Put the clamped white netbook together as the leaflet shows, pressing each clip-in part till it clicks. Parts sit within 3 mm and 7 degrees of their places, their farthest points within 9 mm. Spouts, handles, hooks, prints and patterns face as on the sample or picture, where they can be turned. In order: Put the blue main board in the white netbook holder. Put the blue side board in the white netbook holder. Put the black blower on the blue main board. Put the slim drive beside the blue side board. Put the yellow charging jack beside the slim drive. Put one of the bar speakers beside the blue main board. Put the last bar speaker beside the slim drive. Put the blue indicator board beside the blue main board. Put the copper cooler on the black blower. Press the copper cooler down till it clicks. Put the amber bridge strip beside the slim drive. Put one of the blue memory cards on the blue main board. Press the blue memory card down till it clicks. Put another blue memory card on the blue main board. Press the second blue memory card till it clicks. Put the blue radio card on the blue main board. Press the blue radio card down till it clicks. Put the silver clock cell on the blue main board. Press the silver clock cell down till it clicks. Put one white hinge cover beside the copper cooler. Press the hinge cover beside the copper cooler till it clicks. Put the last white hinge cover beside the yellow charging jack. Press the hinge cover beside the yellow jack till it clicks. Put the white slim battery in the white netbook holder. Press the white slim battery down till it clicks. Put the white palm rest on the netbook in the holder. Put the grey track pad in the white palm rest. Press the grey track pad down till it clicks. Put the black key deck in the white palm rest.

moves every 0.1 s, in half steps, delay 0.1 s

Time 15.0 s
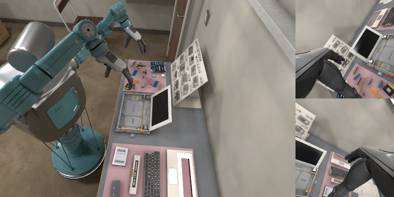C551 R471636378500600500591500458096t515488623i521606624m504606625e404610334 L483663470500600500409500542096t515512623i521394624m504394625e429664523

hold
R500502500
Re499496498 L500502500e494496502
Re501490496 Le489490504
R500500500e500486494 Le485486505
Re500482494 Le482482508
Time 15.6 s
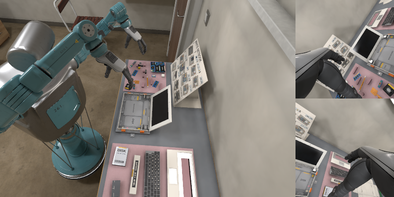C551 R471636378500600500591500458096t515488623i521606624m504606625e404609334 L483664470500600500409500542096t515512623i521394624m504394625e428663523

Re499480492 Le480478509
Re499476492 L502502499e478474509
Re499474492 Le475470508
R500502500e499472492 L500502500e473468509
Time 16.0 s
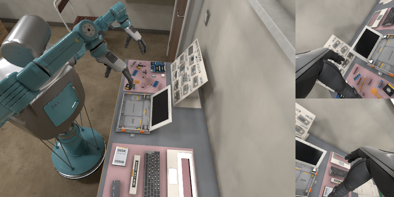C551 R471636378500600500591500458096t515488623i521606624m504606625e404605332 L483664470500600500409500542096t515512623i521394624m504394625e424658525

Re499472492 Le473466509
Re500472494 Le475466508
Re500472494 Le477466508
Re501472496 L500500500e479466507
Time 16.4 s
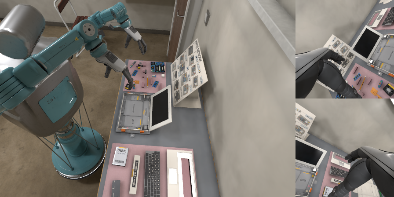C551 R471636378500600500591500458096t515488623i521606624m504606625e404599331 L483664470500600500409500542096t515512623i521394624m504394625e419651527

R500500500e501474496 Le481468506
Re499478498 Le485472505
R500498500e499482498 L500498500e489476504
Re499486498 Le491482503
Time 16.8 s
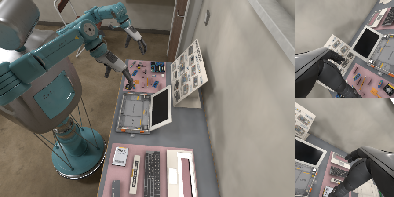C551 R471636378500600500591500458096t515488623i521606624m504606625e404592330 L483664470500600500409500542096t515512623i521394624m504394625e414643528

Re499488498 Le494486502
hold
hold
hold
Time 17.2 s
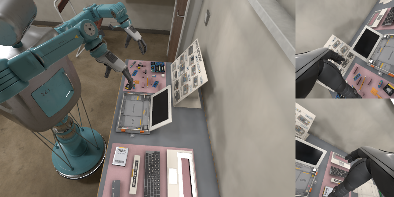C551 R471636378500600500591500458096t515488623i521606624m504606625e404591330 L483664470500600500409500542096t515512623i521394624m504394625e414641528

hold
hold
hold
B501501503
B506504514
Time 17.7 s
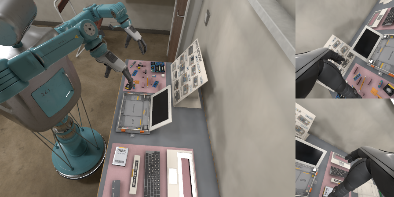C551 R471636378500600500591500458096t515488623i521606624m504606625e404591330 L483663470500600500409500542096t515512623i521394624m504394625e414641528

B514508530
B521512546
B526515558
B529518565
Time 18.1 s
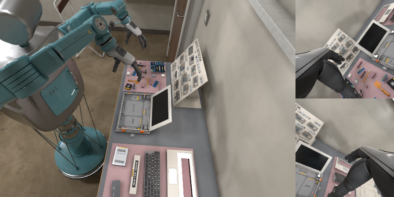C551 R481636391500600500595500468096t515488623i521606624m504606625e416591334 L483663483500600500405500532096t515512623i521394624m504394625e409641533

B530519567
B528518564
B524515556
B519512545
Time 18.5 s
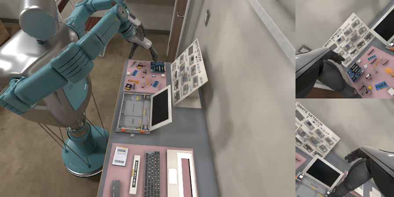C551 R496636418499600500599501488096t515488623i521606624m504606625e444591350 L480664509500600500401500512096t515512623i521394624m504394625e398641543

B513507530
B506503513
hold
hold
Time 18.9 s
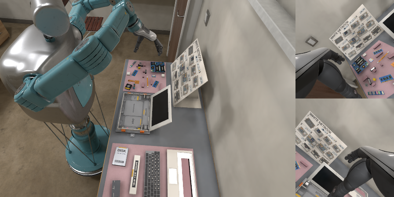C551 R501636429499600500600501495096t515488623i521606624m504606625e456591359 L478664519500600500400500505096t515512623i521394624m504394625e391641547

hold
hold
hold
hold
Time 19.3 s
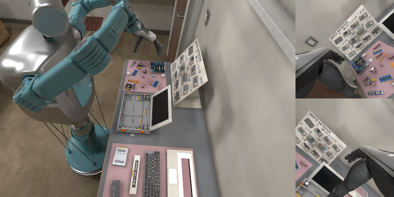C551 R500636429500600500600500495096t515488623i521606624m504606625e455591359 L477663518500600500400500505096t515512623i521394624m504394625e391641547

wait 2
Li498500500m500512501
Li496500500m500543488
Li495500500m501559464
Lm502545454
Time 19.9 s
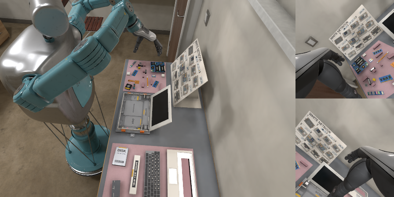C551 R500636429500600500600500495096t515488623i521606624m504606625e456591359 L477663518500600500400500505089t515512623i518395624m504423621e392641547

Li498500500m502521464
Lm501505484
Lm500502493
Lm500501495
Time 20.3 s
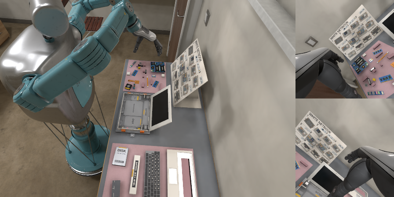C551 R500636429500600500600500495096t515488623i521606624m504606625e456591359 L477663518500600500400500505072t515512623i516395624m506456579e392641547

hold
Le504514499
Le510524499
Le510526499
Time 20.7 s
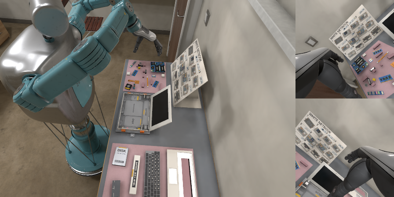C551 R500636429500600500600500495096t515488623i521606624m504606625e456591359 L477663518500600500400500505072t515512623i516395624m506457574e392642547

Le514528497
Le514526497
Le516526497
Le518528496
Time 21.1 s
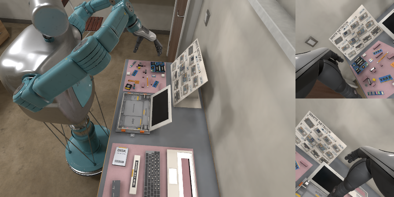C551 R500636429500600500600500495096t515488623i521606624m504606625e456591359 L477663518500600500400500505072t515512623i516395624m506457574e395649546

Le517528494
Le517528494
Le519530494
Le522534491
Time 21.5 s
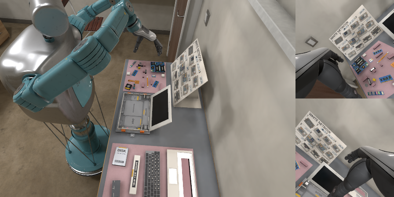C551 R500636429500600500600500495096t515488623i521606624m504606625e456591359 L477663518500600500400500505072t515512623i516395624m506457574e399656545

Le524534490
R499502498 L502502499t500497501i499502501e524530490
R498508488 L508510499t500492501i499508501e516520492
R496512476 L519520500t500489501i500512501
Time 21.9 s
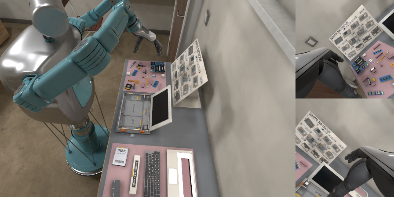C551 R500636429500600500600500495096t515488623i521606624m504606625e456591359 L478664518500600500400500505071t515512623i516395624m506457574e403661543

R493522460500498500500 L533534498498498501500t500488500i500511500
R490530444 L546548498t500490498i500507499
R488540426500496500500 L560562497497498499500t500489492i500508491
R484548415 L570572496497498499500t500487483i500512483
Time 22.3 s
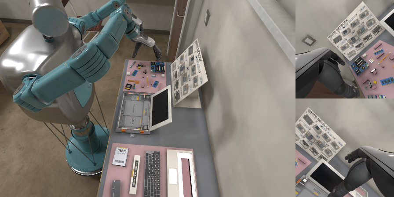C551 R498641419500600500600500496096t515488623i521606624m504606625e457593345 L486672518499600499400499504048t515496623i515410625m506457574e405660543

R484552406500496500500e492516406 L576578494497498499500t501487492i500510495
R483552404e485518404 L577580496497498499500t501481497i502517496m500500498e535474505
R483552404499496503500e481526405 L575582498497496497500t499500496i500500495m500499500e547508491
R483554404499496503500e477532406 L577580498495496497500t500496498i501505497m500500499e557548475
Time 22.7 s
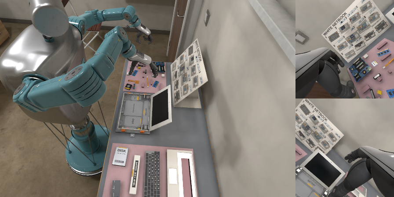C551 R495651402501600501600499499096t515488623i521606624m504606625e455595330 L499687517499600497400499503026t516481614i515424617m506457574e410656544

R483554404e469534407 L580580494t501485494i502514495m500500498
R481552405500496500500 L580582494497498499500t500504496i500496496m500500501
R481552405 L580582492497498499500t500498498i501503495m501500500
R483552404498496501500 L578582493497498499500t500511497i499489497m500500502
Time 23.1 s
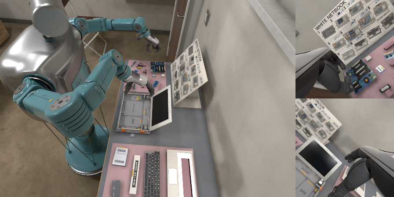C551 R491662381500600501600500501096t515488623i521606624m504606625e448603310 L516704516499600494400499501011t516471609i517435610m506456572e423667537

R483552404498496501500 L570582494497498499500t500508499i499493499
R483554404501496502500e428552423 L559580495497498497500
R483552404500496500500 L543574496
R483552404 L527564497499498498500
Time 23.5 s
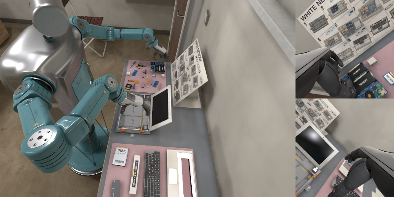C551 R487673361500600501600500504096t515488623i521606624m504606625e435615292 L530721515499600492400499500029t516483607i516423607m506457574e435676526

R481552405498496501500 L513548500
R483552404 L504532501
R483552404500496500500 L500518500
R483554404
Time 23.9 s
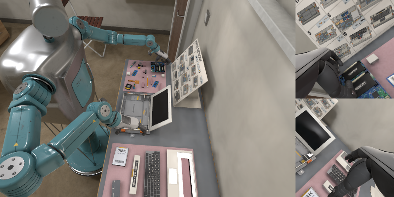C551 R484684341500600500600500507096t515488623i521606624m504606625e416627280 L534732515500600491400500499031t516485607i516422607m506456574e438680521

R483552404500496500500
R483552404
R482550409498496501500
R485548417
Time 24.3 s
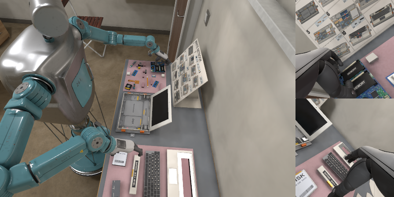C551 R479697318500600501600500510096t515488623i521606624m504606625e392638276 L534732515500600492400500499031t516485607i516422607m506457574e438680520

R487544430500498500500
R491540446500498500500
R495534466
R497526484
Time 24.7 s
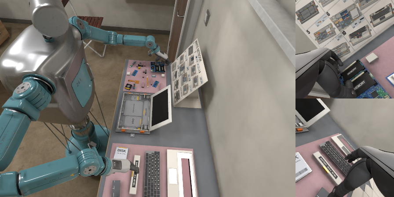C551 R477705305500600500599500512096t515488623i521606624m504606625e387640277 L534732515500600492400500499031t516485607i516422607m506457574e438680520

R498514494
hold
hold
hold
L502506499
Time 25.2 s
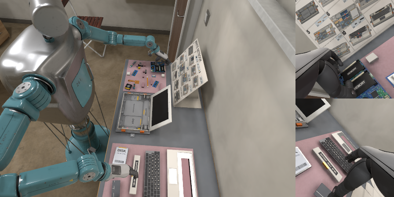C551 R476709303500600500599500512096t515488623i521606624m504606625e387640277 L534732515500600492400500499031t516485607i516422607m506456574e438680520

L504512499500498500500
L504514499
L502512499
L500510500
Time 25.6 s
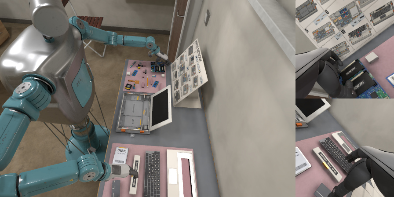C551 R476709303500600500599500512096t515488623i521606624m504606625e387640277 L534734515500600491400500498031t516485607i516422607m506457574e438681519

L498510501
L500510500
L500508500
hold
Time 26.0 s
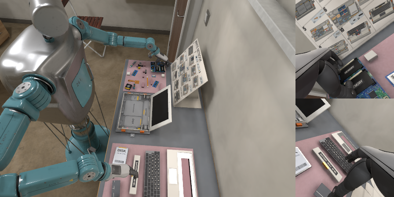C551 R476709303500600500599500512096t515488623i521606624m504606625e387640277 L534736515500600492400500498031t516485607i516422607m506457574e438681519

Lt499500500
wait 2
Lt500495499i500505500
hold
Li501505500
Lt501496500i500499500
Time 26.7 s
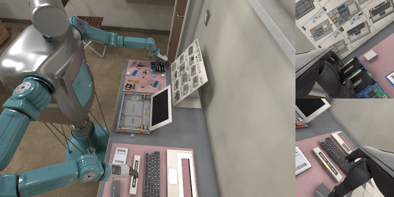C551 R476709303500600500599500512096t515488623i521606624m504606625e387640277 L534737515500600492400500498026t516482606i516425607m506457574e439681519

Lt500499500i500502500
Lt501496499i501506499m500500497
Lt500493498i501509497
Li501509497m500500497
Lt500491498i501510497m500500497
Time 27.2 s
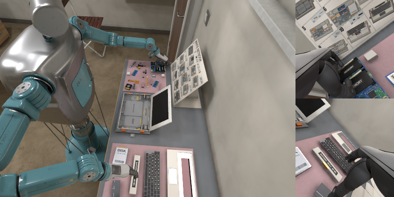C551 R476709303500600500599500512096t515488623i521606624m504606625e387640277 L534737515500600492400500498025t516481606i516425607m506456572e438681519

Lm500500497
Lm500500497
Lm500500497
hold
L500498500m500500497
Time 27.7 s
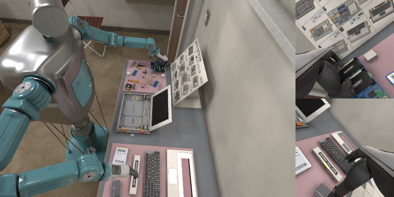C551 R476709303500600500599500512096t515488623i521606624m504606625e387640277 L534737515500600492400500498025t516481607i516425607m506456567e439681519

L500490500
L499476498m500500497
L499464496
L493462485
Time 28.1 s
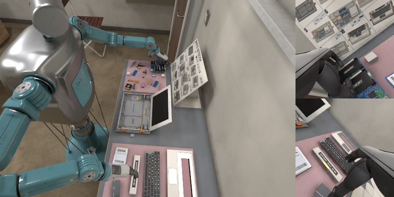C551 R476709303500600500599500512096t515488623i521606624m504606625e387640277 L534734514500600492400500498025t516481607i516425607m506456564e438681519

L487464466498502501500m500499499
L479470448
L472480435
L467490420500502500500
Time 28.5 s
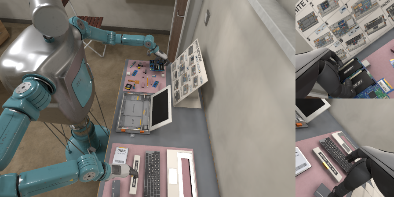C551 R476709303500600500599500512096t515488623i521606624m504606625e387640277 L531727506500600491400500499026t516481607i516425607m506455563e436680522

L463498409
L462500403500502500500
L459500402
L458500400500502500500
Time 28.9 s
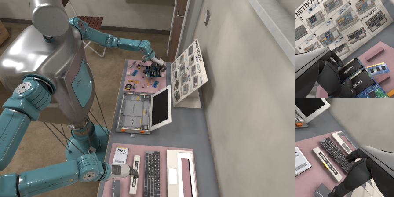C551 R476709303500600500599500512096t515488623i521606624m504606625e387640277 L523726487501600491400501500026t516481607i516425607m506455563e432685520

L458500398
L458500398498502501500
L458500398498504501500
L458500400
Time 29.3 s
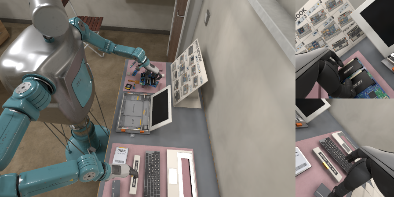C551 R476709303500600500599500512096t515488623i521606624m504606625e387640277 L513726466501600491400501501026t516481607i516425607m506455563e430691513

L460498399501502502500
L460500399501502502500
L458498400e510522442
L458500400500502500500e508520441
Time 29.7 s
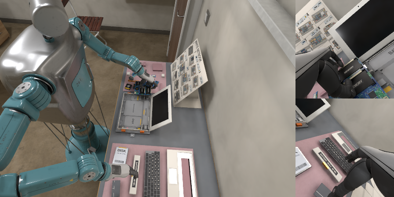C551 R476709303500600500599500512096t515488623i521606624m504606625e387640277 L503726442500600491400500503026t516481607i516425607m506455563e432699499

L458498398e508520434
L459502402500502500500
L461506408500504500500
L468514422
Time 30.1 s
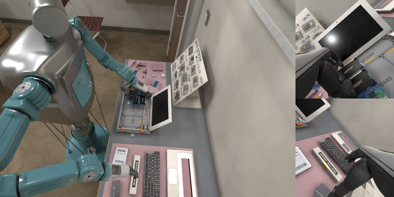C551 R476709303500600500599500512096t515488623i521606624m504606625e387640277 L496726423500600491400501504026t516481607i516425607m506455563e432702488

L476526441
L485532461
L492530482
L497522497
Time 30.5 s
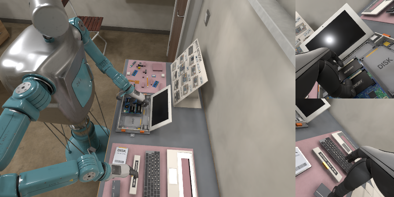C551 R476709303500600500599500512096t515488623i521606624m504606625e387640277 L491731412500600491400500505026t516481607i516425607m506455563e431704479

hold
hold
hold
L504502499497500503500
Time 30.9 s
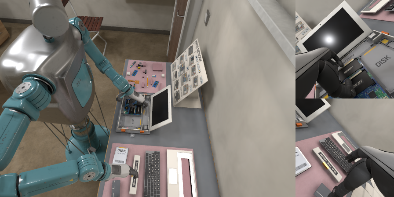C551 R476709303500600500599500512096t515488623i521606624m504606625e387640277 L491733412500600491400500505026t516481607i516425607m506455563e430705479

L505506496495500504500
L503506497
L502508499
L500508500
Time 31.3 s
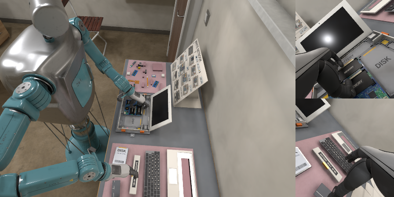C551 R476709303500600500599500512096t515488623i521606624m504606625e387640277 L492734412498599489400499505026t516481607i516425607m506455563e430705478

L500506500
L500504500
L500504500
hold
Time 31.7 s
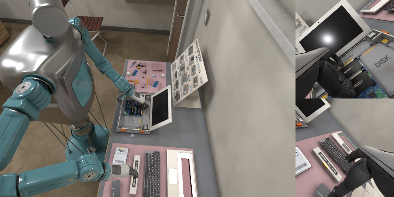C551 R476709303500600500599500512096t515488623i521606624m504606625e387640277 L492736412499599489400499505026t516481607i516426607m506455563e429705479

hold
hold
L500506500
L500512500
L500516500
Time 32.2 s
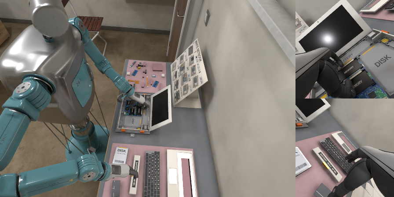C551 R476709303500600500599500512096t515488623i521606624m504606625e387640277 L491736412499599489400499505026t516481607i516426607m506455563e429705479

L500522500
L500526500
L501530502
L500530500503500501500
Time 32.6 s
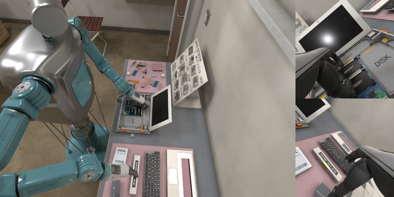C551 R476708303500600500599500512096t515488623i521606624m504606625e387640277 L491736412499599488400500505026t516481606i516425607m506455563e429705479

L502530499
hold
hold
L500516500t501495499i501505499
L500502500500500500500t499500500i500501500
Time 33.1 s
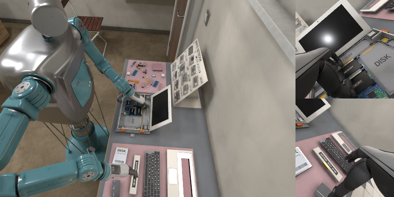C551 R476709303500600500599500512096t515488623i521606624m504606625e387640277 L491736412499599489400499505026t516481606i516425607m506455563e429705478

L502496499t499501500i500499500e504498505
L502492499t499502500i500498500
L500488500t500503501i500497500
L500488500i499497501m500500501
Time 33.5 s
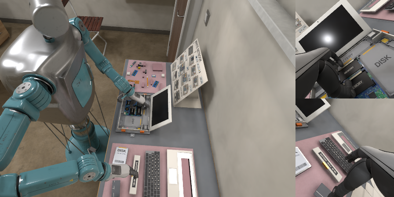C551 R476709303500600500599500512096t515488623i521606624m504606625e387640277 L492735412499599489400499505028t515483606i516424607m506455563e430705479

Lm500501505
Lm500500506
Lm500500506
Lm500500506
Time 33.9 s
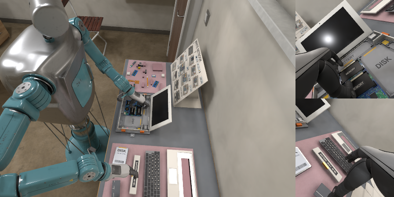C551 R476709303500600500599500512096t515488623i521606624m504606625e387640277 L492734412499599489400499505031t515485607i516422608m506456567e430705479

L500498500t501498499i501502500m500501506
L498488501t500499500i500501500
L499476504500498500500t500496500i500504499m500500501
L498468526500494500500t500498500i500502500m500500501
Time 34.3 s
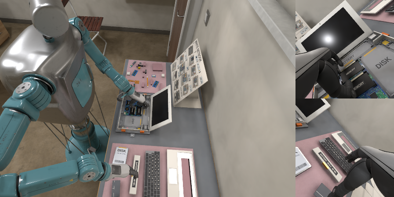C551 R476709303500600500599500512096t515488623i521606624m504606625e387640277 L491733412499599489400499505029t516484607i516423608m506457574e430705479

L494468551500486500500t501496499i501504499m500500499
L490478579500478500500t501499499i500501500m500500501
L488490597502474499500e471500558
L487496608502472499500t500501500i500499500e465498566
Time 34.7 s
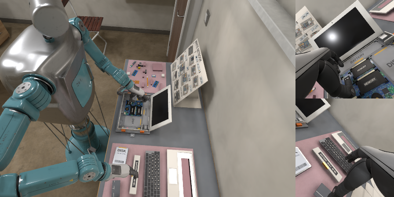C551 R476709303500600500599500512096t515488623i521606624m504606625e387640277 L490727422500599489400499495024t516480606i517426607m506457574e428705484

L487498612502470499500e461496566
L487500612501470502500i500499500e458492563
L486502610501470502500e457488561
L486502610502470499500e456484559
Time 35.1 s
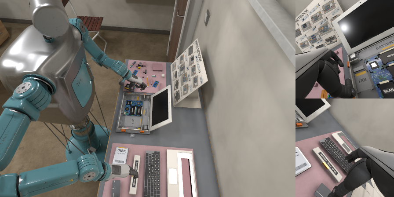C551 R476709303500600500599500512096t515488623i521606624m504606625e387640277 L488726445502599489403500474025t516481606i517425607m506457575e420704498

L486500610502470499500e456480559
L489500611503470501500
L489500611503470501500
L486500610502470499500
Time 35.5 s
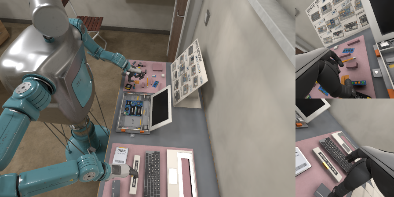C551 R476709303500600500599500512096t515488623i521606624m504606625e387640277 L485726469504599491412500453025t516481606i516425607m506457575e410700511

L486500610502470499500
L486500610503470501500e462468544
L486502610501470502500e463466540
L487500612500470500500e465468533
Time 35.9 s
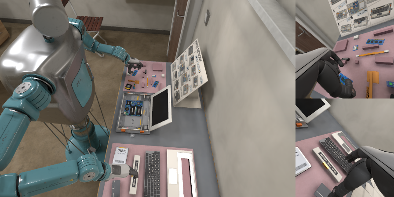C551 R476709303500600500599500512096t515488623i521606624m504606625e387640277 L482726492506600493424500435025t516481606i516425607m506457575e401694520

L488500609502470499500e466474526
L487504606503470501500e472478518
L489508599503472501500e477484512
L490520579502478499500e482492504
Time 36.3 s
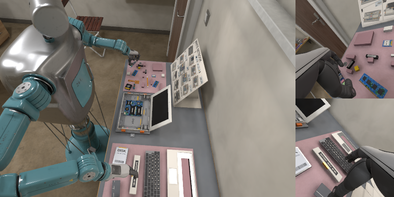C551 R476709303500600500599500512096t515488623i521606624m504606625e387640277 L480727515507600494440500420025t516481606i516425607m506457575e394688526

L494530557502482499500
L496532531500488500500
L497528511500494500500
L501516502
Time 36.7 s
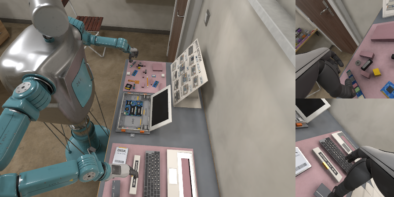C551 R476709303500600500599500512096t515488623i521606624m504606625e387640277 L478732528508600495451500413025t516481606i516425607m506457575e391687526

hold
hold
L499500498
hold
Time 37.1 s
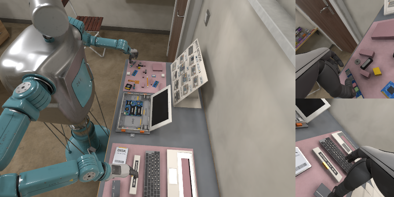C551 R476709303500600500599500512096t515488623i521606624m504606625e387640277 L479734529508600496452500412025t516481606i516425607m506457575e391688526

hold
L502506499501498502500
L504512501501496502500
L503514501
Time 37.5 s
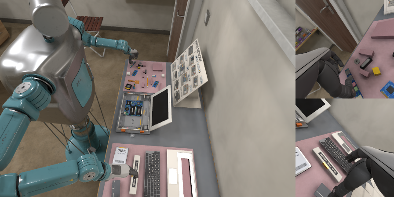C551 R476709303500600500599500512096t515488623i521606624m504606625e387640277 L479735529507600496453500412025t516481606i516425607m506457575e391688525

L500512500
L500512500
L500512500
L500510500
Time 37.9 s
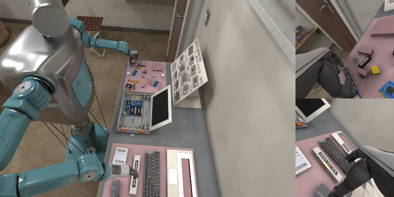C551 R476709303500600500599500512096t515488623i521606624m504606625e387640277 L479738529507600496453500412025t516481606i516425607m506457575e392690524

L500508500
L500508500
L500506500
hold
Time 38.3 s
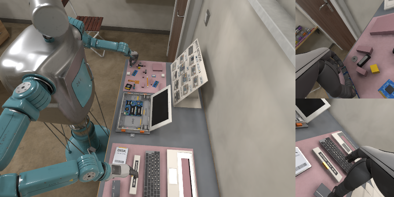C551 R476709303500600500599500512096t515488623i521606624m504606625e387640277 L479739529507600496453500412025t516481606i516425607m506457575e391690524

hold
Lt500495500i500505500
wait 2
Li501505500
hold
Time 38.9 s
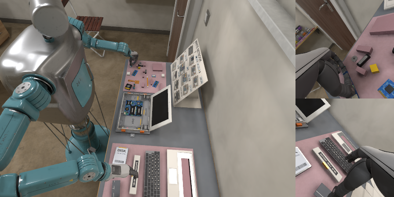C551 R476709303500600500599500512096t515488623i521606624m504606625e387640277 L479739529507600496453500412020t516477606i517430607m506457575e391690524

Lt501499500i500499500
Li499500500
Li500502499m500500499
Lt500498500i501506499m500500497
hold
Lt500497499m500500497
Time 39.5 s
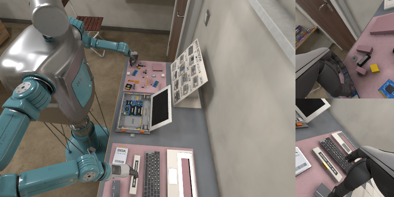C551 R476709303500600500599500512096t515488623i521606624m504606625e387640277 L479739529507600496453500412017t517476606i517431608m506457574e391690524

Lm500500497
Lm500500497
Lm500500497
hold
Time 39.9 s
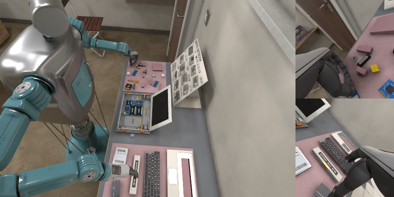C551 R476709303500600500599500512096t515488623i521606624m504606625e387640277 L479739529507600496453500412017t517476606i517431608m506456569e391690524

L500498500m500500497
L500488500
L502476499m500500497
L501464497500504500500
L500456487500508500500t500497499m500499497e502484518
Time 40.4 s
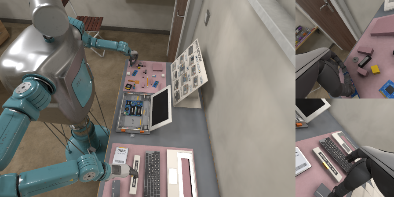C551 R476709303500600500599500512096t515488623i521606624m504606625e387640277 L479737529507600496453500412017t517476606i517431608m506456566e392690524

L501452470500510500500e506484517
L503458451500514500500
L504470429500516500500
L504484410500518500500
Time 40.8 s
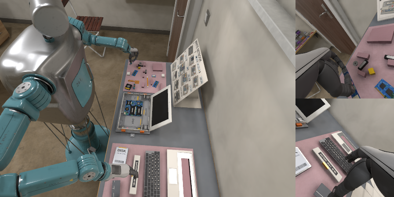C551 R476709303500600500599500512096t515488623i521606624m504606625e387640277 L479728523507600496447500415018t517476607i517432608m506455563e393687527

L504494398500522500500
L504500391500524500500
L503500387500524500500e536530469
L505500387498522501500e541530463
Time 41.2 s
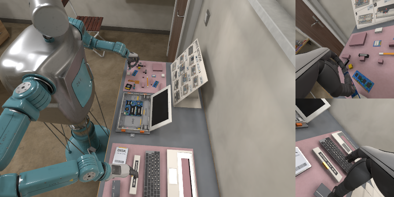C551 R476709303500600500599500512096t515488623i521606624m504606625e387640277 L480726502507600495435501424018t517476607i517432608m506455563e398692522

L505500387498522501500
L505500387498524501500
L505502387500524500500
L505502387500524500500
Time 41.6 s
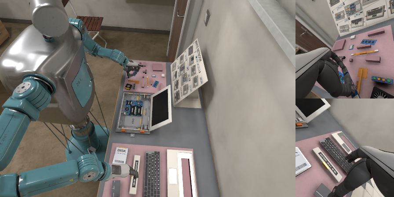C551 R476709303500600500599500512096t515488623i521606624m504606625e387640277 L480725475505600494422500438018t517476607i517432608m506455563e409701509

L505500387498524501500e542524437
L503500387498524501500e542520437
L503500387500524500500e541518434
L505500387500522500500e537514429
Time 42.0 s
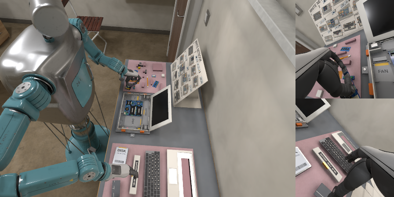C551 R476709303500600500599500512096t515488623i521606624m504606625e387640277 L481726451504600493412500453018t517476607i517432608m506455563e417706495

L505500387498522501500e535508427
L505500387498524501500e533504428
L503500387498524501500e531502429
L503500387498524501500e529496427
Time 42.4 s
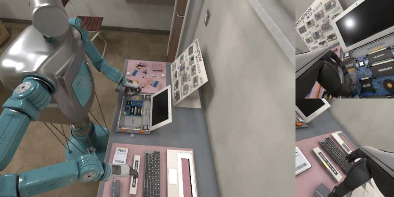C551 R476709303500600500599500512096t515488623i521606624m504606625e387640277 L482726430503600493406500466018t517476607i517432608m506455563e423707483

L505500387500524500500e529492427
L505500389500524500500e527488428
L505500387498522501500e535480434
L503500389497522499500e554468446
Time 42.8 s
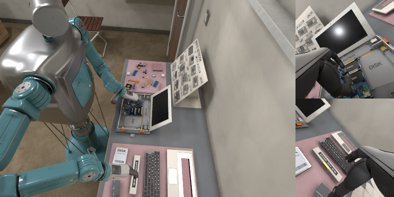C551 R476709303500600500599500512096t515488623i521606624m504606625e387640277 L482726405501600493401500483018t517476607i517432608m506455563e429705467

L503502394497522499500e565458455
L503510408498520501500e561456463
L503520427498516501500e549460471
L503526453498512501500e534472482
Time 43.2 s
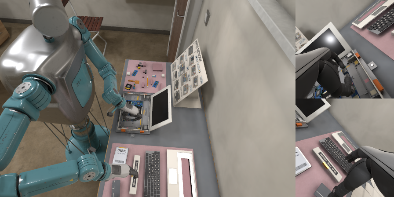C551 R476709303500600500599500512096t515488623i521606624m504606625e387640277 L483727383500600493400500499018t517476607i517432608m506455563e441697456

L501528477498508501500e518486496
L500522494e508494504
hold
hold
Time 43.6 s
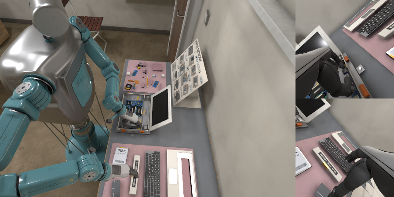C551 R476709303500600500599500512096t515488623i521606624m504606625e387640277 L483732376500600492400500505018t517476607i517432608m506455563e446693454

hold
L500506500
L500512500499500503500e508496506
L500512500e513494506
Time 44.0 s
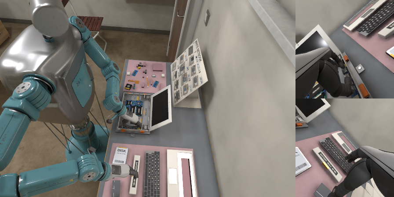C551 R476709303500600500599500512096t515488623i521606624m504606625e387640277 L483733377499600492400500505018t517476607i517432608m506455563e446693454

L501510502e513492506
L500508500e510492505
L500506500e509492503
L500504500
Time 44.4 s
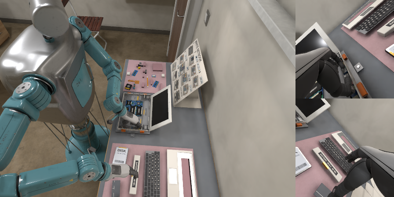C551 R476709303500600500599500512096t515488623i521606624m504606625e387640277 L483735377499600491400499505018t517476607i517431608m506455563e448691455

hold
hold
L500508500
L500514500e505494503
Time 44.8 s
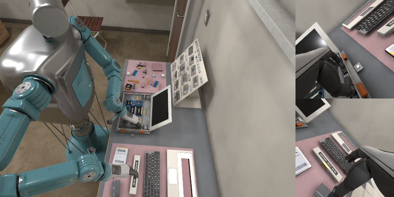C551 R476709303500600500599500512096t515488623i521606624m504606625e387640277 L483735377499600491400499505018t517476606i517431608m506455563e449691455

L501520502e509492503
L501524502500500500500e508494504
L501530502e505498503
L501534504e503500501
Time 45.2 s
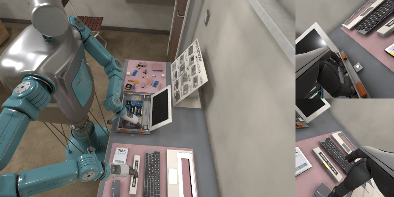C551 R476709303500600500599500512096t515488623i521606624m504606625e387640277 L483736376499600490400499505018t517475605i517431608m506455563e451689456

Le500502500
hold
hold
R504502499 L501516502t500499500i500503499
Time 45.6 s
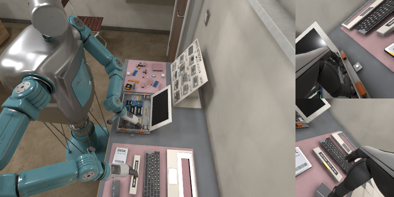C551 R476709303500600500599500512096t515488623i521606624m504606625e387640277 L483736376499599490400499505018t517475605i517430608m506455563e452688456

L501502502500500500500t500499500i500501500e508494504
L500494500t500501500i500499500e515486506
L500488500t500502500i500498500e516484503
Lt500503500i500497500
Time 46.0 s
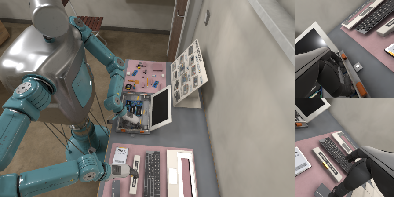C551 R476709303500600500599500512096t515488623i521606624m504606625e387640277 L483735376498599490400499505018t517476605i517430608m506455563e454686456

L500496500i500497500m500501504
Lt500502501m500501507
Lt500502501m500501509
L500498500t499503501i499497500
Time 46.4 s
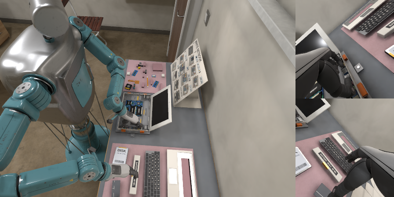C551 R476709303500600500599500512096t515488623i521606624m504606625e387640277 L483734376498599490400499505022t517479606i517427608m506457568e455685456

L500488500t499506502i499494501m500500504
L499476504500502500500m500500502
L497470518500510500500m500500502
L495470535498520501500
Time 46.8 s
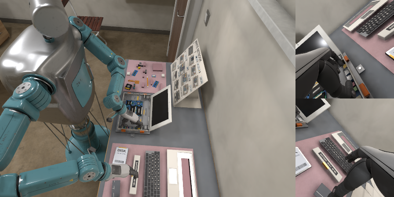C551 R476709303500600500599500512096t515488623i521606624m504606625e387640277 L483731377498599490400499507030t516484608i516422609m506457573e456685457

L492476559497534499500
L490486579498548501500e519480622
L487494595498558501500e513468641
L485498602497562503500e501458649
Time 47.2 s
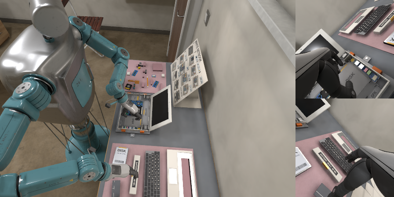C551 R476709303500600500599500512096t515488623i521606624m504606625e387640277 L481727391496599489406500534031t516485608i516421609m506457574e460682475

L485502606497562503500e490448647
L485502606497564503500
L485502606497564505500
L487500606497564505500
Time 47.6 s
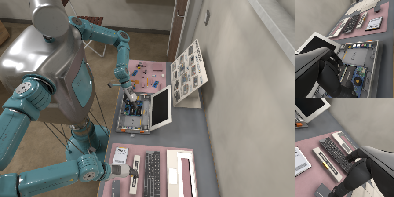C551 R476709303500600500599500512096t515488623i521606624m504606625e387640277 L477727413490599491431500573031t516485608i516421609m506457574e458672505

L489498599497560505500
L490500592497554505500e487420555
L492502589499552504500e486436540
L492500589499552503500e478462535
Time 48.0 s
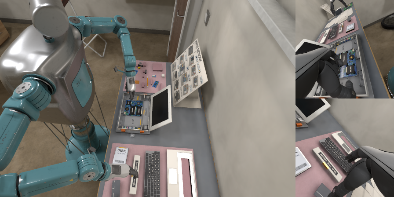C551 R476709303500600500599500512096t515488623i521606624m504606625e387640277 L474727434484599495467499594031t516485608i516421609m506457574e454655522

L489502588499554504500
L488506590499554504500
L489510586499554504500
L490520571501548504500
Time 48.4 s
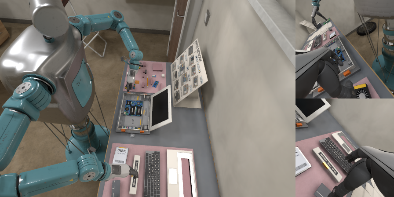C551 R476709303500600500599500512096t515488623i521606624m504606625e387640277 L471727455481598501510500600031t516485608i516421609m506457574e447651530

L494530551501538504500
L496532527501524502500
L499526509503512501500
L501514502
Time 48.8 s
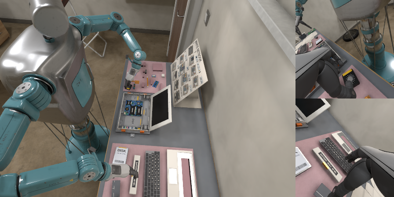C551 R476709303500600500599500512096t515488623i521606624m504606625e387640277 L470733462480598505528501596031t516485608i516421609m506457574e447654529

L500504500500502500500
hold
L500500500
L502502499
L504508501
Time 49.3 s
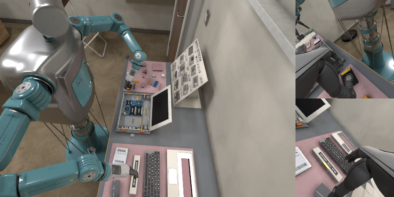C551 R476709303500600500599500512096t515488623i521606624m504606625e387640277 L470734462480598506530500595031t516485608i516421609m506457574e448655528

L504512501502500499500
L503514501
L500514500
L500512500
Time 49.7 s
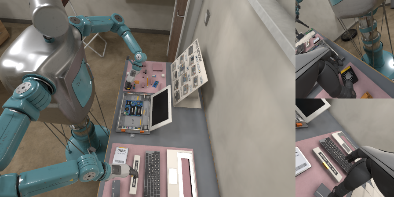C551 R476709303500600500599500512096t515488623i521606624m504606625e387640277 L471736462481598507530500595031t516485608i516421609m506457574e449656527

L500510500
L500510500
L500510500
L500508500
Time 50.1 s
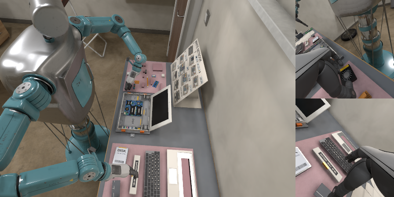C551 R476709303500600500599500512096t515488623i521606624m504606625e387640277 L471738462481598506530500595031t516485608i516421609m506457574e449657526

L500506500
Le505496496
hold
hold
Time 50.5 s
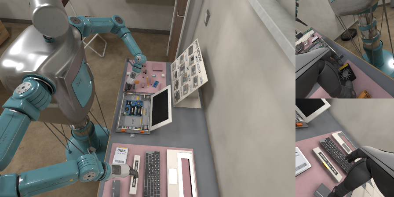C551 R476709303500600500599500512096t515488623i521606624m504606625e387640277 L471740462481598507530500595031t516485608i516421609m506457574e449657526

hold
Lt500497499i500504499
Lt500496499i500505499
hold
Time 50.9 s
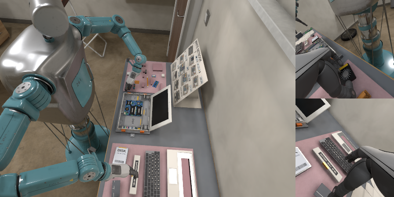C551 R476709303500600500599500512096t515488623i521606624m504606625e387640277 L471740462481598507530500595029t516484607i516423608m506457574e450657526

Lt501500500i500501499
Lt500499500i500502499m500500499
Lt500498500i500503499m500500497
hold
Lt500496499i500505500m500500497
Lm500500497
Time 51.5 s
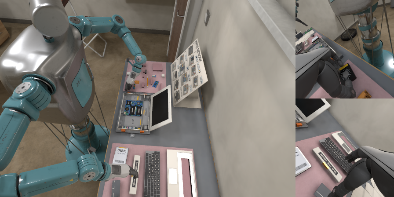C551 R476709303500600500599500512096t515488623i521606624m504606625e387640277 L471739462481598507530500595027t516483607i516425607m506457572e450657526

Lm500500497
Li501505499m500500497
L500500500t500495498i501506498m500500497
L500492500
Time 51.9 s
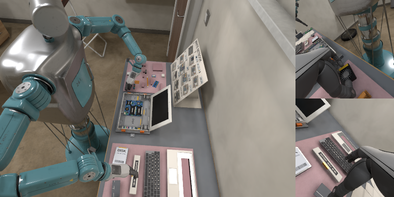C551 R476709303500600500599500512096t515488623i521606624m504606625e387640277 L471739462481598506530500595027t516483607i516425608m506457568e450657526

L500482500m500500497
L500472500500494500500
L501468497501484502500
L503468495501470502500t500496499m500499498
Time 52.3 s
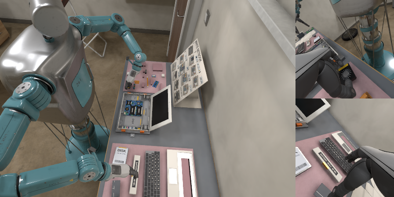C551 R476709303500600500599500512096t515488623i521606624m504606625e387640277 L471735462480598506527499596026t516482607i516424608m506457565e449655527

L507470489500456500500
L511470482500446500500
L515470474500440500500e478476522
L517478469500436500500e488476515
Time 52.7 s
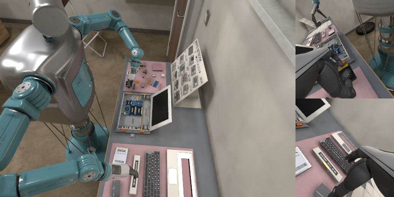C551 R476709303500600500599500512096t515488623i521606624m504606625e387640277 L473729459479598500494499600027t516482607i516425608m506456563e444651532

L518486465500436500500
L517492463500438500500
L516494461498440501500e494518500
L516498461498438501500e486548496
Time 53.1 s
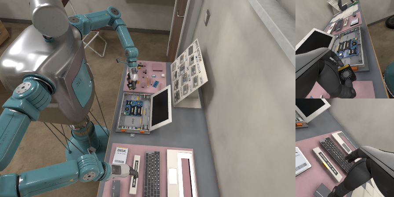C551 R476709303500600500599500512096t515488623i521606624m504606625e387640277 L476726451481598491450498587027t516482607i516425608m506456563e443648534

L519502462500434500500e491560491
L521504461501432497500
L522504459499434498500
L521506461499434498500
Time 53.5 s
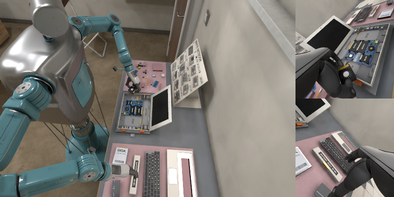C551 R476709303500600500599500512096t515488623i521606624m504606625e387640277 L480726443487598484417498555027t516482607i516425608m506456563e442659531

L518514465499436498500
L514518472499444498500
L511522482500456500500
L505522490500472500500e507528470
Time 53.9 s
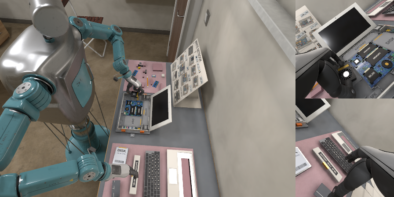C551 R476709303500600500599500512096t515488623i521606624m504606625e387640277 L484730435496598479401499512027t516482607i516425608m506456563e445674520

L501520496502484499500e503516482
L498512501e499506492
hold
L501502502
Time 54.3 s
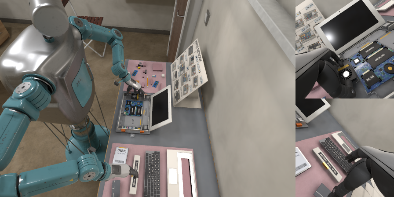C551 R476709303500600500599500512096t515488623i521606624m504606625e387640277 L484732435498598480400499505027t516482607i516425608m506456563e445676517

hold
L500500500498500501500
L501502502492498501500
L501506504487496500500
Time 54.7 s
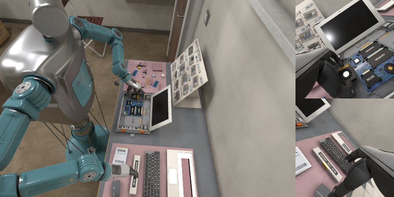C551 R476709303500600500599500512096t515488623i521606624m504606625e387640277 L484732435498598479400499505027t516482607i516425608m506456563e445676518

L501510504
L501512502496498499500
L502512499
L499512498
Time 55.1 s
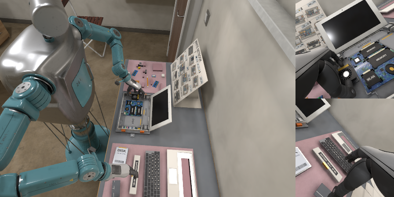C551 R476709303500600500599500512096t515488623i521606624m504606625e387640277 L485735435499596473400499503027t516482607i516425608m506456563e443677519

L500510500
L500512500
L500508500
L500508500
hold
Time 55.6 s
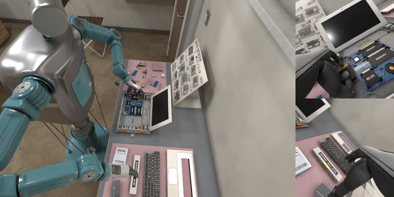C551 R476709303500600500599500512096t515488623i521606624m504606625e387640277 L485735435499596473400500503028t516483607i516425607m506456563e442677519

hold
L500504500t500497500i501503500
L500500500t500501500i500501500
L500494500500500500500i500499500
L500488500t500502500i500498500
Lt499503502i499496501m500500501
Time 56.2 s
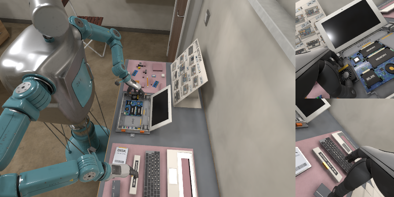C551 R476709303500600500599500512096t515488623i521606624m504606625e387640277 L485735435499596473400500503028t516484607i517425607m506456563e442677519

L500496500t499502501m500501505
Lm500500506
Lm500500506
Lm500500506
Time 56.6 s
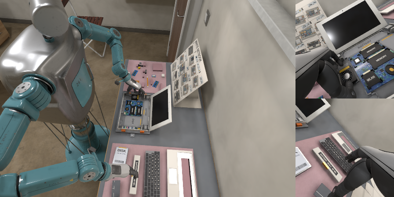C551 R476709303500600500599500512096t515488623i521606624m504606625e387640277 L485734435499596473400500503032t516486608i516422608m506456568e442677520

Ri499500500m500493500 Lt500499500m500500505
Ri497500500m500467494
Ri495500500m501444473
Ri495500500m502448456
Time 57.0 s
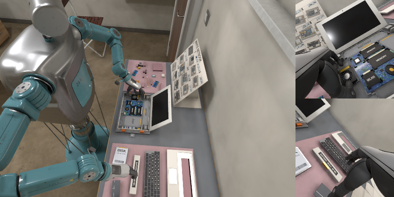C551 R476709303500600500599500512092t515488623i519606624m504585623e387640277 L485734435499596473400500503031t516485608i516422608m506456574e442677520

Rm502471460
Rm501491477
Rm500497491
Rm500499494
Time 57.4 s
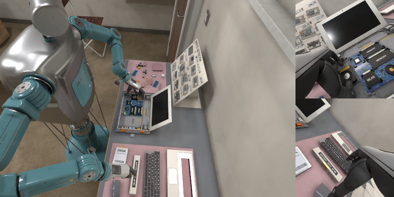C551 R476709303500600500599500512072t515488623i515605624m506544579e387640277 L485734435499596473400500503031t516485608i516422608m506456574e442677520

hold
R500500500500498500500t500502501i500494502
R499502504500490500500t500507502i500487502 L500490500
R499504509502478499500t500512501i500484498 L500478500
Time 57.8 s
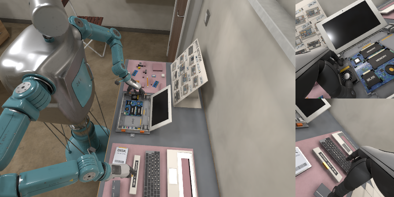C551 R476709303500600500599500513069t515488623i515603625m506543574e387640277 L485734435499596473400500503031t516485608i516422608m506456574e442677520

R498506513502468499500t500512501i500488496 L502460499502502499500
R497508518503460501500t500510500i500492492 L502442499e519474506
R497508522503452501500i500496493 L501422504506504500500e526462508
R496510525503444501500 L501410510509506501500e527454510
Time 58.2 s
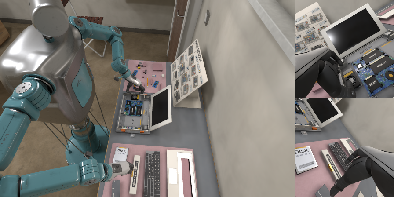C551 R476710307499600502593500537046t515503627i515585620m506543574e388639277 L485724435499597474400500504031t516485608i516422608m506456574e444674521

R494512525503440503500t500500497 L501412534509506501500
R494512527503438503500t500503495 L501428561508506499500
R495510529503436503500t500504493 L503454585510508499500
R493510530501434504500t500504492 L504480600510508499500
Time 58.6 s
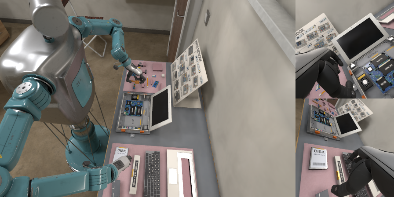C551 R475713312497600503568500573043t515506622i515584616m506543574e396638276 L485707445498598481400500509031t516485608i516422608m506456574e446663526

R495510529501436502500t500505499i500495500 L504494606508506499500
R495512529501436502500t500498502i499500500 L504500606508506499500
R495512529501436504500t500500498i500501500 L504500606510506499500
R495512529501436504500 L504500606510506499500
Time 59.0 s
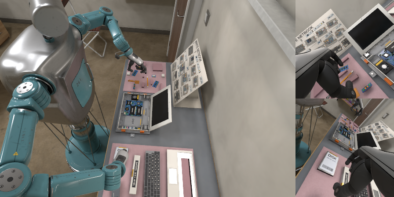C551 R473715318493600502527500596039t515509620i515582616m506543574e409637278 L486705467498599487401500514031t516485608i516422608m506456574e430651540

R497512528499438504500 L504500606508508499500
R494512527499438504500e575498528 L502500607508508499500
R494512527499436504500 L502502602510506499500
R496512527497436503500 L502502594510506499500
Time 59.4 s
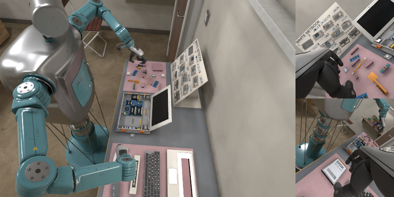C551 R472717324490600498481500598039t515509615i515584616m506543574e424637282 L487705490499600494402500519031t516485608i516422608m506456574e414640547

R494516527497438503500 L502506582508504497500
R494516527497438503500 L503508566506504498500
R494518527497438503500e561502543 L502514544
R496520525497436503500 L502518525
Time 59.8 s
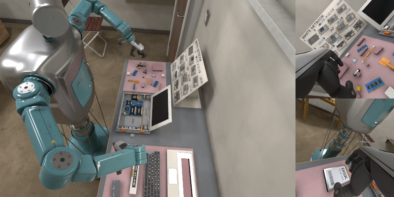C551 R471721330490599492439501579039t515509615i515584616m506543574e437638289 L487707506500600499402500522031t516485608i516422608m506456574e406634548

R496522520497438503500 L499514511502500499500
R496524518496440501500 L499506503
R495522516496444501500
R496522512496450501500e533504537
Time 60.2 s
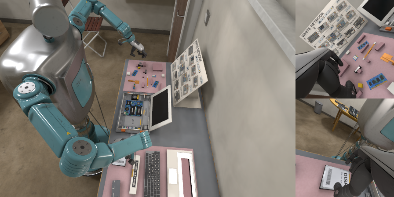C551 R470725334494599486410501544039t515509615i515584616m506543574e448640299 L487709508500600500403500522031t516485608i516422608m506456574e405634548

R498520507498458501500
R499516504498464501500
R498516501498476501500
R500516500497486499500
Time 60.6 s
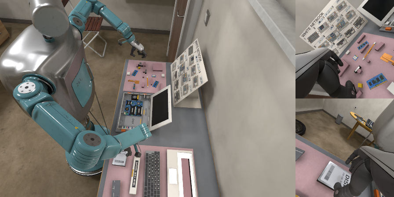C551 R470729335498599483401500516039t515509615i515584616m506543574e454641305 L487709508500600500403500522031t516485608i516422608m506456574e405634548

R500512500
R500506500500498500500
R500500500
hold
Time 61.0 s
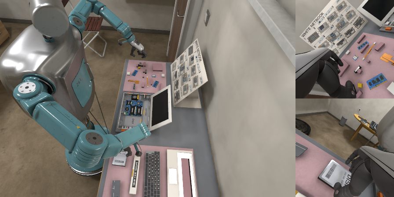C551 R470731335499598482401501511039t515509615i515584616m506543574e455643307 L487709508500600500403500522031t516485608i516422608m506456574e405634548

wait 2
R501506502500502500500
R501512502
R499514503
R498514501
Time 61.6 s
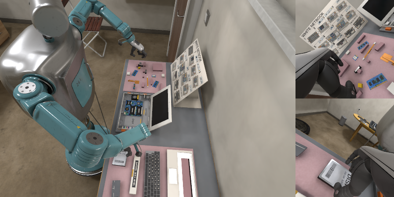C551 R470732336498598482401501512039t515509615i515584616m506543574e455643307 L487709508500600500403500522031t516485608i516422608m506456574e405634548

R500514500
R500514500
R501512502
R500512500
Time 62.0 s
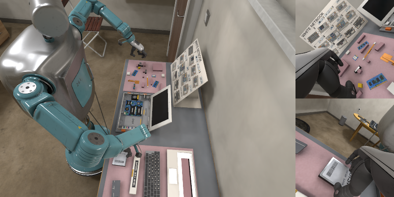C551 R470735336498598482401501512039t515509615i515584616m506543574e455645308 L487709508500600500403500522031t516485608i516422608m506456574e405634548

R500510500
R500508500
hold
hold
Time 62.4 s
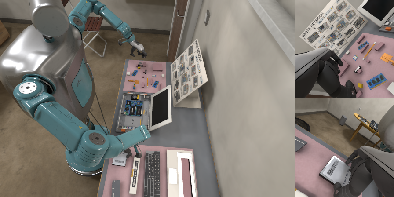C551 R470737336498598482401501512040t515509615i515584616m506543574e455647309 L487709508500600500403500522031t516485608i516422608m506456574e405634548

Rt500503496
Rt500506493
hold
Rt500503502i500495500
Rt499505503i500490499m500500497
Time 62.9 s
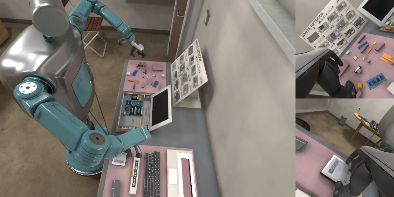C551 R470737336498598483401501512038t516512610i515587616m506543574e455647309 L487709508500600500403500522031t516485608i516422608m506456574e405634548

Rt500506503i501489499
Rt500508499i501490498m500500497
Rt501509498i501490498m501500497
Rt500510498i501489498m501500497
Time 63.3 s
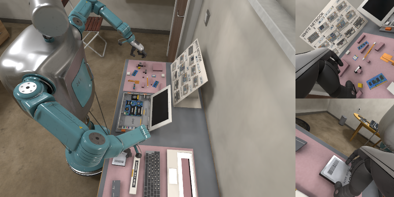C551 R470737336498598483401500512038t515511614i515584616m506543571e455647309 L487709508500600500403500522031t516485608i516422608m506456574e405634548

Rt500511498m500500497
Ri501487498m500500497
hold
R502494499m500500497
R502484499501502497500
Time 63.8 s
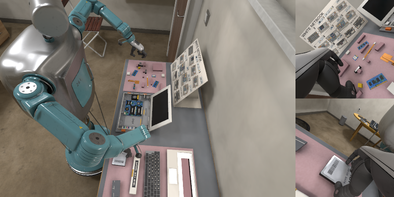C551 R470737336498598483401500512038t515511614i515584615m506543567e455647309 L487709508500600500403500522031t516485608i516422608m506456574e405634548

R500472500501506497500m500500497e496476489
R499464503500512500500
R503454514501524502500
R508452529501536502500m500501499
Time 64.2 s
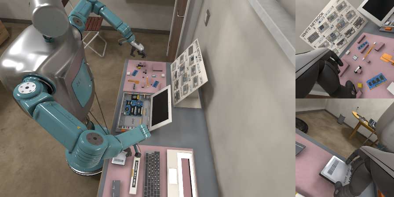C551 R470732336499599483401502517038t515511614i515584615m506544564e454643307 L487709508500600500403500522031t516485608i516422608m506456574e405634548

R514460548500546500500
R518470566500554500500
R522484579500558500500e511500515
R525494587500560500500e515502520
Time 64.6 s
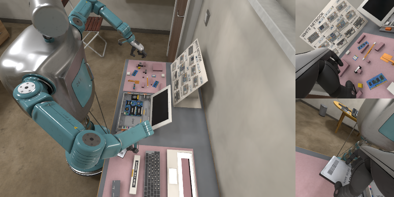C551 R473723348492599485415501552038t515511614i515584615m506544563e455641307 L487709508500600500403500522031t516485608i516422608m506456574e405634548

R523498589502562499500e511506515
R523500587502564499500e508508512
R523500587502562499500e509504514
R523500587502562499500e509502514
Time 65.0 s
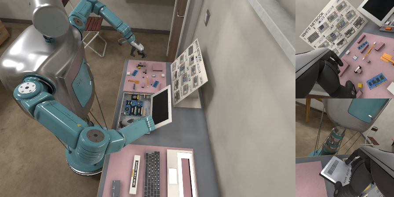C551 R477723364487598489441501581038t515511614i515584615m506544563e457642309 L487709508500600500403500522031t516485608i516422608m506456574e405634548

R520506586502562499500e509502514
R519512582502560499500e509502516
R516522566502552499500e510504518
R512530549502544499500e507508515
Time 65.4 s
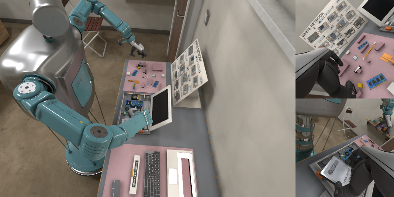C551 R482724382483598496482501598038t515511614i515584615m506544563e459642313 L487709508500600500403500522031t516485608i516422608m506456574e405634548

R506534525501528497500e506512513
R503528508501514497500
R500516500
hold
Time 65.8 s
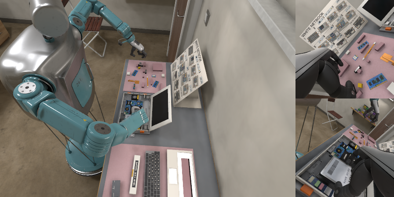C551 R483730389483599500505500600038t515511614i515584615m506544563e460644316 L487709508500600500403500522031t516485608i516422608m506456574e406634548

R500500500500500500500
R500500500
hold
R499504498503500503500
R499506498504500507500
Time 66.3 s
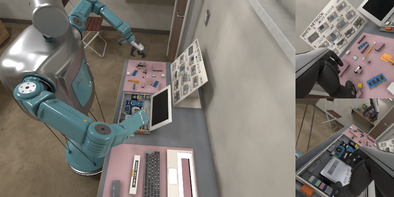C551 R483731389483598501505500600038t515511614i515584615m506544563e460644316 L487709508500600500403500522031t516485608i516422608m506456574e405634548

R499508498503500508500
R500508500
R500508500
R500506500
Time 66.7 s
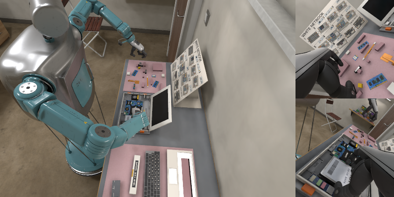C551 R483733389479598503505498600038t515511614i515584615m506544563e460648316 L487709508500600500403500522031t516485608i516422608m506456574e405634548

hold
R499504498
hold
hold
Rt500506499i500493499
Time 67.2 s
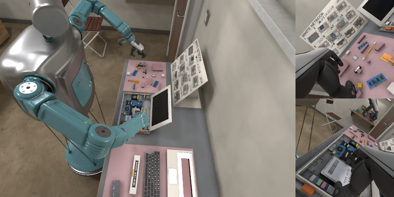C551 R483733389479598503505499600038t515511613i515584616m506544563e460648316 L487709508500600500403500522031t516485608i516422608m506456574e405634548

Rt500499500i500499500
Rt500499502i500501502
Rt500498503i500501503
hold
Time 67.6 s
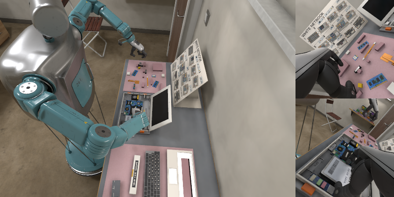C551 R483733389479598503505499600039t515511614i515585617m506544563e460648316 L487709508500600500403500522031t516485608i516422608m506456574e405634548

hold
R500500500t500499501i500501501
R498496501
R498490501
R500486500t500499501m500500501
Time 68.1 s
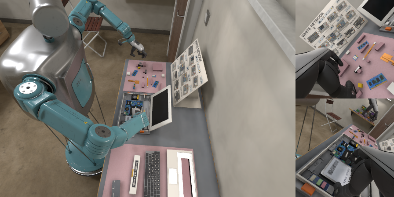C551 R483733389479598503505499600040t515510617i515587619m506544563e460648316 L487709508500600500403500522031t516485608i516422608m506456574e405634548

R502488499i500499499m500499505
Rt500499500m500498507
Rm500499507
Rm500500506
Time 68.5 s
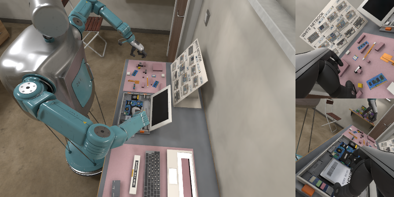C551 R483731389479598503505498600040t515509617i515586618m506543567e459647315 L487709508500600500403500522031t516485608i516422608m506456574e405634548

Rm500501504
R500494500m500501503 L501506502500494500500t501495498i501505499
R500482500 L501514504498484501500t501490498i501511499
R500464500500506500500 L501524504496476501500t501489499
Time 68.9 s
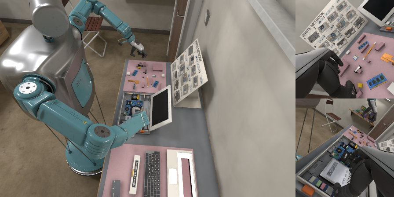C551 R483731389479598503505498600041t515509617i515586618m506544573e459646315 L487710508500600500402500521030t516484608i516422608m506456574e406634548

R498446501499514498500e497446484 L500530506496470501500t501490499i501510500
R499430496499522496500 L501530508498466501500t501493500i501505500
R497418486499530496500 L501530508497464499500i501504500
R496422468499536496500e460424450 L500532506497464499500t499506500
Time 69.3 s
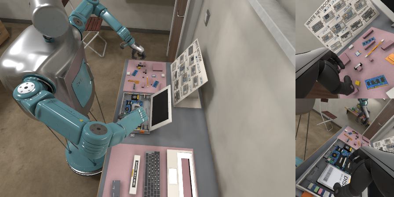C551 R483720389481598504515499599041t515509617i515586618m506544574e458636311 L488715510500600498400500500012t517472606i517435608m506456574e408636548

R494436445499536496500e446448438 L499532504497466499500t499504499i500505499m500500498
R492458427499536496500e432480428 L500530506497466499500t500499500i499500500m500500501
R493480416498536494500e422504423 L500532506496466499500t501497500e509514501
R494494411496536495500e414522425 L500532506496466499500t501496500e523520494
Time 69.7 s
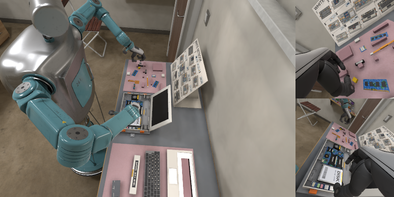C551 R482706378486599507540499592041t515509617i515586618m506544574e447625299 L488722511501600495403500475012t517474606i518438607m506456573e411640547

R493498410497536497500e410532433 L502530506497464499500t500500499i500502500m500501500
R491502408497536497500e405542441 L501532504497464499500t500499500i500501500m500501500
R495500409495536497500 L499532504497466499500t500499500i500502500m500500499
R493502410495536497500 L499530503499472498500i500499500m500499500
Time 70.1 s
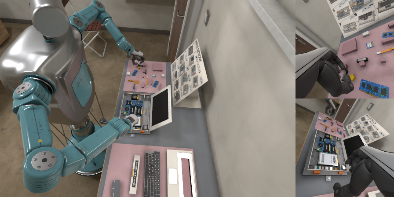C551 R481705359492599509562498578041t515509617i515586618m506544574e428631284 L488729512503600493413500451009t517471606i518437608m506457574e416645546

R493502410495536497500 L499528503500480500500
R493500410494536496500 L500520500500490500500
R493500410495536497500 L500508500500496500500
R493500410495536497500
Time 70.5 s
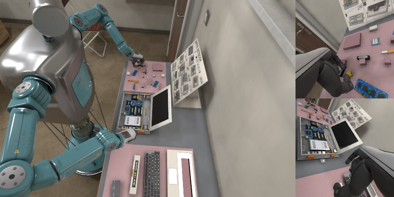C551 R479706340496600507581499559041t515509617i515586618m506544574e410635278 L488734513505600493422500438008t517469606i518436608m506456574e420649544

R494500411493536498500
R494500411493536498500
R494502411494536500500
R494504418496534499500
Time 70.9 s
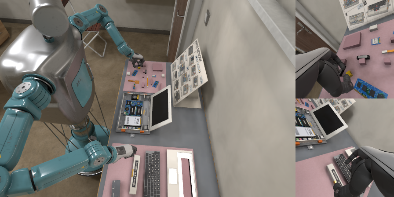C551 R478706321499600504594500535041t515509617i515586618m506544574e395638276 L488734513505600493422500438008t517469606i518436608m506456574e420649544

R496508430496528499500e465510503
R498512448496520499500e478512503
R498516469496512499500
R499514485498506501500
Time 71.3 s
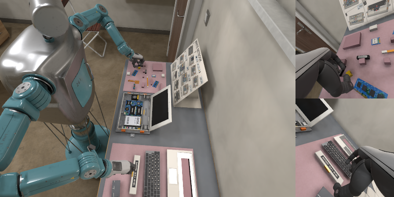C551 R477707305500600501599500515041t515509617i515586618m506544574e387640277 L488734513505600493422500438008t517469606i518436608m506456574e420649544

hold
R500502500
hold
hold
L506504500500496500500
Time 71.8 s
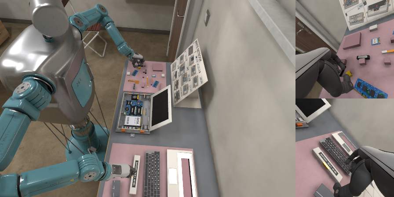C551 R477709304500600500599500512041t515509617i515586618m506544574e387640277 L488734513505600493422500438008t517469606i518436608m506456574e420649544

L511506503500494500500
L509508503
L504510501500498500500
L500512500
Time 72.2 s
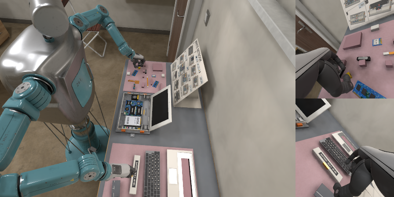C551 R477709304500600500599500512041t515509617i515586618m506544574e387640277 L490736513505600493424500436009t517469606i518436608m506456574e422651543

L500512500
L500510500
L500510500
L500508500
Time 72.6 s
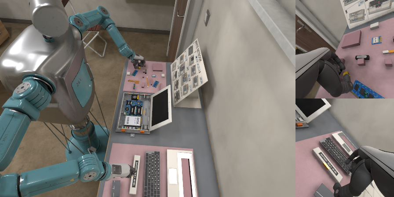C551 R477709304500600500599500512041t515509617i515586618m506544574e387640277 L490738513505600493424500435009t517469606i518436608m506456574e422652543

L500506500
hold
hold
hold
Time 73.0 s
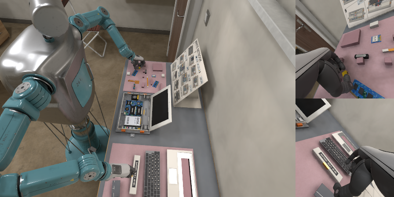C551 R477709304500600500599500512041t515509617i515586618m506544574e387640277 L490739513505600493424500435009t517469606i518436608m506456574e422653543

Lt500495500i500505500
hold
hold
Lt501500500i500501500
Lt501500499i501502499m500500499
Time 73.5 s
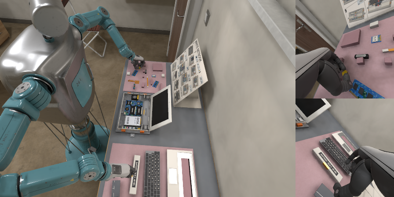C551 R477709304500600500599500512041t515509617i515586618m506544574e387640277 L490739513505600493424500435004t517466607i518439608m506456574e422653543

Lt501498498i501505497m500500497
Lt500498498
Lt500496498m500500497
Lm500500497
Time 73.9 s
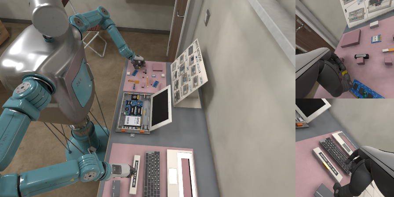C551 R477709304500600500599500512041t515509617i515586618m506544574e387640277 L490739513505600493424500435004t518467606i518440607m506456571e422653543

Lm500500497
Li501504499m500500497
L500496500
L500488500m500500497
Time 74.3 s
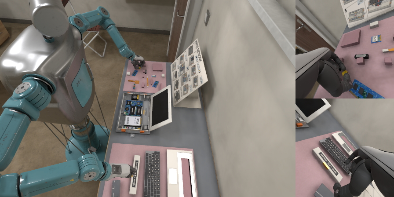C551 R477709304500600500599500512041t515509617i515586618m506544574e387640277 L490739513505600493424500435004t518467606i519440608m506456568e422652543

L499476498
L501464496500502500500
L501456489500506500500m500500497
L500454475500508500500
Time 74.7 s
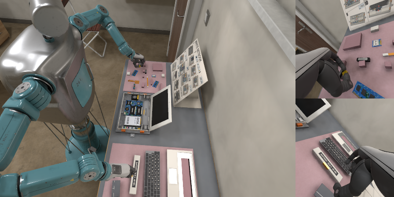C551 R477709304500600500599500512041t515509617i515586618m506544574e387640277 L490733512505600493423500436004t518467606i519440608m507456565e421650543

L501458453500510500500
L504470431500512500500
L505484412500514500500
L505494399500514500500e553534474
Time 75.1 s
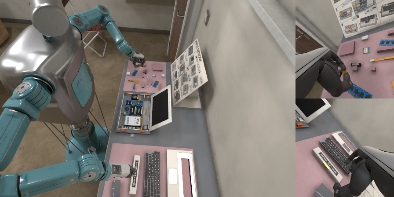C551 R477709304500600500599500512041t515509617i515586618m506544574e387640277 L490726501505600493418500442004t518467606i519440608m507456563e422650543

L505498393500516500500e562538465
L503500389500518500500e564542458
L503500387500518500500e563544449
L505500389500516500500e563544441
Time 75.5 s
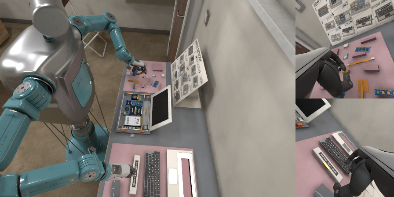C551 R477709304500600500599500512041t515509617i515586618m506544574e387641277 L491725478504600492412500453004t518467606i519440608m507456563e435658536

L503500389498516501500e562542433
L503502389498516501500e559540430
L503500389500518500500e555536425
L503500389500518500500e553530417
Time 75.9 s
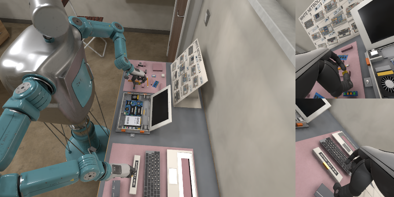C551 R477709304500600500599500512041t515509617i515586618m506544574e387640277 L491725454503600492407500463004t518467606i519440608m507456563e448667522

L503500389500516500500e549526414
L505500389500516500500e544522411
L505500387500518500500e537518410
L503500389500518500500e531512410
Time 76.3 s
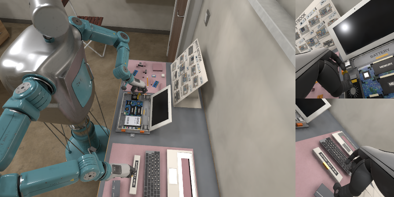C551 R477709304500600500599500512041t515509617i515586618m506544574e387640277 L492725431502600492403500475004t518467606i519440608m507456563e458673504

L503498389498516501500e527508409
L503498389498516501500e522506408
L503500389499518498500e515502406
L503500389499518498500e509498406
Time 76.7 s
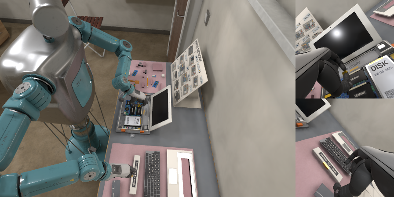C551 R477709304500600500599500512041t515509617i515586618m506544574e387640277 L492725407500600492401499488004t518467606i519440608m507456563e464675484

L504500391497516499500i501505497m500499500e505496408
L504504398498516501500e500496411
L504510410500514500500e493496422
L504518429499512498500e488500439
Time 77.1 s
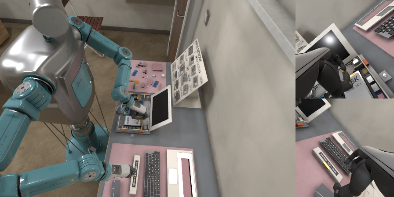C551 R477709304500600500599500512041t515509617i515586618m506544574e387641277 L493726385499600492400499500004t518467606i519440608m506455563e465674464

L501526453499508498500e487504460
L499530479498506501500
L500522494
hold
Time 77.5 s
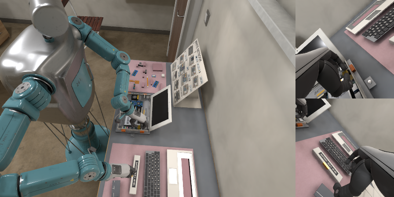C551 R477709304500600500599500512041t515509617i515586618m506544574e387640277 L493731376499600492400499505004t518467606i519440608m506455563e463675455

hold
hold
L501502502
hold
L500506500
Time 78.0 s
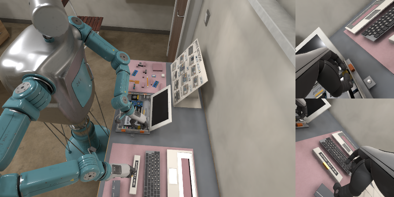C551 R477709304500600500599500512041t515509617i515586618m506544574e387640277 L493732376499600491400500505004t518467606i519440608m506455563e462675455

L500508500
L498508501
L498506501
hold
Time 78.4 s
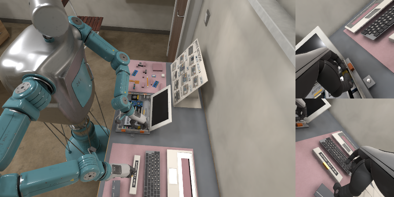C551 R477709304500600500599500512041t515509617i515586618m506544574e387640277 L493733376499600491400500505004t518467606i519440608m506455563e462676455

hold
Lt500497499i500504498
L500502500502500499500t500499500i500501500
Lt500501500i500499500
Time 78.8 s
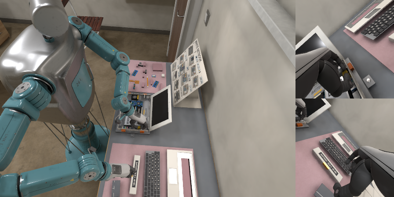C551 R477709304500600500599500512041t515509617i515586618m506544574e387640277 L493733376499600491400500505005t518467607i519441608m506455563e462676455

Li500498500
Lt500502500i500497500
Lt500503500i500496501
Lt500502500i500497501
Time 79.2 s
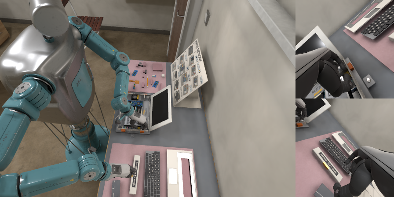C551 R477709304500600500599500512041t515509617i515586618m506544574e387640277 L493733376500600492400500505007t518469607i519439607m506455563e462676454

Li500497501
hold
L502496499
L502490499
L500490500i499499500m500500502
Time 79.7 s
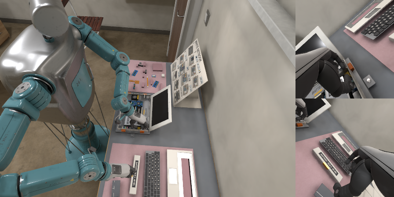C551 R477709304500600500599500512041t515509617i515586618m506544574e387640277 L493733376500600492400500505010t518470606i519436608m506455563e462676454

Lm500501505
Li499500500m500500506
Lm500500506
L500498500t500498500i500502500m500501507
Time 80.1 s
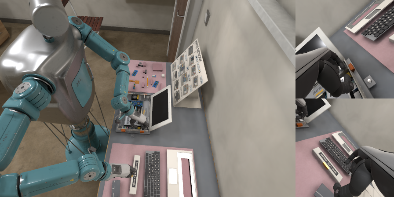C551 R477709304500600500599500512041t515509617i515586618m506544574e387640277 L493732376500600492400500505010t518470606i518436608m506456568e462675455

L499488504t500497499i500502499m500501505
L500480513t500498500i500502500
L499478536500508500500t500499499i500502499
L499482561500520500500t500497499i501503499m500500497e520488580
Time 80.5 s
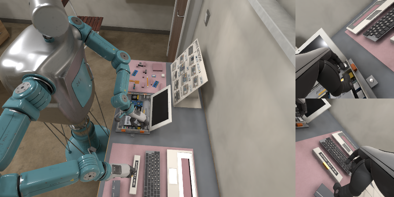C551 R477709304500600500599500512041t515509617i515586618m506544574e387640277 L493729378500600492400500506006t518468606i518438608m507457574e463675456

L501490584500530500500t500501500i500501500m500500501e519484609
L498496595498534501500t500501501i500499501e512482625
L498500602500538500500e501478628
L498500602501538502500e489472626
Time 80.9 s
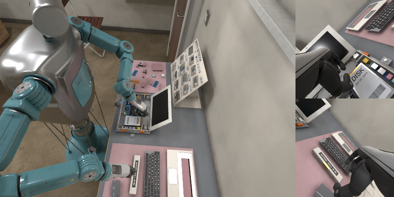C551 R477709304500600500599500512041t515509617i515586618m506544574e387640277 L493727399498600492405501531006t518468606i518438608m507457574e466671484

L498500602501538502500e481466620
L498502602501538502500e473460614
L498502602500538500500e468454606
L498500602500538500500
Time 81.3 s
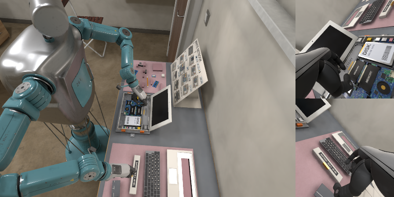C551 R477709304500600500599500512041t515509617i515586618m506544574e387640277 L493727418496600493415500553006t518468607i518438608m507457575e463665503

L498500602501538502500
L498500602501538502500
L498502602501538502500
L498502602500538500500
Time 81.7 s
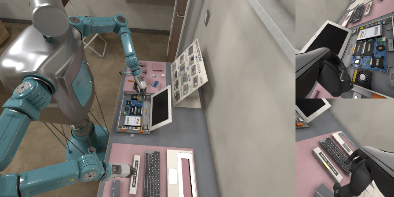C551 R477709304500600500599500512041t515509617i515586618m506544574e387640277 L492727440494600494433500575006t518468607i518438608m507457575e455654522

L500500595500536500500
L500500589500532500500
L500500589500534500500
L498500595501538502500
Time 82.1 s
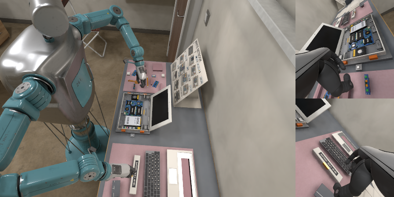C551 R477709304500600500599500512041t515509617i515586618m506544574e387640277 L492727460493600496454500589006t518468607i518438608m507457575e447644531

L495500599501540502500
L495500599500540500500
L497500600500538500500
L498500602500538500500
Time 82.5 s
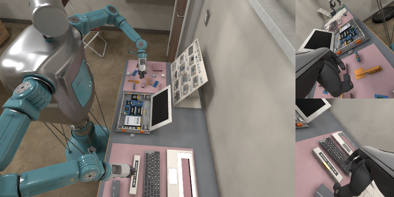C551 R477709304500600500599500512041t515509617i515586618m506544574e387640277 L491727481492600498480500598006t518468607i518438608m507457575e439647536

L498500602500540500500
L497500600500540500500
L497504598502538499500
L497506598502538499500e527504485
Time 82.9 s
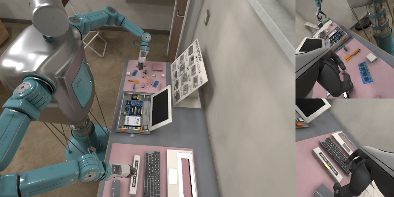C551 R477709304500600500599500512041t515509617i515586618m506544574e387640277 L491727503492600499508501600006t518468607i518438608m507457575e438648537

L497514587503534501500
L500524570503530501500
L499532542503522501500
L500532519502514499500
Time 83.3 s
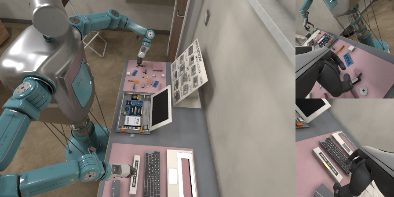C551 R477709304500600500599500512041t515509617i515586618m506544574e387641277 L490731520491600501530501595006t518468607i518438608m507457575e444651532

L500522506
L501510502
hold
hold
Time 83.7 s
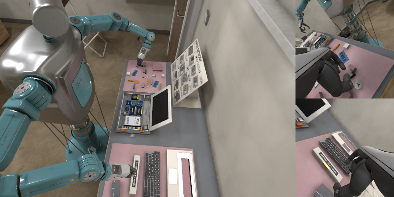C551 R477709304500600500599500512041t515509617i515586618m506544574e387641277 L490735521492600502534501594006t518468607i518438608m507457575e447654529

L500502500
L503506501502500499500
L504512501
L503514501
L500512500
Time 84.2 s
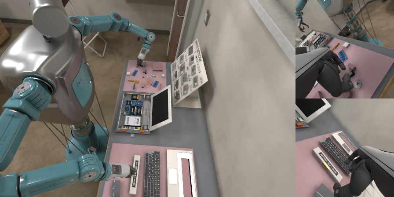C551 R477709304500600500599500512041t515509617i515586618m506544574e387641277 L491736521492600503534500594006t518468607i518438608m507457575e447655529

L500510500
L500510500
L500510500
L502508499
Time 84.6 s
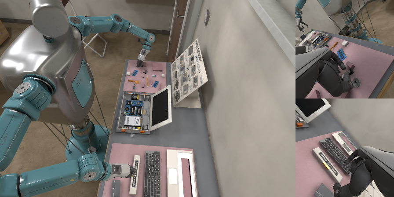C551 R477709304500600500599500512041t515509617i515586618m506544574e387641277 L491738521492600503534500594006t518468607i518438608m507457575e448656527

hold
hold
hold
Lt499495500i500505500
hold
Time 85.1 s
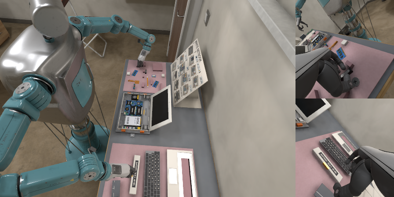C551 R477709304500600500599500512041t515509617i515586618m506544574e387641277 L491739521492600503534500594006t518468607i518438608m507457575e449657527

Li501505500
Li501505500
Lt500503499i500501499
Lt501500498i500503498m500500498
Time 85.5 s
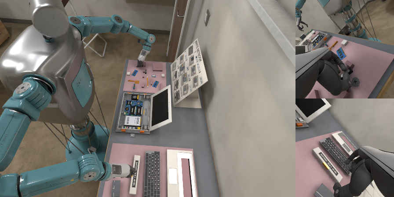C551 R477709304500600500599500512041t515509617i515586618m506544574e387641277 L491739521492600503534500594000t517465607i519443609m507457575e448657527

Lt501498497i500503497m500500497
Lt501496498i501504498m500500497
Lm500500497
Lm500500497
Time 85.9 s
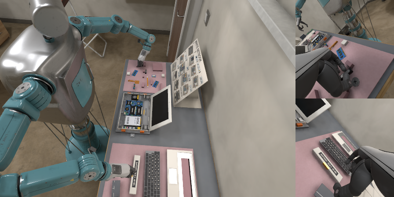C551 R477709304500600500599500512041t515509617i515586618m506544574e387641277 L491739521492600503534500594001t518466606i519444607m507457572e448657527

Lm500500497
Lm500500497
hold
L500496500m500500497
L500488500
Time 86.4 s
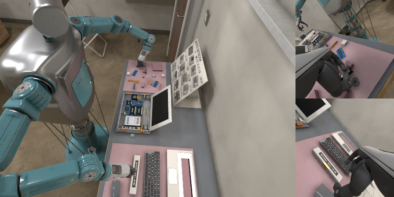C551 R477709304500600500599500512041t515509617i515586618m506544574e387641277 L491739521492600503534500594001t518466606i519444608m507456568e448657527

L498476501500502500500m500500497
L497466499501504502500
L496458489501510502500
L496454474500518500500t500496498i500505498m500499498
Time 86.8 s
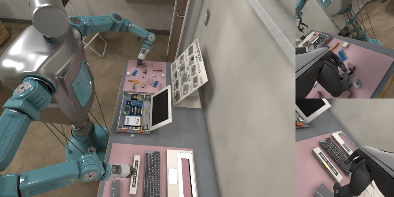C551 R477709304500600500599500512041t515509617i515586618m506544574e387641277 L491735521492600503536500593001t518466606i519444608m507456565e447654529

L490458457500524500500
L484468438500526500500e495474510
L479482423500530500500e503480503
L475492411498534501500e511490494
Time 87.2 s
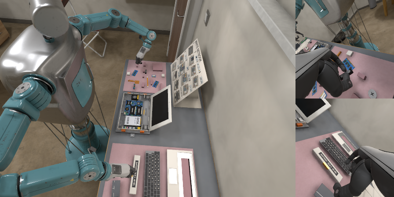C551 R477709304500600500599500512041t515509617i515586618m506544574e387640277 L489726513493600505550499587001t518466606i519444608m507455563e445649532

L475500405499536503500
L474500403499536503500
L474500403500536500500
L474500403500536500500
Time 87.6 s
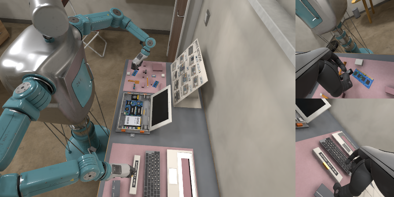C551 R477709304500600500599500512041t515509617i515586618m506544574e387640277 L483725493493600507570500571001t518466606i519444608m507455563e449648529

L474500401498536501500e541504459
L474500401498536501500e545504451
L474500403498536501500e544504448
L472502404500536500500
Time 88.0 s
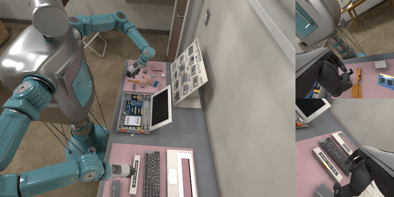C551 R477709304500600500599500512041t515509617i515586618m506544574e387640277 L478725472496600508587500550001t518466606i519444608m507455563e457649521

L475500405500536500500
L474500403498534501500
L475502405498534501500
L474506408500534500500e536510410
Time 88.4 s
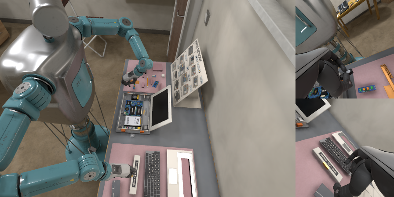C551 R477709304500600500599500512041t515509617i515586618m506544574e387640277 L472726452498600509597500525001t518466606i519444608m507455563e466652507

L477512419500532500500e529510415
L482520434498526501500e518516427
L488526458498518501500
L494526481500512500500
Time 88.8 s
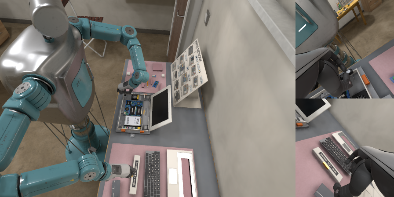C551 R477709303500600500599500512041t515509617i515586618m506544574e387640277 L467728435499600509600500502001t518466606i519444608m507455563e472655489

L498522494
L500510500
hold
hold
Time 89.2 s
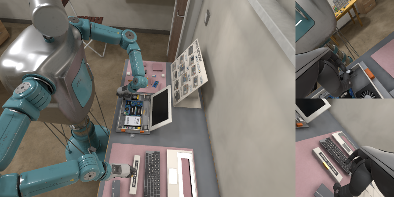C551 R477709304500600500599500512041t515509617i515586618m506544574e387640277 L467732432500600509600501497001t518466606i519444608m507455563e472658484

L500500500
hold
L502502499502498499500
L502504499
L502508499501498497500
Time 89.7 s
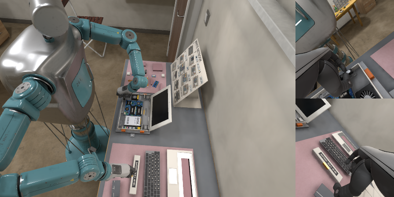C551 R477709304500600500599500512041t515509617i515586618m506544574e387640277 L467732432500600509600500498001t518466606i519444608m507455563e472657484

L500508500
L500506500500500500500
L500504500
hold
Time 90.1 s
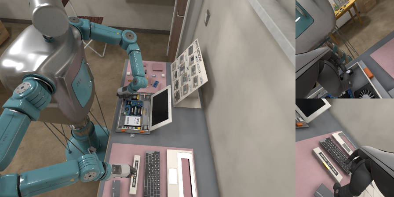C551 R477709304500600500599500512041t515509617i515586618m506544574e387640277 L467734432501599510600499498001t518466606i519444608m507455563e472658484

hold
hold
Lt500498499i501503498
L500502500t500501500i500501500
Li500499500
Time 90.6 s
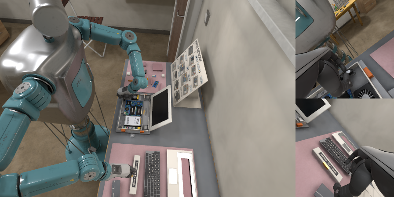C551 R477709304500600500599500512041t515509617i515586618m506544574e387640277 L467734432501600510600500498001t518466606i519444608m507455563e472658484

Lt500502500i500498500
Lt500503500i499496500
Lt500502500
Lt500499500i499497500
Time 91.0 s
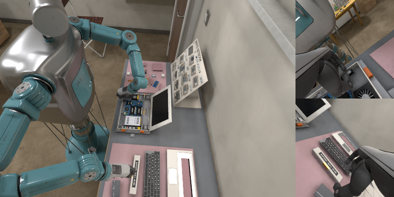C551 R477709304500600500599500512041t515509617i515586618m506544574e387640277 L467734432501600510600500498005t518468606i518442608m507455563e472658484

Lt500499500
L500496500
L500490500
L500490500i500499500m500501504
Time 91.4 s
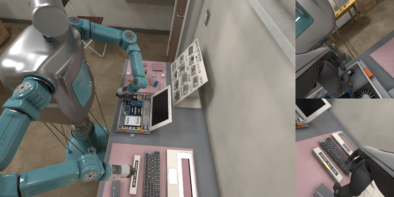C551 R477709304500600500599500512041t515509617i515586618m506544574e387640277 L467734432501600510600500498005t518468606i518440608m507455563e472658484

L500494500m500501506
Lm500500507
Lm500500506
Lm500500505
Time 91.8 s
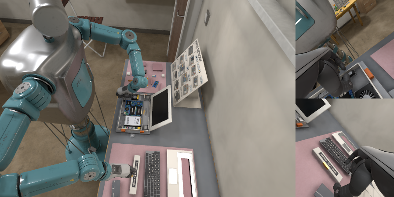C551 R477709304500600500599500512041t515509617i515586618m506544574e387640277 L467733432501600510600500498005t518468606i518439608m507456569e472658484

L501494502t500505500i499494500m500500502
L501482504t499511501i498489500m499500502
L507476515502494499500t498514502i498486500m499500502
L516476530502486499500t498511502
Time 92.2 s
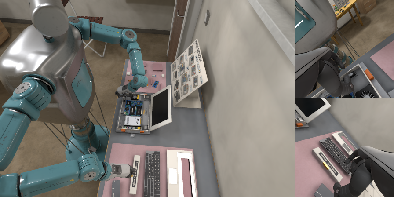C551 R477709304500600500599500512041t515509617i515586618m506544574e387640277 L467730433501599510600499499016t517475607i517431608m506456573e472657485

L525482551503472501500t499505500m500500501
L534488571505456503500t500502499e483482571
L544494587507446502500e477482577
L549498596509442501500e471486577
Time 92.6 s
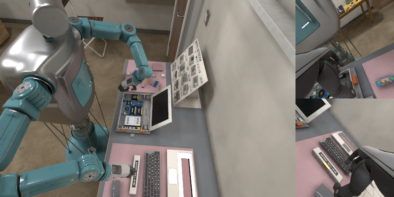C551 R477709304500600500599500512041t515509617i515586618m506544574e387640277 L473727445497599513597500523028t516483607i516424608m506456574e470654496

L547500598508440504500e467492572
L548500600508440506500e466494562
L550500599506440506500e467496553
L550502599506440504500e470498544
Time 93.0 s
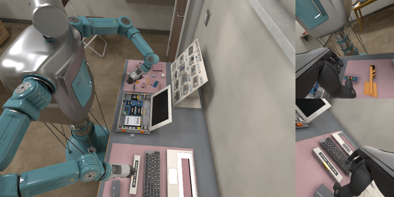C551 R477709304500600500599500512041t515509617i515586618m506544574e387640277 L483727466488598515578500563028t516483607i516424608m506456574e463651511

L550502599506440506500e473500534
L550500599506440506500e480502523
L547502598504440507500e486506515
L545506592504444505500
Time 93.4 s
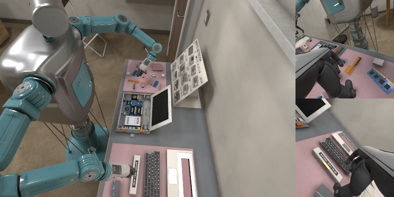C551 R477709304500600500599500512041t515509617i515586618m506544574e387640277 L494727487477597511543500590028t516483607i516424608m506456574e458651519

L539514580502452506500
L531524561502460506500
L520530540501470504500
L511530520503482501500
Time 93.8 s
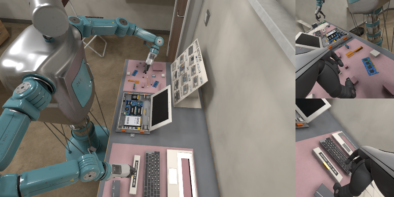C551 R477709304500600500599500512041t515509617i515586618m506544574e387640277 L501730502470595503510501599028t516483607i516424608m506456574e458656517

L504522507502492499500
hold
hold
L500500500
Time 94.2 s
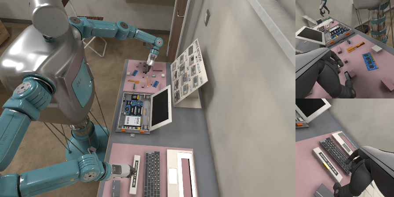C551 R477709304500600500599500512041t515509617i515586618m506544574e387640277 L502734503470595501504500600028t516483607i516424608m506456574e459660513

hold
L500504500501502502500
L501510502501508502500
L500512500501508502500
L499512498
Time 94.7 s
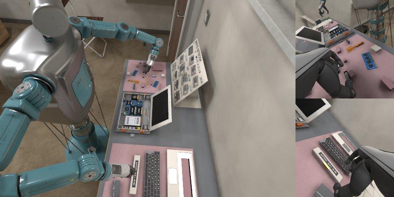C551 R477709304500600500599500512041t515509617i515586618m506544574e387640277 L502735504469595502507500600028t516483607i516424608m506456574e461661510

L498512501500502500500
L498512501e515520451
L499510498e513518456
L499508496e501506491
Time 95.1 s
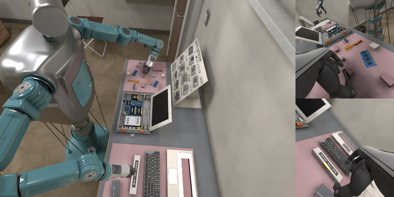C551 R477709304500600500599500512041t515509617i515586618m506544574e387640277 L501737504469595503509500600028t516483607i516424608m506456574e464665502

Le494498515
L498502501
hold
hold
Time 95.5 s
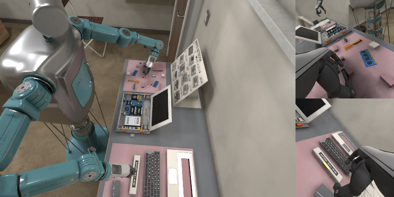C551 R477709304500600500599500512041t515509617i515586618m506544574e387640277 L501738503469595503509500600028t516483607i516424608m506456574e464665502

hold
hold
L503490501e492484528
L500480500e484470554
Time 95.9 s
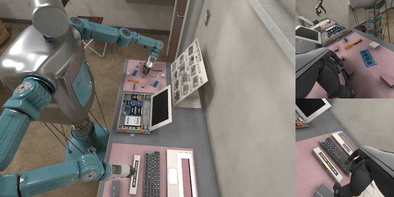C551 R477709304500600500599500512041t515509617i515586618m506544574e387640277 L501738503469595503509500600028t516483607i516424608m506456574e464665502

L498476501e482470552
L498476501e487478536
L500484500
hold
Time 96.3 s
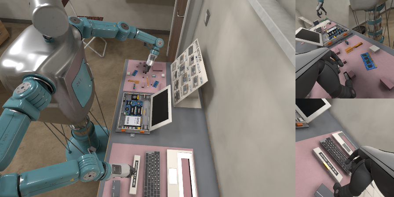C551 R477709304500600500599500512041t515509617i515586618m506544574e387640277 L501733503469595503509500600028t516483607i516424608m506456574e461660511

hold
hold
L503506501499496498500
L503512503499494498500
L503516503500494500500
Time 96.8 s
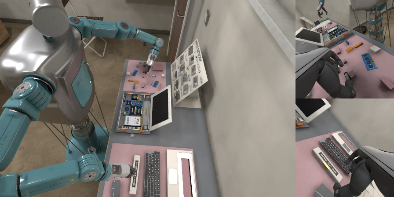C551 R477709304500600500599500512041t515509617i515586618m506544574e387640277 L501734503470595502507500600028t516483607i516424608m506456574e460659512

L502514499
L502512499500500500500
L500512500
L497512499
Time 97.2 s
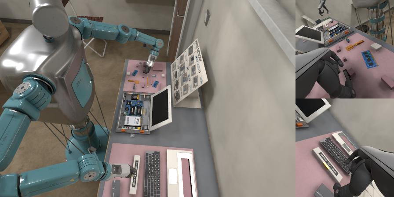C551 R477709304500600500599500512041t515509617i515586618m506544574e387640277 L502737503469595502506500600028t516483607i516424608m506456574e462662508

L497510499
L499508498e507512477
L499506498e510512472
Le505508484
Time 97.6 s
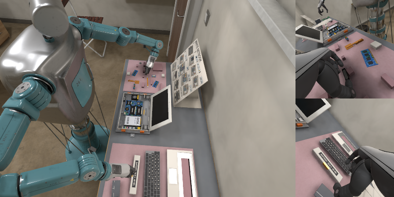C551 R477709304500600500599500512041t515509617i515586618m506544574e387640277 L502739503469595501506500600028t516483607i516424608m506456574e463665504

L498500501500500500500
L500500500
hold
hold
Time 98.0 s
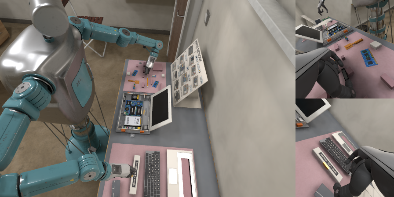C551 R477709304500600500599500512041t515509617i515586618m506544574e387640277 L501739503469595501506500600028t516483607i516424608m506456574e463665502

hold
Lt501494500i501505500
hold
Lt501495499i501505500
Li500505500
Lt499502499i500501499
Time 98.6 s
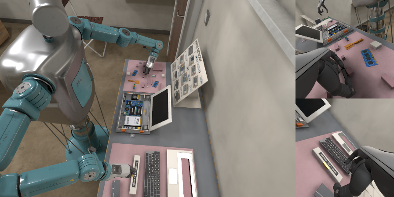C551 R477709304500600500599500512041t515509617i515586618m506544574e387640277 L501739503469595501506500600021t517478607i517428608m506456574e463665502

Lt499500499i500503498m500500498
Lt500497499i501504498m500500497
Lm500500497
Lt501496499i501505499m500500497
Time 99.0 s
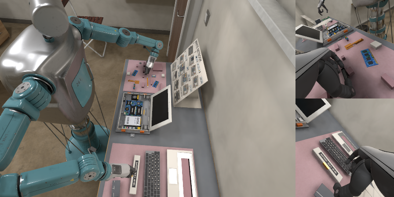C551 R477709304500600500599500512041t515509617i515586618m506544574e387640277 L501739503469595501506500600022t516480606i517429607m506456573e463665502

Lt500496499m500500497
Lm500500497
Lm500500497
hold
Lm500500497
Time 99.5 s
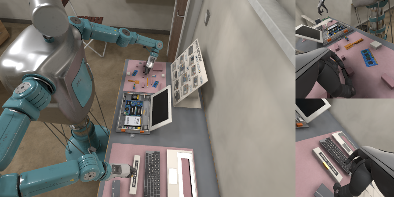C551 R477709304500600500599500512041t515509617i515586618m506544574e387640277 L501739503469595501506500600022t517479607i517429608m506456568e463665502

L500498500
L501492502m500500497e496494514
L503484503e489484535
L501472502
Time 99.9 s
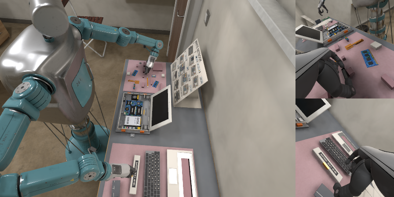C551 R477709304500600500599500512041t515509617i515586618m506544574e387640277 L502738503469595501506500600022t517479607i517429608m506456564e463665503

L499462496m500499499
L494454483
L489454466
L484462444
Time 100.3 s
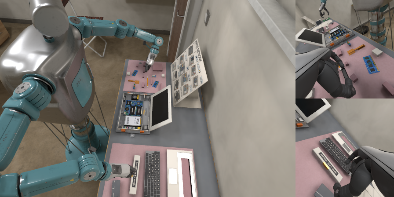C551 R477709304500600500599500512041t515509617i515586618m506544574e387640277 L501729500470595502506500600022t517479607i517429608m506455563e456657519

L478474427
L473488412498498501500
L469496401e490492514
L465498396
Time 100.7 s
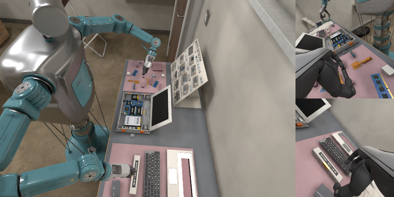C551 R477709304500600500599500512041t515509617i515586618m506544574e387640277 L496725485469595502505500600022t517479607i517429608m506455563e452655524

L467498395
L467500395
L467500393
L467500393498498501500e520504477
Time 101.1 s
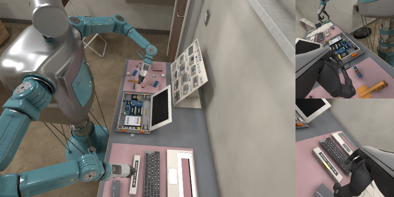C551 R477709304500600500599500512041t515509617i515586618m506544574e387640277 L489725463469595501505500600022t517479607i517429608m506455563e453655523

L467500395e524502471
L467500395e527504466
L467500393e529508459
L467500395499498498500e532508451
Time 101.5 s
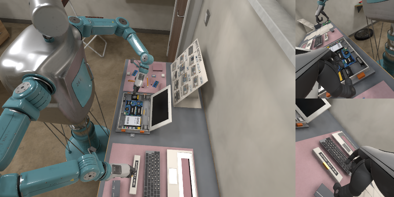C551 R477709304500600500599500512041t515509617i515586618m506544574e387640277 L481725440469595501504500600022t517479607i517429608m506455563e458656517

L467498395e533506447
L467498395e532508439
L467498395e532508432
L467500395e530506427
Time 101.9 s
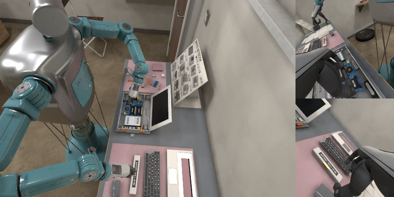C551 R477709304500600500599500512041t515509617i515586618m506544574e387640277 L475725418470595501503500600022t517479607i517429608m506455563e465657505

L467502395498498501500e527506422
L470502398e522506419
L472506408e516508421
L477514425
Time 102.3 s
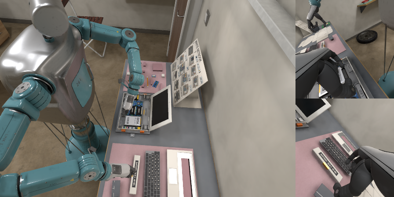C551 R477709304500600500599500512041t515509617i515586618m506544574e387640277 L468725396469595500503501600022t517479607i517429608m506455563e471658489

L482524445
L489528468
L496526487
L499516498
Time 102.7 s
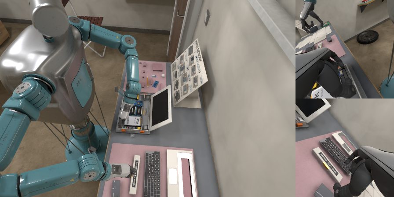C551 R477709304500600500599500512041t515509617i515586618m506544574e387640277 L464730386469595500503501600022t517479607i517429608m506455563e471662477

hold
hold
hold
L500506500
L499510503501500502500
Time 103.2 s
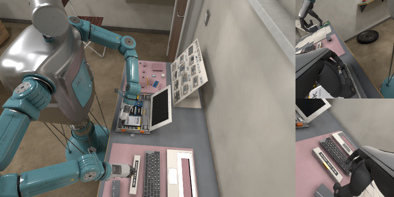C551 R477709304500600500599500512041t515509617i515586618m506544574e387640277 L464732386469595500502501600022t517479607i517429608m506455563e471663477

L499512503
L500510500
L499508498
L500506500
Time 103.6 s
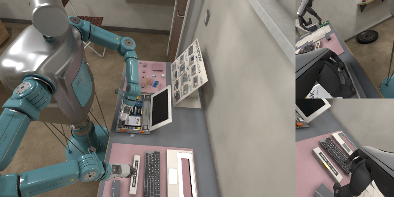C551 R477709304500600500599500512041t515509617i515586618m506544574e387640277 L464734386469595500502501600022t517479607i517429608m506455563e470665476

hold
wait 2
Lt500498499i500503499
Lt499500500i500501500
L500502500t500501500i500499500
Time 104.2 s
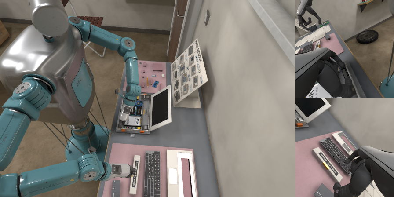C551 R477709304500600500599500512041t515509617i515586618m506544574e387640277 L464735386469595500502501600022t517479607i517429608m506455563e470665476

Lt500502500i500498500
Lt500503500i500497500
Lt499503500i500497500
hold
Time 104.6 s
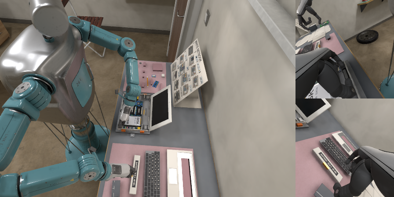C551 R477709304500600500599500512041t515509617i515586618m506544574e387640277 L464735386469595500502501600025t517481607i517427608m506455563e470666476

Lt499502500
L500496500t500501500
L500490500
L500488500t501499500m500501504
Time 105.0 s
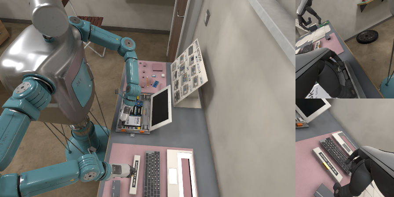C551 R477709304500600500599500512041t515509617i515586618m506544574e387640277 L464734386469595500503501600028t516483607i517425608m506455563e470665476

Lm500501507
Lt500498500i499500500m500502507
Lm500500506
Lm500500504
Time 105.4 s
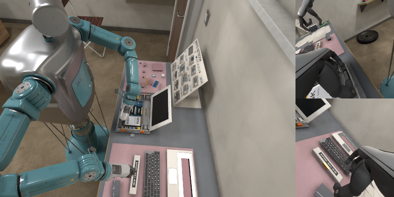C551 R477709304500600500599500512041t515509617i515586618m506544574e387640277 L464733386469595500502501600026t517482607i517425608m506457570e470664477

L500494500t500499499i500502499m500499503
L501484502t500499500i500501500m500500502
L505476515
L508472537501500497500m500500501e508472535
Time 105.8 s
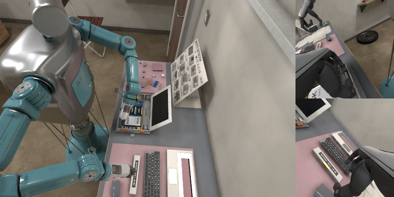C551 R477709304500600500599500512041t515509617i515586618m506544574e387640277 L464731386469595500503501600025t516481606i516426607m506457574e470664477

L512478561501500496500e502470558
L516486581500502494500
L521494594499502492500
L523498602501502491500
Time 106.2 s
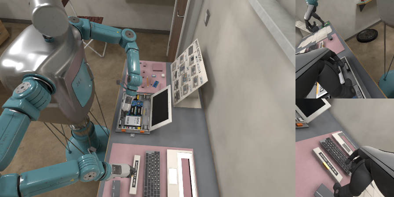C551 R477709304500600500599500512041t515509617i515586618m506544574e387640277 L467727400473596500503501600024t516480607i516426608m506457574e471659488

L522500604501502491500e471484585
L521500602501502491500e466482583
L521498602501502491500e461484578
L521498602500502494500e457486573
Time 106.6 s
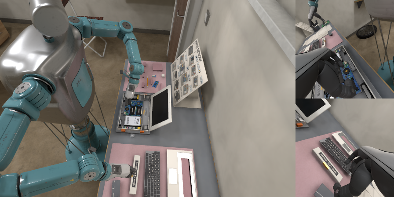C551 R477709304500600500599500512041t515509617i515586618m506544574e387640277 L472727422480598501504500600024t516480607i516426608m506457574e465655507

L522500604500500494500
L522502604501500491500
L521502601501502491500
L521504594501502491500
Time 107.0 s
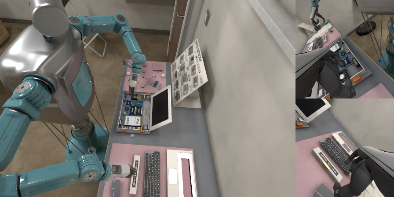C551 R477709304500600500599500512041t515509617i515586618m506544574e387640277 L477727444486599500505500600024t516480607i516426608m506457574e454653522

L518510580
L513520563501500496500e475496521
L509526541501502496500
L504526520
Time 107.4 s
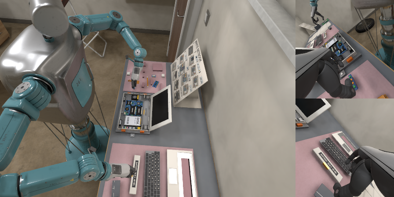C551 R477709304500600500599500512041t515509617i515586618m506544574e387640277 L481729460490600501505500600024t516480607i516426608m506457574e446652530

L500520506
hold
hold
hold
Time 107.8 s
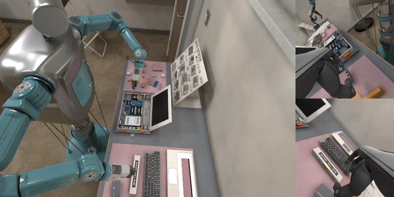C551 R477709304500600500599500512041t515509617i515586618m506544574e387640277 L481733462491600501506500600024t516480607i516426608m506457574e446653530

hold
L502506499499498498500
L502512499
L500514500
L499512498500498500500
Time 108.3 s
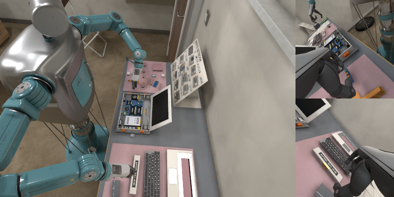C551 R477709304500600500599500512041t515509617i515586618m506544574e387640277 L481734462492600501505500600024t516480607i516426608m506457574e446654530

L500510500
L500510500
L500508500
L500506500
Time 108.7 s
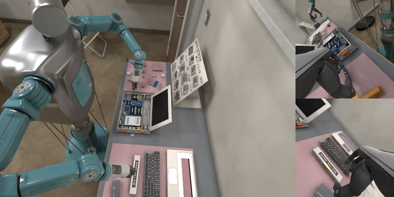C551 R477709304500600500599500512041t515509617i515586618m506544574e387640277 L481736461491600500504500600024t516480607i516426608m506457574e446655530

hold
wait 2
Lt501496500i501505500
hold
Lt501496500i501505500
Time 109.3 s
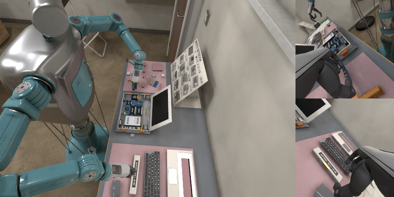C551 R477709304500600500599500512041t515509617i515586618m506544574e387640277 L481737461492600500504500600023t516480607i517427608m506457574e446655529

Lt500496500i500505500
Lt500500499i500501500
Li500502499m500500499
Lt500498498i501503498m500500497
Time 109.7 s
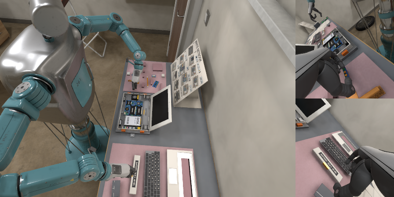C551 R477709304500600500599500512041t515509617i515586618m506544574e387640277 L481737461492600500504500600018t517477607i517431608m506457574e446655529

hold
Lt500496499i501504499m500500497
Lm500500497
Li500505499m500500497
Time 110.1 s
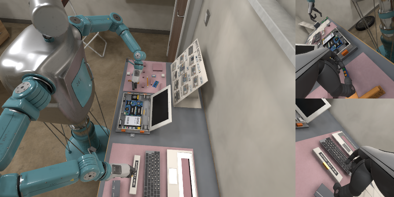C551 R477709304500600500599500512041t515509617i515586618m506544574e387640277 L481737461492600500504500600018t517477606i518431608m506456571e446655529

Lm500500497
hold
L500498500m500500497
L500490500
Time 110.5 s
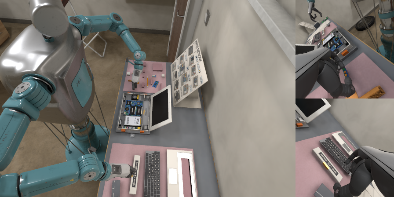C551 R477709304500600500599500512041t515509617i515586618m506544574e387640277 L481737461492600500504500600018t517477607i517431608m506456568e446655529

L499478498
L498466494m500499498
L494464481
L490466463
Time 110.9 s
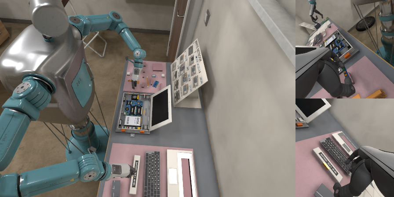C551 R477709304500600500599500512041t515509617i515586618m506544574e387640277 L481732461492600500504500600018t517476607i517431608m506456565e445653530

L484474444e523488486
L481482430
L477492417
L473496406
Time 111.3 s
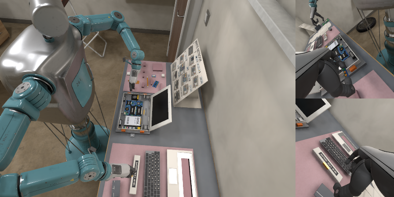C551 R477709304500600500599500512041t515509617i515586618m506544574e387640277 L477727448492600501504500600018t517476607i517431608m506455564e449651528

L469498401
L468500397e549508439
L470502398
L472504402
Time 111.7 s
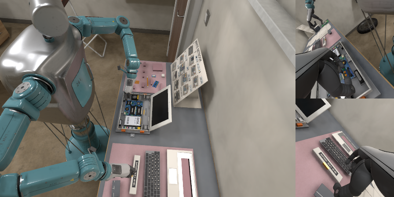C551 R477709304500600500599500512041t515509617i515586618m506544574e387640277 L470727424492600501504499600018t517476607i517431608m506455564e461654513

L474510416
L478518434498498501500
L485524456
L495526478
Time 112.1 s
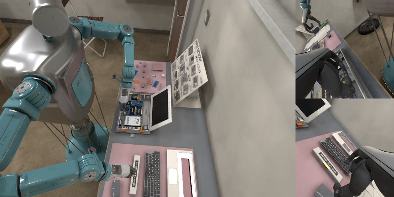C551 R477709304500600500599500512041t515509617i515586618m506544574e387640277 L466729411491600500504500600018t517476607i517431608m506455564e466658503

L498522494
hold
hold
hold
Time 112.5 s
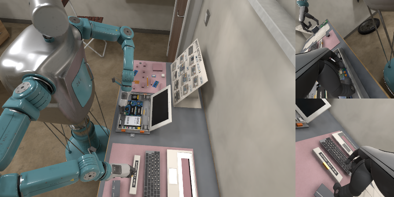C551 R477709304500600500599500512041t515509617i515586618m506544574e387640277 L465733409491600500504500600018t517476607i517431608m506455564e466661500

L502502499
L504504499499500498500
L504508499
L502508499
L500508500
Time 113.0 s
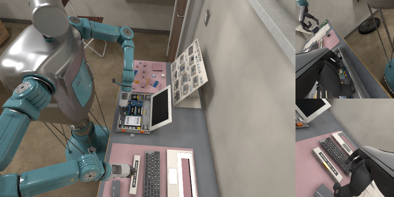C551 R477709304500600500599500512041t515509617i515586618m506544574e387640277 L466734409492600500504500600018t517476607i517431608m506455564e466662500

L500506500
hold
Lt499498499i501505498
hold
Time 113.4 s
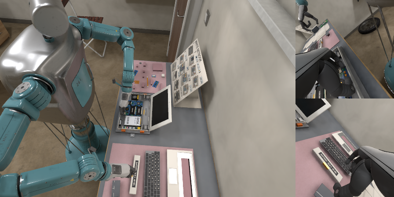C551 R477709304500600500599500512041t515509617i515586618m506544574e387640277 L466735409492600500504500600018t517476607i517431608m506455564e466662500

hold
Lt500499500i501503499
Lt501500500i499500500
L500502500t500501500i499499500
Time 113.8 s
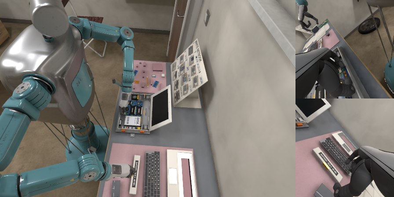C551 R477709304500600500599500512041t515509617i515586618m506544574e387640277 L466735409492600500504500600019t517477607i517431608m506455564e466662500

Lt500502500i499498500
Lt500503500i500497500
Lt500503500i500497500
hold
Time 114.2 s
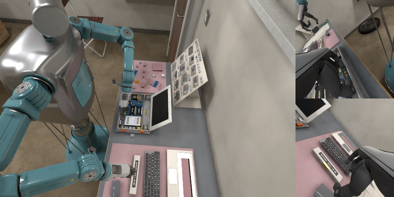C551 R477709304500600500599500512041t515509617i515586618m506544574e387640277 L466735409492600500504500600022t517479607i517429608m506455564e466662500

Lt500502500
L500496500
L500490500
L500488500t500499500i500499500m500500501
Lt500498500m500501505
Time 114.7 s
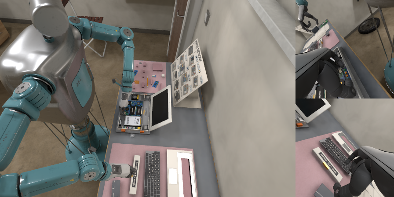C551 R477709304500600500599500512041t515509617i515586618m506544574e387640277 L466734409492600500504500600025t517481607i517427608m506455564e466662500

Li500500499m500500506
Lm500500506
Lm500500505
L500494500t500495499i500505500m500501504e506490498
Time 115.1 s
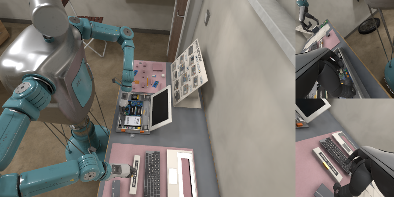C551 R477709304500600500599500512041t515509617i515586618m506544574e387640277 L466734409492600500504500600023t517479607i517427608m506456570e466662500

L501482502
L501476508500496500500i500505500
L504478518500486500500t500498500i500505500
L504482524500476500500t500498500
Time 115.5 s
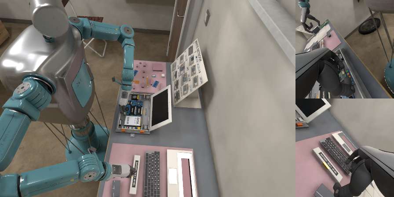C551 R477709304500600500599500512041t515509617i515586618m506544574e387640277 L466731409492600500502500600016t517475606i517432608m506457574e466659501

L505488528500466500500
L505492534503458501500t500497500i500501500
L507494540500450500500t500501500i500502500
L508496544500444500500t500498499i500504498m500500498
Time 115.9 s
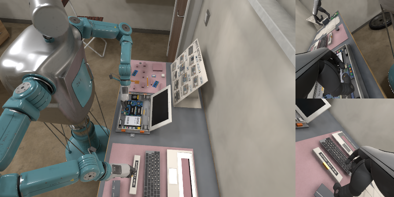C551 R477709304500600500599500512041t515509617i515586618m506544574e387640277 L467727416492600498475500597011t517472606i517435608m506457574e459662512

L508498548500440500500t500501500i500501500m500500501
L508500550500436500500t500498499i500502499m500499500
L511500551500436500500t501499501i500498501m500499502
L511500551500436500500
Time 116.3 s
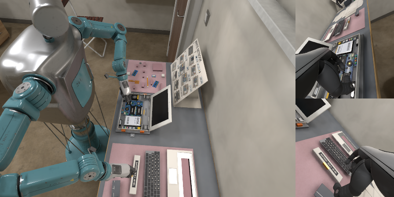C551 R477709304500600500599500512041t515509617i515586618m506544574e387640277 L469727425493600495440500580010t517472606i518437607m506457574e451667519

L509500552500436500500m500500501e466518518
L508500550500436500500e472516511
L508500550502436499500e477518506
L508500550502436499500e479522501
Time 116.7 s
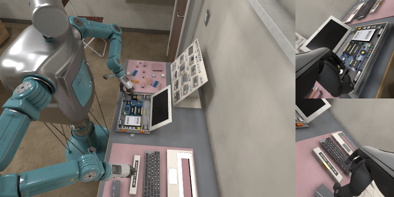C551 R477709304500600500599500512041t515509617i515586618m506544574e387640277 L471727436496600493410500544010t518471607i518435608m506456575e443671524

L508500550500436500500e484520497
L508502550500436500500e487520494
L508502550500436500500e492520490
L508500550502436499500e494522487
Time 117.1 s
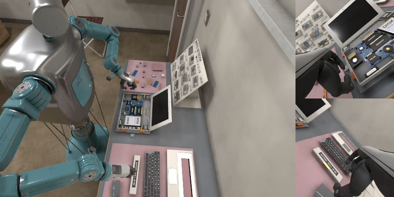C551 R477709304500600500599500512041t515509617i515586618m506544574e387640277 L473727447500600492400500498010t518471607i518435608m506456575e439675524

L510500549502436499500e496520487
L508500550500436500500e497518486
L508500550500436500500e497518486
L508502548502438499500e497518484
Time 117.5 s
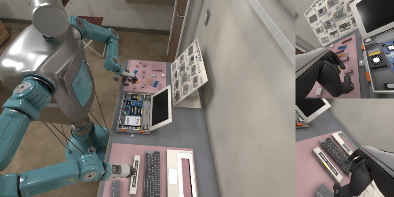C551 R477709304500600500599500512041t515509617i515586618m506544574e387640277 L475727458504600492412500453010t518471607i518435608m506456575e438679521

L508502544502440499500e520494489
L508504544500442500500e556450498
L511504547500440500500e568428503
L511506547502440499500e551440500
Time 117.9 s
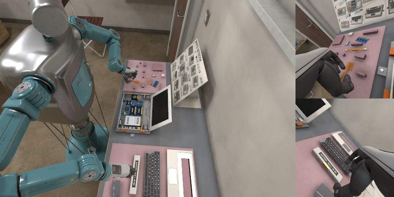C551 R476709304500600500599500512041t515509617i515586618m506544574e387640277 L477727467507600495441500419010t518471607i518435608m506456575e443676520

L507510540500446500500e528466497
L504514530500454500500e513486496
L503520522500462500500e508500493
L504520511500470500500e505506490
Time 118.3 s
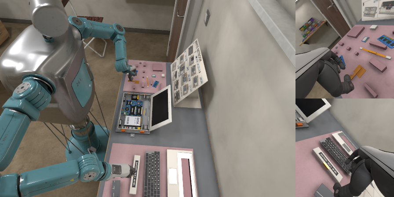C551 R477709304500600500599500512041t515509617i515586618m506544574e387640277 L479729476509600498477500403010t518471607i518435608m506456575e450668519

L502522506500480500500
L501518502500490500500
hold
L500502500
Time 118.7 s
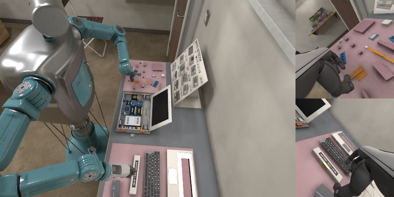C551 R477709304500600500599500512041t515509617i515586618m506544574e387640277 L479734478509600500493500400010t518471607i518435608m506456575e450670518

hold
hold
L500506500
L500512500499498503500
L499516498
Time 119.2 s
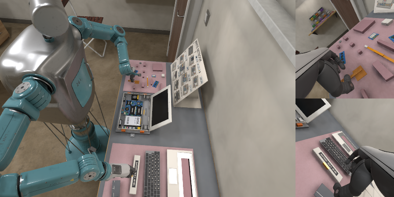C551 R477709304500600500599500512041t515509617i515586618m506544574e387640277 L479735478508600500493500400010t518471607i518435608m506456575e450670517

L500514500500500500500
L500514500
L500514500
L500514500
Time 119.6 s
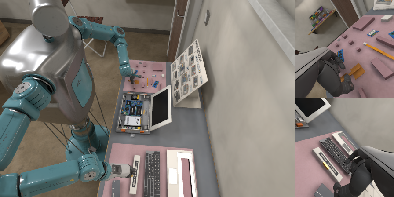C551 R477709304500600500599500512041t515509617i515586618m506544574e387640277 L479738478508600500493500400010t518471607i518435608m506456575e450671517

L500512500
L500510500
L500508500
hold
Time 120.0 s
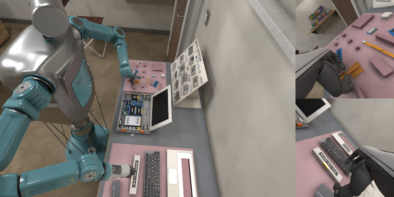C551 R477709304500600500599500512041t515509617i515586618m506544574e387640277 L479740478508600500493500400010t518471607i518435608m506456575e449672516

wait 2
Lt499495500i500505500
hold
Lt500495500i501505500
Li501505500
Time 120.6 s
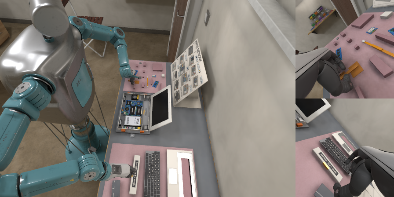C551 R477709304500600500599500512041t515509617i515586618m506544574e387640277 L479741478508600500493500400004t517467607i518439608m506457574e449672516

Li500505500
Lt500501498i500502498m500500499
Lt501498497i501504497m500500497
Lt501495496i502506495
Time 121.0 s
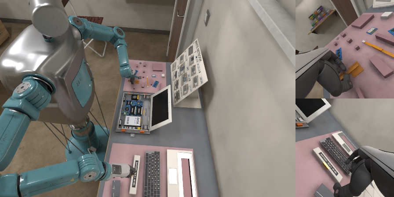C551 R477709304500600500599500512041t515509617i515586618m506544574e387640277 L479741478508600499493500400004t518467606i518441608m506457574e449672516

Li501505497m500500497
Lt500493497i501508497m500500497
Lm500500497
Lm500500497
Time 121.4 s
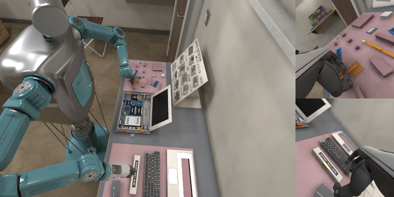C551 R477709304500600500599500512041t515509617i515586618m506544574e387640277 L479741478508600500493500400003t518467606i519441608m506456570e449672516

Lm500500497
L500496500
L500488500m500500497
L499476498500502500500
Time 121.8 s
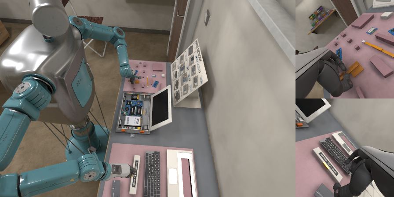C551 R477709304500600500599500512041t515509617i515586618m506544574e387640277 L479740478508600500493500400003t518467606i519441609m506456567e449672516

L499468498500508500500i501508495m500500497
L502462493500520500500
L506456481500536500500e513470508
L511458463500548500500m500499499
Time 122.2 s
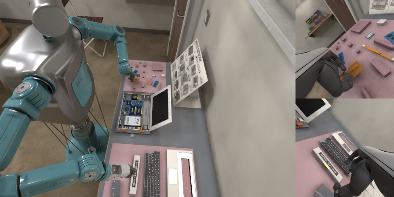C551 R477709304500600500599500512041t515509617i515586618m506544574e387640277 L480733477508600498483500401003t518467607i518441609m506456564e450670518

L518466446500558500500
L522478432500562500500
L522490427500564500500
L522496425500564500500e526484477
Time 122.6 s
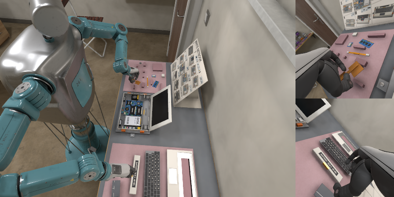C551 R477709304500600500599500512041t515509617i515586618m506544574e387640277 L484727462507600495439500421004t518467607i518441609m506455563e456665515

L522500427500564500500e527480479
L523500425499564498500e523482480
L523500425499564498500e520484483
L524500427498564501500e516484484
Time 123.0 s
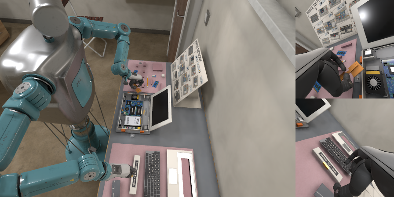C551 R477709304500600500599500512041t515509617i515586618m506544574e387640277 L488727446504600493409501458004t518467607i518441609m506455563e461661510

L522506427498564501500e516484484
L520514434498558501500
L516522448498550501500
L510526467499538498500
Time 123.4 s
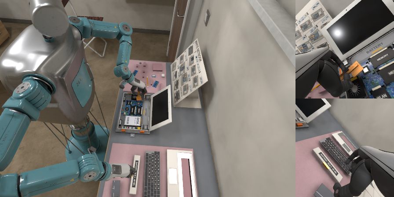C551 R477709304500600500599500512041t515509617i515586618m506544574e387640277 L492729434501600492400500495004t518467607i518441609m506455563e463659507

L506526485499522498500
L501520496498510501500
hold
Lt499494497
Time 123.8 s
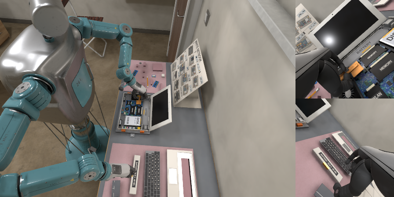C551 R477709304500600500599500512041t515509617i515586618m506544574e387640277 L493733430500600491401501510004t518467607i518441609m506455563e463660506

hold
hold
L500502500
L499504498502500499500
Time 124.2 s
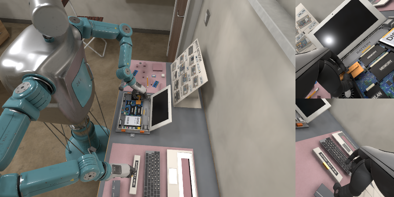C551 R477709304500600500599500512041t515509617i515586618m506544574e387640277 L493733431500600491400501510004t518467607i518442608m506455563e463660506

L499506498
L500506500
L500506500
L500506500
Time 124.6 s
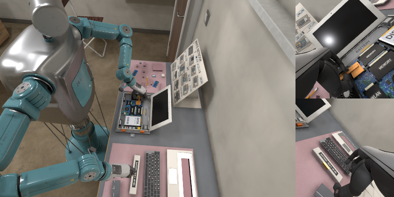C551 R477709304500600500599500512041t515509617i515586618m506544574e387640277 L493735430500600492400501510004t518467607i518442608m506455563e463661506

hold
hold
hold
Lt500497499i501504498
Lt499500500i500501500
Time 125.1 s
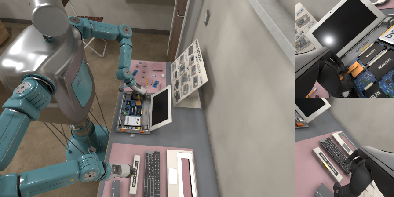C551 R477709304500600500599500512041t515509617i515586618m506544574e387640277 L493735430500600492400501510004t518467607i518442608m506455563e463661506

L500502500t500501500i500499500
Lt500502500i500498500
Lt500503500i500497499
Lt500503500
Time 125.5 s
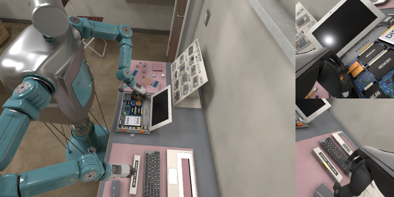C551 R477709304500600500599500512041t515509617i515586618m506544574e387640277 L493735430500600492400501510005t517468606i518440608m506455563e463661506

Lt500503500
hold
L500496500t500502501
L500490500e504488501
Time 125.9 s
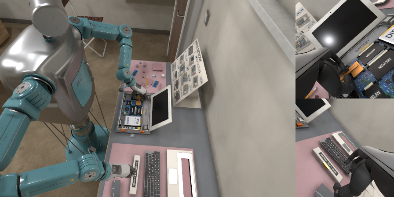C551 R477709304500600500599500512041t515509617i515586618m506544574e387640277 L493735430500600492400501510009t517471606i518439608m506455563e463661506

L500488500t500500501i499498500m500501502
L500494500t500498500m500501506
Lt500497499i500499500m500502507
Lm500501507
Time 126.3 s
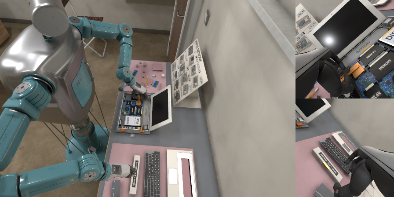C551 R477709304500600500599500512041t515509617i515586618m506544574e387640277 L493734430500600492400501510009t517471607i518437608m506457566e464660506

Lm500500506
L498500494i500501500
L497500486503500501500t500497499i500503499m500499501
L496502480t501500500i500501500m500499501
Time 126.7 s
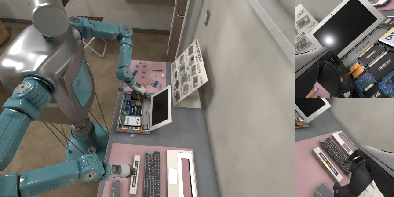C551 R477709304500600500599500512041t515509617i515586618m506544574e387640277 L493734430500600492400501510007t517469606i518437608m506457573e464660505

L495502478t500497499i500503499m500499500
L494502477502500499500t500500501i500501500m500500501
L496500476503500501500t500499499i500502499
L496504482503500501500t500500501i500500501m500500501
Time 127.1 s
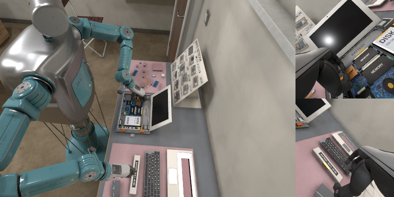C551 R477709304500600500599500512041t515509617i515586618m506544574e387640277 L492734425499600494401500510004t518467606i518439607m506457573e465661501

L497510492
L499514498
L500514500
L500514500
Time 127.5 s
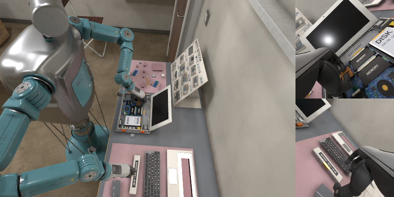C551 R477709304500600500599500512041t515509617i515586618m506544574e387640277 L491736423499600495400500510004t518467606i518440608m506457574e466663498

L498520501i500499500
L498524501
L499530503e500508494
L499532503i499499502
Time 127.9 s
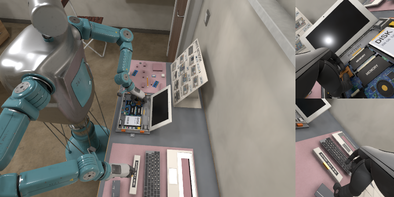C551 R476709304500600500599500512041t515509617i515586618m506544574e387640277 L491736423500600494400501510004t517467605i518439606m506456574e466664498

Lt501499501i500500501
Lt501496500i500503500m500500497
Lt501494499i501505499
Lm500500497
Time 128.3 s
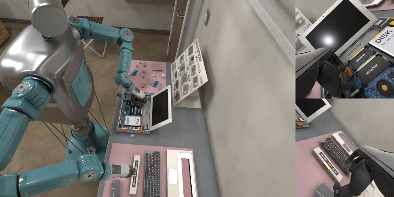C551 R476709304500600500599500512041t515509617i515586618m506544574e387640277 L492737423500600494400501510003t517466604i518440605m506456573e466663498

L498518501t501497500i500503500
L496502501501500502500t500504502i499496502m500500501
L498488501500500500500t500510504i498489503m500500502
L498476501t499512504i498487503
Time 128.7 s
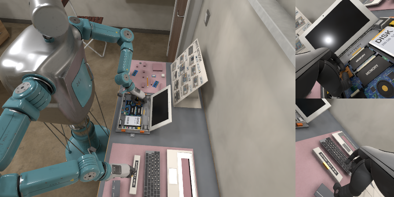C551 R477709303500600500599500512041t515509617i515586618m506544574e387640277 L491737423499600494400500509003t517465604i518440605m506456572e466663498

L502468506499506498500t500511503m500500502
L506464517500516500500t500506500
L511466539498530501500e490450558
L516474562498546501500
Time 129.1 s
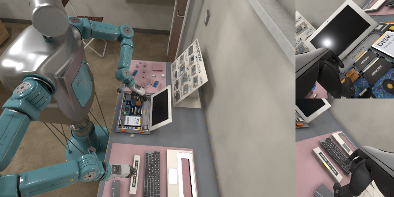C551 R477709303500600500599500512041t515509617i515586618m506544574e387640277 L493729427499600494402501521021t517478607i517428608m506456574e465657505

L520486578499556503500
L522494585501562502500
L523498581499560503500e470430554
L520498571498554501500e484428528
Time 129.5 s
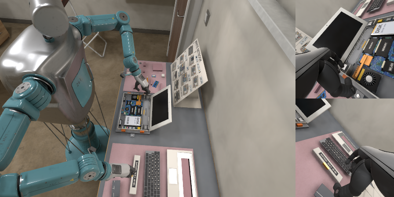C551 R477709304500600500599500512041t515509617i515586618m506544574e387640277 L496727442496600495417500555021t517478606i517428608m506456574e459647519

L515500565498548501500e506418498
L508500548499540503500e520428477
L513498534500524500500e522444470
L516500524501514497500e503490495
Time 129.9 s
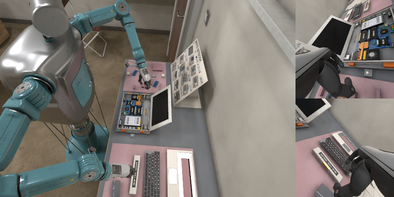C551 R477709304500600500599500512041t515509617i515586618m506544574e387640277 L499727454493600495438500579021t517478606i517428608m506456574e459631521

L512500523502514499500e478534528
L503500522499518503500e467552540
L501500523498518501500e469546533
L503500522500518500500
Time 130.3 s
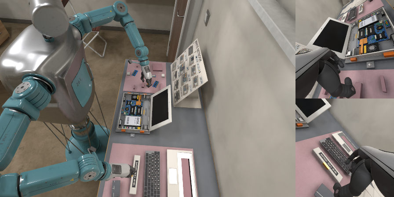C551 R477709304500600500599500512041t515509617i515586618m506544574e387640277 L501727459493600495447500585021t517478606i517428608m506456574e456634524

L507500527500520500500
L514506548501534502500
L519512570501550502500
L518520568500554500500
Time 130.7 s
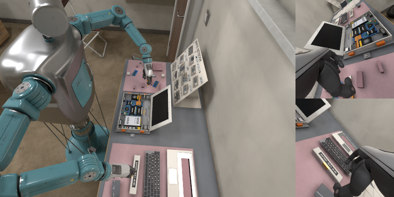C551 R477709304500600500599500512041t515509617i515586618m506544574e387640277 L503728468492600497465499594021t517478606i517428608m506456574e452643528

L513528551500546500500
L506530525500530500500
L501526510500516500500
L499516503
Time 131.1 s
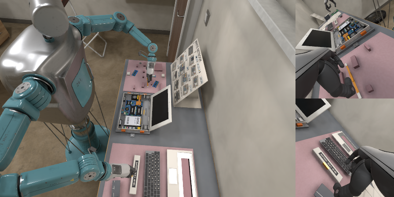C551 R477709304500600500599500512041t515509617i515586618m506544574e387640277 L506734477491600499494501600021t517478606i517428608m506456574e454652523

hold
hold
hold
L499504498500502500500
L499506496
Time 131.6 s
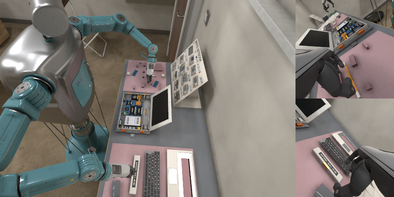C551 R477709304500600500599500512041t515509617i515586618m506544574e387640277 L506734477491600499494500600021t517478606i517428608m506456574e454652523

L497510497502502499500
L497514499
L500516500
L502514499
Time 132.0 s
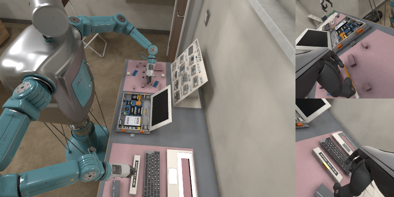C551 R477709304500600500599500512041t515509617i515586618m506544574e387640277 L505736476491600500496500600021t517478606i517428608m506456574e455653522

L500512500
L500512500
L500510500
L500508500
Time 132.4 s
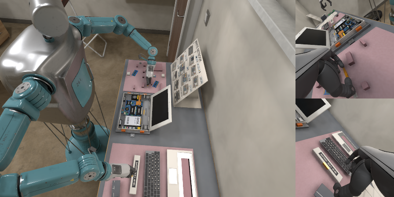C551 R477709304500600500599500512041t515509617i515586618m506544574e387640277 L505739476491600500496500600021t517478606i517428608m506456574e455655521

hold
hold
Lt500497500i500503500
Lt500495500i500505500
hold
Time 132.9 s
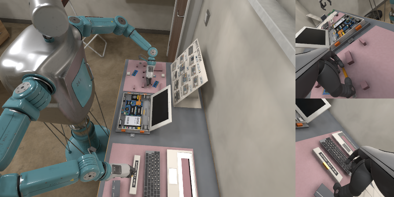C551 R477709304500600500599500512041t515509617i515586618m506544574e387640277 L505740476491600500496500600020t517478606i517429608m506456574e455656521

Li500505500
Lt500503500i501505500
Lt500502500i500501500
Lt500499499i500502499m500500499
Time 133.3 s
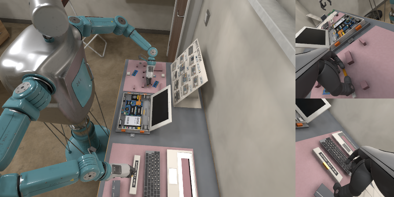C551 R477709304500600500599500512041t515509617i515586618m506544574e387640277 L505740476491600500496500600015t517475607i517434608m506456574e455656521

Lt500496498i500502498m500500497
Lt500495499i500504499
Lm500500497
Lm500500497
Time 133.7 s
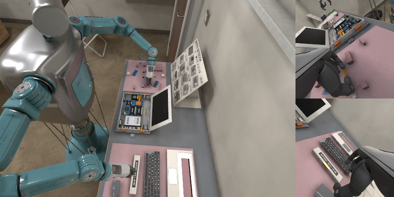C551 R477709304500600500599500512041t515509617i515586618m506544574e387640277 L505740477491600500496500600015t517474606i517434608m506456572e455656521

Li501505498m500500497
Lm500500497
hold
Lm500500497
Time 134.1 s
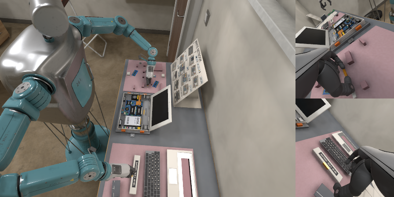C551 R477709304500600500599500512041t515509617i515586618m506544574e387640277 L505740477491600500496499600014t517474607i517434608m506456567e455656521

hold
L500494500
L499482498m500499498
L499468498
L498458494e498470513
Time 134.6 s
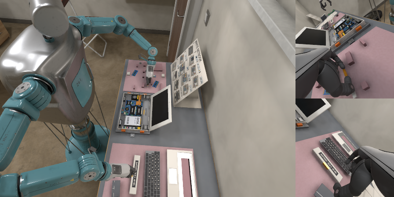C551 R477709304500600500599500512041t515509617i515586618m506544574e387640277 L505739476491600500496499600015t517474607i517434608m507456565e455655521

L493454479e496466514
L485454463498502501500e496470512
L476464441e501476504
L468478424500504500500e509482495
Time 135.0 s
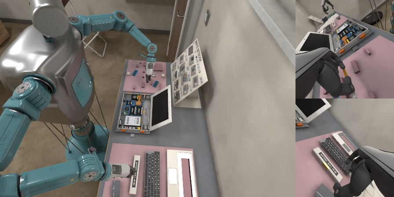C551 R477709304500600500599500512041t515509617i515586618m506544574e387640277 L503729472491600500496500600015t517474607i517434608m506455564e454648524

L461490408e515488487
L458496400500504500500e523492475
L456500394e532492464
L458500394498502501500e536492456
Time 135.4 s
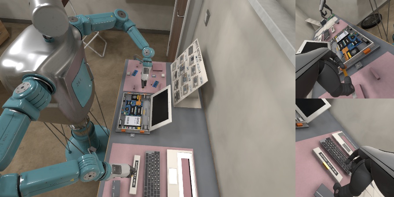C551 R477709304500600500599500512041t515509617i515586618m506544574e387640277 L495726451492600501499499600015t517474607i517434608m506455564e459645519

L456500394498504501500e541490446
L456498394e541488440
L456500392500504500500e542486429
L456498392
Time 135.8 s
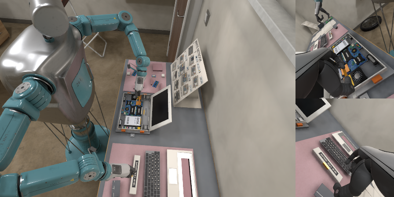C551 R477709304500600500599500512041t515509617i515586618m506544574e387640277 L486726432491600500501500600015t517474607i517434608m506455564e465643510

L456500394500502500500
L455500395500504500500e535480402
L458502398e529478396
L460506406498502501500e518492408
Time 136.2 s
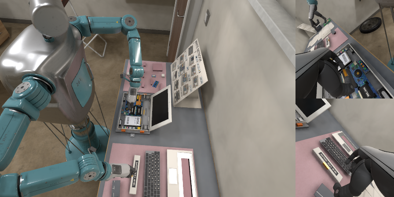C551 R477709304500600500599500512041t515509617i515586618m506544574e387640277 L476726406491600501504499600015t517474607i517434608m506455564e475638485

L468514422498502501500e507522432
L476524441e500546456
L487528466e496548480
L496528487e495538497
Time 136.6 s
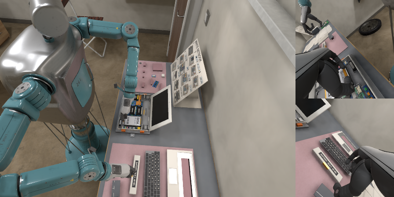C551 R477709304500600500599500512041t515509617i515586618m506544574e387640277 L470729392491600501505499600015t517474607i517434608m506455564e476642476

L499518498e496522501
hold
hold
hold
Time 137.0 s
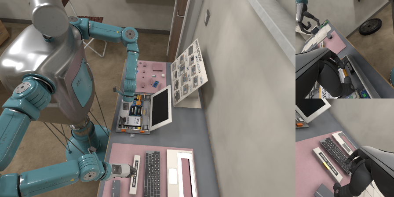C551 R477709304500600500599500512041t515509617i515586618m506544574e387640277 L469733390491600501505500600015t517474607i517434608m506455564e475648475

L500502500499500498500
L501506497e497514505
L501508497e496522508
L500510500e496522508
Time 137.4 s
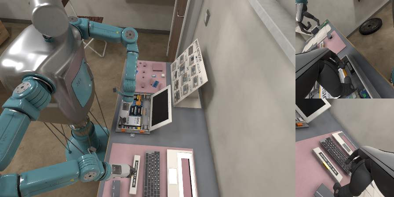C551 R477709304500600500599500512041t515509617i515586618m506544574e387640277 L469734390492600500505500600015t517474607i517434608m506455564e475649475

L501508502e496518508
L501506502e496518506
L500504500
hold
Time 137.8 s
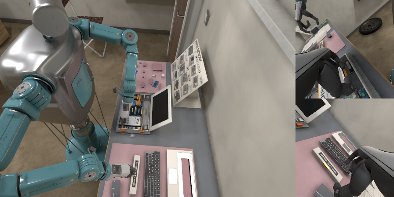C551 R477709304500600500599500512041t515509617i515586618m506544574e387640277 L469735390492600500505500600015t518474607i517434608m506455564e474653477

hold
L500508500
L500514500
L500520500
L500524500
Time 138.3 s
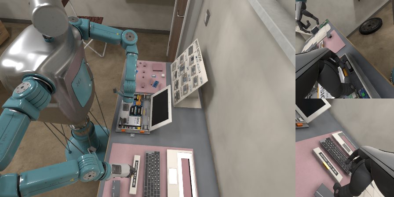C551 R476709304500600500599500512041t515509617i515586618m506544574e387640277 L469736390492600500505500600015t518474606i518434607m506455564e474654477

L499528498
L499532498
hold
L500532500
hold
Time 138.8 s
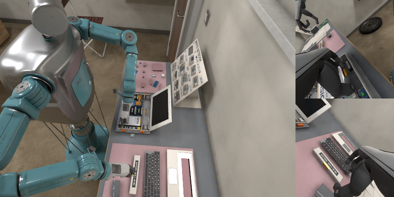C551 R476709304500600500599500512041t515509617i515586618m506544574e387640277 L469736390493600501505500600016t518475606i518434607m506455564e474654476

hold
L500516500t499498500i500503500
L500500500500500500500t499500500i500501500
L502496499t500501500i500499500
L502492499t500502500i500498500
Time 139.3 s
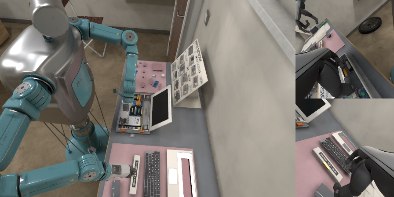C551 R477709303500600500599500512041t515509617i515586618m506544574e387640277 L469736390493600501505499600016t518475606i518434607m506455564e474653477

L498488501t500503500i500497500
L498490501i499496500m500501503
L500494500t499501500m500501506
Li499497500m500500506
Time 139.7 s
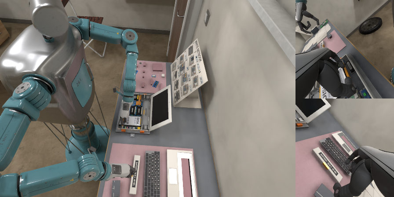C551 R477709304500600500599500512041t515509617i515586618m506544574e387640277 L469734390493600501505500600020t518478606i517430607m506456565e474652477

Lt499500500m500500506
Lm500500505
Lt499503500i500497500
L500494500t498509503i498492503
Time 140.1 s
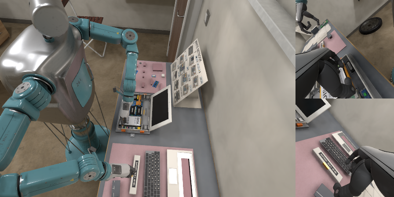C551 R477709304500600500599500512041t515509617i515586618m506544574e387640277 L469734390493600501505500600022t517478606i517428607m506456573e474652477

L500486500t498512509i498489509
L500476500i499490509m500500501
L500472500
L500476500t499502502
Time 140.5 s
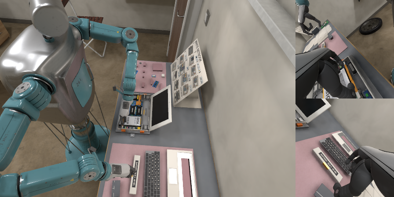C551 R477709304500600500599500512041t515509617i515586618m506544574e387640277 L469730390493600501505500600039t515490614i515416616m506456574e474650478

L500482500t500501501
L500490500
hold
hold
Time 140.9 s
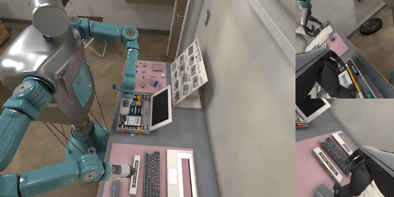C551 R477709304500600500599500512041t515509617i515586618m506544574e387640277 L469727390493600501505500600040t515491616i515415617m506456574e475648479

hold
B502503500
B510513500
B520526499
B527535499
B530539500
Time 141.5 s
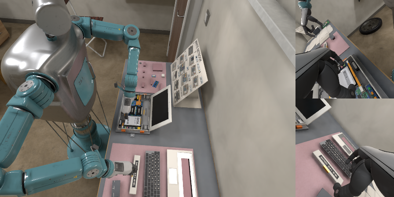C551 R480709308500600500599500512041t515509617i515586618m506544574e391640282 L473726395493600501505499600040t515491616i515415617m506456574e479648484

B528536500
B522528499
B512515500
hold
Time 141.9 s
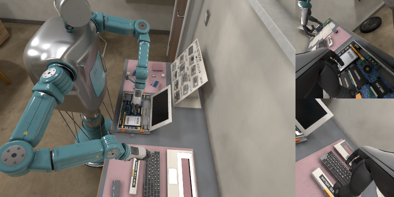C551 R494709324499600500599501512041t515509617i515586618m506544574e404640297 L487727410492600501505500600040t515491616i515415617m506456574e492648499

hold
hold
hold
hold
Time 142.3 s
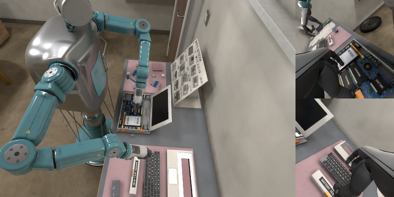C551 R494709324500600500599500512041t515509617i515586618m506544574e405640297 L487727411493600501505500600040t515491616i515415617m506456574e493648499

hold
hold
hold
L501498502
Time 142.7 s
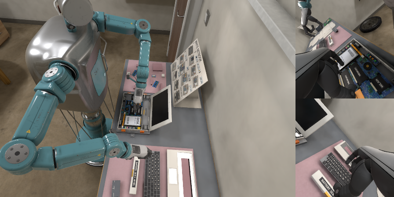C551 R494709324500600500599500512041t515509617i515586618m506544574e405640297 L487727411493600501505500600040t515491616i515415617m506456574e493648499

L502492506
L506484513
L517484532500504500500
L530488553500508500500
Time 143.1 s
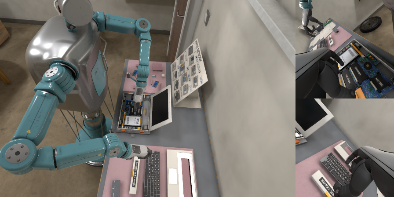C551 R494709324500600500599500512041t515509617i515586618m506544574e405640298 L488725412493600501505500600040t515491616i515415617m506456574e493647501

L542494575501510502500
L546498588501514502500
L550500593502516499500
L551500595502516499500e477508558
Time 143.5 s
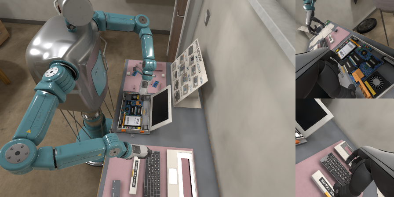C551 R494709324500600500599500512041t515509617i515586618m506544574e405640298 L496723427492600501512500599040t515491616i515415617m506456574e490648514

L551500597503516501500e478506549
L553500596503516501500e480506542
L553502596502516499500e484506533
L551502595502516499500e485504526
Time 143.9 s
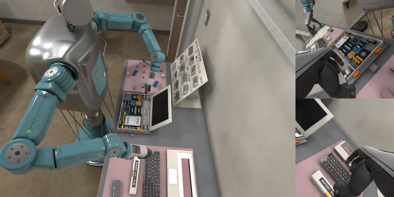C551 R494709324500600500599500512041t515509617i515586618m506544574e405640298 L507723447492600503524499597040t515491616i515415617m506456574e485650525

L549504591502516499500e490506516
L545510584502516499500e496508506
L537524566502514499500e497510497
L526532546502510499500
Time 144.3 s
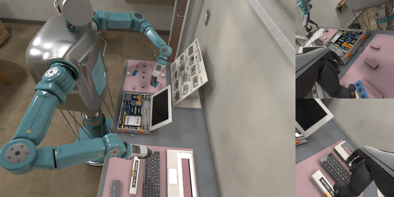C551 R494709324500600500599500512041t515509617i515586618m506544574e405640298 L517724466493600504535498594040t515491616i515415617m506456574e483651529

L512534523
L504528507500502500500
L501518502500502500500
L500506500
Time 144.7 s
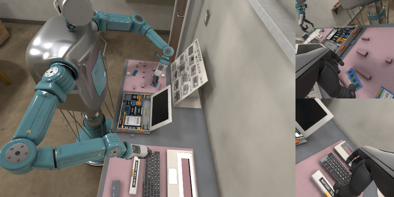C551 R494709324500600500599500512041t515509617i515586618m506544574e405640298 L521731473493600505539498592040t515491616i515415617m506456574e483655527

hold
hold
hold
L500506500502500499500
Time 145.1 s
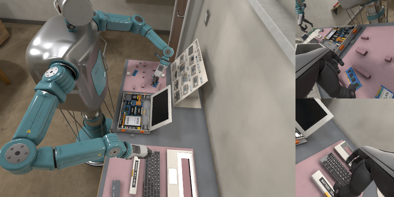C551 R494709324500600500599500512041t515509617i515586618m506544574e405640298 L521731473493600505540498592040t515491616i515415617m506456574e483655526

L502512499
L502516499
L500516500
L500518500
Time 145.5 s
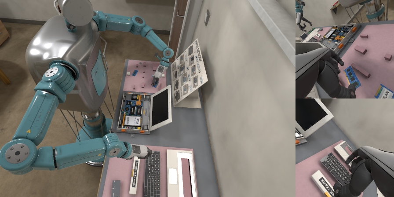C551 R494709324500600500599500512041t515509617i515586618m506544574e405640298 L521734473493600506540497592040t515491616i515415617m506456574e483657525

L500518500
L500516500
L500514500
L500512500
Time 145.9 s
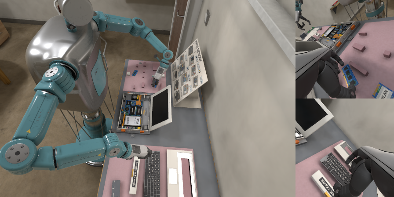C551 R494709324500600500599500512041t515509617i515586618m506544574e405640298 L521737473493600506540497592040t515491616i515415617m506456574e483659524

L500512500
L500510500
L500512500
Li499500500
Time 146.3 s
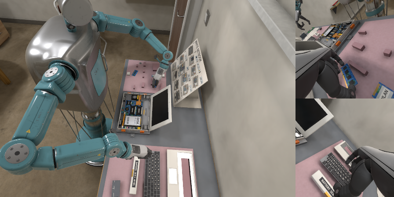C551 R494709324500600500599500512041t515509617i515586618m506544574e405640298 L521739472493600505540498592040t515491616i516416616m506456574e483660523

hold
Lt500499500
Li499499501
Lt500497496i499503496
Lt500494493i500505493
Lt500495493i500505493
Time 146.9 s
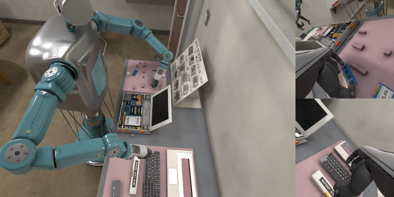C551 R494709324500600500599500512041t515509617i515586618m506544574e405640298 L521739472493600506540498592038t515490614i515417614m506456574e483660523

Lt500497499i500502501
Lt499497502i500506502m500500498
Lt499496502i501508502m500500497
Li501508499m500500497
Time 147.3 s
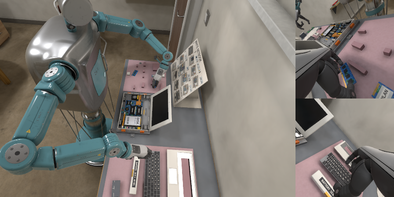C551 R494709324500600500599500512041t515509617i515586618m506544574e405640298 L521740472493600505540498592038t515489612i515416612m506456574e483660523

Lt500494499m500500497
Lm500500497
hold
Lm500500497
hold
L501494502m500500497
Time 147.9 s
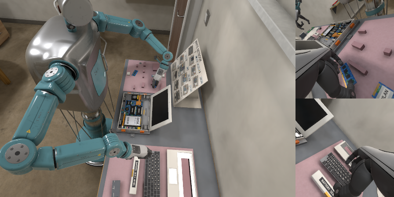C551 R494709324500600500599500512041t515509617i515586618m506544574e405640298 L521740472493600506540498592038t515489612i515416612m507456568e483660523

L501484502
L500468500500498500500
L496458495500496500500m500499498e500470519
L491450480500494500500
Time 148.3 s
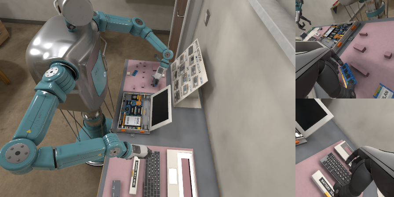C551 R494709324500600500599500512041t515509617i515586618m506544574e405640298 L521735472493600506539497592038t515489612i515417612m507456566e483659525

L484450465500492500500
L474462441500490500500
L466476423500488500500
L458490406498486501500e515490480
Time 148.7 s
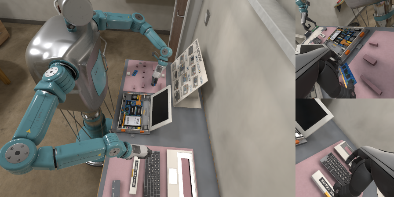C551 R494709324500600500599500512041t515509617i515586618m506544574e405640298 L517726463493600506533497594038t515489612i515417612m507455564e483653528

L454496399498486501500
L453500396500486500500
L452500394500484500500
L452500394498484501500e523488442
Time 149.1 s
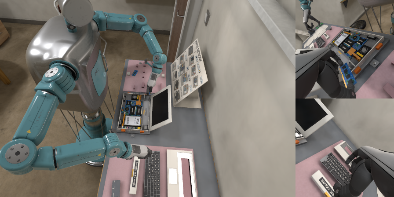C551 R494709324500600500599500512041t515509617i515586618m506544574e405641298 L507725442493600505523497597038t515489612i515417612m507455564e487651521

L453502396498484501500
L454504399500486500500
L455508403500486500500
L465518421498488501500
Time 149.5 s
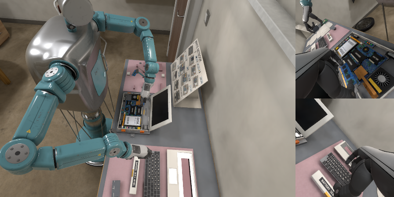C551 R494709324500600500599500512041t515509617i515586618m506544574e405640298 L497726420492600504512497599038t515489612i515417612m507455564e492649507

L475528443498490501500e504504444
L485532469e501508464
L496528489500496500500e498512482
L499518498e498510494
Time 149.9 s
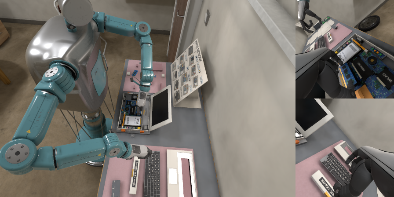C551 R494709324500600500599500512041t515509617i515586618m506544574e405640298 L492732409491600503506497600038t515489612i515417612m507455564e493650495

Le499504498
hold
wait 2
L500500500498498501500
L500504500
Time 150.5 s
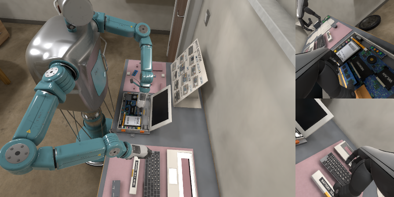C551 R494709324500600500599500512041t515509617i515586618m506544574e405640298 L492733409491600503505497600038t515489612i515417612m507455564e492651494

L498508501500500500500
L500508500
hold
L500502500
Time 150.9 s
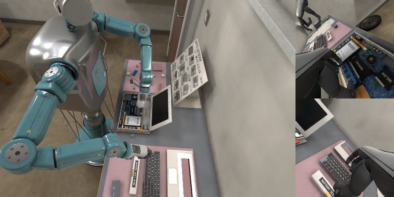C551 R494709324500600500599500512041t515509617i515586618m506544574e405640298 L492734409491600503505498600038t515489612i515417612m507455564e492652494

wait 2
Lt500497500i500504500
Lt501500500i500500501
Lt500501502i500499502
Lt500502503i500498503
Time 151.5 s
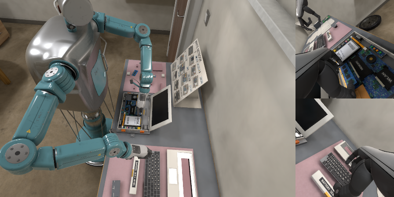C551 R494709324500600500599500512041t515509617i515586618m506544574e405640298 L492734409491600503505498600038t516489612i515417613m507455564e492652494

L500500500i500498502
L500496500
L500492500
L500488500i500500501m500500501
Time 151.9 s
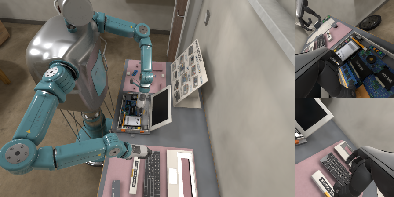C551 R494709324500600500599500512041t515509617i515586618m506544574e405640298 L492734409491600503505498600041t516490615i515415615m507455564e492652494

L500490500i500501501m500501505
Lt499500499m500501507
Lm500501507
Li500501500m500500505
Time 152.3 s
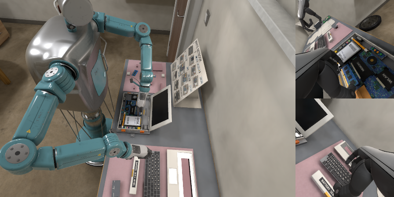C551 R494709324500600500599500512041t515509617i515586618m506544574e405640298 L492732409491600503505498600040t515491615i515415616m507456570e493651495

hold
Lt501494493i501506492m500500502
Lt502488492i502511492
L500500500499500498500t502488493i502511493
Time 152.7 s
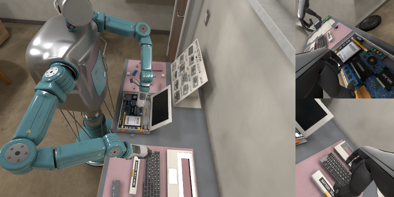C551 R494709324500600500599500512041t515509617i515586618m506544574e405640298 L492732409491600503505498600034t515487611i516420612m507456574e493651495

L500502500t501491497i501510498
L500502500499500498500t501490499i501510500
L500500500497500499500i500505500
L500500500t501494500i501505500
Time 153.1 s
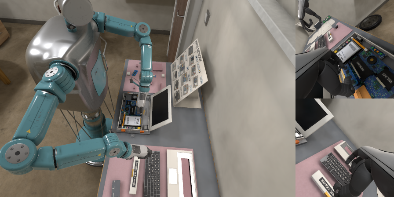C551 R494709324500600500599500512041t515509617i515586618m506544574e405640298 L492733409492600502505498600015t517474607i517433608m507457574e493651495

L500500500499500498500t500496500i500504500
L500500500499500498500t499505499i500503499
L500500500t500504500i500502500
L501502502499500498500t500499500
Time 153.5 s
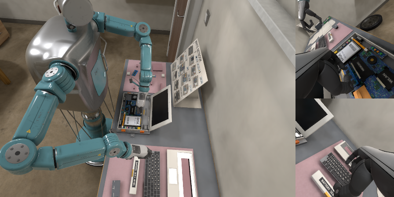C551 R494709324500600500599500512041t515509617i515586618m506544574e405640298 L492733409493600501505499600010t517472606i518437607m507457574e493650495

Lt501497500
Lt500496500
L500502500499500498500t500499499i500502499m500500499
L500504500t500499500i500501500m499500500
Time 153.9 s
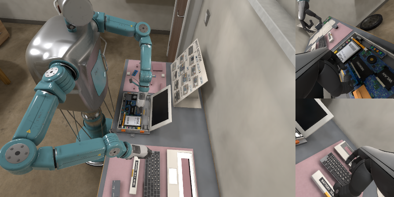C551 R494709324500600500599500512041t515509617i515586618m506544574e405640298 L492733409494600501505499600008t517470606i518437608m507457574e493650495

L500510500i500502499
L500514500i500499500m500500501
L500514500
L499514498
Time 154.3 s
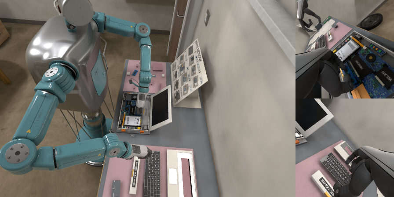C551 R494709324500600500599500512041t515509617i515586618m506544574e405640298 L492735409495600501505500600007t517469606i518438607m506457574e492651495

L499514498
L500516500
L501520502500500500500
L499526503t500500501i499499502
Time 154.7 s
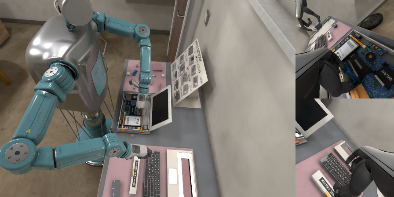C551 R494709324500600500599500512041t515509617i515586618m506544574e405640298 L492736409495600500505500600007t517469605i518438606m506457574e492653495

L499530503t500501501
L499532503t500499501i499500501m500500499
Lt500498501i500501501m500500497e493526498
L499532504i500501501
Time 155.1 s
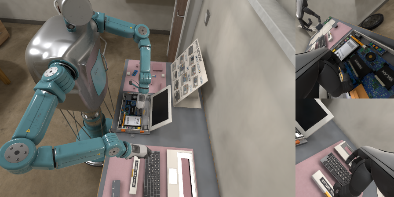C551 R494709324500600500599500512041t515509617i515586618m506544574e405640298 L492737408495600499505501600005t517468604i518439605m506457574e492654495

Lm500500497
Lm500500497
L499522504503500501500i499499502
L499506503500500500500t500506503i499495503m500500501
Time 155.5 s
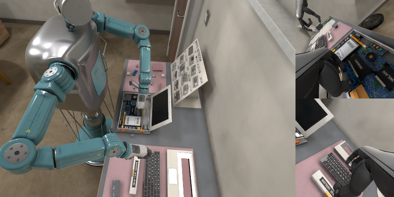C551 R494709324500600500599500512041t515509617i515586618m506544574e405640298 L492737408495600499505501600002t517465603i519440604m506457570e491655495

L500492500t499510503i498490503m500501503
L500480500t499512504i498489503m500500505
L499466511500494500500t500509502i499492501
L495458529500486500500t500504501
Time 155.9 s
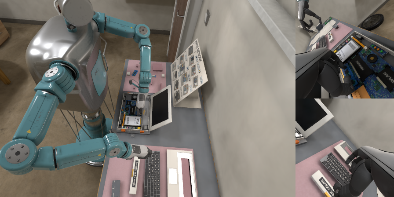C551 R494709324500600500599500512041t515509617i515586618m506544574e405640298 L492734408495600499504501600016t517475606i517431607m506457573e492654496

L492464553501478502500i500499500
L490476577501470502500
L488488590501466502500
L487496595501464502500
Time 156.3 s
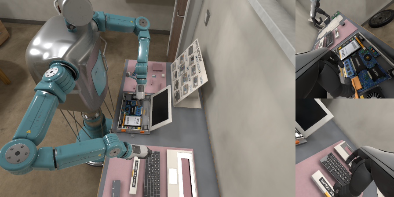C551 R494709324500600500599500512041t515509617i515586618m506544574e405640298 L490727421495600498486501599020t517477607i517429607m506457574e491649509

L488500597501462502500
L488500597501462502500
L488502597501464502500
L487502595501464502500
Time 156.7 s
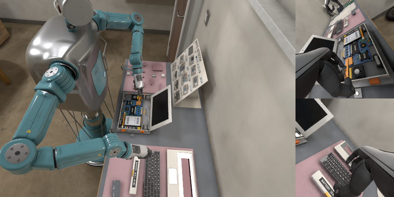C551 R494709324500600500599500512041t515509617i515586618m506544574e405640298 L488727441495600497460501592020t517477607i517429607m506457574e481655532

L487502595501464502500e428498581
L487502595500464500500e424490576
L488502597500464500500
L488500597501464502500
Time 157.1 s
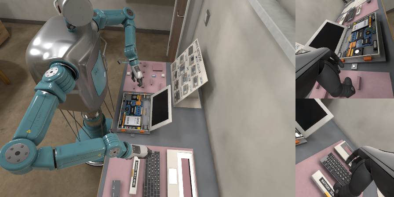C551 R494709324500600500599500512041t515509617i515586618m506544574e405640298 L485727462495600495437501578020t517477607i517429607m506457574e465655549

L487500595501464502500
L487502595501464502500
L487504595501464502500
L489506592498466501500
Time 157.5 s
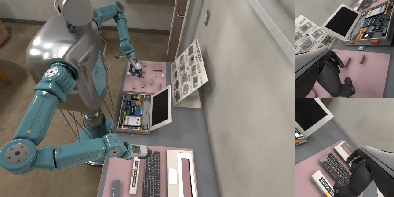C551 R494709324500600500599500512041t515509617i515586618m506544574e405640298 L483727482496600493419500558020t517477607i517429607m506457574e446650562

L489514582498468501500
L490524566501472502500
L495530542501480502500
L498530520500488500500
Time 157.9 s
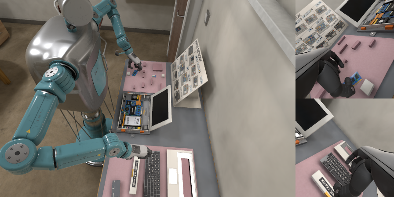C551 R494709324500600500599500512041t515509617i515586618m506544574e405640298 L481731499496600492407500538020t517477607i517429607m506457574e432644567

L499524504
hold
hold
hold
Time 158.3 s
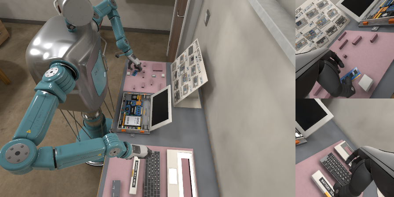C551 R494709324500600500599500512041t515509617i515586618m506544574e405640298 L481734499497600492406500535020t517477607i517429607m506457574e433646567

L501506502
L503512503
L503516503
L501516502
L500516500
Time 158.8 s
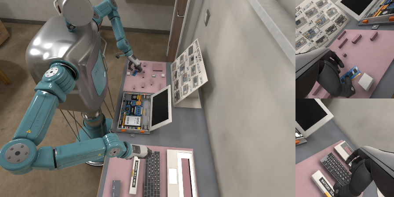C551 R494709324500600500599500512041t515509617i515586618m506544574e405640298 L481737500497600492407500536020t517477607i517429607m506457574e433647566

L499514498
L499514498
L500512500
L500510500
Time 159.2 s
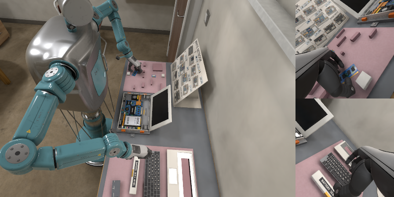C551 R494709324500600500599500512041t515509617i515586618m506544574e405640298 L481740499497600492407500536020t517477607i517429607m506457574e435649566

L500508500
hold
hold
Lt500497500i500503500
Lt500495500i500505500
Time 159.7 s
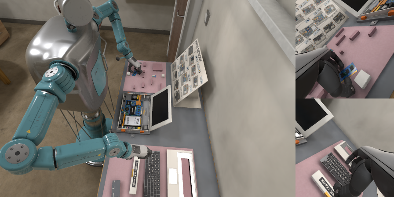C551 R494709324500600500599500512041t515509617i515586618m506544574e405640298 L481741500497600492407500536020t517477607i517429607m506457574e435649565

hold
Lt501496500i501505500
Li501505500
Lt500502500i500501500
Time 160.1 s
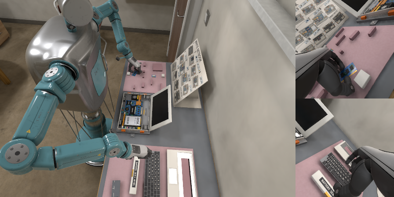C551 R494709324500600500599500512041t515509617i515586618m506544574e405640298 L481741500497600492407500536015t517475607i518434608m507457574e435649565

Lt500499499i500502499m500500498
Lt500498498i500502498m500500497
Lt500496499i500504499m500500497
Li501504499m500500497
Lm500500497
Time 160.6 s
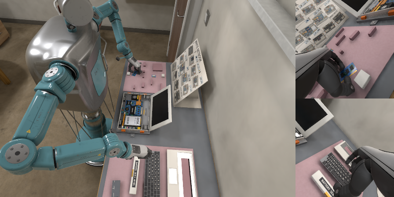C551 R494709324500600500599500512041t515509617i515586618m506544574e405640298 L481741500497600492407500536014t517474607i517434608m507457571e435649565

Lm500500497
Lm500500497
hold
L500494500m500500497
L500484500
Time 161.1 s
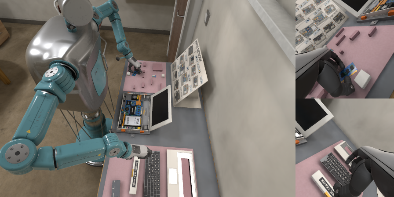C551 R494709324500600500599500512041t515509617i515586618m506544574e405640298 L481741500497600492407500536014t517474607i518434608m507456568e435649565

L501472497500506500500
L501466496500512500500m500499498
L501462491500522500500
L503462482500532500500
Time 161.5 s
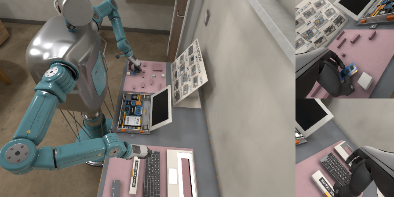C551 R494709324500600500599500512041t515509617i515586618m506544574e405640298 L481735499496600492409500541015t517474607i518434608m507456565e433645567

L501464466500544500500
L503470451500552500500
L502480436500558500500e554504486
L501490428500562500500e575508477
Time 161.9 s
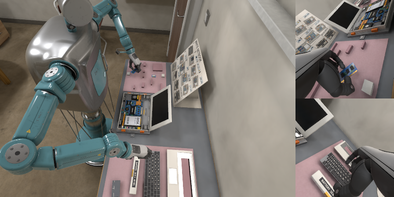C551 R494709324500600500599500512041t515509617i515586618m506544574e405640298 L481729493494600493424500565015t517474607i518434608m507455564e435644566

L503496425500564500500
L500500424501564502500
L499500422501564502500
L499500422500564500500
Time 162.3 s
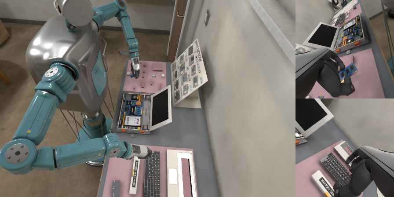C551 R494709324500600500599500512041t515509617i515586618m506544574e405640298 L481727477492600497460500592015t517474607i518434608m507455564e452646560

L501500422500564500500
L502500423500564500500
L502500423500564500500
L499500422498564501500
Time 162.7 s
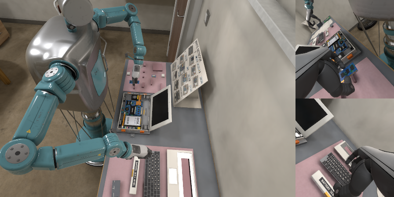C551 R494709324500600500599500512041t515509617i515586618m506544574e405640298 L482728461491600502506499600015t517474607i518434608m507455564e472647545

L498500423498564501500
L499500422500564500500e556518395
L499500422500564500500e549516387
L499498422500564500500e539516382
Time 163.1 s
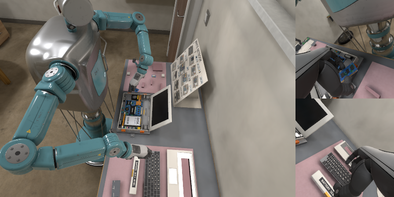C551 R494709324500600500599500512041t515509617i515586618m506544574e405640298 L482728443493600506556499583015t517474607i518434608m507455564e488652519

L500500424500564500500e527518379
L500500424500562500500e517516372
L500502424499562498500e505512370
L501504426499562498500
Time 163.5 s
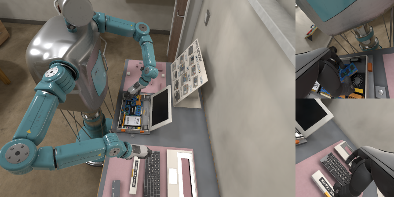C551 R494709324500600500599500512041t515509617i515586618m506544574e405640298 L482728429495600508584500554015t517474607i518434608m507455564e491655499

L501508432499558498500e479524379
L499512441500550500500e468532391
L500518456500542500500e463530409
L500522468499534498500e463526428
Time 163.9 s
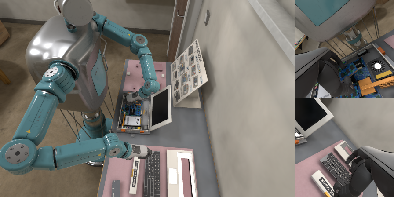C551 R494709324500600500599500512041t515509617i515586618m506544574e405640298 L482729414498600509599500514015t517474607i518434608m507455564e487660473

L501524483499524498500e472520453
L500522494499512498500e483516474
L500516500
L500506500500502500500
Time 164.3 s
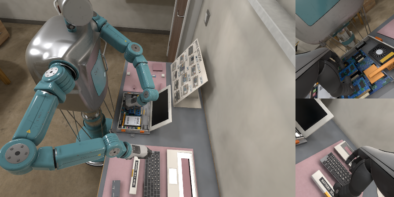C551 R494709324500600500599500512041t515509617i515586618m506544574e405640298 L482734410500600509600500496015t517474607i518434608m507455564e481665462

hold
hold
L500500500501498497500
hold
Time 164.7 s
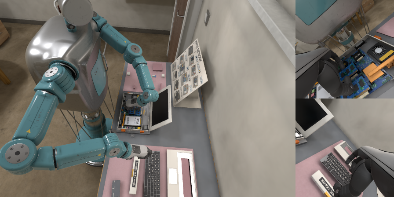C551 R494709324500600500599500512041t515509617i515586618m506544574e405640298 L481735410500600509600500494015t517474607i518434608m507455564e480665461

L502502499e496510501
L501506497e491514499
L499506498
L500504500
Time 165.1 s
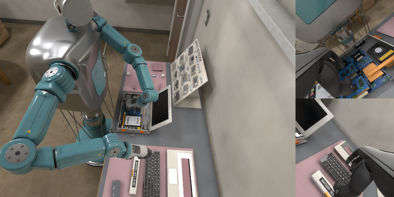C551 R494709324500600500599500512041t515509617i515586618m506544574e405640298 L482735410501600509600499495015t517474607i518434608m507455564e480667461

hold
hold
hold
Lt500499500i500503499
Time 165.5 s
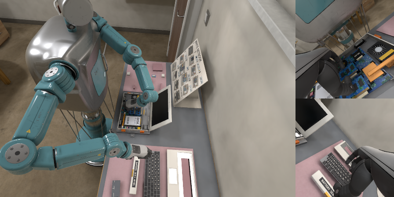C551 R494709324500600500599500512041t515509617i515586618m506544574e405640298 L482736410501600509600499495015t517474607i518433608m507455564e479667461

L500502500t500501500i500501500
Li500499500
Lt500502500i500498500
Lt500503500i500497500
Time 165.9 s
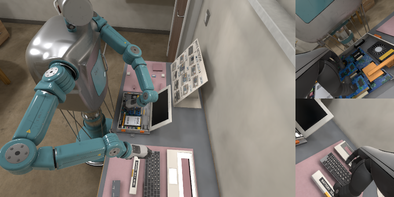C551 R494709324500600500599500512041t515509617i515586618m506544574e405640298 L482736410501600509600499495015t517474607i518433608m507455564e479667461

Li500497500
Lt500503500
Lt499502500
L500496500
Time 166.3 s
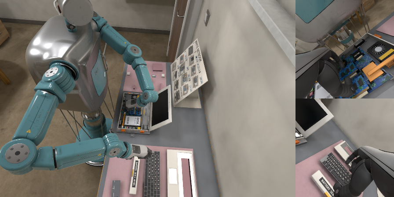C551 R494709324500600500599500512041t515509617i515586618m506544574e405640298 L482736410501600509600499495020t517478606i518430608m507455564e479667461

L500490500
L500490500t500499500m500501504
L500494500t500498500i499500499m500501507
Lm500501507
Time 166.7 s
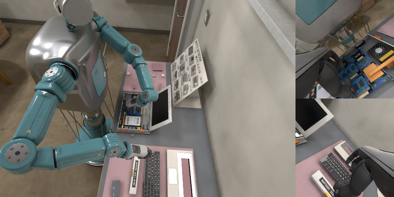C551 R494709324500600500599500512041t515509617i515586618m506544574e405640298 L482734410501600509600499495020t517478607i518430608m507456566e480666462

Lm500500506
hold
Lt501495500i501506500m500500503
L498502501498500501500t501490500i501510500
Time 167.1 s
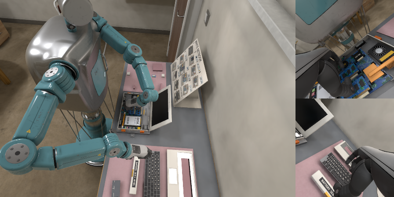C551 R494709324500600500599500512041t515509617i515586618m506544574e405640298 L482734410501600509600499495018t517476607i517430608m507457573e480666462

L498502501496500501500t500499499i500501499
L498502501496500501500t500498499i500501499m500500497
L499502498496500499500t500501500i500504500m500499500
L499502498496500499500t500498501i500504501
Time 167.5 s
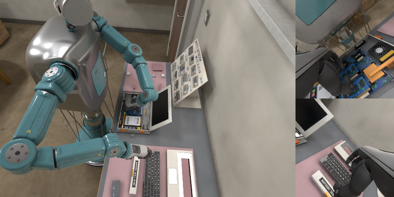C551 R494709324500600500599500512041t515509617i515586618m506544574e405640298 L481735409501600507600500495010t517471606i518436607m507457573e480667463

L498504501496500501500t500497501i500504501
L498508501t500496500i500502500
L500512500t500496500
L500514500t500500499
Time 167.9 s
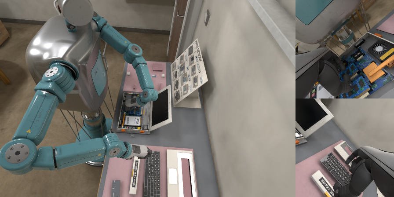C551 R494709324500600500599500512041t515509617i515586618m506544574e405640298 L481736409500600505600500495006t517468607i518440608m507456574e480668464

L500518500t501499499i501503499m500500499
L500522500i501504499m500500497
L501526502
L501530502t500499501m500500497
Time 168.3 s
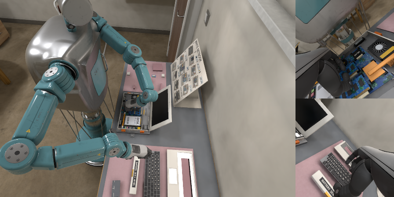C551 R494709324500600500599500512041t515509617i515586618m506544574e405640298 L481737409500600505600500495003t518466604i519441606m507456572e479668463

L501532502m500500497
hold
Lm500500497
hold
Lm500500497
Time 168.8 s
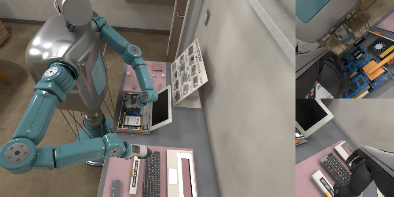C551 R494709324500600500599500512041t515509617i515586618m506544574e405640298 L481737409501600505600500495002t519465603i519442605m507456567e479668462

L499522503t499502502i499501502m500500499
L501506502t499506504i499495503m500501502
L500492500t498510504i498489503m500500506
L500480500t498511502i498486502m500502505
L506466511t498512503m499500505
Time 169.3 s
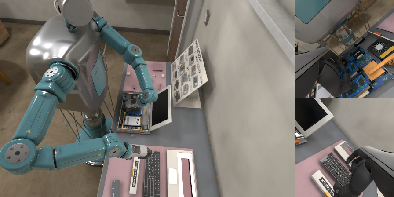C551 R494709324500600500599500512041t515509617i515586618m506544574e405640298 L481736409500600505600500495006t518468605i518438607m507457569e480668463

L512458530t499506500
L522462554t500502500m500499502e531480561
L533476580e530484578
L540488596502500499500e525490587
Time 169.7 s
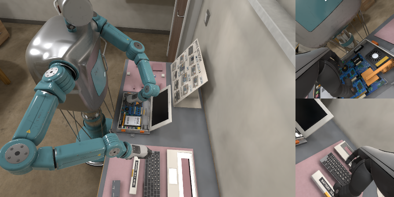C551 R494709324500600500599500512041t515509617i515586618m506544574e405640298 L484729415501600505600500495022t516479607i517428607m506457574e485665471

L542496602e520492584
L544500601503500501500
L542502602
L543500604
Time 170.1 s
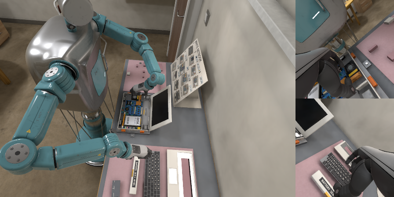C551 R494709324500600500599500512041t515509617i515586618m506544574e405640298 L494727438500600506600500495021t517478607i517428607m506456574e489663494

L543500604502498499500
L545500603e498484564
L544502601e496482558
L542502602503500501500e494484551
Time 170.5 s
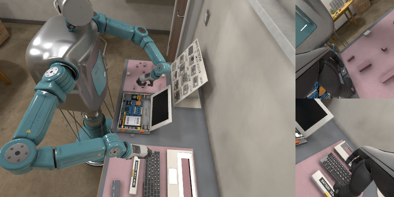C551 R494709324500600500599500512041t515509617i515586618m506544574e405640298 L502727458501600506600500496021t517478607i517428607m506456574e489661505

L543502604
L544502601502500499500
L540504596
L533512582504500499500
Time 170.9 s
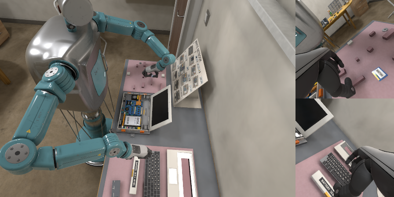C551 R494709324500600500599500512041t515509617i515586618m506544574e405640298 L511727479500600507600500496021t517478607i517428607m506456574e487658515

L526524565
L518530540
L511530520
L504522505
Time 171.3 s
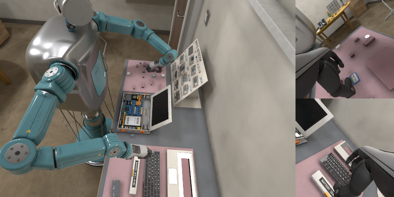C551 R494709324500600500599500512041t515509617i515586618m506544574e405640298 L517731494500600508600500497021t517478607i517428607m506456574e486659517

L498512501
hold
L500500500
hold
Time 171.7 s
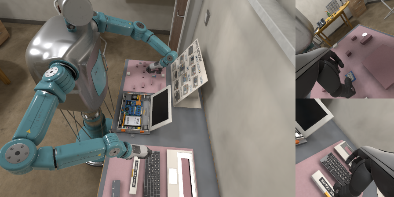C551 R494709324500600500599500512041t515509617i515586618m506544574e405640298 L517735494500600509600500496021t517478607i517428607m506456574e486661516

L501502497
L501508497500498500500
L501514497
L502516499500498500500
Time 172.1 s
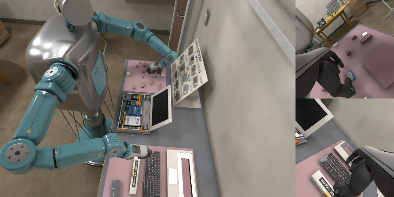C551 R494709324500600500599500512041t515509617i515586618m506544574e405640298 L518736494500600509600500497021t517478607i517428607m506456574e486661516

L502516499
L500516500
L500516500
L500514500
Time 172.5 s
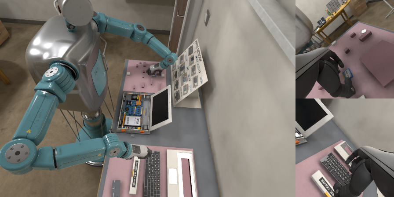C551 R494709324500600500599500512041t515509617i515586618m506544574e405640298 L518739494500600509600500498021t517478607i517428607m506456574e486663513

L500510500
L500508500
L500506500
L500504500
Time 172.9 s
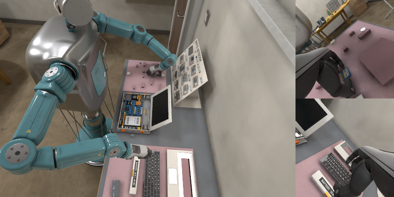C551 R494709324500600500599500512041t515509617i515586618m506544574e405640298 L518741494500600509600500498021t517478607i517428607m506456574e486664512

hold
hold
Lt500495500i500505500
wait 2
Li501505501
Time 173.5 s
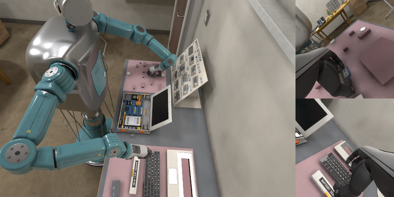C551 R494709324500600500599500512041t515509617i515586618m506544574e405640298 L518741494500600509600500498017t517476607i517432607m506456574e486664512

hold
Lt500502500i500501500
Lt500499499i500502499m500500499
Lt500498498i500502498m500500497
Lt501496499i501504499
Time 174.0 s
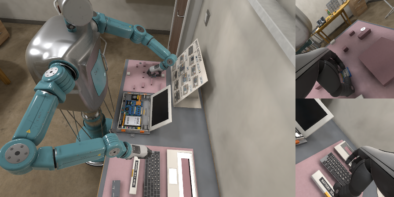C551 R494709324500600500599500512041t515509617i515586618m506544574e405640298 L518741494500600509600500498015t517475607i517434608m506456574e486664512

Lm500500497
Lt500497499m500500497
Lm500500497
Lm500500497
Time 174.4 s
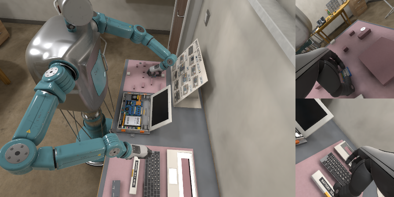C551 R494709324500600500599500512041t515509617i515586618m506544574e405640298 L518741494500600509600500498014t517474607i518434608m507456570e486664512

L500496500
L500488500m500500497
L500474500500498500500e503482516
L499462496500492500500e503476522
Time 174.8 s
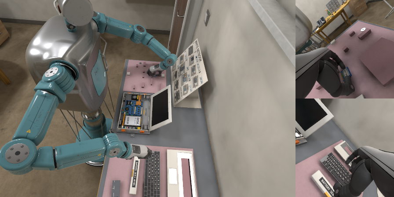C551 R494709324500600500599500512041t515509617i515586618m506544574e405640298 L518740494500600509600500498014t517474607i518434608m507456567e486664512

L492454488500484500500e499476530
L483452474500474500500
L472458454500464500500
L461472435498456501500
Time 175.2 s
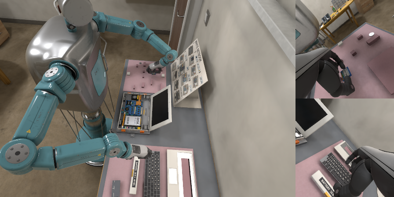C551 R494709324500600500599500512041t515509617i515586618m506544574e405640298 L516731491500600509600499509014t517474607i518434608m507456565e486659519

L452486419499452503500
L445496411499446503500e486512521
L443500403498444501500
L440500402498442501500
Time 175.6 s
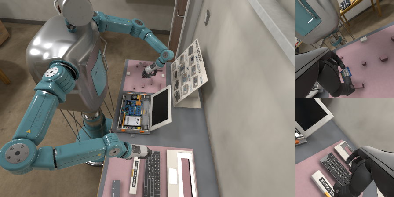C551 R494709324500600500599500512041t515509617i515586618m506544574e405640298 L506727475497600508591500542014t517474607i518434608m507456565e483660524

L440500402498442501500
L440502402498440501500
L439502400500440500500e492514503
L439502400500442500500e497510492
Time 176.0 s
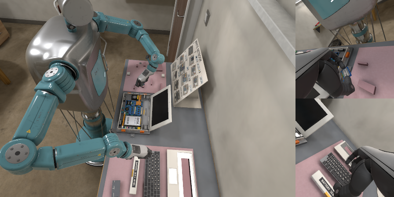C551 R494709324500600500599500512041t515509617i515586618m506544574e405640298 L493727455494600506565499576014t517474607i518434608m507456565e480664527

L442502401497444499500
L441506406497444499500
L447512416498450501500
L458522432498458501500
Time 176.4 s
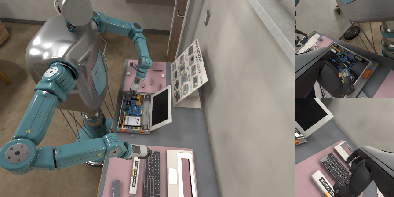C551 R494709324500600500599500512041t515509617i515586618m506544574e405640298 L481728434492600504529499596014t517474607i518434608m507456565e480667523

L472528454497470499500
L486530477497482499500
L496522493498490501500
L500512500500496500500
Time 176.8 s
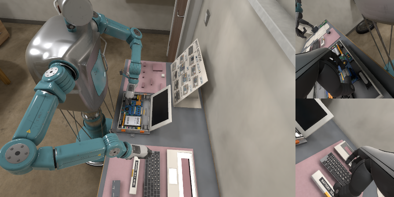C551 R494709324500600500599500512041t515509617i515586618m506544574e405640298 L474733424492600501506500600014t517474607i518434608m507456565e478674518

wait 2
L500500500
hold
L502502499499500498500
L502504499
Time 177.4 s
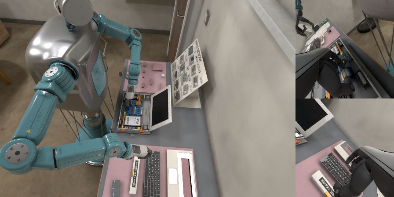C551 R494709324500600500599500512041t515509617i515586618m506544574e405640298 L474734424492600501505500600014t517474607i518434608m507456565e478675518

L500508500
L500510500
L500508500t499498499i500505497m500499499
L500504500
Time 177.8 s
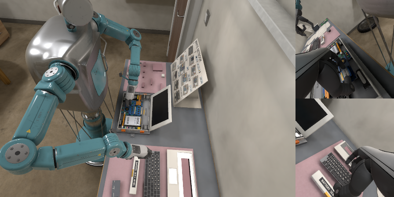C551 R494709324500600500599500512041t515509617i515586618m506544574e405640298 L474736424492600500505500600014t517474607i518434608m507456565e477676518

L500502500
hold
hold
Lt500499499i501503499
L500502500t501500500i500501500
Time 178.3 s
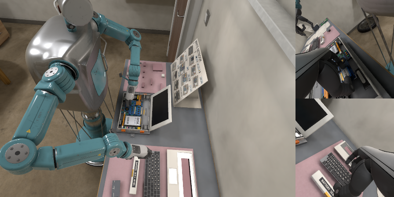C551 R494709324500600500599500512041t515509617i515586618m506544574e405640298 L474736424492600500505500600015t517474607i517434608m507455564e477676518

Lt500501500i500499500
Lt500502500i500498500
Lt499503500i499497500
Li499497500m500501504
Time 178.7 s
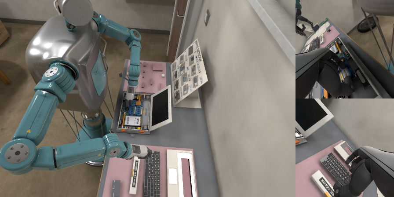C551 R494709324500600500599500512041t515509617i515586618m506544574e405640298 L474736424492600500505500600016t517475607i517433608m507455564e477676518

Lm500500506
Lm500500506
L500496500i500499500m500500506
L500490500
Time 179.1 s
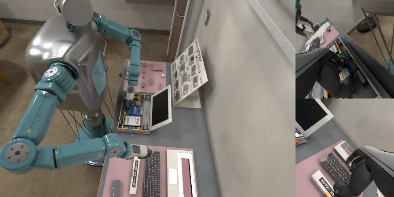C551 R494709324500600500599500512041t515509617i515586618m506544574e405640298 L474736424492600500505500600020t517477607i517430608m507456570e477676518

L500488500
Lm500500501
hold
hold
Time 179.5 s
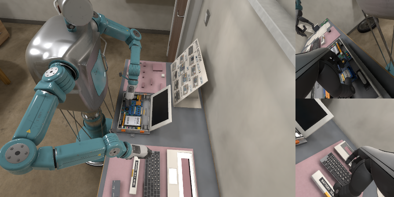C551 R494709324500600500599500512041t515509617i515586618m506544574e405640298 L474735424493600500505500600020t517477607i517429608m507456574e477675518

Lt501494500i501506500
L501500502499500498500t501488500i501511500
Lt500498499i500502499
Li500501499
L498500501501500497500t500499500i500504500
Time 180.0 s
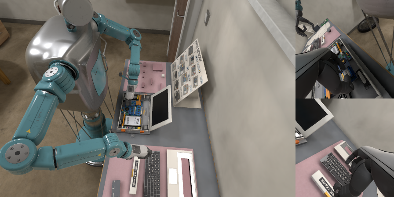C551 R494709324500600500599500512041t515509617i515586618m506544574e405640298 L475735424493600500505500600008t517470607i518437608m507456574e477675519

Lt500493500i500504500
L498506501t501497500i501505500
L501514502t500497500
L501518502i500502500
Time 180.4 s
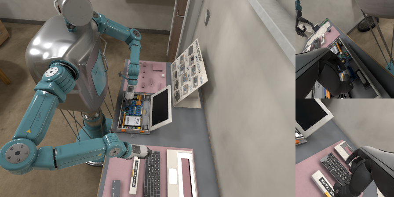C551 R494709324500600500599500512041t515509617i515586618m506544574e405640298 L474735424494600501505500600005t517468607i518439608m507456574e477676519

L501520502t500498500
L501526502t500502500
L501530504t500499500i500502500m500500499
Li500503500m500500497
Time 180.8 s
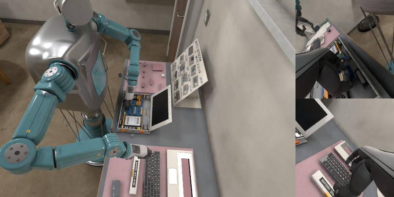C551 R494709324500600500599500512041t515509617i515586618m506544574e405640298 L474736424495600499505501600004t517467605i518441606m507456574e476676518

L500528506t500498501
Lm500500497
Lm500500497
L500524506i500501502
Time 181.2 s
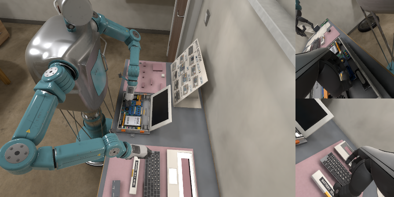C551 R494709324500600500599500512041t515509617i515586618m506544574e405640298 L474737423495600499505501600000t518464603i519442605m507456570e476677518

L499512504500500500500t500503503i499499503m500500499
L501498502t500506503i499494503m500500502
L501484502t500509505i499491503m499499503
L501472504t500509504i499490502m499499503
L503462522t500504501m500500502
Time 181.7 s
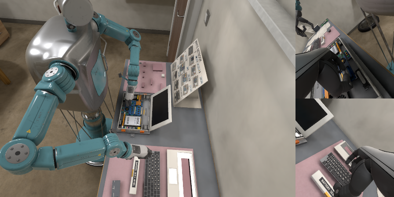C551 R494709324500600500599500512041t515509617i515586618m506544574e405640298 L474735423495600499505501600007t517469606i518438607m506456570e477676519

L508460548500498500500t500501499m500500502
L513470578501496502500i499500500m500501502e484460573
L516484598501496502500m500501502e470456588
L517496608501496502500e457456592
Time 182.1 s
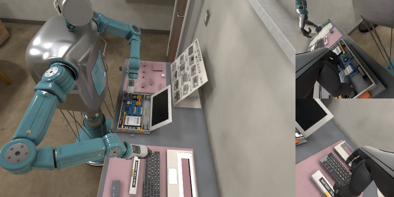C551 R494709324500600500599500512041t515509617i515586618m506544574e405640298 L477727435495600499503501600014t518473607i517432608m506456573e474668533

L516500613501496502500e447456589
L517500614501496502500
L517500614501496502500
L518500612501494502500
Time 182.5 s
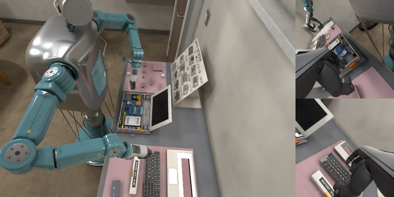C551 R494709324500600500599500512041t515509617i515586618m506544574e405640298 L480727456494600499500501600014t517473607i517433608m506457574e465661547

L518502612
L518502612503496501500
L519502614503496501500
L517502614501496502500
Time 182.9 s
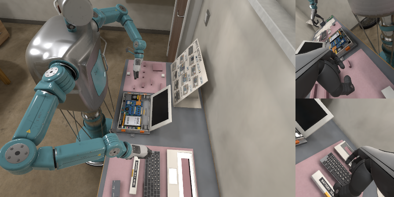C551 R494709324500600500599500512041t515509617i515586618m506544574e405640298 L484727480493600499496501600014t517473607i517433608m506457574e451653559

L519500614501496502500
L516500613501496502500
L518500612502496499500
L517504608502496499500
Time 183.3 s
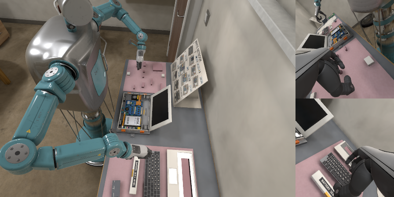C551 R494709324500600500599500512041t515509617i515586618m506544574e405640298 L487727504492600499493501600014t517473607i517433608m506457574e441647564

L517508602501496502500
L513520582
L509528560503498501500
L505532534
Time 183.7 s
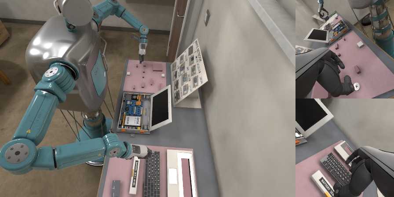C551 R494709324500600500599500512041t515509617i515586618m506544574e405640298 L491729525491600498490501599014t517473607i517433608m506457574e437646565

L501528515
L499518503
hold
hold
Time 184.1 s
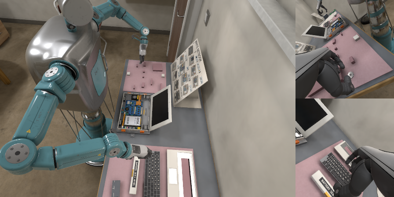C551 R494709324500600500599500512041t515509617i515586618m506544574e405640298 L491734530491600499489500599014t517473607i517433608m506457574e439648565

hold
L499502496499506498500
L497506492499514498500e511502496
L498512494e513504496
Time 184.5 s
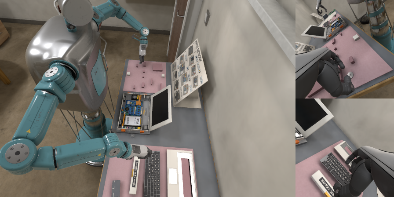C551 R494709324500600500599500512041t515509617i515586618m506544574e405640298 L491735530491600499491500600014t517473607i517433608m506457574e439648565

L501512497500504500500e511504496
L500514500
L500514500
L498514501
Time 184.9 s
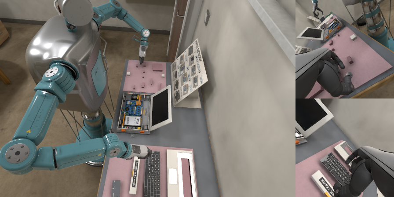C551 R494709324500600500599500512041t515509617i515586618m506544574e405640298 L491737529492600500496500600014t517473607i517433608m506457574e441649564

L500512500
L500512500
L500510500
L500508500
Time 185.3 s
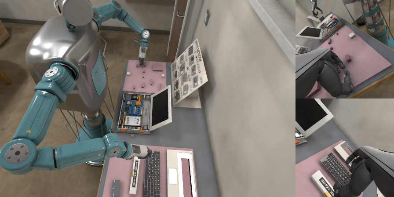C551 R494709324500600500599500512041t515509617i515586618m506544574e405640298 L491740529492600500496500600014t517473607i517433608m506457574e442650563

L500508500
hold
hold
Lt500497500i500503500
Lt500495500i501505500
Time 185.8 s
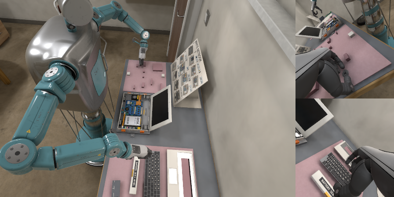C551 R494709324500600500599500512041t515509617i515586618m506544574e405640298 L491741529492600500496500600014t517473606i517433608m506457574e442651563

hold
Li501505500
Li500505500
Lt500498500i500505500
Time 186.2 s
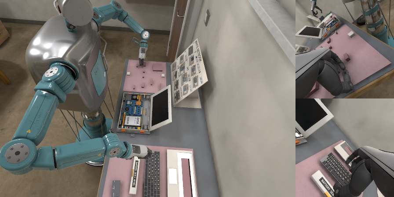C551 R494709324500600500599500512041t515509617i515586618m506544574e405640298 L491741529492600500496500600007t517469607i518438608m506457574e442651563

Lt500501499i500501499
Lt500498498i500502498m500500497
hold
Lt501496499i501504499m500500497
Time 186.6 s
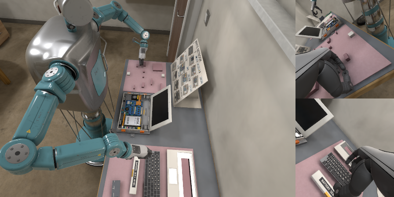C551 R494709324500600500599500512041t515509617i515586618m506544574e405640298 L491741529492600500496500600007t517470606i518439607m506457573e442651563

Lm500500497
Lm500500497
Lm500500497
L500500500
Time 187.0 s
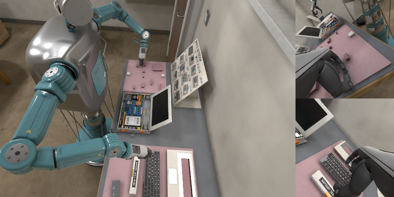C551 R494709324500600500599500512041t515509617i515586618m506544574e405640298 L491741529492600500496500600007t518469607i518439608m506457569e442651563

L500492500m500500497
L499482498
L499468498500502500500
L500458494500506500500m500499498
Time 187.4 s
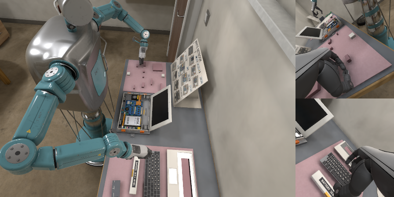C551 R494709324500600500599500512041t515509617i515586618m506544574e405640298 L491738529492600500497500600007t518469607i518439608m506457566e441649564

L497452478500510500500
L494454458500514500500
L491464435500516500500
L487478418498520501500
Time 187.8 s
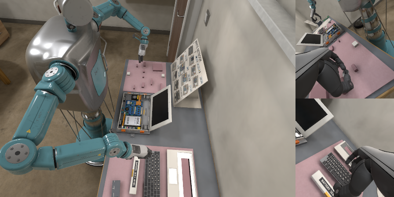C551 R494709324500600500599500512041t515509617i515586618m506544574e405640298 L490729523492600501504500600007t518469607i518439608m506456564e440647565

L486490401498522501500
L485498391500524500500
L483500386500524500500e554522473
L482500384498526501500
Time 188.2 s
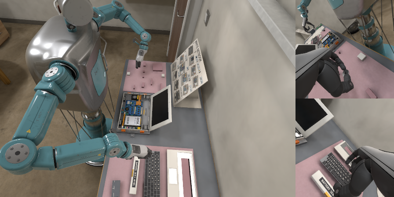C551 R494709324500600500599500512041t515509617i515586618m506544574e405640298 L487727501492600502521500598007t518469607i518439608m506456564e446650562

L483498386498526501500
L483500386500524500500
L481500386500524500500
L481500386500526500500e573528429
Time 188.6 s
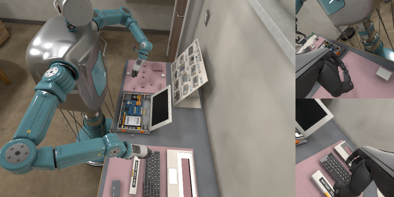C551 R494709324500600500599500512041t515509617i515586618m506544574e405640298 L482727474492600504541500591007t518469607i518439608m506456564e463658550

L483500386500526500500e573524421
L483500386498524501500e570524412
L482500384498524501500
L483498386500526500500
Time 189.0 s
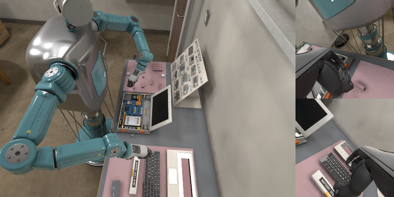C551 R494709324500600500599500512041t515509617i515586618m506544574e405640298 L479727453492600505555500583007t518469607i518439608m506456564e475661536

L483498386500526500500
L481500386497524499500
L482502390497524499500e527510384
L484506396500522500500e518506384
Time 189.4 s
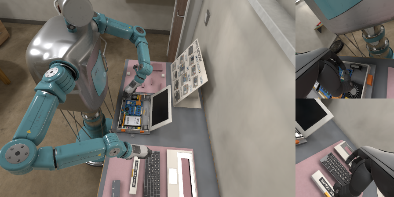C551 R494709324500600500599500512041t515509617i515586618m506544574e405641298 L475727429494600506570500572007t518469607i518439608m506456564e485666512

L486514414500520500500e505510401
L489524436497516499500e496516423
L494528464497510499500
L497528486
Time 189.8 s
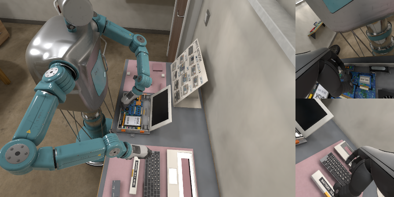C551 R494709324500600500599500512041t515509617i515586618m506544574e405640298 L473731412494600506579500562007t518469607i518439608m506456564e486668491

L499518498500502500500
Lt499497498
hold
hold
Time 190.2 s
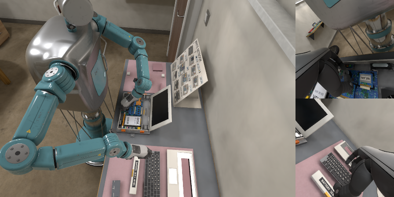C551 R494709324500600500599500512041t515509617i515586618m506544574e405640298 L472734411494600507580501560007t518469607i518439608m506456564e485671488

L502504499499500498500
L502506499
L500508500499502498500
L500508500
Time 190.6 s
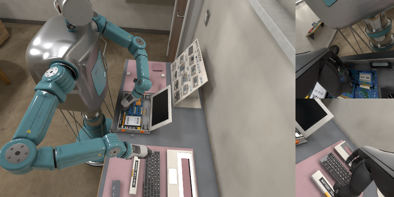C551 R494709324500600500599500512041t515509617i515586618m506544574e405640298 L473735411495600506580500560007t517469607i518439608m506456564e485671488

L500508500
L500508500
hold
hold
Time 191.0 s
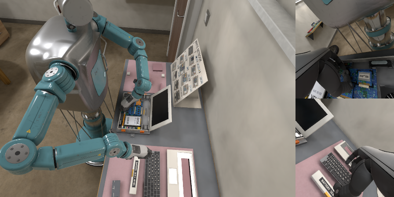C551 R494709324500600500599500512041t515509617i515586618m506544574e405640298 L473736411496600506580500560007t517469607i518439608m506456564e485671488

L500500500
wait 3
Lt500499499i500503499
L500502500t500499500i500501500
Lt500501500i500499500
Lt500502500i500498500
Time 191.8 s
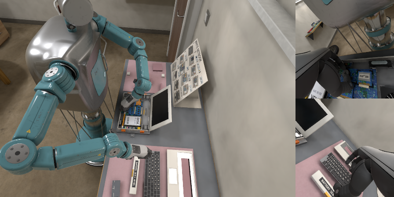C551 R494709324500600500599500512041t515509617i515586618m506544574e405640298 L473736411496600506580500560007t517469607i518439608m506456564e485671488

Lt500503500i500497500
L499502498t500503500i500497500
Lt500503500i500497500
L500502500
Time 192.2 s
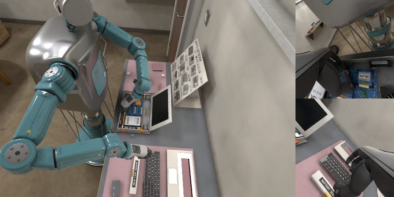C551 R494709324500600500599500512041t515509617i515586618m506544574e405640298 L473736411496600506580500560011t517472606i518436608m506456564e485672487

L500500500i500498501
L500492500t500500501
L500490500t500499500
L500492500i499499500m500500502
Li499500499m500501505
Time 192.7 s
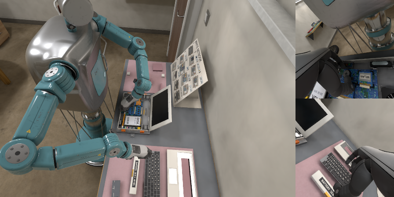C551 R494709324500600500599500512041t515509617i515586618m506544574e405640298 L473735411496600506580500560013t517473607i518434609m506456564e485671488

Lt500499500m500501507
Lm500500506
Lt500495500i500505500m500500505
L503500501
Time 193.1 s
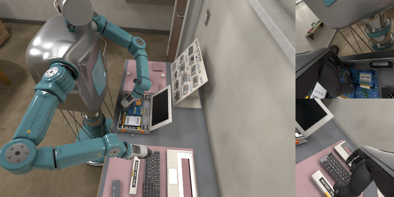C551 R494709324500600500599500512041t515509617i515586618m506544574e405640298 L473735411496600506580500560011t517472607i517435608m506456571e485671488

L503500501497500499500m500500502
L503500501t500498500i500505500
L501502502497500499500
L501508502t500498500i500503500
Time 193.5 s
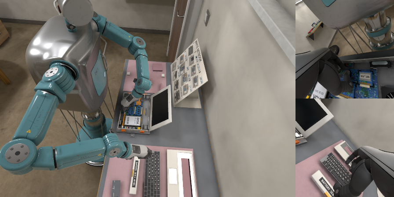C551 R494709324500600500599500512041t515509617i515586618m506544574e405640298 L473735411496600505580500560004t517467607i518440608m506457574e485671489

L500512500t500497500
L500514500t500501499i500501499
L501518502t501499499i501503499m500500498
L501524502m500500497
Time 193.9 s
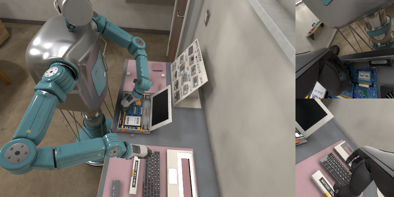C551 R494709324500600500599500512041t515509617i515586618m506544574e405640298 L473736411496600504580500560000t517465606i518442607m506457574e485672489

L503526501i500503500m500500497
L503530503m500500497
L503532503m500500497
L504532505
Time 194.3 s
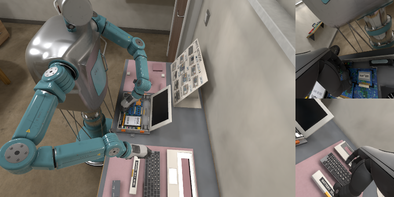C551 R494709324500600500599500512041t515509617i515586618m506544574e405640298 L473737411496600504580501560000t518464603i519444605m506456571e484672488

Lm500500497
hold
Lm500500497
L503526503i499500503
L501510502500500500500t499505504i499495503m500500502
L500494500t498510504i498489504m500500505
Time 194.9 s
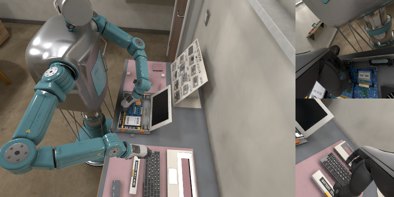C551 R494709324500600500599500512041t515509617i515586618m506544574e405640298 L473737411496600504580501560000t519463603i519445604m507456565e484673488

L502482499t499511504i498486503
L506470506500498500500t499511503i498489501m500500502
L516460522500492500500t499505500m500500505
L531460542501486502500t500502499i500498500e513472553
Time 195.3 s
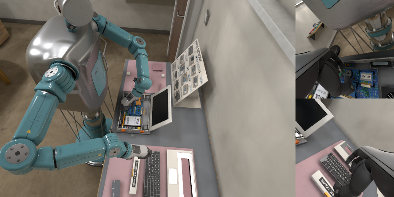C551 R494709324500600500599500512041t515509617i515586618m506544574e405640298 L474731413497600503579501562017t517476607i517431607m507457571e486670492

L549472566501480502500t500500499e509474573
L561486581501476502500e499482585
L565496588501474502500e490488585
L566500590503476501500
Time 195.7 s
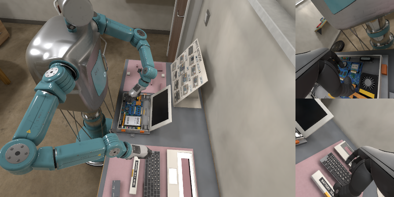C551 R494709324500600500599500512041t515509617i515586618m506544574e405640298 L484727426495600503569501572017t517476606i517430608m507457575e487666504

L568500589502476499500
L568502591502474499500
L566502592501474502500
L566502590501474502500
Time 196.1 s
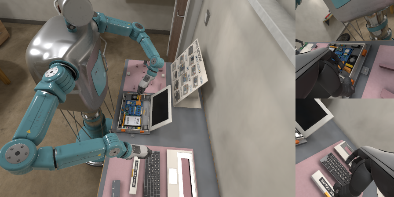C551 R494709324500600500599500512041t515509617i515586618m506544574e405640298 L500727448494600503552501585017t517476606i517430608m507456575e482664523

L568500589503474501500e483484544
L568500589503474501500e487482536
L566500590502474499500e487484532
L566500590502474499500
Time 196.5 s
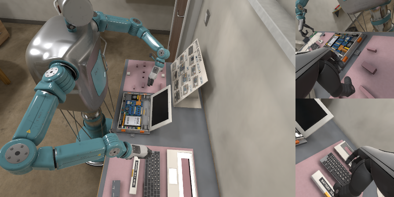C551 R494709324500600500599500512041t515509617i515586618m506544574e405640298 L513727464492600502537501593017t517476606i517430608m507456575e479662530

L568500591500476500500
L568502589501476502500
L562506585503476501500
L554512575502478499500
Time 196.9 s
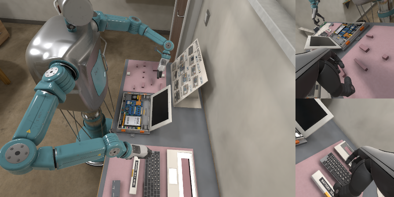C551 R494709324500600500599500512041t515509617i515586618m506544574e405640298 L527727483491600501520501598018t517476606i517430608m507456575e478660533

L545522559502482499500
L530530541502486499500
L515532520502490499500
L504526507
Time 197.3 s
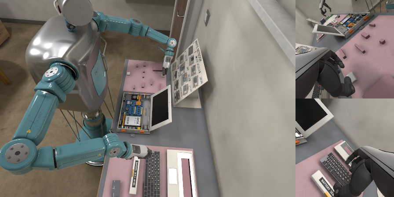C551 R494709324500600500599500512041t515509617i515586618m506544574e405640298 L535732494491600500507500600018t517476606i517430608m507456575e479662529

hold
L500502500500500500500
hold
hold
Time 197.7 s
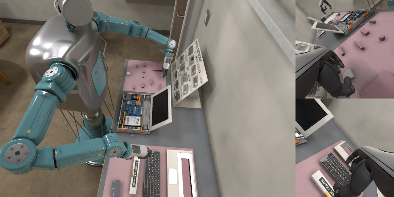C551 R494709324500600500599500512041t515509617i515586618m506544574e405640298 L536734495491600500506500600018t517476606i517430608m507456575e480663527

L499504496
L496506495
L496510495500502500500
L497512499
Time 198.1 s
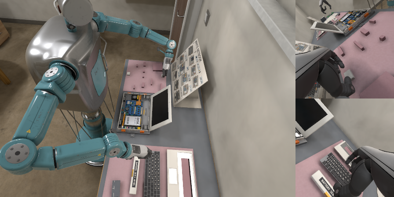C551 R494709324500600500599500512041t515509617i515586618m506544574e405640298 L535735494491600501506500600018t517476606i517430608m507456575e479664527

L500512500
L500510500
L499508498
L500508500
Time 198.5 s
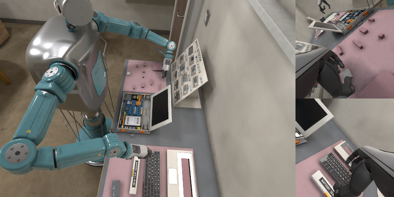C551 R494709324500600500599500512041t515509617i515586618m506544574e405640298 L535738494491600501507500600018t517476606i517430608m507456575e480665526

L501508502
L500506500
hold
hold
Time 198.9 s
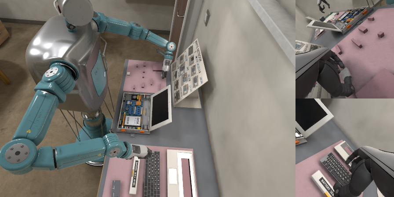C551 R494709324500600500599500512041t515509617i515586618m506544574e405640298 L535739494491600501507500600018t517476606i517430608m507456575e480666525

hold
Lt500495500i500505500
hold
Li500505500
Lt500501500i500501500
Lt500500499i500502499m500500499
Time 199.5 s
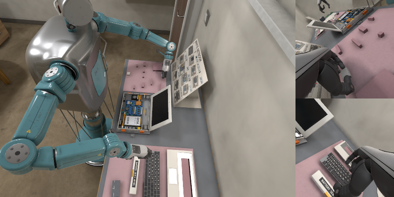C551 R494709324500600500599500512041t515509617i515586618m506544574e405640298 L535739494491600501507500600013t517473607i517434608m507456575e480666525

Lt501498498i501504498m500500497
hold
Lt501496499i501504499m500500497
Lt500496499m500500497
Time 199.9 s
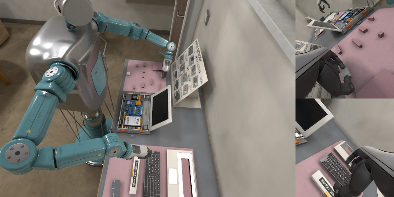C551 R494709324500600500599500512041t515509617i515586618m506544574e405640298 L535739494491600501507500600013t518473606i518434608m507456572e480666525

Lm500500497
Lm500500497
L500496500
L500488500i500505498m500500497
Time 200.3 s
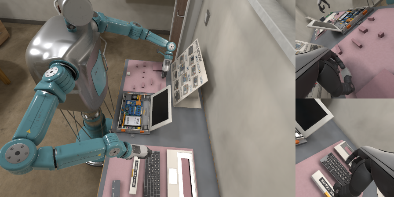C551 R494709324500600500599500512041t515509617i515586618m506544574e405640298 L535739494491600501507500600013t518473607i518434608m507456569e480666525

L500476500
L499466498m500500497e497478524
L496458489e494474527
L488454477m500499497e489476531
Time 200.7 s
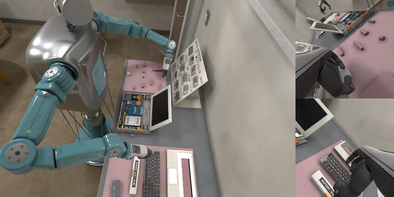C551 R494709324500600500599500512041t515509617i515586618m506544574e405640298 L535733494491600501507500600013t518473607i517434608m507456565e479662530

L478458459e487482530
L470470441e489488523
L462482424500498500500e492494515
L456492413e496500506
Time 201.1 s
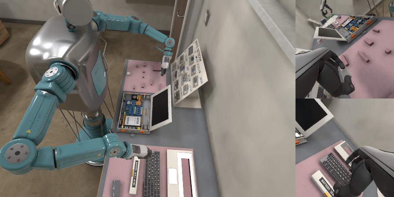C551 R494709324500600500599500512041t515509617i515586618m506544574e405640298 L531726486491600501507500600013t518473607i517434608m507455563e477659534

L454498406e503504495
L453502402e508506487
L450502401e512506479
L450500401e515506474
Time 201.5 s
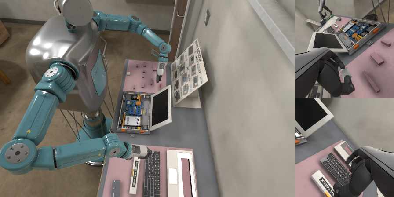C551 R494709324500600500599500512041t515509617i515586618m506544574e405640298 L521725466491600501506499600013t518473607i517434608m507455563e478659534

L453500404e516506467
L455504410498498501500e519508462
L461508420
L468516435
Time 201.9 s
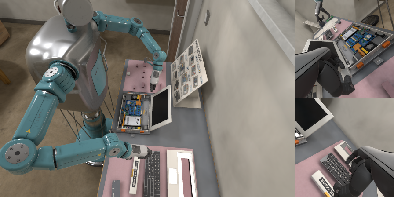C551 R494709324500600500599500512041t515509617i515586618m506544574e405640298 L511725446491600501505500600013t518473607i517434608m507455563e481661527

L479522456
L489526478
L496520493
hold
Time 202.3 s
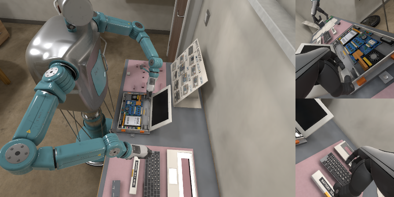C551 R494709324500600500599500512041t515509617i515586618m506544574e405640298 L506730436491600500505500600013t518473607i517434608m507455563e483664521

L500502500
hold
hold
L500506500501502502500
L500510500501504504500
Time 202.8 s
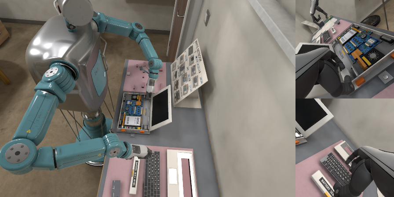C551 R494709324500600500599500512041t515509617i515586618m506544574e405640298 L506731436491600500505500600013t518473607i517434608m507455563e483664521

L500512500501502504500
L500510500t499496498
L500508500
L500506500
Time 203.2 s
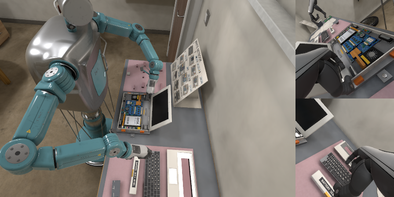C551 R494709324500600500599500512041t515509617i515586618m506544574e405640298 L505733436489599501507500600013t518473607i517434608m507455563e483666519

L500506500
hold
hold
hold
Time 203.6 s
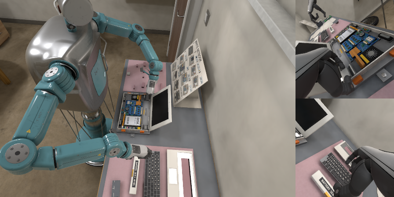C551 R494709324500600500599500512041t515509617i515586618m506544574e405640298 L505734436489599501506500600013t517473607i517434608m507455563e482666519

Lt500498499i501502499
L500502500t500499500i500501500
Lt500501500i500499500
Lt500502500i500498500
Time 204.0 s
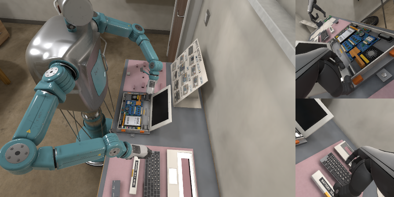C551 R494709324500600500599500512041t515509617i515586618m506544574e405640298 L505734436489599501506500600013t517473607i518434608m507455563e482666519

Lt500503500i500497500
Lt499503500
Lt499503501i499498500
hold
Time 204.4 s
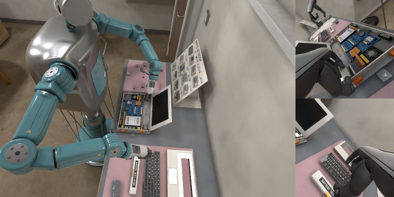C551 R494709324500600500599500512041t515509617i515586618m506544574e405640298 L505734436489599501506500600018t517476606i517431608m507455563e482666519

L500498500t500502501
L500492500
L502490499t500502500
Lt500499500m500501504
L500498500m500502507
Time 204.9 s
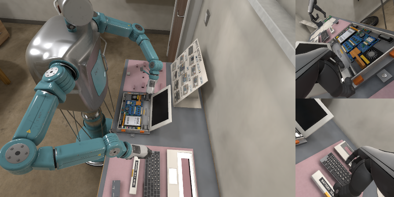C551 R494709324500600500599500512041t515509617i515586618m506544574e405640298 L505733436489599501506500600020t517477607i517431608m507455563e483666519

Lm500501509
hold
Lt501495500i501505500m500499505
L500500500499500498500t501490500
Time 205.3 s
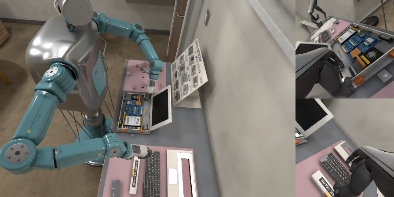C551 R494709324500600500599500512041t515509617i515586618m506544574e405640298 L506733436489599501506500600018t517476607i517431608m507457571e483666519

L501500502499500496500t501491499i501505500
L501500502500500494500t500498499i500505500
L500500500500500494500i500505500
L500500500498500494500t500501500
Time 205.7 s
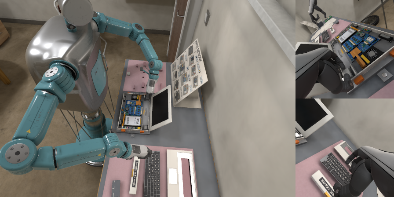C551 R494709324500600500599500512041t515509617i515586618m506544574e405640298 L506733436492600501506500600007t518468607i518436608m507456574e482666520

L501504502499500496500t500498500
L501510502t500499500
L500514500t500499499i500503499m500500499
L500514500t500499500i500500499m499500500
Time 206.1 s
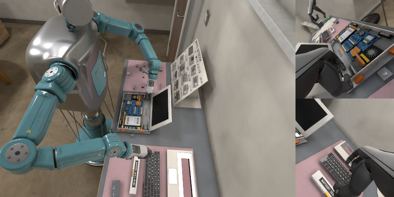C551 R494709324500600500599500512041t515509617i515586618m506544574e405640298 L506734436495600500506500600005t518468606i518440608m507456574e482666521

L500520500t500499500i500501500
L499524503t500497500i500502500m500500498
L497528503t500497500m500500497
L497534505m500500497
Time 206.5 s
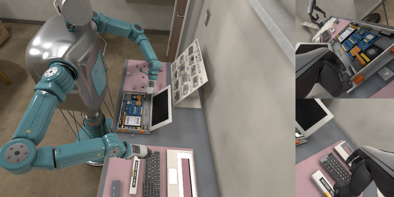C551 R494709324500600500599500512041t515509617i515586618m506544574e405640298 L506734435495600499506501600001t517465604i519443605m506456573e482667520

L498534507m500500497
L498532507m500500497
hold
Lm500500497
Lm500500497
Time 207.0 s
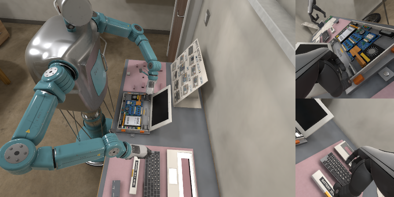C551 R494709324500600500599500512041t515509617i515586618m506544574e405640298 L506735435495600499506502600000t517463602i519444604m506456569e481667520

L498522507t500502503i499498503m500500498
L499506503500500500500t500507505i499493504m500500502e503494501
L500492500t500512504i498488504m500499504e504488505
L499480503t500513504i498486503m500500504
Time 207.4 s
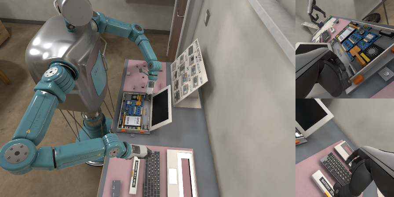C551 R494709324500600500599500512041t515509617i515586618m506544574e405640298 L506735435495600499506501600000t517463603i519443604m506456566e482666520

L492470513t499512503i498490501m500500506
L479464532t499505500i499496500
L466470556501500502500
L452482577
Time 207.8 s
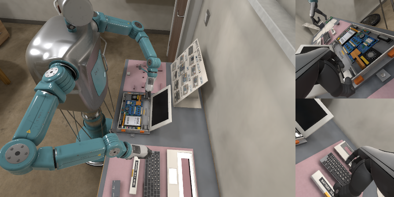C551 R494709324500600500599500512041t515509617i515586618m506544574e405640298 L504729438495600499506501600020t517477607i517429608m506456573e481663525

L444494590501498502500
L440500594501498504500
L439500594
L439502596e428470575
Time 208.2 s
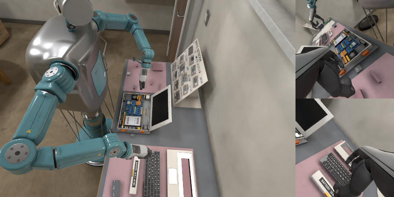C551 R494709324500600500599500512041t515509617i515586618m506544574e405640298 L492727459494600499505501600020t516477606i517429608m506456574e466659547

L441502595501500502500
L441500595501498504500
L440502592
L443506588
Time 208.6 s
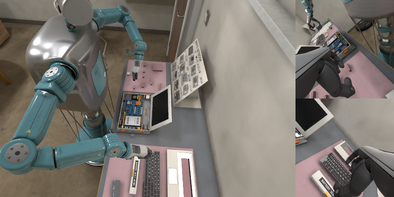C551 R494709324500600500599500512041t515509617i515586618m506544574e405640298 L480727477493600499504501600020t516477606i517429608m506456574e454653558

L452514577501500504500
L463524561
L477530539
L489530518
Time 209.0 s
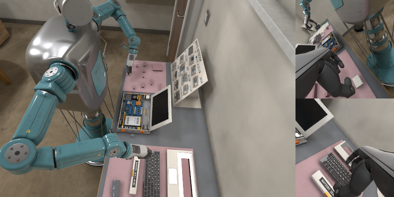C551 R494709324500600500599500512041t515509617i515586618m506544574e405640298 L470730493491600500504501600020t516477606i517429608m506456574e439647565

L496524508
hold
hold
hold
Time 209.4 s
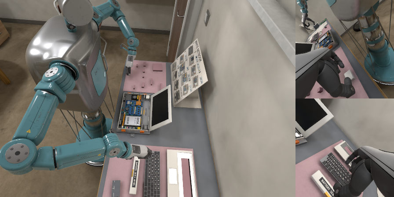C551 R494709324500600500599500512041t515509617i515586618m506544574e405640298 L468734496491600500504501600020t516477606i517429608m506456574e438648565

L501506497502500499500
L501512497
L499514498
L500512500
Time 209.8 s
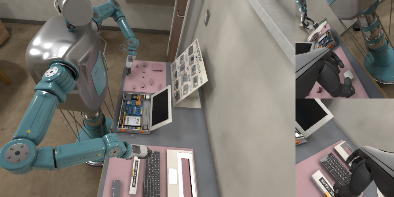C551 R494709324500600500599500512041t515509617i515586618m506544574e405640298 L469735495491600501504500600020t516477606i517429608m506456574e439649565

L500512500
L500512500
L500510500
L500506500
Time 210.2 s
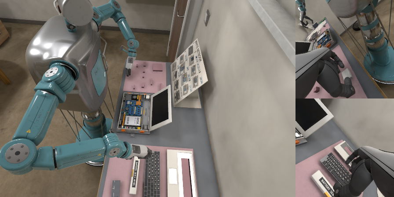C551 R494709324500600500599500512041t515509617i515586618m506544574e405640298 L469738495491600501504500600020t516477606i517429608m506456574e440650564

L500504500
hold
hold
hold
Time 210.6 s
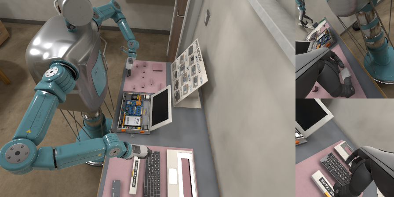C551 R494709324500600500599500512041t515509617i515586618m506544574e405640298 L469739495491600501504500600020t516477606i517429608m506456574e440650564

Lt501495500i501505500
hold
Li501505500
Li500505500
Lt500502500i500501500
Lt500500499i500502499m500500499
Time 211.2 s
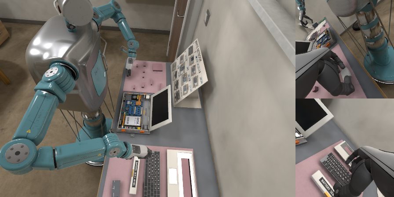C551 R494709324500600500599500512041t515509617i515586618m506544574e405640298 L469739495491600501504500600013t517474607i517435608m506456574e440650564

Lt500498498i501503498m500500497
Lt500498499
Lt500496499i500504499m500500497
Li500505498m500500497
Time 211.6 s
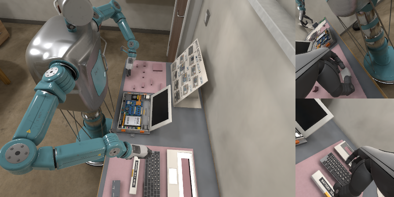C551 R494709324500600500599500512041t515509617i515586618m506544574e405640298 L469739495491600501504500600013t517474606i518435607m506456571e440650564

Lm500500497
Lm500500497
hold
L500496500m500500497
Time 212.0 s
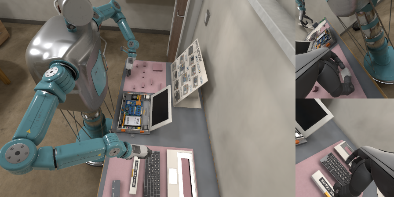C551 R494709324500600500599500512041t515509617i515586618m506544574e405640298 L469739495491600501504500600013t517473607i517435608m506456568e440650564

L500488500
L501476497
L501466497m500500497
L503460491
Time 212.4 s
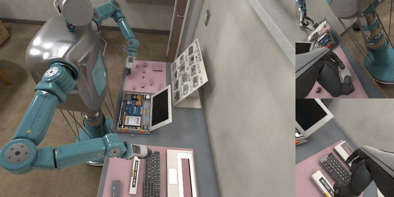C551 R494709324500600500599500512041t515509617i515586618m506544574e405640298 L469735495491600501504500600013t517473607i517435608m506456565e439649564

L507454477
L513458456
L519468437
L524482420e565522472
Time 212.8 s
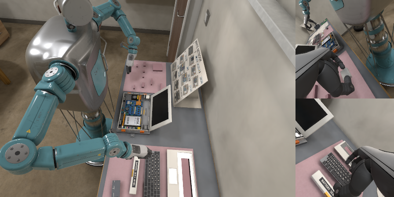C551 R494709324500600500599500512041t515509617i515586618m506544574e405640298 L471727488491600501504500600013t517473607i517435608m506456563e440647564

L526492407
L530498399
L530500395
L530500395
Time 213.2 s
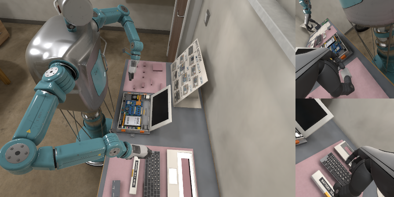C551 R494709324500600500599500512041t515509617i515586618m506544574e405640298 L476725469491600501504499600013t517473607i517435608m506456563e455654556

L530500395
L530500395e573526417
L530500395499502498500
L530500395
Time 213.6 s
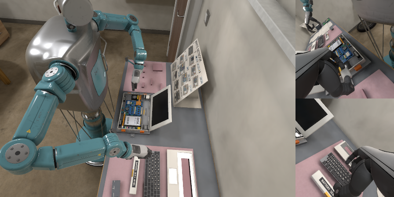C551 R494709324500600500599500512041t515509617i515586618m506544574e405640298 L483725446491600501504499600013t517473607i517435608m506456563e472661540

L530500395
L530500395
L530500395
L530500395e529504398
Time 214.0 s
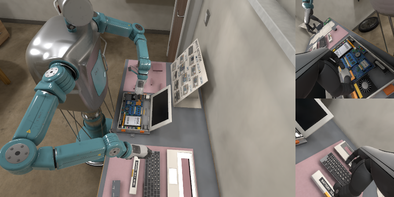C551 R494709324500600500599500512041t515509617i515586618m506544574e405640298 L489725424491600501505499600013t517473607i517435608m506456563e483666519

L529498398e523500398
L531498397e513500394
L530500395e504502391
L529502398e495500390
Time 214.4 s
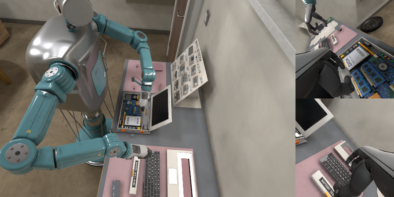C551 R494709324500600500599500512041t515509617i515586618m506544574e405640298 L495725401491600501505499600013t517473607i517435608m506456563e487666497

L527504405e487498392
L525510418e480498401
L522516432e475502413
L515522455e477504436
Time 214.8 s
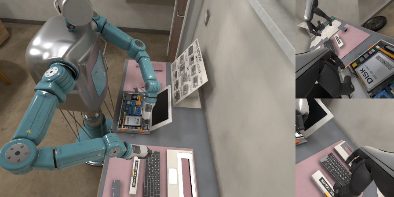C551 R494709324500600500599500512041t515509617i515586618m506544574e405640298 L501727381491600501505499600013t517473607i517435608m506456563e483666469

L508526479
L504522494
L502512499
hold
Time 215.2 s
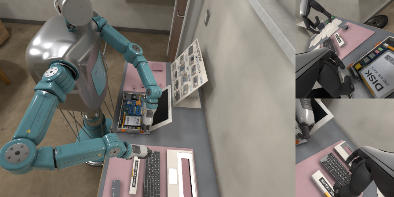C551 R494709324500600500599500512041t515509617i515586618m506544574e405640298 L502731378491600501505499600013t517473607i517435608m506456563e481667464

hold
hold
L501506502
L503512501499502503500
L501512502
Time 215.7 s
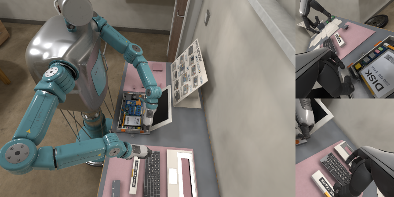C551 R494709324500600500599500512041t515509617i515586618m506544574e405640298 L502731378492600501505499600013t517473607i517435608m506456563e480667464

L501510502500500500500
L501508502
L500508500
hold
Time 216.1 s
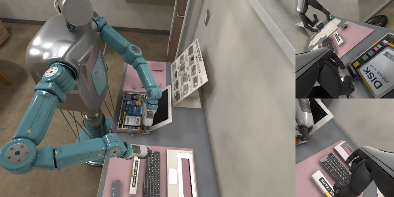C551 R494709324500600500599500512041t515509617i515586618m506544574e405640298 L502734378491600501505500600013t517473607i517435608m506456563e479669463

hold
hold
Lt500498499i501503500m500499500
Lt500501500i500501500m500501500
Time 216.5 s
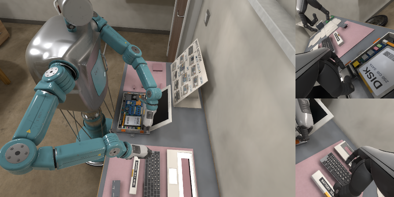C551 R494709324500600500599500512041t515509617i515586618m506544574e405640298 L502734378491600501505500600013t517473607i517435608m506456563e479669463

Li500499500m500501500
L500502500t500502500i500498500m500501500
Lt500503500i500497500
Li500497500m500499500
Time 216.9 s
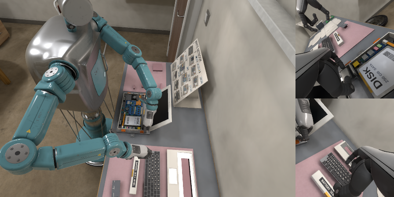C551 R494709324500600500599500512041t515509617i515586618m506544574e405640298 L502734378491600501505500600014t517474607i518434608m506457563e479669463

Li499497500
Li499497500
L500496500
L500490500
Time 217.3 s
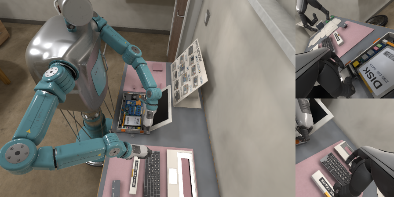C551 R494709324500600500599500512041t515509617i515586618m506544574e405640298 L502734378491600501505500600019t517477607i517430607m506456563e479669463

L500490500m500501503
L500494500t500499500m500500506
Lm500502507
Lm500500506
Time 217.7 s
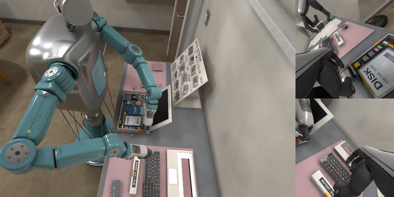C551 R494709324500600500599500512041t515509617i515586618m506544574e405640298 L502733378491600501505500600018t517476607i517430607m506457568e480668463

Lm500500505
Lt500495499i501505500m500499504
L502500499499500498500i501510500
Li500505500
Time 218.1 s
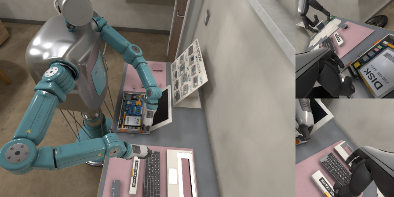C551 R494709324500600500599500512041t515509617i515586618m506544574e405640298 L502733378491600501505500600015t517474606i517432608m506457573e480668463

L503502501501500496500t500498500i500505500
Li500503500
L503500501499500496500t500499500
L500504500t500497500
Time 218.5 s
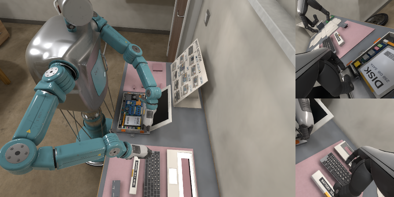C551 R494709324500600500599500512041t515509617i515586618m506544574e405640298 L503733378494600501505500600008t517471606i518439608m506457574e480668464

L500510500t500496500
L500514500t500499499i500502499
L500516500t501498499i501504499m500500497
L500520500t501498499i501504499
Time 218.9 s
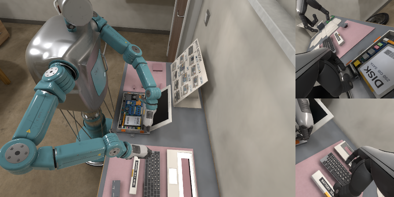C551 R494709324500600500599500512041t515509617i515586618m506544574e405640298 L503734378495600500505501600004t517468605i518441607m506457574e480669464

L499524503m500500497
L499528504t500499501m500500497
L500532506m500500497
L500534506i499499502m500500497
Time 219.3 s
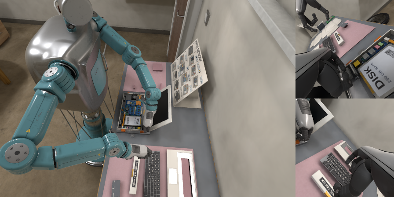C551 R494709324500600500599500512041t515509617i515586618m506544574e405640298 L503735377495600499505501600000t518464603i520445604m506456570e479669463

Li499498503m500500497
L499534509t500502503m500500497
Lm500499498
hold
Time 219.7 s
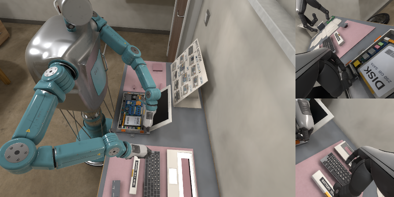C551 R494709324500600500599500512041t515509617i515586618m506544574e405640298 L503735377495600499505502600000t518463602i519445603m507456566e478670462

L500524506
L501506502502500499500t500504504i499495504m500501503
L500492500500500500500t500505505i499493505m500500505
L500480500t500506504i499492504m500500504
L500462500498496501500i499495502m500500506
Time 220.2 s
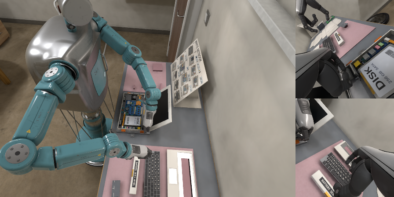C551 R494709324500600500599500512041t515509617i515586618m506544574e405640298 L503734377495600499505501600002t518466604i519442606m507456568e479669463

L500442500500492500500e527470525
L499424504500486500500m500500504e535456535
L499408509500478500500
L499408528500474500500
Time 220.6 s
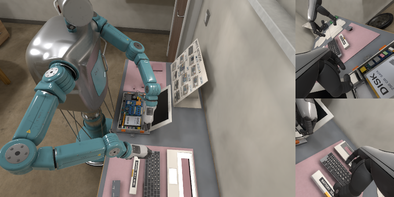C551 R494709324500600500599500512041t515509617i515586618m506544574e405640298 L503723377495600498499502600008t518469607i518437608m507456574e484664468

L498422558502474499500
L499446585502474499500
L495472601500472500500
L494492608500472500500
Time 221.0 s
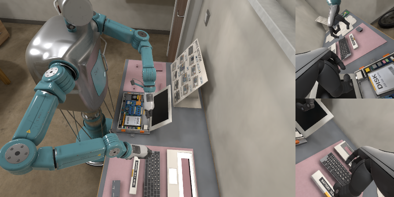C551 R494709324500600500599500512041t515509617i515586618m506544574e405640298 L503707388497600498481501598008t518469607i518437608m507456574e491655484

L493500612501474502500e494498609
L495502611501474502500e485496608
L495502611503474501500
L494502609503474501500
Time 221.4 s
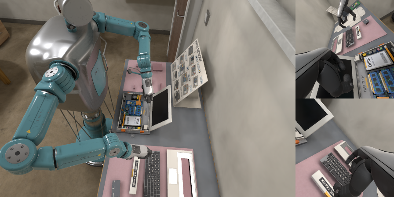C551 R494709324500600500599500512041t515509617i515586618m506544574e405640298 L502705411498600497461502592008t518469607i518437608m507456574e490654508

L494502609502474499500
L497500611502474499500
L497500611503474501500
L496500609503472501500e443484588
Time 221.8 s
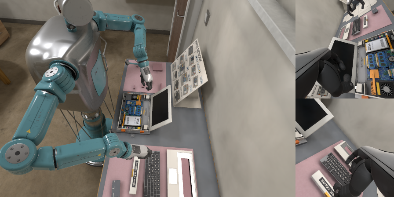C551 R494709324500600500599500512041t515509617i515586618m506544574e405640298 L501705438499600497442501581008t518469607i518437608m507456574e479654534

L494502609502472499500
L495502611502474499500
L497500611502474499500
L497500611503474501500
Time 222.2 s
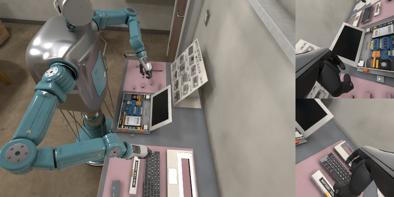C551 R494709324500600500599500512041t515509617i515586618m506544574e405640298 L500705459499600498429501570008t518469607i518437608m507456574e468651548

L494502609503474501500
L494500609502474499500
L490500611502472499500
L486500610502472499500
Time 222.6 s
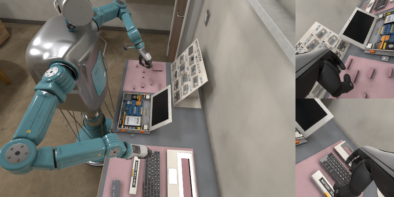C551 R494709324500600500599500512041t515509617i515586618m506544574e405640298 L500705482500600499416501555008t518469607i518437608m507456574e449646562

L481500607500474500500
L478500604501474502500
L475502601503474501500
L477504588502478499500
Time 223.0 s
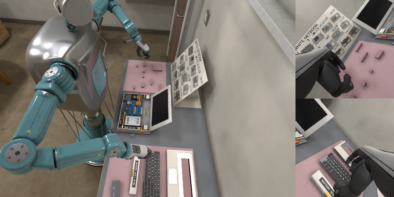C551 R494709324500600500599500512041t515509617i515586618m506544574e405640298 L496705505500600499407500537008t518469607i518437608m507456574e428637568

L480508572502482499500e439478501
L486514553501486502500
L492516532
L494516515
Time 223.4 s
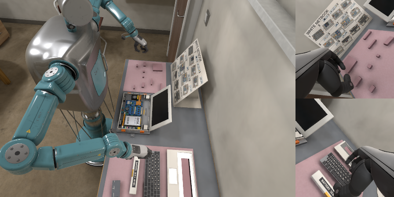C551 R494709324500600500599500512041t515509617i515586618m506544574e405640298 L492707521500600500403500524008t518469607i518437608m507456574e415632568

L499508504502498499500
hold
L500500500500500500500
hold
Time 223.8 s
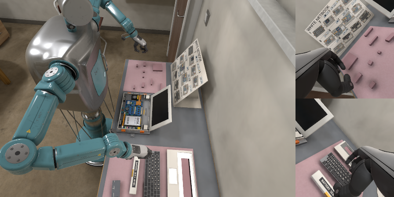C551 R494709324500600500599500512041t515509617i515586618m506544574e405640298 L491709523500600500402500522008t518469607i518437608m507456574e414632568

L500500500
Rt500499501i500501501m500500501
Rt500495504i501505505m499500512
Rt502488506i503513507m498514535
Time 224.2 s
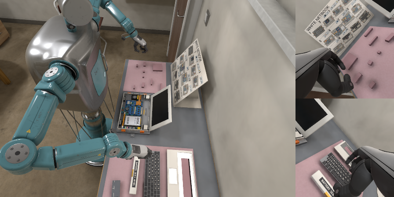C551 R494709324500600500599500512042t515508617i515587619m506544575e405640298 L491709523500600500403500522008t518469607i518437608m507456574e414631568

Rt501484506i505514506m498537547
Rt499486503i505511502m499558538
Rt501491500i504507499m500545517
Rt499496499m500528502
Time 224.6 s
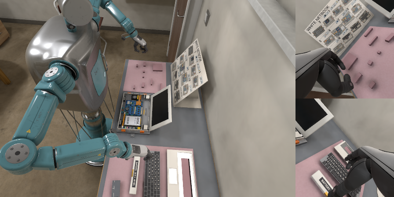C551 R494709324500600500599500512089t516491624i520603625m504587626e405640298 L491709523500600500403500523008t518469607i518437608m507456574e414631568

Rm500513499
hold
Rt499501500i500498500m500497500
R499506496500502500500t500506501i500493501m500489500
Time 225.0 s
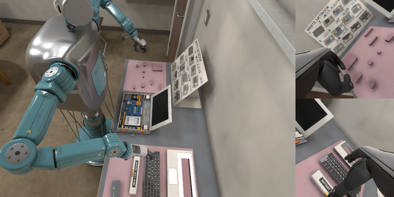C551 R494709324500600500599500512096t515488623i521604625m504606625e405640298 L491709523500600500403500523008t518469607i518437608m507456574e414632568

R497514491500504500500t500512501i500489500m500488500
R494518487500506500500t500515501i500493499m500488500
R494520487500506500500t500513500i500496498m500488500
R496520487499508498500t500511500i500494499m500488500
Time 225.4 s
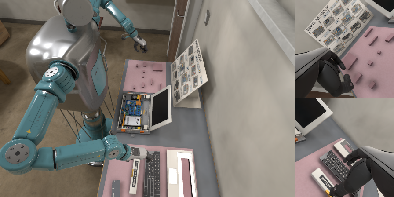C551 R493712322500600500600500509075t516502625i521592626m504591625e405640298 L491709523500600500403500523008t518469607i518437608m507456574e414632568

R496522487499508498500t500512500i500489500m500488500e501494497
R496522487500508500500t500512500i500488500m500490500e504492499
R494522487500506500500i500489500m500495500e504494499
R496520489500506500500t500502500i500495500m500497500
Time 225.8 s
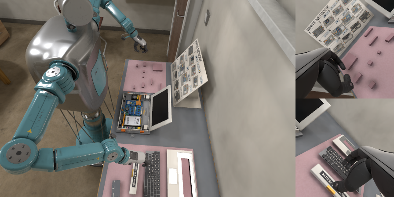C551 R493716319500600500600500503049t515515625i521581625m504577625e405640298 L491709523500600500403500523008t518469607i518437608m507456574e414632568

R494522489500506500500t500498500i500499500m499500500
R496522489500506500500t500502500i500498500m500498500
R496522487499508498500t499500500i500499500m500499500
R496522489499508498500t500502500i500498500
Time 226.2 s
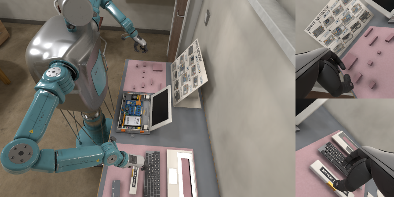C551 R492721317500600500600500499044t515517625i521577625m504576625e406639297 L491709523500600500403500523008t518469607i518437608m507456574e414631568

R496522489500508500500t500501500
R496522489500506500500
R497522491500506500500
R496522495500506500500
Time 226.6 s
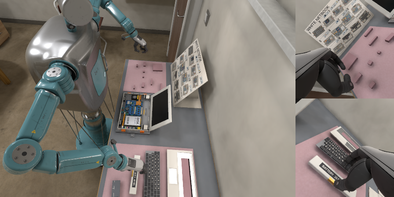C551 R491726315501600500600499494042t515518625i521576625m504575625e407639297 L491709523500600500403500523008t518469607i518437608m507456574e414631568

R499522496
R499514498
hold
hold
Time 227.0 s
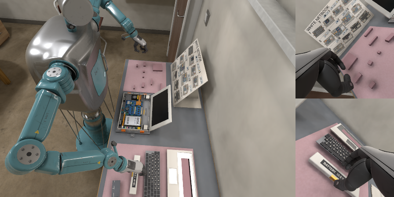C551 R490729314501600500600499491042t515518625i521575625m504575625e409640297 L491709523500600500403500523008t518469607i518437608m507456574e414631568

R500506500
R500512500499500498500
R500514500
R500512500
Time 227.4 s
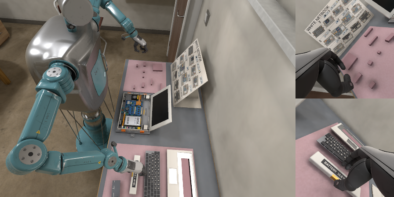C551 R490731314502600500600498491042t515518625i521575625m504575625e410640297 L491709523500600500403500523008t518469607i518437608m507456574e414631568

R500510500
R500510500
R500510500
R500510500
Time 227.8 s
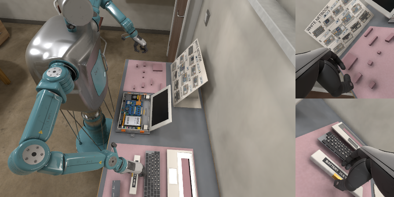C551 R490733314502600500600498491042t515518625i521575625m504575625e412640297 L491709523500600500403500523008t518469607i518437608m507456574e414631568

R500508500
R500506500
hold
hold
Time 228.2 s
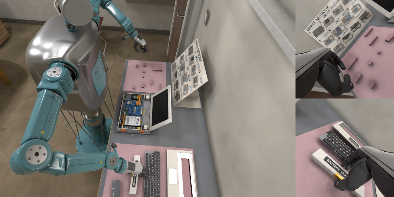C551 R490735314502600500600498491042t515518625i521575625m504575625e413640297 L491709523500600500403500523008t518469607i518437608m507456574e414631568

hold
Rt500505500i500495500m500495500
hold
Rt500505500i500495500m500495500
Rt500505500i500495500m500495500
Rt500505500i500495500m500495500
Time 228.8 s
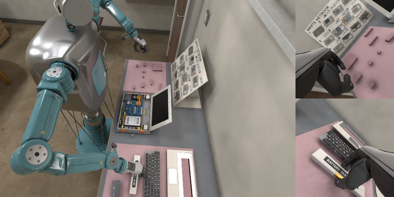C551 R490735314502600500600498491033t515522625i521571625m504571625e413640297 L491709523500600500403500523008t518469607i518437608m507456574e414631568

Rt500501500i500497500m499500500
Rt500506498i500497499m500499499
Rt501512497i500493498m500497499
Rt501517495i500490497m501495498
Rt501515496
Rt501516496i499490497m500494498
R502500499
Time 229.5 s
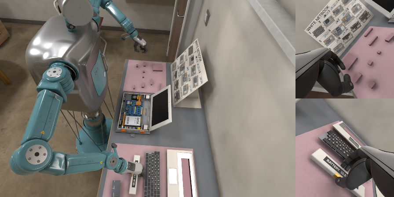C551 R490735314502600500600498491028t516525624i521568625m505569625e413640297 L491709523500600500403500523008t518469607i518437608m507456574e414631568

hold
hold
hold
R498492501
R498482501
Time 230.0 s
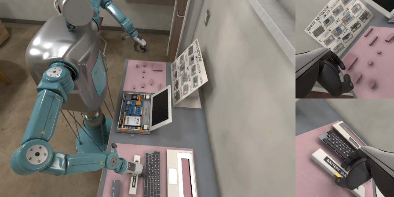C551 R491735314502600500600498491028t515525624i521568625m504568625e414640297 L491709523500600500403500523008t518469607i518437608m507456574e414631568

R501470502
R501462504
R503450514
R503446527
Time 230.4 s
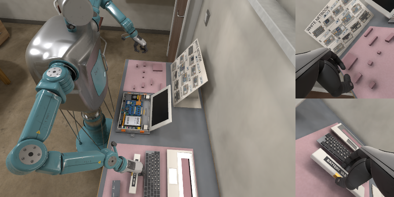C551 R491730314502600500600498491028t515525624i521568625m504568625e409640297 L491709523500600500403500523008t518469607i518437608m507456574e414631568

R508454548
R510468568
R514482586500498500500
R514492599
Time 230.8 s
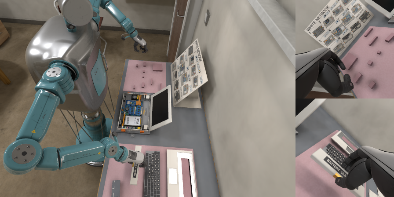C551 R492720326502600500600498491028t515525624i521568625m504568625e411639297 L491709523500600500403500522008t518469607i518437608m507456574e414631568

R514498605
R514498607
R514500607500498500500
R514500607
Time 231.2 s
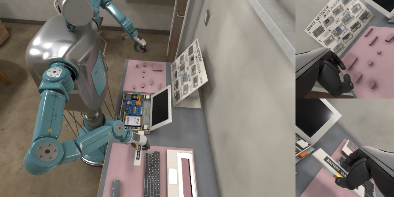C551 R495719345502600500600498492028t515525624i521568625m504568625e425639298 L491709523500600500403500522008t518469607i518437608m507456574e414631568

R514498607
R515498609501498502500
R515500609
R514500607
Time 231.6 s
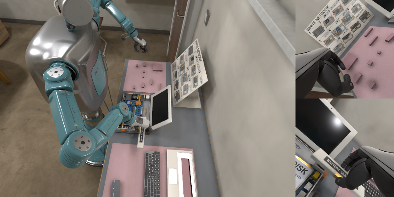C551 R498720368501600500600499493028t515525624i521568625m504568625e448643307 L491709523500600500403500523008t518469607i518437608m507456574e414631568

R514498607
R514500605500498500500
R514504601e571522588
R512510593e558520586
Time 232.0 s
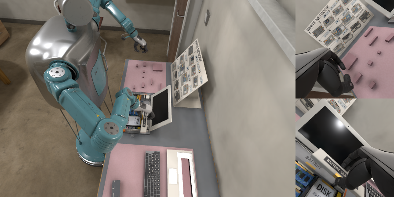C551 R501720391501600499600499494028t515525624i521568625m504568625e467649323 L491709523500600500403500522008t518469607i518437608m507456574e414631568

R509520573e539526572
R506530551e523526549
R502532525e509522528
R501526508
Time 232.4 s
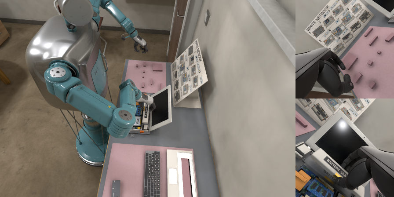C551 R504724407501600499600499494028t515525624i521568625m504568625e477654338 L491709523500600500403500523008t518469607i518437608m507456574e414632568

R500514500
hold
hold
hold
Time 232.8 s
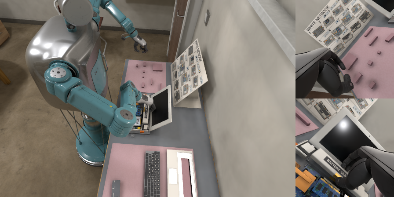C551 R504728408501600499600499494028t515525624i521568625m504568625e477656340 L491709523500600500403500523008t518469607i518437608m507456574e414631568

R500504500500498500500
R498510501499498503500
R498512501
R501508502
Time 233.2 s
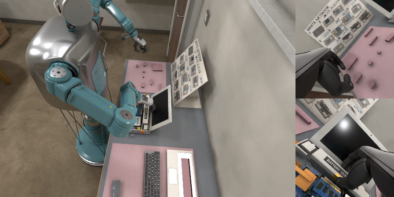C551 R504730408500600499600500495028t515525624i521568625m504568625e477656340 L491709523500600500403500523008t518469607i518437608m507456574e414631568

R500506500
R500504500
hold
hold
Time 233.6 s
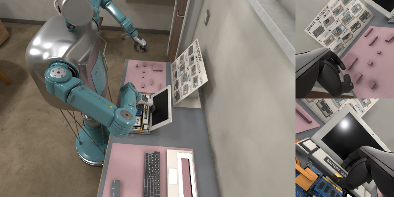C551 R504731408500600499600500495028t515525624i521568625m504568625e477657340 L491709523500600500403500523008t518469607i518437608m507456574e414631568

R500502500t500512497i500493498m500496499
Rt500504500i500498500m500499500
Rt500499500i500501500m500501500
Rt500499500i500501500m500502500
Rt500499500i500502500m500503500
Rt500499500
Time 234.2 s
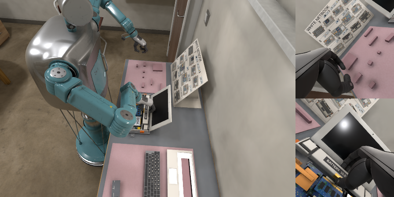C551 R503731408500600499600500495032t515522625i521570625m504569625e477658340 L491709523500600500403500523008t518469607i518437608m507456574e414631568

R502502499
Rm500503500
hold
Rm500504500
R502500499
R502496499
R502488499m500504501
R502484499m500504501
R500484500
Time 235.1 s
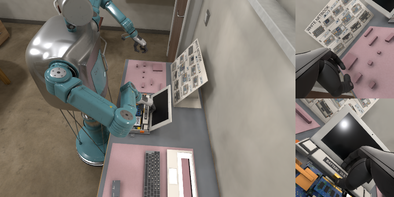C551 R504730408500600499600500495034t515522624i521571625m504572625e477657340 L491709523500600500403500523008t518469607i518437608m507456574e414631568

R500490500i500501500m500499500
hold
hold
Rt500503500i500497500m500498500
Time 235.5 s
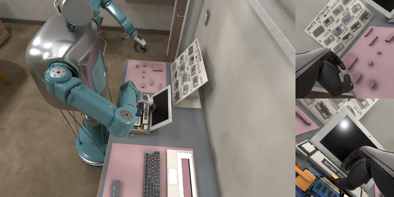C551 R504728408500600499600500495034t515522624i521571625m504572625e477656339 L491709523500600500403500523008t518469607i518437608m507456574e414631568

Rt500509500i500491500m500492500
R499500498t500512500i500488500m500488500
R499500498502500499500t500502500i500499500m500499500
Rt501507498i500496499m500498499
R497500499t500503500i500497500m500496500
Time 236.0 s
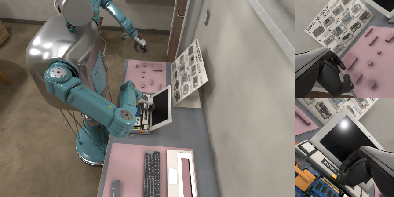C551 R504728407500600499600500495016t515531625i521562626m504563625e477656339 L491709523500600500403500523008t518469607i518437608m507456574e414631568

Rt500504499i500496499m500497500
Rt500507498i500494498m500497499
R500506500t500501500i500499500m500498500
R500512500t500502500i500498500m500498500
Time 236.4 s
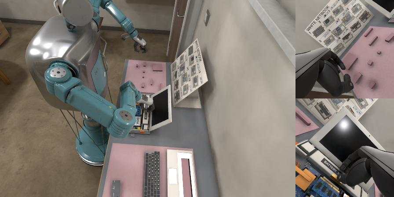C551 R503728407500600500600500495010t515535623i521559624m504561625e476656339 L491709523500600500403500523008t518469607i518437608m507456574e414631568

R500516500t500496502i500503502m500500501
R500516500t500501500i500499500m500499500e501502504
R499522498t501507498i500496499m500497499
R499526498t502512496i500492497m501495498
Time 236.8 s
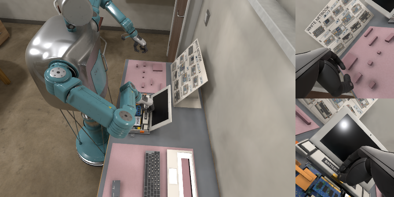C551 R503729407501600500600499495007t515536624i521558625m504560625e476657339 L491709523500600500403500523008t518469607i518437608m507456574e414631568

R499526498t502511497i500494498m500496499
Rt502508498m500499500
Rt502494503i500508503m500504502
Rt503492503
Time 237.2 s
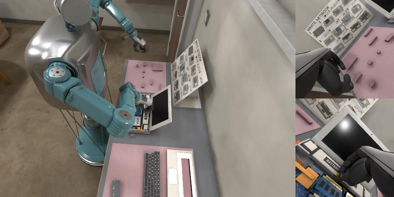C551 R502730408500600501600500496000t513540622i521552623m504555624e476657339 L491709523500600500403500523008t518469607i518437608m507456574e414631568

Rt503492503m500505502
Rt504493502
Rt504493502i501504501
R502502499500500500500i501505501
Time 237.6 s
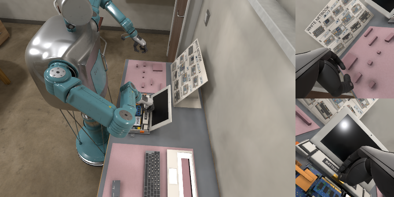C551 R504729408500600501600500495006t513536624i521557625m504559625e476656339 L491709523500600500403500523008t518469607i518437608m507456574e414631568

Rt505493502m500503501
Rm500501501 L502500499
Rt501500500i499500500
Ri500499500m500499500
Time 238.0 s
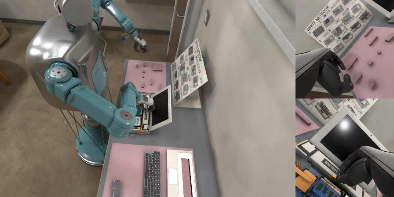C551 R504729408500600501600500495015t517531625i522561626m504561626e476656339 L491709523500600500403500522008t518469607i518437608m507456574e414631568

R498500501t498500500i500501500m500502500
R498488501
R500472500t498500499m500503499
R500456500t499501499m500501499
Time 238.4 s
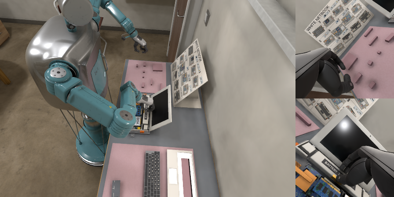C551 R504727408500600501600500495016t516530625i521562626m504562626e476656339 L491709523500600500403500523008t518469607i518437608m507456574e414631568

R500450500e506468494
R500458500m500499500
R500470500
R500486500
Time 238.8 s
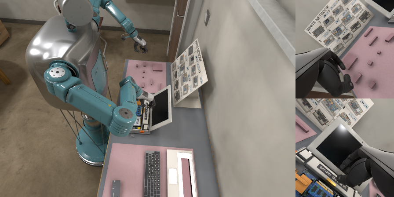C551 R504718408500600501600500496016t515531624i521562626m504563625e477651338 L491709523500600500403500523008t518469607i518437608m507456574e414632568

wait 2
R500500500i500501500
Rt500493502i499509502m500495496
Rt500479503i498524503m501484482
Rt500465501i496536500m501481465
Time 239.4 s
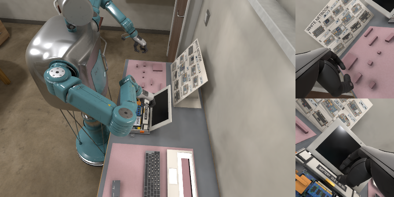C551 R504717408500600501600500495017t515531625i521564626m504561624e477650337 L491709523500600500403500523008t518469607i518437608m507456574e414632568

Rt500464497i495533496m501488460
Rt500475496i496521495m500496470
Rm501501487
Rm501499494
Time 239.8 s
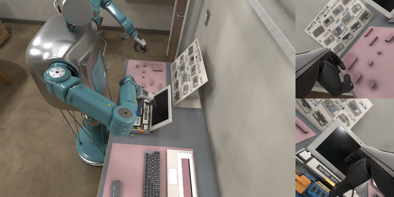C551 R504717408500600501600500495065t515493625i516602625m506543582e477650337 L491709523500600500403500523008t518469607i518437608m507456574e414632568

Rm501500496
R499500496t500504501i499496501
R497502486t500510501i499491501
R497506472t500514501i499489501
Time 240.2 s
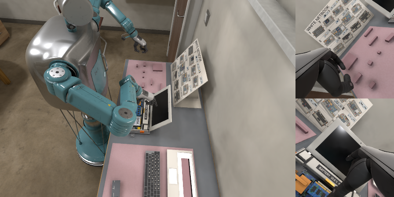C551 R504717408500600501600500495070t515489623i516605624m506543575e477650337 L491709523500600500403500523008t518469607i518437608m507456574e414632568

R493510454501500502500t500512498i500488498
R489512436503500501500t500511493i500487491e461492441
R486514418t500511485i501486484e446488425
R484516406503500501500t501510485i501489485e431486418
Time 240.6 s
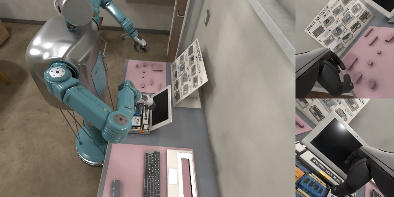C551 R502719398500600501600500495045t515505622i515588623m506543574e472649328 L491709523500600500403500523008t518469607i518437608m507456574e414632568

R483518398t501509489i501490491e418486418
R488518394t500508495i500496498e412484424
R496518394503500501500t500503498i500499499m500500499e408482432
R510516396t500500499i501497500m500501500e417480447
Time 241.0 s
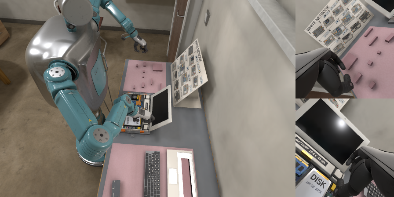C551 R499722377499600503600501495026t516517608i516574608m506543574e455646312 L491709523500600500403500523008t518469607i518437608m507456574e414631568

R528512400503500501500t501504499i501496499
R547508406
R564504413503502501500i500498500
R573502421t500500499i500497499m500499499
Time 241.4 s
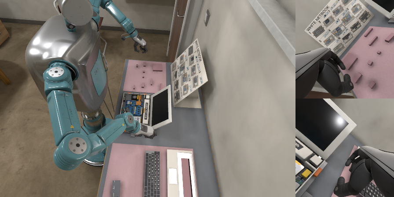C551 R504725356498600504600502496021t517521606i517571608m506544574e441642303 L491709523500600500403500523008t518469607i518437608m507456574e414631568

R577500422t500497500i499500500m500499500
R576502424501500502500t500499500i500499500
R576502424503500501500t500503500i500497500m500500499e539484516
R576500424t500503500i500501500m500501500e540492518
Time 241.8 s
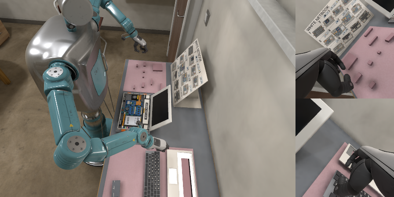C551 R522726337497600506600503495020t517521606i517570607m506543574e445639305 L491709523500600500403500523008t518469607i518437608m507456574e414631568

R575500422500500500500t500501500e541502522
R573502423503500501500m500500501e545512527
R570504426
R565512434
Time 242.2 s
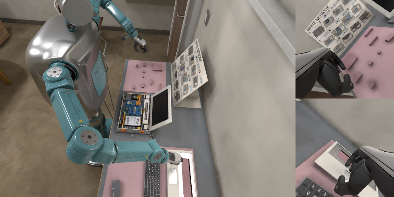C551 R535726323496600508600504495019t517523606i517570607m506544574e452640309 L491709523500600500403500523008t518469607i518437608m507456574e414631568

R550524448
R534532463500500500500
R517532482
R506524494
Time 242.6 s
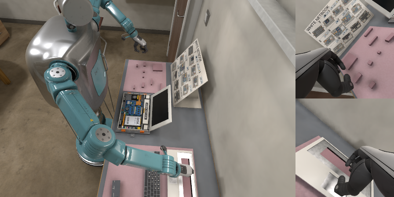C551 R546730312496600509600504495019t517523606i517571607m506544575e460649316 L491709523500600500403500523008t518469607i518437608m507456574e414632568

R499512498
R499504498
hold
hold
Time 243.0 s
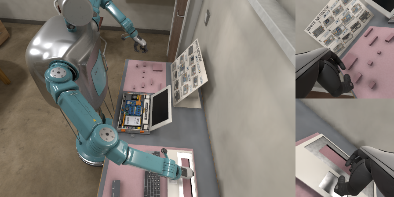C551 R547733311496600509600504495019t517523606i517571607m506544575e461653318 L491709523500600500403500523008t518469607i518437608m507456574e414632568

R498506501
R498512501
R498514501502500499500
R500512500
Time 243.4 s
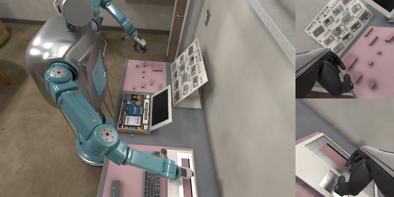C551 R547735311496600509600504495019t517523606i517571607m506544575e462653318 L491709523500600500403500523008t518469607i518437608m507456574e414632568

R500510500
R500510500
R500508500
R500506500
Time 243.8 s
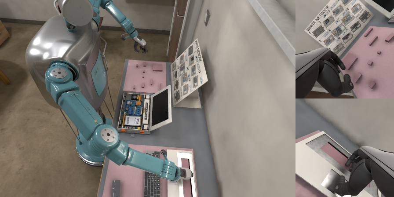C551 R547737311497599509600504495019t517523606i517571607m506544575e462656320 L491709523500600500403500523008t518469607i518437608m507456574e414632568

hold
hold
hold
R502502499
R502504499
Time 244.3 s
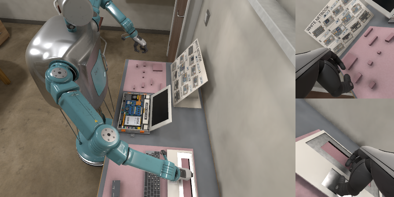C551 R547738311497599509600504495019t517523606i517571607m506544575e462656320 L491709523500600500403500523008t518469607i518437608m507456574e414632568

R500504500499500503500
Rt500501500
Rt500501501
Ri500500501
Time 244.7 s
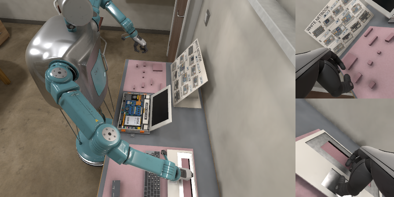C551 R547738311496600509600505495019t517523606i517571607m506544575e463657321 L491709523500600500403500523008t518469607i518437608m507456574e414632568

hold
Rt500503501i500497501
Rt501504500i501495500
R499504498500500500500t501504500
Ri501495500
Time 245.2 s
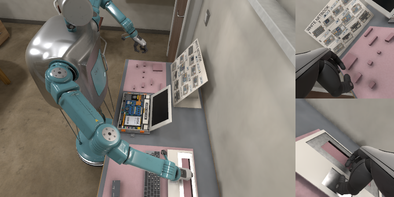C551 R547738311496600509600505495015t517526606i517567608m506544575e463656321 L491709523500600500403500523008t518469607i518437608m507456574e414632568

Rt500502500i499500500
R498504501t500502500
Rt500500499i500497498m500500499
Rt500504498i501493497m500500497
Rt501507497i502489496
Rm500500497
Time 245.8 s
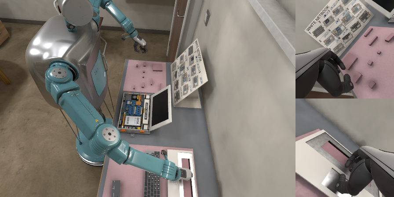C551 R547738311496600509600504495013t517527606i517566607m506544573e463657321 L491709523500600500403500523008t518469607i518437608m507456574e414632568

Rt501509497i502489496m500500497
Rm500500497
Rt500509497m500500497
hold
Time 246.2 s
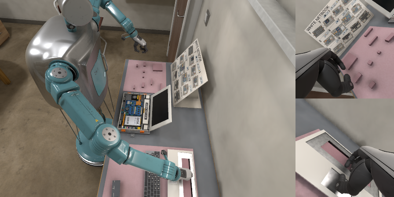C551 R547738311496600509600504495013t518527606i518566608m506544570e463657321 L491709523500600500403500523008t518469607i518437608m507456574e414632568

Rm500500497
R497502499
R497494499
R498484501m500500497
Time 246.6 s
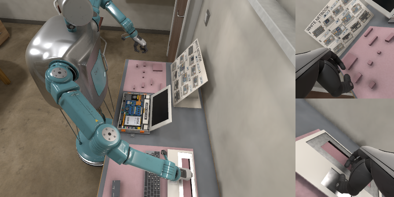C551 R547738311496600509600505495013t518527606i518566608m507544566e463656321 L491709523500600500403500523008t518469607i518437608m507456574e414632568

R498468501
R495458504
R482452508m500501499e476448466
R464456518e465440459
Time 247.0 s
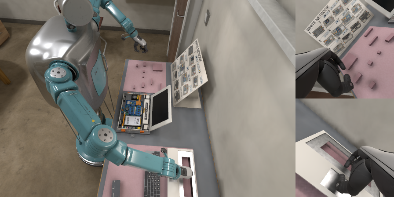C551 R546731312496600509600505495013t518527607i518566608m507544563e461652317 L491709523500600500403500523008t518469607i518437608m507456574e414632568

R444466527e454442456
R428478537e441454456
R414490545e429474456
R405496551
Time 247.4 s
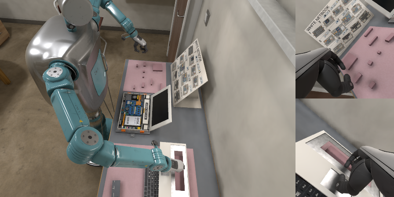C551 R533725318496600508600504495013t518527607i518566608m507545563e451640308 L491709523500600500403500523008t518469607i518437608m507456574e414631568

R403498551
R402498554
R402498554
R402498554
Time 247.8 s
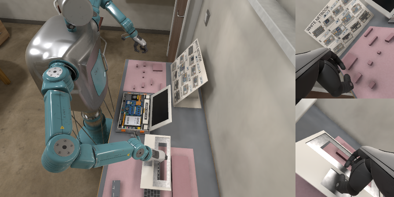C551 R513724329496600509600504495013t518527607i518566608m507545563e434639300 L491709523500600500403500523008t518469607i518437608m507456574e414631568

R401498552501498502500
R402498554
R406500561
R418500571
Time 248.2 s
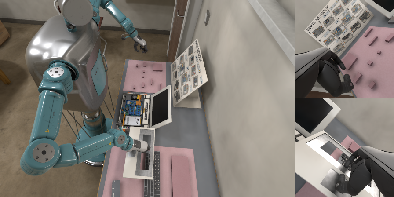C551 R492724340496600508600504495013t518527607i518566608m507545563e420640298 L491709523500600500403500523008t518469607i518437608m507456574e414631568

R447500587
R475500601e573514510
R504502606501498502500
R521500607
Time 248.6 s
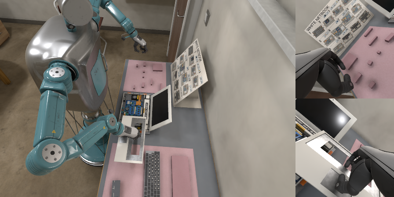C551 R482724359496600509600505496013t518527607i518566608m507545563e424642298 L491709523500600500403500523008t518469607i518437608m507456574e414631568

R519502609
R509502611e621534565
R497502611e611536575
R487502608502498499500e595540584
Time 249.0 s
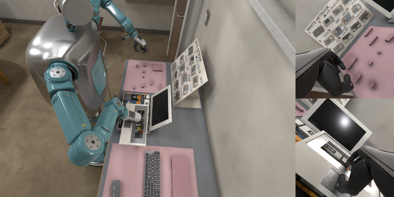C551 R485724382495600509600505496013t518527607i518566608m507545563e450648309 L491709523500600500403500522008t518469607i518437608m507456574e414631568

R477502602
R472506594
R475516576
R481522557e529536562
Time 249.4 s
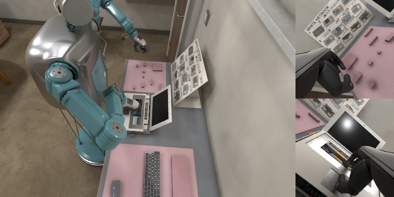C551 R481725403495599509600505497013t518527607i518566608m507545563e468658327 L491709523500600500403500523008t518469607i518437608m507456574e414632568

R489526531
R496524512
R499514503
R500504500
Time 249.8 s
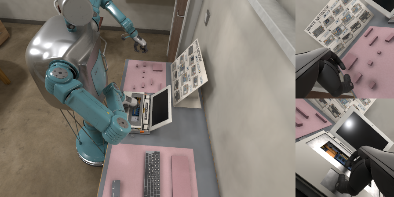C551 R479731409495599509600505497013t518527607i518566608m507545563e471664335 L491709523500600500403500523008t518469607i518437608m507456574e414631568

hold
hold
R499504498503500503500
R501508497506500506500
R501510497
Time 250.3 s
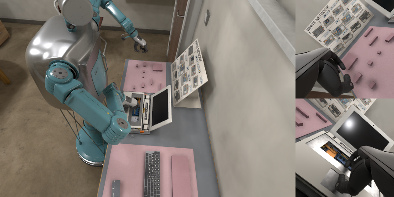C551 R479731409494599510600506497013t518527607i518566608m507545563e471665335 L491709523500600500403500523008t518469607i518437608m507456574e414631568

R500510500
R500508500
R500506500
hold
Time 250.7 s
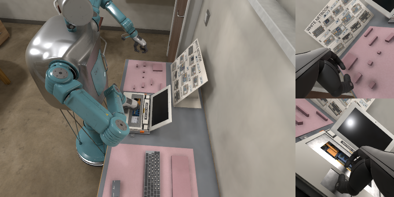C551 R479733409492599512600508497013t518527607i518566608m507545563e470665334 L491709523500600500403500523008t518469607i518437608m507456574e414631568

hold
Rt499510495
hold
R500502500
R500506500
R500512500
R500516500
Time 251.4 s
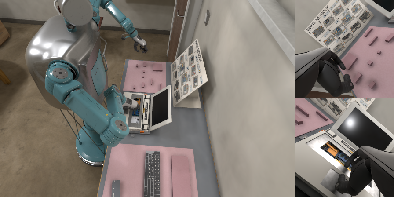C551 R479734409493599512600507497013t518527607i518566608m507545563e469665334 L491709523500600500403500523008t518469607i518437608m507456574e414631568

R499520498
R499526498
R499528498t500509497
R501528497
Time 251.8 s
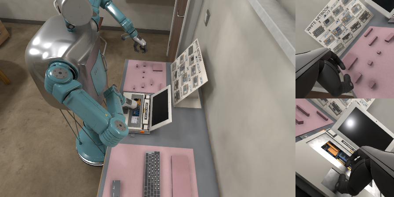C551 R479735409493599513600507497013t518527605i518566607m507545563e469666334 L491709523500600500403500523008t518469607i518437608m507456574e414631568

hold
hold
R500512500t500505499i501494499e504500505
R500498500t500501500i500499500e506496504
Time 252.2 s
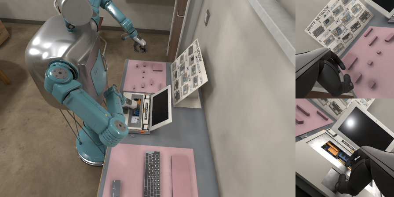C551 R479735409493599513600508497013t518527605i518566606m507545563e469666334 L491709523500600500403500523008t518469607i518437608m507456574e414631568

R500492500499500498500t500499500i500501500e503496501
R500488500t500498500i500502500e502494499
R500484500t500497499i500503499
R502482499
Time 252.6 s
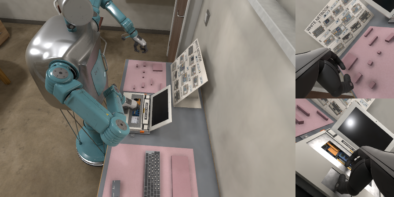C551 R478734409493599512600507497015t518526605i518568608m507545563e470665334 L491709523500600500403500522008t518469607i518437608m507456574e414631568

R500492500t499498500i499502499m500499504
Rt499498501i499502500m500498507
R500500500i499502501m500498507
Rt500499501m500500506
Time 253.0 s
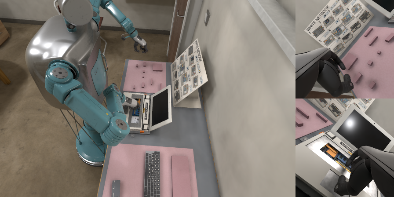C551 R479732409493599512600507497018t517523605i517570607m507543568e470664334 L491709523500600500403500523008t518469607i518437608m507456574e414631568

Rt500497501i500504501m500501505
R500492500t499496501i499504500
R500484500
R500474500
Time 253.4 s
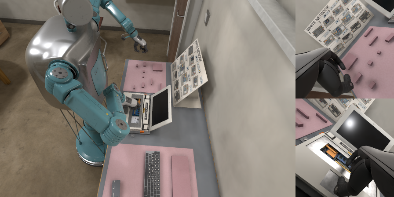C551 R478731409493599512600507497024t516520606i516574608m506544574e470664334 L491709523500600500403500523008t518469607i518437608m507456574e414631568

R500468500t500499500i500501500
R500472500
R500480500
R500488500
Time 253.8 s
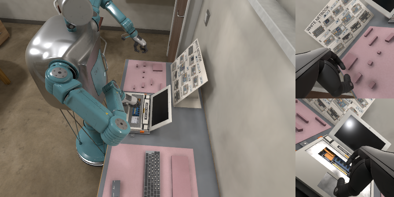C551 R479724409493599512600507497026t516518607i516576607m506544574e471661333 L491709523500600500403500523008t518469607i518437608m507456574e414631568

hold
hold
hold
B496499500
B484497500
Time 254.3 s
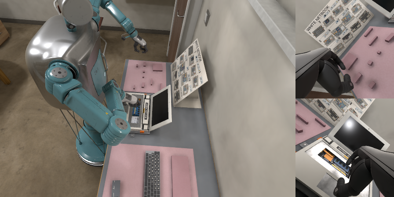C551 R479724409493599512600507497026t516518607i516576607m506544574e471661333 L491709523500600500403500523008t518469607i518437608m507456574e414631568

B470495500
R494498500 B462494500
B466495500
B480497500
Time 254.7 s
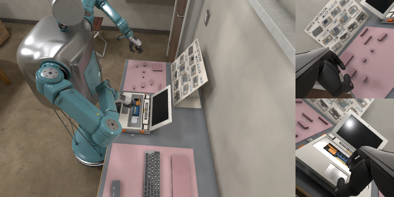C551 R465724408494599512600507497026t516518607i516576607m506544574e456661331 L478709521500600500403500523008t518469607i518437608m507456574e400631567

hold
hold
hold
hold
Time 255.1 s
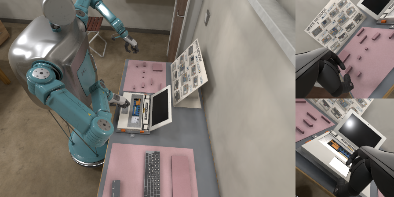C551 R463724407493599512600507497026t516518607i516576607m506544574e455661331 L475709521500600500403500523008t518469607i518437608m507456574e398631567

hold
hold
R501500497
R504500488
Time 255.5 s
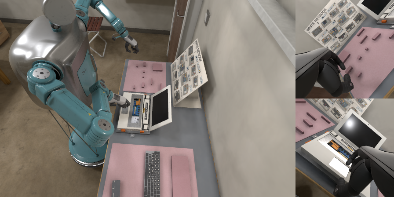C551 R463724407493599512600507497026t516518607i516576607m506544574e455661331 L475709521500600500403500523008t518469607i518437608m507456574e398631567

R508500474
R516502454
R523502437499498498500
R527502417e443458424
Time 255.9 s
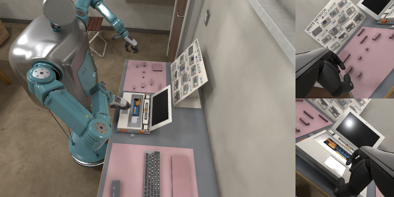C551 R465724402493599512600507497026t516518607i516576607m506544574e452659325 L475709521500600500403500523008t518469607i518437608m507456574e398631567

R526502401499498498500e429448418
R521502392499498498500
R514502390499498498500
R505504389499498498500
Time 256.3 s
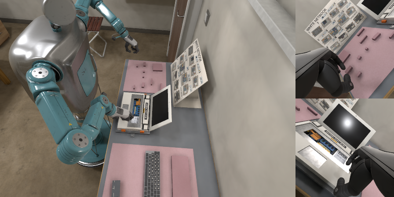C551 R470724382495599512600505499026t516518607i516576607m506544574e437649309 L475709521500600500403500523008t518469607i518437608m507456574e398631567

R500504386497498499500
R498502387497498499500
R498502387499498498500
R496504387499498498500
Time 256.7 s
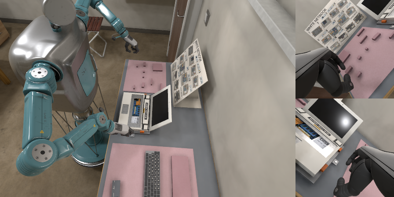C551 R470725358496599511600504501026t516518607i516576607m506544574e413643298 L475709521500600500403500523008t518469607i518437608m507456574e398631567

R496504387499498496500
R496502387
R496502387497498499500
R496504387497496499500
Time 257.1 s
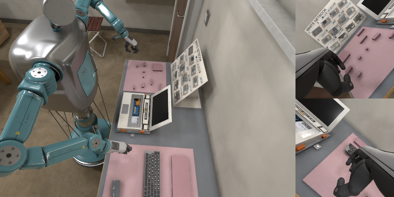C551 R469726334497599510600502502026t516518607i516576607m506544574e394638295 L475709521500600500403500523008t518469607i518437608m507456574e398631567

R497504389e470492504
R498506393499498498500e482496502
R499508401499496498500
R498516417
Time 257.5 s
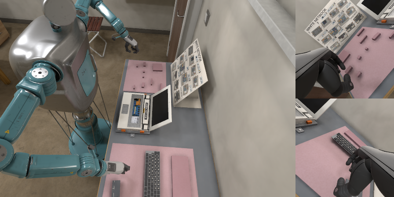C551 R469727311498600510600501504026t516518607i516576607m506544574e387637296 L475709521500600500403500523008t518469607i518437608m507456574e398631567

R498524437499498498500
R501528464
R499528485
R499518496
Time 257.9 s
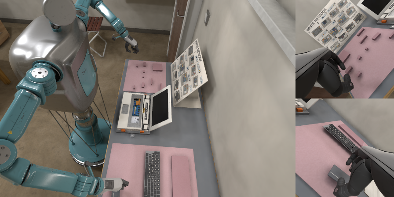C551 R469732297500600509600500505026t516518607i516576607m506544574e391638296 L475709521500600500403500523008t518469607i518437608m507456574e398631567

hold
R500502500
hold
hold
R502506499498500501500
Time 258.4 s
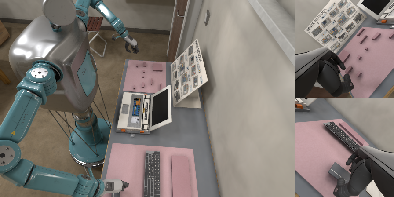C551 R468733296499600509600500505026t516518607i516576607m506544574e392638296 L475709521500600500403500523008t518469607i518437608m507456574e398631567

R504510499
R502512499
R500512500
R500510500
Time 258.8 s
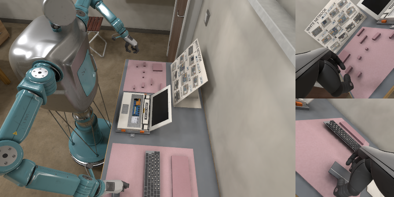C551 R469735296499600508600500505026t516518607i516576607m506544574e393639295 L475709521500600500403500523008t518469607i518437608m507456574e398631567

R500508500
R500506500
R500506500
hold
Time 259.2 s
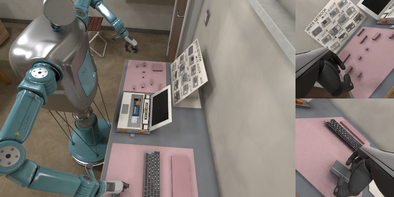C551 R469737296499600508600500505026t516518607i516576607m506544574e394639295 L475709521500600500403500523008t518469607i518437608m507456574e398631567

hold
hold
Rt501505500i501495500
hold
Ri500495500
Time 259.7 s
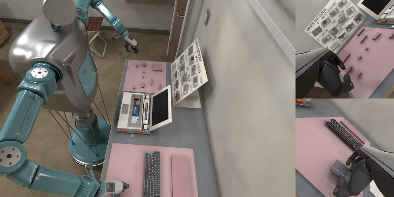C551 R469737296499600508600500505025t516519607i516575607m506544574e395639295 L475709521500600500403500523008t518469607i518437608m507456574e398631567

Ri500495500
Rt499497500i499500500
Rt499499499i500498499m500500499
Rt500502498i501497498m500500497
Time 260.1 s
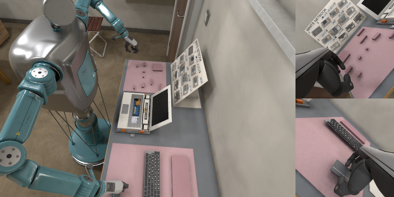C551 R469737296499600508600500505020t517521607i517570608m506544574e395639295 L475709521500600500403500523008t518469607i518437608m507456574e398631567

Rt500505499i501494499
Ri501495499m500500497
Rm500500497
Ri501494498m500500497
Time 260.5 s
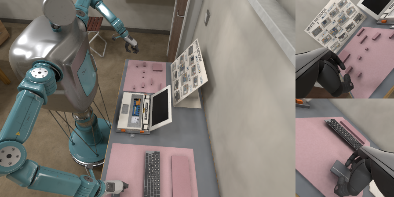C551 R469737296499600508600500505020t517522607i517570608m507544571e395639295 L475709521500600500403500523008t518469607i518437608m507456574e398631567

Rm500500497
Rm500500497
hold
Rm500500497
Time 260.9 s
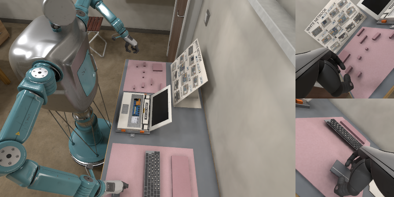C551 R469737296499600508600500505020t517522607i517570608m507544567e395639295 L475709521500600500403500523008t518469607i518437608m507456574e398631567

R500496500
R500488500
R501478502m500501498
R500468506
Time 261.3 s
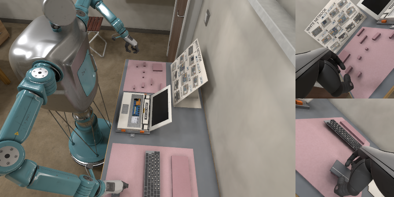C551 R469735296499600508600501505020t517522607i517570608m507544564e393639295 L475709521500600500403500523008t518469607i518437608m507456574e398631567

R501464521
R501464535
R499472555500502500500
R501482571
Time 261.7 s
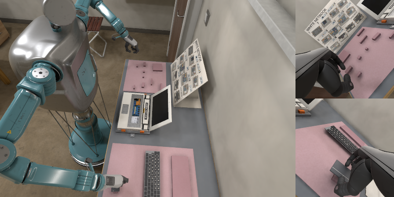C551 R469728302499600508600500505020t517522607i517570608m507545563e389637296 L475709521500600500403500523008t518469607i518437608m507456574e398631567

R501492586
R501498597500502500500
R501500603500504500500
R504500606501504497500
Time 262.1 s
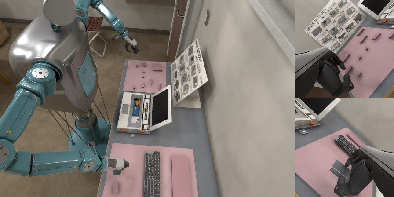C551 R469727320499600508600501504020t517522607i517570608m507545563e389637296 L475709521500600500403500523008t518469607i518437608m507456574e398631567

R504500606
R502500607502502499500
R500500608500504500500
R501500609500504500500
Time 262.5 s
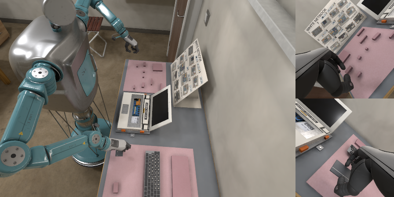C551 R469727346500600508600500501020t517522607i517570608m507545563e402641296 L475709521500600500403500523008t518469607i518437608m507456574e398631567

R501500609e599526520
R502500609500502500500e609530531
R502500607500504500500e611536543
R500500608e609542556
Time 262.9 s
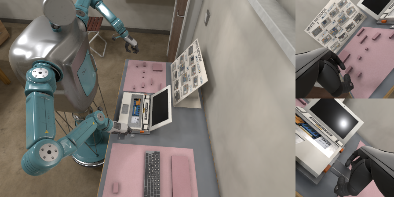C551 R470727366500600508600500499020t517522607i517570608m507545563e419645299 L475709521500600500403500522008t518469607i518437608m507456574e398631567

R500500608500502500500e605546568
R501500609500502500500e599550581
R501500605e587548589
R501502599500502500500e575544591
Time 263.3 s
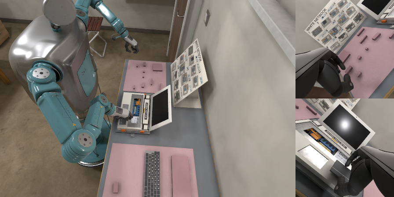C551 R470727389501600508600500497020t517522607i517570608m507545563e441655314 L475709521500600500403500522008t518469607i518437608m507456574e398631567

R500506589e558538586
R499510574502502499500e542532575
R500514551e521526552
R501518527
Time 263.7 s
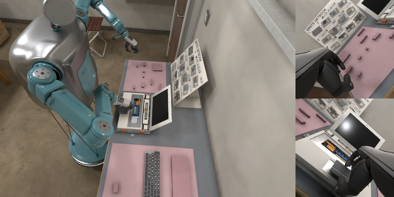C551 R470728407501600509600500496020t517522607i517570608m507545563e454663331 L475709521500600500403500523008t518469607i518437608m507456574e398631567

R500516513500500500500
hold
hold
hold
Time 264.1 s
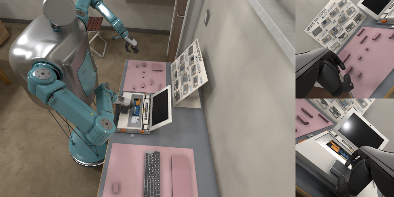C551 R470731409501600508600500495020t517522607i517570608m507545563e455666336 L475709521500600500403500523008t518469607i518437608m507456574e398631567

R503502497494500494500
R507502496489502487500
R506504498492502490500
R502506499
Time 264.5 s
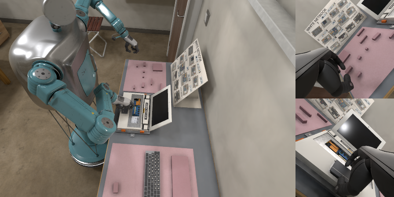C551 R471731409506600504600494495020t517522607i517570608m507545563e456667337 L475709521500600500403500523008t518469607i518437608m507456574e398631567

R500506500
R499504503
R497502505501500502500
R496500506501500504500
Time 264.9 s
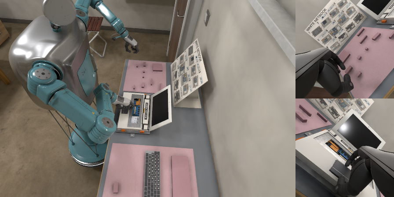C551 R471732409507600504600493495020t517522607i517570608m507545563e455668338 L475709521500600500403500523008t518469607i518437608m507456574e398631567

R497502503504500507500
R500502500507500508500
R502504499506500506500
R501502497504500505500
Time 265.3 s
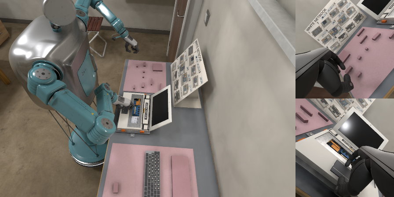C551 R471733409502600507600498495020t516522607i517570608m507545563e455668337 L475709521500600500403500523008t518469607i518437608m507456574e398631567

R501502497
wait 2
Rt500502499i500497499
R500502500t499500500i500499500
Rt500499500i500501500
Rt500498500i500502500
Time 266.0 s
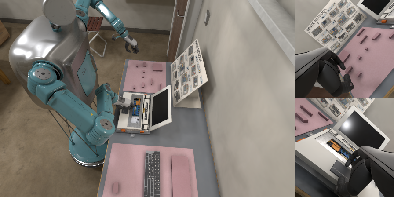C551 R471733409500600508600500495021t516522607i517570608m507545563e455668336 L475709521500600500403500523008t518469607i518437608m507456574e398631567

Rt500497500i500503500
Ri500503500
Rt500497500
hold
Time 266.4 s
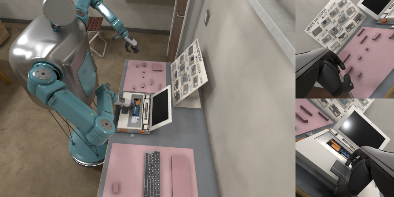C551 R471733409500600508600500495025t516519607i517573608m507545563e455668336 L475709521500600500403500523008t518469607i518437608m507456574e398631567

R500498500t499498501
R500492500t499498501
R500490500t499499500m500500501
Rt500502500i499501500m500499505
R500498500m500500506
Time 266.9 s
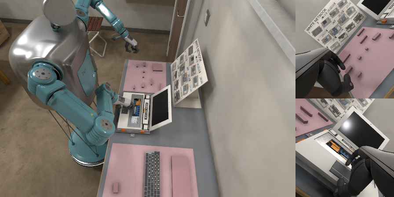C551 R470732409500600508600500495027t516517607i517573608m507545563e455667336 L475709521500600500403500523008t518469607i518437608m507456574e398631567

Rt501502500m500500506
Rt501501499m500500506
Rt501504499i501495500m500499506
hold
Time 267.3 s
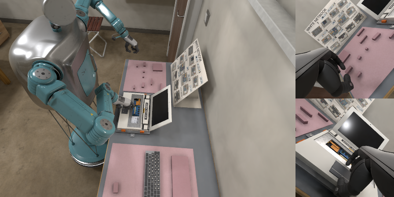C551 R471731409500600508600500495025t516519607i516574608m507544570e455667336 L475709521500600500403500523008t518469607i518437608m507456574e398631567

R500500500498500501500t500504500i500495500
R499500498t500502500i500495500
R499500498497500499500e506494504
R499502498497500499500t500503500
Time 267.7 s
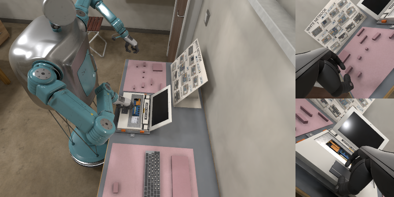C551 R470731409500600507600500495017t517524606i517567608m507543574e455667336 L475709521500600500403500523008t518469607i518437608m507456574e398631567

R500504500498500501500i500499500
R499510498t501504500
R500514500t500500499i500498499
R500516500t501502499i501496499m500500498
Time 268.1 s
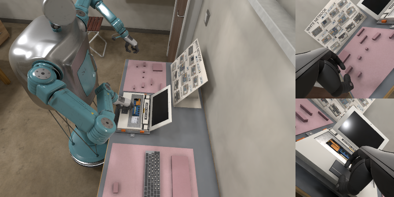C551 R470732409500600506600500495013t517526607i517566608m507543574e455667337 L475709521500600500403500523008t518469607i518437608m507456574e398631567

R500520500t501503499i501495499m500500497
R497526499t501504500m500500497
R497526499m500500497
Rm500500497
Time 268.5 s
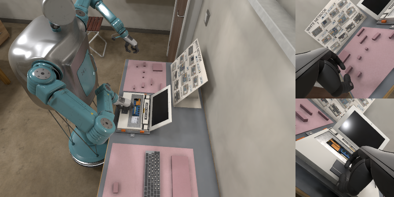C551 R471733409501600507600499495009t517529604i518563605m507543572e455668337 L475709521500600500403500523008t518469607i518437608m507456574e398631567

R499524498
Ri499500501m500500497
Rt500499502m500500497
R499516498t500497504i499503503m500500498
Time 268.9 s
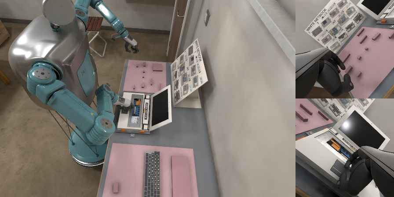C551 R471734409501600507600499494006t517531603i518562605m507544568e455668337 L475709521500600500403500523008t518469607i518437608m507456574e398631567

R500502500500500500500t499491509i498510509m500500502
R500490500t498482513i497517511m500500506
R500480500t498478513i497521511m500500506
R504474488500500500500t496479508i498522508m500500505e504476486
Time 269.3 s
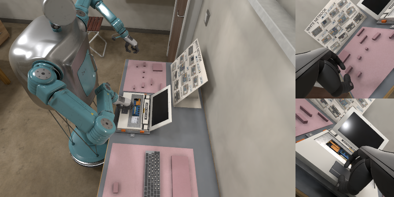C551 R471731409501600507600499494019t516524612i516572614m507543571e455667336 L475709521500600500403500523008t518469607i518437608m507456574e398631567

R511464471t496483504i499510503
R522462446t498494501i500503501
R533474422t500500501
R541488406501498502500t502503500e448448412
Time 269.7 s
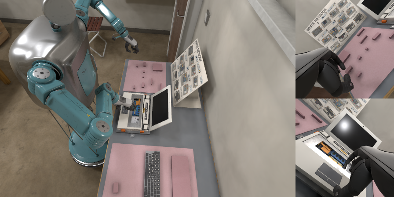C551 R474725401501600507600499494045t513505618i515586619m507543574e454661330 L475709521500600500403500523008t518469607i518437608m507456574e398631567

R544496399e439448417
R546500396t502501499e436452427
R546500398
R546500398502500499500
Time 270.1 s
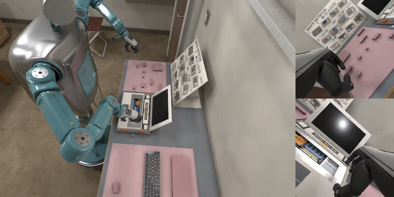C551 R484724380501600508600500495042t515508618i515586619m507543574e441651312 L475709521500600500403500523008t518469607i518437608m507456574e398631567

R546500396
R544502397
R544500399
R544500399500498500500e469474483
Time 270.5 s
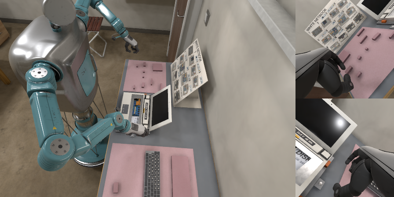C551 R493724358501600508600500496042t515508617i515586619m507543574e428645303 L475709521500600500403500523008t518469607i518437608m507456574e398631567

R546500396
R546500396500500500500
R544502399501500502500
R543502401
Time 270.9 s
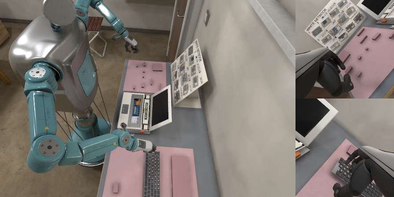C551 R502724336500600509600500496042t515508617i515586619m507543574e423640300 L475709521500600500403500523008t518469607i518437608m507456574e398631567

R542504404
R537510416
R530518433
R519526456
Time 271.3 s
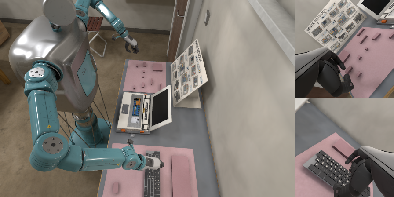C551 R511725317500600509600500496042t515508617i515586619m507543574e426639301 L475709521500600500403500523008t518469607i518437608m507456574e398631567

R508530479
R502522493
R501512497
R500504500
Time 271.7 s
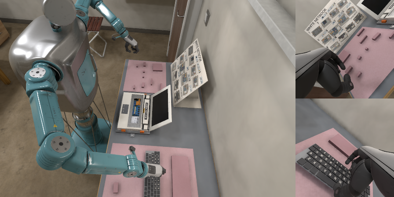C551 R512730313500600509600501497042t515508617i515586619m507543574e429641303 L475709521500600500403500523008t518469607i518437608m507456574e398631567

hold
hold
R500504500
R498510501
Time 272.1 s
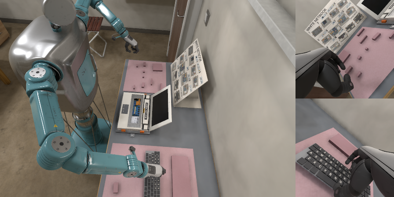C551 R512731313500600509600501497042t515508617i515586619m507543574e429642303 L475709521500600500403500523008t518469607i518437608m507456574e398631567

R498512501
R500510500
R501510502
R501508502
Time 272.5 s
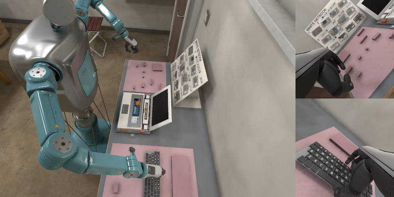C551 R512733313500600509600500496042t515508617i515586619m507543574e430642304 L475709521500600500403500523008t518469607i518437608m507456574e398631567

R500508500
hold
hold
R499504498t500502497i500497496
Rt500505492i500495492
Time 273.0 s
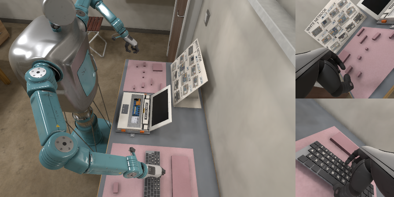C551 R512734313500600509600500497041t515508617i515586618m507543574e431643304 L475709521500600500403500523008t518469607i518437608m507456574e398631567

Rt500505492
Rt500504498i501497501
Rt499506503i501490503m500500498
Rt499509504i502484502m500500497
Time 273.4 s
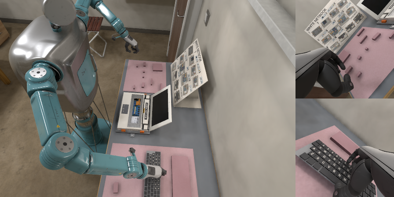C551 R512735313500600509600501496041t516510611i514588613m507543574e431643304 L475709521500600500403500523008t518469607i518437608m507456574e398631567

Rt500512502i502484499m500500497
Rt500514498i501486497m500500497
Ri501487497m500500497
Rm500500497
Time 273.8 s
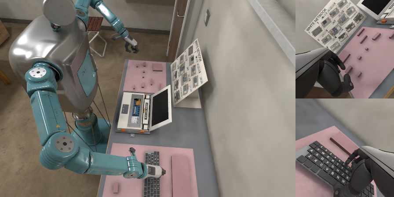C551 R512734313500600509600501496040t515508616i516584616m507543571e431643304 L475709521500600500403500523008t518469607i518437608m507456574e398631567

Rm500500497
R500500500
R500492500t500513498m500500497
R500482500
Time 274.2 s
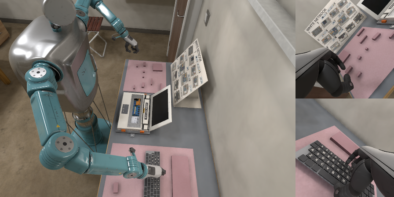C551 R512734313500600509600501497040t515509615i515585616m507543567e431643304 L475709521500600500403500523008t518469607i518437608m507456574e398631567

R499470503m500500497
R497462509
R490456520
R482458535m500501499
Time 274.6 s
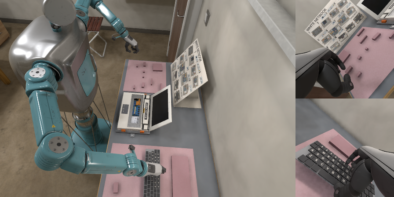C551 R512728314500600509600500496040t515509615i515585616m507543564e428641303 L475709521500600500403500523008t518469607i518437608m507456574e398631567

R474470555
R466480570
R458490583
R454496589
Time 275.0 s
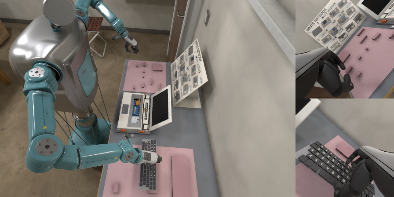C551 R506722326500600509600500496040t515509615i515585616m507544563e422639300 L475709521500600500403500523008t518469607i518437608m507456574e398631567

R454498595
R454498597
R453498600e520508508
R455498599e529508511
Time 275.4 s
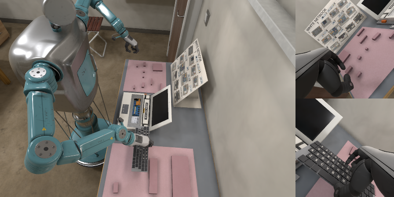C551 R496721346500600509600500496040t515509615i515585616m507544563e421641300 L475709521500600500403500523008t518469607i518437608m507456574e398631567

R462498601e545514521
R470500605e556522528
R476502607e571524542
R485502608500502500500e581526553
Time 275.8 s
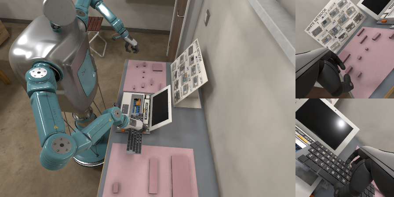C551 R488721368500600509600500496040t515509615i515585616m507544563e430644304 L475709521500600500403500523008t518469607i518437608m507456574e398631567

R492502610e585530566
R498502608e580532575
R499504604e573528579
R498506595e563526580
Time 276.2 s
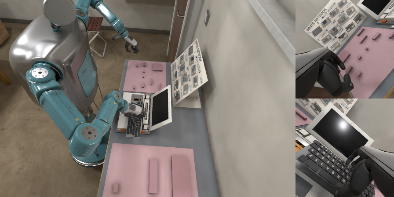C551 R487722391500600509600500495040t515509615i515585616m507544563e447650317 L475709521500600500403500522008t518469607i518437608m507456574e398631567

R499510580e547524571
R500514563
R498518539
R500520519
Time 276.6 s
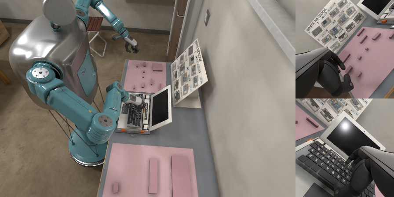C551 R487725408500600508600500495040t515509615i515585616m507544563e458657334 L475709521500600500403500523008t518469607i518437608m507456574e398631567

R500514506
hold
hold
R501504497
R503508497501500497500
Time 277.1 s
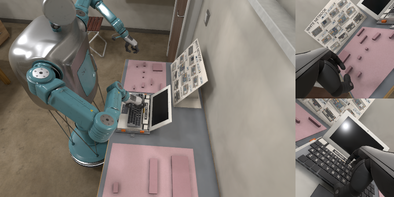C551 R487726409500600509600500495040t515509615i515585616m507544563e458658335 L475709521500600500403500523008t518469607i518437608m507456574e398631567

R503508497501502496500
R504508499
R502508499499500498500
R502508499
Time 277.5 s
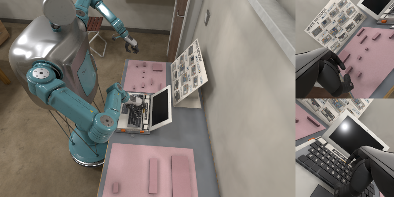C551 R488728408502600509600498495040t515509615i515585616m507544563e458660335 L475709521500600500403500523008t518469607i518437608m507456574e398631567

R500504500
R497502503
R496500506
R496500506501500502500
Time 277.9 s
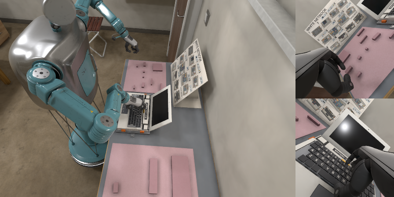C551 R487729408503600509600498495040t515509615i515585616m507544563e458660335 L475709521500600500403500523008t518469607i518437608m507456574e398631567

R497504503501500504500
R501504502503500503500
R500504500503500503500
R501504497
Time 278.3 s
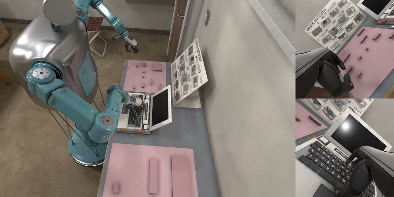C551 R487730409500599510600500495040t515510615i515585616m507544563e458660335 L475709521500600500403500523008t518469607i518437608m507456574e398631567

hold
hold
R500508500498500501500
R499514498
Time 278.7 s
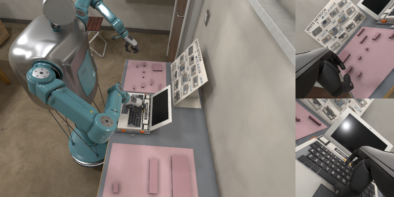C551 R487730409500599511600501495040t515509615i515585616m507544563e457660335 L475709521500600500403500523008t518469607i518437608m507456574e398631567

R499520498
R499524498e502506506
R501530497
R501534497
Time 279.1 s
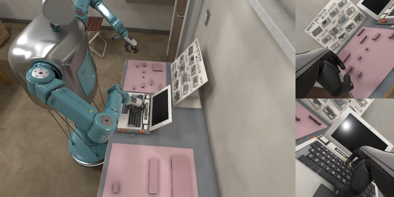C551 R487731409500599510600501495040t515509615i515585615m507544563e458660335 L475709521500600500403500523008t518469607i518437608m507456574e398631567

R501536496
hold
hold
R499518498t501507500i501493500
R499504498t500501500i500500501
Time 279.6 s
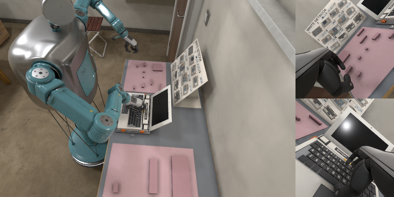C551 R487731409499599510600502495041t515509615i515585615m507544563e458660335 L475709521500600500403500522008t518469607i518437608m507456574e398631567

R500496500500500500500t500499502i500501502
R500492500t500498503i500502503
R500488500
R500486500t500500501m500499504
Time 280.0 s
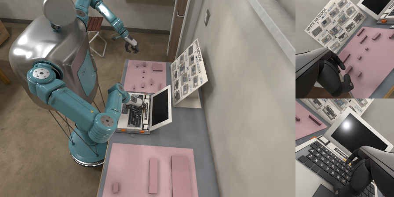C551 R487729409499599510600502495044t515507617i515587617m507544563e458659335 L475709521500600500403500523008t518469607i518437608m507456574e398631567

Ri500499501m500500506
Rm500500506
Rm500500506
Ri500499500m500500505
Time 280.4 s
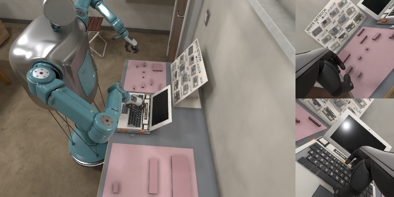C551 R487728409499599510600502495042t515508617i515586618m507544570e458659335 L475709521500600500403500523008t518469607i518437608m507456574e398631567

R500498500t500499502i500502504
R500486500t500494506i500508507m500500502
R500472500t500488507i500513506
R500450500498500501500t500485504i501511503e510468499
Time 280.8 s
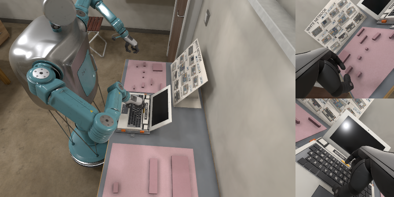C551 R487726409499599510600502495049t515504621i515592624m507544573e458658334 L475709521500600500403500523008t518469607i518437608m507456574e398631567

R499432498496500499500t501488501i501509500e513454500
R497412491494500500500t500493499e509444491
R490406476491500499500e502442480
R480426447491500499500e483448455
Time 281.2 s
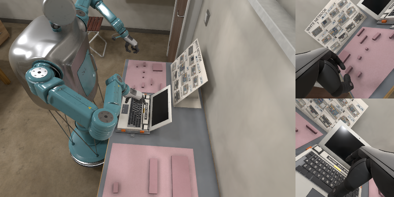C551 R487710407499600507600501495068t515490624i515603625m507544574e460650333 L475709521500600500403500523008t518469607i518437608m507456574e398631567

R475456424492500501500
R472486423492500501500
R477504436
R484516459496500499500
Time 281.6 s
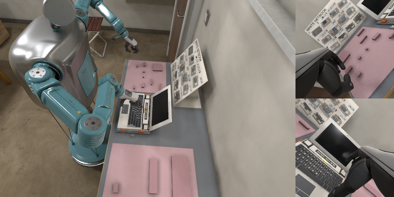C551 R481703391500600501600500495068t515489623i516602625m507544574e451642319 L475709521500600500403500523008t518469607i518437608m507456574e398631567

R492518477
R497514491
hold
hold
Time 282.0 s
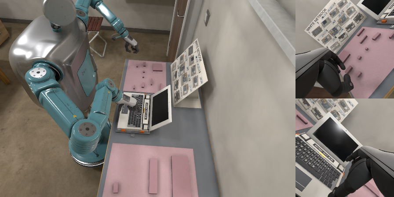C551 R480705388500600500600500495068t515489623i516602625m507544574e449643317 L475709521500600500403500523008t518469607i518437608m507456574e398631567

hold
hold
hold
R502500499
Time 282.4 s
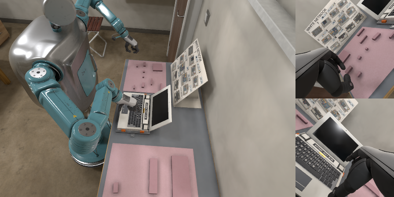C551 R480705388500600500600500495068t515489623i516602625m507544574e449643317 L475709521500600500403500523008t518469607i518437608m507456574e398631567

hold
hold
hold
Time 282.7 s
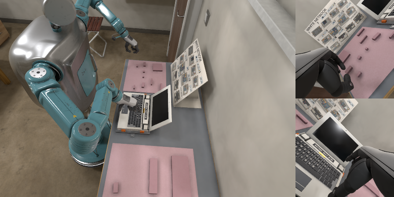C551 R480705388500600500600500495068t515489623i516602625m507544574e449643317 L475709521500600500403500523008t518469607i518437608m507456574e398631567

hold
hold
hold
hold
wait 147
done
